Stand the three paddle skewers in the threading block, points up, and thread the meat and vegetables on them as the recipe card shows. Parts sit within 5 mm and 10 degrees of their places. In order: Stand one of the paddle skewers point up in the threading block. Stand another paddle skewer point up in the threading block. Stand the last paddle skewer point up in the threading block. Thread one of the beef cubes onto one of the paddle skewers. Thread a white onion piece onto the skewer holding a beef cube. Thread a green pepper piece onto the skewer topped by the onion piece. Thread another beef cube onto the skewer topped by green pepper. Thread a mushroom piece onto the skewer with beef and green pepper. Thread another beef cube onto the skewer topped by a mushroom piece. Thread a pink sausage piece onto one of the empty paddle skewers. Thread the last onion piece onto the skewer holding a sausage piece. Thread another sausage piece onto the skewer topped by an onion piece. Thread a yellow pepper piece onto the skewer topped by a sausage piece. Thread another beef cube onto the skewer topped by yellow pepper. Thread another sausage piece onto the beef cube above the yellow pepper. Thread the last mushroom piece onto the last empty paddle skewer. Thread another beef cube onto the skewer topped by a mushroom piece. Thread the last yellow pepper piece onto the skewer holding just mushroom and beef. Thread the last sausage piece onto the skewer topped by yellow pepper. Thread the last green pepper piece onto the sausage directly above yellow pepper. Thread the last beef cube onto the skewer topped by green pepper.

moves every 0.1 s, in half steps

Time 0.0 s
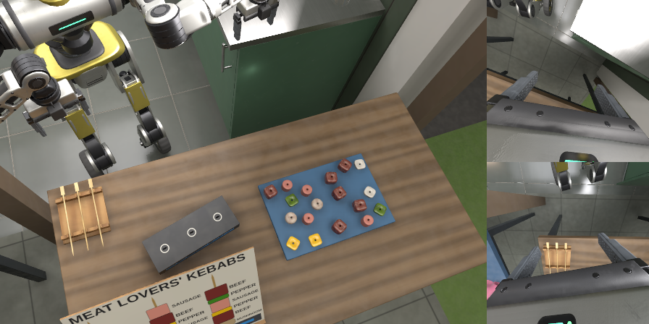C566 R402733376500600500583500556110e346710344 L526732460500600500583500556110e470683416

hold
B505500500
B518500500
B534500500
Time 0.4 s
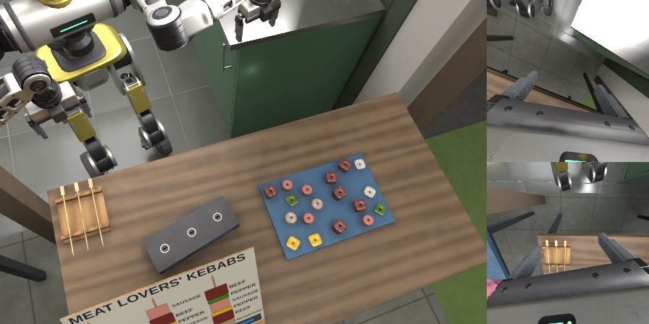C566 R405733372500600500583500556110e348710341 L529732457500600499583500556110e471683413

B546500501
B550500501
B547500501
B538500500
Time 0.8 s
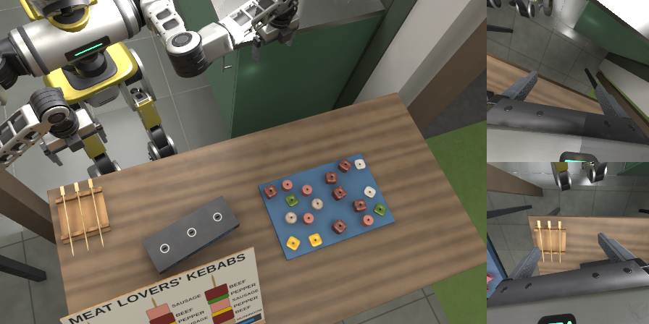C566 R417733354500600500583500556110e359710324 L541732439500600500583500556110e483683396

B523500500
hold
B500500500
hold
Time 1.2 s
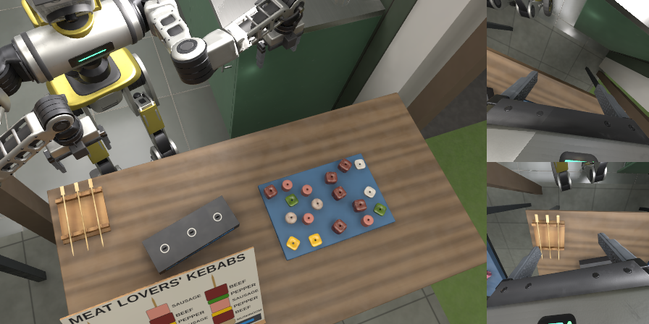C566 R419733351500600500583500556110e363710319 L543732436500600500583500556110e486683391

B502500500
B504500500
B505500500
B506500500
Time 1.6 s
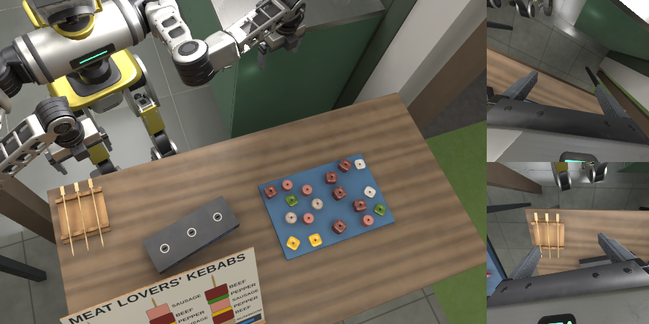C566 R420733350500600500583500556110e363710318 L544732434500600500583500556110e487683390

B506500500
B507500500
B508500501
B508500501
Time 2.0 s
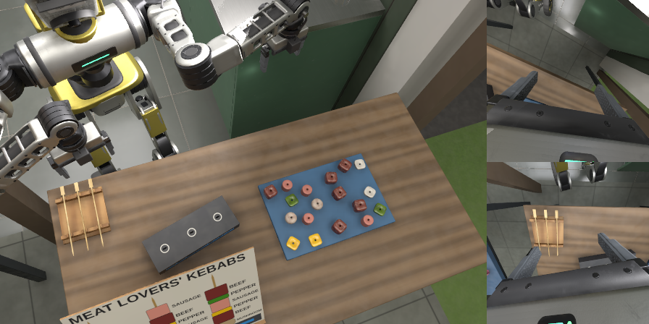C566 R422733347500600500583500556110e365710315 L545732432500600500583500556110e489683388

B508500500
B509500500
B510500500
B510500500
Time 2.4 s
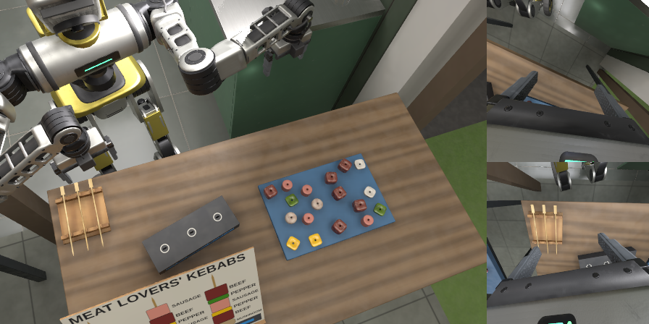C566 R424733344500600500583500556110e368710312 L547732429500600500583500556110e491683385

B510500500
B510500500
B511500500
B511500500
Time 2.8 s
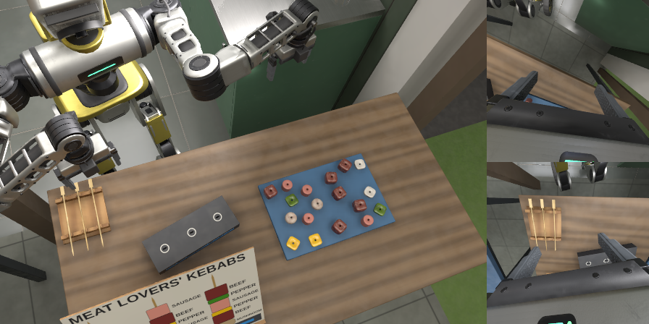C566 R427733340500600500583500556110e370710308 L550732425500600500583500556110e494683381

B511500500
B510500500
B510500500
B510500500
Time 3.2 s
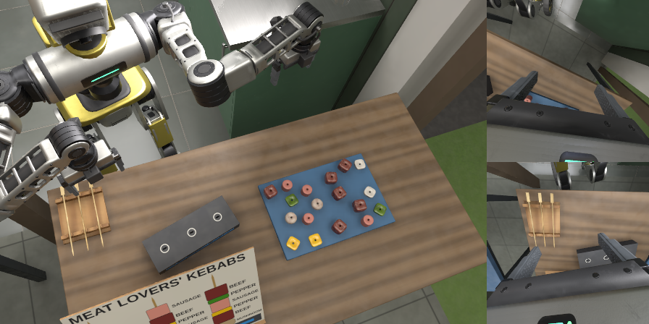C566 R429733336500600500583500556110e373710305 L553732421500600500583500556110e496683377

B510500500
B509500500
B508500501
B508500501
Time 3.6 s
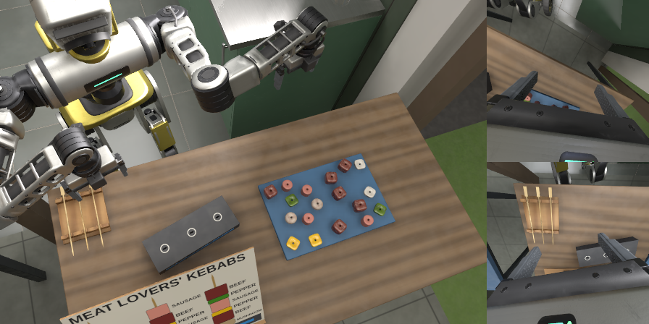C566 R432733333500600500583500556110e375710301 L555732418500600500583500556110e499683374

B508500500
B507500500
B506500500
B505500500
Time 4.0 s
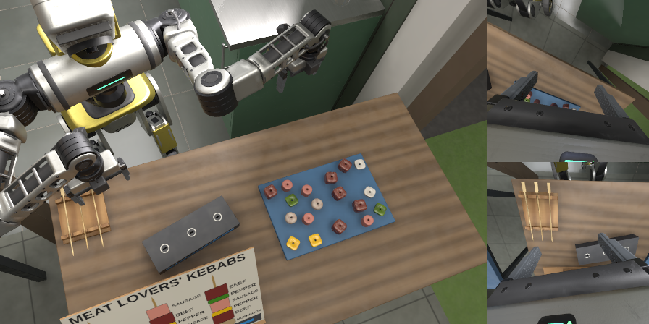C566 R433733330500600500583500556110e377710299 L557732416500600500583500556110e500683371

B504500500
B504500500
hold
B502500500
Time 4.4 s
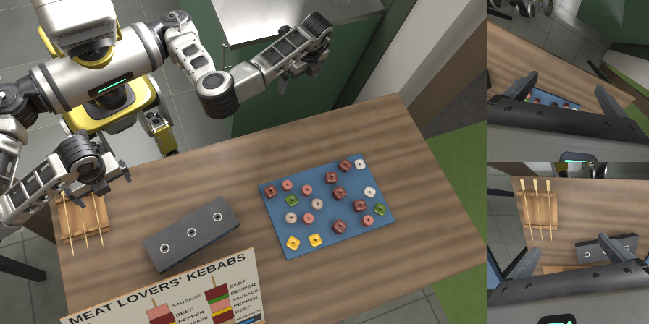C566 R434733329500600500583500556110e378710297 L558732414500600500583500556110e501683370

hold
hold
hold
hold
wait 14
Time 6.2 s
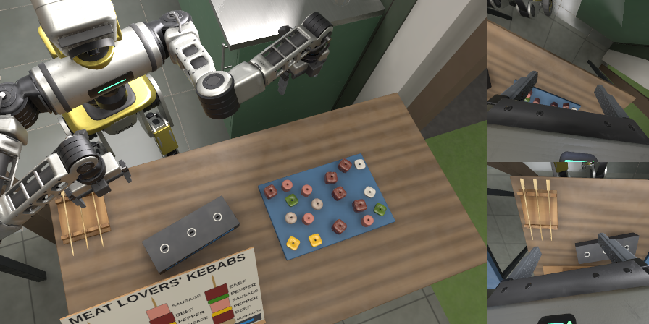C566 R434733329500600500583500556110e378710297 L558732414500600500583500556110e501683370

R504486480500504498460e488476501 Le500500500
R510472459498512498460e472454501
R515462444497528494460e470444505
R516458438495542488478e469444509
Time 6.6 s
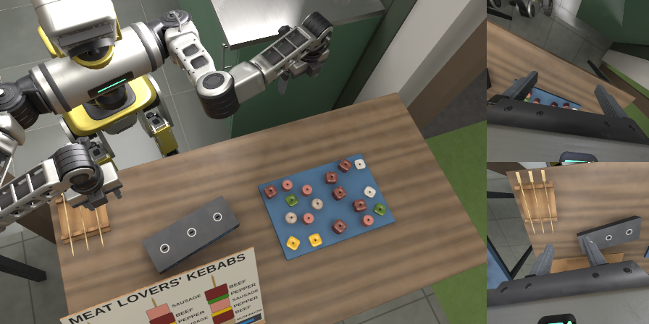C566 R437727319503600498590498543047e374702297 L558732414500600500583500556110e501683370

R515462442493550487500e469448511
R513466450493552487500e473450513
R512470455493552487500e477458512
R512470455493550487500e489472509
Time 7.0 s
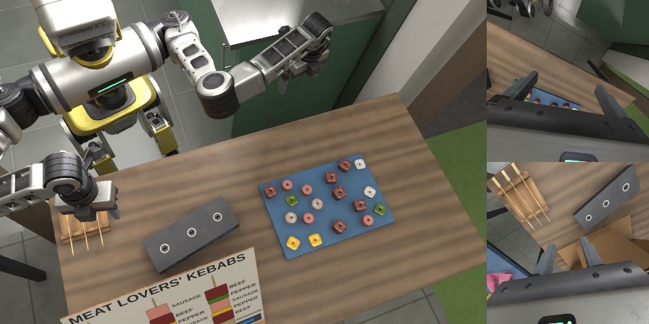C566 R440719308511599490599490505048e368691300 L558732414500600500583500556110e501683370

R512472457495550488500e496484504
R512472457495552488500
R510472455493552487500e501480506
R510474455493550487500e497470510
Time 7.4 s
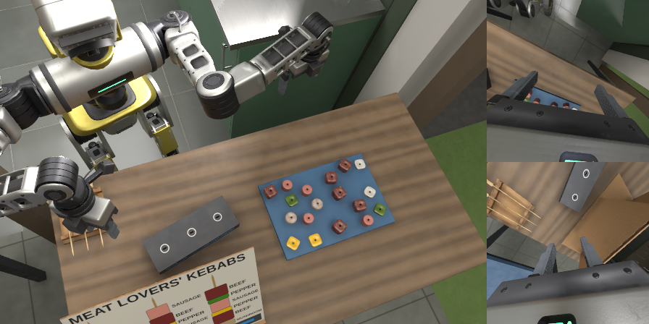C566 R442713298514597481592480467048e368687301 L558732414500600500583500556110e501683370

R510474453493550489500e501474508
R511476453493550489500e509480505
R511480451493550489500
R509482451493550487500
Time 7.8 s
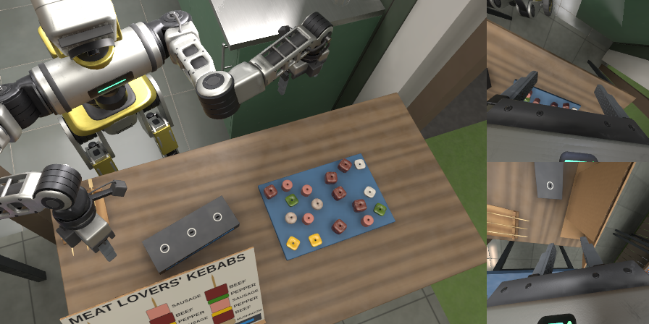C566 R444708288513595471571470436048e369682302 L558732414500600500583500556110e501683370

R507482449493552487500
R509486449493552489500
R511488449493550489500
R509490449493550487500
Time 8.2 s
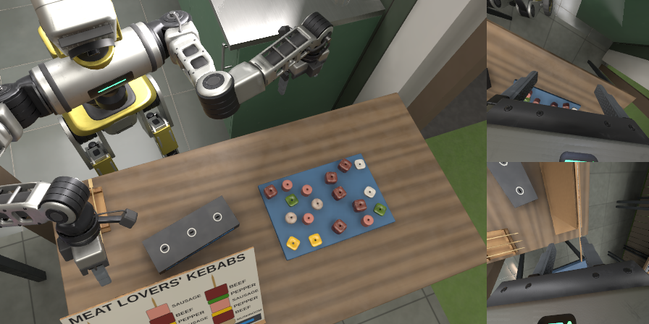C566 R447705276509592461538461416048e374680303 L558732414500600500583500556110e501683370

R507494449493550487500
R509496449493550489500
R509498449493552489500
R509500449493552489500
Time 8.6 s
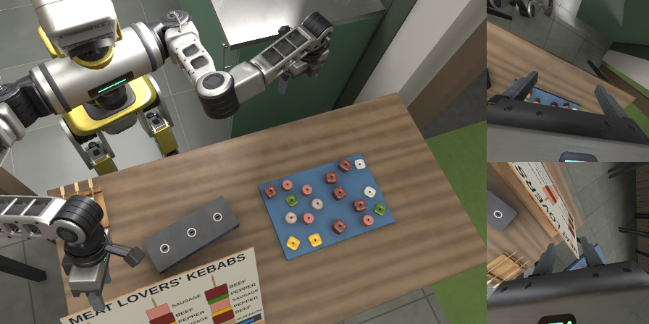C566 R448704265500589455499455411048e380679303 L558732414500600500583500556110e501683370

R507502449493550487500
R507504451493550487500
R509504449493550489500
R511506447493550489500
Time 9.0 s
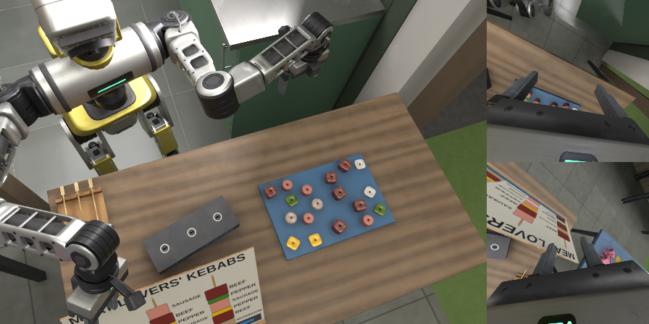C566 R450705254490588453461453421048e390679303 L558732414500600500583500556110e501683370

R512508439493546489500
R513508430493540491500
R512506439495526494500
R510504453498512496500
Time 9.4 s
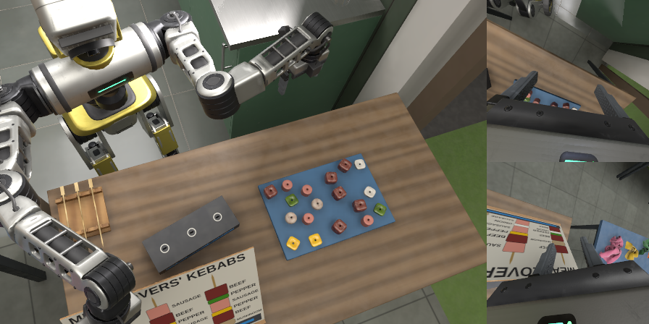C566 R453707240483587453439454435048e405681307 L558732414500600500583500556110e501683370

R505502473498504498500
hold
hold
hold
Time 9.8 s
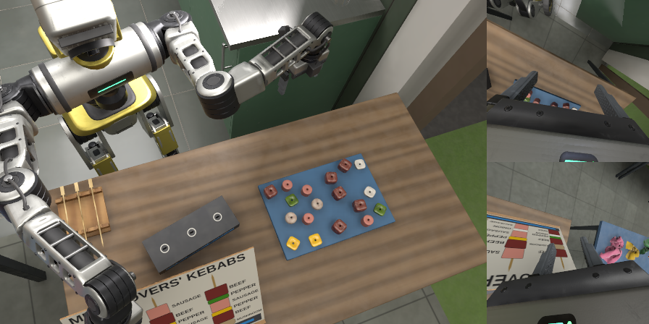C566 R453707238483587453439453436048e410682308 L558732414500600500583500556110e501683370

hold
hold
hold
R494496517503496490470
R483492536504492480500
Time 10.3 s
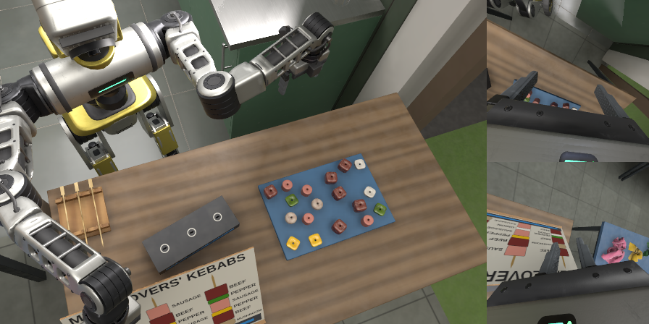C566 R453706241488588454438457434019e406681307 L558732414500600500583500556110e501683370

R471492553505492473500
R468494567509490471500
R468498579511492469500
R464508588513498469500e385518497
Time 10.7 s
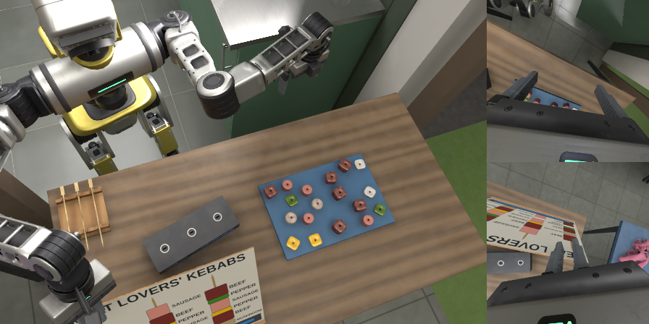C566 R445706256511590458434475429018e380683301 L558732414500600500583500556110e501683370

R461520594515504472500e400526502
R463534596518510480500e418528506
R469546593521514486500
R473554593525516492500
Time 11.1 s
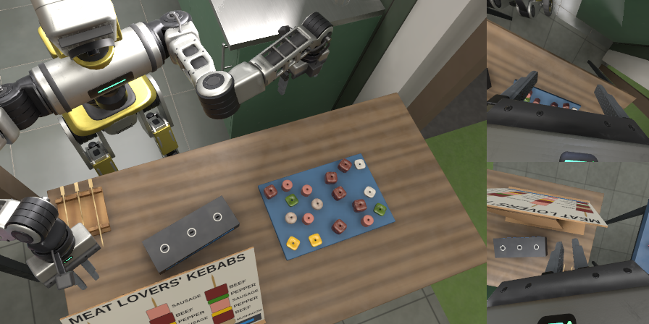C566 R438714276521593469426494433018e361689302 L558732414500600500583500556110e501683370

R473560593530518497500
R475564591536520503500
R475564591541518506500
R473566593545518512500
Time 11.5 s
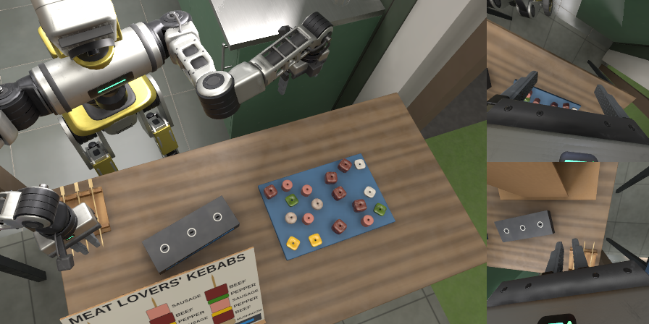C566 R432727296516598492418509444018e355694303 L558732414500600500583500556110e501683370

R471566595550516517500
R469562595550514519500e496522498
R465560594550512523500e494522499
R461556592551512527500e498526498
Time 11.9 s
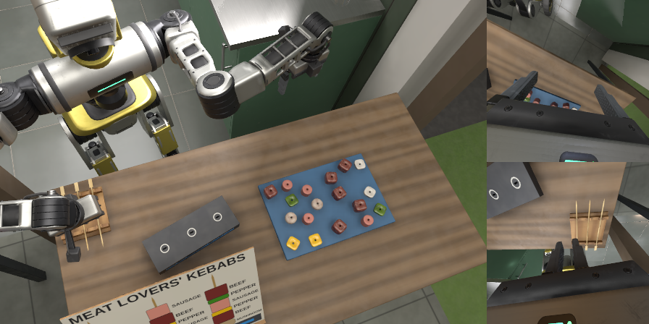C566 R425741317501596528410513458018e353699303 L558732414500600500583500556110e501683370

R459554590547510530500e498528498
R456550589543510530500e496526500
R458548580539508530500
R464550562531506525500
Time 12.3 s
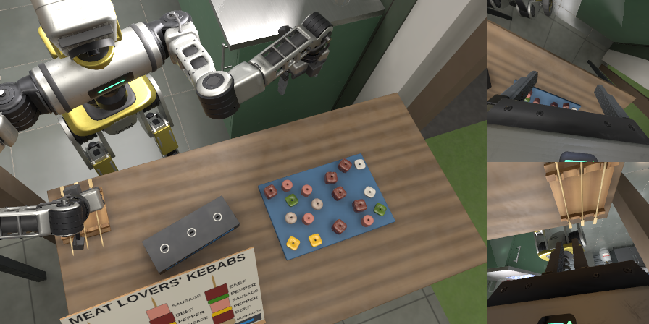C566 R415752335483581556406504467018e352705303 L558732414500600500583500556110e501683370

R474550543520502518500
R488544519509502509500
R498532504
hold
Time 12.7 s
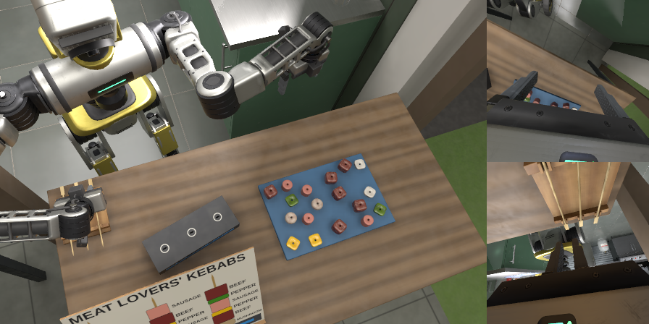C566 R413760339479576561405500468018e353710302 L558732414500600500583500556110e501683370

R500504500
hold
hold
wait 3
R502522500
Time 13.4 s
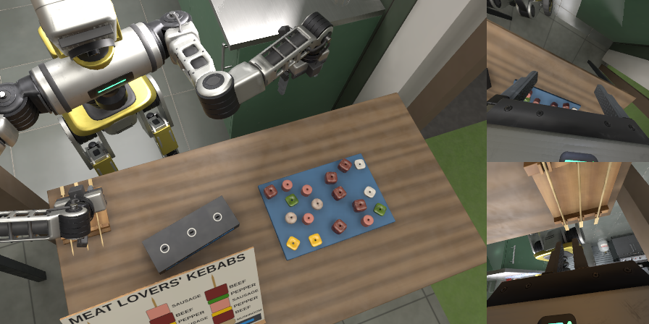C566 R413761339480577561405500468018e353710302 L558732414500600500583500556110e501683370

R502546500
R502564500
R502570500
R502556500
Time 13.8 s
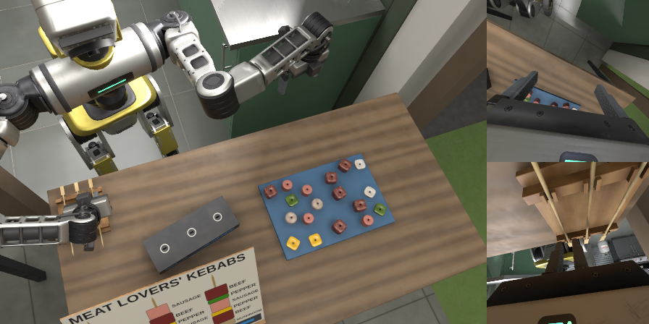C566 R413775339479576561405500468018e354715302 L558732414500600500583500556110e501683370

R500536500
R500518500
hold
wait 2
R500500500500498500482
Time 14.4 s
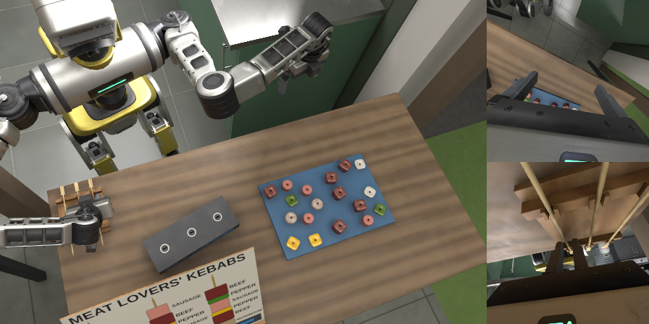C566 R414778339480576561405500468018e355717302 L558732414500600500583500556110e501683370

hold
hold
hold
R500490500
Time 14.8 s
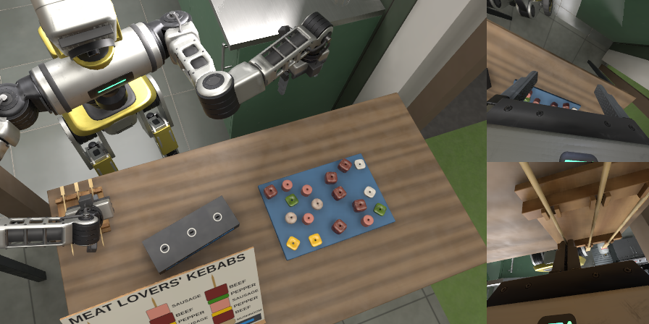C566 R414778339479576561406500467002e356717302 L558732414500600500583500556110e501683370

R500472500
R514460499498500498500
R540458496494500497500
R564462494485498493500e548474481
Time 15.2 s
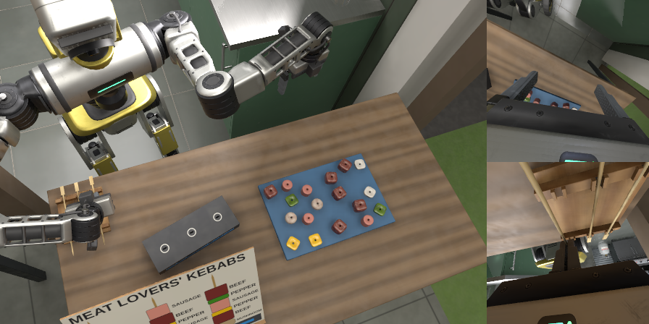C566 R417771339480578559405501467002e358715301 L558732414500600500583500556110e501683370

R577468490473496487500
R579472488462496484500
R577474489460496480500
R575478487460494478500
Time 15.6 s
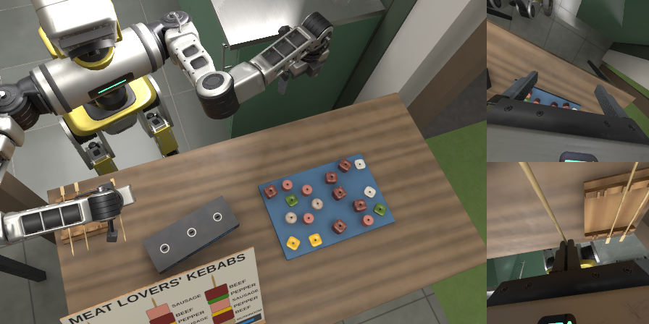C566 R432765337487591540407502464002e371708297 L558732414500600500583500556110e501683370

R575480487458494480500
R575480487458494480500
R575480487458494480500
R575482487460494480500
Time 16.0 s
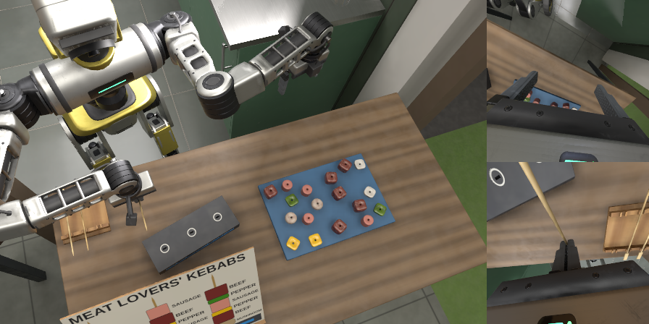C566 R451760333502600505409504458002e386700298 L558732414500600500583500556110e501684370

R577484487460494478500
R577486487458494478500
R577488487458496480500
R577490487460496480500
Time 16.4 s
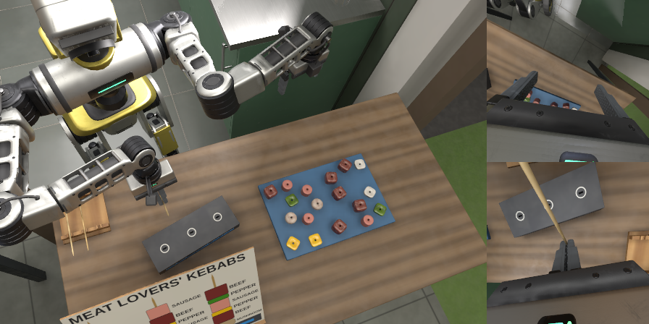C566 R466757331516596478412505453002e401695301 L558732414500600500583500556110e501684370

R577490487460494480500
R579492486458494480500
R579494488458494480500
R581494490462494480500e570494541
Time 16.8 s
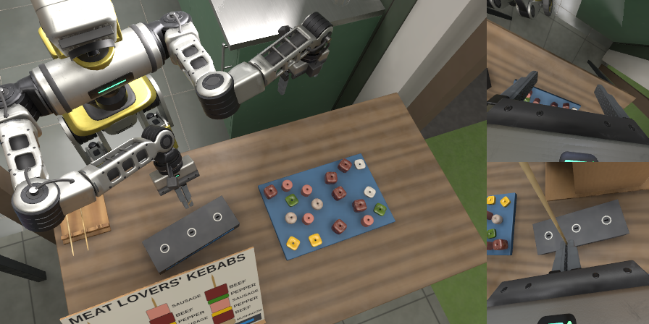C566 R486755328533579448415502448002e417692308 L558732414500600500583500556110e501684370

R587494490466496483500e569496546
R579496490475496488500
R556500495487498493500
R530500497
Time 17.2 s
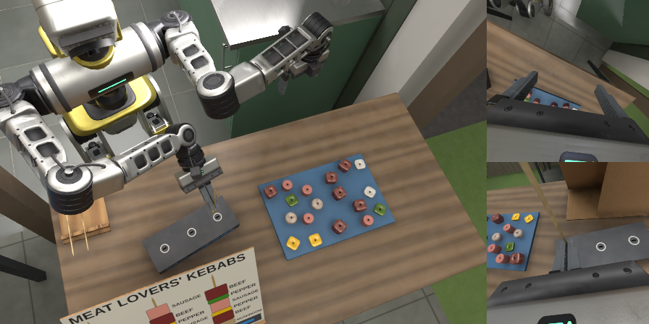C566 R502754326542564436416500446002e429693317 L558732414500600500583500556110e501683370

hold
R502502500
hold
hold
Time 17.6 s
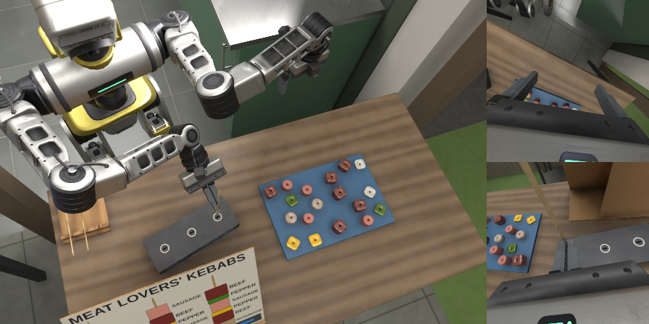C566 R504754326542564436416500446002e430693317 L558732414500600500583500556110e501683370

hold
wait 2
R500512496
R499522494
R499524494
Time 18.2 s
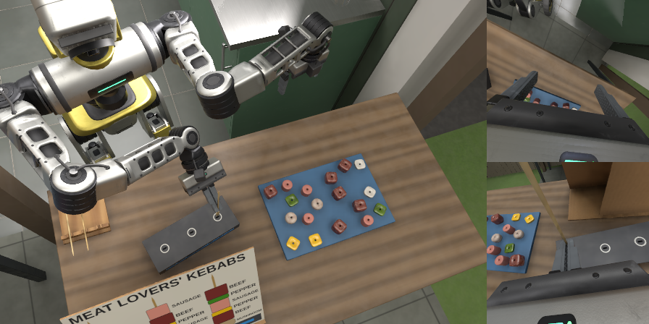C566 R504757326542564436416500446002e430695317 L558732414500600500583500556110e501683370

R500520498
R500516500
R500514500
R500508500
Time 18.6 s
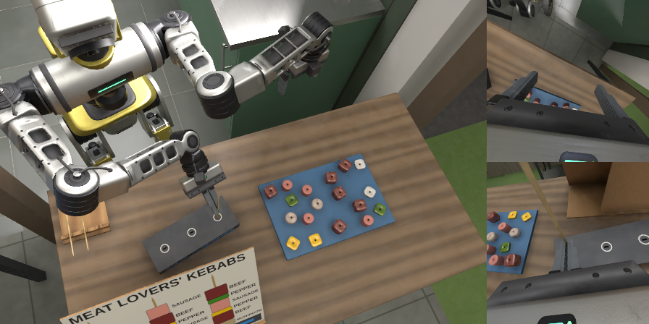C566 R504760325542564436416500446002e430697317 L558732414500600500583500556110e501683370

hold
hold
R500510500
R500522500
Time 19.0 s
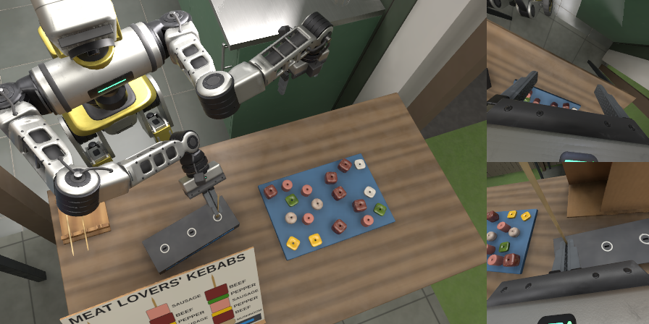C566 R504762325542564436416500446002e430698317 L558732414500600500583500556110e501683370

R500526500
R498522500
R500514500
R500510500500500502500
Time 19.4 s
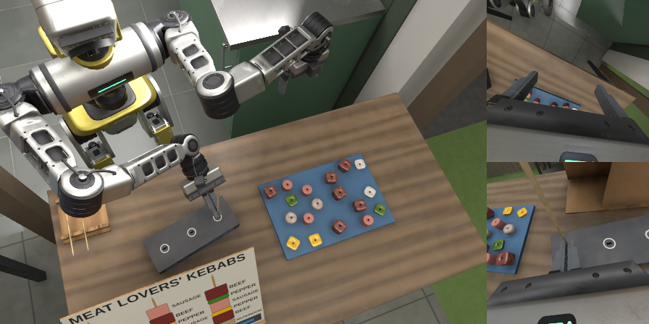C566 R504766325542564436416500446002e431701317 L558732414500600500583500556110e501683370

R500506500
hold
hold
R498502500500500500516
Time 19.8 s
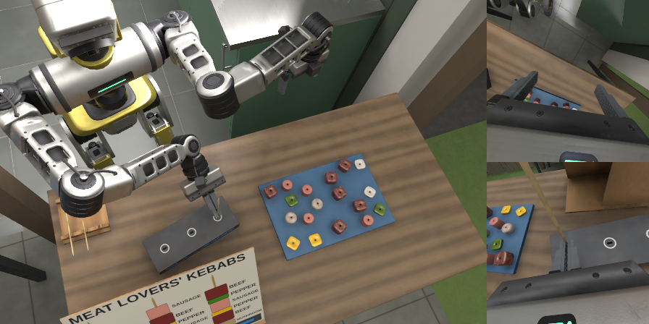C566 R504767325541565436416500446002e431701317 L558732414500600500583500556110e501683370

hold
hold
hold
R500496502
R493484513
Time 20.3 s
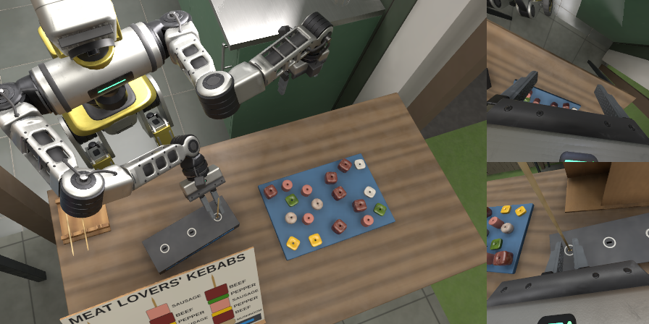C566 R503767325541565436416500446018e431701317 L558732414500600500583500556110e501683370

R482474524
R460476524502500502500
R437484518508502503500e474476482
R419496510521504508500
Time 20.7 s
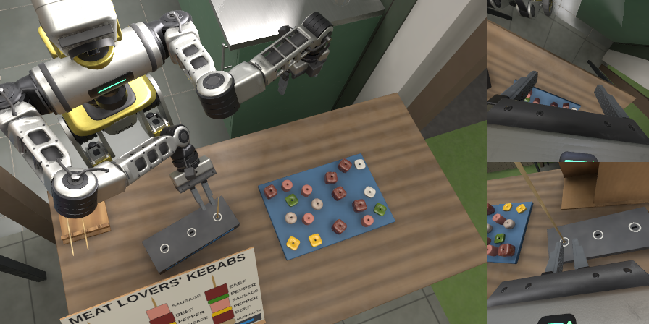C566 R495762330540567438416500446018e428697315 L558732414500600500583500556110e501683370

R408506505532504515500
R408514503538506520500
R414514504542506522500
R416512506542506522500
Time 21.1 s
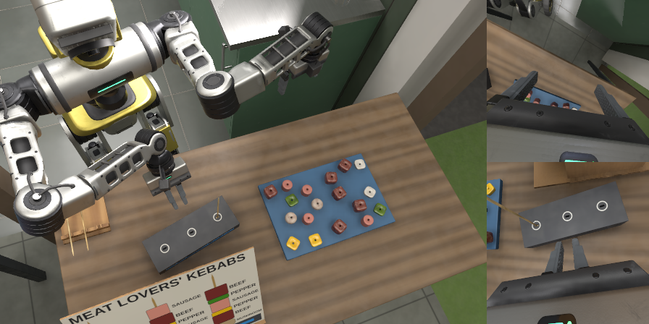C566 R475764331528586457414503450018e412697305 L558732414500600500583500556110e501683370

R416512506542506520500
R416510506544506520500
R416510506544506522500
R416508508542506522500e412512484
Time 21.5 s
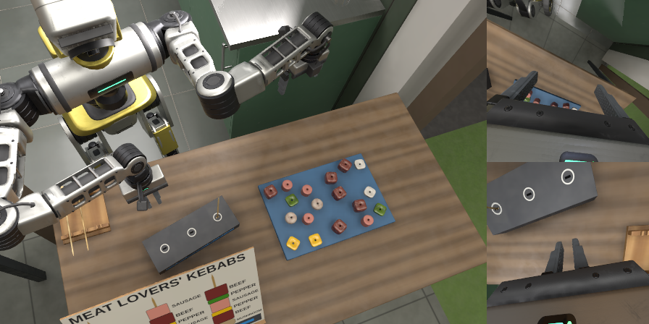C566 R457766332513598486411505455018e392700298 L558732414500600500583500556110e501683370

R416506508542506520500e413512492
R418504508542506520500
R418504508542506522500
R418502508542506522500
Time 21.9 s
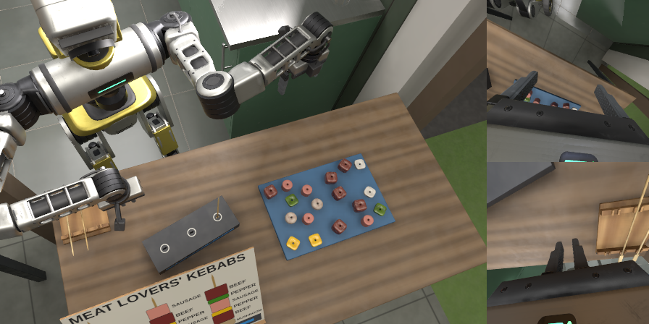C566 R438767334497598518408504460018e374704297 L558732414500600500583500556110e501683370

R418502508542506520500
R416502506542506520500
R416502506542506520500
R412500503536504519500
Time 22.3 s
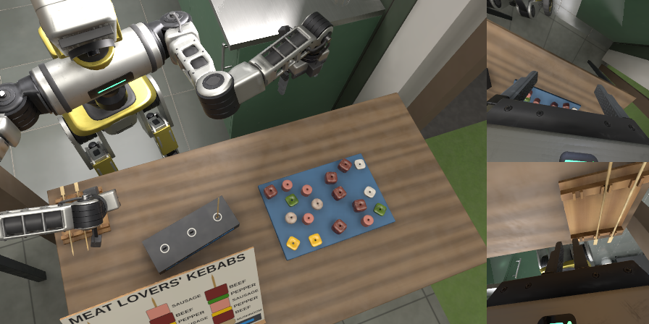C566 R420767336485586549406503466018e358709301 L558732414500600500583500556110e501683370

R410500501530504515500
R430502501517502510500
R456502500507500505500
R478502500
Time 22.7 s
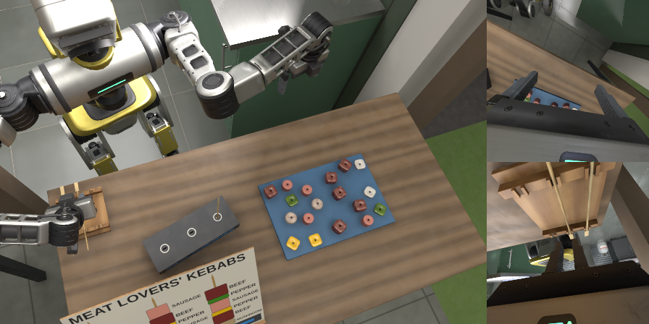C566 R406768336480577561405501468018e345711306 L558732414500600500583500556110e501683370

hold
hold
hold
hold
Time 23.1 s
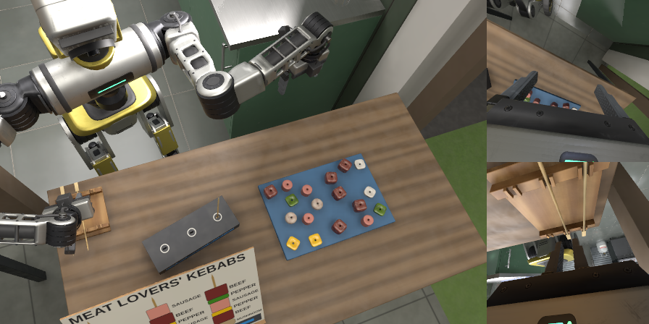C566 R404768336479577561405500468018e345711306 L558732414500600500583500556110e501683370

hold
hold
R502512500
R502526500
R502538500e510504495
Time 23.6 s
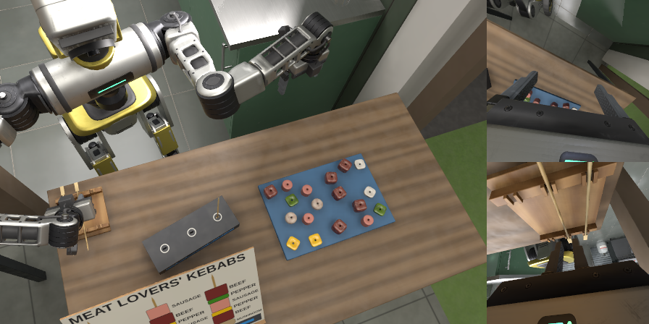C566 R404770336479577561405500468018e345712306 L558732414500600500583500556110e501683370

R500542500
R500534500
R500522500
R500510500
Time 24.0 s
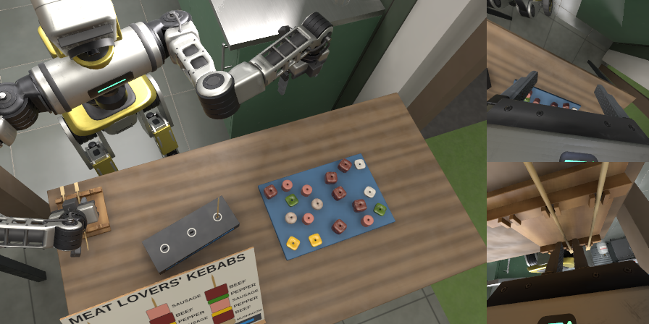C566 R404778336479576561405500468018e347713305 L558732414500600500583500556110e501683370

hold
hold
R500500500500500500482
hold
hold
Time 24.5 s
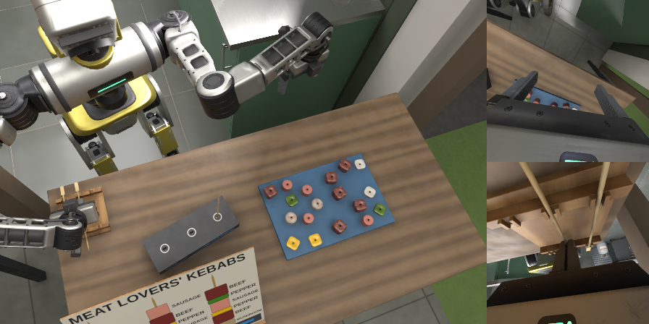C566 R404778336479577561405500468002e347713305 L558732414500600500583500556110e501683370

hold
R500498500
R500480500
R506462497498500498500
R533458493494500497500
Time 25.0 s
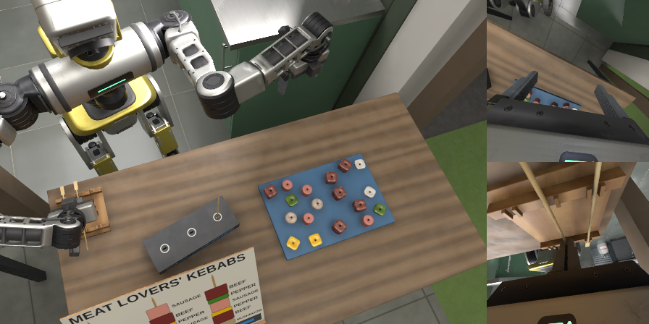C566 R405774336480577560405500468002e346712305 L558732414500600500583500556110e501683370

R563462488485498493500
R579468482473496487500
R578476478462494482500
R574482477456494478500
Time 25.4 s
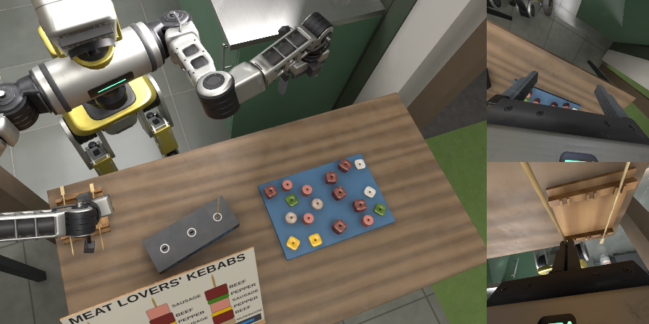C566 R420767332486589543406502465002e357708301 L558732414500600500583500556110e501683370

R574482477456494478500
R572482479456494478500e551468489
R572480479456494478500
R574480477456494478500
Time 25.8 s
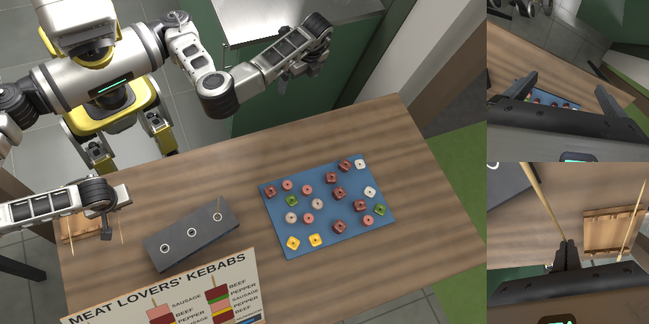C566 R436763327500599510409504459002e368702298 L558732414500600500583500556110e501683370

R574480477456494478500
R574482477456494478500
R574482477456494478500
R574484477456494478500
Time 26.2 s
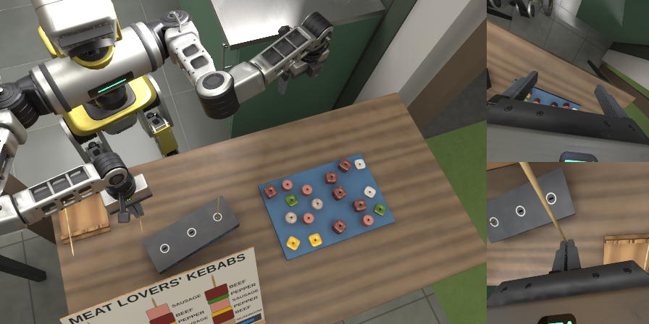C566 R453759322517596477412504453002e382697298 L558732414500600500583500556110e501683370

R574484479456494478500
R574484479454494478500e571482511
R576486479456494478500
R584486478458494478500
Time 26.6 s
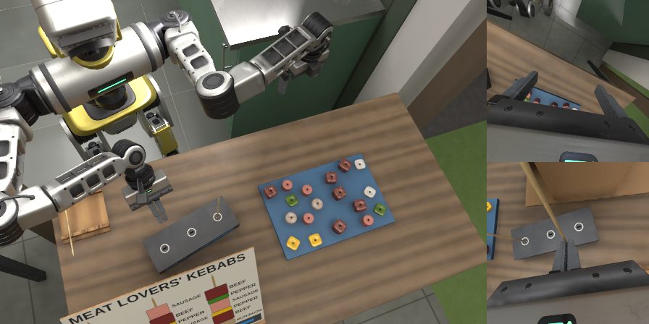C566 R470755317533579448414502448002e398694300 L558732414500600500583500556110e501683370

R586490480464494481500
R571494485477496488500
R547498489489498495500
R522500494
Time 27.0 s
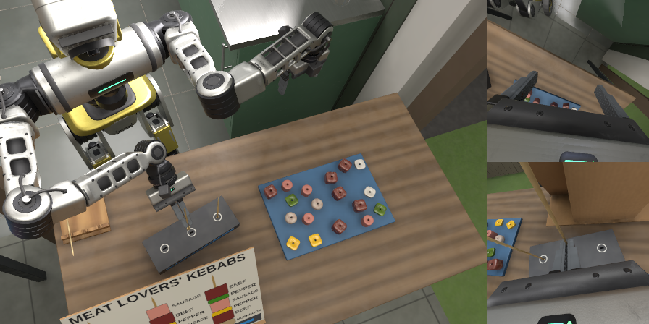C566 R484754314542565436416500446002e410695304 L558732414500600500583500556110e501683370

hold
R500500500500500500500
hold
hold
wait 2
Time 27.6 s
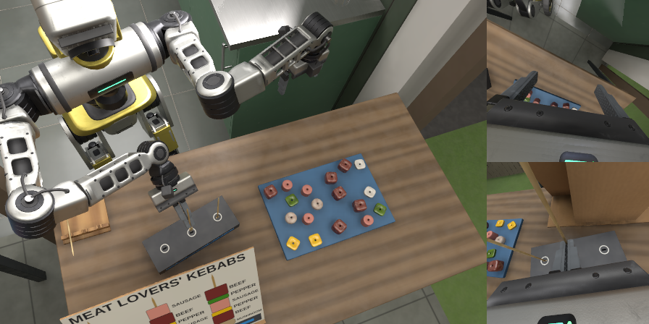C566 R486754314542564436416500445002e411696304 L558732414500600500583500556110e501683370

R500514500
R500528500
R500528500e506508501
R500520500
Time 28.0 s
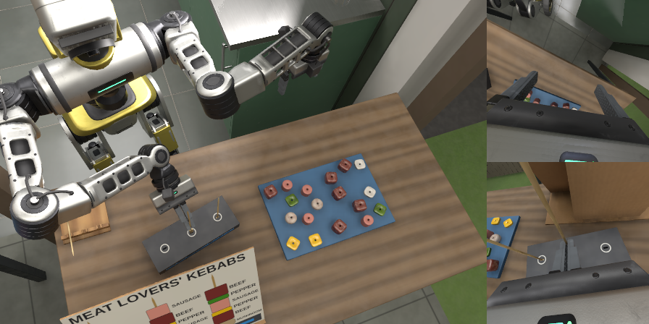C566 R486759314542564436416500446002e412698305 L558732414500600500583500556110e501683370

R500516500
R500514500
R500510500
hold
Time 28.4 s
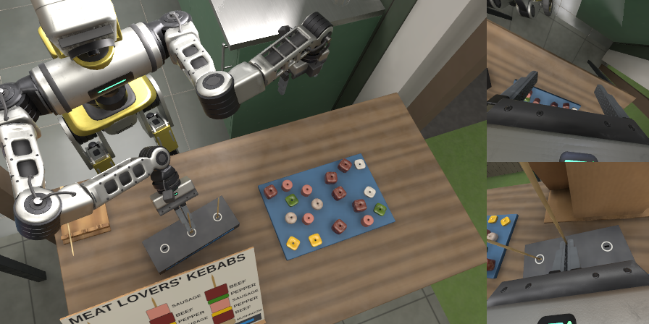C566 R486761314542564436416500446002e412699305 L558732414500600500583500556110e501683370

hold
hold
R500510500
R500520500
R500524500
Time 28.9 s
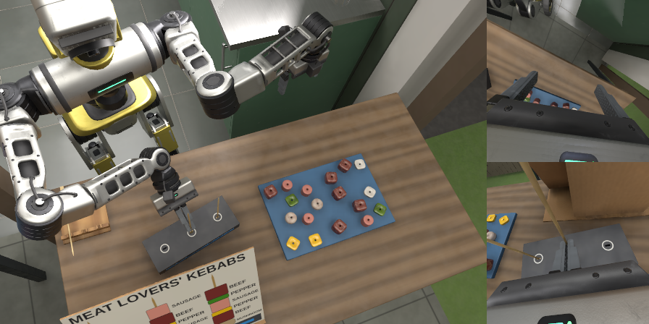C566 R486763314542564436416500445002e413701305 L558732414500600500583500556110e501683370

R500522500
R500516500
R500510500
R500510500
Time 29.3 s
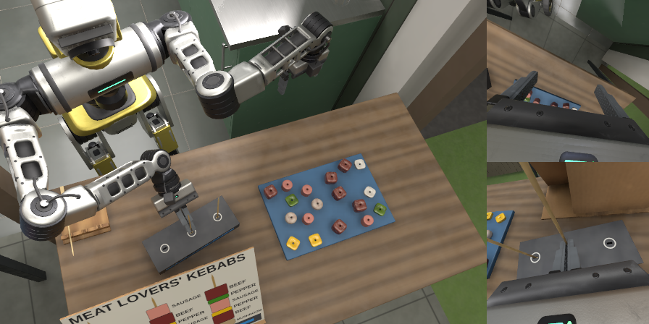C566 R486767314542564436416500446002e414703305 L558732414500600500583500556110e501683370

hold
hold
R500504500502500502516
hold
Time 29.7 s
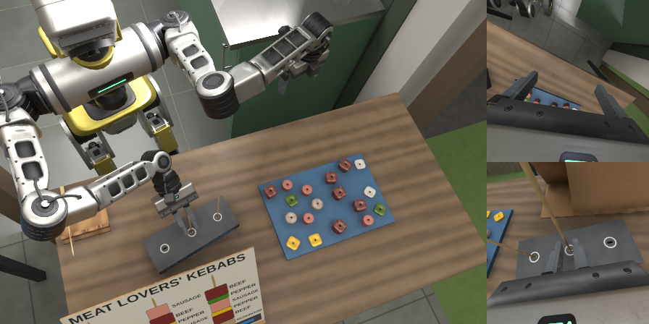C566 R486767314541565436416500446018e414703305 L558732414500600500583500556110e501683370

R500500500500500500500
hold
R495492507
R488480519
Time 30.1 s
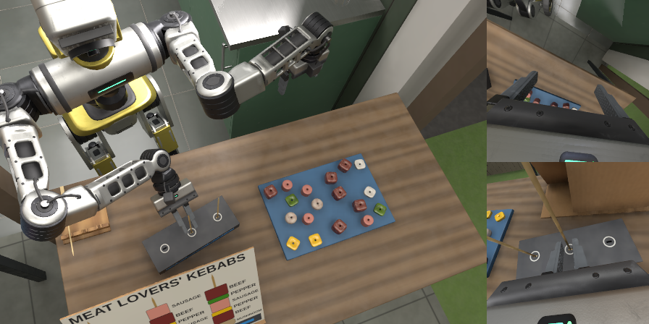C566 R485767314541565436416500446018e414703305 L558732414500600500583500556110e501683370

R472474525502500500500
R450478525504502502500
R431488519515504507500e458482484
R417502516527504513500e433484476
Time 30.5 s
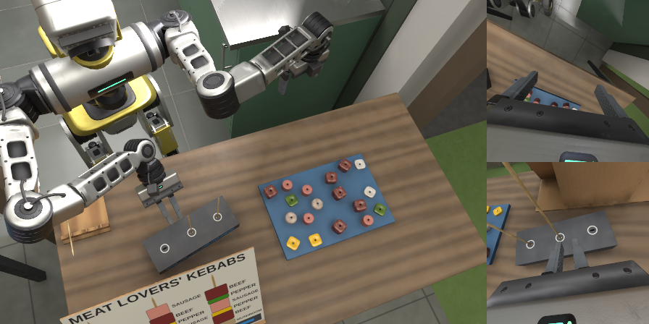C566 R473762320538571441415501447018e408700303 L558732414500600500583500556110e501683370

R415510512536504519500e417492476
R419514512540506520500e416498480
R425512511542506520500e416498486
R427510513542506520500
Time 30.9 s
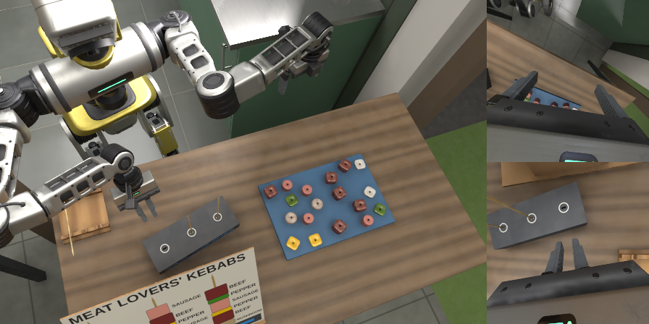C566 R455765323524590464413504451018e390698298 L558732414500600500583500556110e501683370

R425510513542506520500
R425510513542506520500
R425508515542506520500
R427506515542506520500
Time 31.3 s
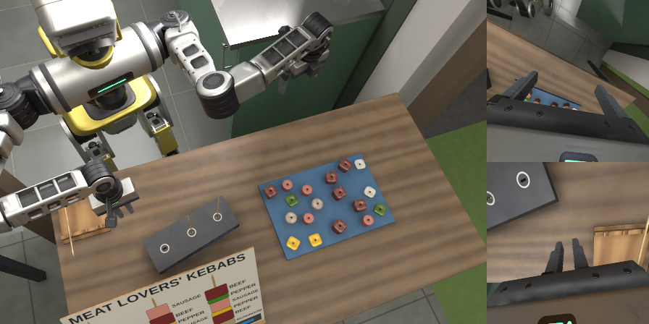C566 R441766325511599490410505456018e371700298 L558732414500600500583500556110e501683370

R427506513542506522500
R425504513542506522500
R425502515542506520500
R427502515542506520500
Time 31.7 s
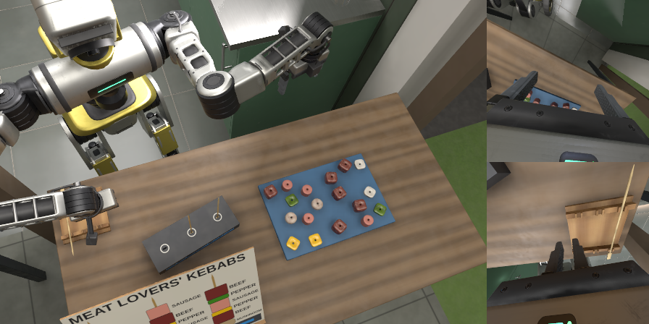C566 R422767329494596526407504462018e357704301 L558732414500600500583500556110e501683370

R427502513540506520500
R427500513540506520500
R421500514538504518500
R415502512536504517500
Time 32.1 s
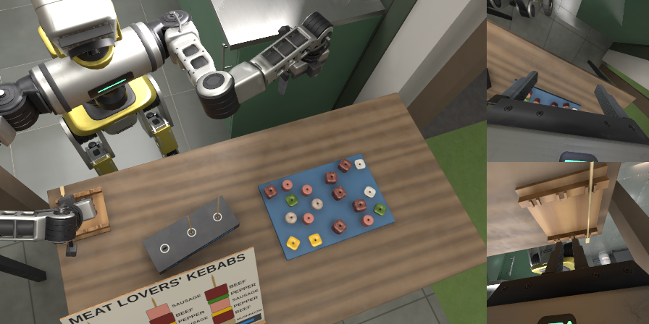C566 R405767332483583553406502467018e345708306 L558732414500600500583500556110e501683370

R423502510525504514500
R444502505513502507500
R470500503
R488500501500498502500
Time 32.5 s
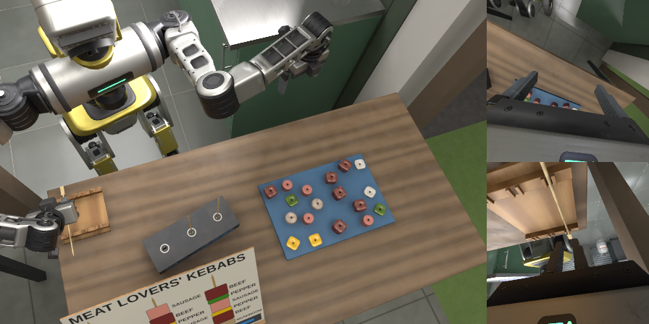C566 R395768333480577561405501469018e336709312 L558732414500600500583500556110e501683370

hold
hold
hold
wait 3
R500514498
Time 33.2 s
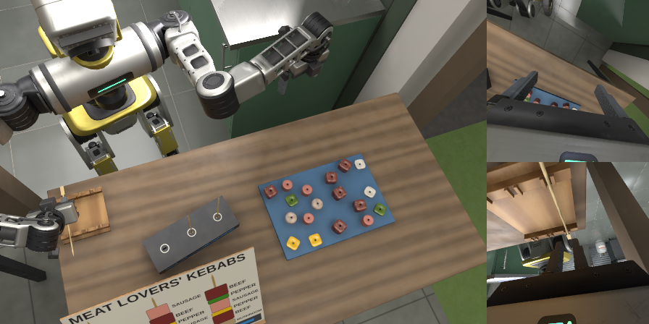C566 R395768333479577561405500468018e337709311 L558732414500600500583500556110e501683370

R500528498
R500538500e507502493
R500540500
R500532498
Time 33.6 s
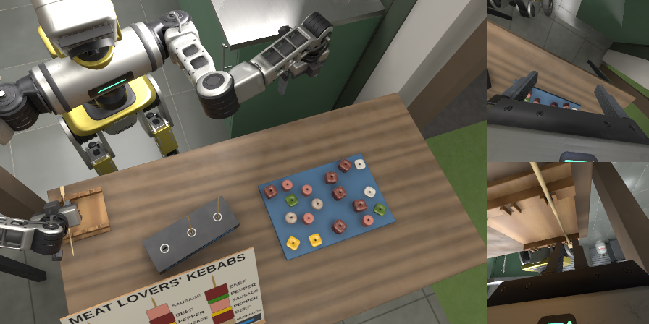C566 R394775333479577561405500468018e338710310 L558732414500600500583500556110e501683370

R500524500
hold
hold
hold
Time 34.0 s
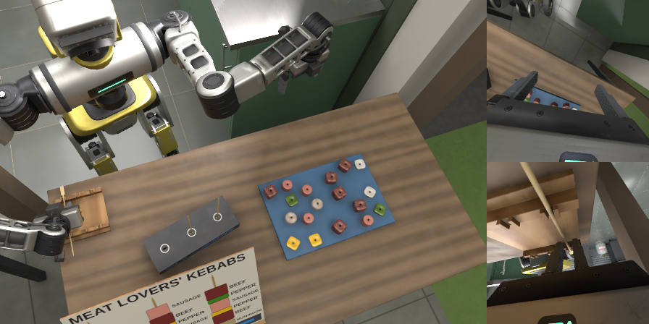C566 R394778333479577561405500468018e339711310 L558732414500600500583500556110e501683370

R500500500
R500500500500500500482
hold
hold
hold
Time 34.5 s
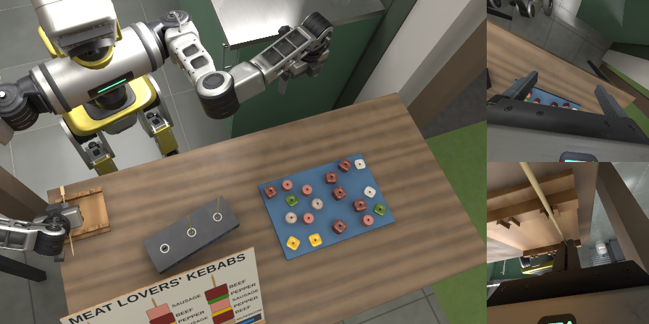C566 R394778333479577561405500468002e339711310 L558732414500600500583500556110e501683370

R500498500
R500482500
R506464497
R531456489492498497500
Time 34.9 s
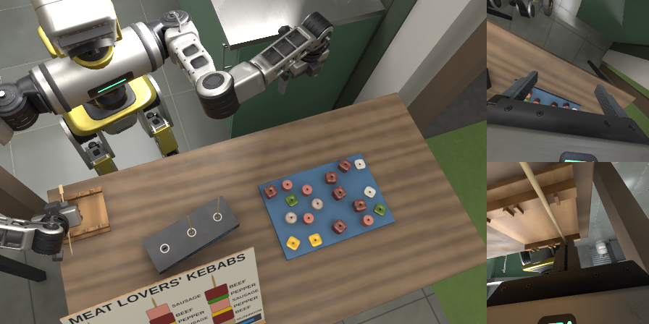C566 R395774332480577561405500468002e338710310 L558732414500600500583500556110e501683370

R558460478483496492500
R570470473473496487500
R570478471462496482500
R568482471456494478500
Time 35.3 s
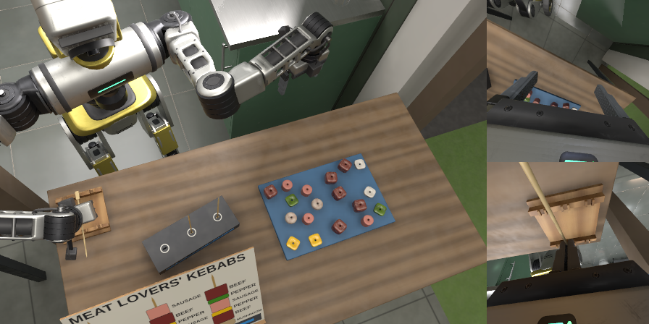C566 R411767326487591539407503464002e345707306 L558732414500600500583500556110e501683370

R566482472456494478500e529472487
R565482470456494478500e529474487
R563480470456494478500
R563480470456494478500
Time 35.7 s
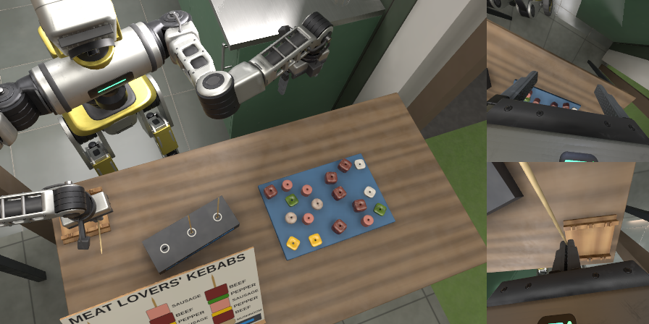C566 R425762320502600506409505458002e352702303 L558732414500600500583500556110e501683370

R565482470456494478500
R567484469456494478500
R567484469456494478500
R566482472456494478500
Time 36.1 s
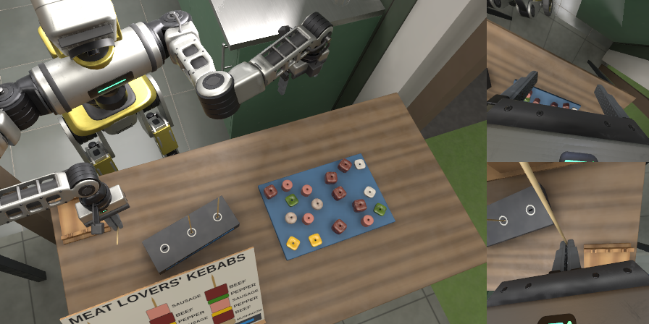C566 R440759313519594473412504452002e362699300 L558732414500600500583500556110e501683370

R568484471456494478500e557486490
R568486471456494478500e557490490
R570484471458494478500
R576486471460494480500
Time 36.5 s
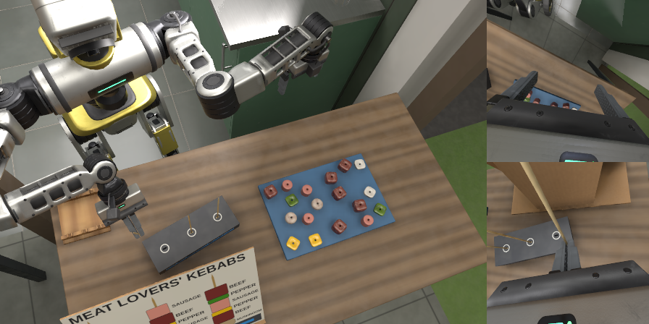C566 R453756308533579449415502448002e375698298 L558732414500600500583500556110e501683370

R578488470462496482500
R564492476475498488500
R545496484487498495500
R521500492
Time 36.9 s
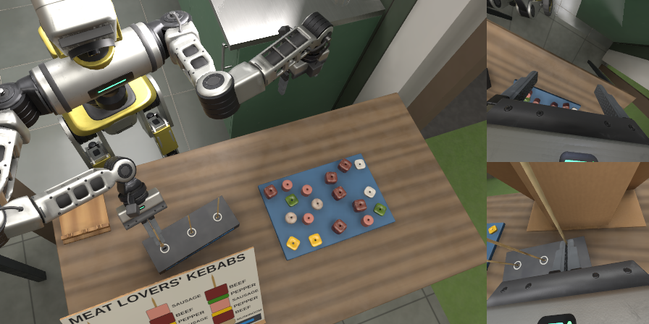C566 R468754302541564435416500446002e388700298 L558732414500600500583500556110e501683370

hold
R500500500
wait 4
R500512500
R500526500
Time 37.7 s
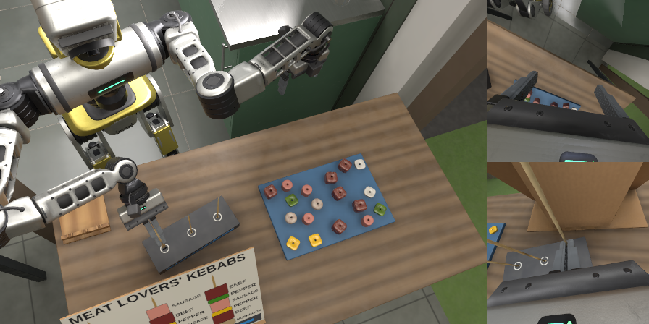C566 R468755302541564436416500446002e388700298 L558732414500600500583500556110e501683370

R500526500e506510499
R500520500e504508500
R500516500e500506498
R498516500e502508500
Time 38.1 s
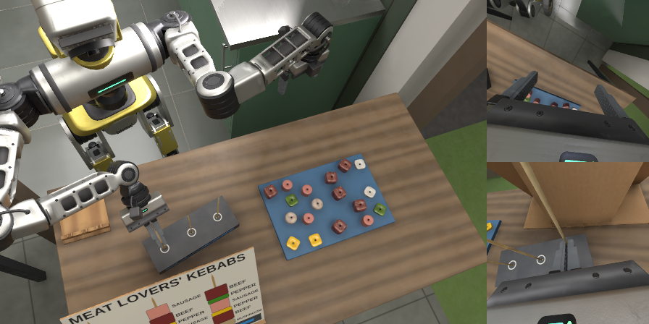C566 R468760302542564436416500446002e389703298 L558732414500600500583500556110e501683370

R498510500e502502500
hold
R500500500
hold
R500502500
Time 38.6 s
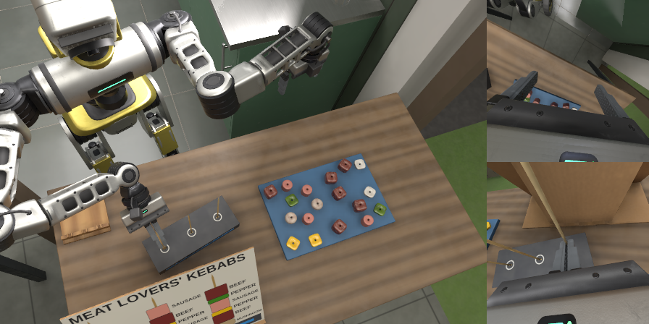C566 R468761302542564435416500446002e390703298 L558732414500600500583500556110e501683370

R500510500
R500520500
R500524500
R500522500
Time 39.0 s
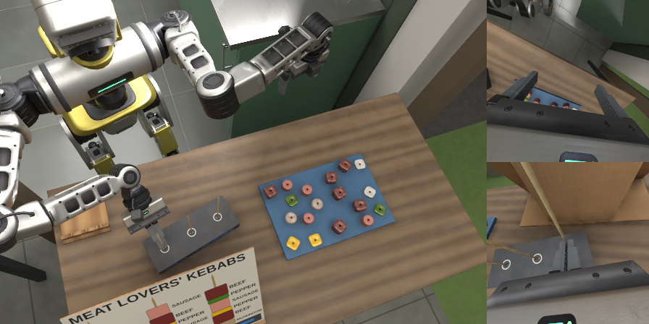C566 R468764302541564436416499446002e390705298 L558732414500600500583500556110e501683370

R500516500
R500510500
R500506500
hold
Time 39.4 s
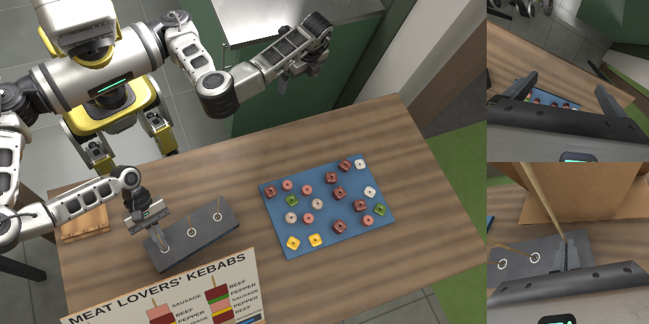C566 R468767302542564435416500446002e390707298 L558732414500600500583500556110e501683370

hold
R500504500502500500516
hold
hold
R500500500
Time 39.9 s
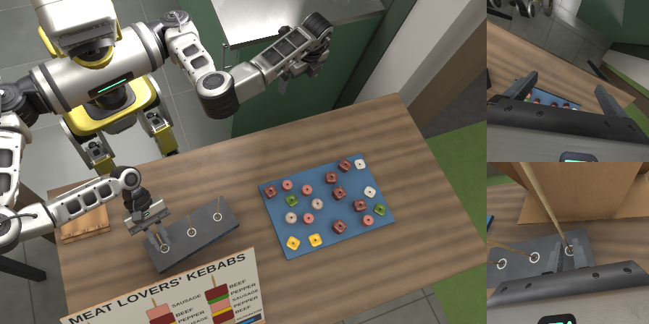C566 R468767302542564436416500446018e390707298 L558732414500600500583500556110e501683370

R495492507
R488480519
R476466518502502502500
R462458506509504505500
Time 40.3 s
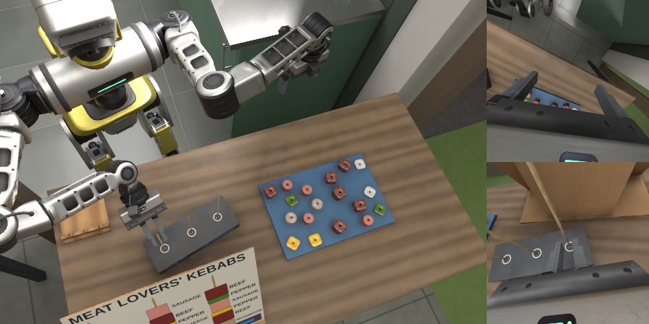C566 R465763305541565436416500446018e389705297 L558732414500600500583500556110e501683370

R446454483517508510500e432456499
R434452460525510514500e408452507
R429450449530510515500
R427448447532510517500
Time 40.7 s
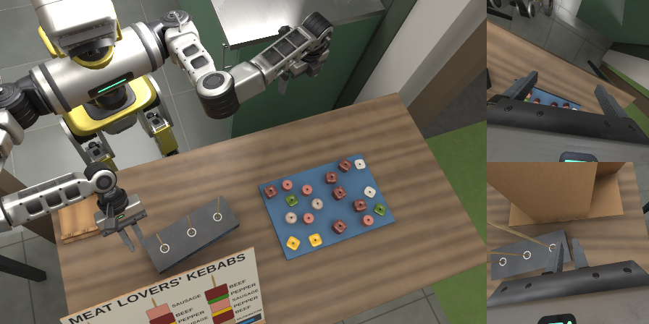C566 R451752298530579446412501452018e370696299 L558732414500600500583500556110e501683370

R427448447532510517500
R429450449530512517500
R429450451530512517500
R429450453530510517500
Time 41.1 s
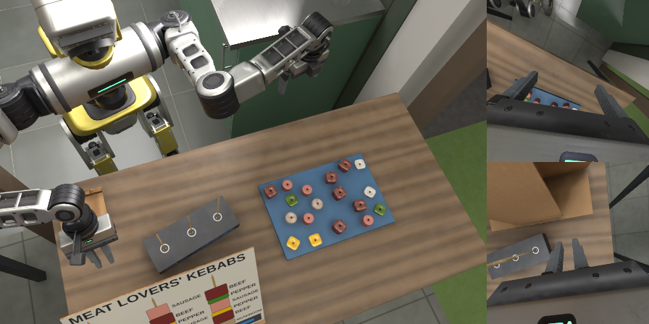C566 R436741286516592464409500459018e355693303 L558732414500600500583500556110e501683370

R440458460525508514500
R459472472517506508500e491488507
R478484482509504505500
R491494493
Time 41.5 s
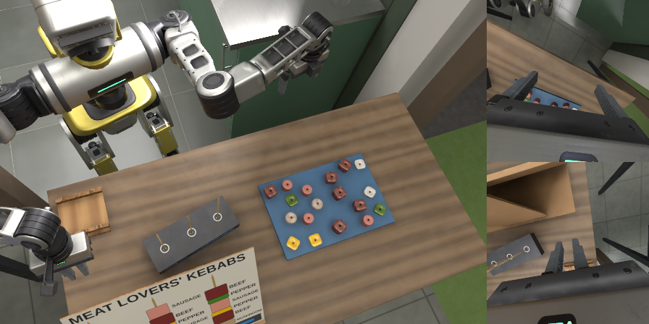C566 R426734280508597477407499464018e351691305 L558732414500600500583500556110e501683370

R498500498500500502500
hold
hold
B500500495
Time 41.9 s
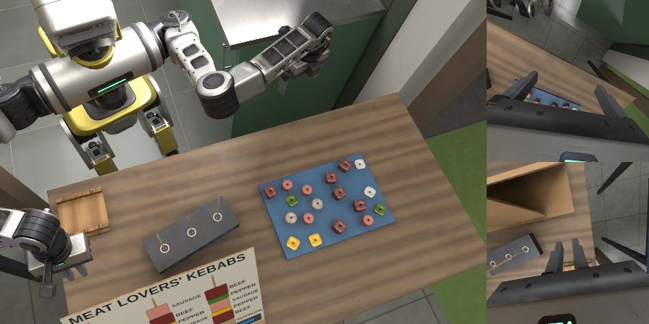C566 R426734279507597477407498464018e352691305 L558732414500600500583500556110e501683370

B500500481
B500500466
R498500500 B500500460
R498500500 L500500498 B500500467
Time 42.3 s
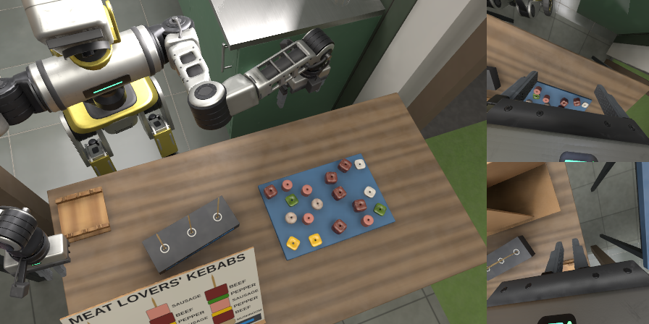C566 R412734279505597477404498473018e342691311 L557732400500600500588500547110e497683363

B500500484
L500500502
hold
R502500500
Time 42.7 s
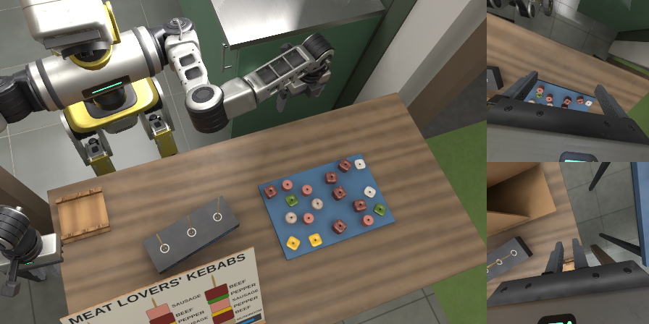C566 R410734280504597477403498474018e340691313 L557732398500600500589500546110e496683361

L500500500
hold
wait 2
R500502500 L500502500
R500512500e500512500 L500512500e500512500
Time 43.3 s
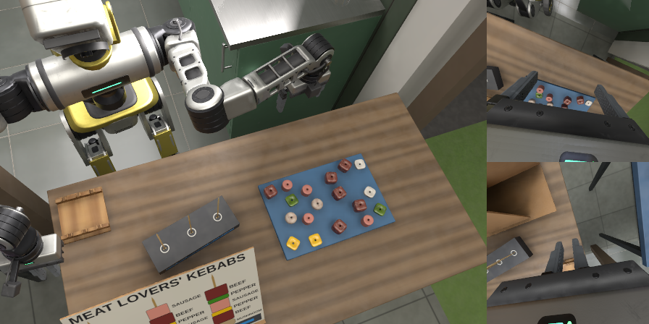C566 R410734280504597477403498474018e340691313 L557732398500600500589500546110e496683361

R500526500e500526500 L500526500e500526500
R500538500e500538500 L500538500e500538500
R500548500e500544500 L500548500e500544498
R500552500e498546500 L500552500e500546498
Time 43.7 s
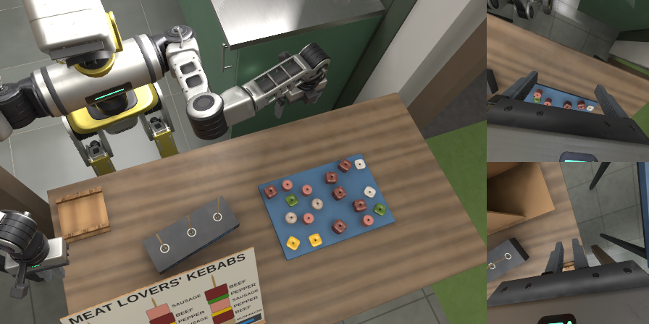C566 R410744280504597477403498474018e340699313 L557742398500600500589500546110e496691360

R500546500e500542500 L500544500e500544500
R500542500e500542500 L500542500e500544500
R500540500e500542500 L500540500e500542500
R500540500e500542500 L500540500e500540500
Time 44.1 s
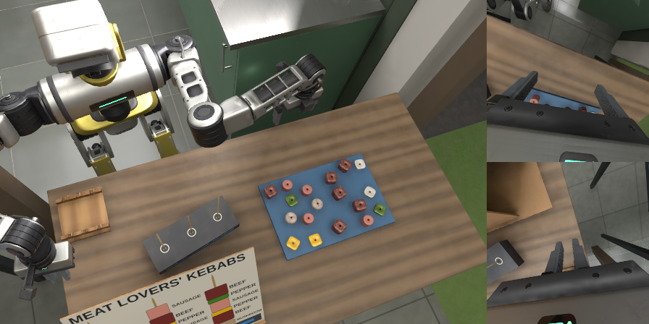C566 R410753280504597477403498474018e340708313 L557751398500600500589500546110e496701360

R500540500e500542500 L500540500e500540500
R500540500e500540500 L500542500e500540500
R500538500e500538500 L500540500e500540500
R500538500e500538500 L500538500e500540500
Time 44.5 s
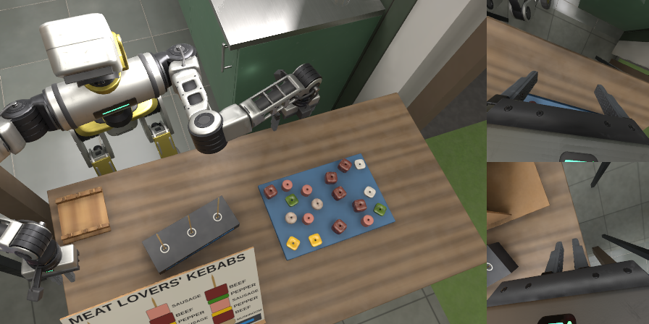C566 R410762280504597477403498474018e340717313 L557760398500600500589500546110e496709360

R500536500e500538500 L500534500e500538500
R500526500e502534500 L500526500e498532502
R500512500
hold
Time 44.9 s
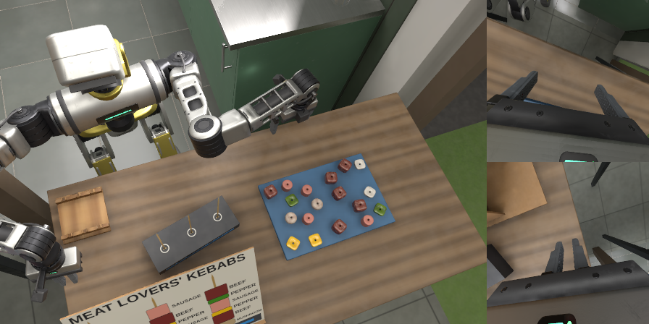C566 R410767280504597477403498474018e340724313 L557764398500600500589500546110e496716361

L500500500
hold
hold
L518492518501494494460
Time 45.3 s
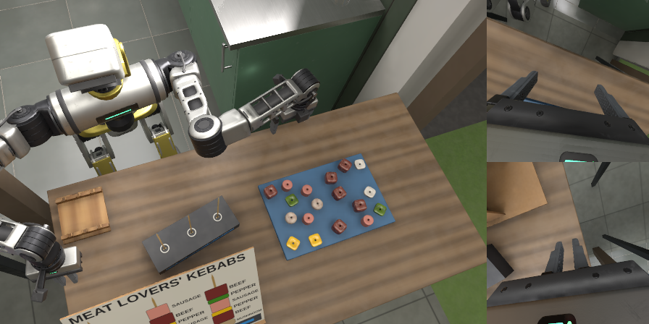C566 R410767280504597477403498474018e340724313 L557764399500600500588500547110e496716361

L536480539503486488460
L546464562511478485460
L546450580523474484475
L533438589533476491500
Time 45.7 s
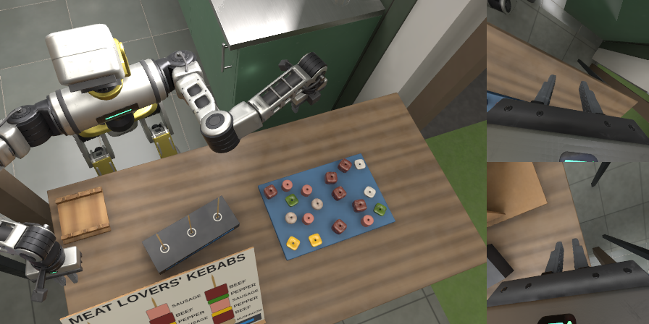C566 R410767280504597477403498474018e340724313 L567755414510599513579484560046e503715364

L517428591544478498500
L498420587551482503500
L484412580555486509500
L471406571560490514500e514522501
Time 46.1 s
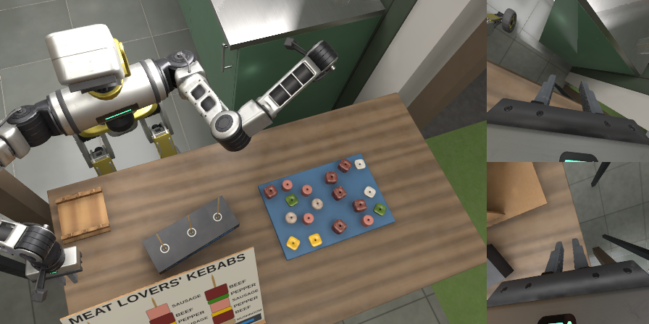C566 R410767280504597477403498474018e340724313 L566737432503586550572464559046e510718366

L462402560562492518500e508524497
L453400551560494522500e503528494
L448400541561496524500e499530490
L443398532561496524500e495538486
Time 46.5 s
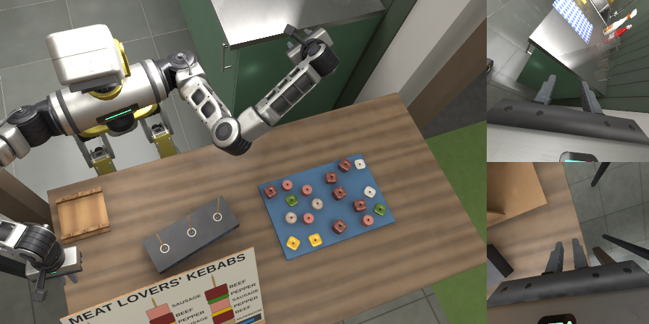C566 R410767280504597477403498474018e340724313 L555715443488555583577452542046e511723365

L438396522559494524500
L435396512559492524500
L432398505559492524500
L429400497559490524500
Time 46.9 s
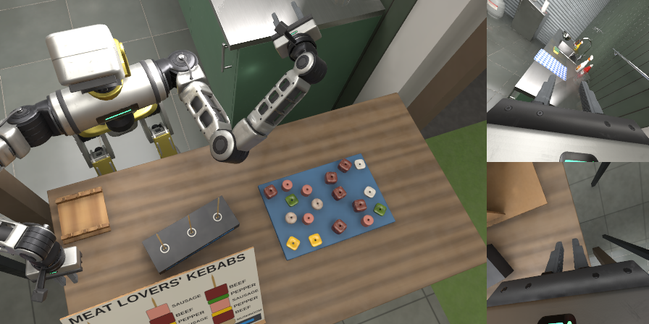C566 R410767280504597477403498474018e340724313 L541692445477511597584452525046e510733362

L427400489558488522500e489552491
L426404479558484520500
L423408471556482521500
L422412465556480519500
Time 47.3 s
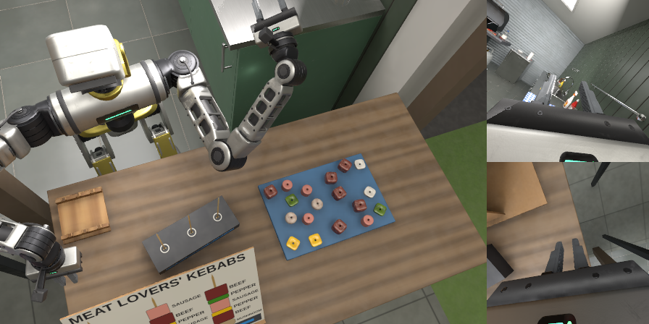C566 R410767280504597477403498474018e340724313 L524671440468467589589456516046e509744361

L422414459556476515500
L421420451555474513500
L420428443553472511500e546544540
L419434435551468507500e559536553
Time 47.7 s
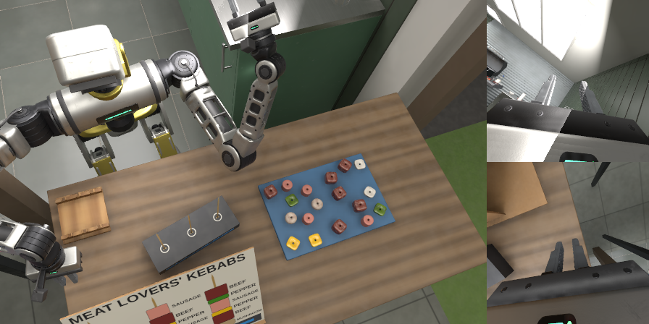C566 R410767280504597477403498474018e340724313 L509655431459436565589458516046e517755368

L421442429551464503500e577526573
L422452421548462499500
L421460413546460496500
L425472407545456492500
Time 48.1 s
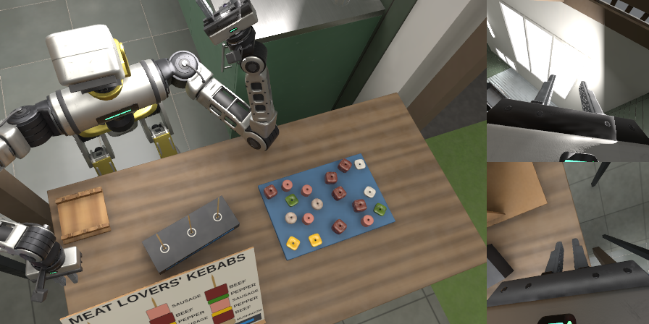C566 R410767280504597477403498474018e340724313 L490643411444419519582449525046e534757386

L430486402543454488500
L438500396539452484500
L445514393536452480500
L460528399532454479500
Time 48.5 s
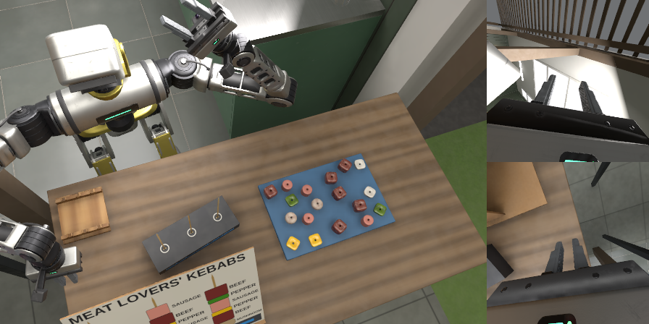C566 R410767280504597477403498474018e340724313 L477643388436428475564431534046e548745416

L473538408526456477500
L484546415524458476500
L494554420522462474500e493454573
R500500500 L503562423521462472500e489462553
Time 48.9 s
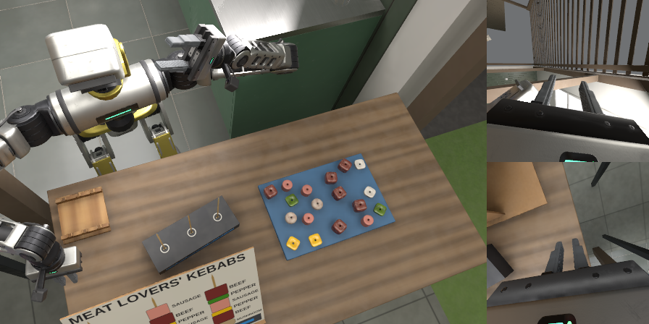C566 R410767280504597477403498474018e340724313 L474654369436446445539416537046e548732435

L512576418523462468500e490470545
L523586423521462464500
L535594428520464462500
L542594436520468462500
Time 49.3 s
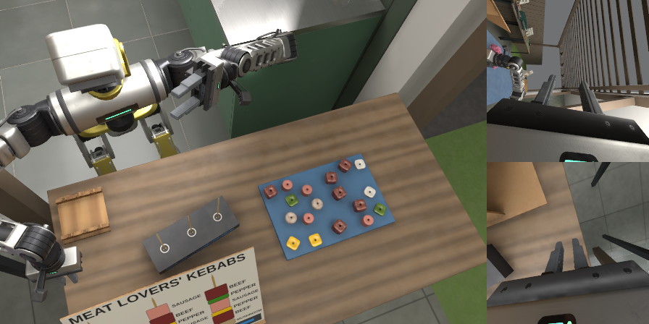C566 R410767280504597477403498474018e340724313 L479670354443469424509405531046e547729442

L549594445520470460500
L554596453522474458500
L560596460522476458500
L565596466522478458500
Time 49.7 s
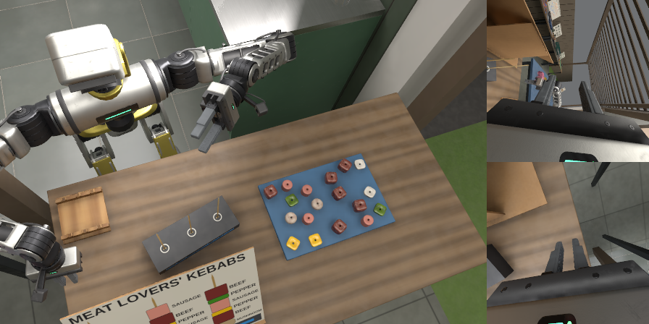C566 R410767280504597477403498474018e340724313 L493694342457502410470405512046e547731444

L566596472522482456500
L568594477524484455500
L573594483526484455500
L575594491528486453500
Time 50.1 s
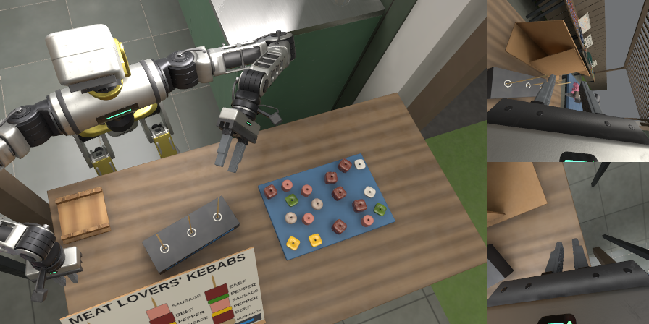C566 R410767280504597477403498474018e340724313 L508715338474531409439421490046e547733446

L578592496529488451500
L579592502529488451500
L579590508531488449500e498496500
L578590515535490450500
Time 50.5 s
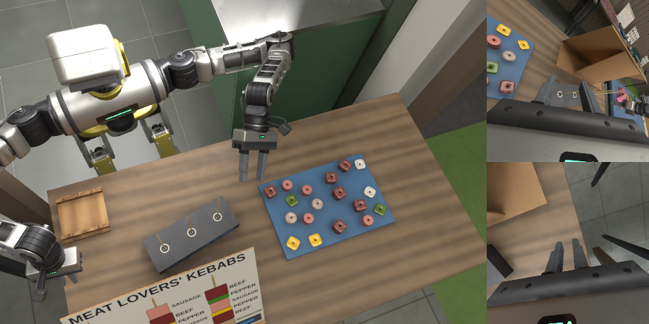C566 R410767280504597477403498474018e340724313 L526735339499557418417454469046e547734446

L575588523538492452500
L569590527538492454500
L559586530536492458500
L545578528531494469500
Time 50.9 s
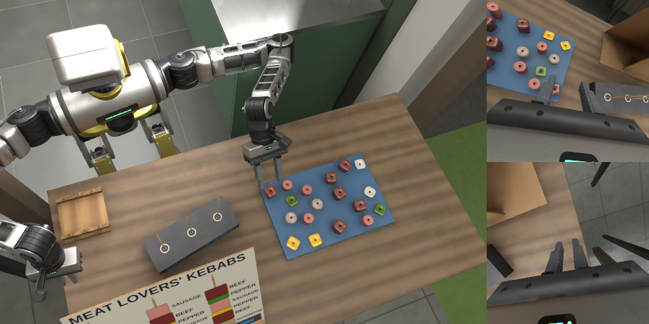C566 R410767280504597477403498474018e340724313 L540754345525574437410493457046e547735445

L526560518518496482500
L509542507
L500520500
hold
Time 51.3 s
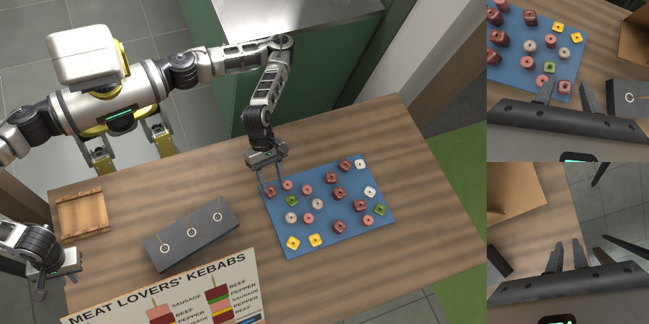C566 R410767280504597477403498474018e340724313 L542762346529575441410500456046e547737446

hold
hold
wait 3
L502518500500494500500
L502538498500488500500
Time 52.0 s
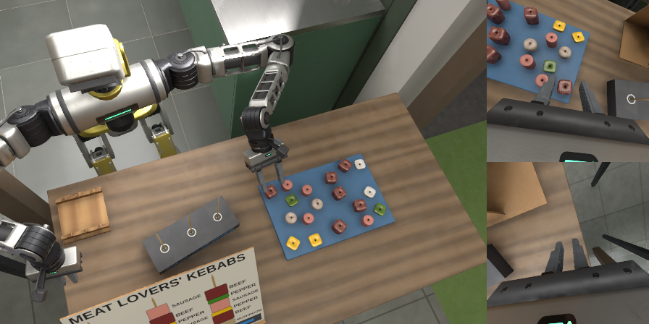C566 R410767280504597477403498474018e340724313 L543765346531576442412500453046e547737446

L502552498500488500500
L502554498500492500500
L500546500500496500500
L500532500
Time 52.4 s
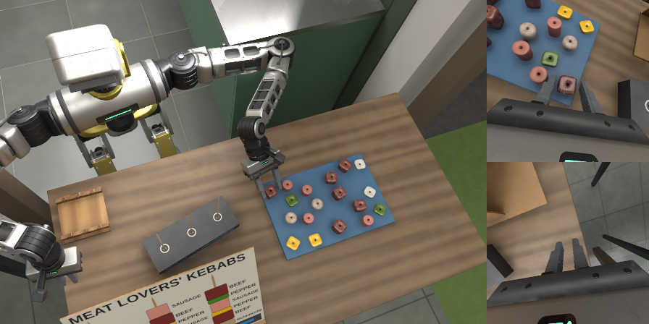C566 R410767280504597477403498474018e340724313 L543775346534576444415500448046e547739445

L500518500
hold
hold
hold
L500500500500500500484
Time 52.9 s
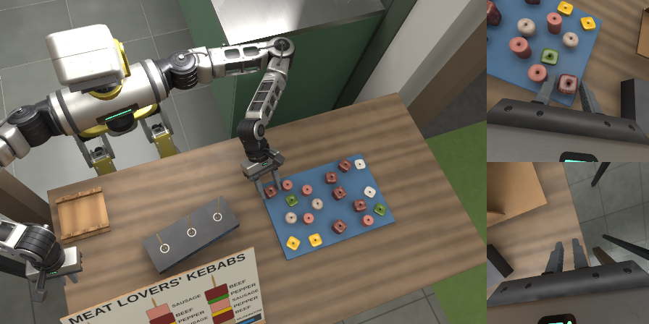C566 R410767280504597477403498474018e340724313 L543777346534576444415500448046e547739445

hold
hold
hold
L500488500
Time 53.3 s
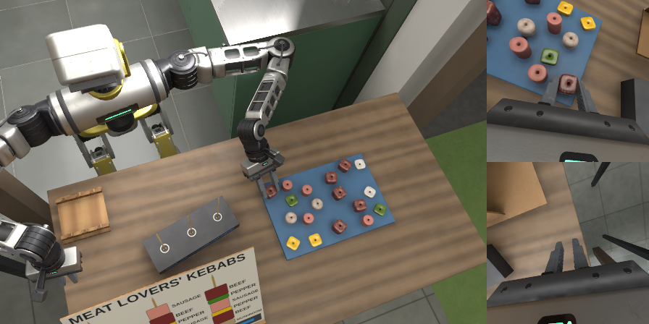C566 R410767280504597477403498474018e340724313 L543776346534576444415500448033e547739445

L500466500
L488448499
L470440499
L445442497504500504500e506474463
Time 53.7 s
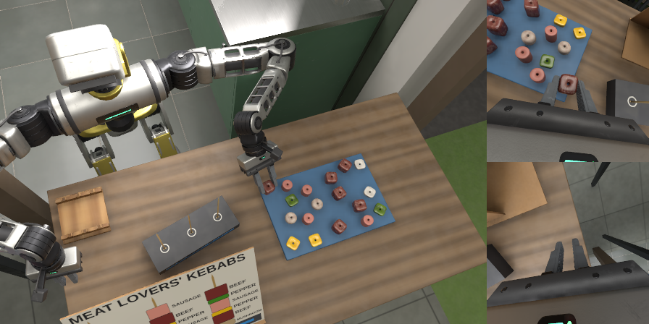C566 R410767280504597477403498474018e340724313 L538765346534576444415500448033e548737442

L421448498509500505500e506464441
L407452497513498507500e502454421
L403456497515498509500
L403456497515500509500
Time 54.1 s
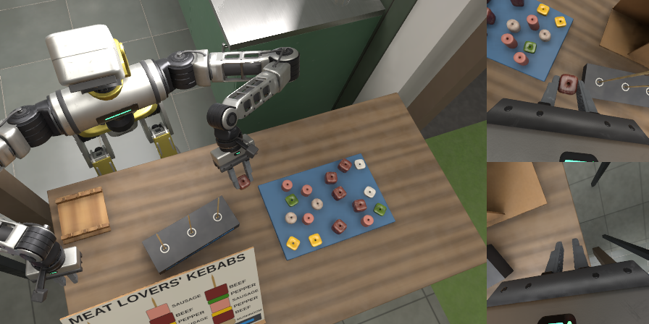C566 R410767280504597477403498474018e340724313 L521756345530582451415500447033e548728427

L405454495515500509500
L406452487513498507500
L408452479507498505500
L411452468e452442420
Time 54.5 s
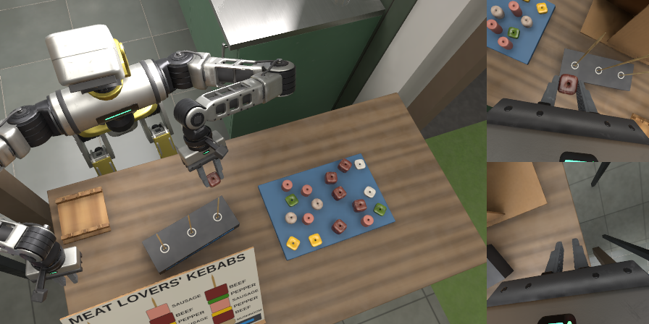C566 R410767280504597477403498474018e340724313 L497744342526587458415500447033e542716406

L414452460498500498500e441430433
L419450452491500495500e434428444
L424448445487500493500e431440446
L428450441485500491500e429452447
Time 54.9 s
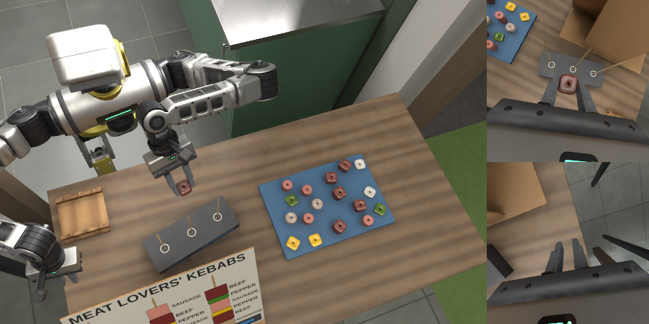C566 R410767280504597477403498474018e340724313 L480733331530583453416500446033e527701392

L428450437483500492500
L430450436485500491500
L432452438489500493500
L443462449491500495500
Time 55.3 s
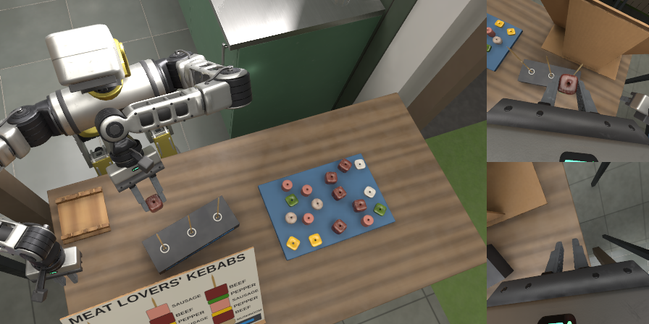C566 R410767280504597477403498474018e340724313 L464722317535577446416501446033e510694381

L461474466
L480484482
L493492493
hold
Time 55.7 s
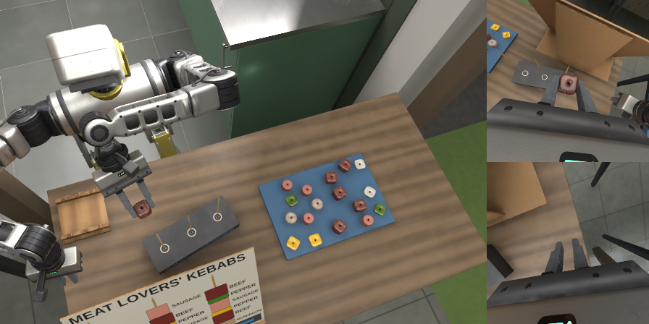C566 R410767280504597477403498474018e340724313 L460719313536576445416500446033e502692378

L500500500
hold
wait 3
L512504481
L526510461
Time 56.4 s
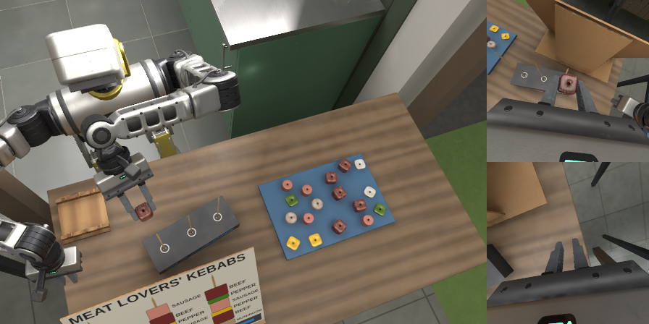C566 R410767280504597477403498474018e340724313 L462720311536576445416500446033e503692378

L535516448
L533518447
L521528466
L509536487
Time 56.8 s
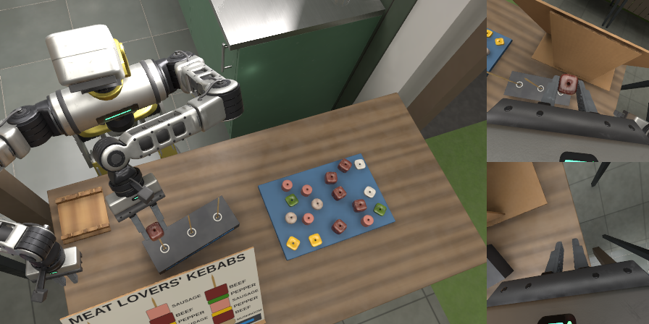C566 R410767280504597477403498474018e340724313 L468726302535576445416500446033e505697375

L502552498
L500568500
L500588500
L500598502
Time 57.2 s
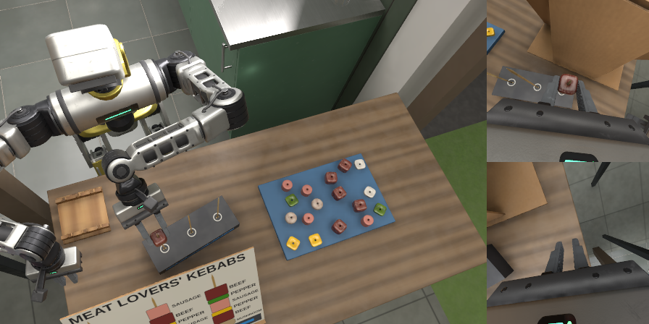C566 R410767280504597477403498474018e340724313 L468739302536576445416500446033e508703373

L498602502
L498602502
L498596502e504534483
L498584500
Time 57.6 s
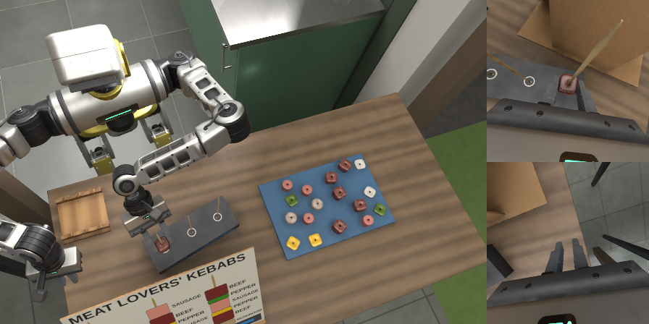C566 R410767280504597477403498474018e340724313 L468764302536575445416500446033e510711369

L500560500
L500536502
L500516502
hold
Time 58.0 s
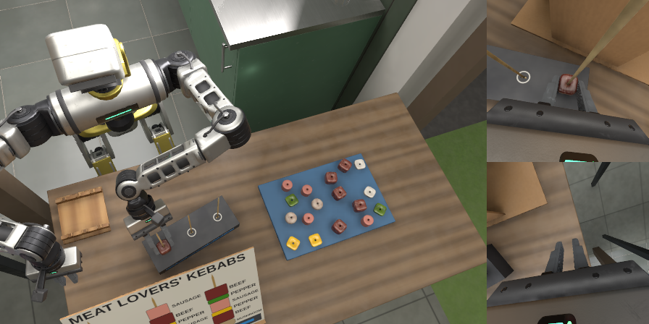C566 R410767280504597477403498474018e340724313 L468771302536575445416500446033e510715367

hold
L500500500500500500511
hold
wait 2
L498498502
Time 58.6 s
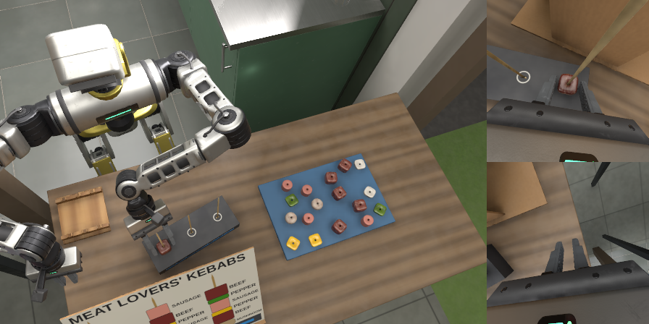C566 R410767280504597477403498474018e340724313 L468771302536575445416500446044e510715367

L488494519
L480490538
L487486550
L505482556
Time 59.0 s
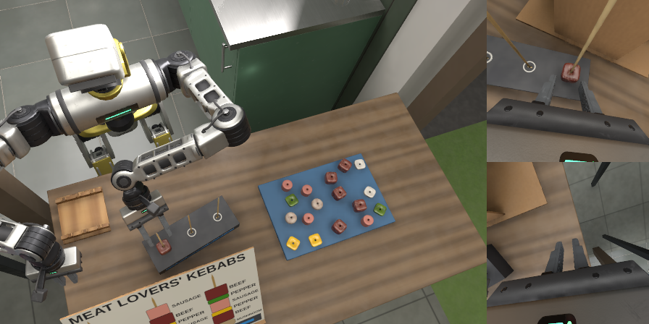C566 R410767280504597477403498474018e340724313 L465769309536575445416500446044e510713368

L540478558
L572474559502498502500
L586474560504494504500e578486577
L590474560504494502500e573490585
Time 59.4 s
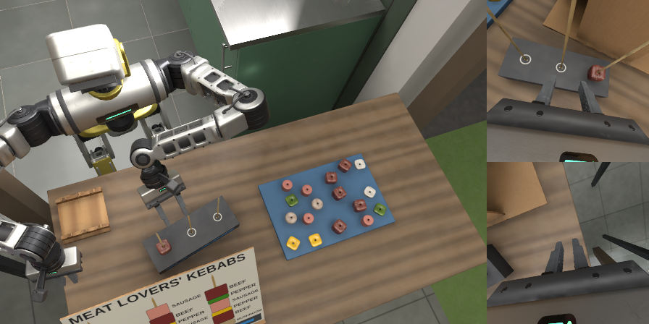C566 R411767280504597477403498474018e340724313 L478763322535576446417499445044e524710381

L590474560504492502500e569498590
L590474558506490503500e563506594
L590474558506490503500e556510599
L590474558506490503500
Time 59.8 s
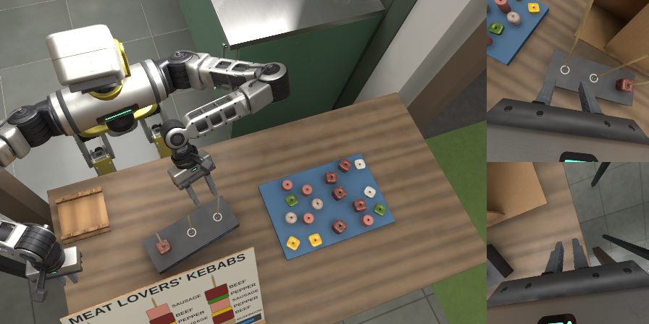C566 R410767280504597477403498474018e340724313 L498758335537579451420500440044e538711402

L588472558504490504500
L588474558504490502500
L590476558504492502500
L594478553504492502500
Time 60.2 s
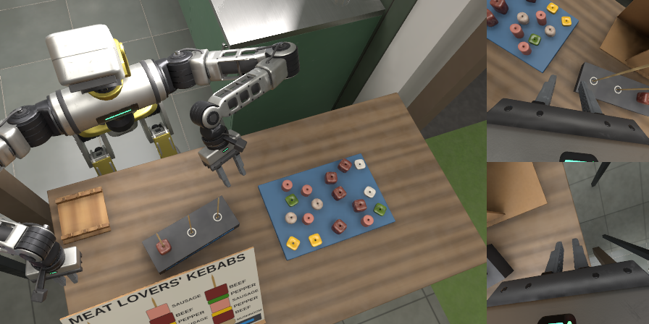C566 R410767280504597477403498474018e340724313 L517752348538581455424499435044e546718424

L599484545502490502500
L602490536502490500500e503536574
L605498526500490498500e498532560
L606506514500490498500
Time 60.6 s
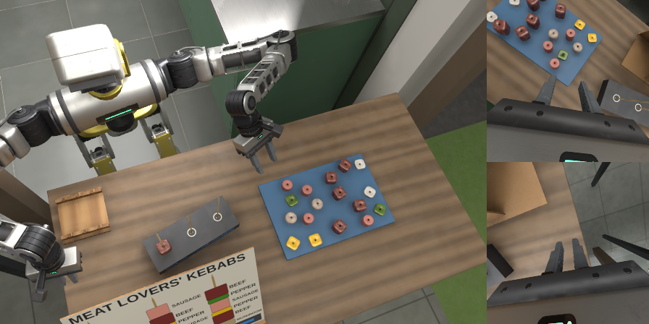C566 R410767280504597477403498474018e340724313 L540749357540582459429500429044e547726441

L607516502500490498500
L606522494498490496500
L607524490496490496500
L607526488496490496500
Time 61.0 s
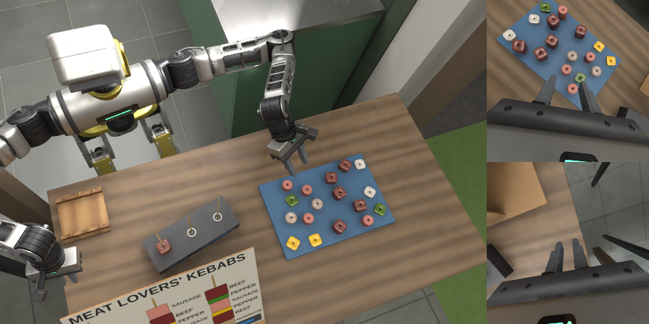C566 R410767280504597477403498474018e340724313 L563754356544581461434500424044e546732446

L605526486495492494500
L605526484495492494500
L605526484497490494500
L605526484497490494500e505494471
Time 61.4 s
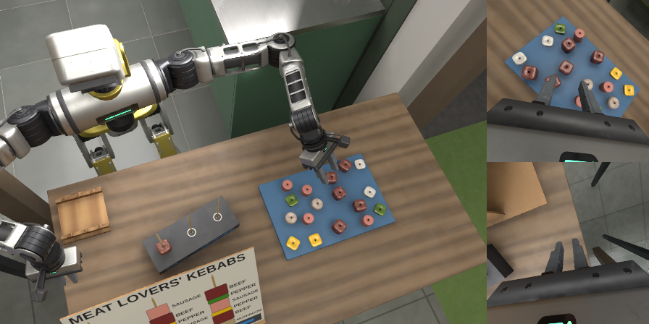C566 R410767280504597477403498474018e340724313 L587759353549579463440500420044e547733443

L603526482495492494500e505490467
L603524482495494494500
L601524482
L595524483498498496500
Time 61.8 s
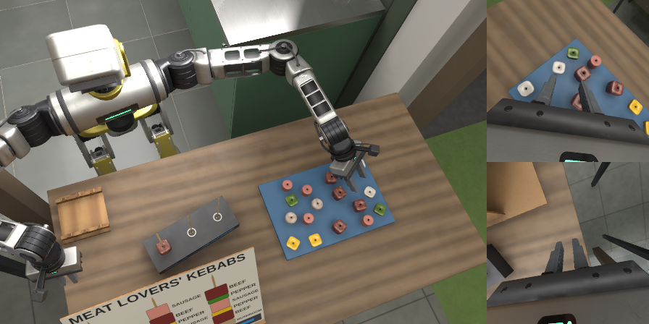C566 R410767280504597477403498474018e340724313 L610765350553577464444500417044e548732434

L571518487
L545510490
L521502492
hold
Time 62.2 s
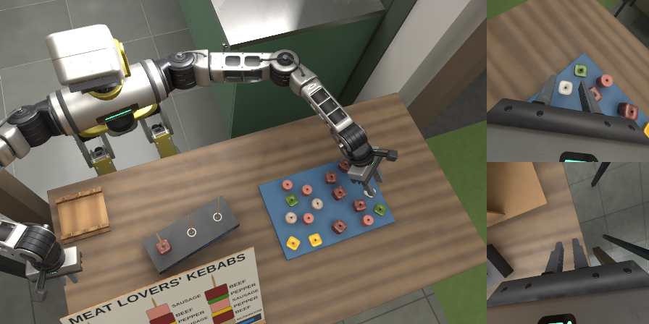C566 R410767280504597477403498474018e340724313 L621768349554576463444500417044e549732427

hold
hold
hold
hold
hold
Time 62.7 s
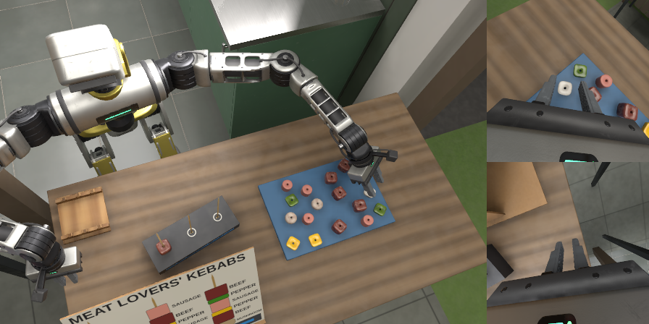C566 R410767280504597477403498474018e340724313 L621768349554575463444500417044e549732427

L498524498
L498546498500498500500
L500550500
L500538500
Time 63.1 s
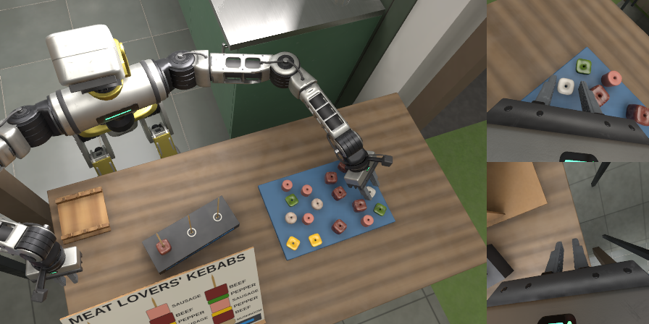C566 R410767280504597477403498474018e340724313 L621776348555575464445500417044e549734427

L500522500
L500508500
hold
hold
L500500500500500500484
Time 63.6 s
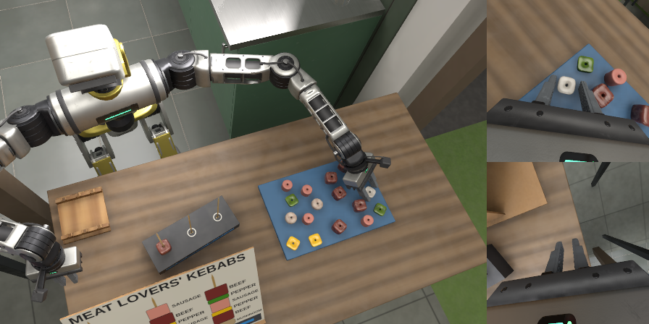C566 R410767280504597477403498474018e340724313 L621778348555575464445500417044e549735427

hold
hold
hold
L500488500
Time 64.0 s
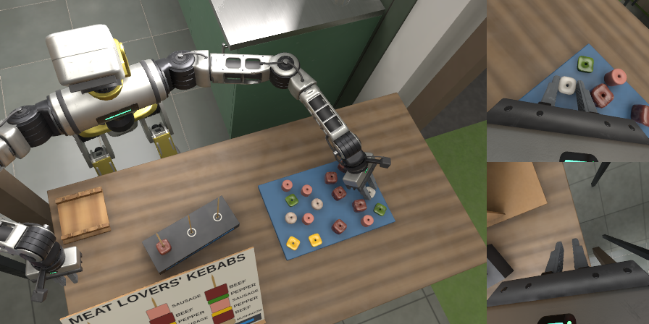C566 R410767280504597477403498474018e340724313 L621778348555575464445500417032e549735427

L500466500
L490450497
L471444493
L447444489500502500500
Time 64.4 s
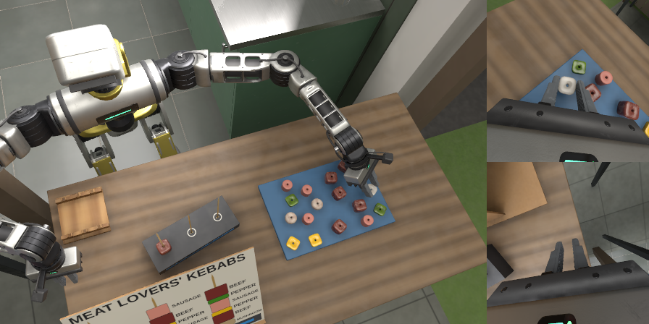C566 R410767280504597477403498474018e340724313 L618769347555575464445500417032e549733428

L424450485e496480524
L410454483500504502500
L406458479500506502500
L406460479500506500500
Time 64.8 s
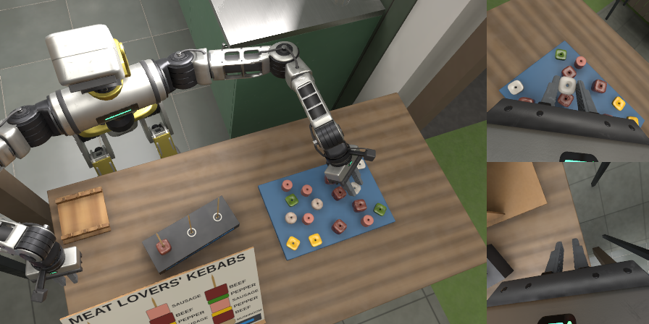C566 R410767280504597477403498474018e340724313 L600758344554575462442500418032e548729432

L404458479500508500500
L404458479502510502500
L403458477500510502500
L403458477500508502500e494470484
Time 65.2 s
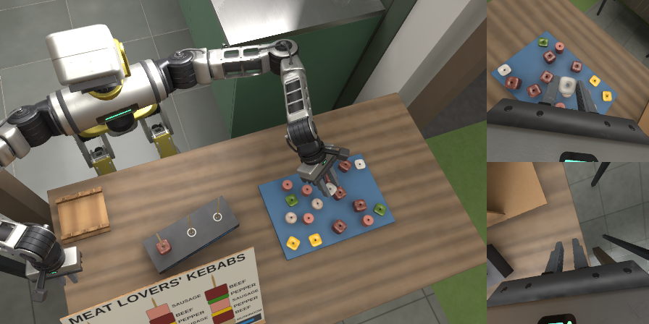C566 R410767280504597477403498474018e340724313 L579749339551575458437500422032e548726432

L404456479500508500500
L404458479500510500500
L403460477500510502500
L405458477500510502500
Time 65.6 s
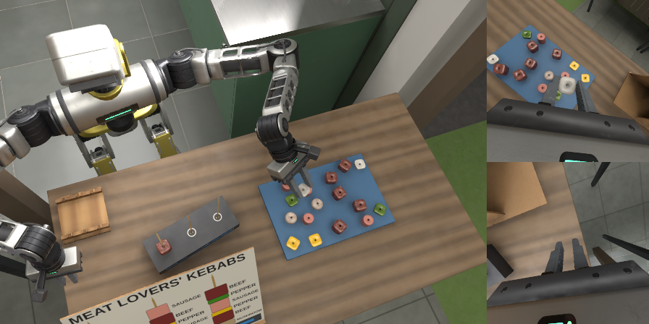C566 R410767280504597477403498474018e340724313 L557739335548575455432500427032e546720427

L406458479502510500500
L406458479500508500500
L404458479500508500500e478456458
L404460479500510500500e472452459
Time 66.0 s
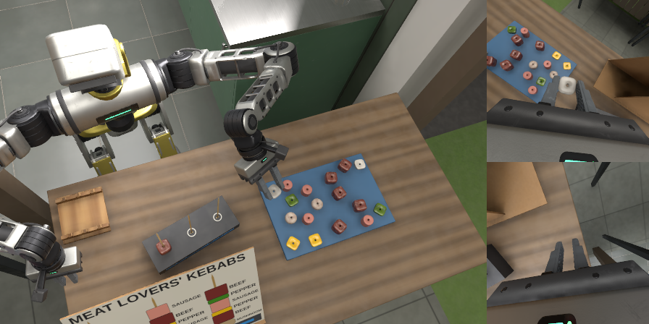C566 R410767280504597477403498474018e340724313 L536730330545575452427500431032e542711417

L402464479500510500500
L399470478500508502500
L399476478500508502500
L399480478500510500500
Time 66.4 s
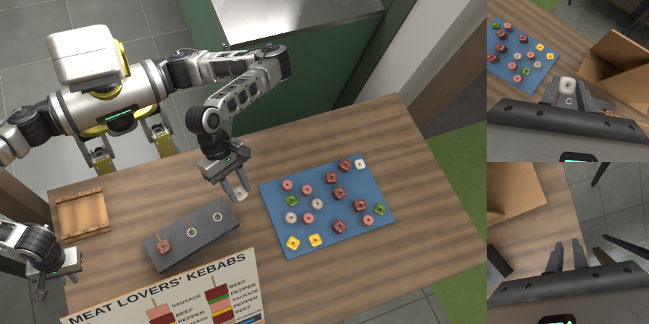C566 R410767280504597477403498474018e340724313 L514723325541576449423500436032e535702407

L397486478500510500500
L395492478500510500500e449466451
L397496478500508500500e445468453
L397498478500508500500e441472451
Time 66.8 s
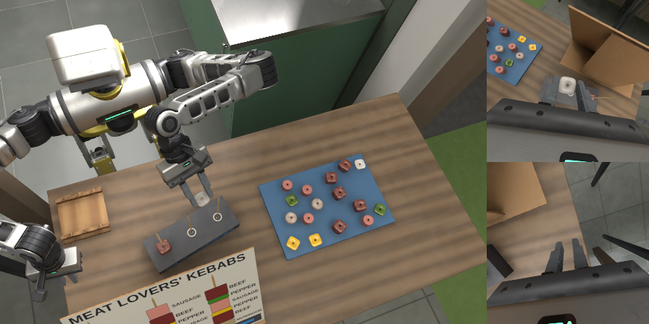C566 R410767280504597477403498474018e340724313 L491721320538576447419500442032e524695395

L395500478498508500500
L397500478498506500500
L402500479500504500500
L416500484
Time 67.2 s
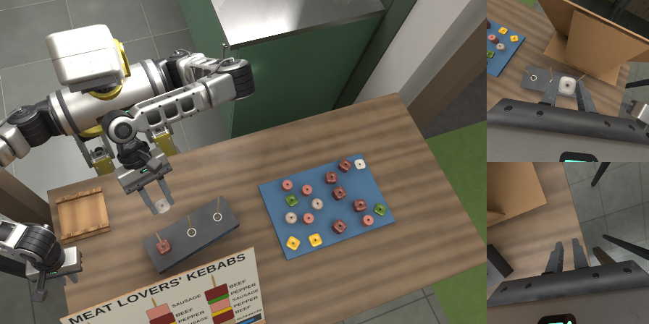C566 R410767280504597477403498474018e340724313 L468721316536575445416500445032e509691384

L443500489
L469500493
hold
L498500500500502502500
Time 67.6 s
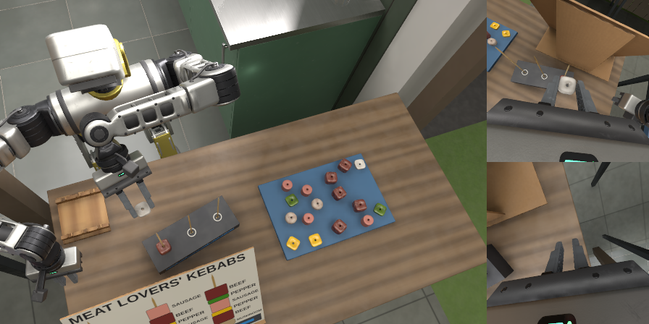C566 R410767280504597477403498474018e340724313 L460721314536575445416500445032e502690381

L500500500
L500500500500500500500
hold
hold
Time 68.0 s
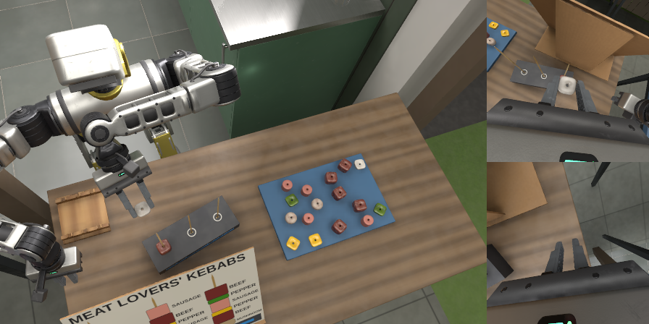C566 R410767280504597477403498474018e340724313 L460721314535576445416500446032e502690381

hold
L514504479
L530510457
L537516444
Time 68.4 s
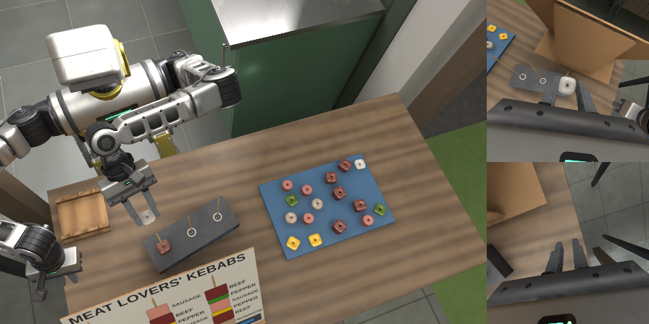C566 R410767280504597477403498474018e340724313 L463722309535576445416500446032e503691379

L535520446
L523530466
L509542487
L500562498
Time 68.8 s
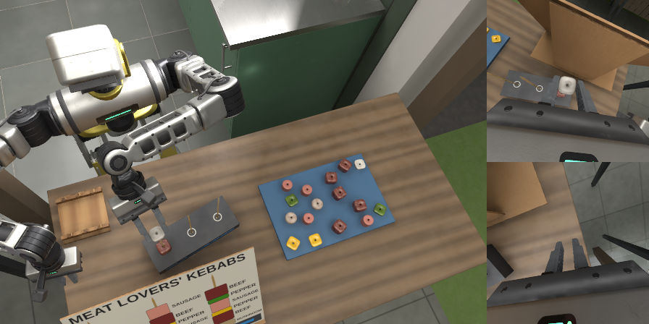C566 R410767280504597477403498474018e340724313 L468730302535576445416500446032e505696376

L500582502
L500598502
L500604500e510532483
L500602500
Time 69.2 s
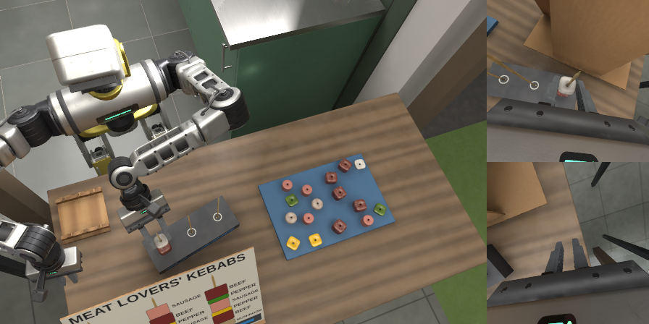C566 R410767280504597477403498474018e340724313 L468752302536575445416500446032e508703373

L500594502
L500568502
L498540500
L498518500
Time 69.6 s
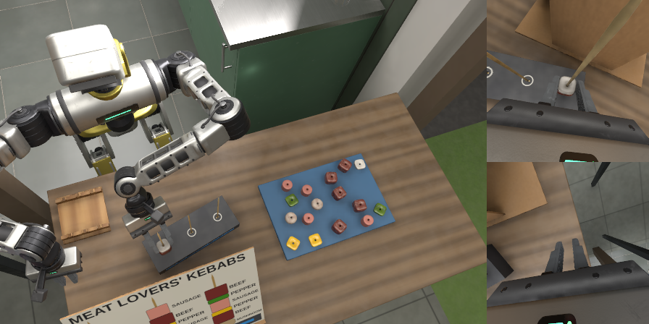C566 R410767280504597477403498474018e340724313 L468765302535576445416500446032e509709370

hold
hold
hold
L502500500500500500512
hold
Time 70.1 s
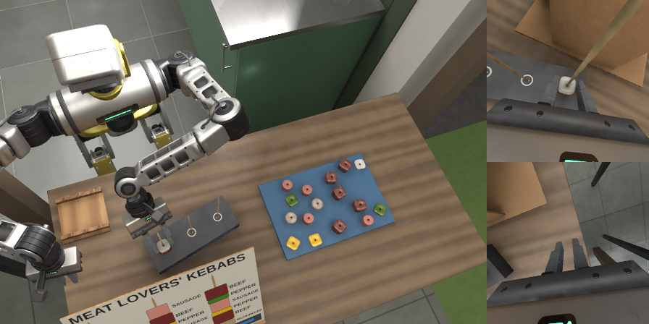C566 R410767280504597477403498474018e340724313 L468765302535576445416500446045e509709369

L500500500
hold
L493496511
L481492530
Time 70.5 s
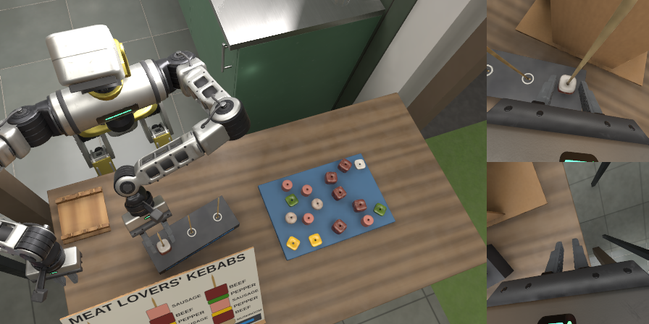C566 R410767280504597477403498474018e340724313 L467765304535576445416500446044e509709370

L482490546
L495492553
L524496558
L558502563504500502500
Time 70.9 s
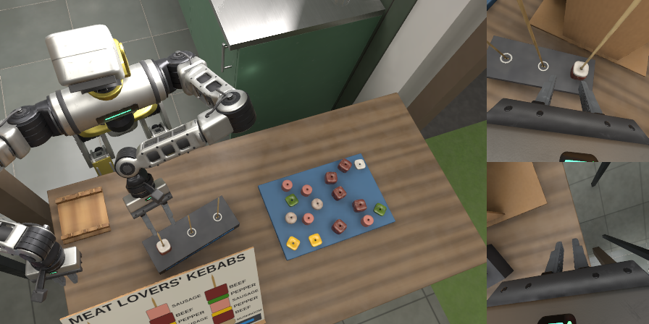C566 R410767280504597477403498474018e340724313 L467764314535575445416500446044e512706373

L584504562506500503500e583500570
L592506561509500505500e586506582
L592508559509502505500e583514592
L592508557509502505500
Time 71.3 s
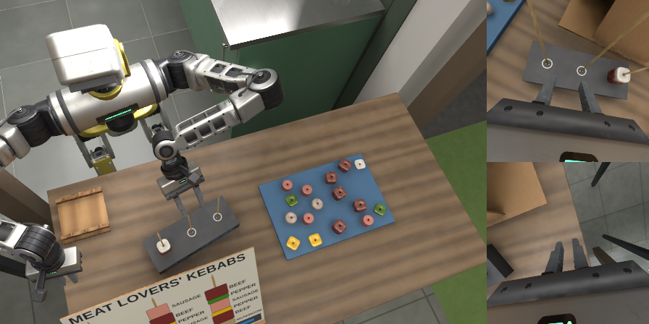C566 R410767280504597477403498474018e340724313 L489765329531580448415499447044e531708391

L596506553508500503500
L599506545
L602506534502500500500
L603506528e536544603
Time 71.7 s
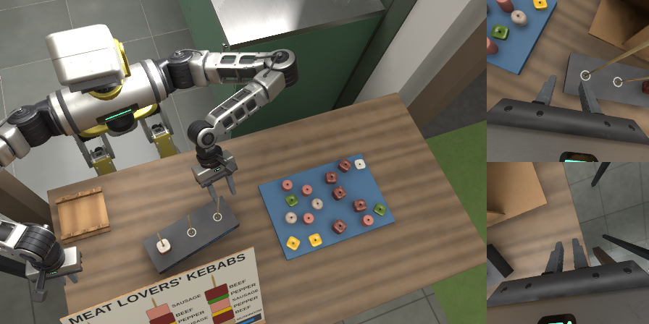C566 R410767280504597477403498474018e340724313 L511766338530582451415500447044e544716414

L608506518498500498500e523542596
L609504508494500497500e514542585
L609502504493502495500e507538572
L608502500493502493500
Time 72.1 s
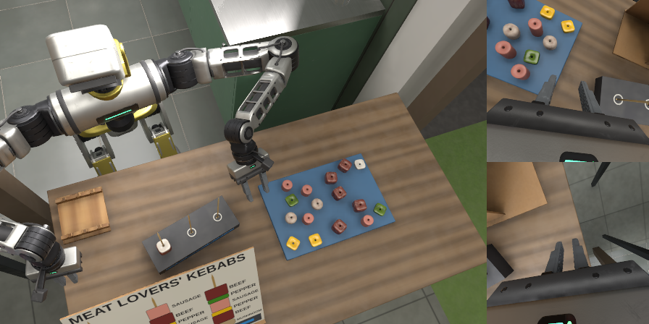C566 R410767280504597477403498474018e340724313 L535767340532579447414500448044e547726433

L608504498491500495500
L606506500494500497500
L590502499496500496500
L562500498
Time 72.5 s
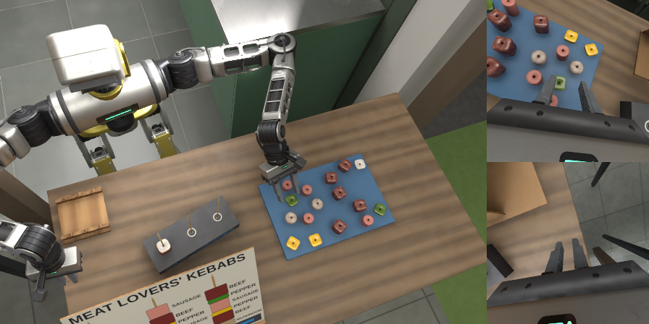C566 R410767280504597477403498474018e340724313 L557768340534576444414500448044e547732442

L534500499
hold
hold
L500500500
L500500500
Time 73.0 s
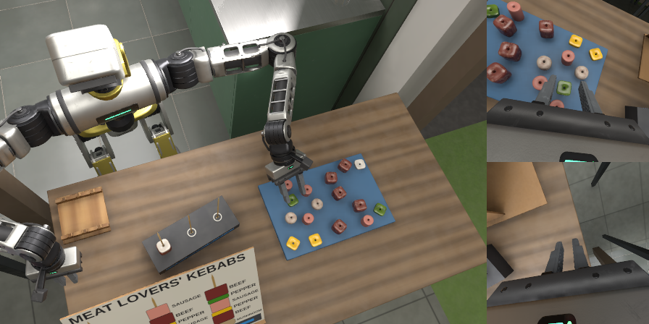C566 R410767280504597477403498474018e340724313 L559768340534576444414500448044e547732442

hold
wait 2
L500524500
L500546500
L500550502
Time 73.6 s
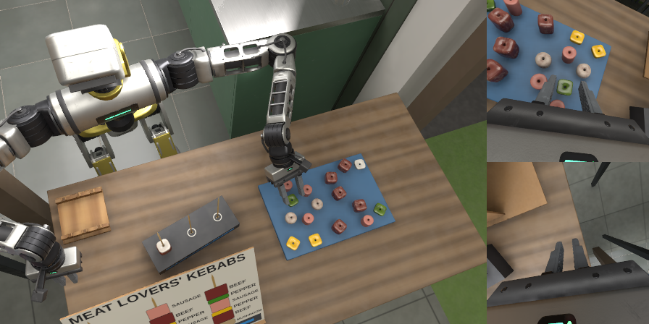C566 R410767280504597477403498474018e340724313 L559773340534576444414500448044e547733443

L500538500
L500522500
hold
hold
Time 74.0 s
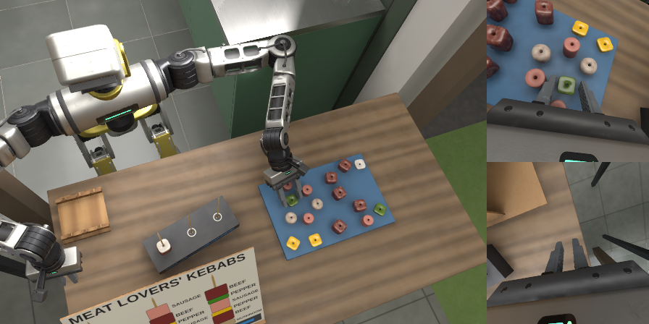C566 R410767280504597477403498474018e340724313 L559778340534576444414500448044e547735443

hold
L500500500500498500485
hold
L500500500500500500500
hold
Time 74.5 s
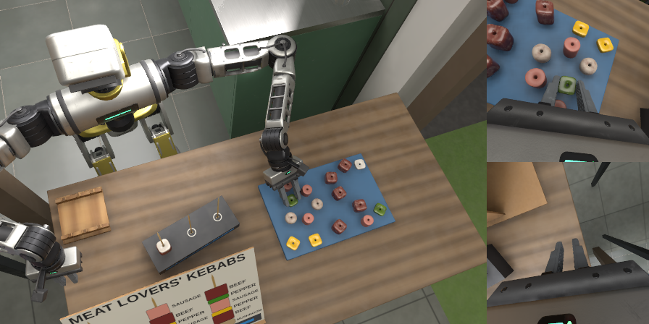C566 R410767280504597477403498474018e340724313 L559778340534576444415500448032e547735443

L500488500
L500466500
L488448499e498480500
L468442499
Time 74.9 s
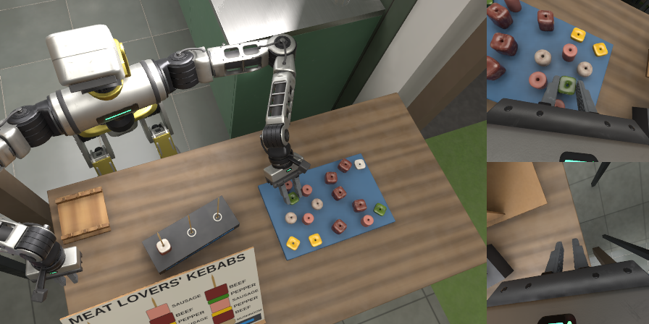C566 R410767280504597477403498474018e340724313 L558772340534575444415500448032e547733443

L444444501
L420450502
L408454503
L404456503
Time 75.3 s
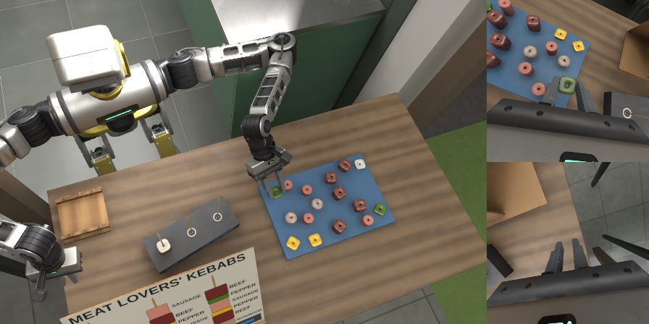C566 R410767280504597477403498474018e340724313 L542760341534575444415500448032e547728439

L402458501
L402458501
L403458499500498500500e486442443
L403456493e478432436
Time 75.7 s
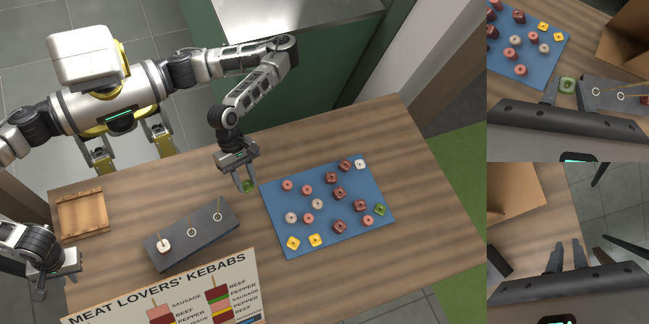C566 R411767280504597477403498474018e340724313 L521751341535575444415500447032e545717428

L404456485e469432429
L406456479e459434426
L409456471e450436424
L410456464e443442425
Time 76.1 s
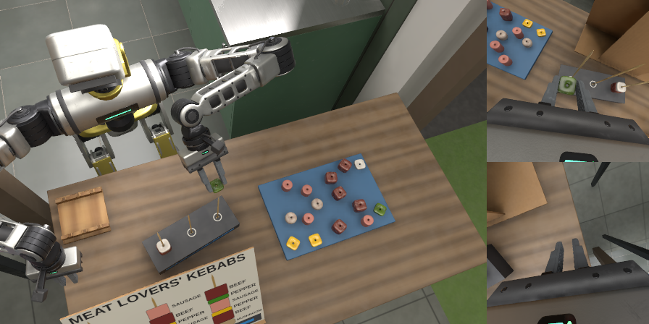C566 R410767280504597477403498474018e340724313 L500741336535575444415500447032e537702412

L412458458e437448428
L415458452500498500500e431454430
L417458450e427460435
L417456450e424466441
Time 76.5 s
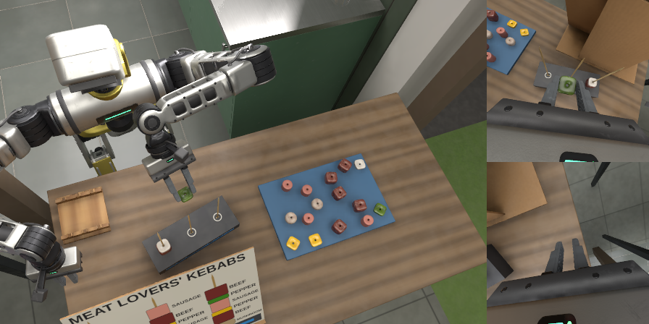C566 R410767280504597477403498474018e340724313 L481732326536576445416500446032e521692396

L419456452e423472447
L419458452e421478453
L432466458
L453476472
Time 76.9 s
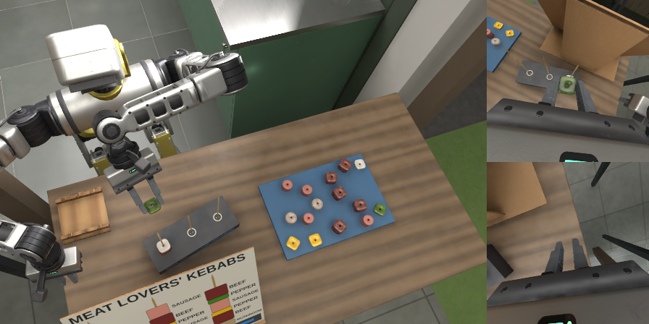C566 R410767280504597477403498474018e340724313 L463723316536576445416501446032e504687386

L476486484
L491494493
hold
hold
hold
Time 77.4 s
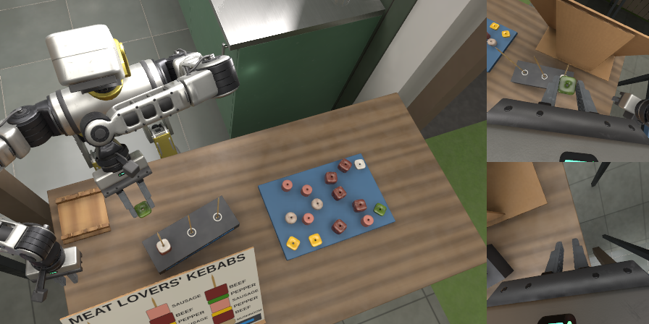C566 R410767280504597477403498474018e340724313 L460721314536575445416500446032e501686384

hold
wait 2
L514506481
L528510461
L537516448
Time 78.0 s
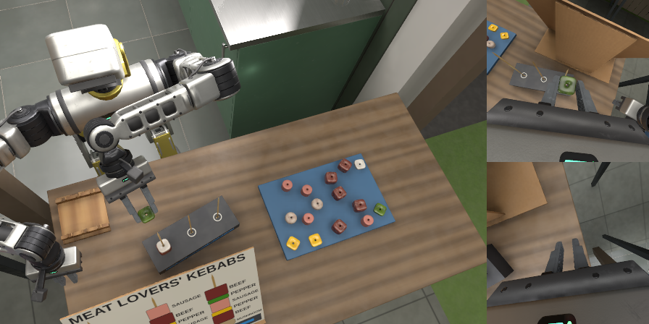C566 R410767280504597477403498474018e340724313 L463722310536576445416500446032e502688383

L537520448
L523528466
L509540487
L500558498
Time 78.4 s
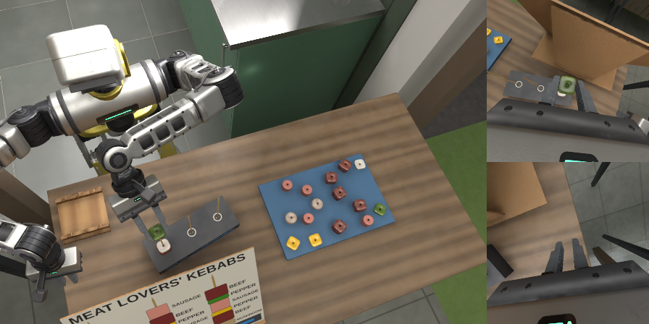C566 R410767280504597477403498474018e340724313 L468729302536576445416500446032e504692379

L498576500
L498592498
L498600500
L498598500e504528480
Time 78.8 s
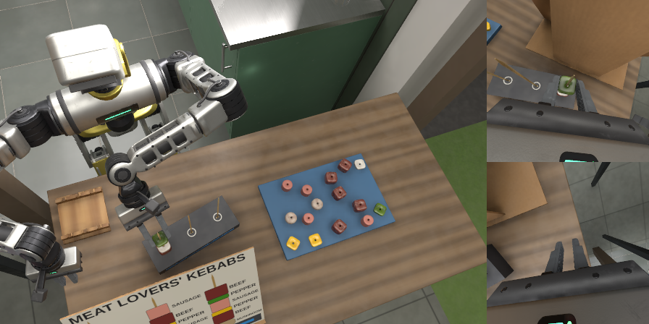C566 R410767280504597477403498474018e340724313 L468745302536575445416500446032e506698375

L498588500
L498564500
L498540500
hold
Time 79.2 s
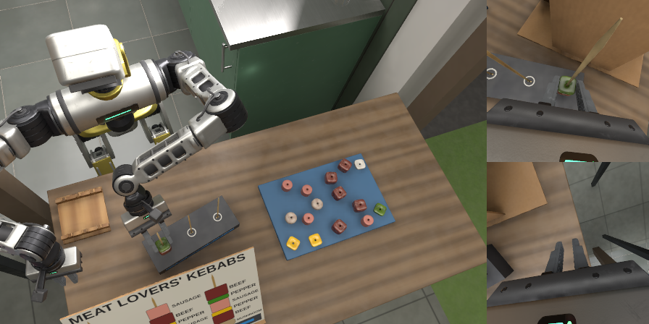C566 R410767280504597477403498474018e340724313 L468763302536575445416500446032e506703371

L500504500
hold
hold
L500500500500500500514
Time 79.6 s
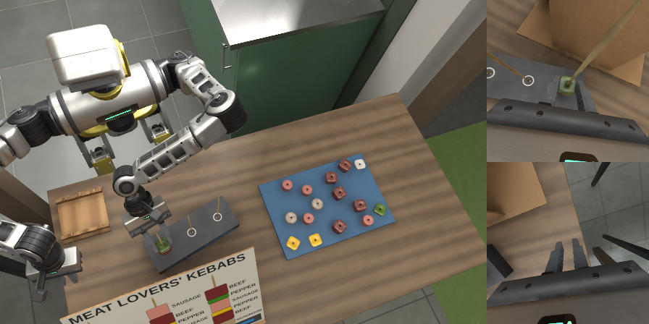C566 R410767280504597477403498474018e340724313 L468763302536575445416500446032e506704371

hold
hold
hold
L493498511
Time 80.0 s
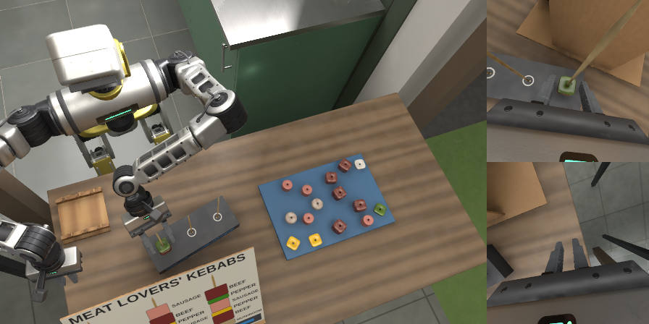C566 R410767280504597477403498474018e340724313 L468763302536575445416500446046e506704371

L481494530
L481490548
L496490559
L524494566
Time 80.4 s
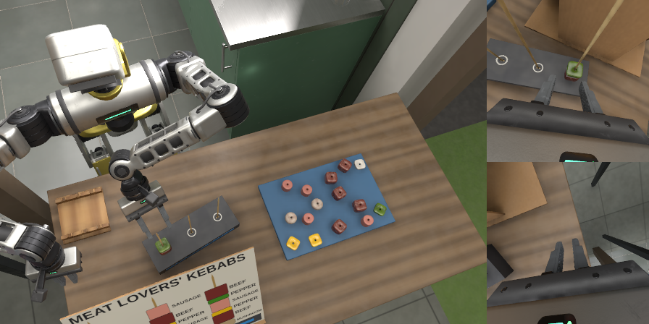C566 R410767280504597477403498474018e340724313 L466761313536575445416500446046e507701374

L555500571502498502500e559486553
L578504575504496504500e573494567
L586506574506494503500e578504575
L587508570506492503500e576512581
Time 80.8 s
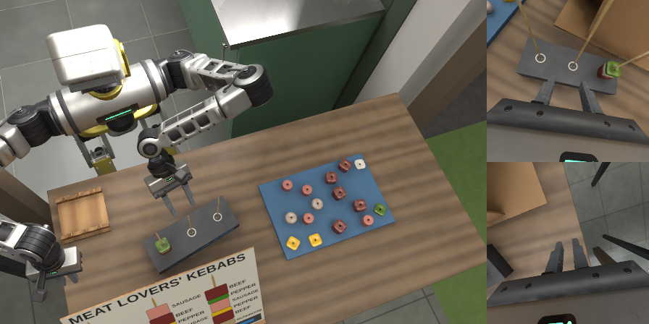C566 R410767280504597477403498474018e340724313 L482762329535577448417500444046e522699388

L593508563506492503500e575520589
L600508553506492503500e571530594
L604508538506492503500e563540594
L607508522506492503500e551544588
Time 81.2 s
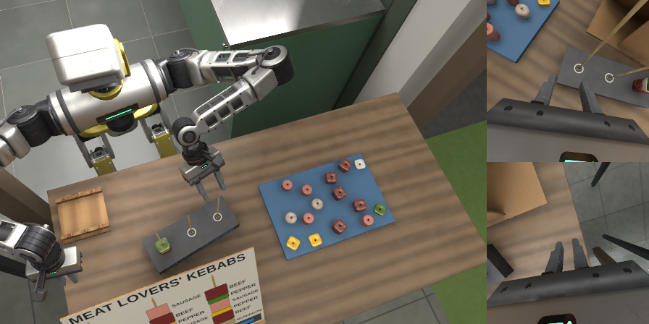C566 R410767280504597477403498474018e340724313 L504764340536581453421499439046e538706408

L609506506504492504500e538544577
L610506491502492502500
L609508479502492500500
L608506473500492498500
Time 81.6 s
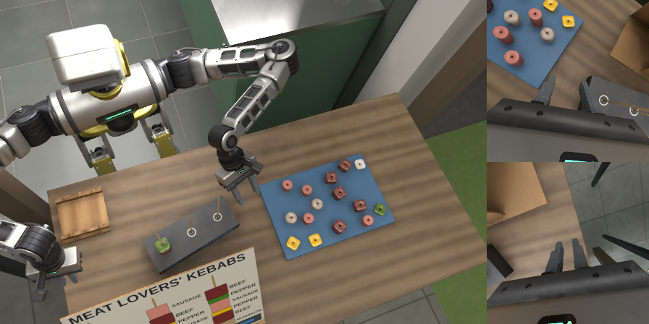C566 R410767280504597477403498474018e340724313 L528765337537582457424500434046e545715422

L606504472498492496500
L608504471498492496500e505514512
L608504471496492496500e503510506
L608502469493492495500
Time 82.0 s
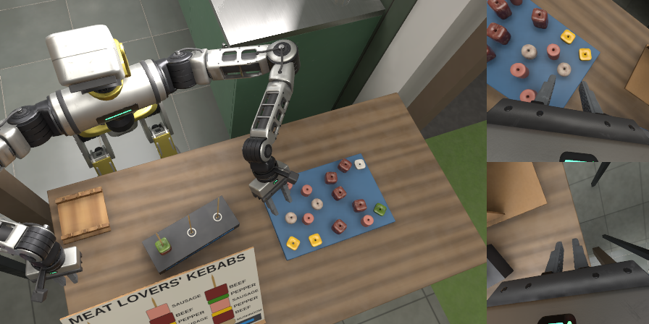C566 R410767280504597477403498474018e340724313 L552766331542580457429500430046e546719425

L608504469493492493500
L606504470495494494500
L606502470495494494500
L606502470495494494500
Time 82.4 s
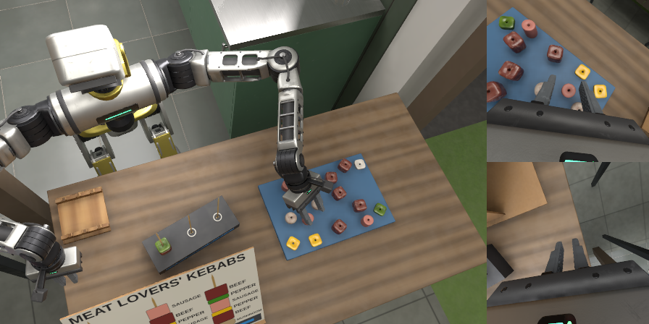C566 R410767280504597477403498474018e340724313 L576767325547577457432500426046e547722421

L602502470496496496500e497504464
L584502472496498496500e496504462
L558500480e497504470
L533500487
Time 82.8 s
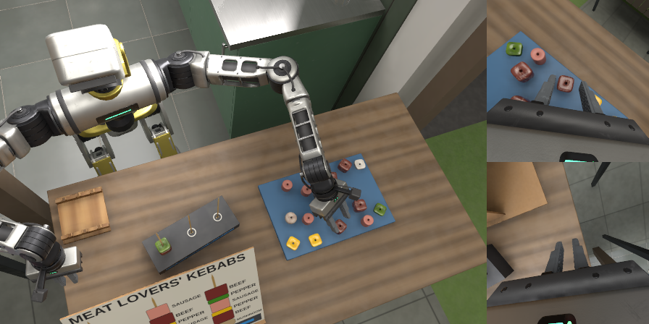C566 R411767280504597477403498474018e340724313 L593768321549576457433500425046e546723414

L511498493
hold
hold
hold
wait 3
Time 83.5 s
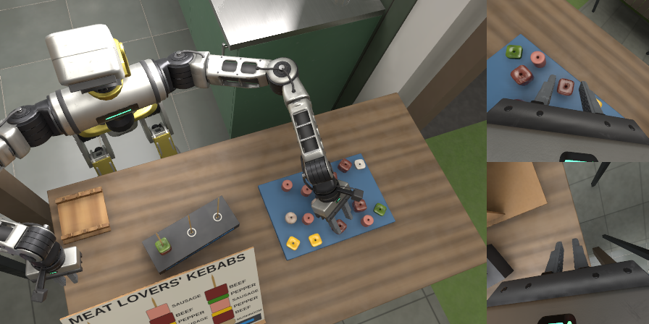C566 R410767280504597477403498474018e340724313 L593768320549575456433500426046e546724413

L500518498500504500500
L500538498500506500500
L500542500
L500534500500502500500
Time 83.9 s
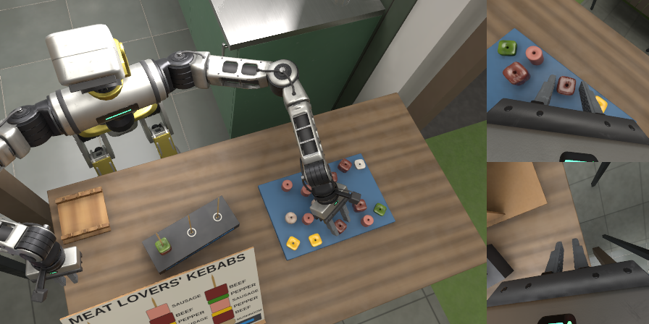C566 R410767280504597477403498474018e340724313 L593774320548575455431500427046e546726413

L500518500
hold
hold
L500500500500500502484
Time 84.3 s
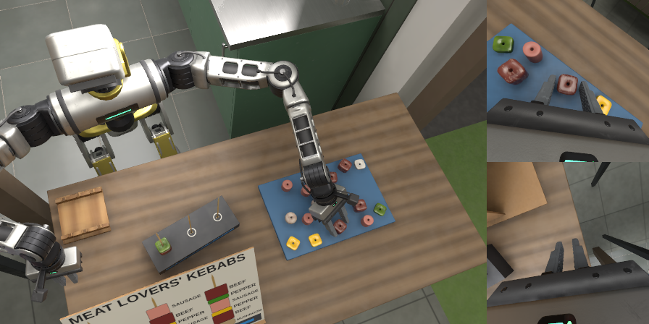C566 R410767280504597477403498474018e340724313 L593777320548575455431500428046e547727413

hold
L500500500500500500500
hold
L500496500
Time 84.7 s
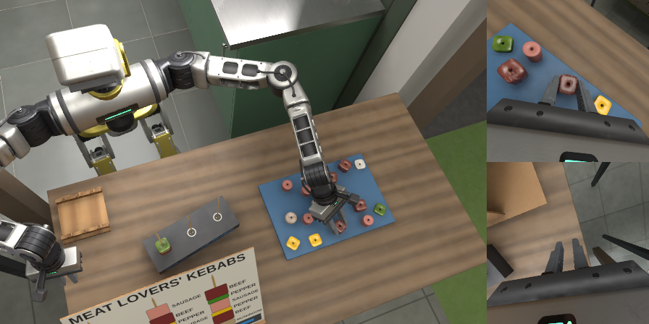C566 R410767280504597477403498474018e340724313 L593777320547576455431500428033e547727413

L500476500
L496452500
L478440500
L454438498
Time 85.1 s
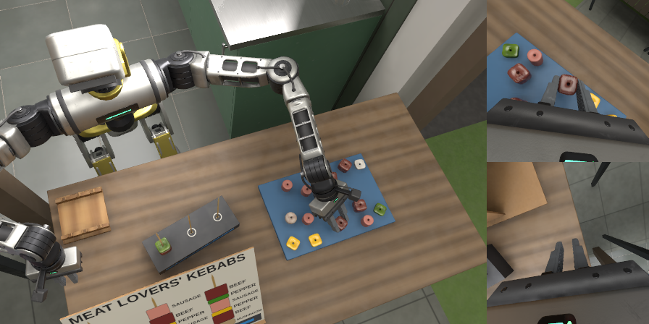C566 R410767280504597477403498474018e340724313 L590766320547576455431500428033e546724414

L429440497500502500500
L413444494500504500500e491464511
L405448495500504500500
L403448495500504500500
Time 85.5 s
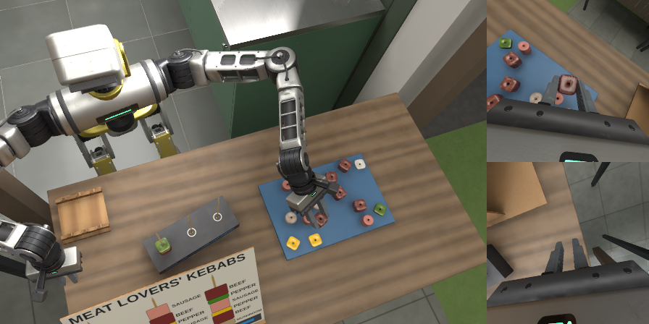C566 R410767280504597477403498474018e340724313 L571754319546575453429500430033e545717417

L403450495502506500500
L403448495502506500500
L403448495500506502500
L403448495500506502500
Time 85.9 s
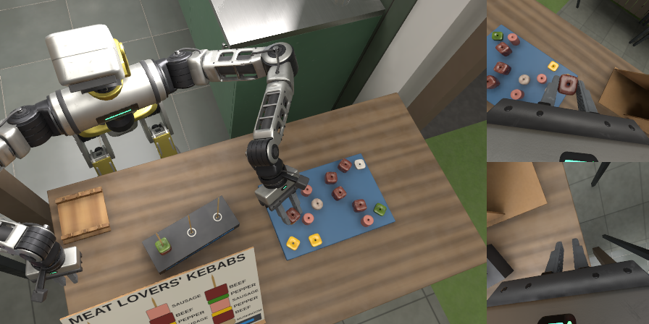C566 R410767280504597477403498474018e340724313 L549742318544575451426500433033e542711415

L403448495500506500500e476458482
L403448495500508500500e472456481
L403448495500508500500e470458477
L403450495500506502500e465460473
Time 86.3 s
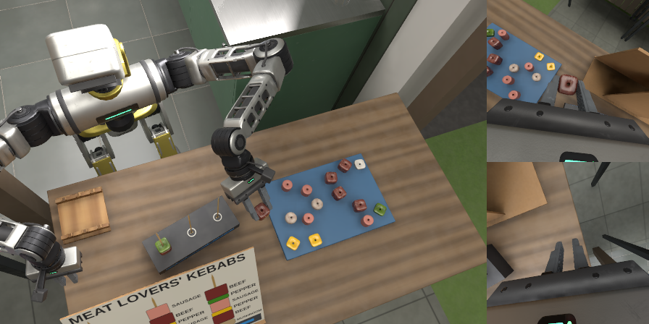C566 R410767280504597477403498474018e340724313 L530732317542575449423500437033e536702411

L401454496500506502500
L399458496500506500500
L397464494500506500500
L395470494500506500500
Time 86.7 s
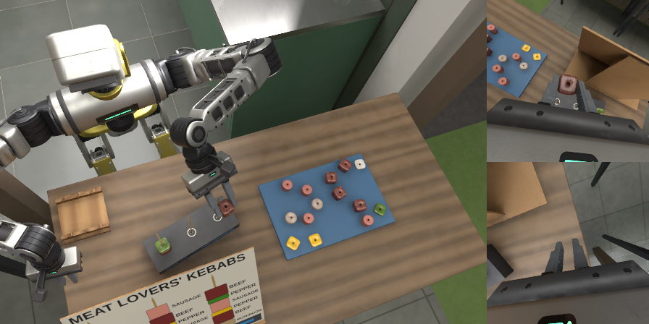C566 R410767280504597477403498474018e340724313 L505722316539575447420500440033e527693404

L393480494500506500500
L391486496500506500500e443466467
L391492496500506500500e439468468
L391496494500506500500e436476464
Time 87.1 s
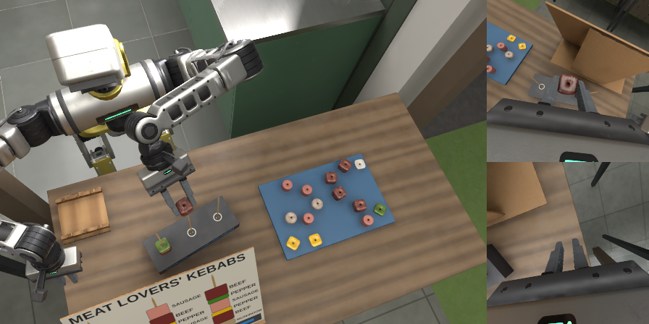C566 R410767280504597477403498474018e340724313 L481719315537575446417500444033e514686396

L393500494500506502500e434480464
L399500496
L423500497500502500500
L452500499
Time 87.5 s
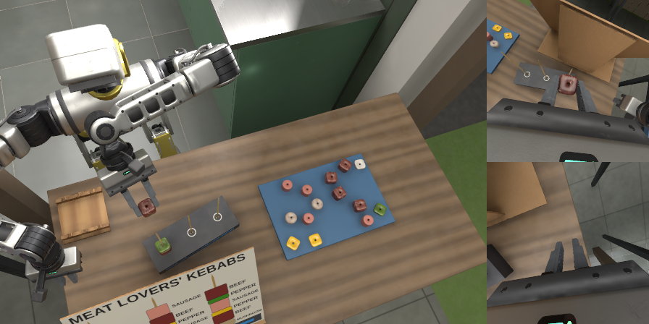C566 R410767280504597477403498474018e340724313 L462720314536576445416500446033e500683389

L478500500
hold
hold
hold
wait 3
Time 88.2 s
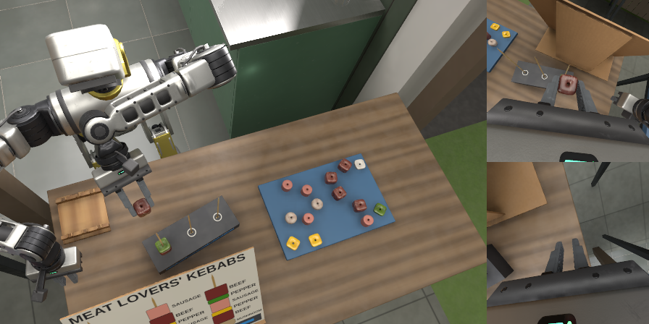C566 R410767280504597477403498474018e340724313 L460720314535576445416500446033e498682388

L512504479
L526508459
L535514446
L535518446
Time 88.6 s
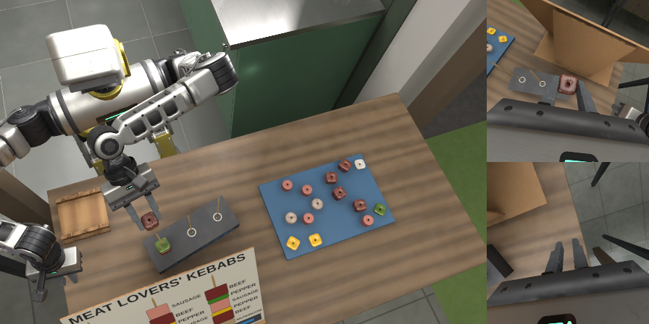C566 R410767280504597477403498474018e340724313 L466722305535576445416500446033e499685385

L523528464
L509536487
L502552498
L500570500
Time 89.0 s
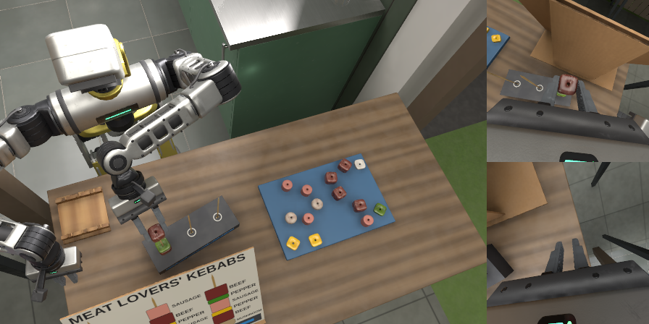C566 R410767280504597477403498474018e340724313 L468732302535576445416500446033e501689381

L500588498
L500598500
L500596500e502524480
L498586500
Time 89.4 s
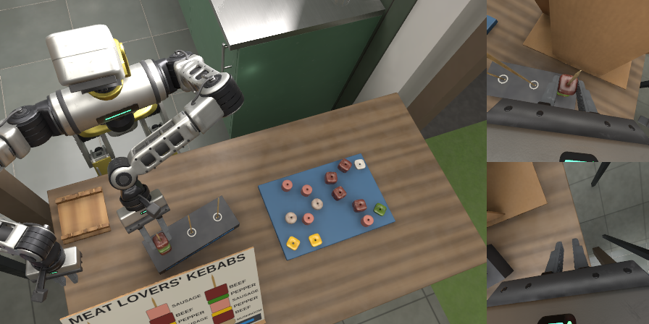C566 R410767280504597477403498474018e340724313 L468752302536575445416500446033e503694377

L498560500
L500536500
L500516502
hold
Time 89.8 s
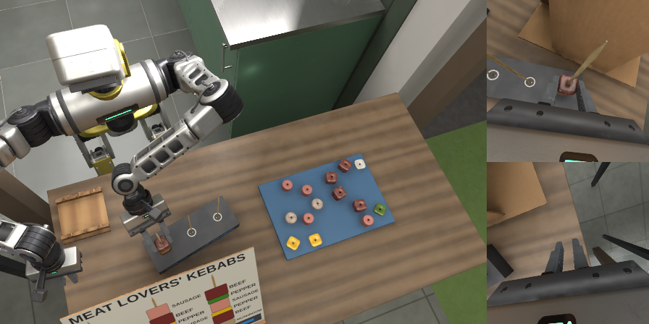C566 R410767280504597477403498474018e340724313 L468760302535576445416500446033e503697374

hold
hold
hold
L500500500500500500513
hold
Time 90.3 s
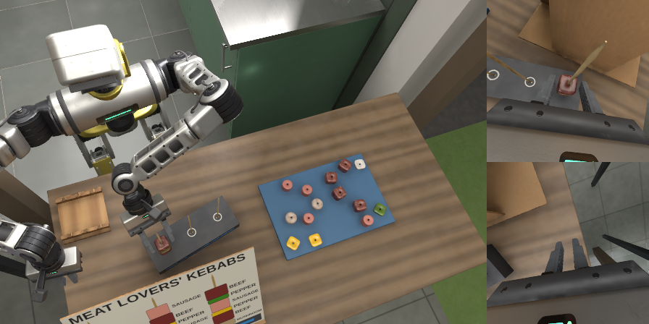C566 R410767280504597477403498474018e340724313 L468759302535576445416500446046e503697374

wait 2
L498500502
L490496517
L479492534
L485490550
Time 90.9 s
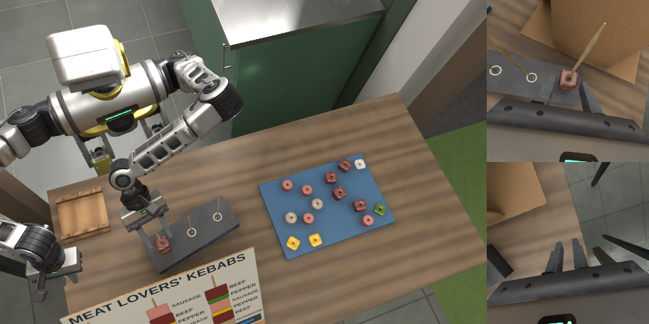C566 R410767280504597477403498474018e340724313 L465759306535576445416500446046e503696375

L499494556
L530500563504498502500
L559508571509494505500e561490552
L575512573511492507500
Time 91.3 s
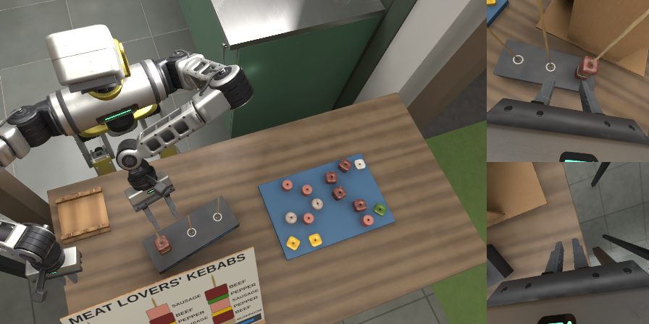C566 R410767280504597477403498474018e340724313 L471759320535577447417500444046e511693384

L579512571513490509500
L581514569515488511500
L581514567513488511500
L584512562511488509500e562524580
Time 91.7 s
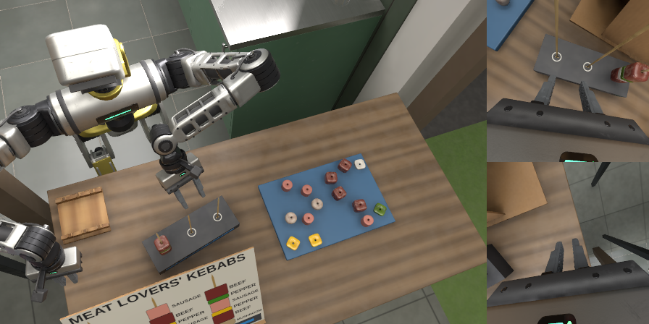C566 R410767280504597477403498474018e340724313 L489761335532584457421499438046e528697399

L589512552511488505500
L594512535506488503500
L600512518502488500500
L602512500498488496500
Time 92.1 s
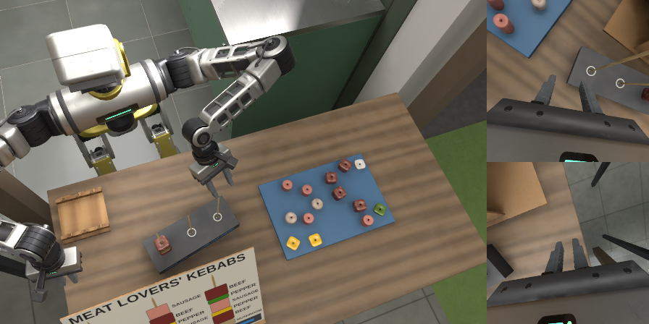C566 R410767280504597477403498474018e340724313 L510764343533587464427499431046e539705416

L603510484493488493500e517528534
L602508470491488489500
L599506460489488487500
L598506456489488487500
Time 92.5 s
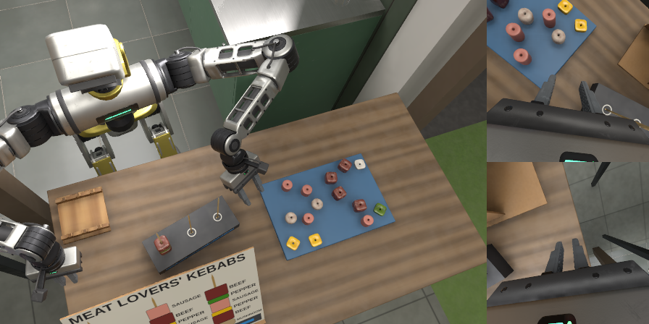C566 R410767280504597477403498474018e340724313 L532766337542582462434500425046e543711421

L598506456489488487500
L594506457491492489500
L584506458493494491500
L563504468e505518485
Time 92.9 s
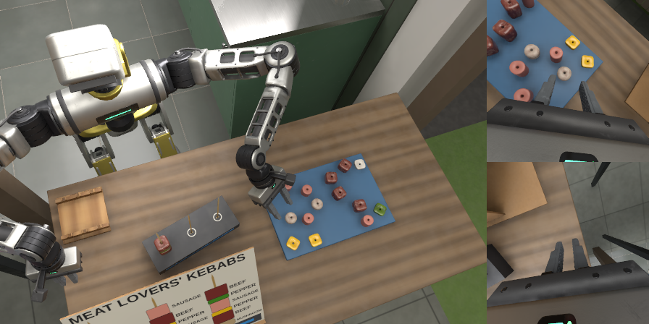C566 R410767280504597477403498474018e340724313 L553768329551576461439500421046e544715419

L540502480e505518491
L519500490e502508496
hold
hold
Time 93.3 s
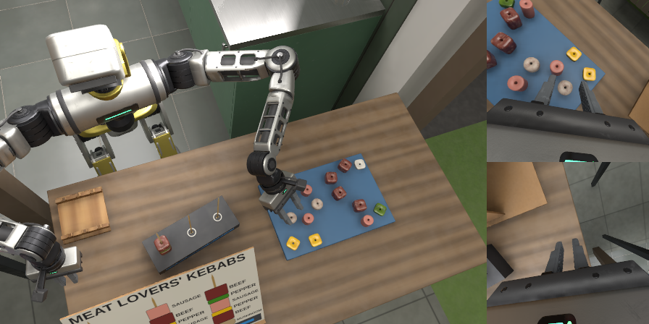C566 R410767280504597477403498474018e340724313 L558768326552576460439500421046e545717418

hold
hold
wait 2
L500520500
L500540500
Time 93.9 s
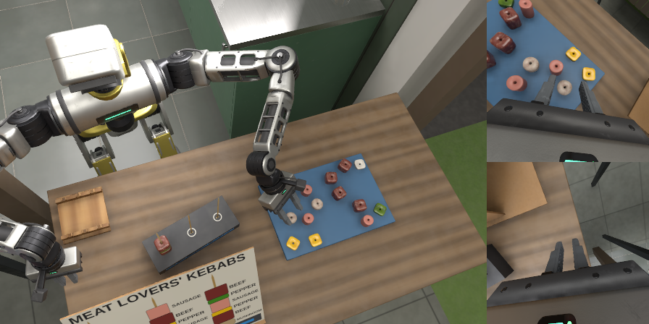C566 R410767280504597477403498474018e340724313 L558769326552576460439500421046e545718418

L502546500
L500536500
L498520500
hold
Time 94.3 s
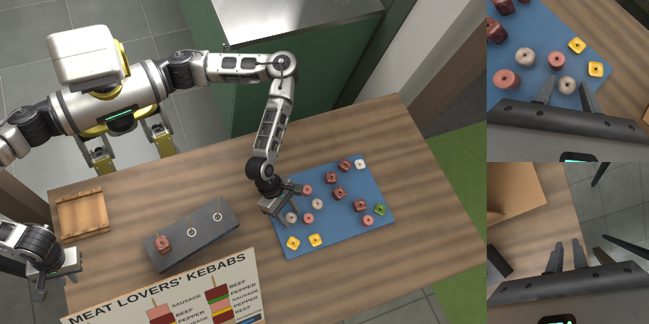C566 R410767280504597477403498474018e340724313 L558777326552576460439500420046e546721417

hold
hold
L500500500500500500484
hold
hold
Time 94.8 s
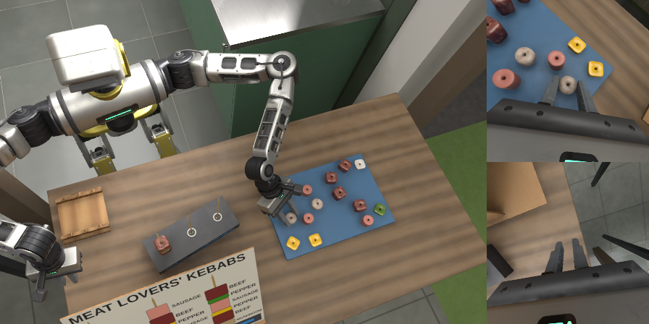C566 R410767280504597477403498474018e340724313 L558777326552576460439500421033e546721417

hold
L500486500
L500464500
L492442499
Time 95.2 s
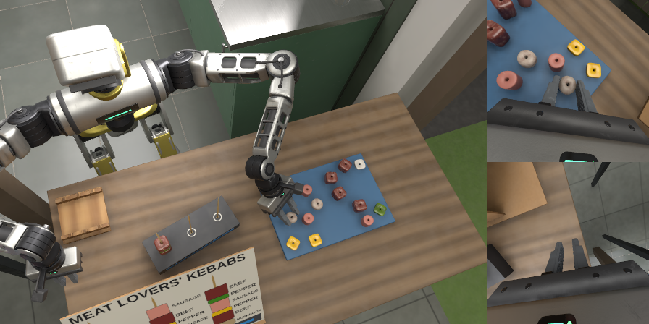C566 R410767280504597477403498474018e340724313 L558774326552576460439500421032e545720417

L476426498e490466501
L455418494500502500500e485458493
L441416492500506498500e483460492
L435418490500508500500e481462488
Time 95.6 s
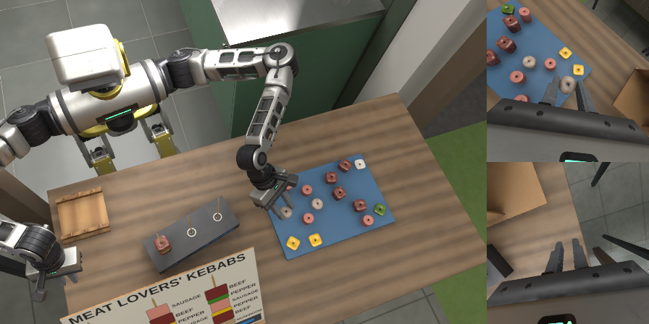C566 R410767280504597477403498474018e340724313 L549756325551575459438500422032e543712416

L433418490500510500500e477458486
L431418491500510500500
L431420491500510500500
L427424491500512500500
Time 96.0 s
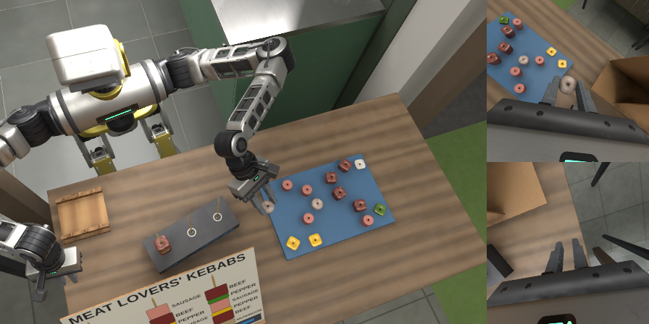C566 R410767280504597477403498474018e340724313 L534738323548575455432500427032e537703413

L423428489500512500500
L414436488500510500500
L408448489500510500500e457458472
L402462487500512500500e455460470
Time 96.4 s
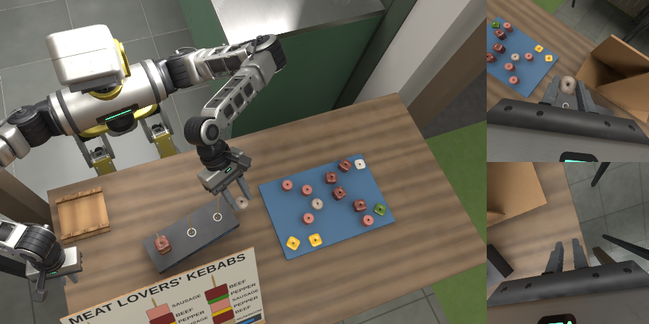C566 R410767280504597477403498474018e340724313 L515724321544575451426500433032e529694408

L398472488500512500500e455466466
L394484486500510502500e452472462
L394494486500510500500e448474461
L394498486500512500500e446478461
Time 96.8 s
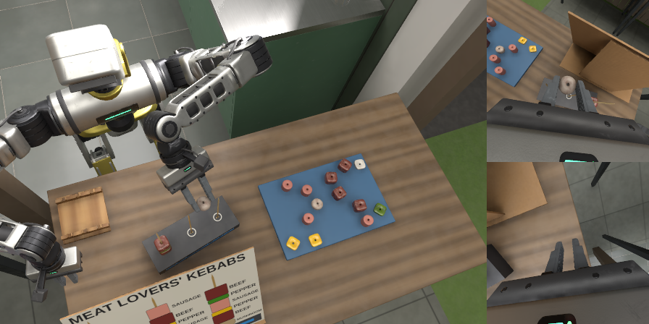C566 R410767280504597477403498474018e340724313 L492720318540575448421500439032e518687399

L392500486500512500500e444480461
L394500488500510500500
L398500488500506500500
L415500490500504502500
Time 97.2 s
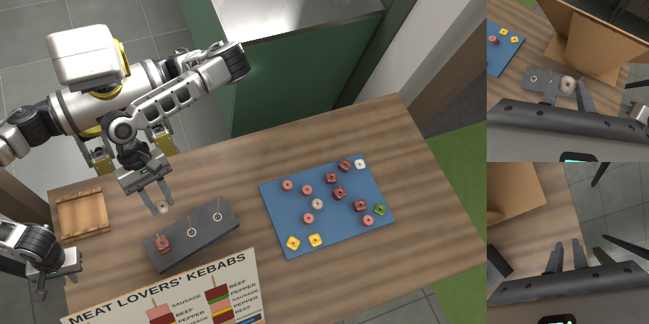C566 R410767280504597477403498474018e340724313 L469720315537575445417501445032e504683390

L439500494
L468500497498502500500
L488500497
hold
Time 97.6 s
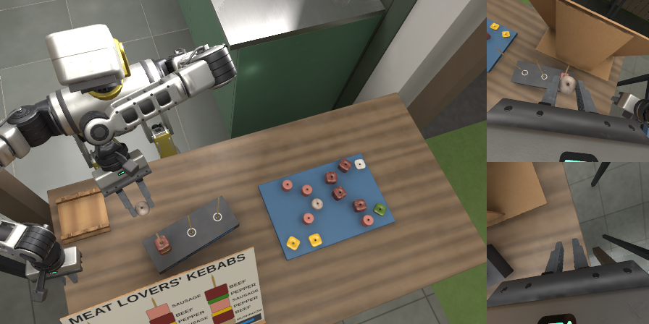C566 R410767280504597477403498474018e340724313 L460720314536575445416500446032e498682387

hold
hold
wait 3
L511504485
L523508468
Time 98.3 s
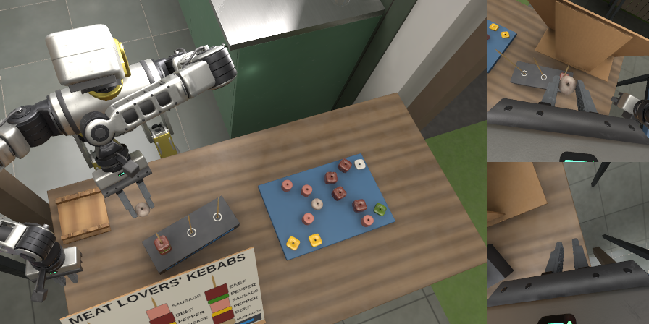C566 R410767280504597477403498474018e340724313 L461720313535575444416500446032e499683387

L536512452
L537516446
L526522461
L510528483
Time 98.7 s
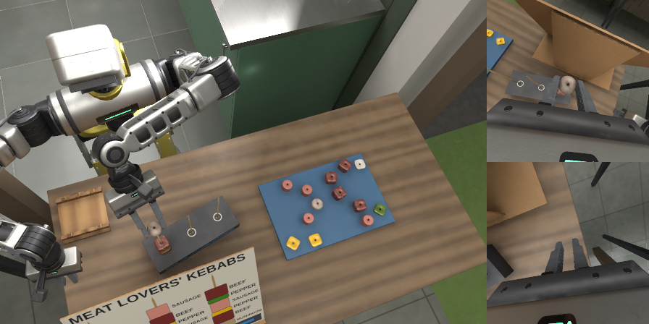C566 R410767280504597477403498474018e340724313 L467723303535575445416500446032e501687383

L504540496
L500552500
L500570500e505514489
L500584500e505518485
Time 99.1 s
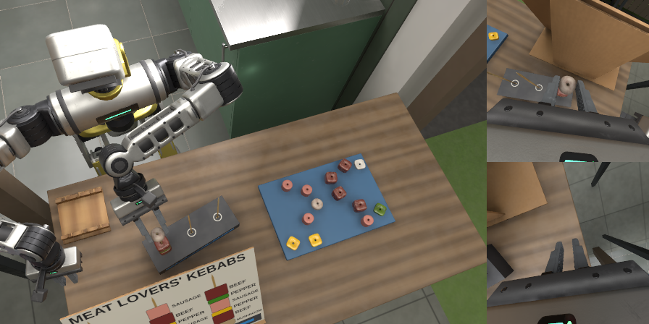C566 R410767280504597477403498474018e340724313 L468736302536575444416500446032e502690381

L498586500e506522481
L498574500e504520480
L500552500e503514486
L500530500
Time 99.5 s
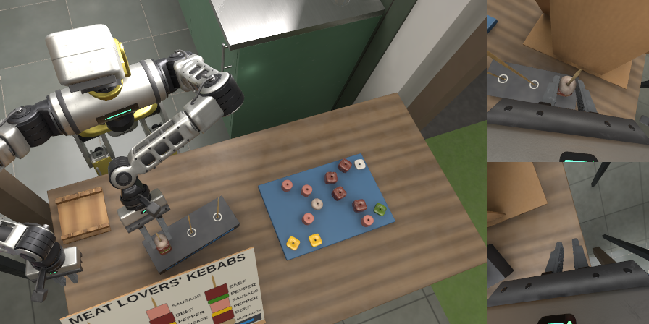C566 R410767280504597477403498474018e340724313 L468751302536575444416500446032e503694377

L500514500
L500504500
hold
hold
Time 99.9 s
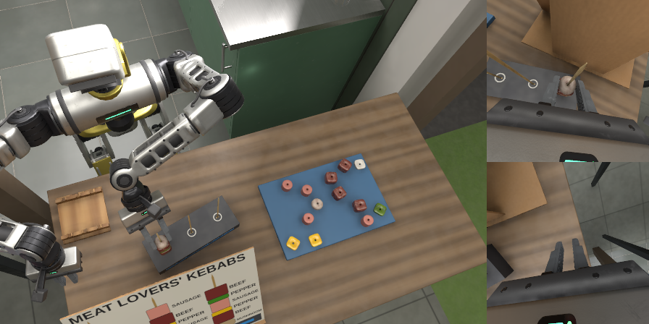C566 R410767280504597477403498474018e340724313 L468754302535575444416500446032e503695376

L500500500500500500514
hold
hold
hold
L493496511
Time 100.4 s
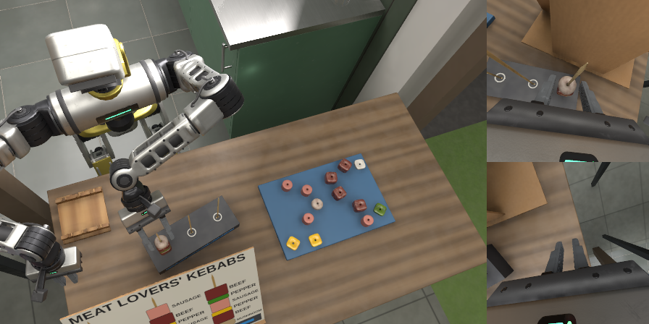C566 R410767280504597477403498474018e340724313 L468754302535575444416500446046e503695376

L483492530
L482490546
L495494555
L524500560502498502500
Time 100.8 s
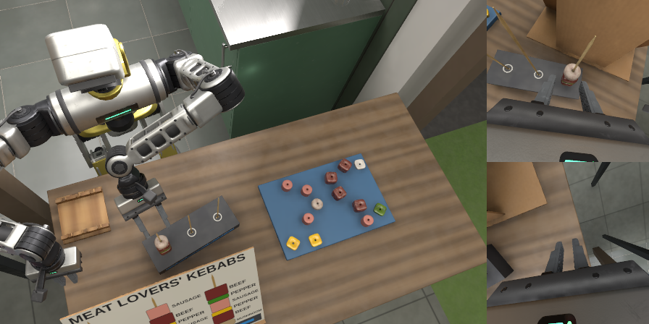C566 R410767280504597477403498474018e340724313 L465752309535575444416500446046e504692380

L560506562504496504500
L584510562506496503500e574502563
L590514562509494505500e577510571
L591516564511492505500e575520573
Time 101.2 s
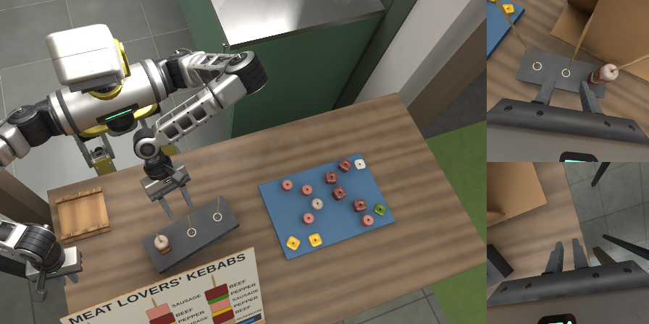C566 R410767280504597477403498474018e340724313 L481754325535578448417499444046e520692393

L593514563511490507500e572526577
L592514561511488507500e566532582
L590514562511488507500e560538585
L590514562511490507500e555546589
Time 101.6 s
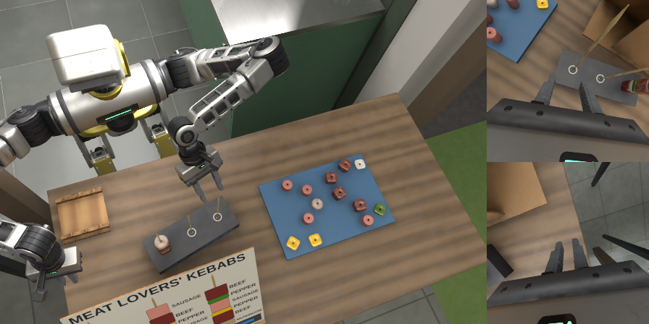C566 R410767280504597477403498474018e340724313 L502757339534584457422499437046e535699411

L592514559509490507500e547550592
L594514555507490505500
L597512551506490501500
L601512545504490500500
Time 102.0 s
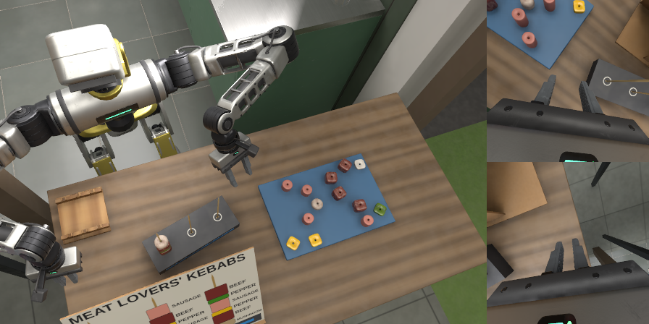C566 R410767280504597477403498474018e340724313 L522760351533587464427499432046e544712432

L604512538500488498500
L606512532498488496500
L607512528495490494500
L609510524493490493500
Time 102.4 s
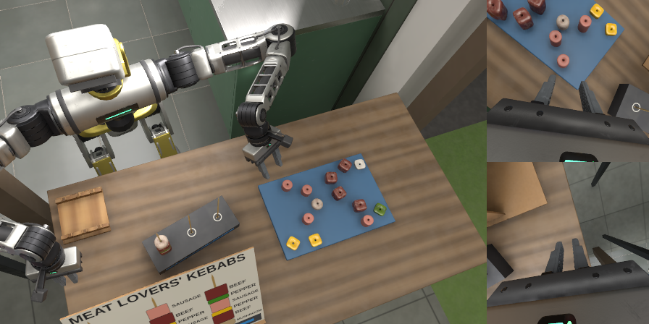C566 R410767280504597477403498474018e340724313 L546763359537586465432499426046e546727446

L610510519493490491500
L610510517493490489500
L610508517491488489500
L610508517491490489500
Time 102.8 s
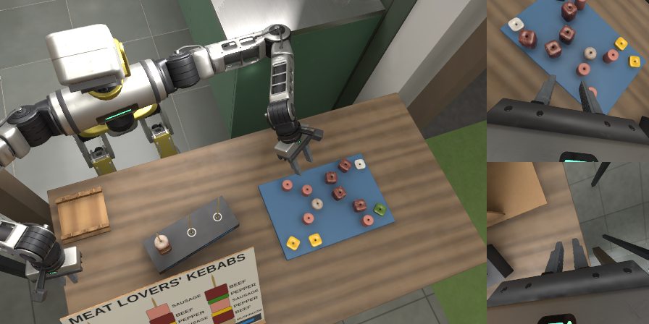C566 R410767280504597477403498474018e340724313 L570765363546581464438500421046e544735454

L608508518493492489500
L608508518493492491500
L606508518495494492500
L588508514
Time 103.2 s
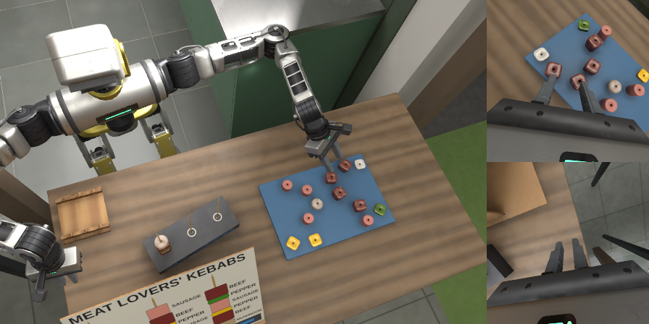C566 R410767280504597477403498474018e340724313 L594767368553577463443500418046e544738456

L561504508498498496500
L534500503
L514498501
hold
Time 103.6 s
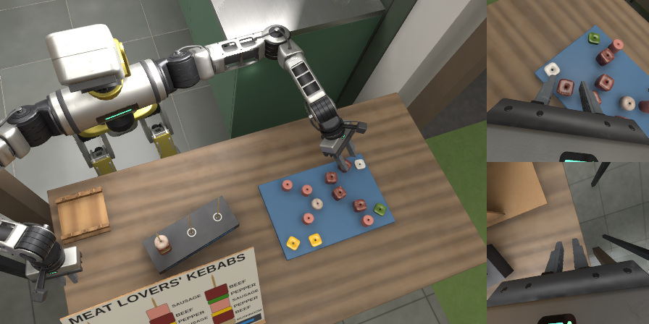C566 R410767280504597477403498474018e340724313 L603768369554576463444500417046e544737455

hold
hold
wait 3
L498520500500506500500
L498538500500510500500
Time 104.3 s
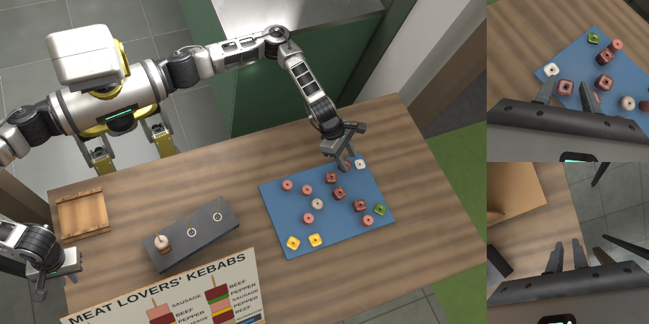C566 R410767280504597477403498474018e340724313 L603770369554575462442500418046e544738455

L498542500
L498532500
L500518500
L500506500
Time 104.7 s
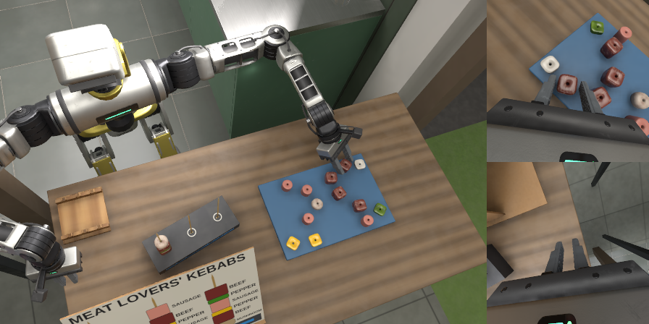C566 R410767280504597477403498474018e340724313 L603777369553575461440500420046e544739456

hold
hold
L500500500500500502484
hold
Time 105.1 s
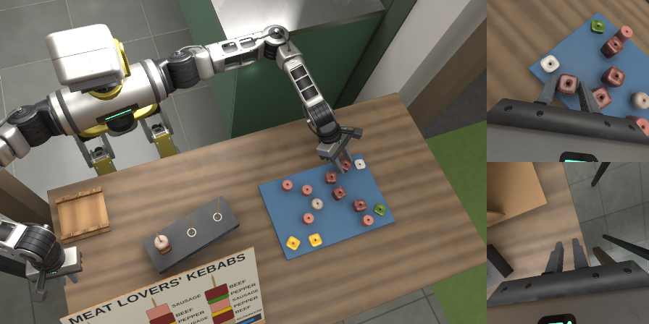C566 R410767280504597477403498474018e340724313 L603777369552576461440500420034e544739456

hold
hold
L500488500
L500466500
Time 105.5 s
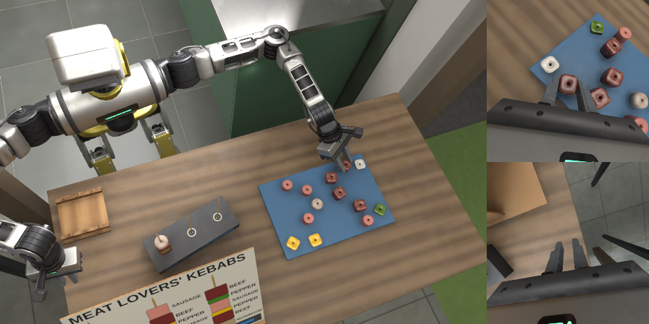C566 R410767280504597477403498474018e340724313 L603775369552576461440500420033e544739456

L490450499
L470448499
L443452497500502500500
L419460496
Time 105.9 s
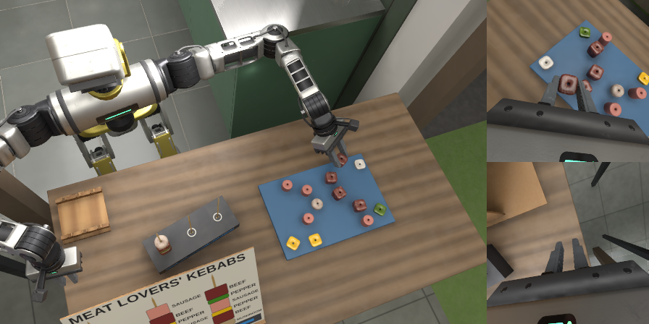C566 R410767280504597477403498474018e340724313 L594764369552576460439500421033e543739457

L403466495500504500500
L399470496500506500500
L397470492500508500500
L397470490500508502500
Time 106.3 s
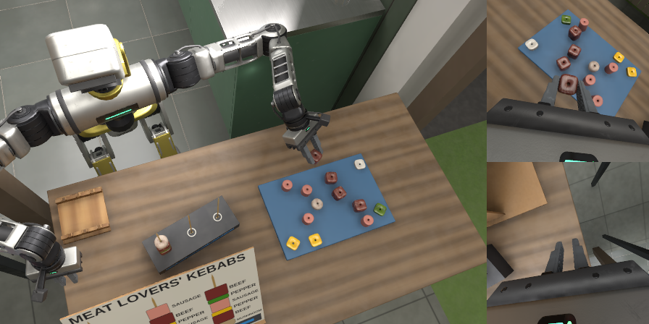C566 R410767280504597477403498474018e340724313 L571757367551575458436500423033e542740459

L398470484500508502500
L399472478500508502500
L401470471500508500500e511458465
L402470467500508500500e510444453
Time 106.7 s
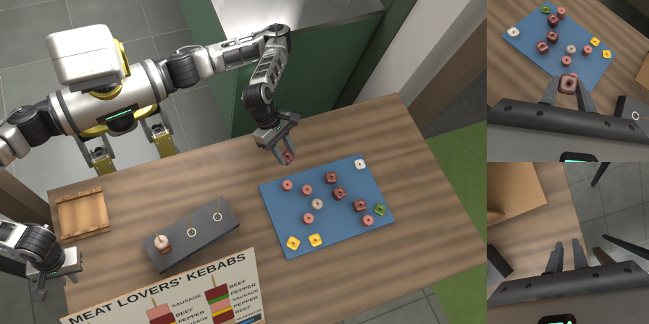C566 R410767280504597477403498474018e340724313 L549750362548575454431500427033e544734453

L406468461500508500500e507432443
L407470455500510502500e502428438
L407470453500510502500e493424428
L409468451500508500500
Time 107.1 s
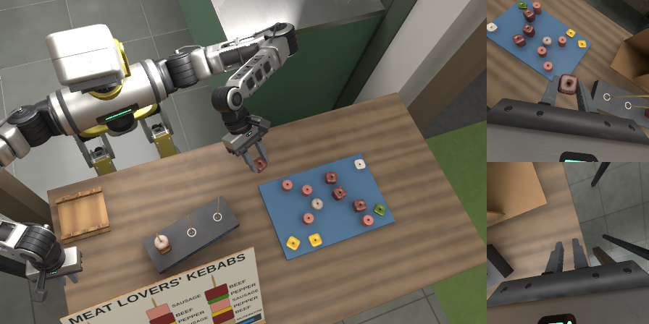C566 R410767280504597477403498474018e340724313 L529743352545575452427500432033e545718439

L411468450500508500500
L411470450500508502500
L411470450500510502500e463436425
L411468448500510500500e455438428
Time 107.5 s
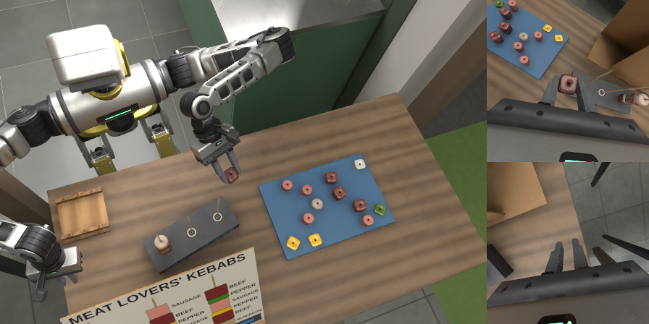C566 R410767280504597477403498474018e340724313 L509736341542576450423500437033e539703422

L411468450498508500500e451446428
L411470450498508500500e447454431
L411470450500510500500e441458433
L411468450500510500500
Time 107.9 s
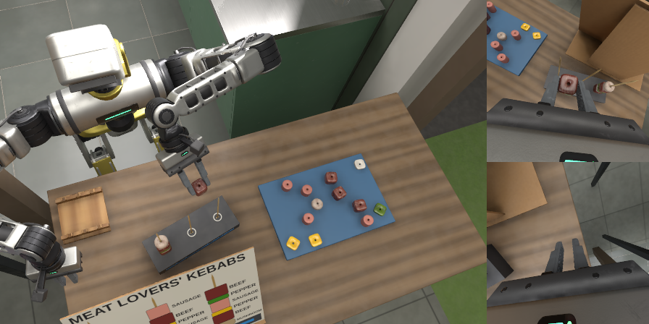C566 R410767280504597477403498474018e340724313 L489730330538576447419500442033e526692406

L411468450498508500500
L413470450498506500500
L413470452500506500500
L415470454
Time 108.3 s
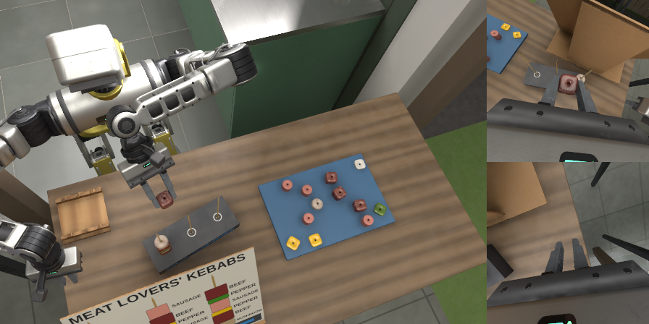C566 R410767280504597477403498474018e340724313 L472724321536576446417500445033e511686392

L428474461
L451482473498502500500
L474490484
hold
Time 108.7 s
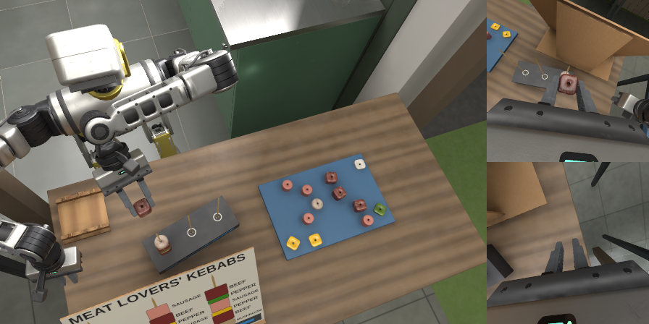C566 R410767280504597477403498474018e340724313 L460720314535576445416500446033e500684386

L498498498
hold
hold
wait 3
L514504483
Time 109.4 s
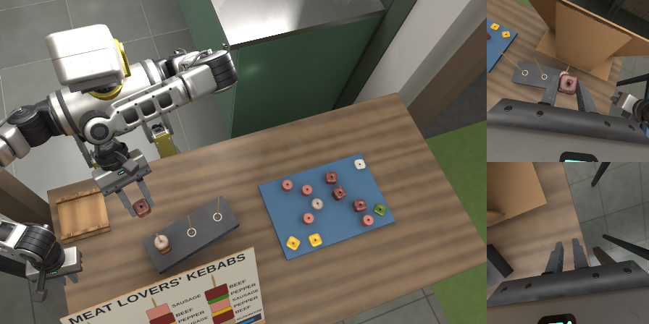C566 R410767280504597477403498474018e340724313 L460719314535575445416500446033e500684386

L526508461
L535516448e507514485
L535520446
L523526466
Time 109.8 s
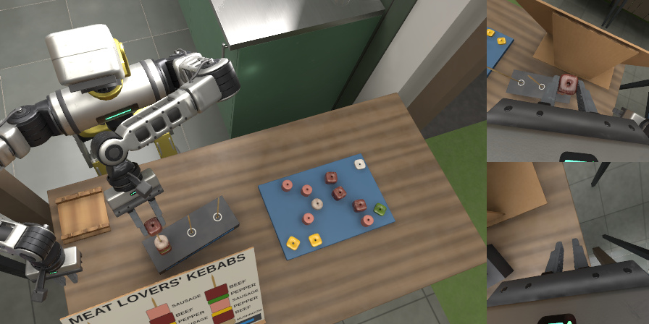C566 R410767280504597477403498474018e340724313 L467722304535576445416500446033e501687382

L507536487
L500554498
L500570500
L502580500
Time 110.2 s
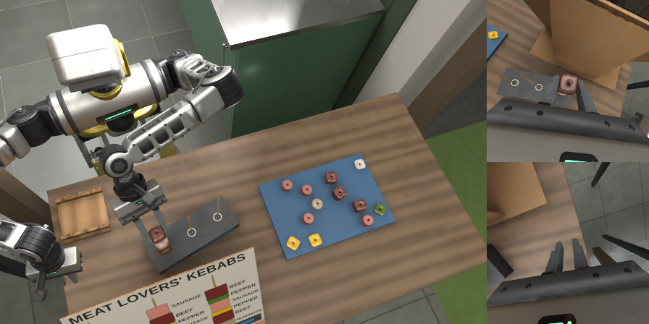C566 R410767280504597477403498474018e340724313 L468736302536575445416500446033e503691380

L500580500
L500560500
L500536500
L500516500
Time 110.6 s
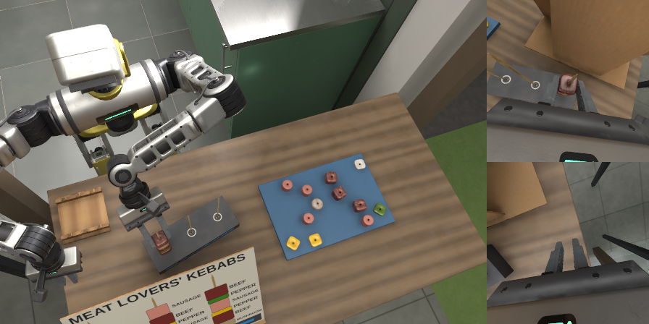C566 R410767280504597477403498474018e340724313 L468748302535575445416500446033e505695377

hold
hold
hold
L500500500500500500510
L500500500500500500509
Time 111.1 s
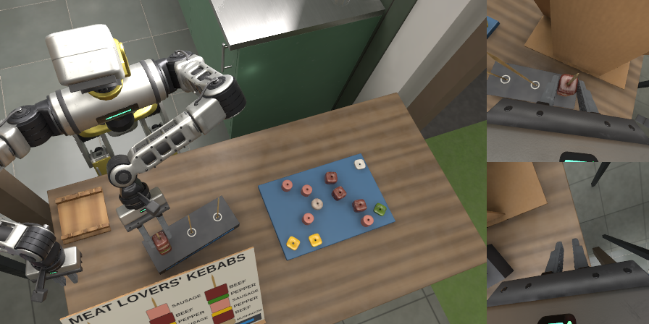C566 R410767280504597477403498474018e340724313 L468748302535576445416500446035e505695376

hold
hold
L493496511
L481492530
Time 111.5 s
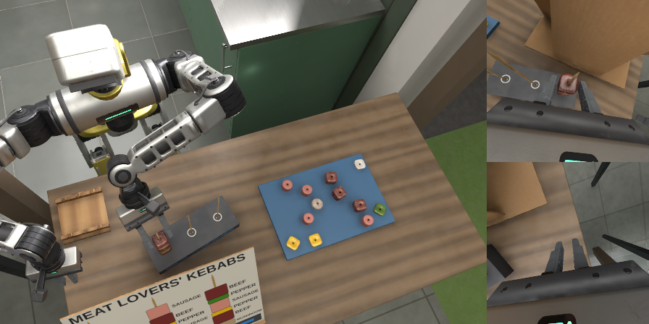C566 R410767280504597477403498474018e340724313 L467748303535576445416500446042e505695377

L482492546
L495496557
L522504564502496502500e528484538
L555514569504488502500
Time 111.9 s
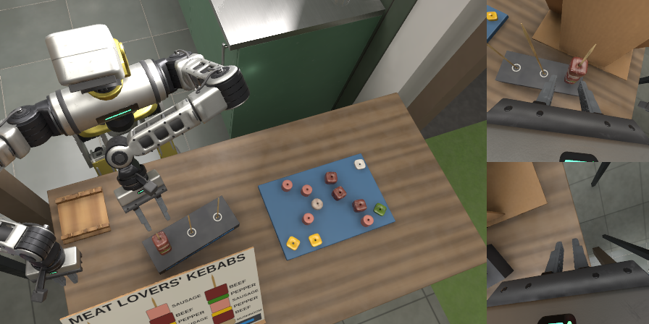C566 R410767280504597477403498474018e340724313 L467747315536576445416500445042e508692382

L577522571506482503500
L585526570507476505500
L589526570507472507500
L589526568509470505500e558512559
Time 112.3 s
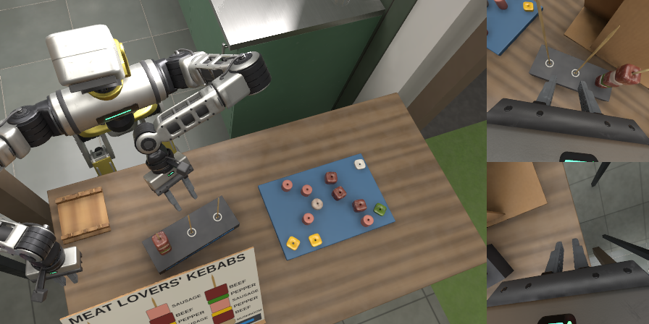C566 R410767280504597477403498474018e340724313 L485752330541579455427499432042e522694394

L593526563507470505500e552516559
L596524555504470504500e552524561
L599524547502470502500e548530560
L602524540502470498500
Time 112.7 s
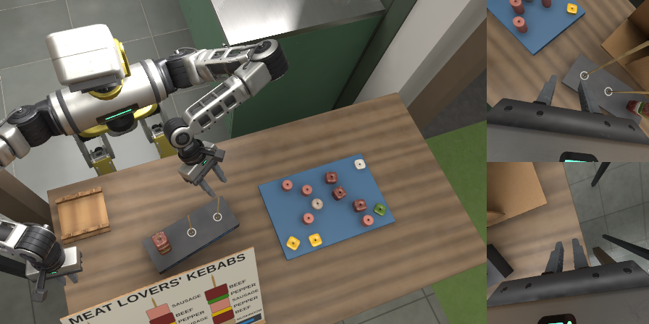C566 R410767280504597477403498474018e340724313 L506758343547582467444499417042e533699408

L606522532499472494500
L607522522497472492500
L608522516497470492500e524532538
L610522513497470490500e519528532
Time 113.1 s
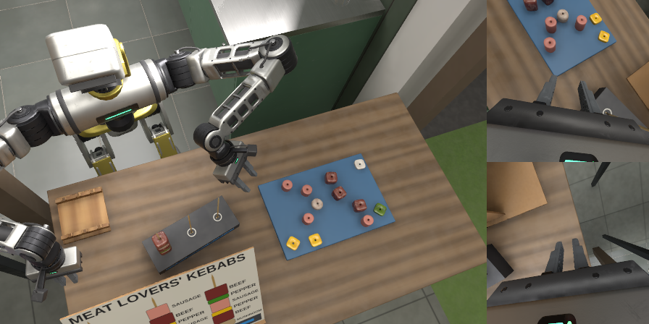C566 R410767280504597477403498474018e340724313 L529763349557579478463500407042e540707418

L610520511497476490500e517530531
L605520510497482492500e521542530
L589518507499488494500e521546526
L563512504500494496500e512530517
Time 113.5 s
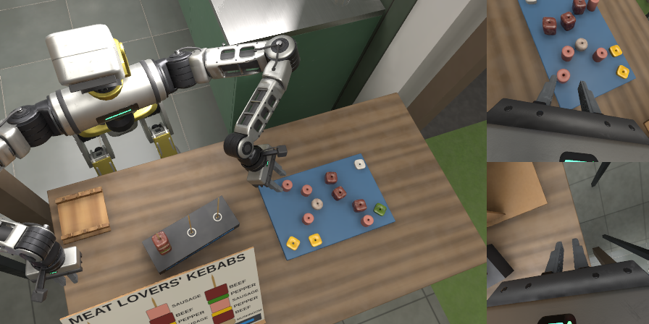C566 R411767280504597477403498474018e340724313 L552767351563576485477500403042e545715425

L534506501500498498500
L514500501
hold
hold
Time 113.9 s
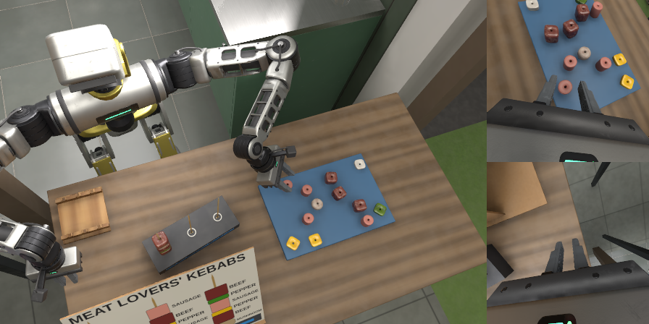C566 R410767280504597477403498474018e340724313 L556768351564576486478500402042e545717426

hold
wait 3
L498520500
L498540502
L500542502e508528495
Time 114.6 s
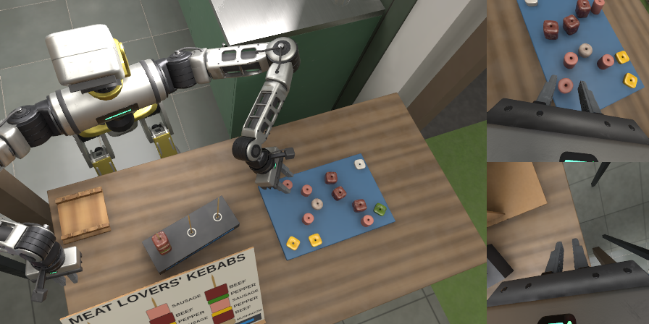C566 R410767280504597477403498474018e340724313 L556772351564575486478500402042e546719426

L500532500
L500520500
hold
hold
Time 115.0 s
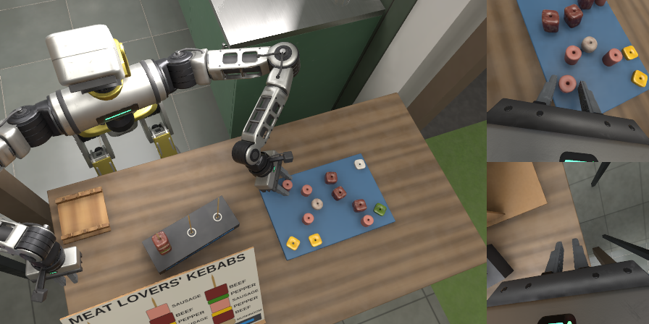C566 R410767280504597477403498474018e340724313 L556777351564575486478500402042e547722425

hold
L500500500500500500484
hold
hold
hold
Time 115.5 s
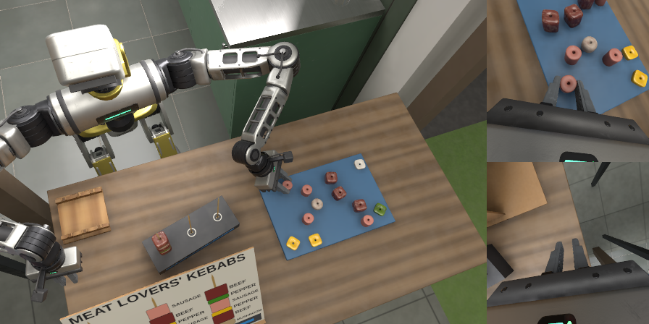C566 R410767280504597477403498474018e340724313 L556777351564575486478500402029e547722425

L500486500
L500464500
L488446501
L466438503500502500500
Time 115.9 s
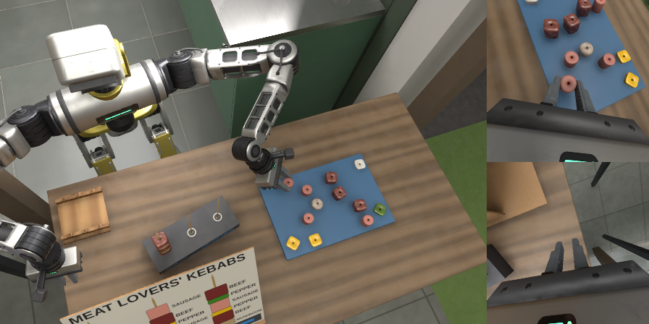C566 R410767280504597477403498474018e340724313 L555770352564576486478500402028e546720426

L440438502500508500500
L420442502500516500500
L408444501500524500500e487462493
L404446501500530500500e483458492
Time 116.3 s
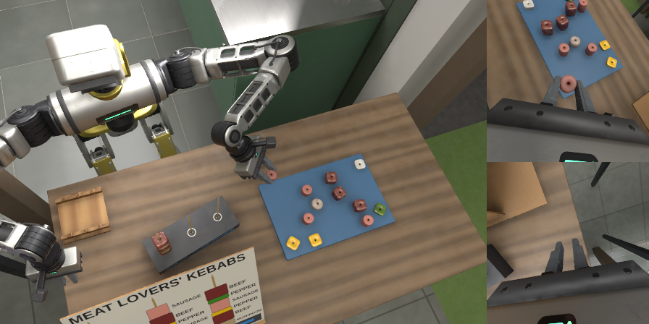C566 R410767280504597477403498474018e340724313 L539757352562575478467500406028e544713425

L401446497500532500500e481458486
L403448491500530500500e476456478
L404446481500530502500e471454471
L405444471502532502500e466452465
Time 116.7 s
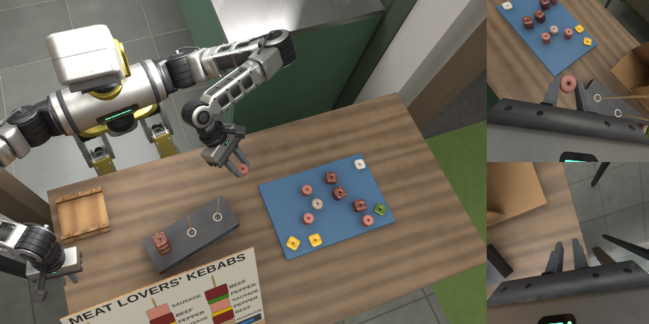C566 R410767280504597477403498474018e340724313 L517745350555575464446500416028e539703420

L408444463500532500500e464454459
L411446452500532500500e462458455
L414446446500532502500e459464454
L418446440500532502500e459470454
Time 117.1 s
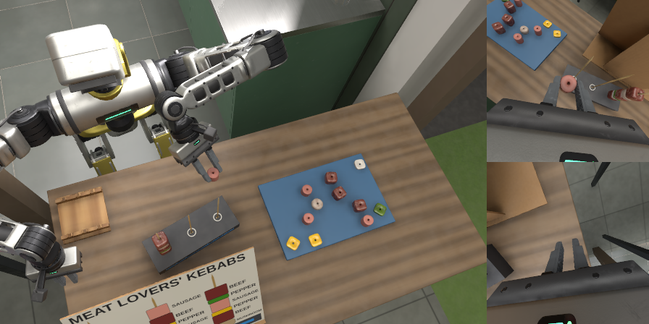C566 R410767280504597477403498474018e340724313 L497733340545576452427500431028e530694410

L422448439500528500500e455472452
L424450441498522500500e451474450
L435456450498516500500e454478458
L455470466
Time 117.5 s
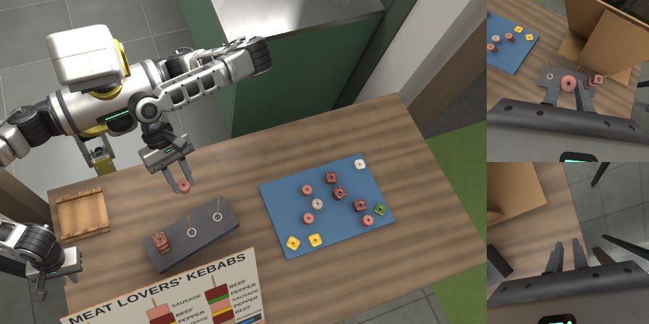C566 R410767280504597477403498474018e340724313 L481722328536576445417500445028e520688400

L476484482
L491494493
hold
hold
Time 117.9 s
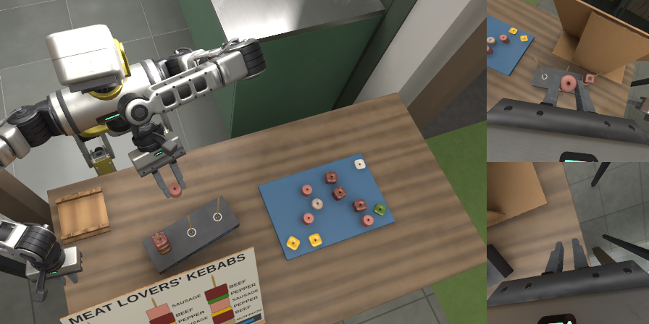C566 R410767280504597477403498474018e340724313 L478720326536575445416500446028e516687398

hold
L500500500500502500500
hold
L500500500500500500500
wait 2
L514504481
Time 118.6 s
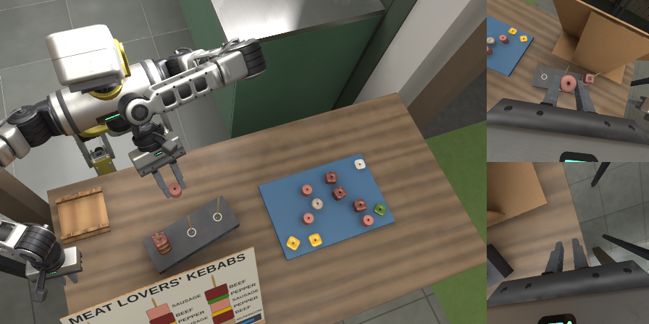C566 R410767280504597477403498474018e340724313 L478720326535575445416500446028e517687398

L526508461
L535514446
L535518446
L523528464
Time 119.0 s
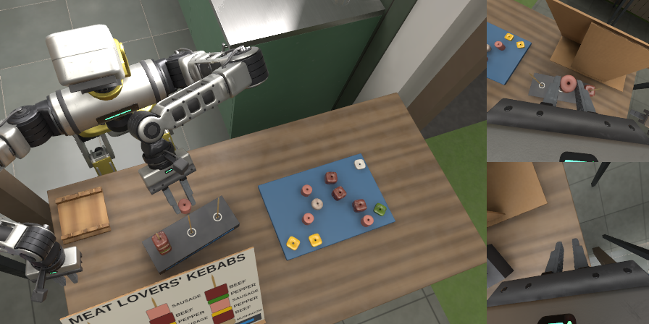C566 R410767280504597477403498474018e340724313 L484722317535576445416500446028e518691394

L509536485
L502552498
L500570502
L498586500e511520489
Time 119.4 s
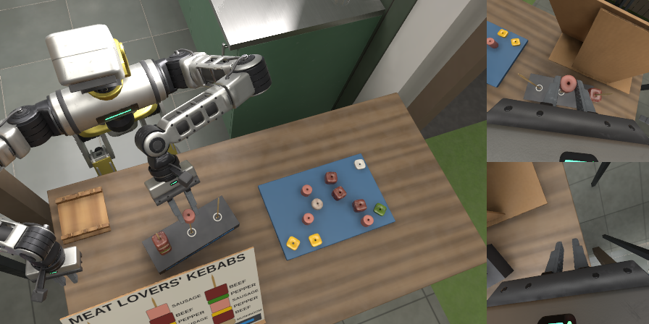C566 R410767280504597477403498474018e340724313 L486734313535575445416500446028e521695391

L500598500
L500602502
L500602502
L498596500
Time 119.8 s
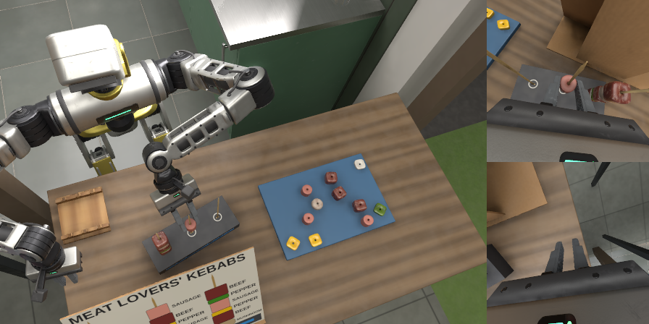C566 R410767280504597477403498474018e340724313 L486756313535575445416500446028e523702387

L498586500
L498560502e500520482
L498536502e497508490
L500516500
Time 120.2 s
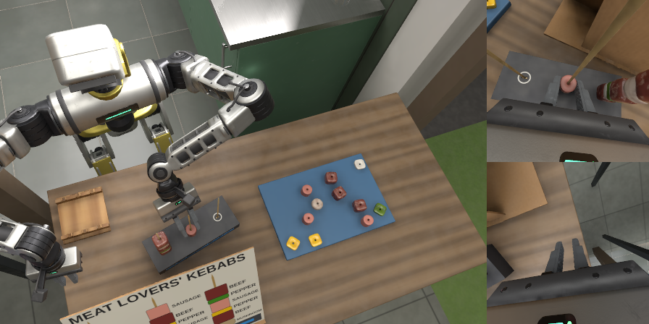C566 R410767280504597477403498474018e340724313 L485770314535575445416500446028e523707382

hold
hold
hold
hold
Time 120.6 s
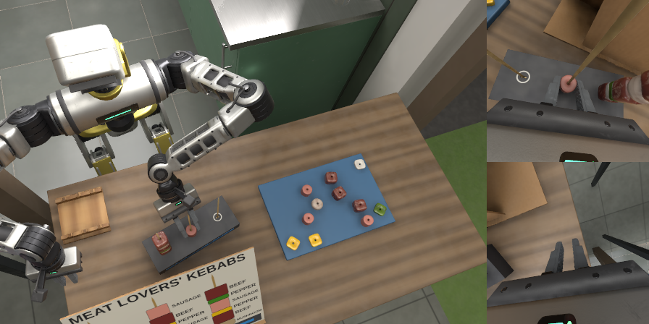C566 R410767280504597477403498474018e340724313 L486771314535575445416500446028e523707382

L500498500500500500516
hold
L500500500
hold
L498500504
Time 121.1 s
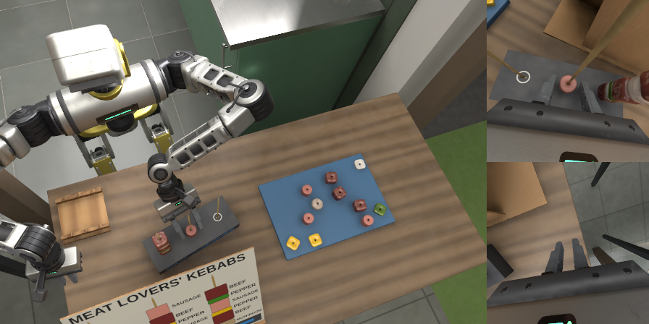C566 R410767280504597477403498474018e340724313 L486771314535575445416500446044e523707382

L488496519
L480490538
L485482552
L504474560
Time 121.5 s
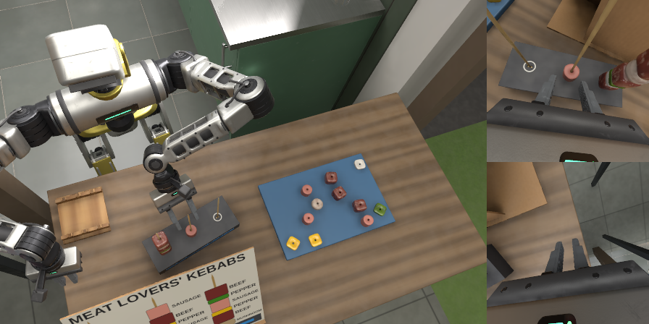C566 R410767280504597477403498474018e340724313 L483768321535575445416500446044e524705384

L534464563502502502500
L562456564506502503500e558492599
L574454563509504505500e562502617
L576454563511506505500
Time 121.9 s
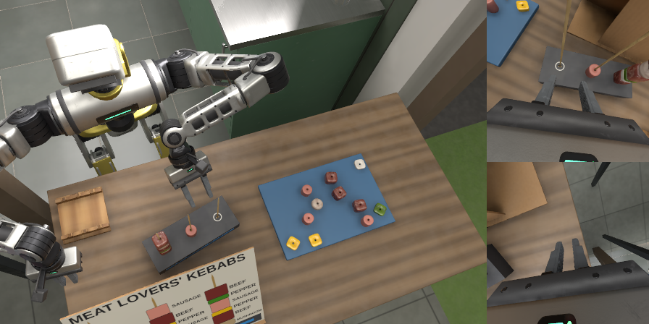C566 R410767280504597477403498474018e340724313 L494759335532578446415499448044e535704404

L580458561511506505500
L582464558513508507500
L588472556513508507500
L595480549511506505500
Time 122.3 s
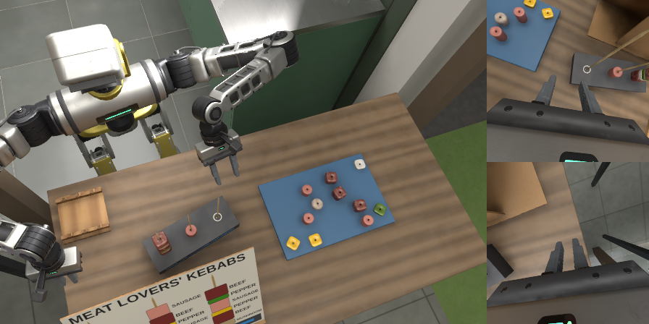C566 R410767280504597477403498474018e340724313 L512751348526584451412499453044e544714430

L599492543511506505500
L602502536510508503500
L603512530506508501500
L605518524502506500500
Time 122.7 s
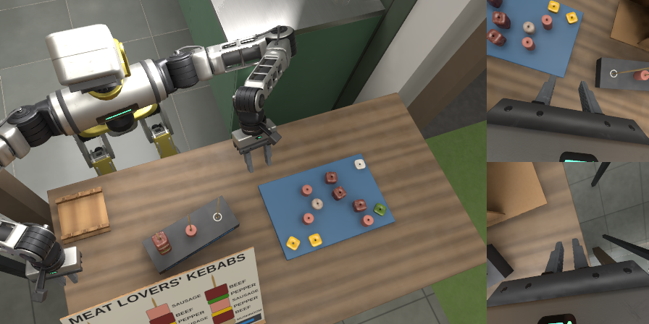C566 R410767280504597477403498474018e340724313 L534751357520587455409499458044e546727445

L606522520500506498500
L604524520498508498500
L604522518496508496500
L606522518493506495500
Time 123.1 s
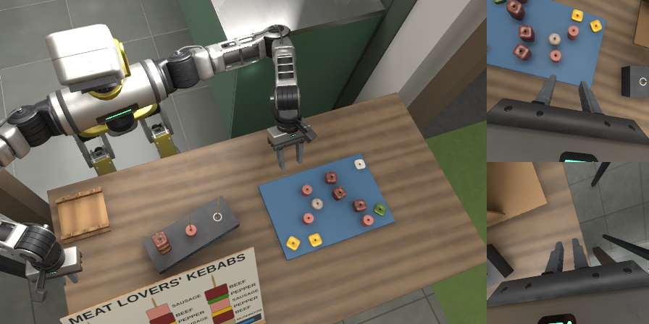C566 R410767280504597477403498474018e340724313 L558756361518586453407499463044e544735454

L604522518489506495500
L604520518487508495500
L606520518487508495500
L604522516487508495500
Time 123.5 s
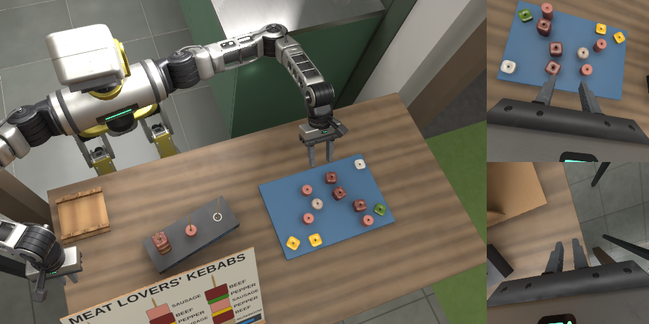C566 R410767280504597477403498474018e340724313 L581761365518581445405499469044e543739458

L604522516489506495500
L604520516489506495500
L602520516492504497500
Re502500500 L596518515494502499500e514474456
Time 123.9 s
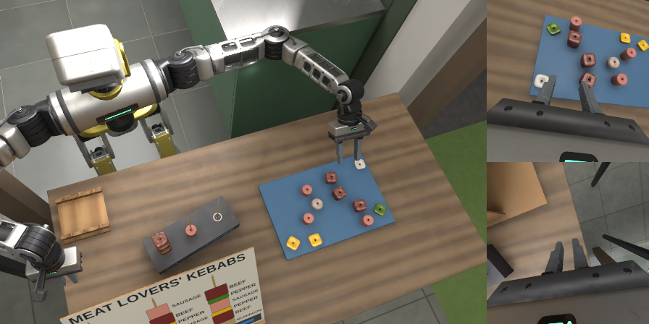C566 R410767280504597477403498474018e340724313 L604766369517577438404499473044e545738453

L573514511496502498500
L549504507
L522504502
hold
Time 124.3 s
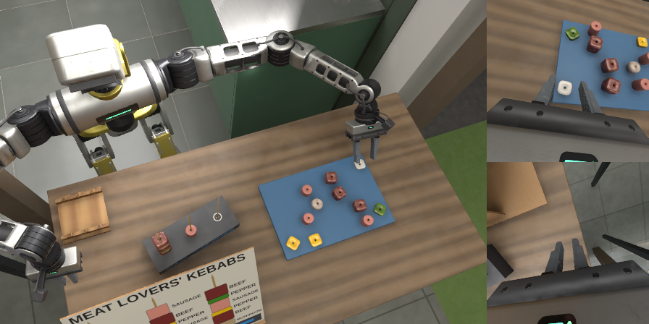C566 R410767280504597477403498474018e340724313 L616768371517575436403499474044e547734446

hold
hold
hold
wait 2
L498524500500504500500
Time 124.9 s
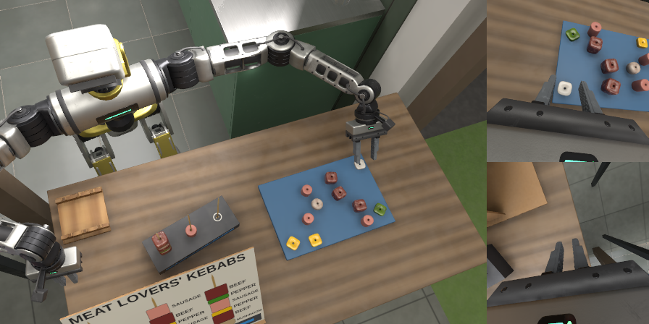C566 R410767280504597477403498474018e340724313 L616768371517575436404500474044e547734446

L498548502500508500500
L500552502500508500500
L500538500
L500520500
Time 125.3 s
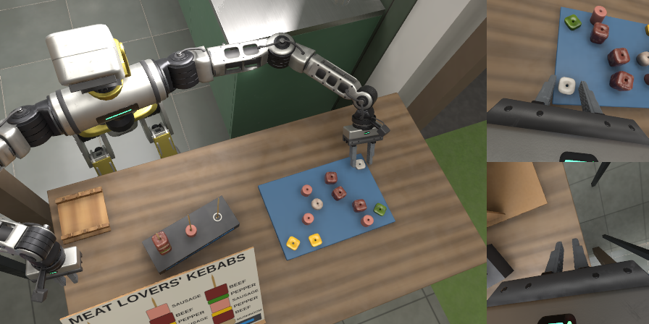C566 R410767280504597477403498474018e340724313 L615777371514575436402500478044e547736446

L500508500
hold
hold
L500500500500500500483
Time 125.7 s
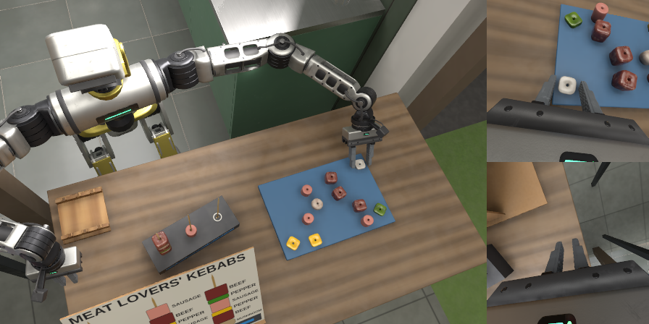C566 R410767280504597477403498474018e340724313 L615778371514575436402500478044e547736446

hold
hold
hold
L500496500
L500476500
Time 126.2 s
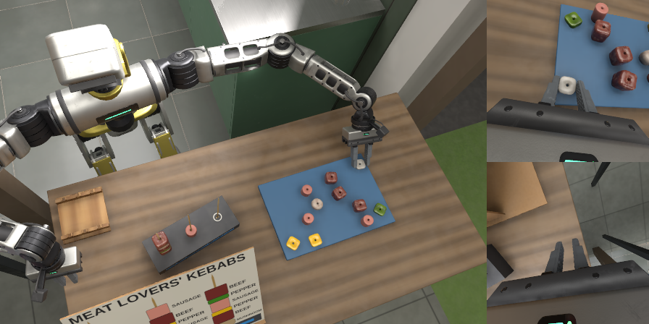C566 R410767280504597477403498474018e340724313 L615778371514575436402500478032e547736446

L496454500
L476446496
L451448493500498500500
L427456491
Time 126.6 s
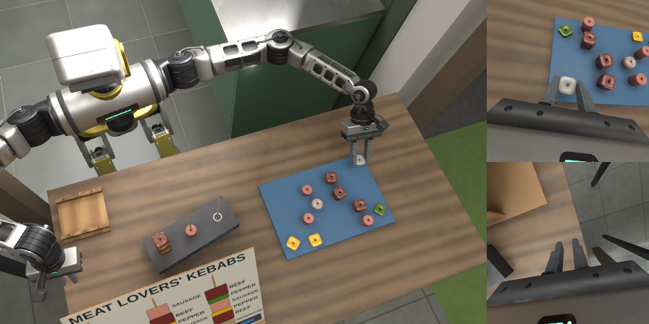C566 R410767280504597477403498474018e340724313 L610768371515575436403500477032e546736450

L407462489500496500500
L396466488500494500500
L396466488500494502500
L396468488500494502500
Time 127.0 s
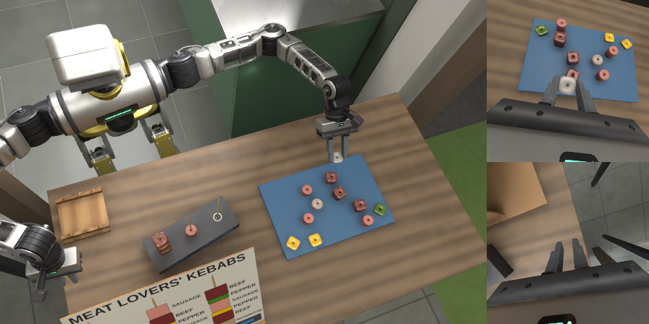C566 R410767280504597477403498474018e340724313 L588759368518575437404501473032e542741461

L396468488500494502500
L396468486500492502500
L396470486500492502500
L396470486500492502500
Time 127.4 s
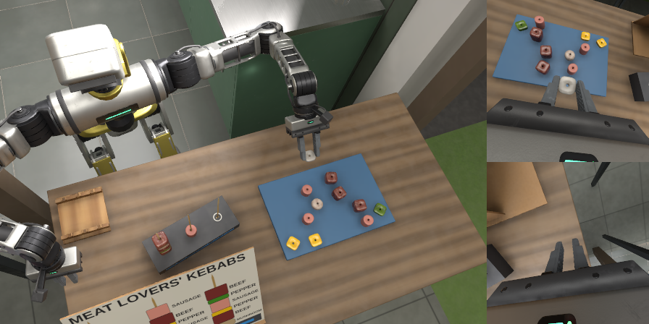C566 R410767280504597477403498474018e340724313 L566752365522575438406500467032e540742463

L398468482500492502500
L399466478502492502500
L399466472502494502500
L400468465500494500500e515440446
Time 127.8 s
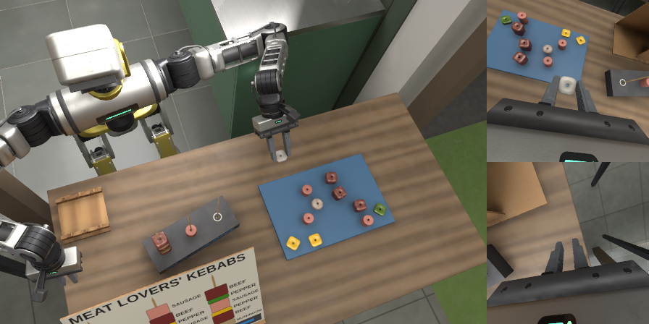C566 R410767280504597477403498474018e340724313 L546746362525575440408500462032e543736456

L404468461500492500500e512424439
L403464457500490500500
L405468453500492502500
L411468448498492502500
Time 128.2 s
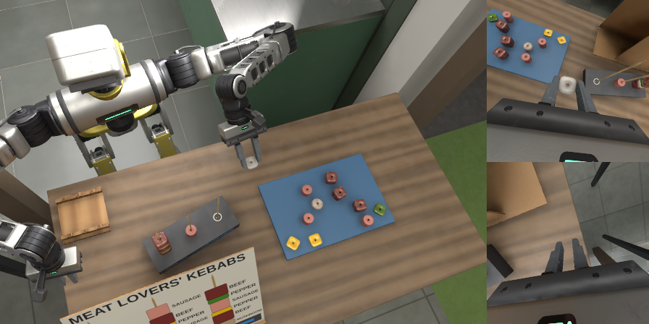C566 R410767280504597477403498474018e340724313 L522738351530575442411501455032e545718440

L411468448498492502500
L411468448500492500500
L411466448500492500500e449418410
L411466448500492500500e438424416
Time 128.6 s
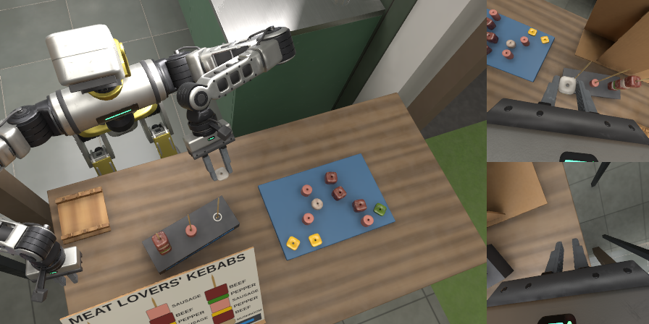C566 R410767280504597477403498474018e340724313 L505731341533576443413500450032e537700419

L411468448500494500500e432436420
L413468448498496500500
L417470452498498500500
L436478464
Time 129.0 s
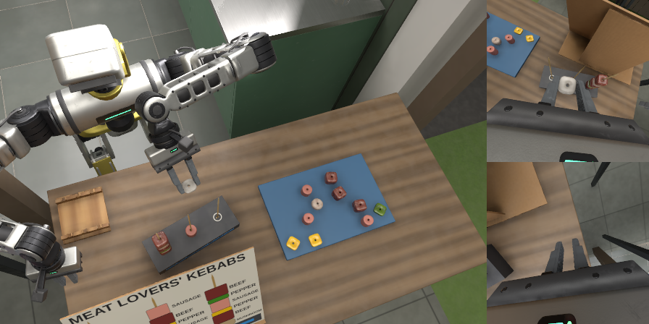C566 R410767280504597477403498474018e340724313 L483723329536576445416500446032e521688403

L459486476
L481492490
hold
hold
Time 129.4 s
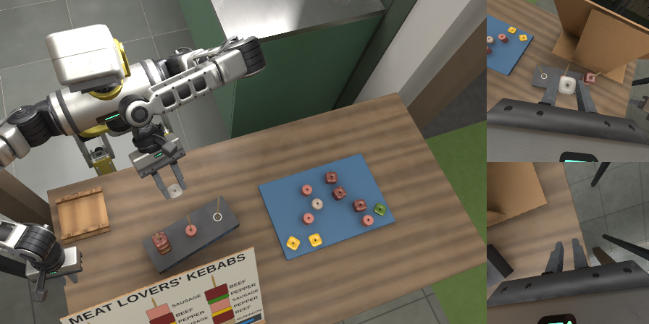C566 R410767280504597477403498474018e340724313 L478721326535575445416500446032e516686399

hold
hold
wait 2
L514504477
L530508455
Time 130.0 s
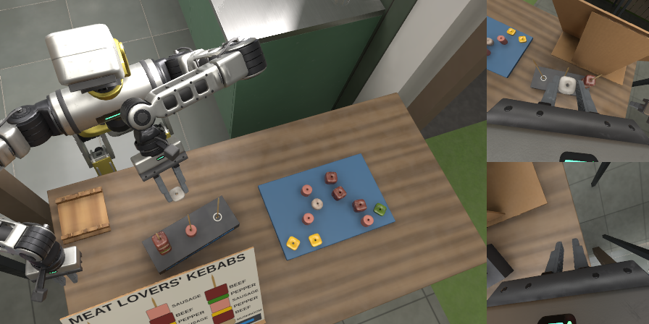C566 R410767280504597477403498474018e340724313 L479722324535575445416500446032e517687398

L537516446
L535520448
L521528466
L507542487e505508493
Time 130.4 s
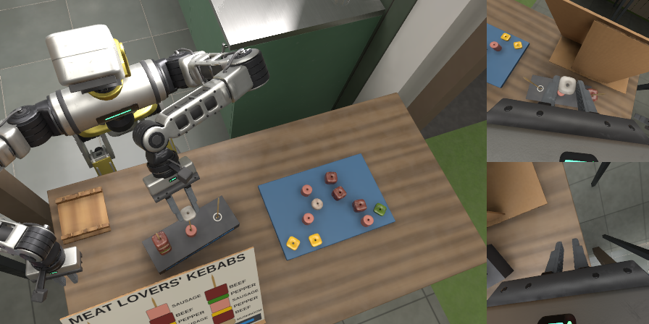C566 R410767280504597477403498474018e340724313 L486728313535576445416500446032e519691393

L500564500
L500582502
L500598500
L500604500
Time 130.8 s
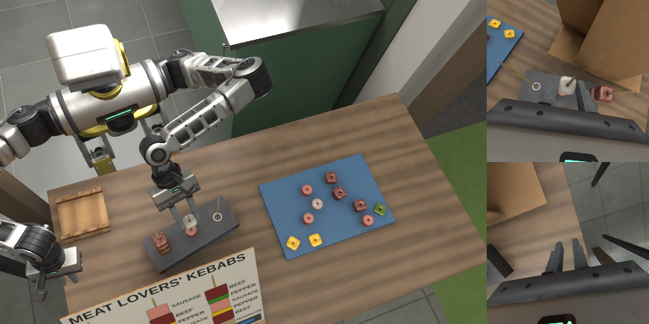C566 R410767280504597477403498474018e340724313 L486747313535575445416500446032e521696390

L500602500
L500594500e501530474
L500568500
L500540500
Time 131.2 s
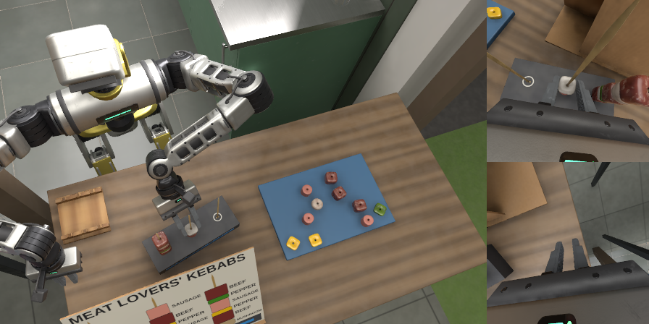C566 R410767280504597477403498474018e340724313 L486764313535575445416500446032e522702385

L500518500
hold
hold
L500500500
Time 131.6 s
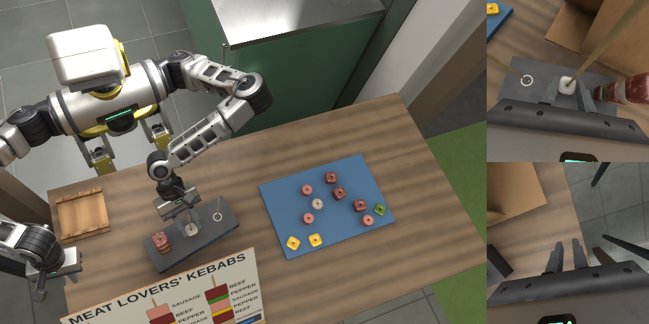C566 R410767280504597477403498474018e340724313 L486766313535575445416500446032e522703384

L500500500500500500510
hold
hold
hold
L493498511
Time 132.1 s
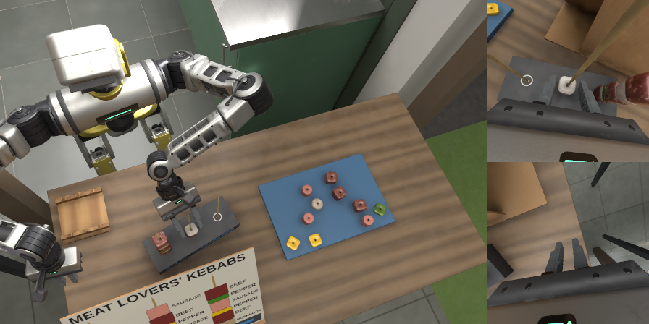C566 R410767280504597477403498474018e340724313 L486766313535575445416500446042e522703384

L483492530
L482490544
L495492555
L522496560504498502500e529490545
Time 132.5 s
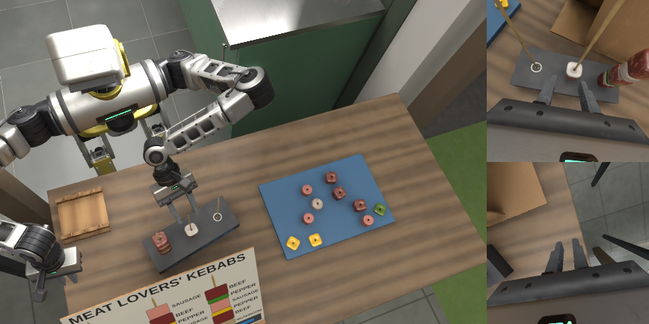C566 R410767280504597477403498474018e340724313 L484764324535576445416500446042e523701387

L557500565507498505500e553504575
L579506567511500507500e572522596
L587508566515500509500e571534606
L589508564517500510500e559542611
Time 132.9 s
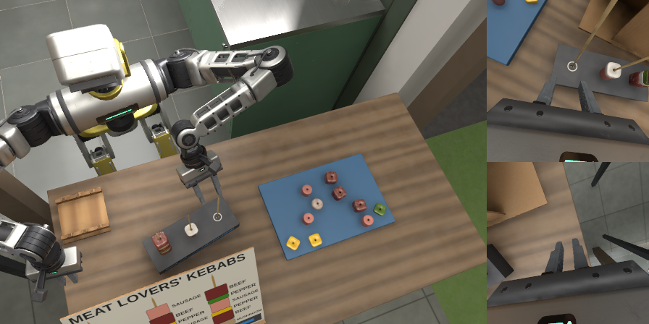C566 R410767280504597477403498474018e340724313 L501765338531582452416500446042e537705407

L590508560515500509500e549550612
L593508551513500507500e536554603
L600506537511500505500e525556592
L604506516e515550571
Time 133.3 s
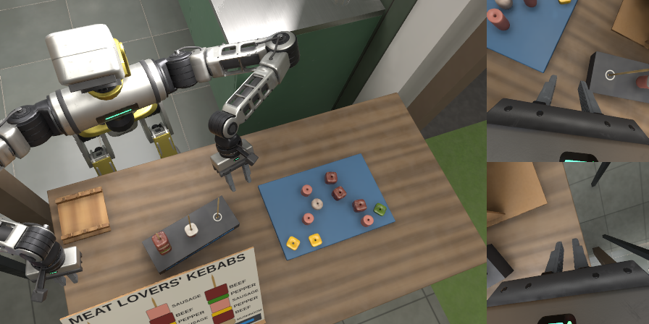C566 R410767280504597477403498474018e340724313 L522766348526587458416499446042e545717430

L606506494498498498500e509542549
L604504474493498495500e504526526
L600502456489500491500
L597502444485500489500
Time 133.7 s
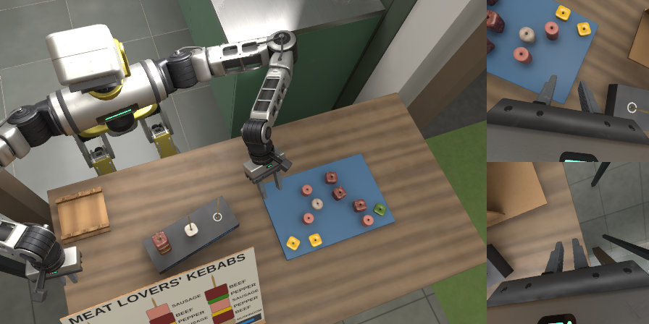C566 R410767280504597477403498474018e340724313 L545767341529584454416500446042e547724437

L595502441485500489500
L591500439485500489500
L589500439487500491500
L573500449491500493500e501494464
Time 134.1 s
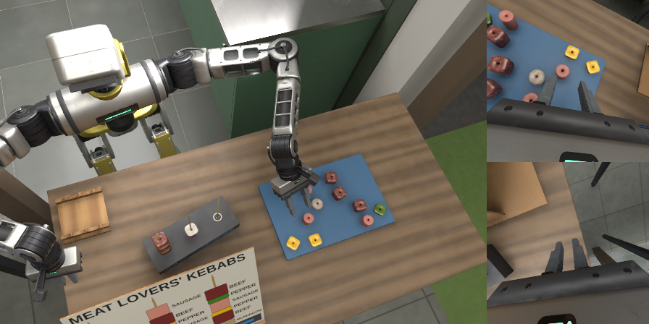C566 R410767280504597477403498474018e340724313 L565768329535577446416500446042e547725432

L551500463e499492470
L528498477496500498500e498494482
L509500489
hold
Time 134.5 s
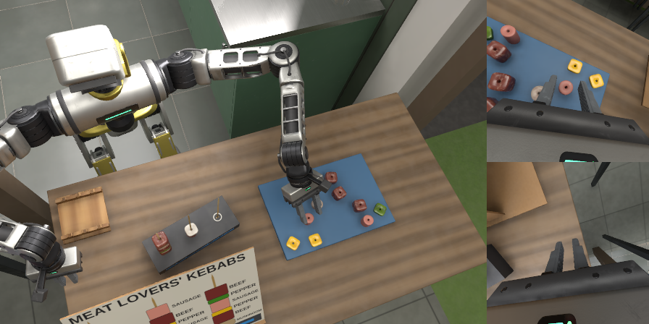C566 R410767280504597477403498474018e340724313 L571768325535575445416500446042e547724428

hold
hold
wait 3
L500520500
L500538502
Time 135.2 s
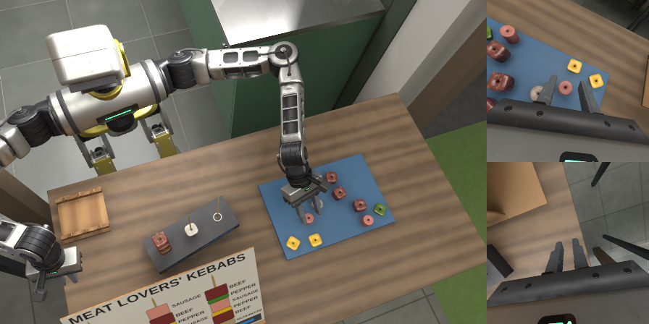C566 R410767280504597477403498474018e340724313 L570769325536575445416500446042e547724427

L500542502
L500532500
L500518500
hold
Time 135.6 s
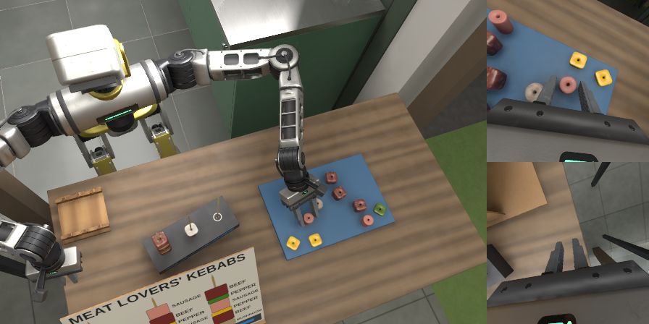C566 R410767280504597477403498474018e340724313 L570776325535575445416500446042e548727427

hold
hold
L500500500500500500484
hold
hold
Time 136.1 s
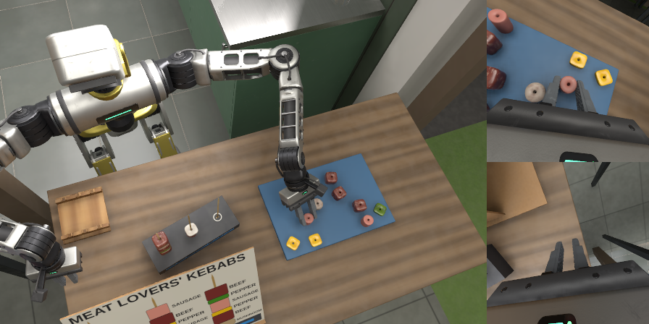C566 R410767280504597477403498474018e340724313 L570777325535575445416500446029e548727427

hold
L500488500
L500464500
L488446503
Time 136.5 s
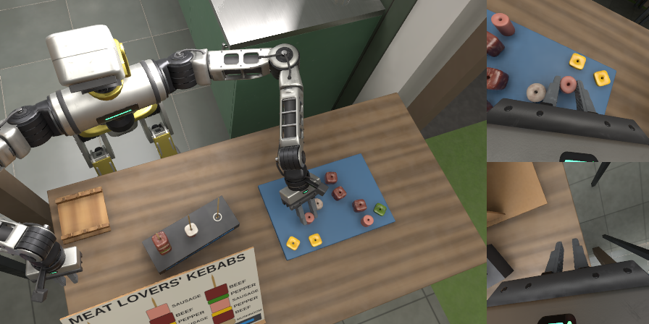C566 R410767280504597477403498474018e340724313 L570773325535575445416500446028e548726428

L467440507
L443440512498500498500
L421444518496500496500e494476519
L410448521496500496500
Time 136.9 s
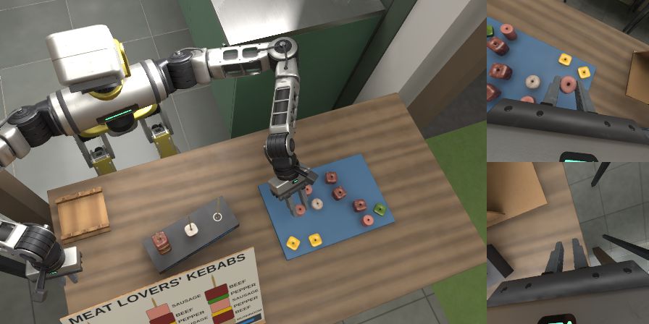C566 R410767280504597477403498474018e340724313 L561762327536574444416500446028e547722431

L406450521494500497500
L405452519494500497500
L406452521494500497500
L406450521496500496500
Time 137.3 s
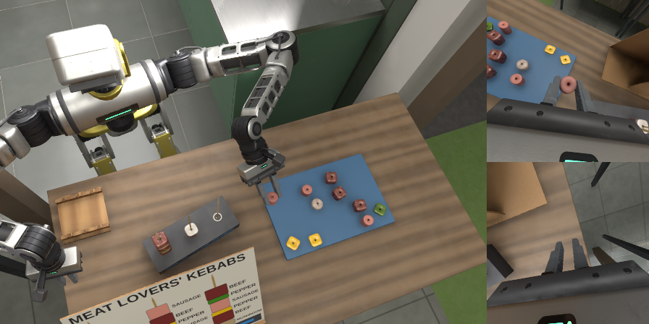C566 R410767280504597477403498474018e340724313 L540751332539570440416500446028e545717432

L405450519498500498500
L403452517e477444472
L403452511e469434467
L402452503504500504500
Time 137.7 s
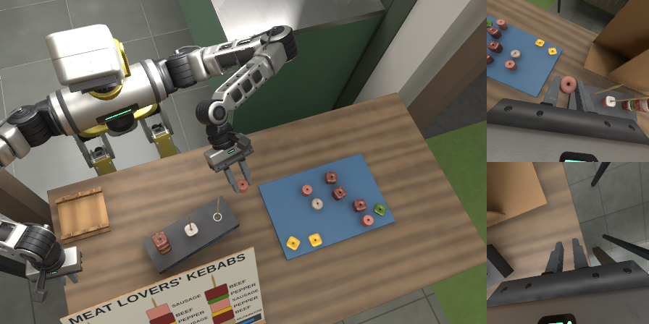C566 R410767280504597477403498474018e340724313 L517738337540568439416500446028e540705426

L401454496507500505500
L402454485509500505500
L405454475509502505500e438438438
L408454467507502505500e432444440
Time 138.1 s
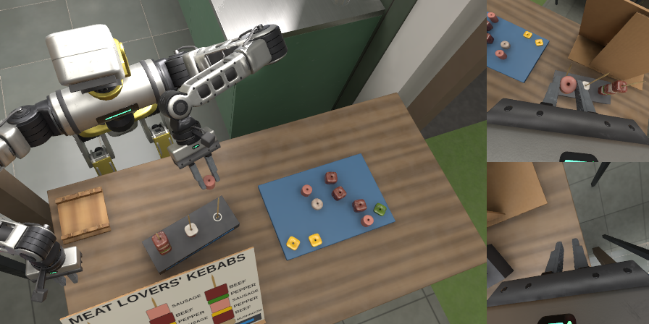C566 R410767280504597477403498474018e340724313 L495728334537573443416500446028e529691413

L412458460504500504500
L426464463502500502500
L449476473
L474486484
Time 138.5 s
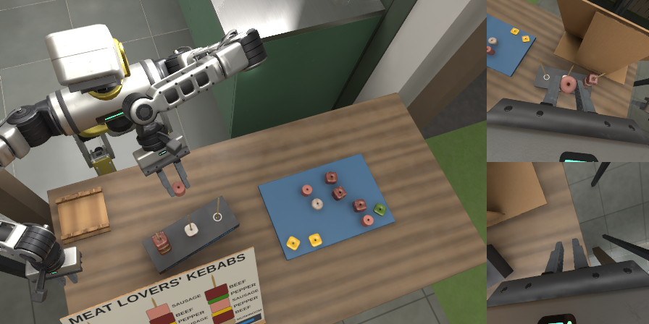C566 R410767280504597477403498474018e340724313 L480721327536575445416500446028e516684402

L491494495
hold
L500500500
hold
hold
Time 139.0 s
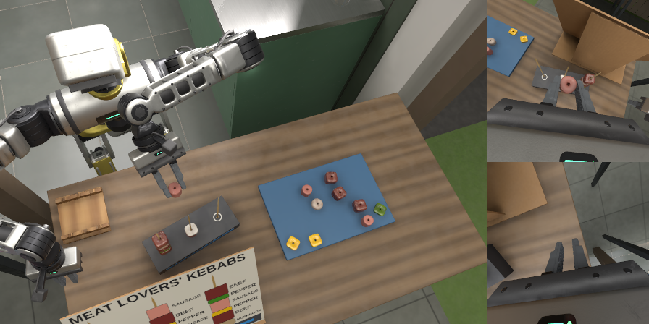C566 R410767280504597477403498474018e340724313 L478720325536575445416500446028e515683401

hold
hold
L514504479
L528508457
L535514444
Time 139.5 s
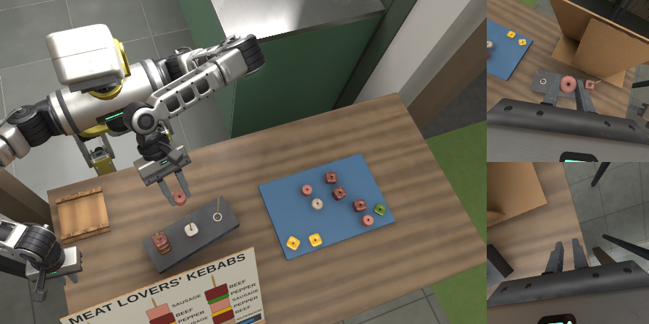C566 R410767280504597477403498474018e340724313 L482721319536575445416500446028e515685399

L533518445
L523528466500500500500
L509540487
L502556500e508510495
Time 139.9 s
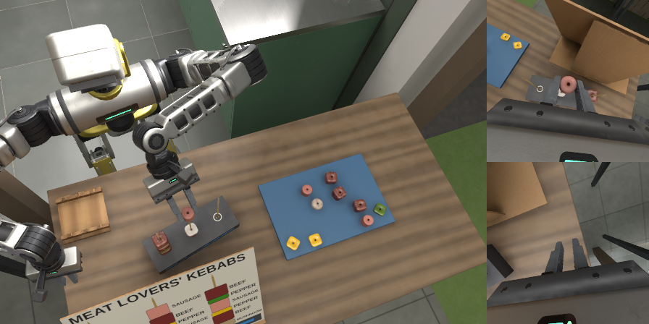C566 R410767280504597477403498474018e340724313 L486728313536575445416500446028e517689394

L500576502e509514493
L500592500
L500602500
L498600502
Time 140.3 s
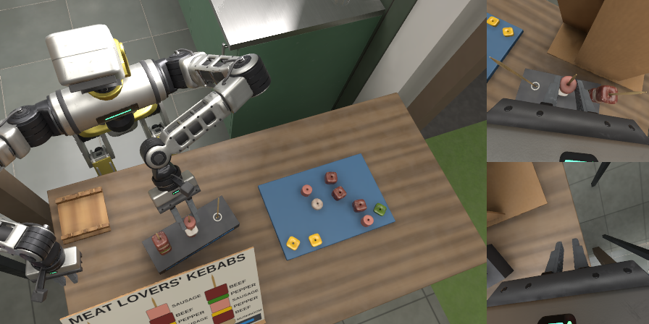C566 R410767280504597477403498474018e340724313 L486749313536575445416500446028e519694391

L498590502
L500564500
L500538500e499508490
L500516500
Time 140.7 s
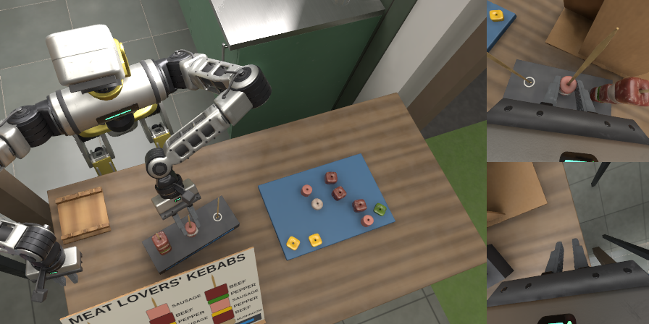C566 R410767280504597477403498474018e340724313 L486761313536575445416500446028e520698386

hold
L500500500
hold
L500500500500500500516
hold
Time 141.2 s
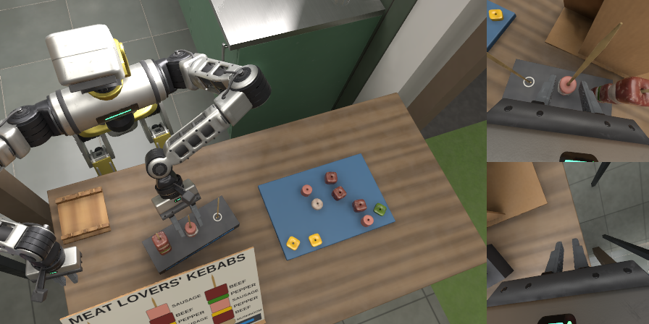C566 R410767280504597477403498474018e340724313 L486762313536575445416500446044e520698386

hold
hold
L498498504
L488494521
L478492540
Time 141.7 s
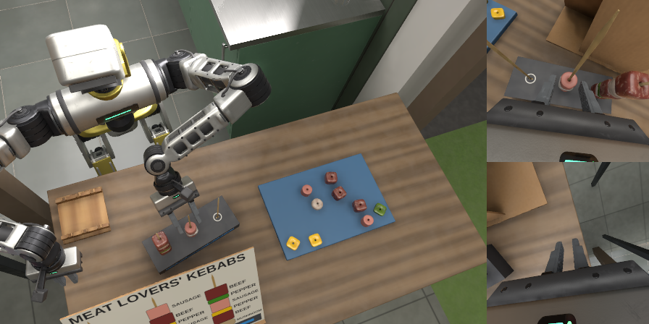C566 R410767280504597477403498474018e340724313 L484761316536575445416500446044e520698387

L487492553
L508494560502498502500
L539500569504496504500
L567506574509494505500e558510581
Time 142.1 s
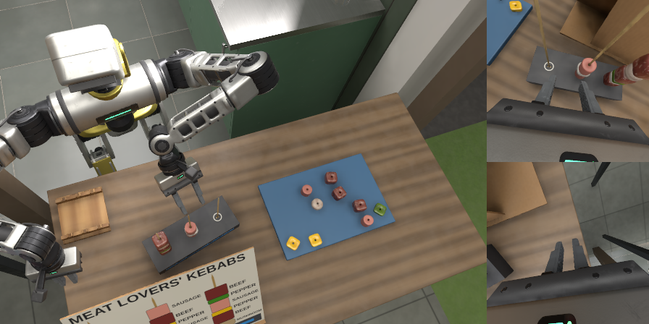C566 R410767280504597477403498474018e340724313 L489760330535577447417500444044e525696395

L584510574511490507500e561520593
L585510572513486509500e559532595
L585510572515484509500e554542597
L585510572515484509500e546550600
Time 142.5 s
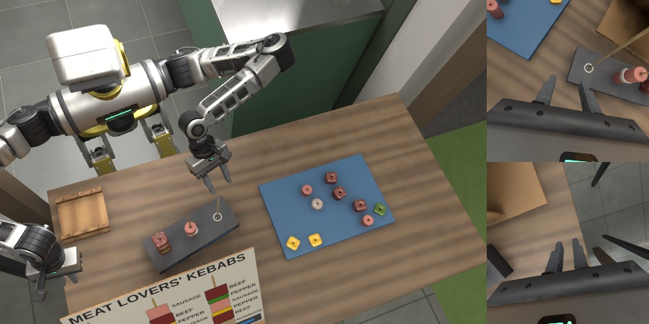C566 R410767280504597477403498474018e340724313 L507762346535584458423500436044e538703417

L589510568511486509500e536558601
L594510555509486507500
L599512523506484503500
L599512484502484500500
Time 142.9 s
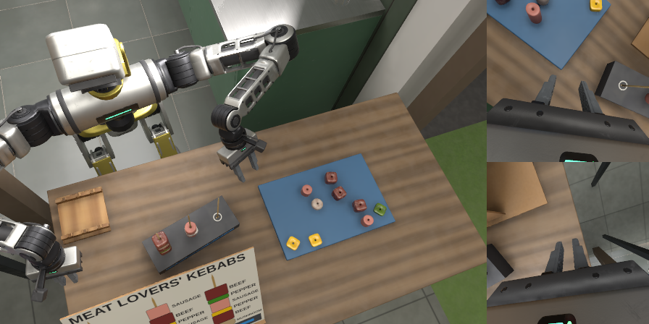C566 R410767280504597477403498474018e340724313 L528765355535587466431500428044e545716436

L587510447497484494500
L575508422493484491500e497480444
L563506405491484489500e490470423
L556504398491486487500
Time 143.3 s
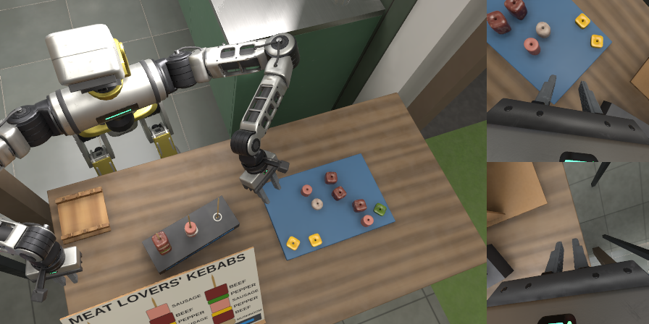C566 R410767280504597477403498474018e340724313 L544766338544584467440500420044e544714426

L552504396490486485500
L550502397489486485500
L548502399491490487500e478500414
L547504405493494491500e474502420
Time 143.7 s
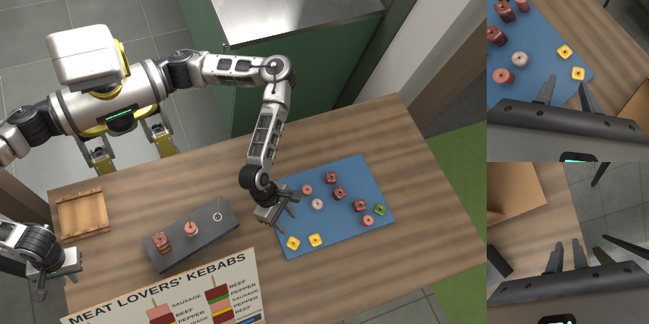C566 R410767280504597477403498474018e340724313 L555767317554577467447501415044e541713407

L535504428495496494500
L519502452
L507500473
L501500490498502498500
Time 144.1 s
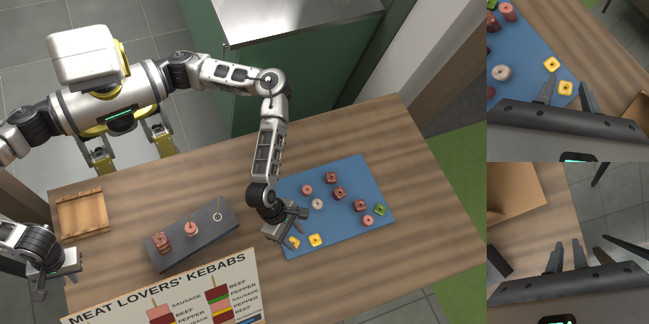C566 R410767280504597477403498474018e340724313 L559768308556576467448500414044e537714397

hold
hold
hold
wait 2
L500522500500498500500
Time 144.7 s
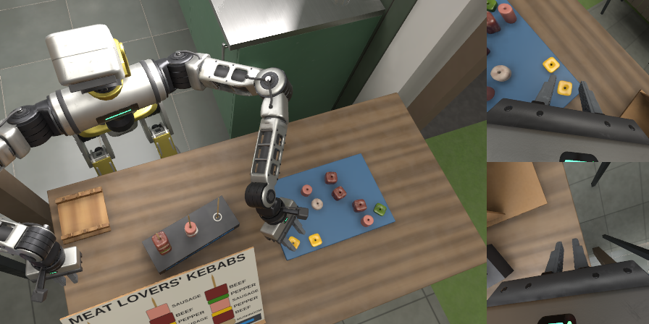C566 R410767280504597477403498474018e340724313 L559768308556576466448500415044e538714397

L500544500500496500500
L500550498
L500540498
L500522500
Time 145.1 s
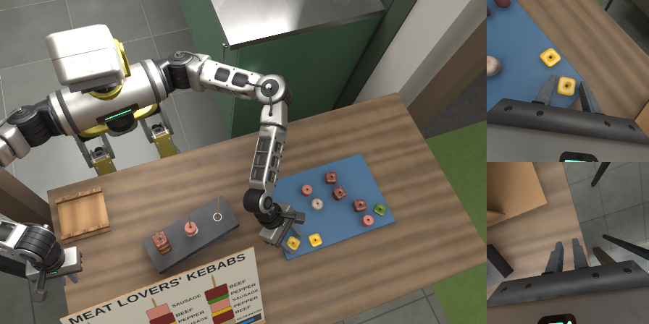C566 R410767280504597477403498474018e340724313 L559778308556576467449500414044e538718395

hold
hold
L498500500500500500484
hold
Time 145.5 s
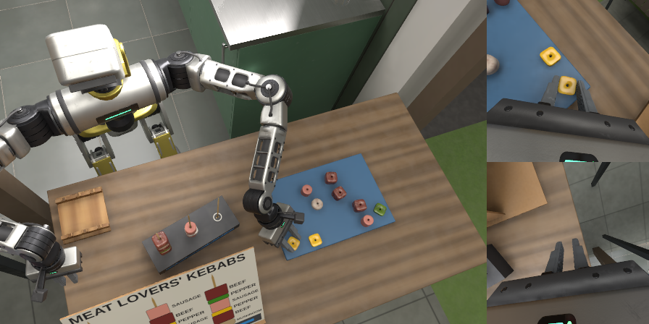C566 R410767280504597477403498474018e340724313 L559778308556576467449500414032e538718395

L500500500
hold
L500496500
L500476500
L498454500
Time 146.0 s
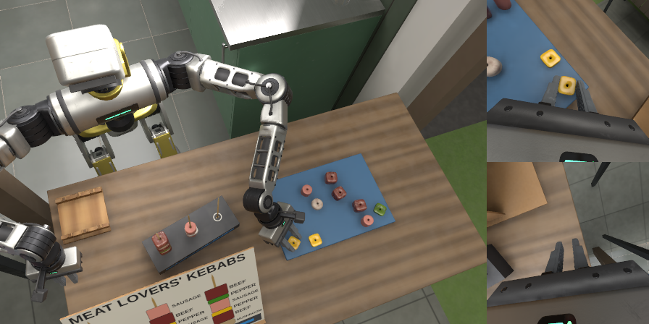C566 R410767280504597477403498474018e340724313 L559775308556576467449500414032e538718396

L484434504e491466509
L469420507
L451416513
L441418516
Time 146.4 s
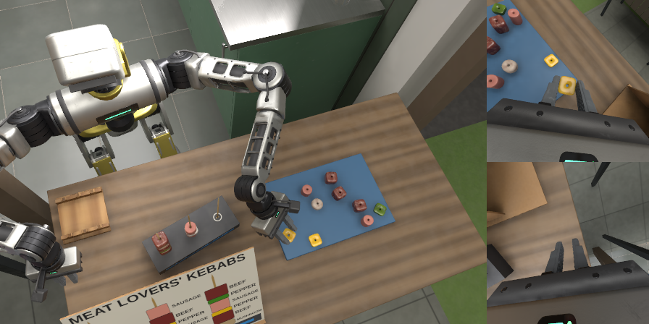C566 R410767280504597477403498474018e340724313 L551757310556575466449500414032e536710398

L437418514
L437418514
L437418514
L435420514e468454503
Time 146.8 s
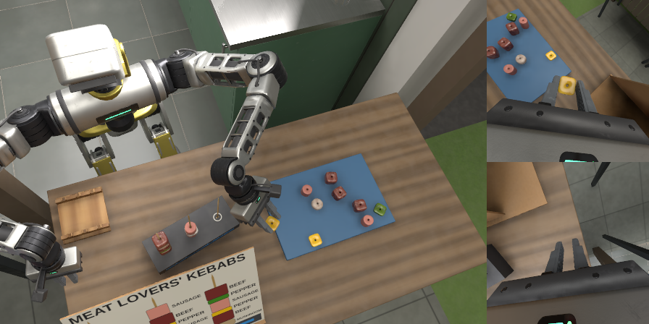C566 R410767280504597477403498474018e340724313 L537739313556575467449500414032e531701399

L431422515500506500500
L427426515500514500500
L421436516500522500500
L413446516500526500500
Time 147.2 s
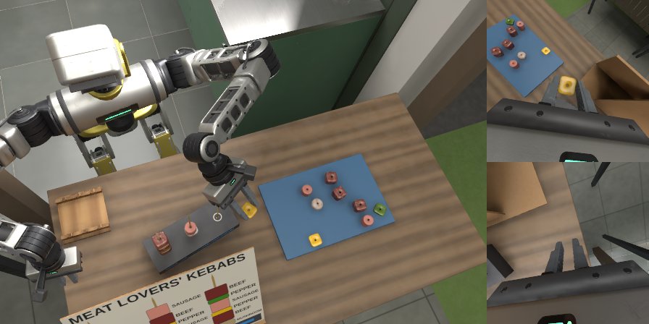C566 R410767280504597477403498474018e340724313 L520724317552575460439500421032e526693402

L405460517500526500500
L399474520502528500500
L397490520502528502500
L395502520500528502500e478480502
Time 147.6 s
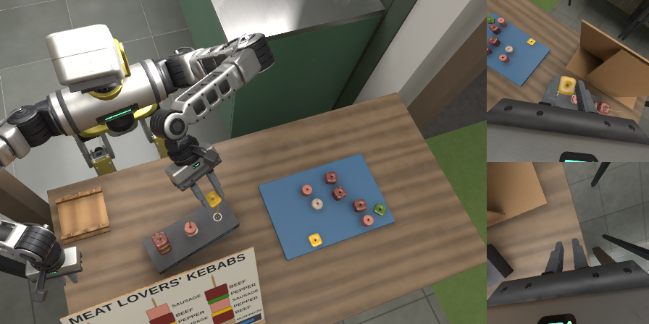C566 R410767280504597477403498474018e340724313 L498719321542576450424500435032e522688403

L397508520500524500500
L405508519500520500500
L429508515500512502500
L457506510500506502500
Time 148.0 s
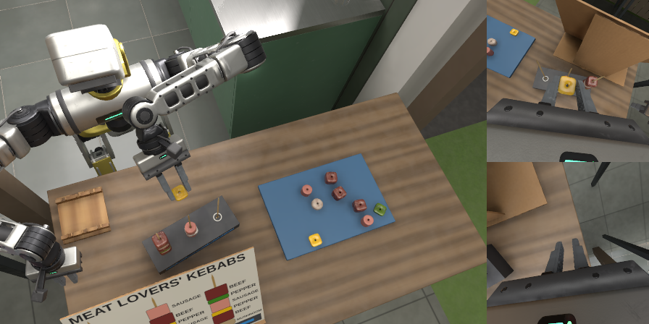C566 R410767280504597477403498474018e340724313 L479721325536575445416500445032e516684401

L480502506
L494500501
L500500500
hold
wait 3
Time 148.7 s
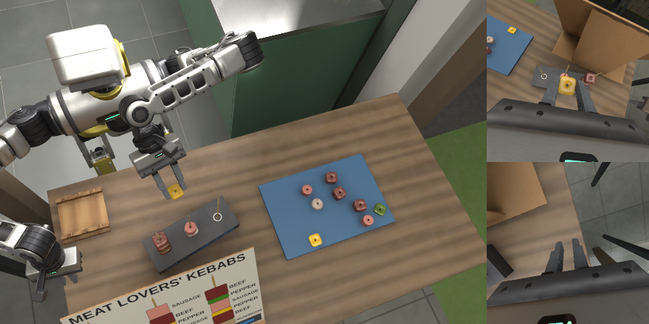C566 R410767280504597477403498474018e340724313 L478721325535576445416500446032e515684401

L512504483
L525508463
L533512447
L535514444
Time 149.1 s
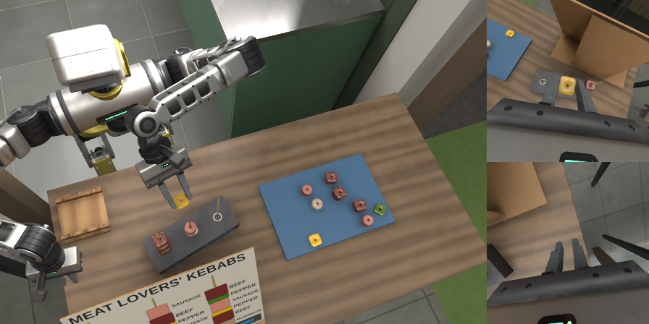C566 R410767280504597477403498474018e340724313 L482723318535576445416500446032e516686397

L524522461
L510532483
L504544496
L502556500
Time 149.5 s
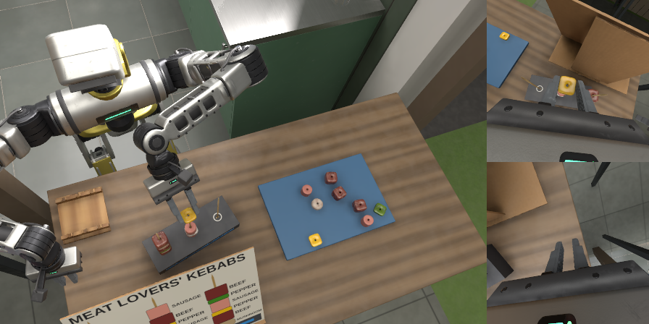C566 R410767280504597477403498474018e340724313 L486730313535576445416500446032e518690394

L500574502e507514489
L498590502e506518483
L498590502e508522479
L500578502
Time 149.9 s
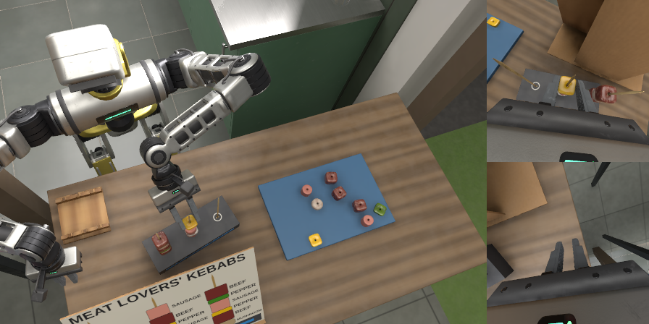C566 R410767280504597477403498474018e340724313 L486748313535576445416500446032e520694391

L500554502
L498534500
L498516500
hold
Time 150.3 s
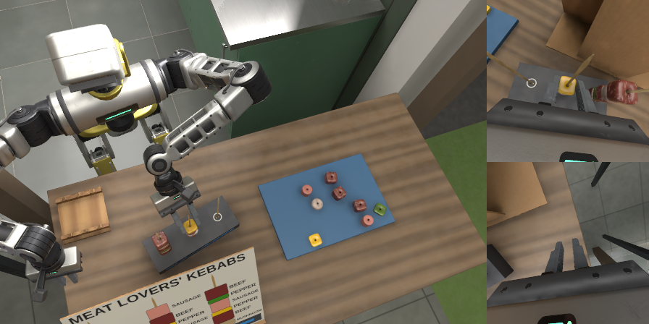C566 R410767280504597477403498474018e340724313 L486756313535576445416500446032e520697388

hold
L502498500500500500514
hold
hold
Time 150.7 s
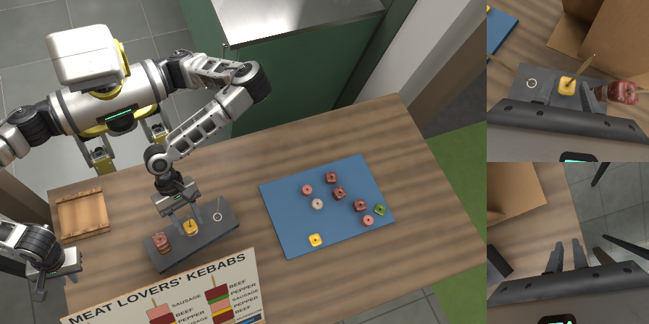C566 R410767280504597477403498474018e340724313 L486756313535576445416500446046e520697388

hold
L498500502
L488496519
L479492536
L485490550
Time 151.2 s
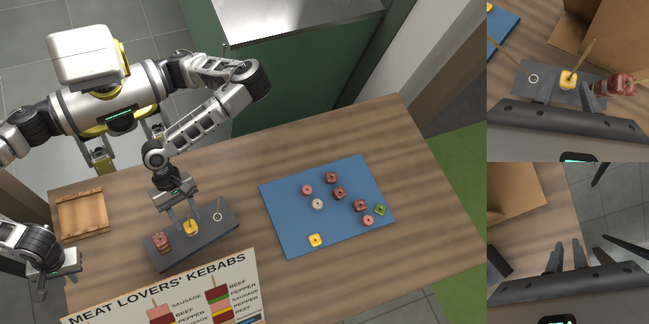C566 R410767280504597477403498474018e340724313 L484755317535575445416500446046e520696389

L499494556
L530502565504504502500e538500559
L559510569506508503500e562516584
L575512569511510505500
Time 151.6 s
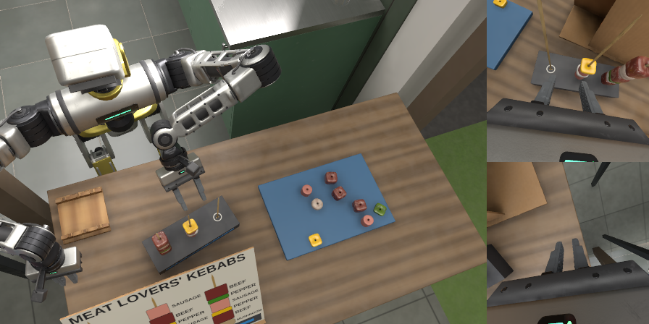C566 R410767280504597477403498474018e340724313 L489756331533577445414500449046e529696402

L579514565513514507500
L582516558515516507500
L587516552515516507500
L591514543513518507500
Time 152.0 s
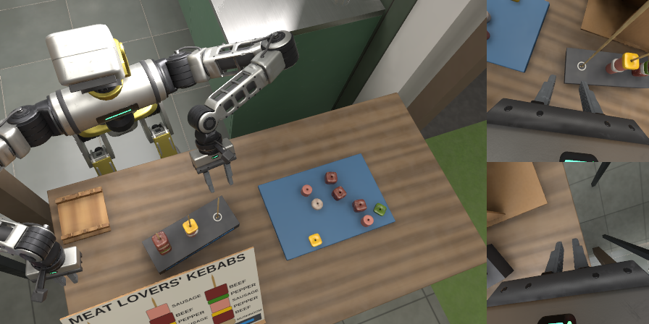C566 R410767280504597477403498474018e340724313 L508759344522584450409500459046e543711426

L594514537513518505500e521568592
L597514529510518501500
L598512521506518499500
L600512516502516500500
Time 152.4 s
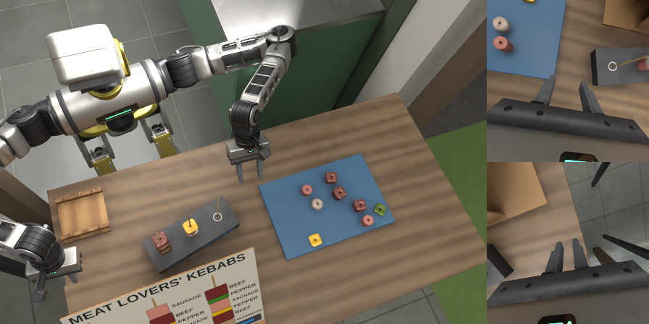C566 R410767280504597477403498474018e340724313 L529762351513587453404500472046e546725444

L602510512496516498500
L601512510492518497500
L599510510490518497500
L599510510486518497500
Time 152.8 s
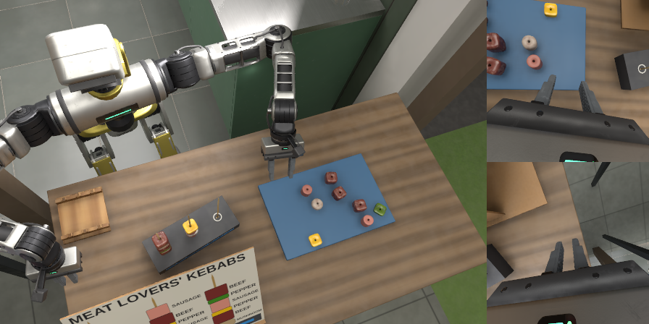C566 R410767280504597477403498474018e340724313 L548764353508585448401499483046e545735453

L601510508484518498500
L601510510486516497500
L599508510488516497500
L597510511490512497500
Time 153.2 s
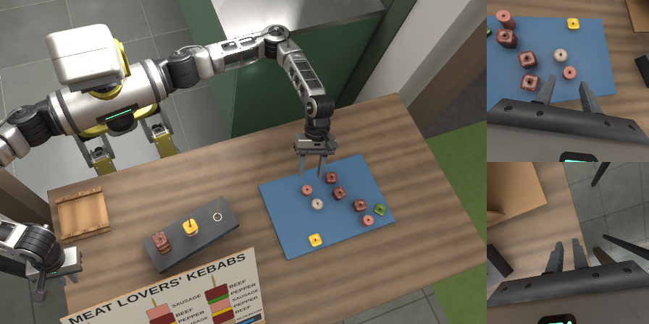C566 R410767280504597477403498474018e340724313 L573766356501578438400499498046e544737455

L591510509492508499500
L569506507496504498500
L545504504498502498500
L520502502
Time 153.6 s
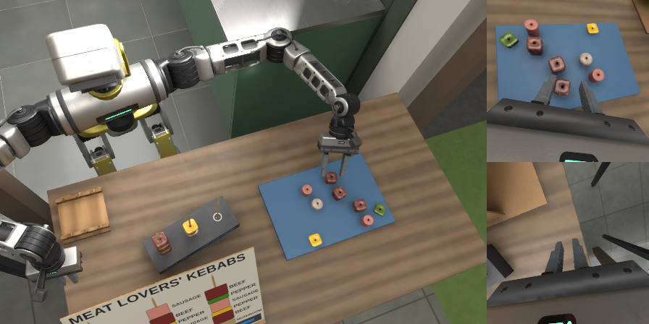C566 R410767280504597477403498474018e340724313 L589768358498576435400500502046e546735450

hold
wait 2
L500500500
hold
hold
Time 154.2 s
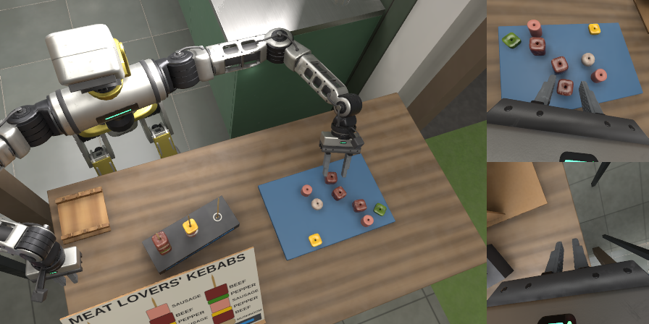C566 R410767280504597477403498474018e340724313 L590768358499576435400500502046e546735450

L500518500500494500500
L502538500500488500500
L502542502500490500500
L500536502
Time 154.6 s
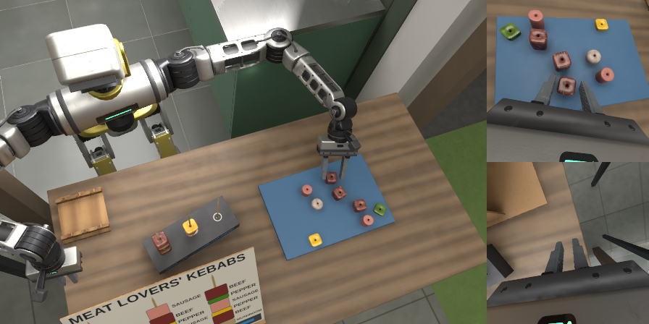C566 R410767280504597477403498474018e340724313 L590774358502576435400500496046e545737451

L500522502
hold
hold
L500498500500500500484
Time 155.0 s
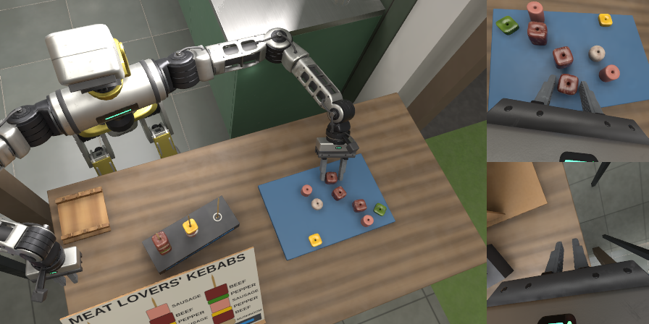C566 R410767280504597477403498474018e340724313 L590777358503576435400500496046e545737452

hold
hold
hold
L500496500
L500478500
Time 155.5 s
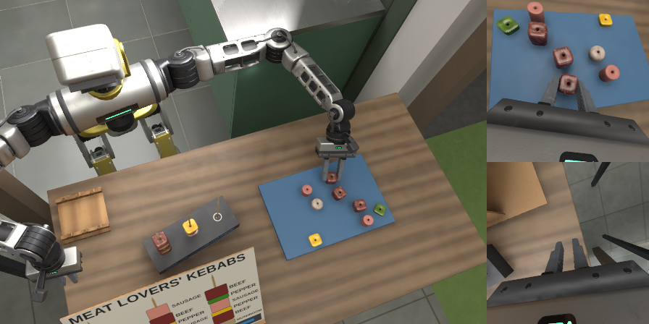C566 R410767280504597477403498474018e340724313 L590776358503576435400500496033e545737452

L496456498
L478444498
L454444498500498500500
L427450497500496500500
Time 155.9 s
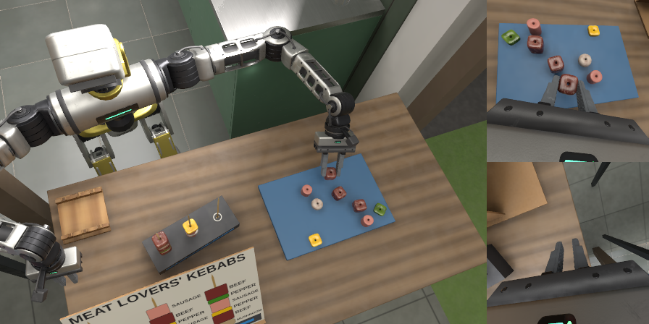C566 R410767280504597477403498474018e340724313 L585765358503576435400500495033e545737453

L409456497500492500500
L401460497500490500500
L401460496500488500500
L401462496500486502500
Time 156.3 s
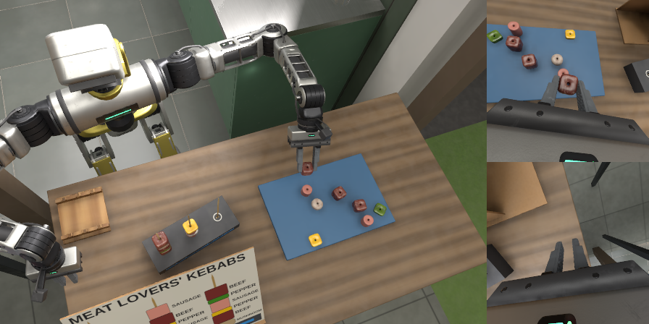C566 R410767280504597477403498474018e340724313 L564756357509575435401501488033e542739459

L401462496500484502500
L401462496500484502500
L401460492500484502500
L402460485500486502500
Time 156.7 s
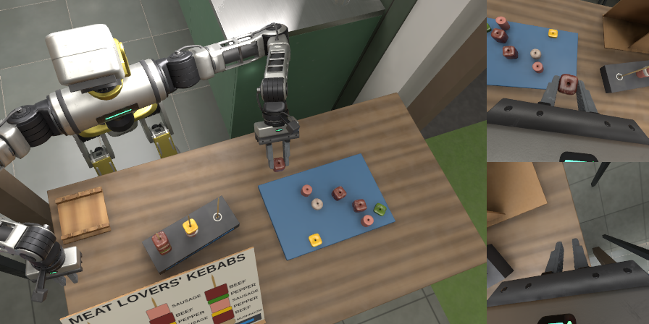C566 R410767280504597477403498474018e340724313 L542747356516575436403500475033e544736456

L404460479500486500500e511438447
L405462471500484500500e506418437
L408460465500484500500e498412422
L410462459500484502500e489412411
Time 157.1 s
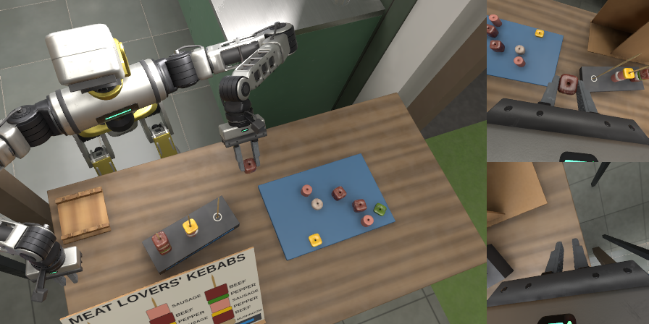C566 R410767280504597477403498474018e340724313 L521739350524575439407501464033e545720441

L411460454500484502500e477410404
L413460452500486502500e461410405
L415460450498486500500e449416408
L415462450498486500500e437424412
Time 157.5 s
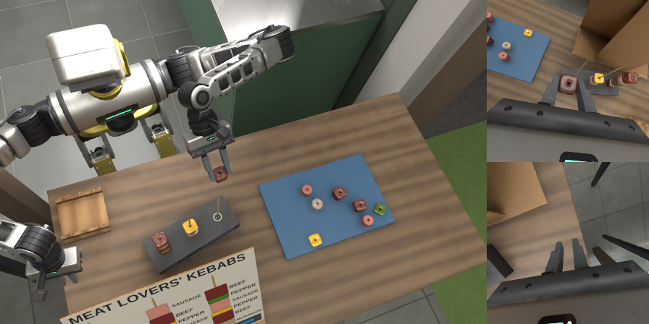C566 R410767280504597477403498474018e340724313 L502730339531576442411500454033e537700420

L415462450500486500500e428432417
L415462450500490500500e424444425
L419464454498494500500e427456435
L440472466
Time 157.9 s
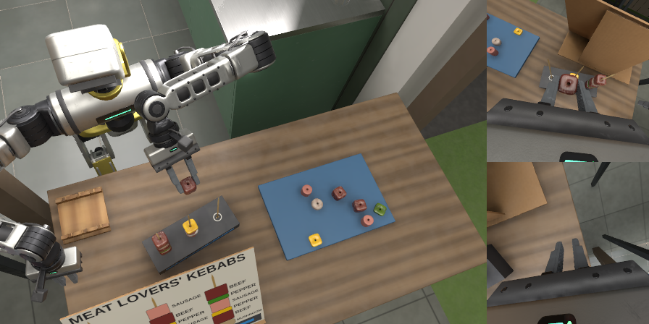C566 R410767280504597477403498474018e340724313 L483722329535576445416500446033e521687403

L462482478500498500500
L483492490
hold
L500500500
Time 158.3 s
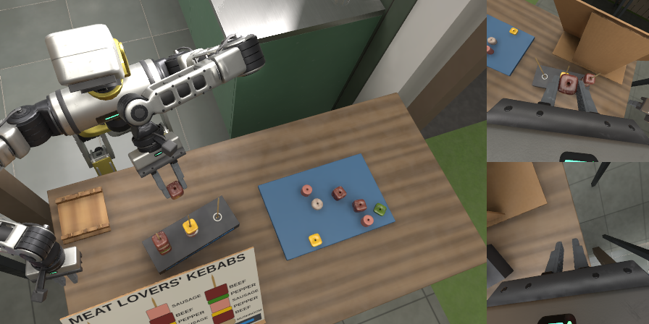C566 R410767280504597477403498474018e340724313 L478720326536576445416500445033e516685399

L500500500
hold
hold
hold
L510504483
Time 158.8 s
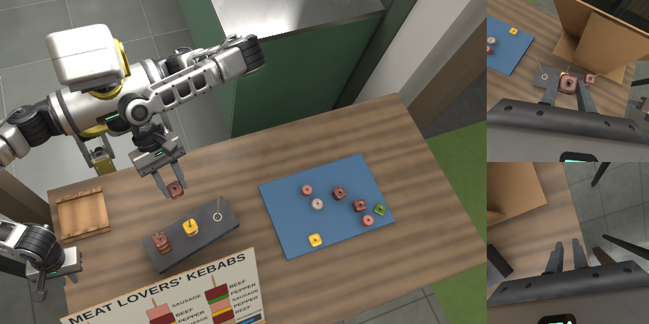C566 R410767280504597477403498474018e340724313 L478720325536576445416500446033e516685399

L523508466
L531512451
L535516444
L524522459498502500500
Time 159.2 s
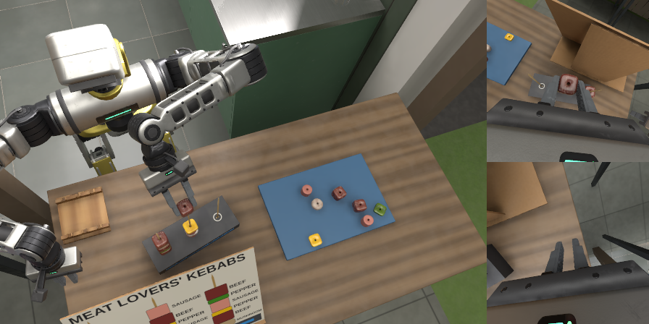C566 R410767280504597477403498474018e340724313 L484722316536576446416500446033e517689395

L510530481
L504540496
L502552500
L500570502e509514491
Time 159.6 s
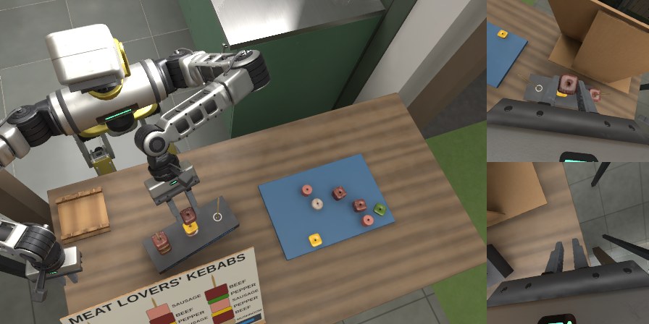C566 R410767280504597477403498474018e340724313 L486733313535575444416500446033e519692393

L500584502e509518487
L500584500e508522483
L500574500
L498552502
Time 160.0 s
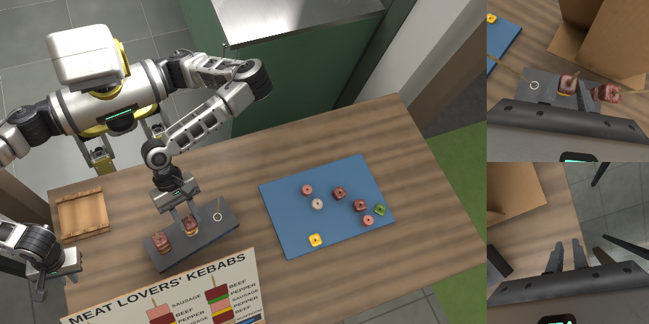C566 R410767280504597477403498474018e340724313 L486750313535575445416500446033e521696390

L498532502
L500514500
hold
hold
hold
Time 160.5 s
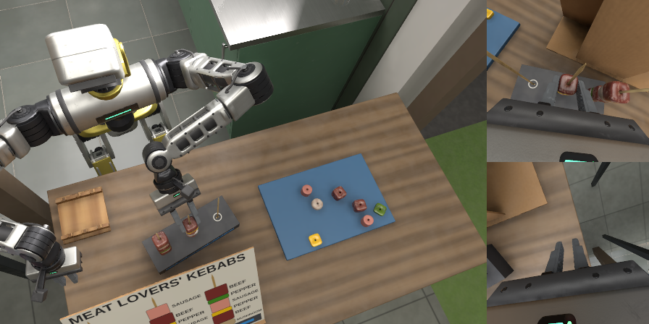C566 R410767280504597477403498474018e340724313 L486753313535575445416500446033e522698388

L500500500500500500510
L500500500500500500509
hold
hold
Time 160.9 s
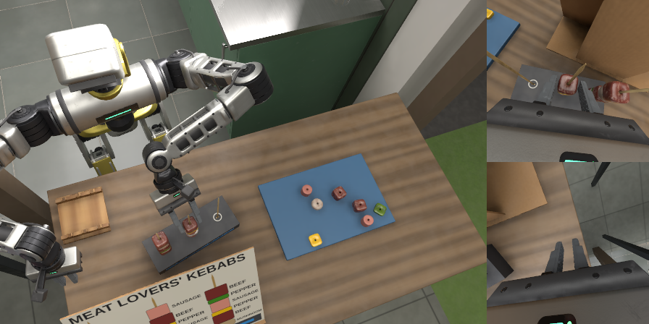C566 R410767280504597477403498474018e340724313 L486753313535575445416500446042e522698388

L493496511
L483492528
L482492542
L491494551
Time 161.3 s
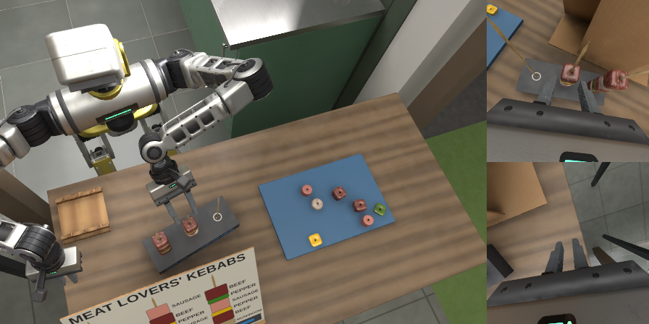C566 R410767280504597477403498474018e340724313 L483752319535575445416500446042e522696390

L518500557502500500500
L554510559504500502500e548510564
L578518559506500503500
L584520558509500505500
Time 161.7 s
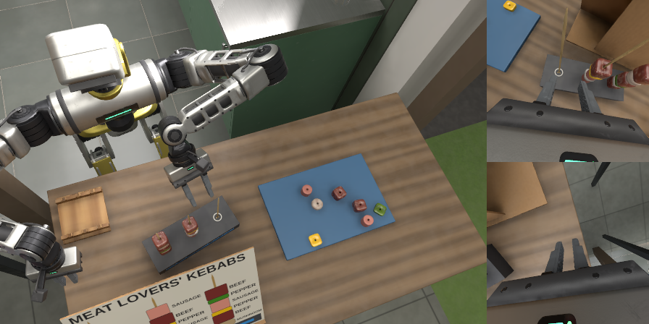C566 R410767280504597477403498474018e340724313 L495754333534578447416500447042e531699403

L586520556509498505500
L588520554509498505500
L591520547506500503500e539556597
L594520541504500502500e529560594
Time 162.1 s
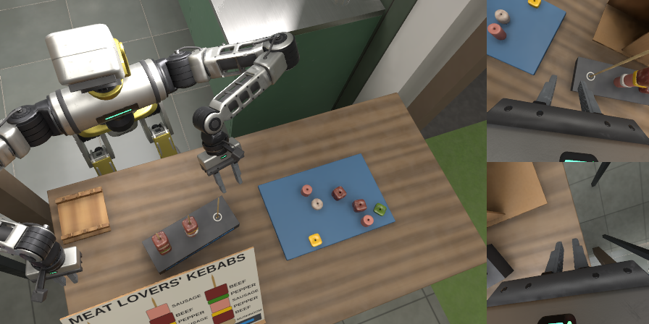C566 R410767280504597477403498474018e340724313 L515758344531581451416500446042e543711424

L595518531e520562584
L599520523e513562575
L602518514498500498500e506558566
L603518506494500497500e501552556
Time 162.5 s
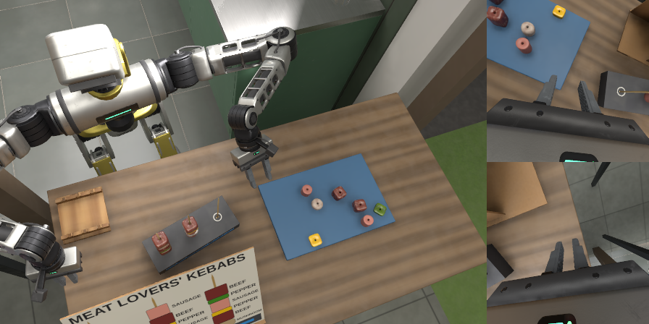C566 R410767280504597477403498474018e340724313 L537762349531581450416499446042e546725442

L604516500493498495500
L604516494493498493500
L602516492493500493500
L598516495493500495500
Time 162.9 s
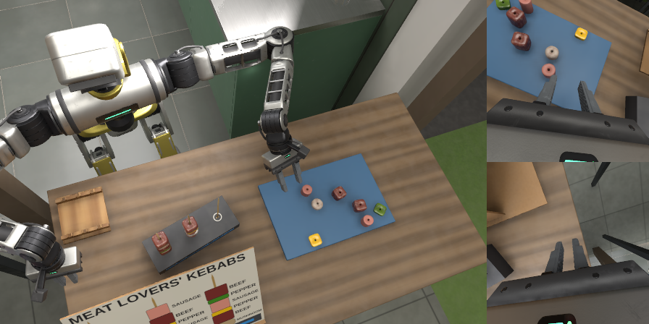C566 R410767280504597477403498474018e340724313 L560766348535577446416500446042e546732449

L582512496
L556508497
L532504495498500498500
hold
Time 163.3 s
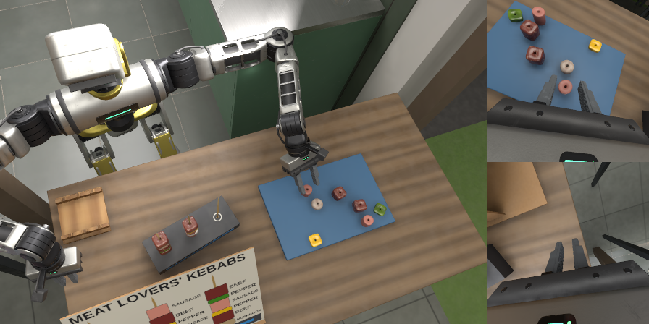C566 R410767280504597477403498474018e340724313 L571768347536576445416500446042e546734449

L502498500
hold
hold
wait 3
L500520500
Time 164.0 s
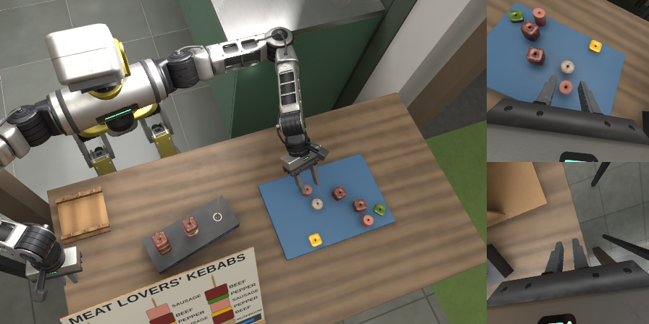C566 R410767280504597477403498474018e340724313 L571768347536575445416500446042e546734449

L498540500500500502500
L498544500
L500534500
L500520500
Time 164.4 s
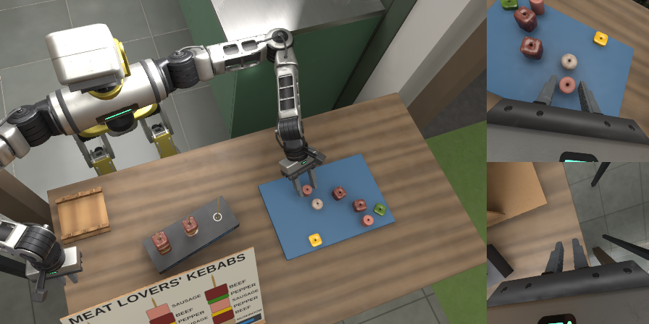C566 R410767280504597477403498474018e340724313 L571776347535576445416500446042e546735449

hold
hold
hold
L500500500500500500484
hold
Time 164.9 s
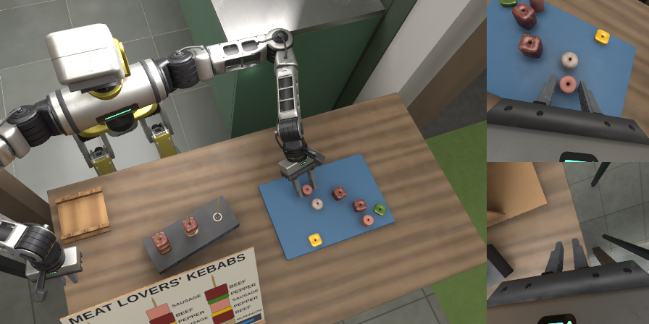C566 R410767280504597477403498474018e340724313 L571777347535576445416500446042e546735449

hold
hold
L500488500
L500468500
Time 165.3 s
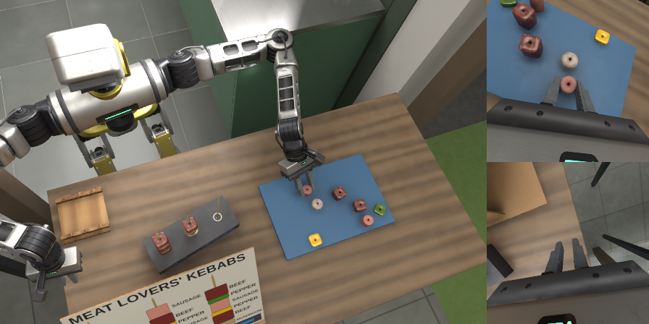C566 R410767280504597477403498474018e340724313 L571777347535576445416500446029e546735450

L490450501
L474444503
L452444503
L428448503e498480500
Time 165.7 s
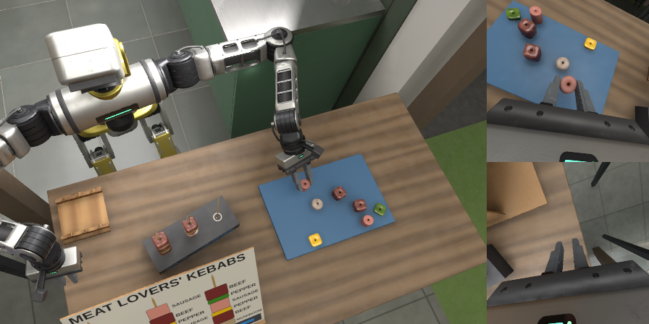C566 R410767280504597477403498474018e340724313 L565764348535576445416500446029e546734449

L412454506
L408456507
L408458507
L408456505500500500500
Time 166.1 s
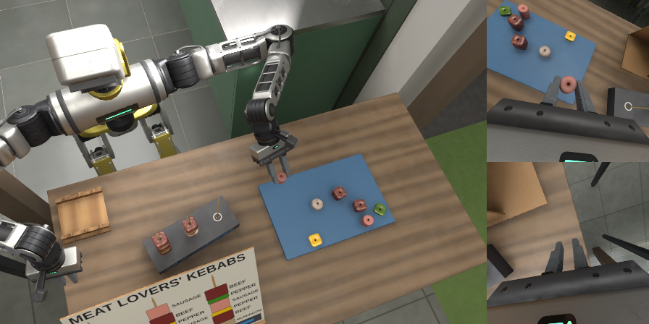C566 R410767280504597477403498474018e340724313 L545754349535575445416500446029e546728447

L408456501
L409456495
L408456489e489432451
L410456483e480422444
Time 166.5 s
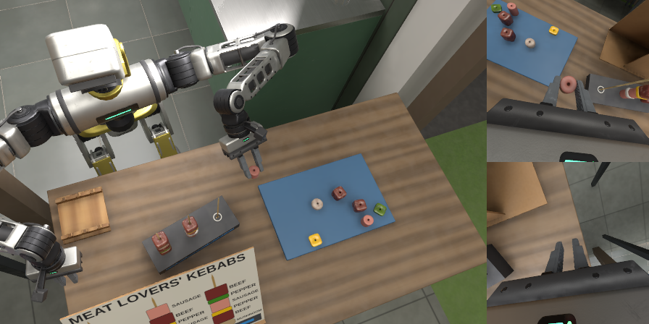C566 R410767280504597477403498474018e340724313 L525744348536575445416500446029e544716438

L413456476e472422436
L415456468e465426433
L416456462e457430430
L417456456e451436428
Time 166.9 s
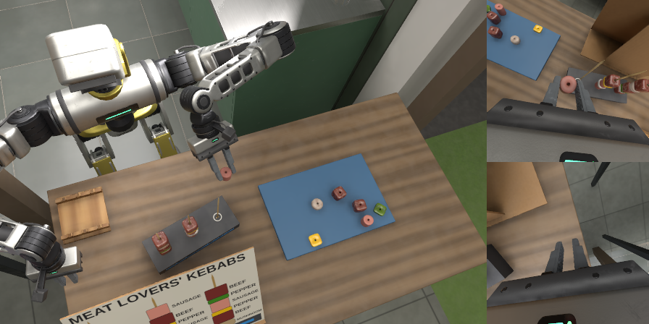C566 R410767280504597477403498474018e340724313 L506735342536576445416500446029e537699423

L421456453e447442431
L423456453e441448435
L423458455e438456440
L423460455e436462444
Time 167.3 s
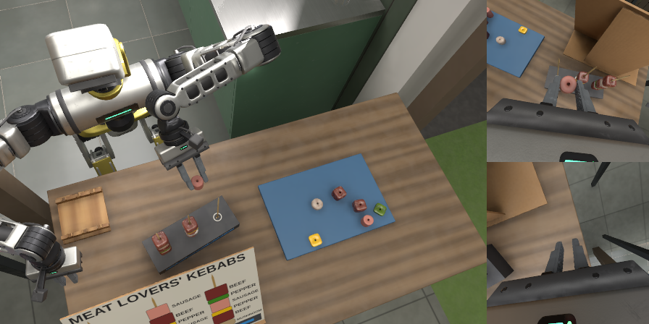C566 R410767280504597477403498474018e340724313 L488725332536576445416500446029e524688408

L438466462
L457476474
L477486486
hold
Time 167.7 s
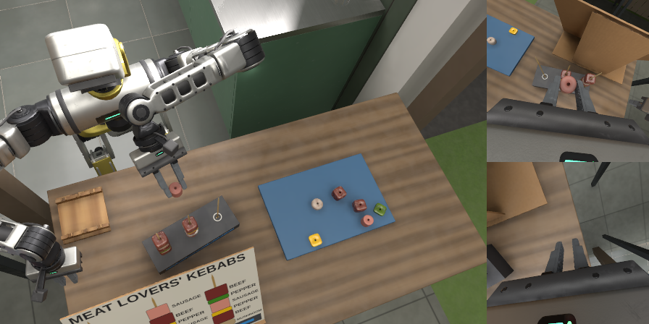C566 R410767280504597477403498474018e340724313 L478720326535576445416500446029e515683401

hold
hold
hold
hold
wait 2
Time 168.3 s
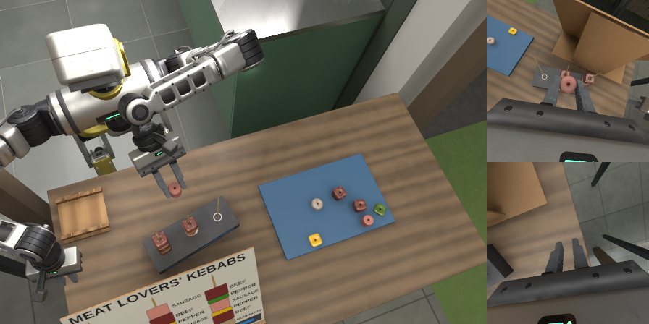C566 R410767280504597477403498474018e340724313 L478719326535576445416500446029e515683401

L512504481
L524508461
L533514447
L535518444
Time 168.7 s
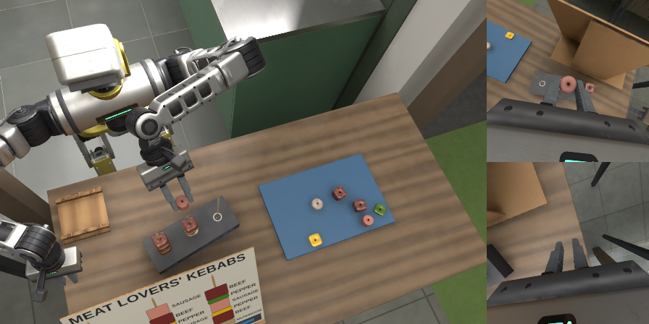C566 R410767280504597477403498474018e340724313 L483722317535576445416500446029e516686398

L525526463
L511534485
L502548498
L500562500
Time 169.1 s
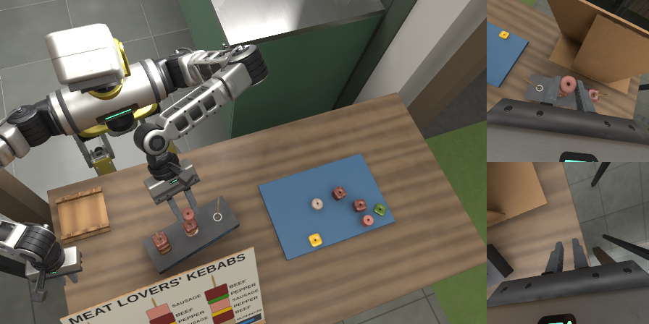C566 R410767280504597477403498474018e340724313 L486731313535576445416500446029e518689394

L500574500e507514491
L500576500
L498558500
L498534500
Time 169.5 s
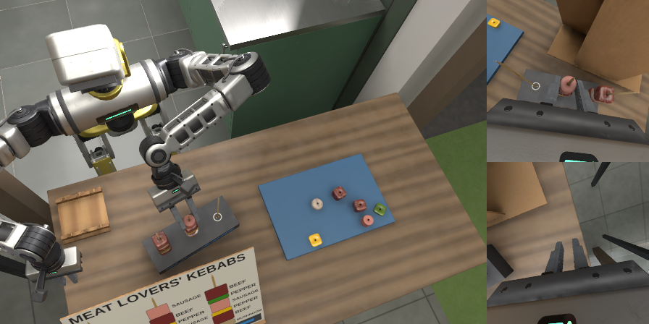C566 R410767280504597477403498474018e340724313 L486745313535576445416500446029e519693392

L500514502
L500504502
hold
hold
L500500500500500500517
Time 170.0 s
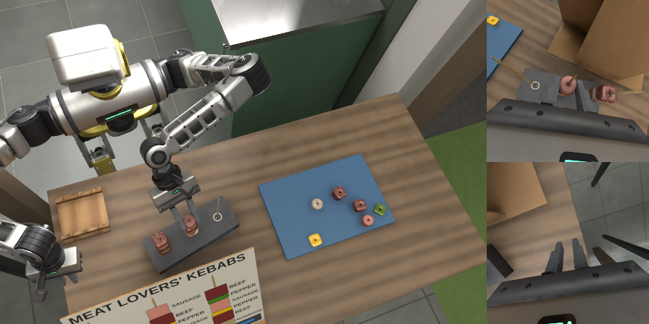C566 R410767280504597477403498474018e340724313 L486746313535576445416500446029e520693391

hold
hold
hold
L493496511
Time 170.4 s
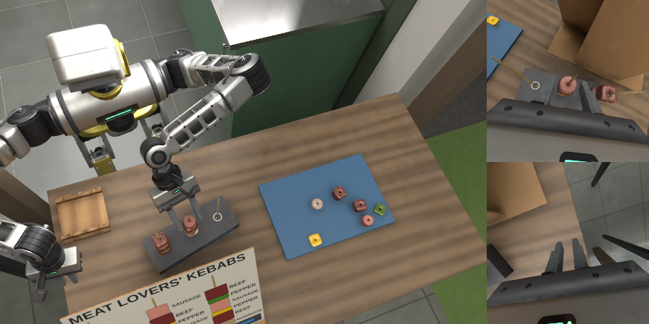C566 R410767280504597477403498474018e340724313 L486746314535576445416500446046e520693391

L481492530
L482492546
L495496555
L524504560502500502500
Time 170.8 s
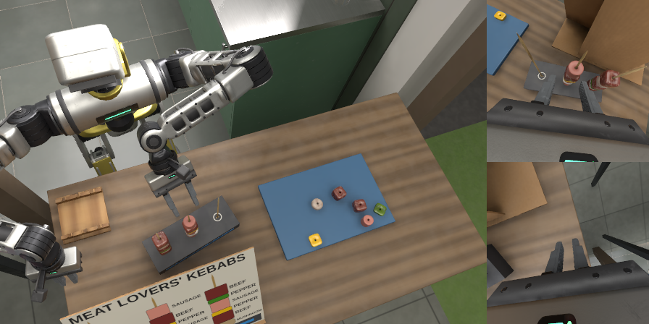C566 R410767280504597477403498474018e340724313 L484745324535576445416500446046e521691396

L559516565507500505500e557518567
L584526562513500507500e568534580
L592528555515500509500e566548582
L595528545517500508500e560558579
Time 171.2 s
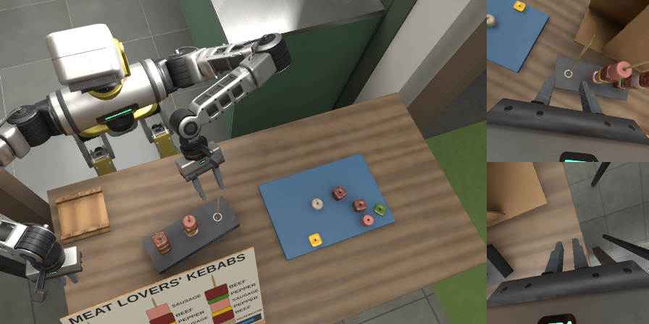C566 R410767280504597477403498474018e340724313 L502750337530582451416499446046e534699412

L600528535517500508500e549560572
L603528524513498509500e538556565
L604528514509498505500e529552555
L607526504e521548546
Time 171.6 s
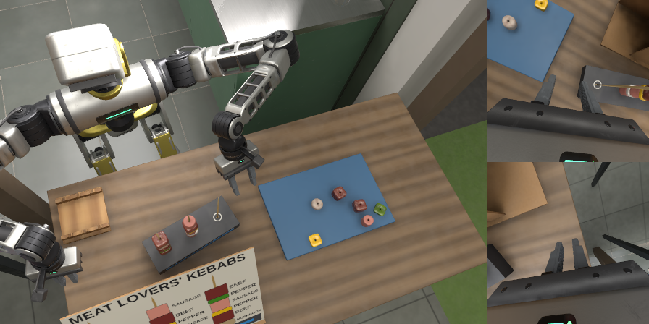C566 R410767280504597477403498474018e340724313 L525756341526587459416499446046e543711427

L608526496498500498500e516546541
L608524492493500495500e513542535
L607522490489500491500e509538533
L609522489485500489500e505534532
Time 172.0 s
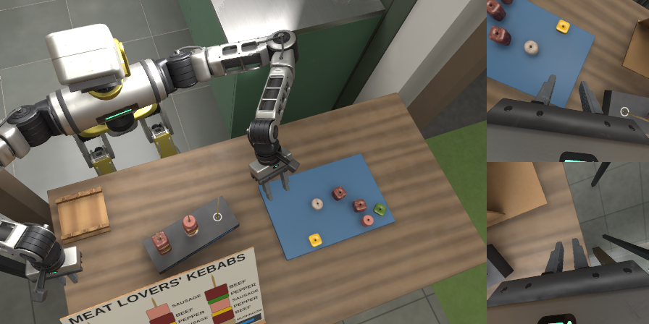C566 R410767280504597477403498474018e340724313 L549762340529584454416500446046e546721435

L609522487483500490500e505534530
L607522488485500489500
L604522490487500491500
L588518492491500495500
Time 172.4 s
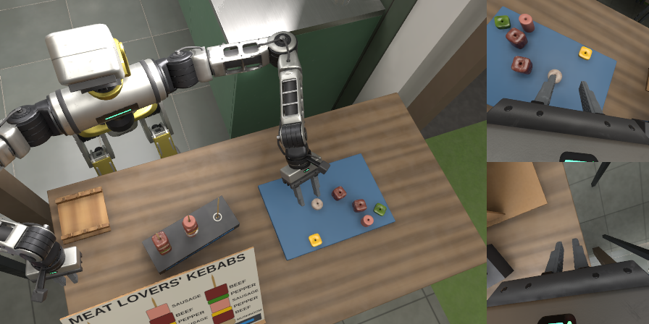C566 R410767280504597477403498474018e340724313 L572767338534577446416500446046e547727439

L562510494496500496500
L534504495
L514500497
hold
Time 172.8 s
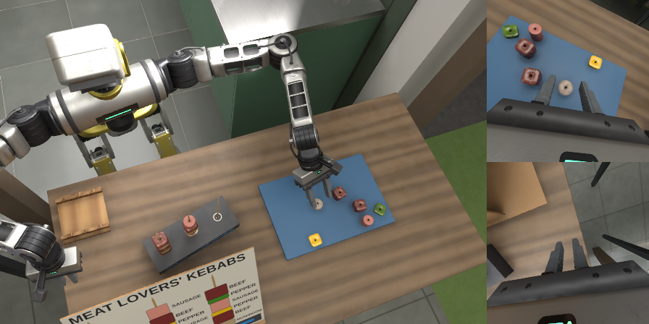C566 R410767280504597477403498474018e340724313 L579768337535576445416500446046e547728439

hold
hold
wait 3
L498522500
L496542500
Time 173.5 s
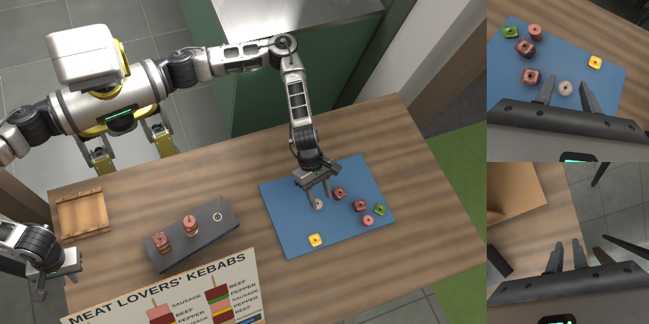C566 R410767280504597477403498474018e340724313 L578769337535576445416500446046e548729439

L498546500
L500536500
L500522500
hold
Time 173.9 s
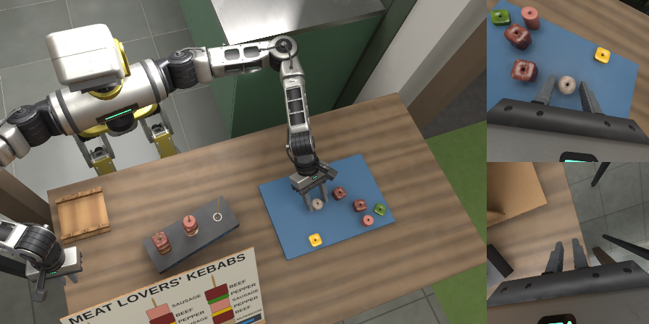C566 R410767280504597477403498474018e340724313 L578777337535576445416500446046e548731438

hold
hold
L500500500500498500484
hold
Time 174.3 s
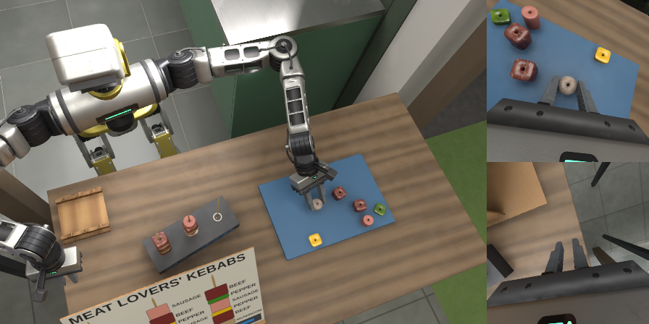C566 R410767280504597477403498474018e340724313 L578777337536576445416500446033e548731438

hold
hold
L500488500
L500464500
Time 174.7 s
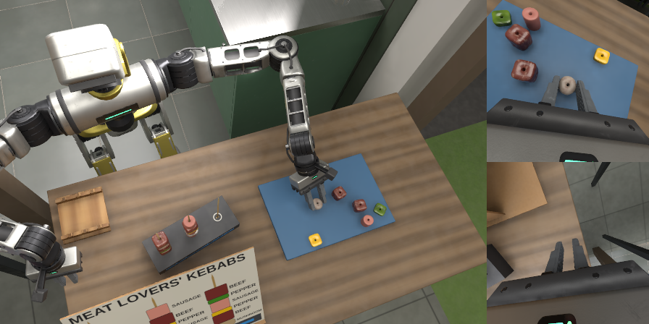C566 R410767280504597477403498474018e340724313 L578776337536576445416500446032e548730438

L488444499498500500500e496484504
L468438499498500498500e496482504
L444436499496500496500e497488508
L424438499489500495500e495488515
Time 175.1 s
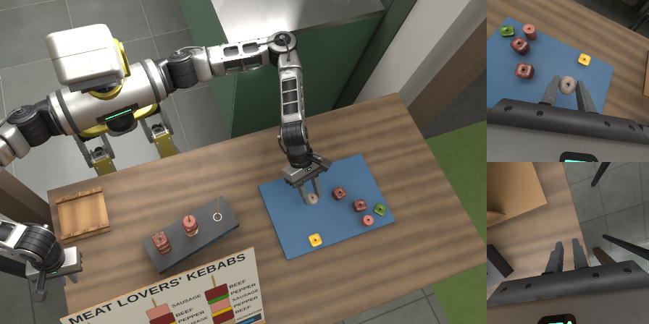C566 R410767280504597477403498474018e340724313 L571763337537574444416500446032e547727440

L411442497485500491500
L407444495485500489500
L407442497485500489500
L407442497487500491500
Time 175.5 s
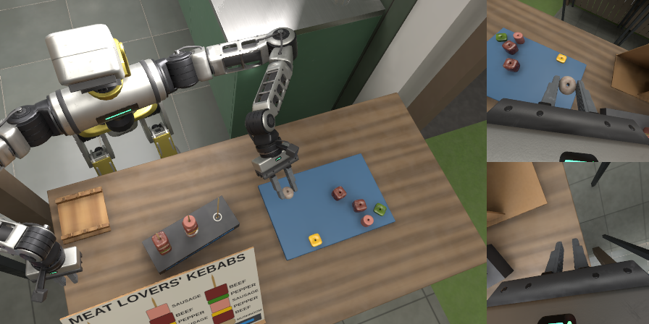C566 R410767280504597477403498474018e340724313 L549749336543563435416500445032e546725441

L405444497491502495500
L405446499498502500500e489448465
L405448499504500504500e482432458
L406450501511500507500
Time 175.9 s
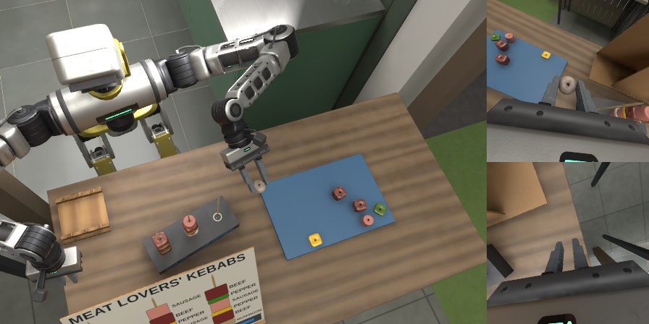C566 R410767280504597477403498474018e340724313 L527737336542563435416500446032e544714434

L404450501515500509500
L404450501517500510500
L404450501515500511500
L408450503513500509500e452436456
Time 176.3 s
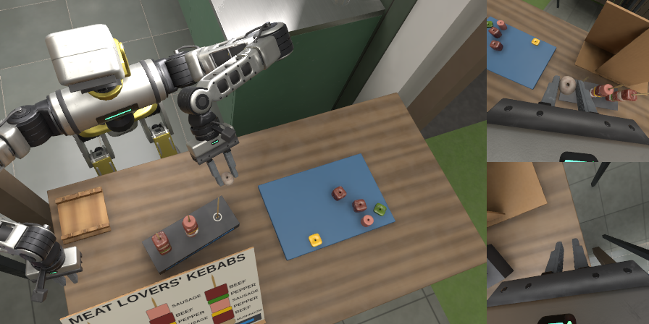C566 R410767280504597477403498474018e340724313 L506726337537573442416500446032e536698422

L422458502509500507500e455446466
L446470499
L472484499
L490494501
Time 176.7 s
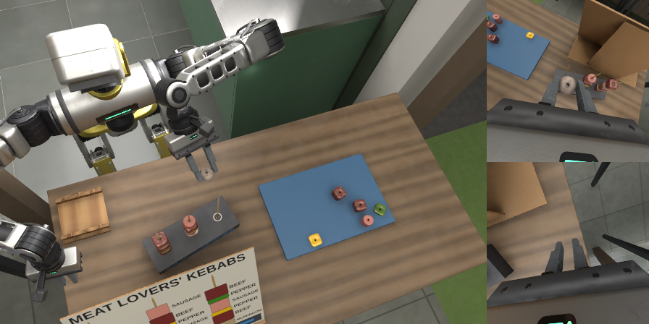C566 R410767280504597477403498474018e340724313 L496720337536575445416500445032e528690416

L498498500
hold
hold
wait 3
L512504481
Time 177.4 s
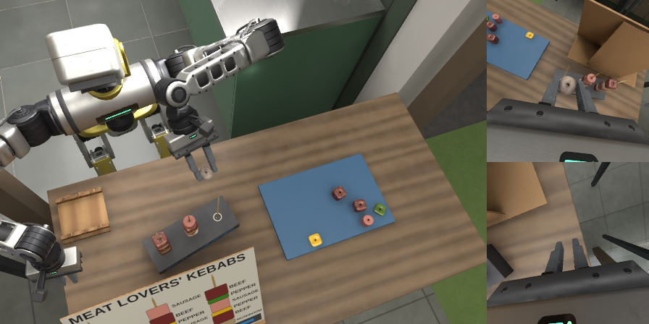C566 R410767280504597477403498474018e340724313 L496720337536575444416499446032e528690416

L526510461
L535516446502500500500
L537518446
L525526463
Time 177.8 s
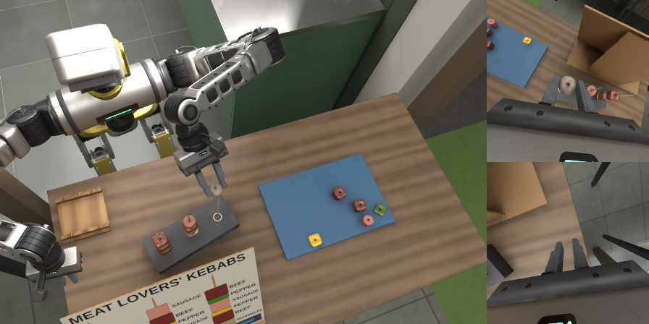C566 R410767280504597477403498474018e340724313 L502723328536576445416500446032e530693411

L511536487
L502552498e510512499
L500570500e512516497
L498586500e513522491
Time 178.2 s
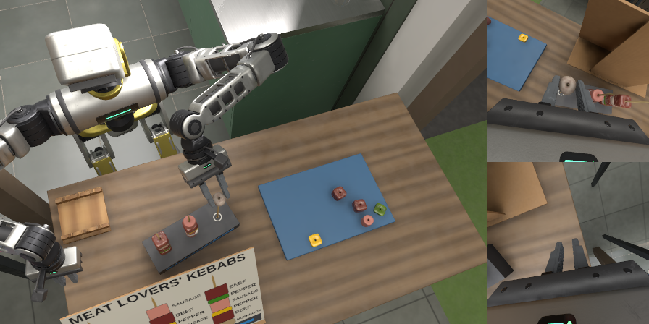C566 R410767280504597477403498474018e340724313 L504735325536576445416500445032e532696409

L498598500e515528487
L500602500e516532480
L500602502e514534477
L500596502e512532475
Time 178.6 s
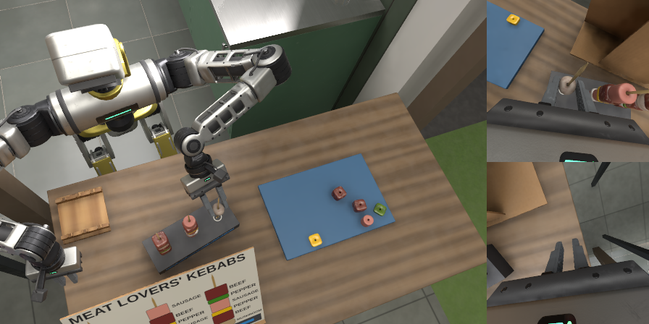C566 R410767280504597477403498474018e340724313 L504757325536575445416500445032e535703405

L498586500e510532475
L498560500500502500500e504524482
L498536502e503514490
L500516502
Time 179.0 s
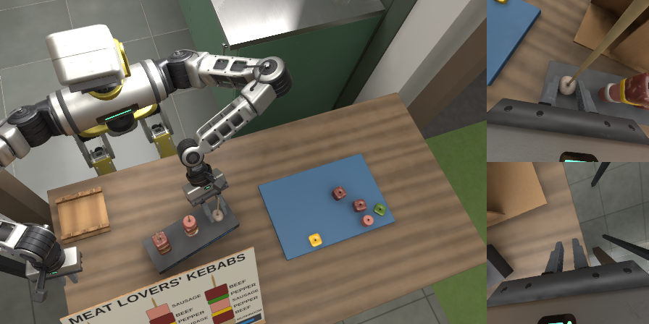C566 R410767280504597477403498474018e340724313 L504771325535575445416500446032e536708401

L500504500
hold
hold
hold
hold
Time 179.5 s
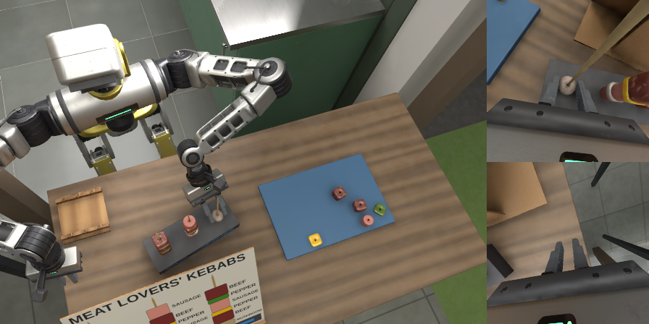C566 R410767280504597477403498474018e340724313 L504771325535576445416500446032e536708400

L500500500500500500514
hold
hold
hold
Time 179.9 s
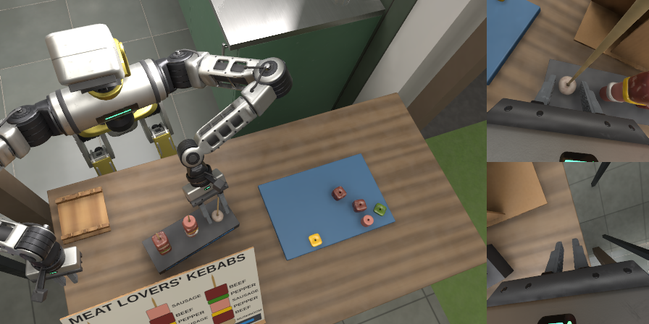C566 R410767280504597477403498474018e340724313 L504771325535575445416500446046e536708400

L495498509
L483494528
L482488540
L492486541
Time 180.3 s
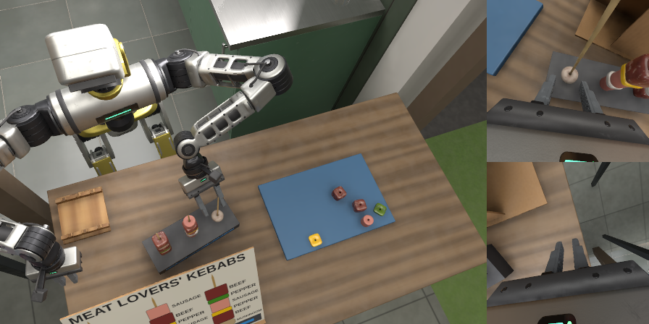C566 R410767280504597477403498474018e340724313 L501770330535575444416500446046e537707402

L524486536
L563484526502500502500e530514578
L590482519506500503500
L600482514509498505500
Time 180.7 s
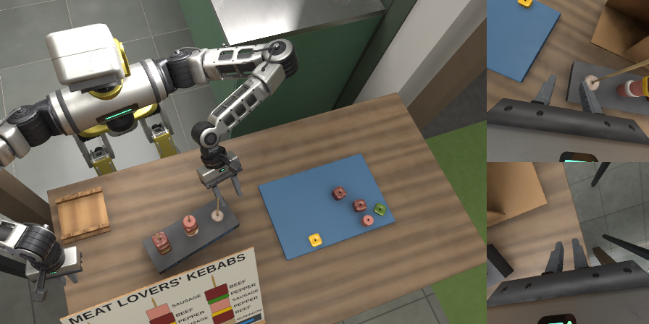C566 R410767280504597477403498474018e340724313 L515766337534578447416500446046e542710418

L604484512509498505500
L604484512506500503500
L604486514506500503500e508528558
L604490512
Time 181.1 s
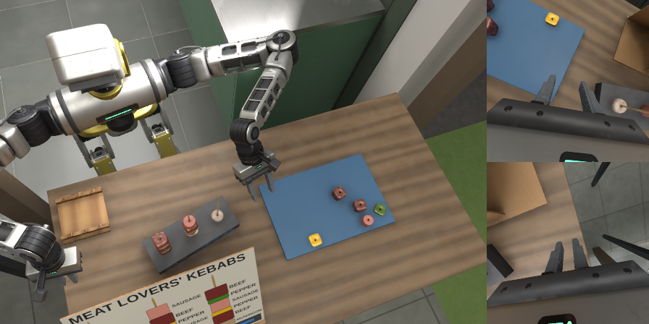C566 R410767280504597477403498474018e340724313 L539762339531581451416499446046e546718433

L604496512502500500500
L604502512
L605504510498498498500
L605508510493498495500
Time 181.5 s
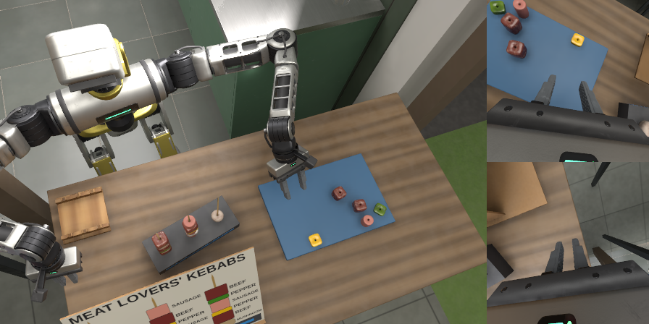C566 R410767280504597477403498474018e340724313 L562763342532581451416499445046e547725440

L605512510493500493500
L603514510491500495500e499514514
L601514510491498495500
L599514510493498495500
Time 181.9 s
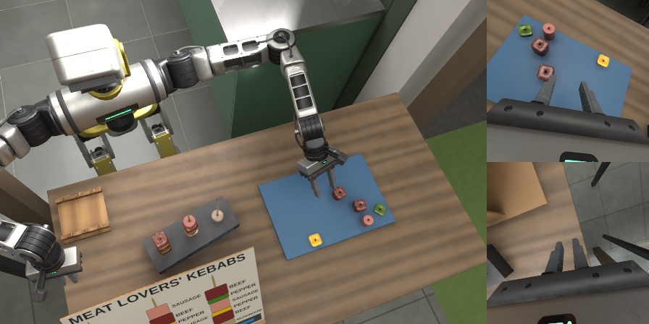C566 R410767280504597477403498474018e340724313 L585766344535577446417500445046e547729444

L583514508
L559508504
L532504503
hold
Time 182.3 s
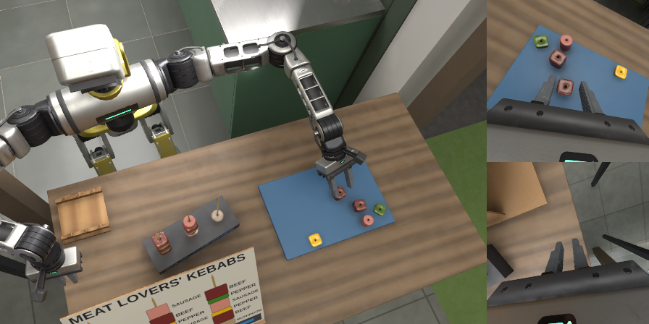C566 R410767280504597477403498474018e340724313 L596768346536576446417500445046e547729441

hold
hold
hold
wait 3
L500520500500502500500
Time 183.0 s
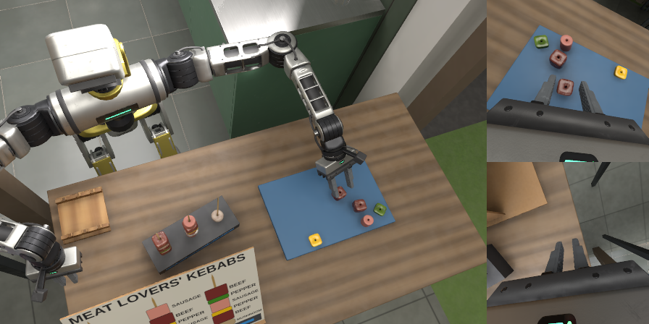C566 R410767280504597477403498474018e340724313 L596768345536576446417500445046e547730441

L500538500500504500500
L500542500500504500500
L498534500
L498520500
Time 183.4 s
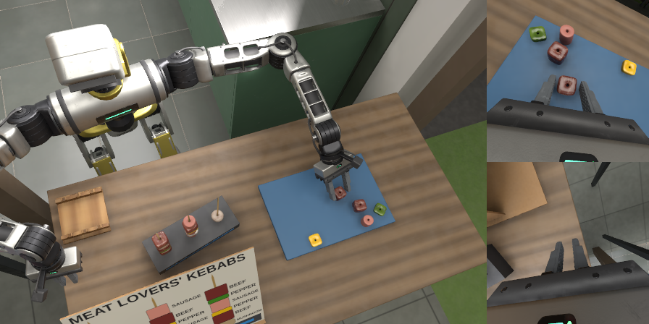C566 R410767280504597477403498474018e340724313 L596776345535576445415500447046e547732442

hold
hold
L500500500500500500484
hold
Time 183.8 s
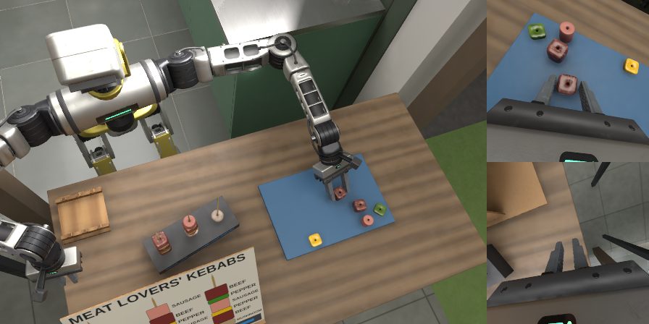C566 R410767280504597477403498474018e340724313 L596777345535576445415500447034e547732442

hold
hold
L500496500
L500478500
L498456500
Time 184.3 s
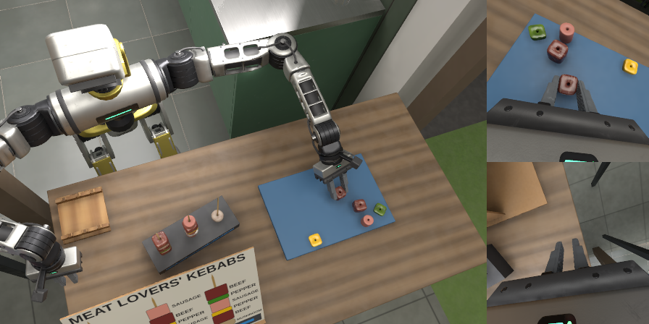C566 R410767280504597477403498474018e340724313 L596775345535576445415500447033e547732442

L482444498
L461442496498500498500
L439446494494500497500
L419450492491500495500
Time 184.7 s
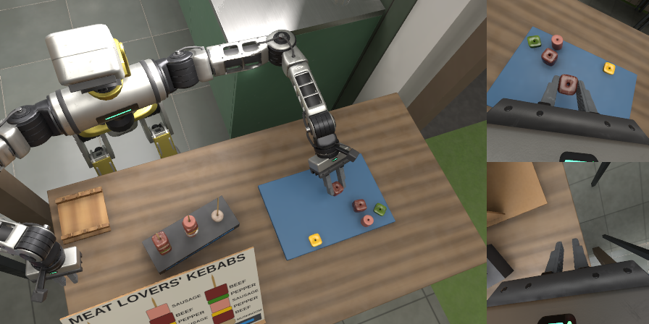C566 R410767280504597477403498474018e340724313 L587763345536574443415500447033e547730445

L411452491489500493500
L408454489487500493500
L408454489487500493500
L409454491487500491500
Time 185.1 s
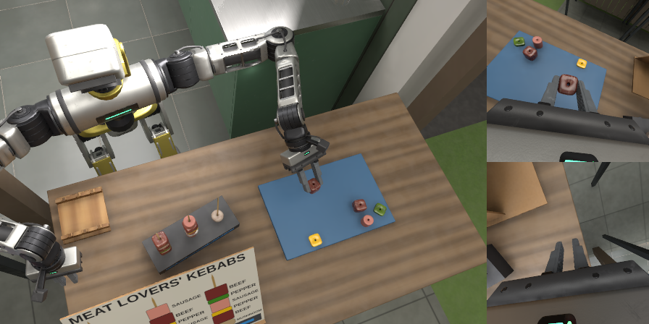C566 R410767280504597477403498474018e340724313 L567752342540566437416500446033e546731448

L409454491489500493500
L408454489492500497500
L408456489496500498500e499458472
L409458493500500500500e495444464
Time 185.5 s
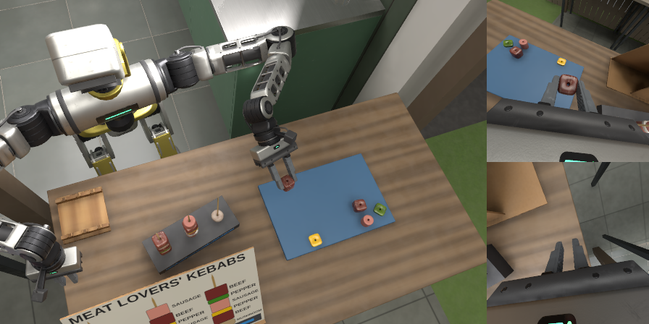C566 R410767280504597477403498474018e340724313 L547742340543560433416500446033e546725444

L407458493506500503500
L407460493509500505500
L407460493511500507500
L405458495513500509500
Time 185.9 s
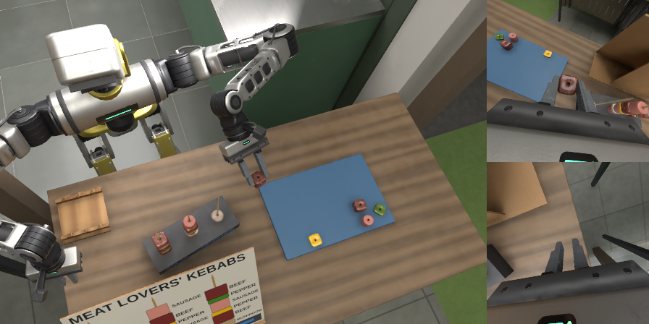C566 R410767280504597477403498474018e340724313 L529734339542564436416500446033e543711433

L405460495515500511500
L407460493513500509500e457430446
L411460493511500507500e453434452
L417462494509500505500e454444458
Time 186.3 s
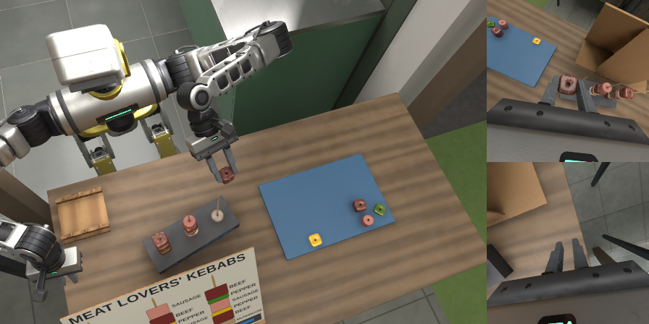C566 R410767280504597477403498474018e340724313 L506724338537574443416500446033e534696421

L437472496
L459482496
L482490498
hold
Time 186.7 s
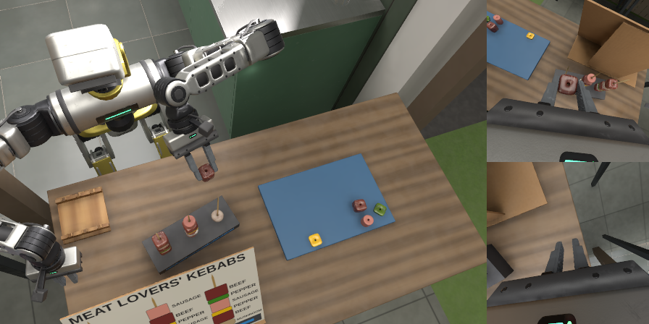C566 R410767280504597477403498474018e340724313 L496719337536575445416500446033e528690416

hold
hold
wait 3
L510504483
L523508464
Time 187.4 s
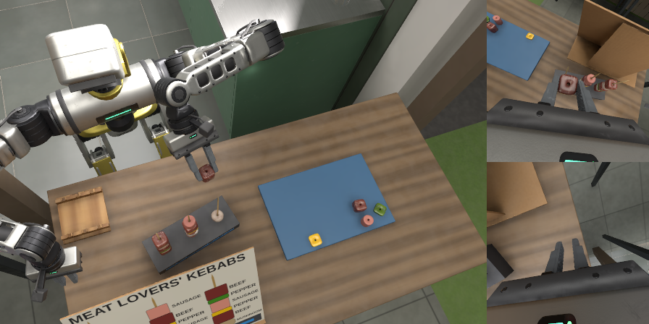C566 R410767280504597477403498474018e340724313 L496719337536575445416500446033e529691415

L533514449
L535518446
L525524463
L509532485
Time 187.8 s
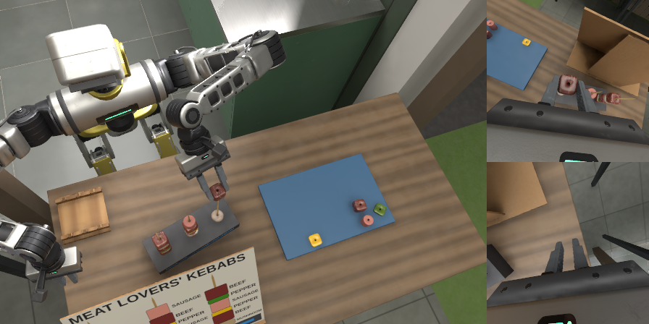C566 R410767280504597477403498474018e340724313 L503724325536575445416500446033e530694410

L502544498
L502556500e510514499
L502574500e514518497
L500592500e515524489
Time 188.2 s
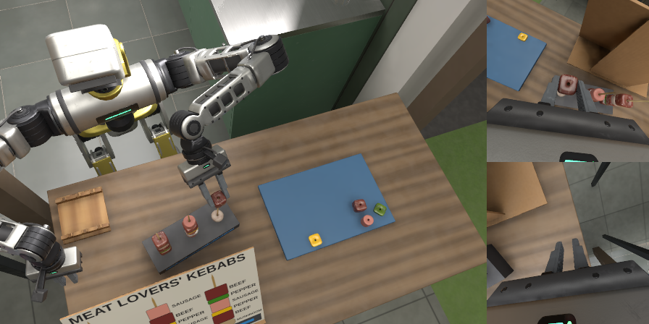C566 R410767280504597477403498474018e340724313 L504736325536575445416500446033e532697409

L500598500e515528485
L500596500e514532481
L498588500e512530479
L498578500e510526481
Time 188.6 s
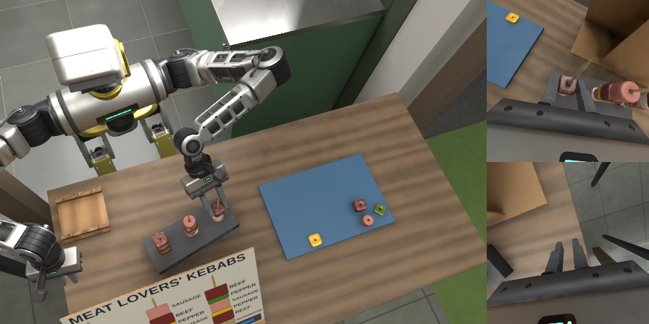C566 R410767280504597477403498474018e340724313 L504757325536575445416500446033e535704405

L500554500500502500500e507520485
L500532502e505512493
L500514502
L500504500
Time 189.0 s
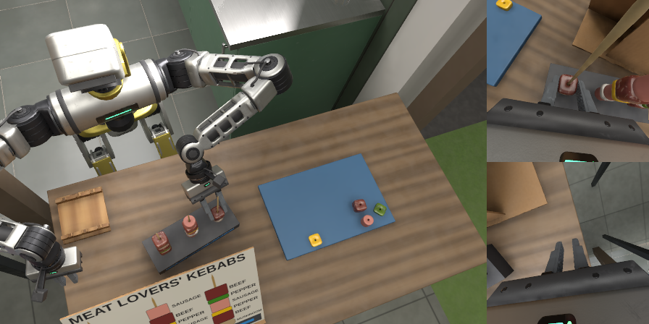C566 R410767280504597477403498474018e340724313 L504766325535575444416500446033e536707402

hold
hold
L500500500500500500512
hold
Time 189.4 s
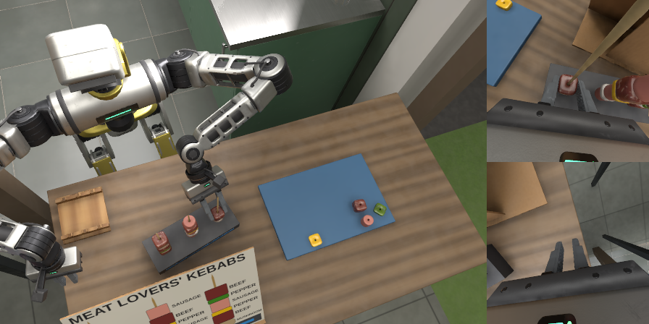C566 R410767280504597477403498474018e340724313 L504766325535575444416500446033e536707402

hold
hold
L493496511
L481492530
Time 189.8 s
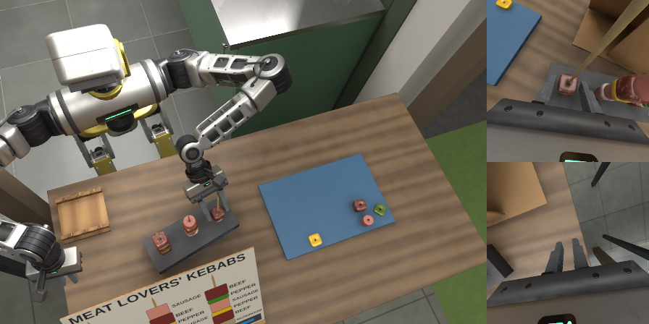C566 R410767280504597477403498474018e340724313 L503766326535575444416500446045e536707403

L482486540
L496482541
L527472532
L566460520502502500500
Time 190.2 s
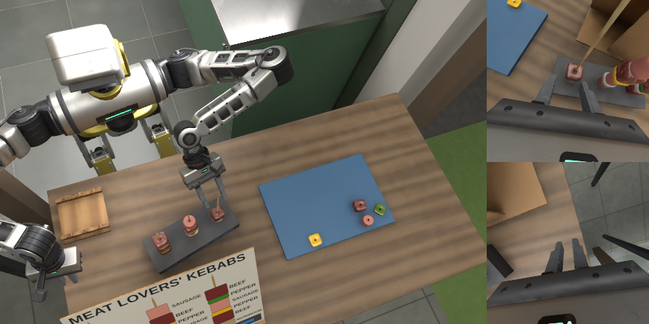C566 R410767280504597477403498474018e340724313 L503761334536575444416500446045e538706410

L591456509502506502500e531526593
L599456504500506502500
L600458500500506500500
L602466494500508498500
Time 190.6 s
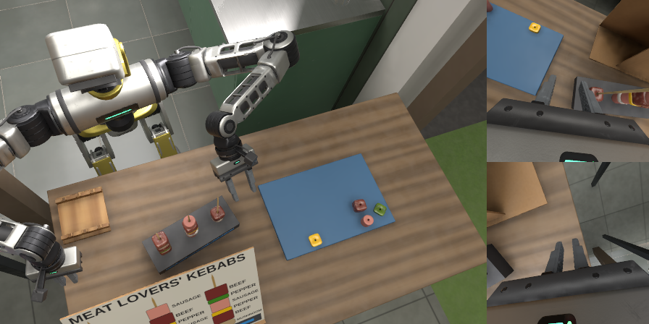C566 R410767280504597477403498474018e340724313 L524751335532576443413499450045e544713428

L603480484500508498500
L604496474500508500500
L599512464500508500500e504514500
L592530455500508498500e502506482
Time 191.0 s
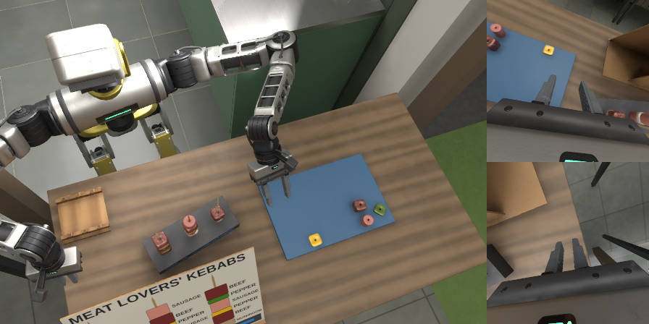C566 R410767280504597477403498474018e340724313 L547750330528576441410499456045e546719432

L583542446500508498500
L579552442500508498500
L575554441500508498500
L571554441500506500500
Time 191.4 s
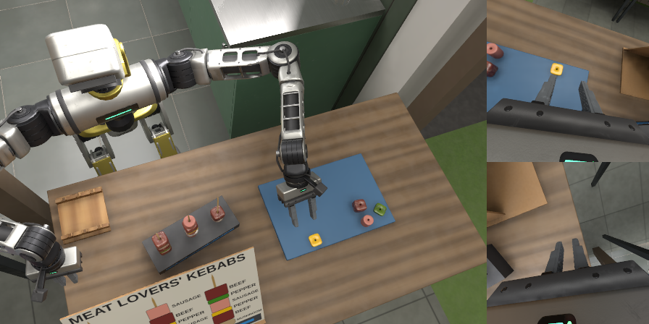C566 R410767280504597477403498474018e340724313 L565760318525576440408500461045e547721423

L559544450
L541532464498502498500
L520518480
L507508491
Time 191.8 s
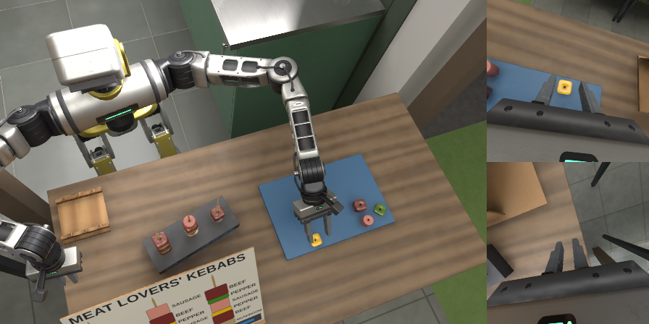C566 R410767280504597477403498474018e340724313 L575768310524575439407500463045e546725414

L500502496500500500500
L498500498
hold
hold
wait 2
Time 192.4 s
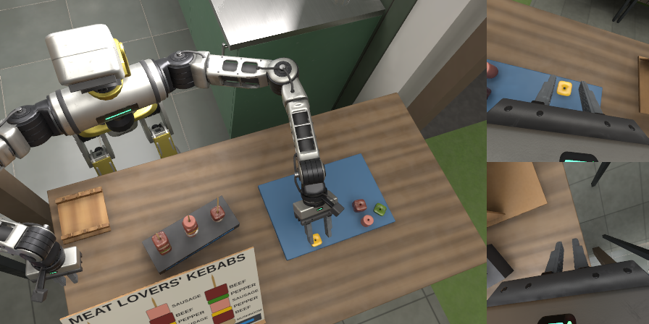C566 R410767280504597477403498474018e340724313 L575768310524575439407500463045e546725414

L500524502
L500546502
L500550502
L498538500
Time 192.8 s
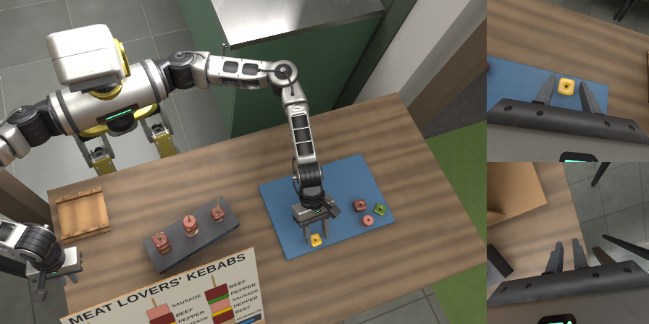C566 R410767280504597477403498474018e340724313 L575775310524575439407500463045e547727414

L500522500
hold
hold
hold
L500498500500500500484
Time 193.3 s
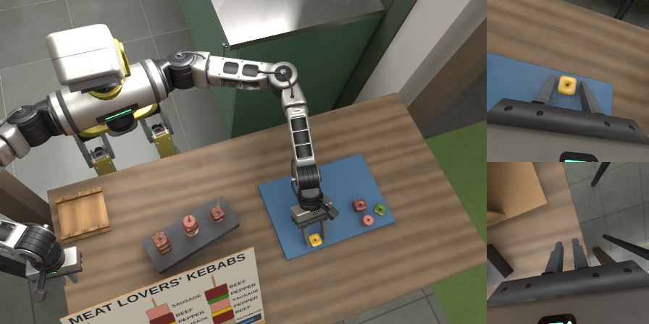C566 R410767280504597477403498474018e340724313 L575778310524575439407500463045e547728414

hold
hold
hold
L500488500e498488498
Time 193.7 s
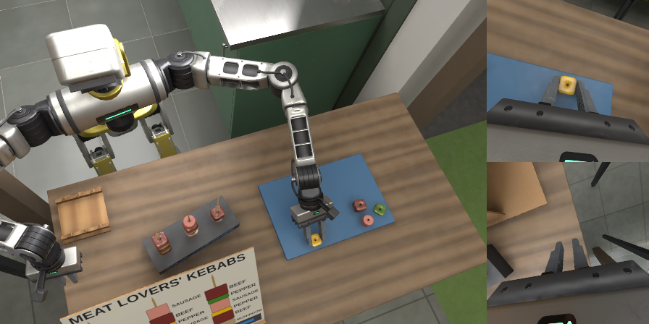C566 R410767280504597477403498474018e340724313 L575778310524575439407500463032e547728414

L500468500
L490450505
L477444516500498500500
L461440530496498498500
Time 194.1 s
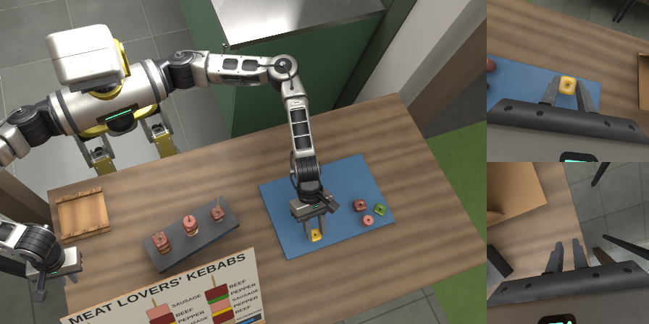C566 R410767280504597477403498474018e340724313 L572767313525575439407500462032e547724416

L444444544492498497500
L435448553487496495500
L431450553485494495500
L429450551485494493500
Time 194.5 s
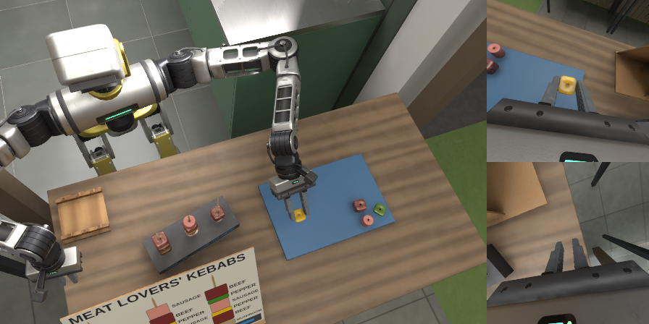C566 R410767280504597477403498474018e340724313 L557755324530567433409500459032e547723431

L426448549485494493500
L424448546487492495500e495496535
L421450540492492497500e494482517
L417452532498494500500e492468497
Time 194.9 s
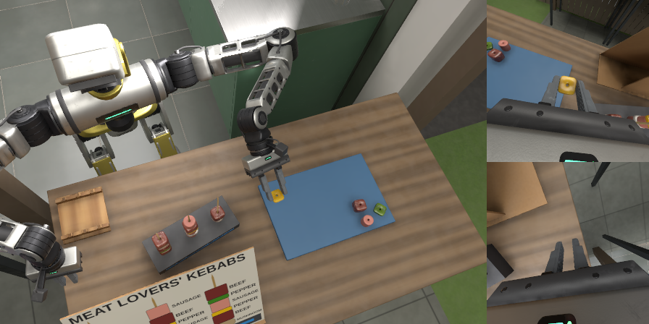C566 R410767280504597477403498474018e340724313 L540744333537560429411500454032e546722439

L414452524504494504500
L411454517511494505500
L408456509515494507500
L408456505515494509500
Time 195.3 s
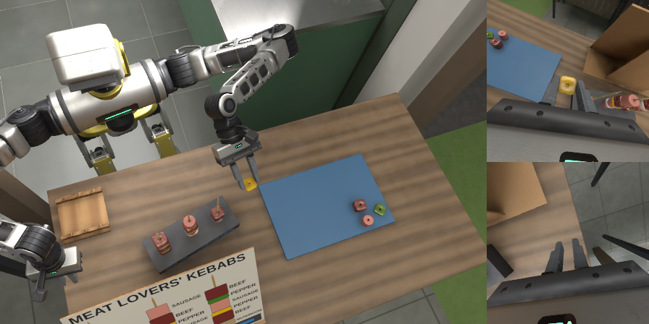C566 R410767280504597477403498474018e340724313 L521733337537567436414500450032e543710431

L408454503515494511500e456422444
L408456501515494509500
L412456501513496507500
L428464499509498505500
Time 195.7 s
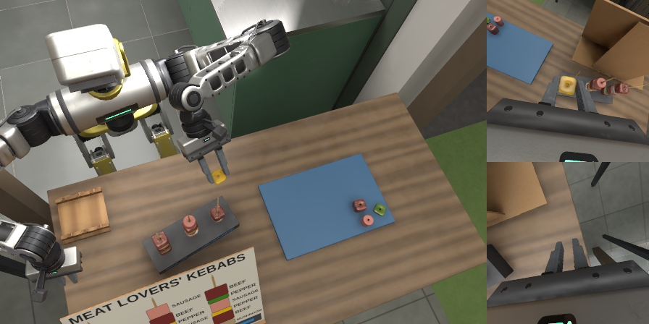C566 R410767280504597477403498474018e340724313 L501724337536575444416500446032e533695420

L450476499
L472486499
hold
L498498500
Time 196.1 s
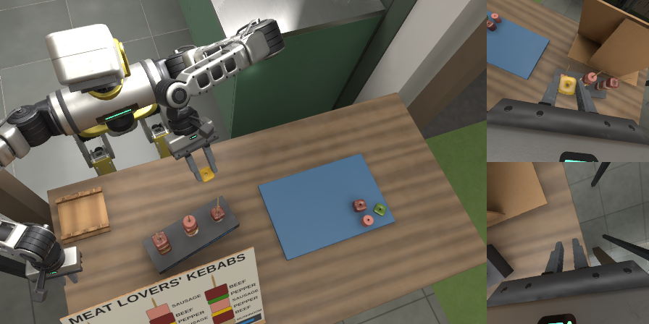C566 R410767280504597477403498474018e340724313 L496721337535576445416500446032e529690416

hold
hold
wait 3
L514504481
L526508459
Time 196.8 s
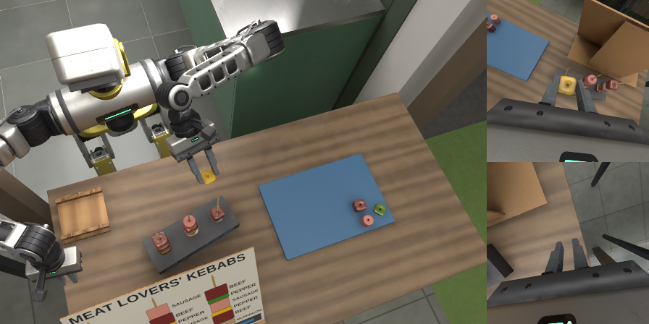C566 R410767280504597477403498474018e340724313 L498722334535576445416500446032e529691415

L533516447e502508478
L533520447
L523528466
L509538485
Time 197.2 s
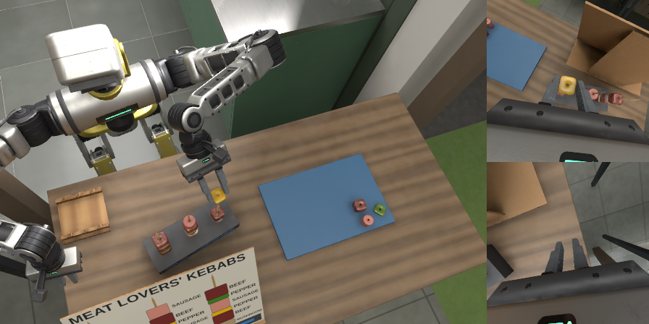C566 R410767280504597477403498474018e340724313 L503727325535576445416500446032e530693411

L502552498
L500568500
L500586500
L500596500e513524485
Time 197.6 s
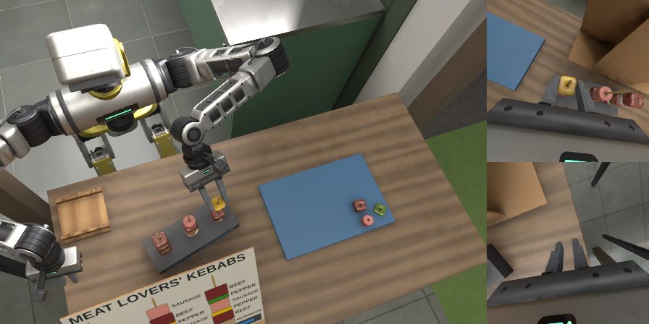C566 R410767280504597477403498474018e340724313 L503743325535576445416500446032e533698408

L500596500e510524483
L500584500e510526481
L500560500e506520483
L500536502
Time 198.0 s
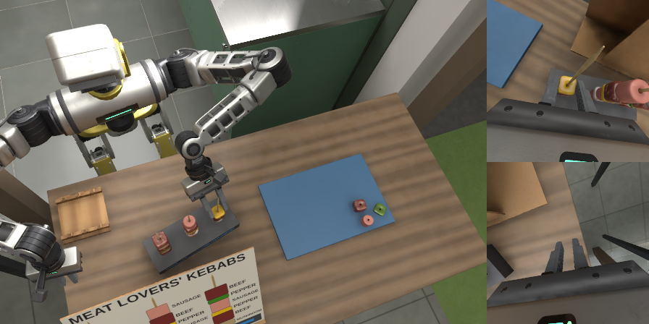C566 R410767280504597477403498474018e340724313 L504760325535576445416500446032e535703405

L500516502
hold
L500500500
hold
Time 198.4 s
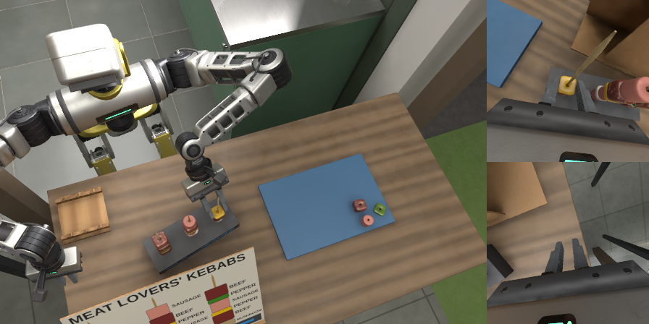C566 R410767280504597477403498474018e340724313 L504761325535576445416500446032e535704404

L500500500500498500510
hold
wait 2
L498500502
L488496519
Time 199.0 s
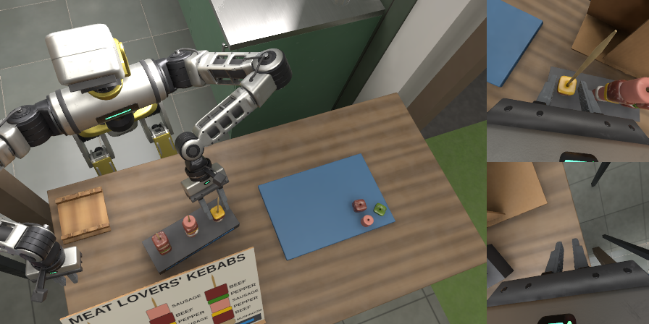C566 R410767280504597477403498474018e340724313 L504761325535576445416500446042e535704404

L479490536
L488488539
L509492533
L552498519504500502500
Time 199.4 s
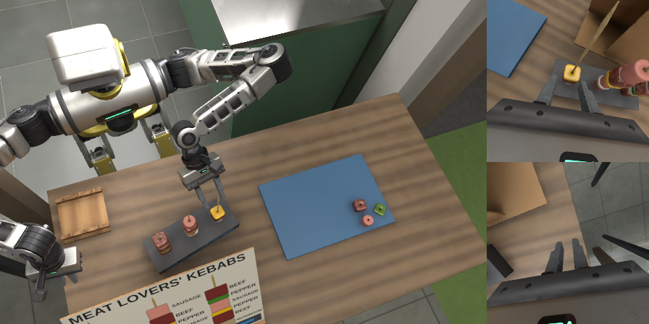C566 R410767280504597477403498474018e340724313 L502759333535575445416500446042e536703409

L591500503506500503500e535534567
L606502496509500507500e530538565
L608502494513500507500e525536554
L608506494515500509500e518532536
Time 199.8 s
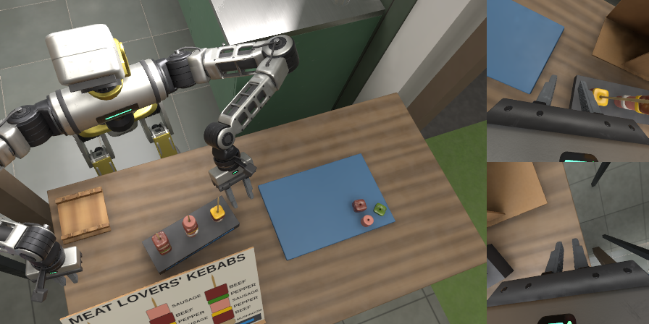C566 R410767280504597477403498474018e340724313 L523759333532581450416500446042e543711422

L610508493515500509500e512526525
L610508493513500507500e510522515
L608510494511500505500e507518505
L608512492e506516501
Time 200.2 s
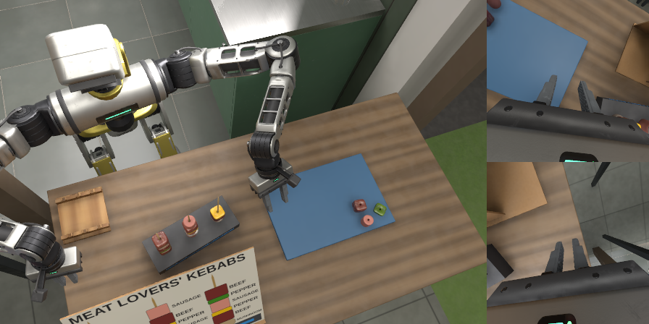C566 R410767280504597477403498474018e340724313 L548761331526587458416500446042e545716425

L610512491e506516499
L610512491496500496500
L609512489491500495500
L611510487489500493500
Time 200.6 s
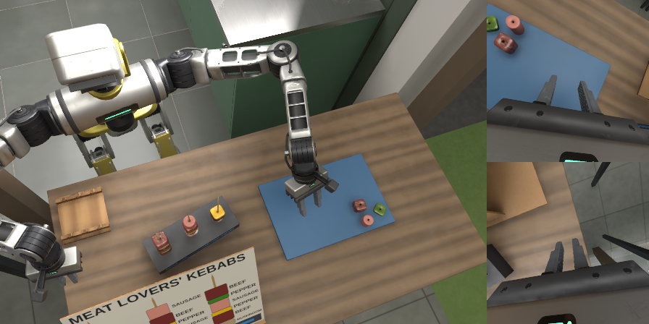C566 R410767280504597477403498474018e340724313 L572764329527586457416499446042e546720424

L611510485487500489500
L611510485485500489500
L609508485485500489500
L607508486487500491500
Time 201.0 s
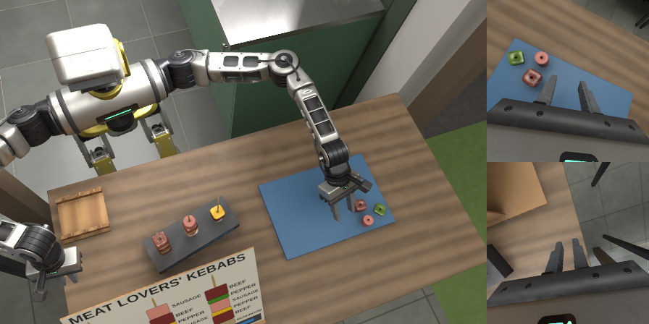C566 R410767280504597477403498474018e340724313 L597766327533579448416500446042e547725420

L601508486491500493500
L577508490493500495500
L547506491
L522500494
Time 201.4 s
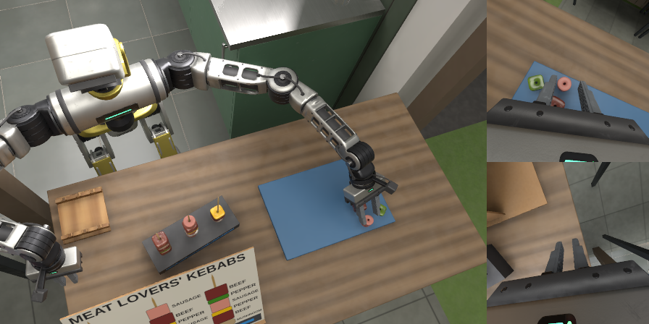C566 R410767280504597477403498474018e340724313 L614768325535576445416500446042e546730409

hold
hold
L500500500
hold
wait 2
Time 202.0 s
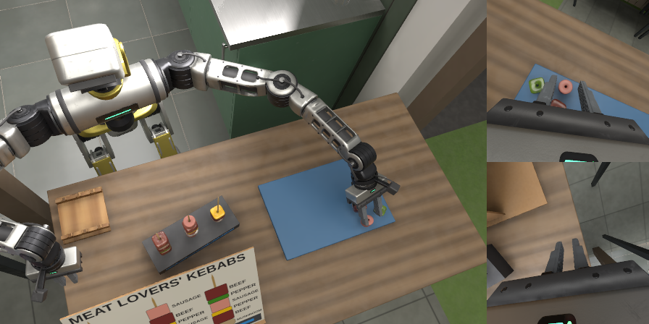C566 R410767280504597477403498474018e340724313 L615768325535575445416500446042e546730408

L502520500
L502538500
L502542500
L500534500
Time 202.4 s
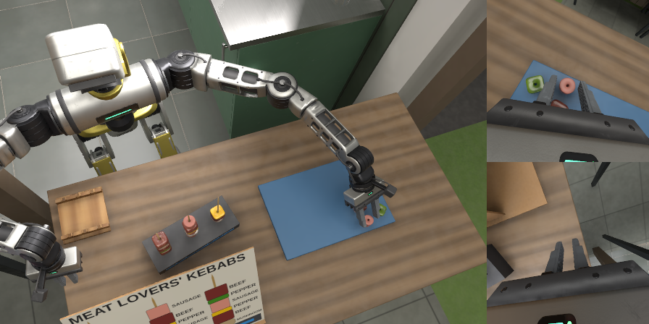C566 R410767280504597477403498474018e340724313 L615774325536575445416500446042e546733408

L498518500
hold
hold
hold
hold
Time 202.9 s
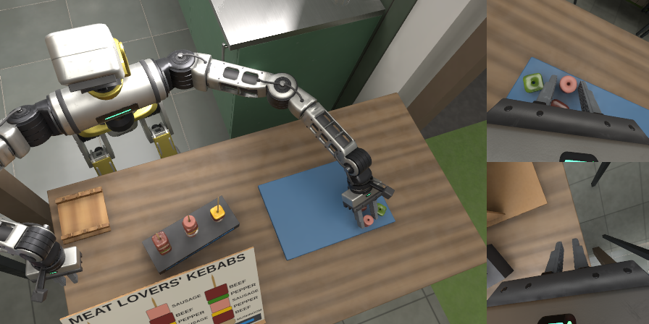C566 R410767280504597477403498474018e340724313 L615777325536575445416500446042e546734408

L500500500500500500484
hold
hold
hold
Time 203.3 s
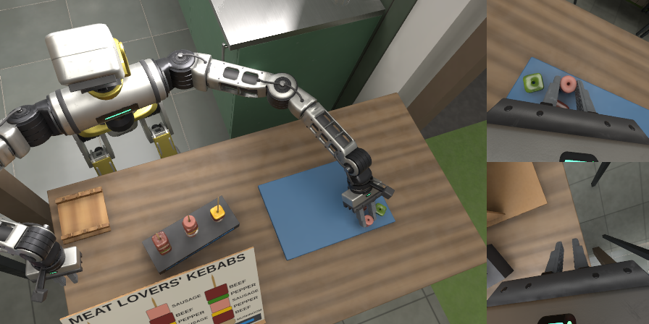C566 R410767280504597477403498474018e340724313 L615777325536575445416500446028e546734408

L500488500
L500466500
L488448499
L468444503e501460532
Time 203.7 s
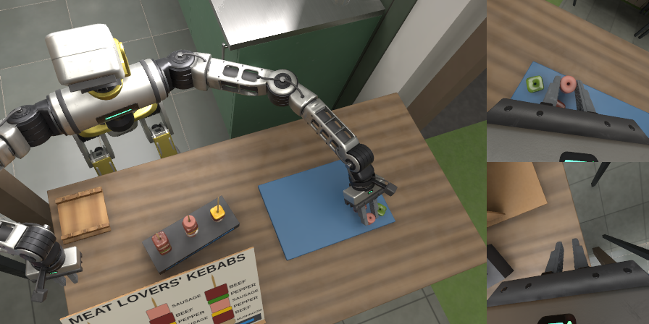C566 R410767280504597477403498474018e340724313 L613769325536575445416500446028e546731409

L444446507498500498500e506460558
L420452508496500496500
L406458509491500495500
L400460510489500495500
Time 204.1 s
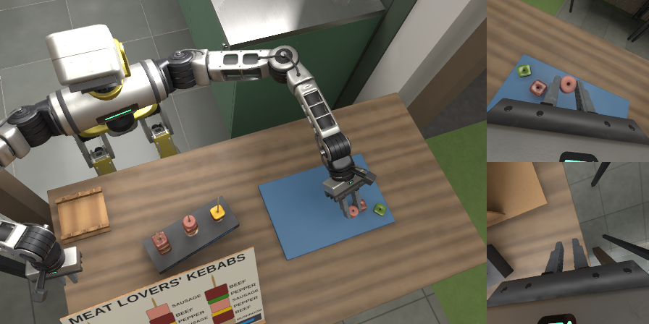C566 R410767280504597477403498474018e340724313 L598759326538572442416501446028e547724424

L400460508487500495500
L400458508487500493500
L402458507489500493500
L402458507489500493500
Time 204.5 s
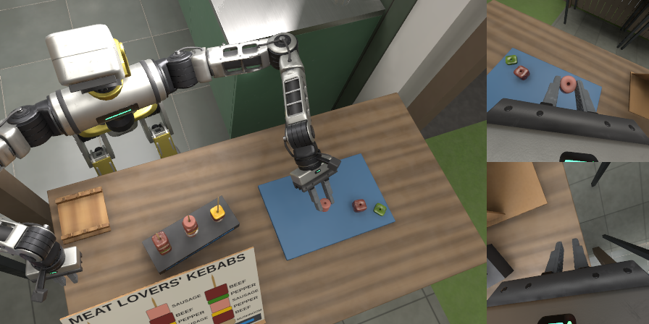C566 R410767280504597477403498474018e340724313 L573749328542563435416500446028e547723435

L400458508491500495500e496486517
L400458508
L400460510
L400462510502502502500
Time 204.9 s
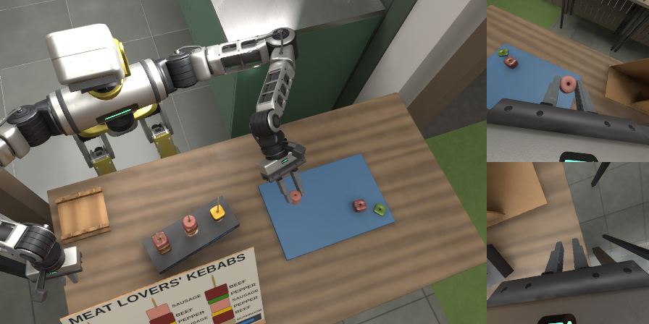C566 R410767280504597477403498474018e340724313 L551740331543561433416500446028e546720436

L400462510504502504500
L398462510509500505500e483446469
L398462510513500507500e476438464
L399464512515500509500e472438461
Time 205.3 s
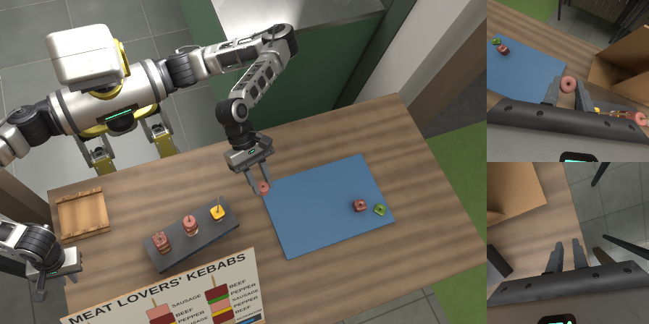C566 R410767280504597477403498474018e340724313 L529732333540567437416500446028e542709431

L399464512513500509500e468440459
L399462512513500509500e464440459
L401462512511500509500e458442462
L402464509509500505500
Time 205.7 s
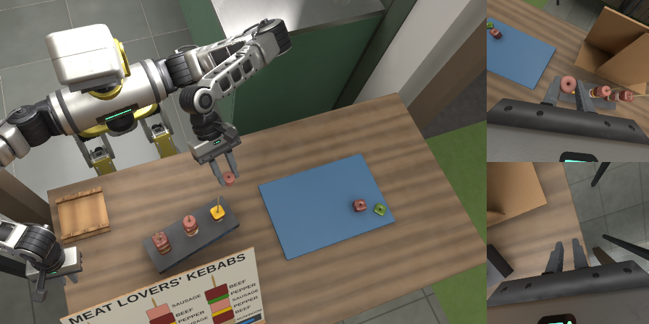C566 R410767280504597477403498474018e340724313 L507724336536574444416500446028e534696422

L418470508504500504500
L442478506502500502500
L470488503
L488496501
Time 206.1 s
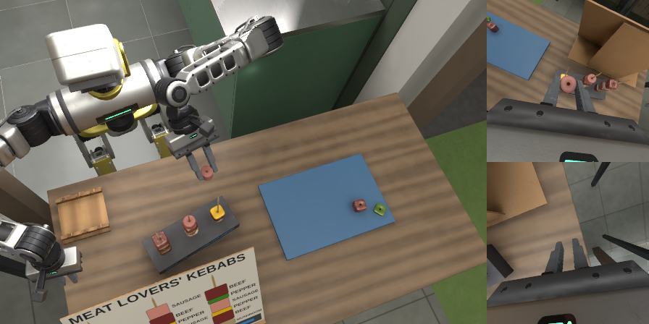C566 R410767280504597477403498474018e340724313 L496720337536575445416500446028e528689417

hold
hold
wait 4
L512504483
L527508463
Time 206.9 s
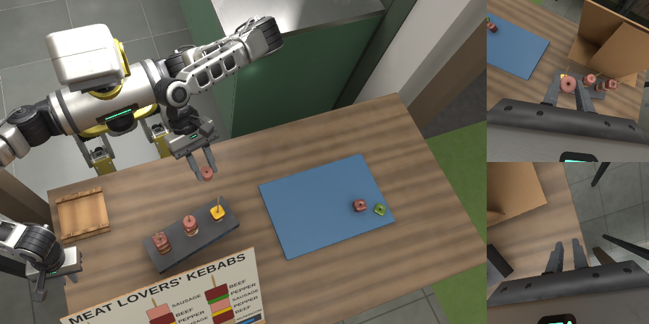C566 R410767280504597477403498474018e340724313 L496720337536575445416500446028e528689416

L535512448
L535516446
L523526464
L509534485e506508495
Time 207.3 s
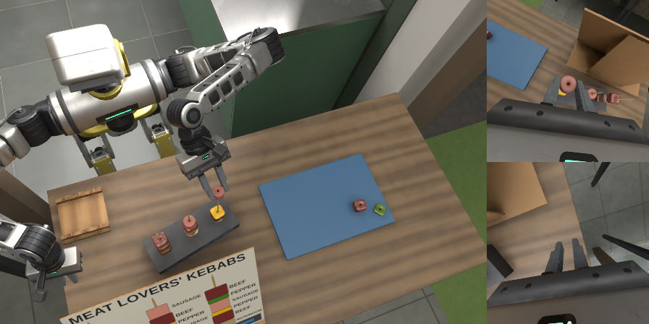C566 R410767280504597477403498474018e340724313 L503724325535576445416500446028e529693411

L504548498e508510501
L500562500e512516497
L500582500e515522490
L500594500e517526486
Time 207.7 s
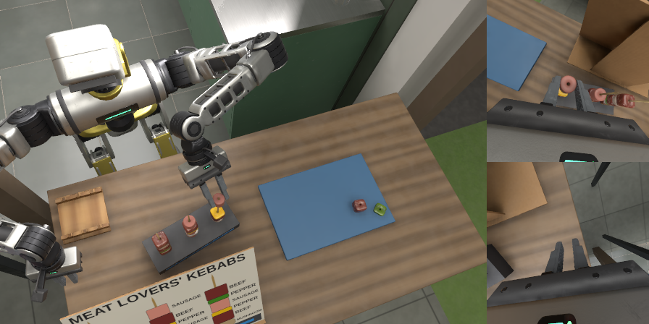C566 R410767280504597477403498474018e340724313 L504735325536575445416500446028e532696410

L500592500e514526483
L498580500e512524481
L498558500e509518485
L500534500e503510492
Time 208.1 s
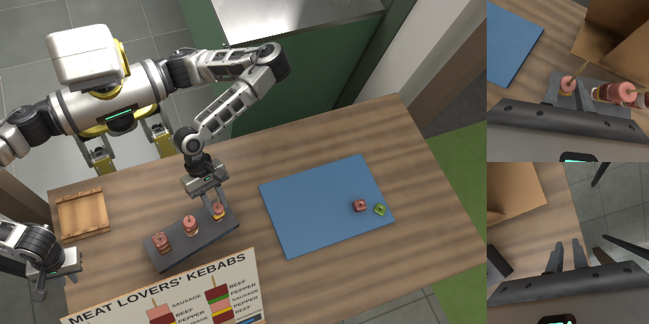C566 R410767280504597477403498474018e340724313 L504755325536575445416500446028e534701406

L500514500
hold
hold
hold
L500500500500502500517
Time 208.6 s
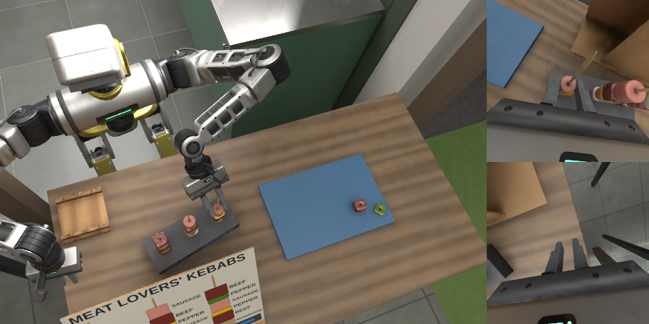C566 R410767280504597477403498474018e340724313 L504757325536575445416500446028e534701405

hold
hold
hold
L493498511
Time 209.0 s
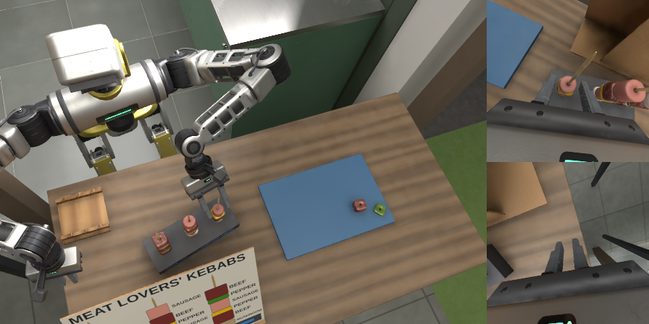C566 R410767280504597477403498474018e340724313 L504757325535575444416500446045e534702406

L483494528
L482488538
L492484539
L519476530500498500500
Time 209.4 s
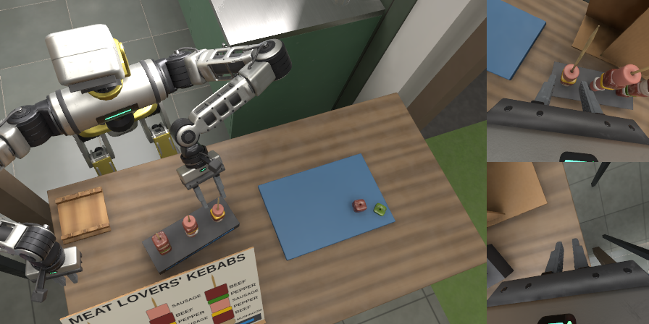C566 R410767280504597477403498474018e340724313 L501755332535575444416500446045e535700410

L558466517502496500500
L585462508502494500500e526520564
L597466503500492500500e522524558
L602472500500490500500e519526548
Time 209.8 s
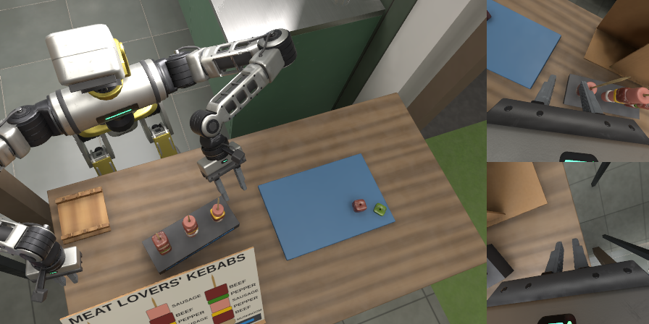C566 R410767280504597477403498474018e340724313 L517747335537575446418500443045e540705422

L604480498500488500500
L606492500500488500500
L606502500500486500500
L604512500500486500500
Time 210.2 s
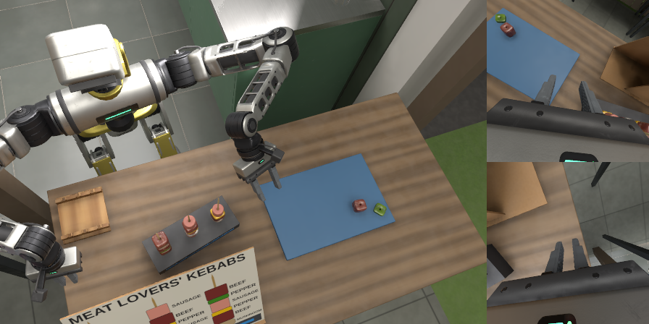C566 R410767280504597477403498474018e340724313 L538744335541576449423500437045e543711429

L602520500500488498500e510522515
L602526500500488498500e507518511
L602528500500486498500
L602528500500486500500
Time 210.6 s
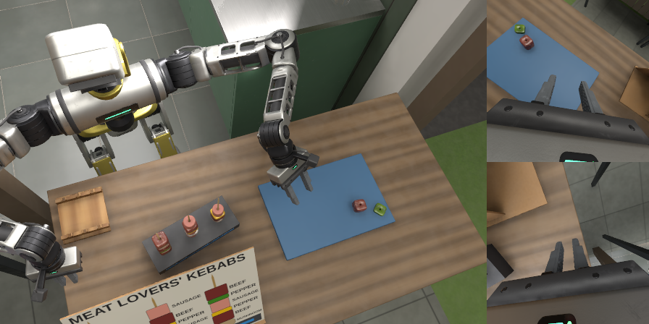C566 R410767280504597477403498474018e340724313 L561749335546576454429500429045e545716431

L600528500500488500500
L600528500498488498500
L600528500498486498500
L600528500500486500500e501504472
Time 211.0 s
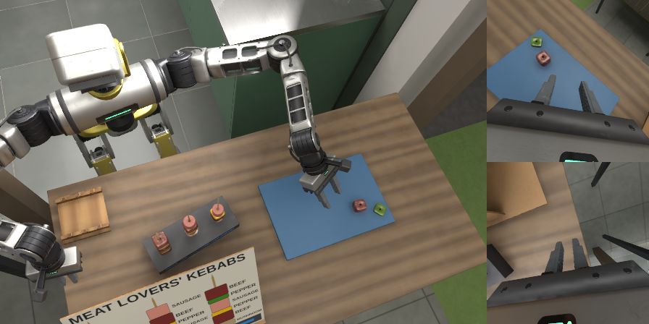C566 R410767280504597477403498474018e340724313 L586756335551576459438500422045e546720428

L600528498500488500500e499502466
L600526498500488498500
L600528498500488498500
L596526497498490500500
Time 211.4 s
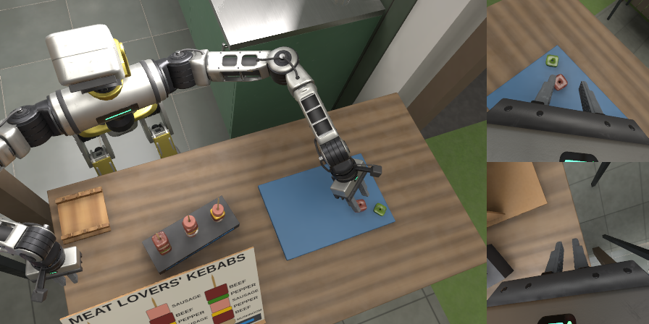C566 R410767280504597477403498474018e340724313 L609763335555576465445500416045e546722419

L590524497498494500500
L578520496
L556514497500498498500
L534508495
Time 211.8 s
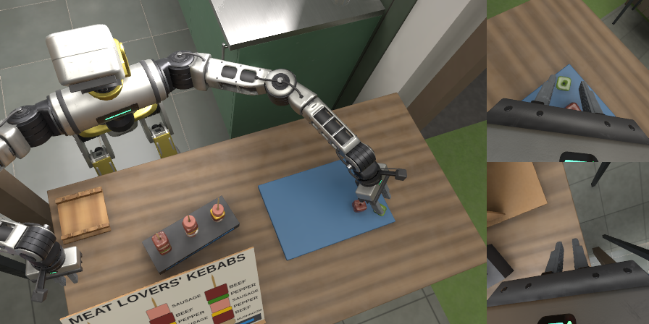C566 R410767280504597477403498474018e340724313 L625767335555576466448500415045e545728405

hold
hold
L500500500
hold
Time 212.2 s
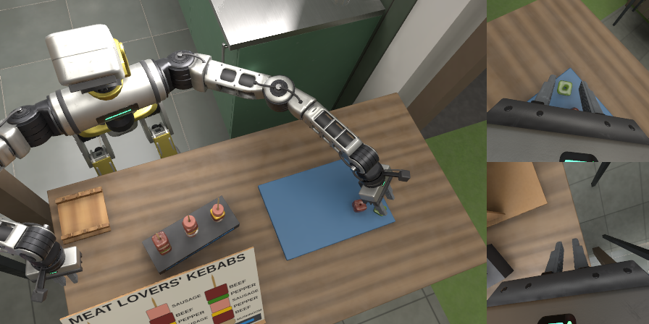C566 R410767280504597477403498474018e340724313 L628768335556576466448500415045e544729403

hold
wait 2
L500522498
L498546498
L500550500
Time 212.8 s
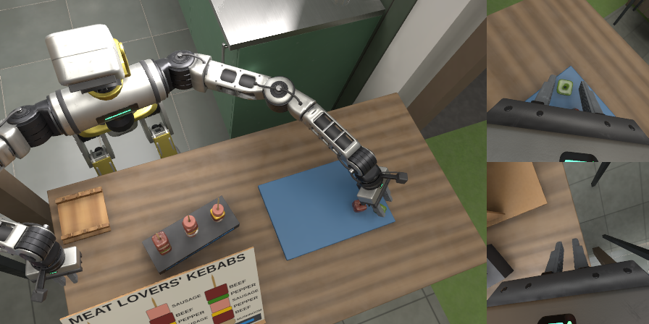C566 R410767280504597477403498474018e340724313 L627773335556576466448500415045e544731403

L500540500
L498522500
hold
L500498500
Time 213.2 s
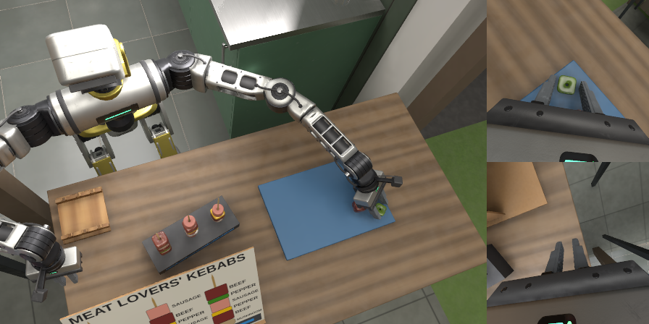C566 R410767280504597477403498474018e340724313 L627778335556576466448500414045e545733404

hold
hold
L500500500500500500483
hold
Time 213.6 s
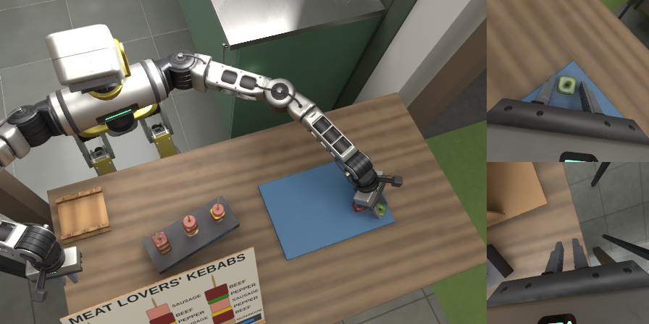C566 R410767280504597477403498474018e340724313 L627778335556576466448500414043e545733404

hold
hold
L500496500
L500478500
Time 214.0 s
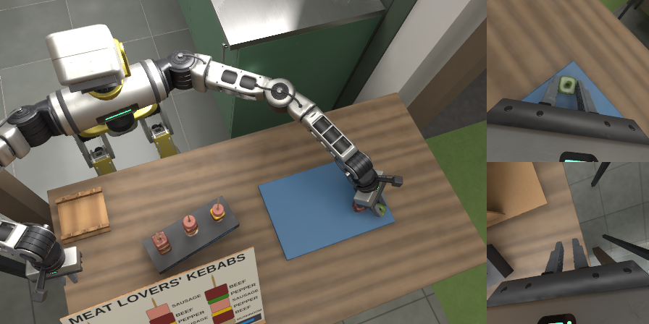C566 R410767280504597477403498474018e340724313 L627777335556576466448500414032e545733404

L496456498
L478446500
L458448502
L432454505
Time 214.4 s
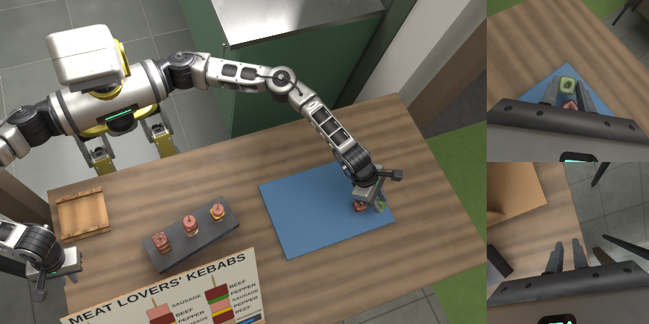C566 R410767280504597477403498474018e340724313 L621766335556575466448500414032e546727409

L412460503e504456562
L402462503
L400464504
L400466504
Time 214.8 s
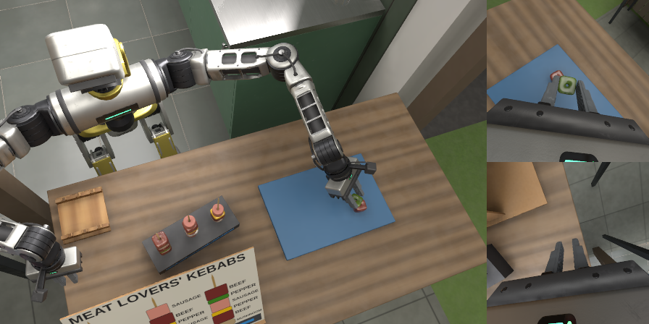C566 R410767280504597477403498474018e340724313 L602758335557575466448500415033e546719422

L400466504
L400466504
L400466502
L400464502500502502500e490474505
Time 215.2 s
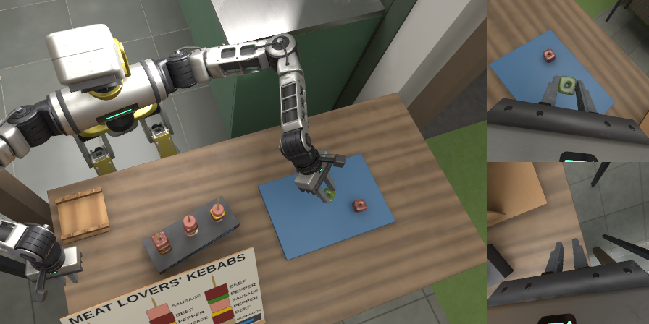C566 R410767280504597477403498474018e340724313 L577750336556575466448500415032e545715427

L400464502500504502500e488470503
L398464500500510502500
L398466500500516502500
L398466500502520502500
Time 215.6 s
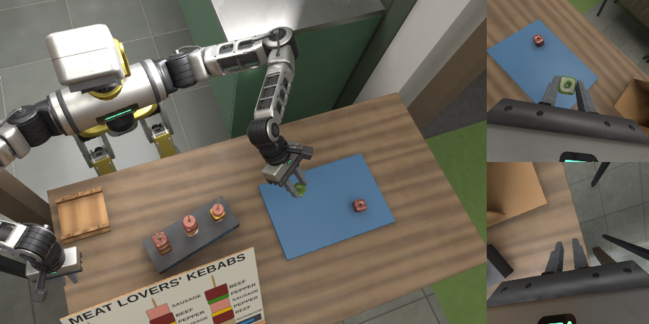C566 R410767280504597477403498474018e340724313 L555742337553575461441500420032e543710428

L397464498502522502500
L395464498500522500500e483466494
L396464500500520500500
L398464500500520502500
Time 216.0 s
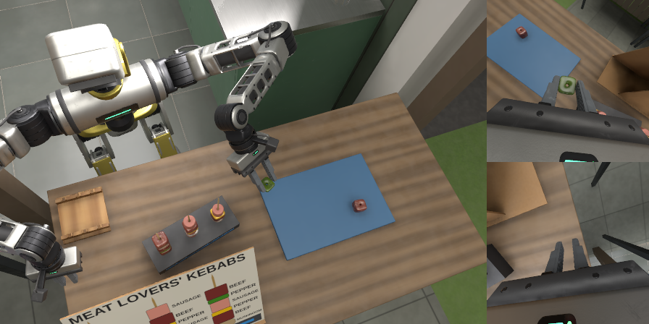C566 R410767280504597477403498474018e340724313 L532734337546575453429500430032e540704427

L397466498502522502500
L398464500502522502500
L398464500500520500500e470460481
L400466500500518500500e464456479
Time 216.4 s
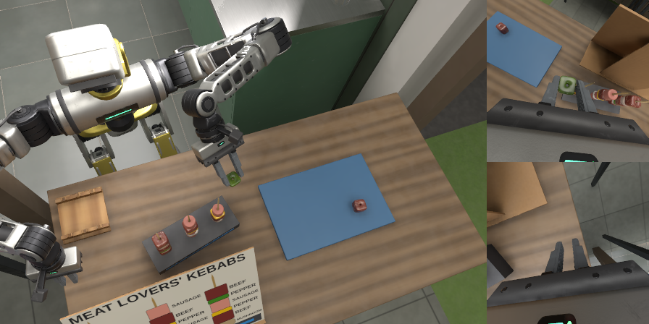C566 R410767280504597477403498474018e340724313 L509726337539575447419500442032e534696422

L408466501500514500500
L432474501500508502500
L456486500
L480494500
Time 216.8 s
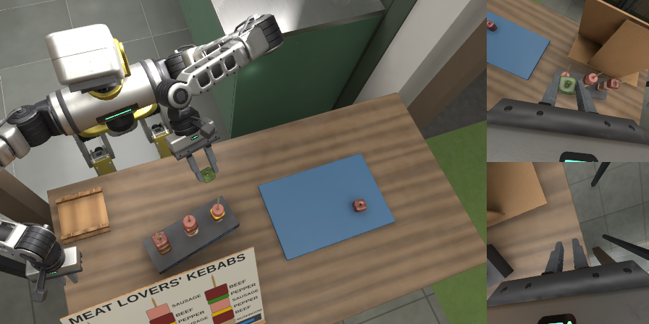C566 R410767280504597477403498474018e340724313 L496721337535576445416500446032e528689418

hold
hold
hold
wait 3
L514504481
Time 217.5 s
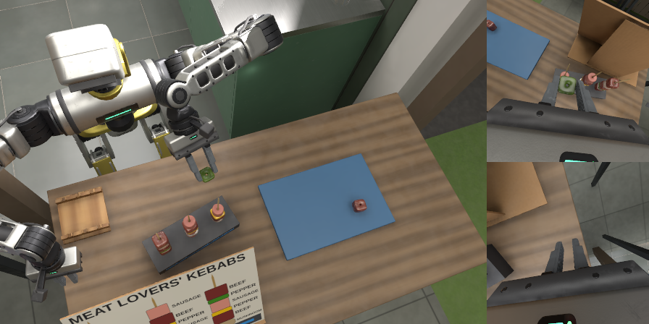C566 R410767280504597477403498474018e340724313 L496721337535576445416500446032e527689418

L528508459
L535514444
L533520445
L521528466e505508485
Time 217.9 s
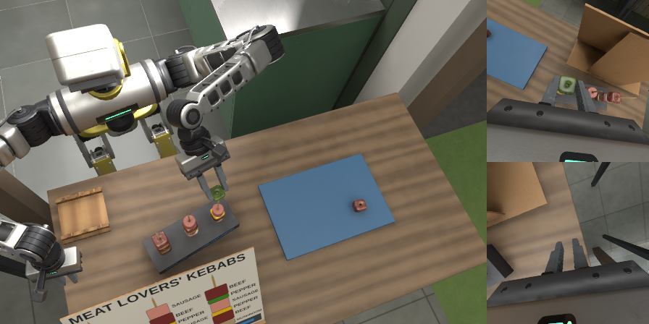C566 R410767280504597477403498474018e340724313 L503725325535576445416500446032e529691412

L509540489
L500558500
L500576500
L500586500
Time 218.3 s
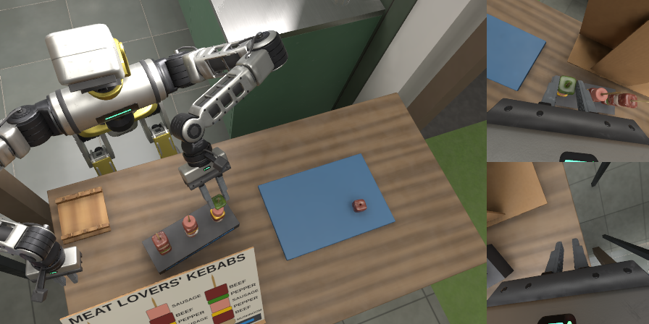C566 R410767280504597477403498474018e340724313 L504739325535576445416500446032e531694410

L498586502e511522485
L498566500e505514487
L498540500
L500516500
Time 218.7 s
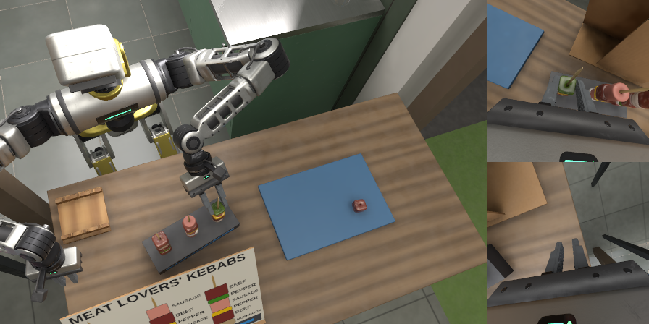C566 R410767280504597477403498474018e340724313 L503752325535576445416500446032e533698407

hold
L500500500
hold
L500500500500500500514
hold
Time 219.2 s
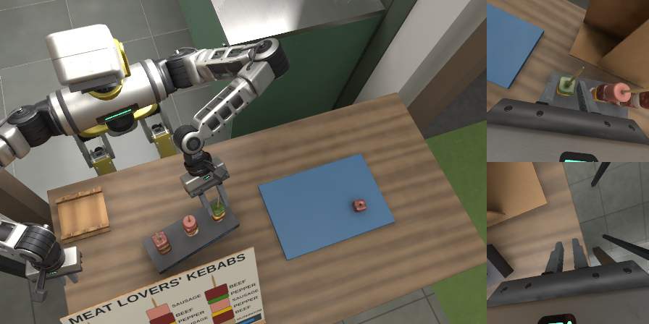C566 R410767280504597477403498474018e340724313 L504752325535576445416500446046e533698407

hold
hold
L498500504
L488496521
L479492536
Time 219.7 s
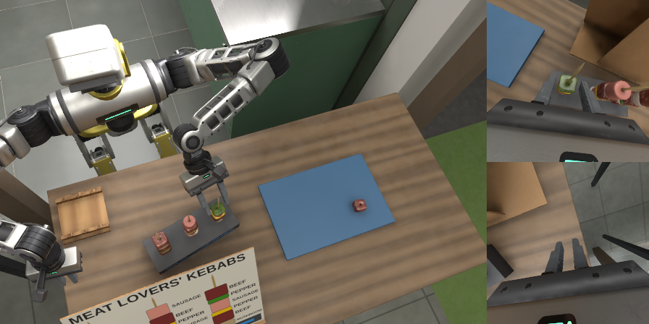C566 R410767280504597477403498474018e340724313 L503751327535576445416500446046e533698408

L488490539
L508490537
L549496525504502502500
L586500514506504503500e538542565
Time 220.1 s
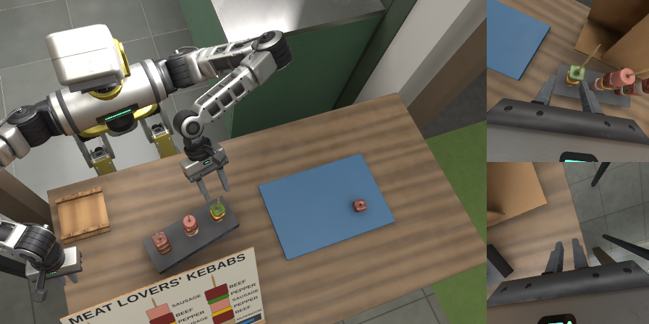C566 R410767280504597477403498474018e340724313 L505749334535576445415500447046e536700416

L605504506511506507500e539550567
L607504504513510507500e532550557
L605508504515512507500e522544544
L605512504515512507500e517540531
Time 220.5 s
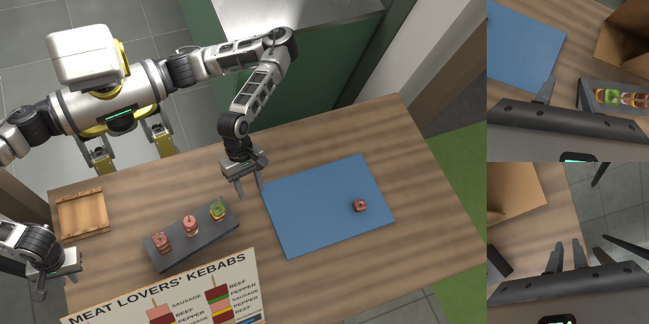C566 R410767280504597477403498474018e340724313 L529751336527583450412500453046e543711429

L605516504513510507500e512532521
L607518504511510505500
L605520502506512501500
L605522502502512500500
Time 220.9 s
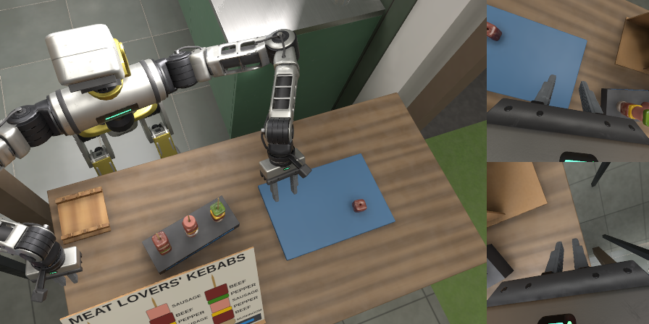C566 R410767280504597477403498474018e340724313 L552755336519587455408499460046e545717432

L604524500496510496500
L604524498491510495500
L604524498487512495500
L606524498483512494500e504520504
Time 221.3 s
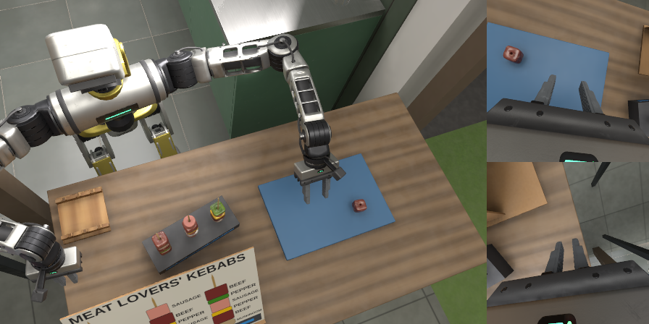C566 R410767280504597477403498474018e340724313 L575760336516584449405499468046e547724433

L606522498483510494500
L604522498483510494500
L602524496487508495500
L596522497490506497500
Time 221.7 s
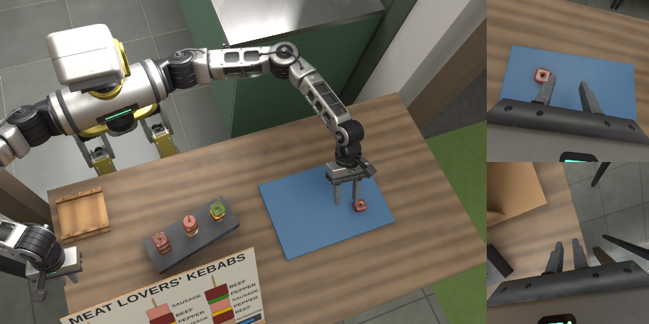C566 R410767280504597477403498474018e340724313 L599765336515578439403499475046e548728428

L572514497494504497500
L546510498
L520504496
hold
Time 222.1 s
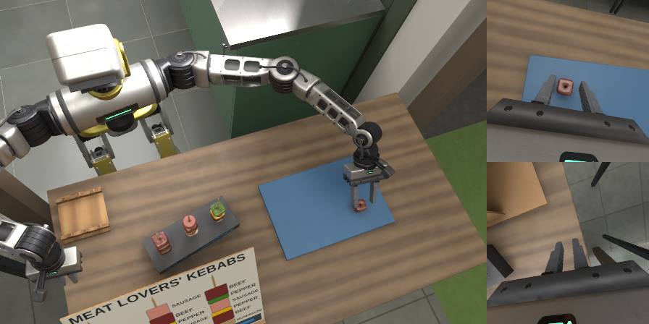C566 R410767280504597477403498474018e340724313 L610768336515576436403500477046e548730419

hold
hold
L500500500
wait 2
L502520502500502500500
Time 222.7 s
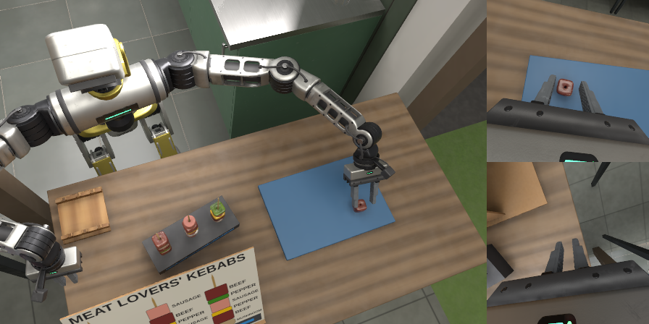C566 R410767280504597477403498474018e340724313 L610768336515576436403500477046e548730419

L502538502500504500500
L502542500500504500500
L500532500
L498518500
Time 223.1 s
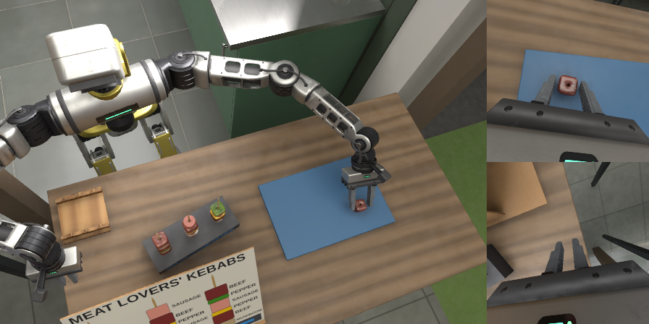C566 R410767280504597477403498474018e340724313 L610776336514576436402500479046e548734419

hold
hold
hold
L500500500500500500484
hold
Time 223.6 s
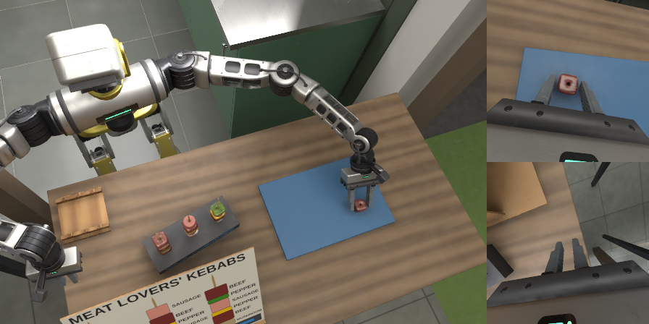C566 R410767280504597477403498474018e340724313 L610777336514576436402500479044e549734419

hold
hold
L500488500
L500466500
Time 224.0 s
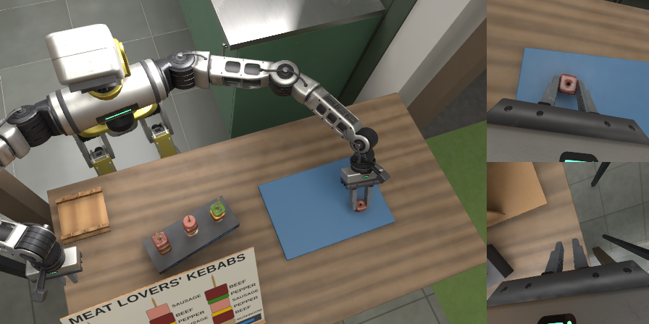C566 R410767280504597477403498474018e340724313 L610776336514576436402500479033e548734419

L490450499
L472444499498500500500
L448446501496498500500
L422452502494496499500e499476572
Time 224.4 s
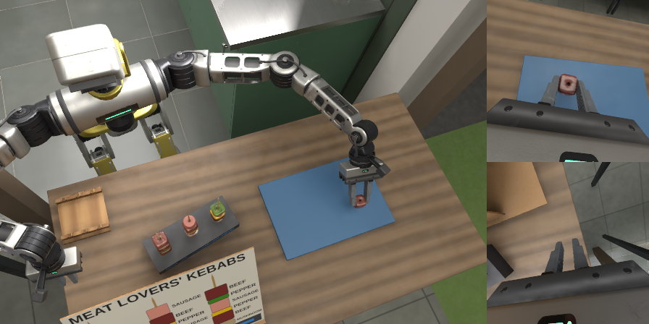C566 R410767280504597477403498474018e340724313 L604764336515575435402500478033e548729426

L407456499492494499500e493484577
L403458497488492499500e494502567
L403460497486492497500e494512559
L403458497486492497500e493510549
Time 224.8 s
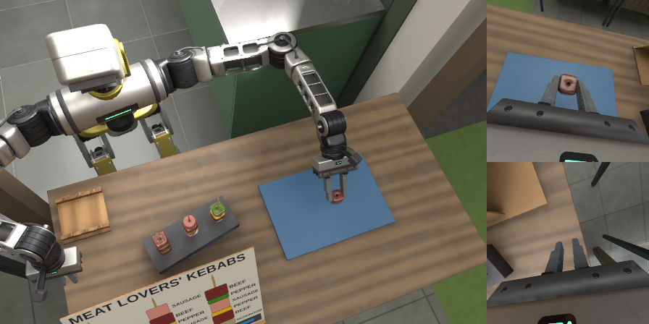C566 R410767280504597477403498474018e340724313 L583755336521568430404501472033e547728441

L403458497486490497500e493506535
L403458497488490497500
L405460499492490499500
L405460499494490499500
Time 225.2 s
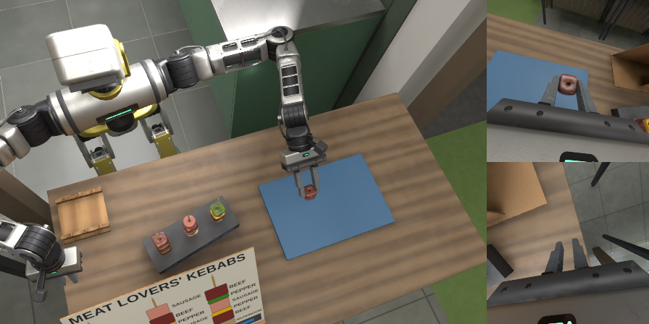C566 R410767280504597477403498474018e340724313 L562745336528561426406500465033e546729446

L403460499498490500500
L404462501502490502500
L404462501506490503500e494444462
L404462501511490505500e490432457
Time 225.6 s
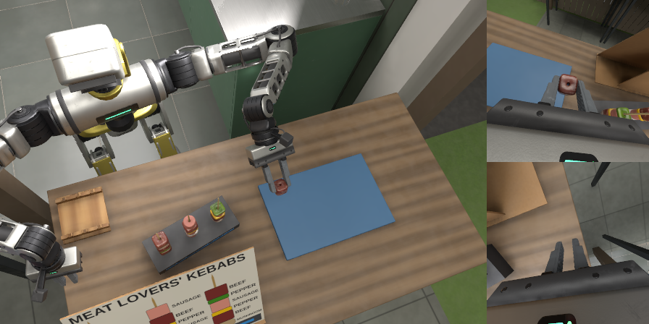C566 R411767280504597477403498474018e340724313 L541737336533562429409500458033e545721441

L404464503513490507500e483428447
L404464503513490507500e475426444
L404464503513490507500e466424443
L404464503513490509500e458426444
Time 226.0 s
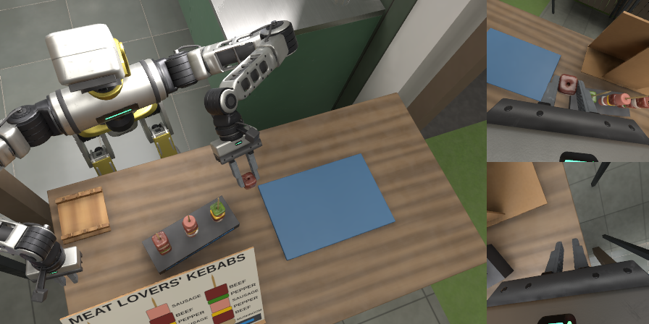C566 R410767280504597477403498474018e340724313 L520729337536570438413500450033e540704429

L404462503511492507500e453432448
L406464503509494505500e449438453
L422470502
L448478499502500502500
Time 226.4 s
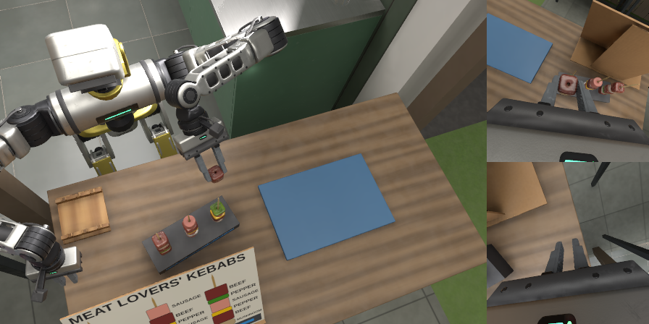C566 R410767280504597477403498474018e340724313 L500721337536575444416500446033e530691419

L472488499
L490496499
L498500500
hold
L500500500
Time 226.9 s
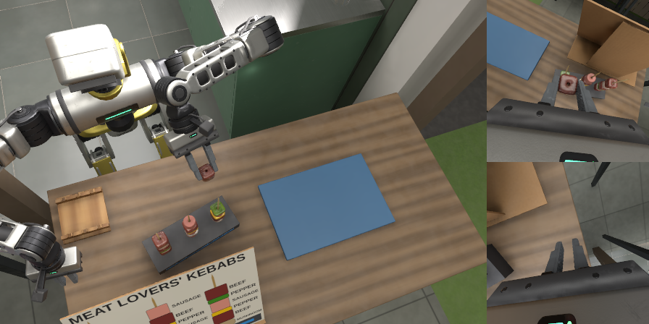C566 R410767280504597477403498474018e340724313 L496720337535575444416500446033e528689417

hold
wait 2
L512504481
L526508459
L535514446500498500500
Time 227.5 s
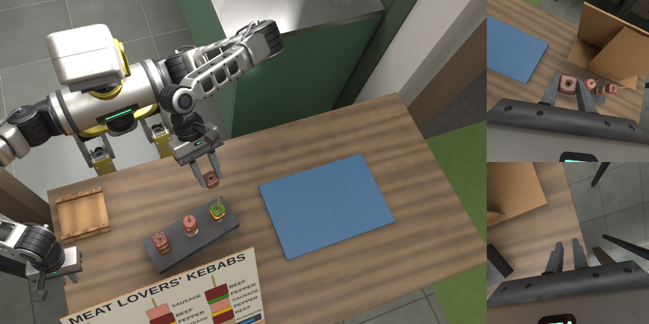C566 R410767280504597477403498474018e340724313 L500721331535576445416500446033e528690415

L537518446
L525526463
L509538485e506508495
L500554498
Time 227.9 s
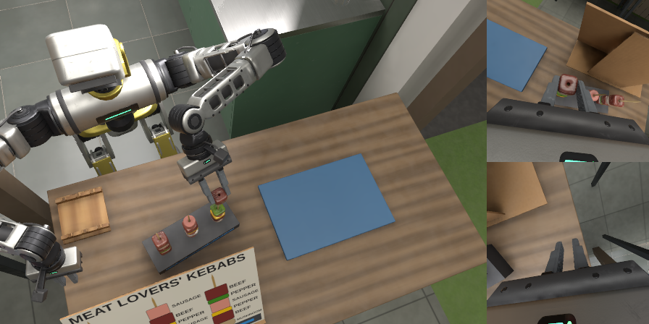C566 R410767280504597477403498474018e340724313 L504728325536575445416500446033e529693411

L498568502
L500580502
L500582502
L498562500
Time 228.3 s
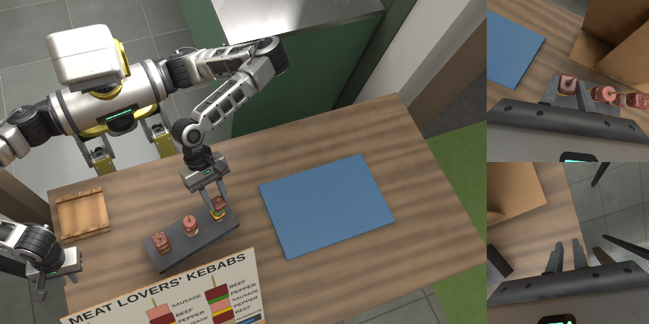C566 R410767280504597477403498474018e340724313 L504745325536575445416500446033e533698409

L498536500
L500516502
hold
L500500500
hold
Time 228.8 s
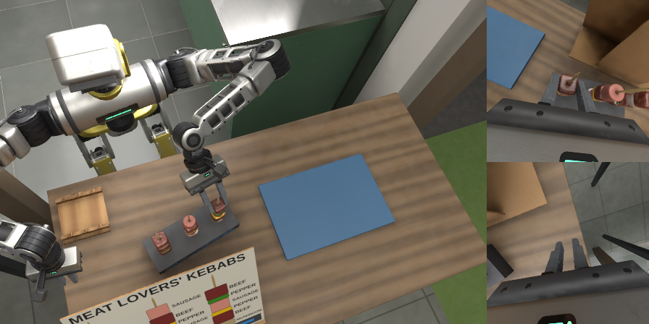C566 R410767280504597477403498474018e340724313 L504748325536575445416500446033e534699408

L500500500500500500527
Le498494502
hold
hold
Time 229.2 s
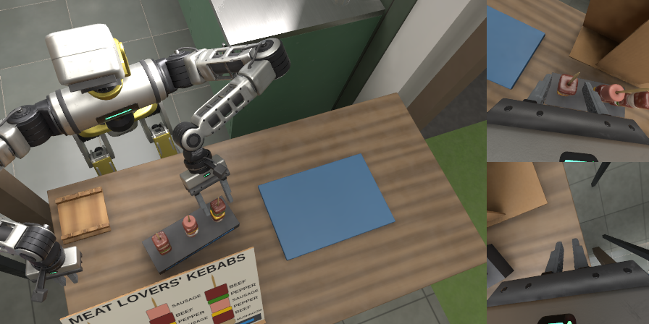C566 R411767280504597477403498474018e340724313 L504748325536575445416500446060e533699408

L498498502
L489496515
L479490532
L470480547
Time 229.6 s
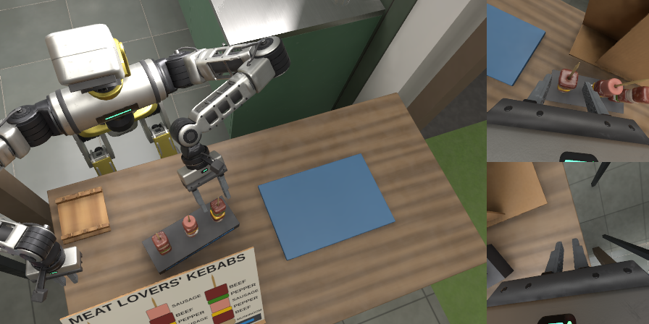C566 R410767280504597477403498474018e340724313 L501747329536575444416500446060e533698409

L465468554
L465452554e485472534
L470442547
L477452534
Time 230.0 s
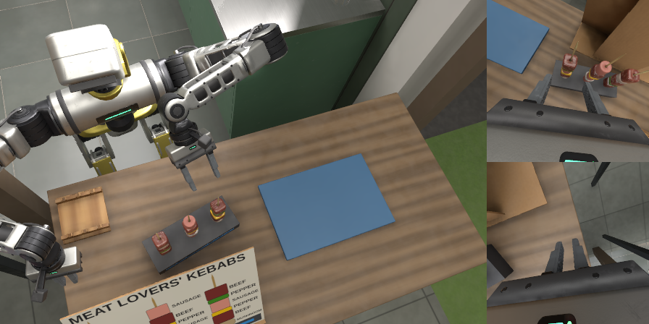C566 R410767280504597477403498474018e340724313 L494737340536575444416500446060e530693416

L486468521
L495484509
L498496502
hold
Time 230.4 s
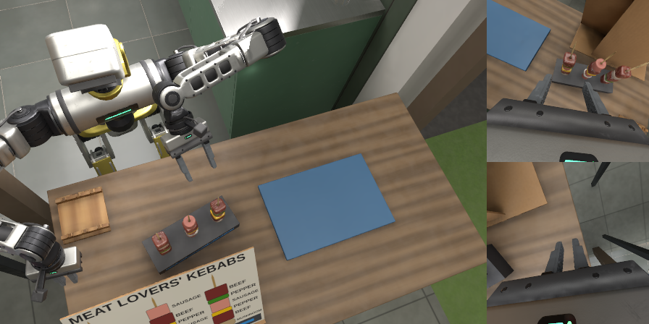C566 R410767280504597477403498474018e340724313 L492733343536575445416500446060e529691418

hold
hold
hold
hold
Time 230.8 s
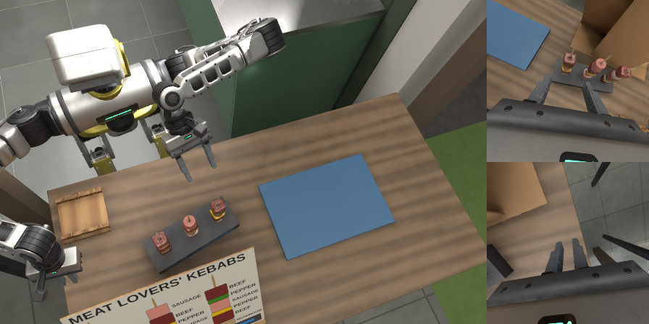C566 R410767280504597477403498474018e340724313 L492733343536575445416500446060e530691418

hold
hold
hold
hold
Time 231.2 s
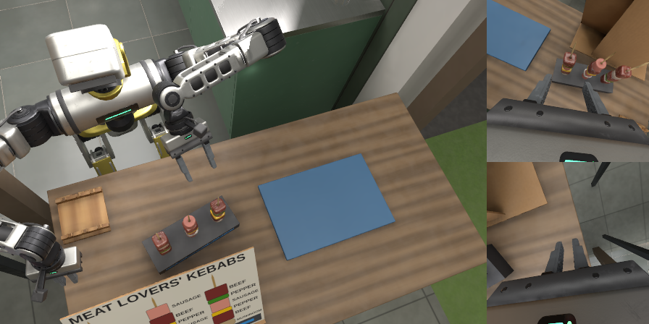C566 R410767280504597477403498474018e340724313 L492733343536575445416500446060e529691418

done
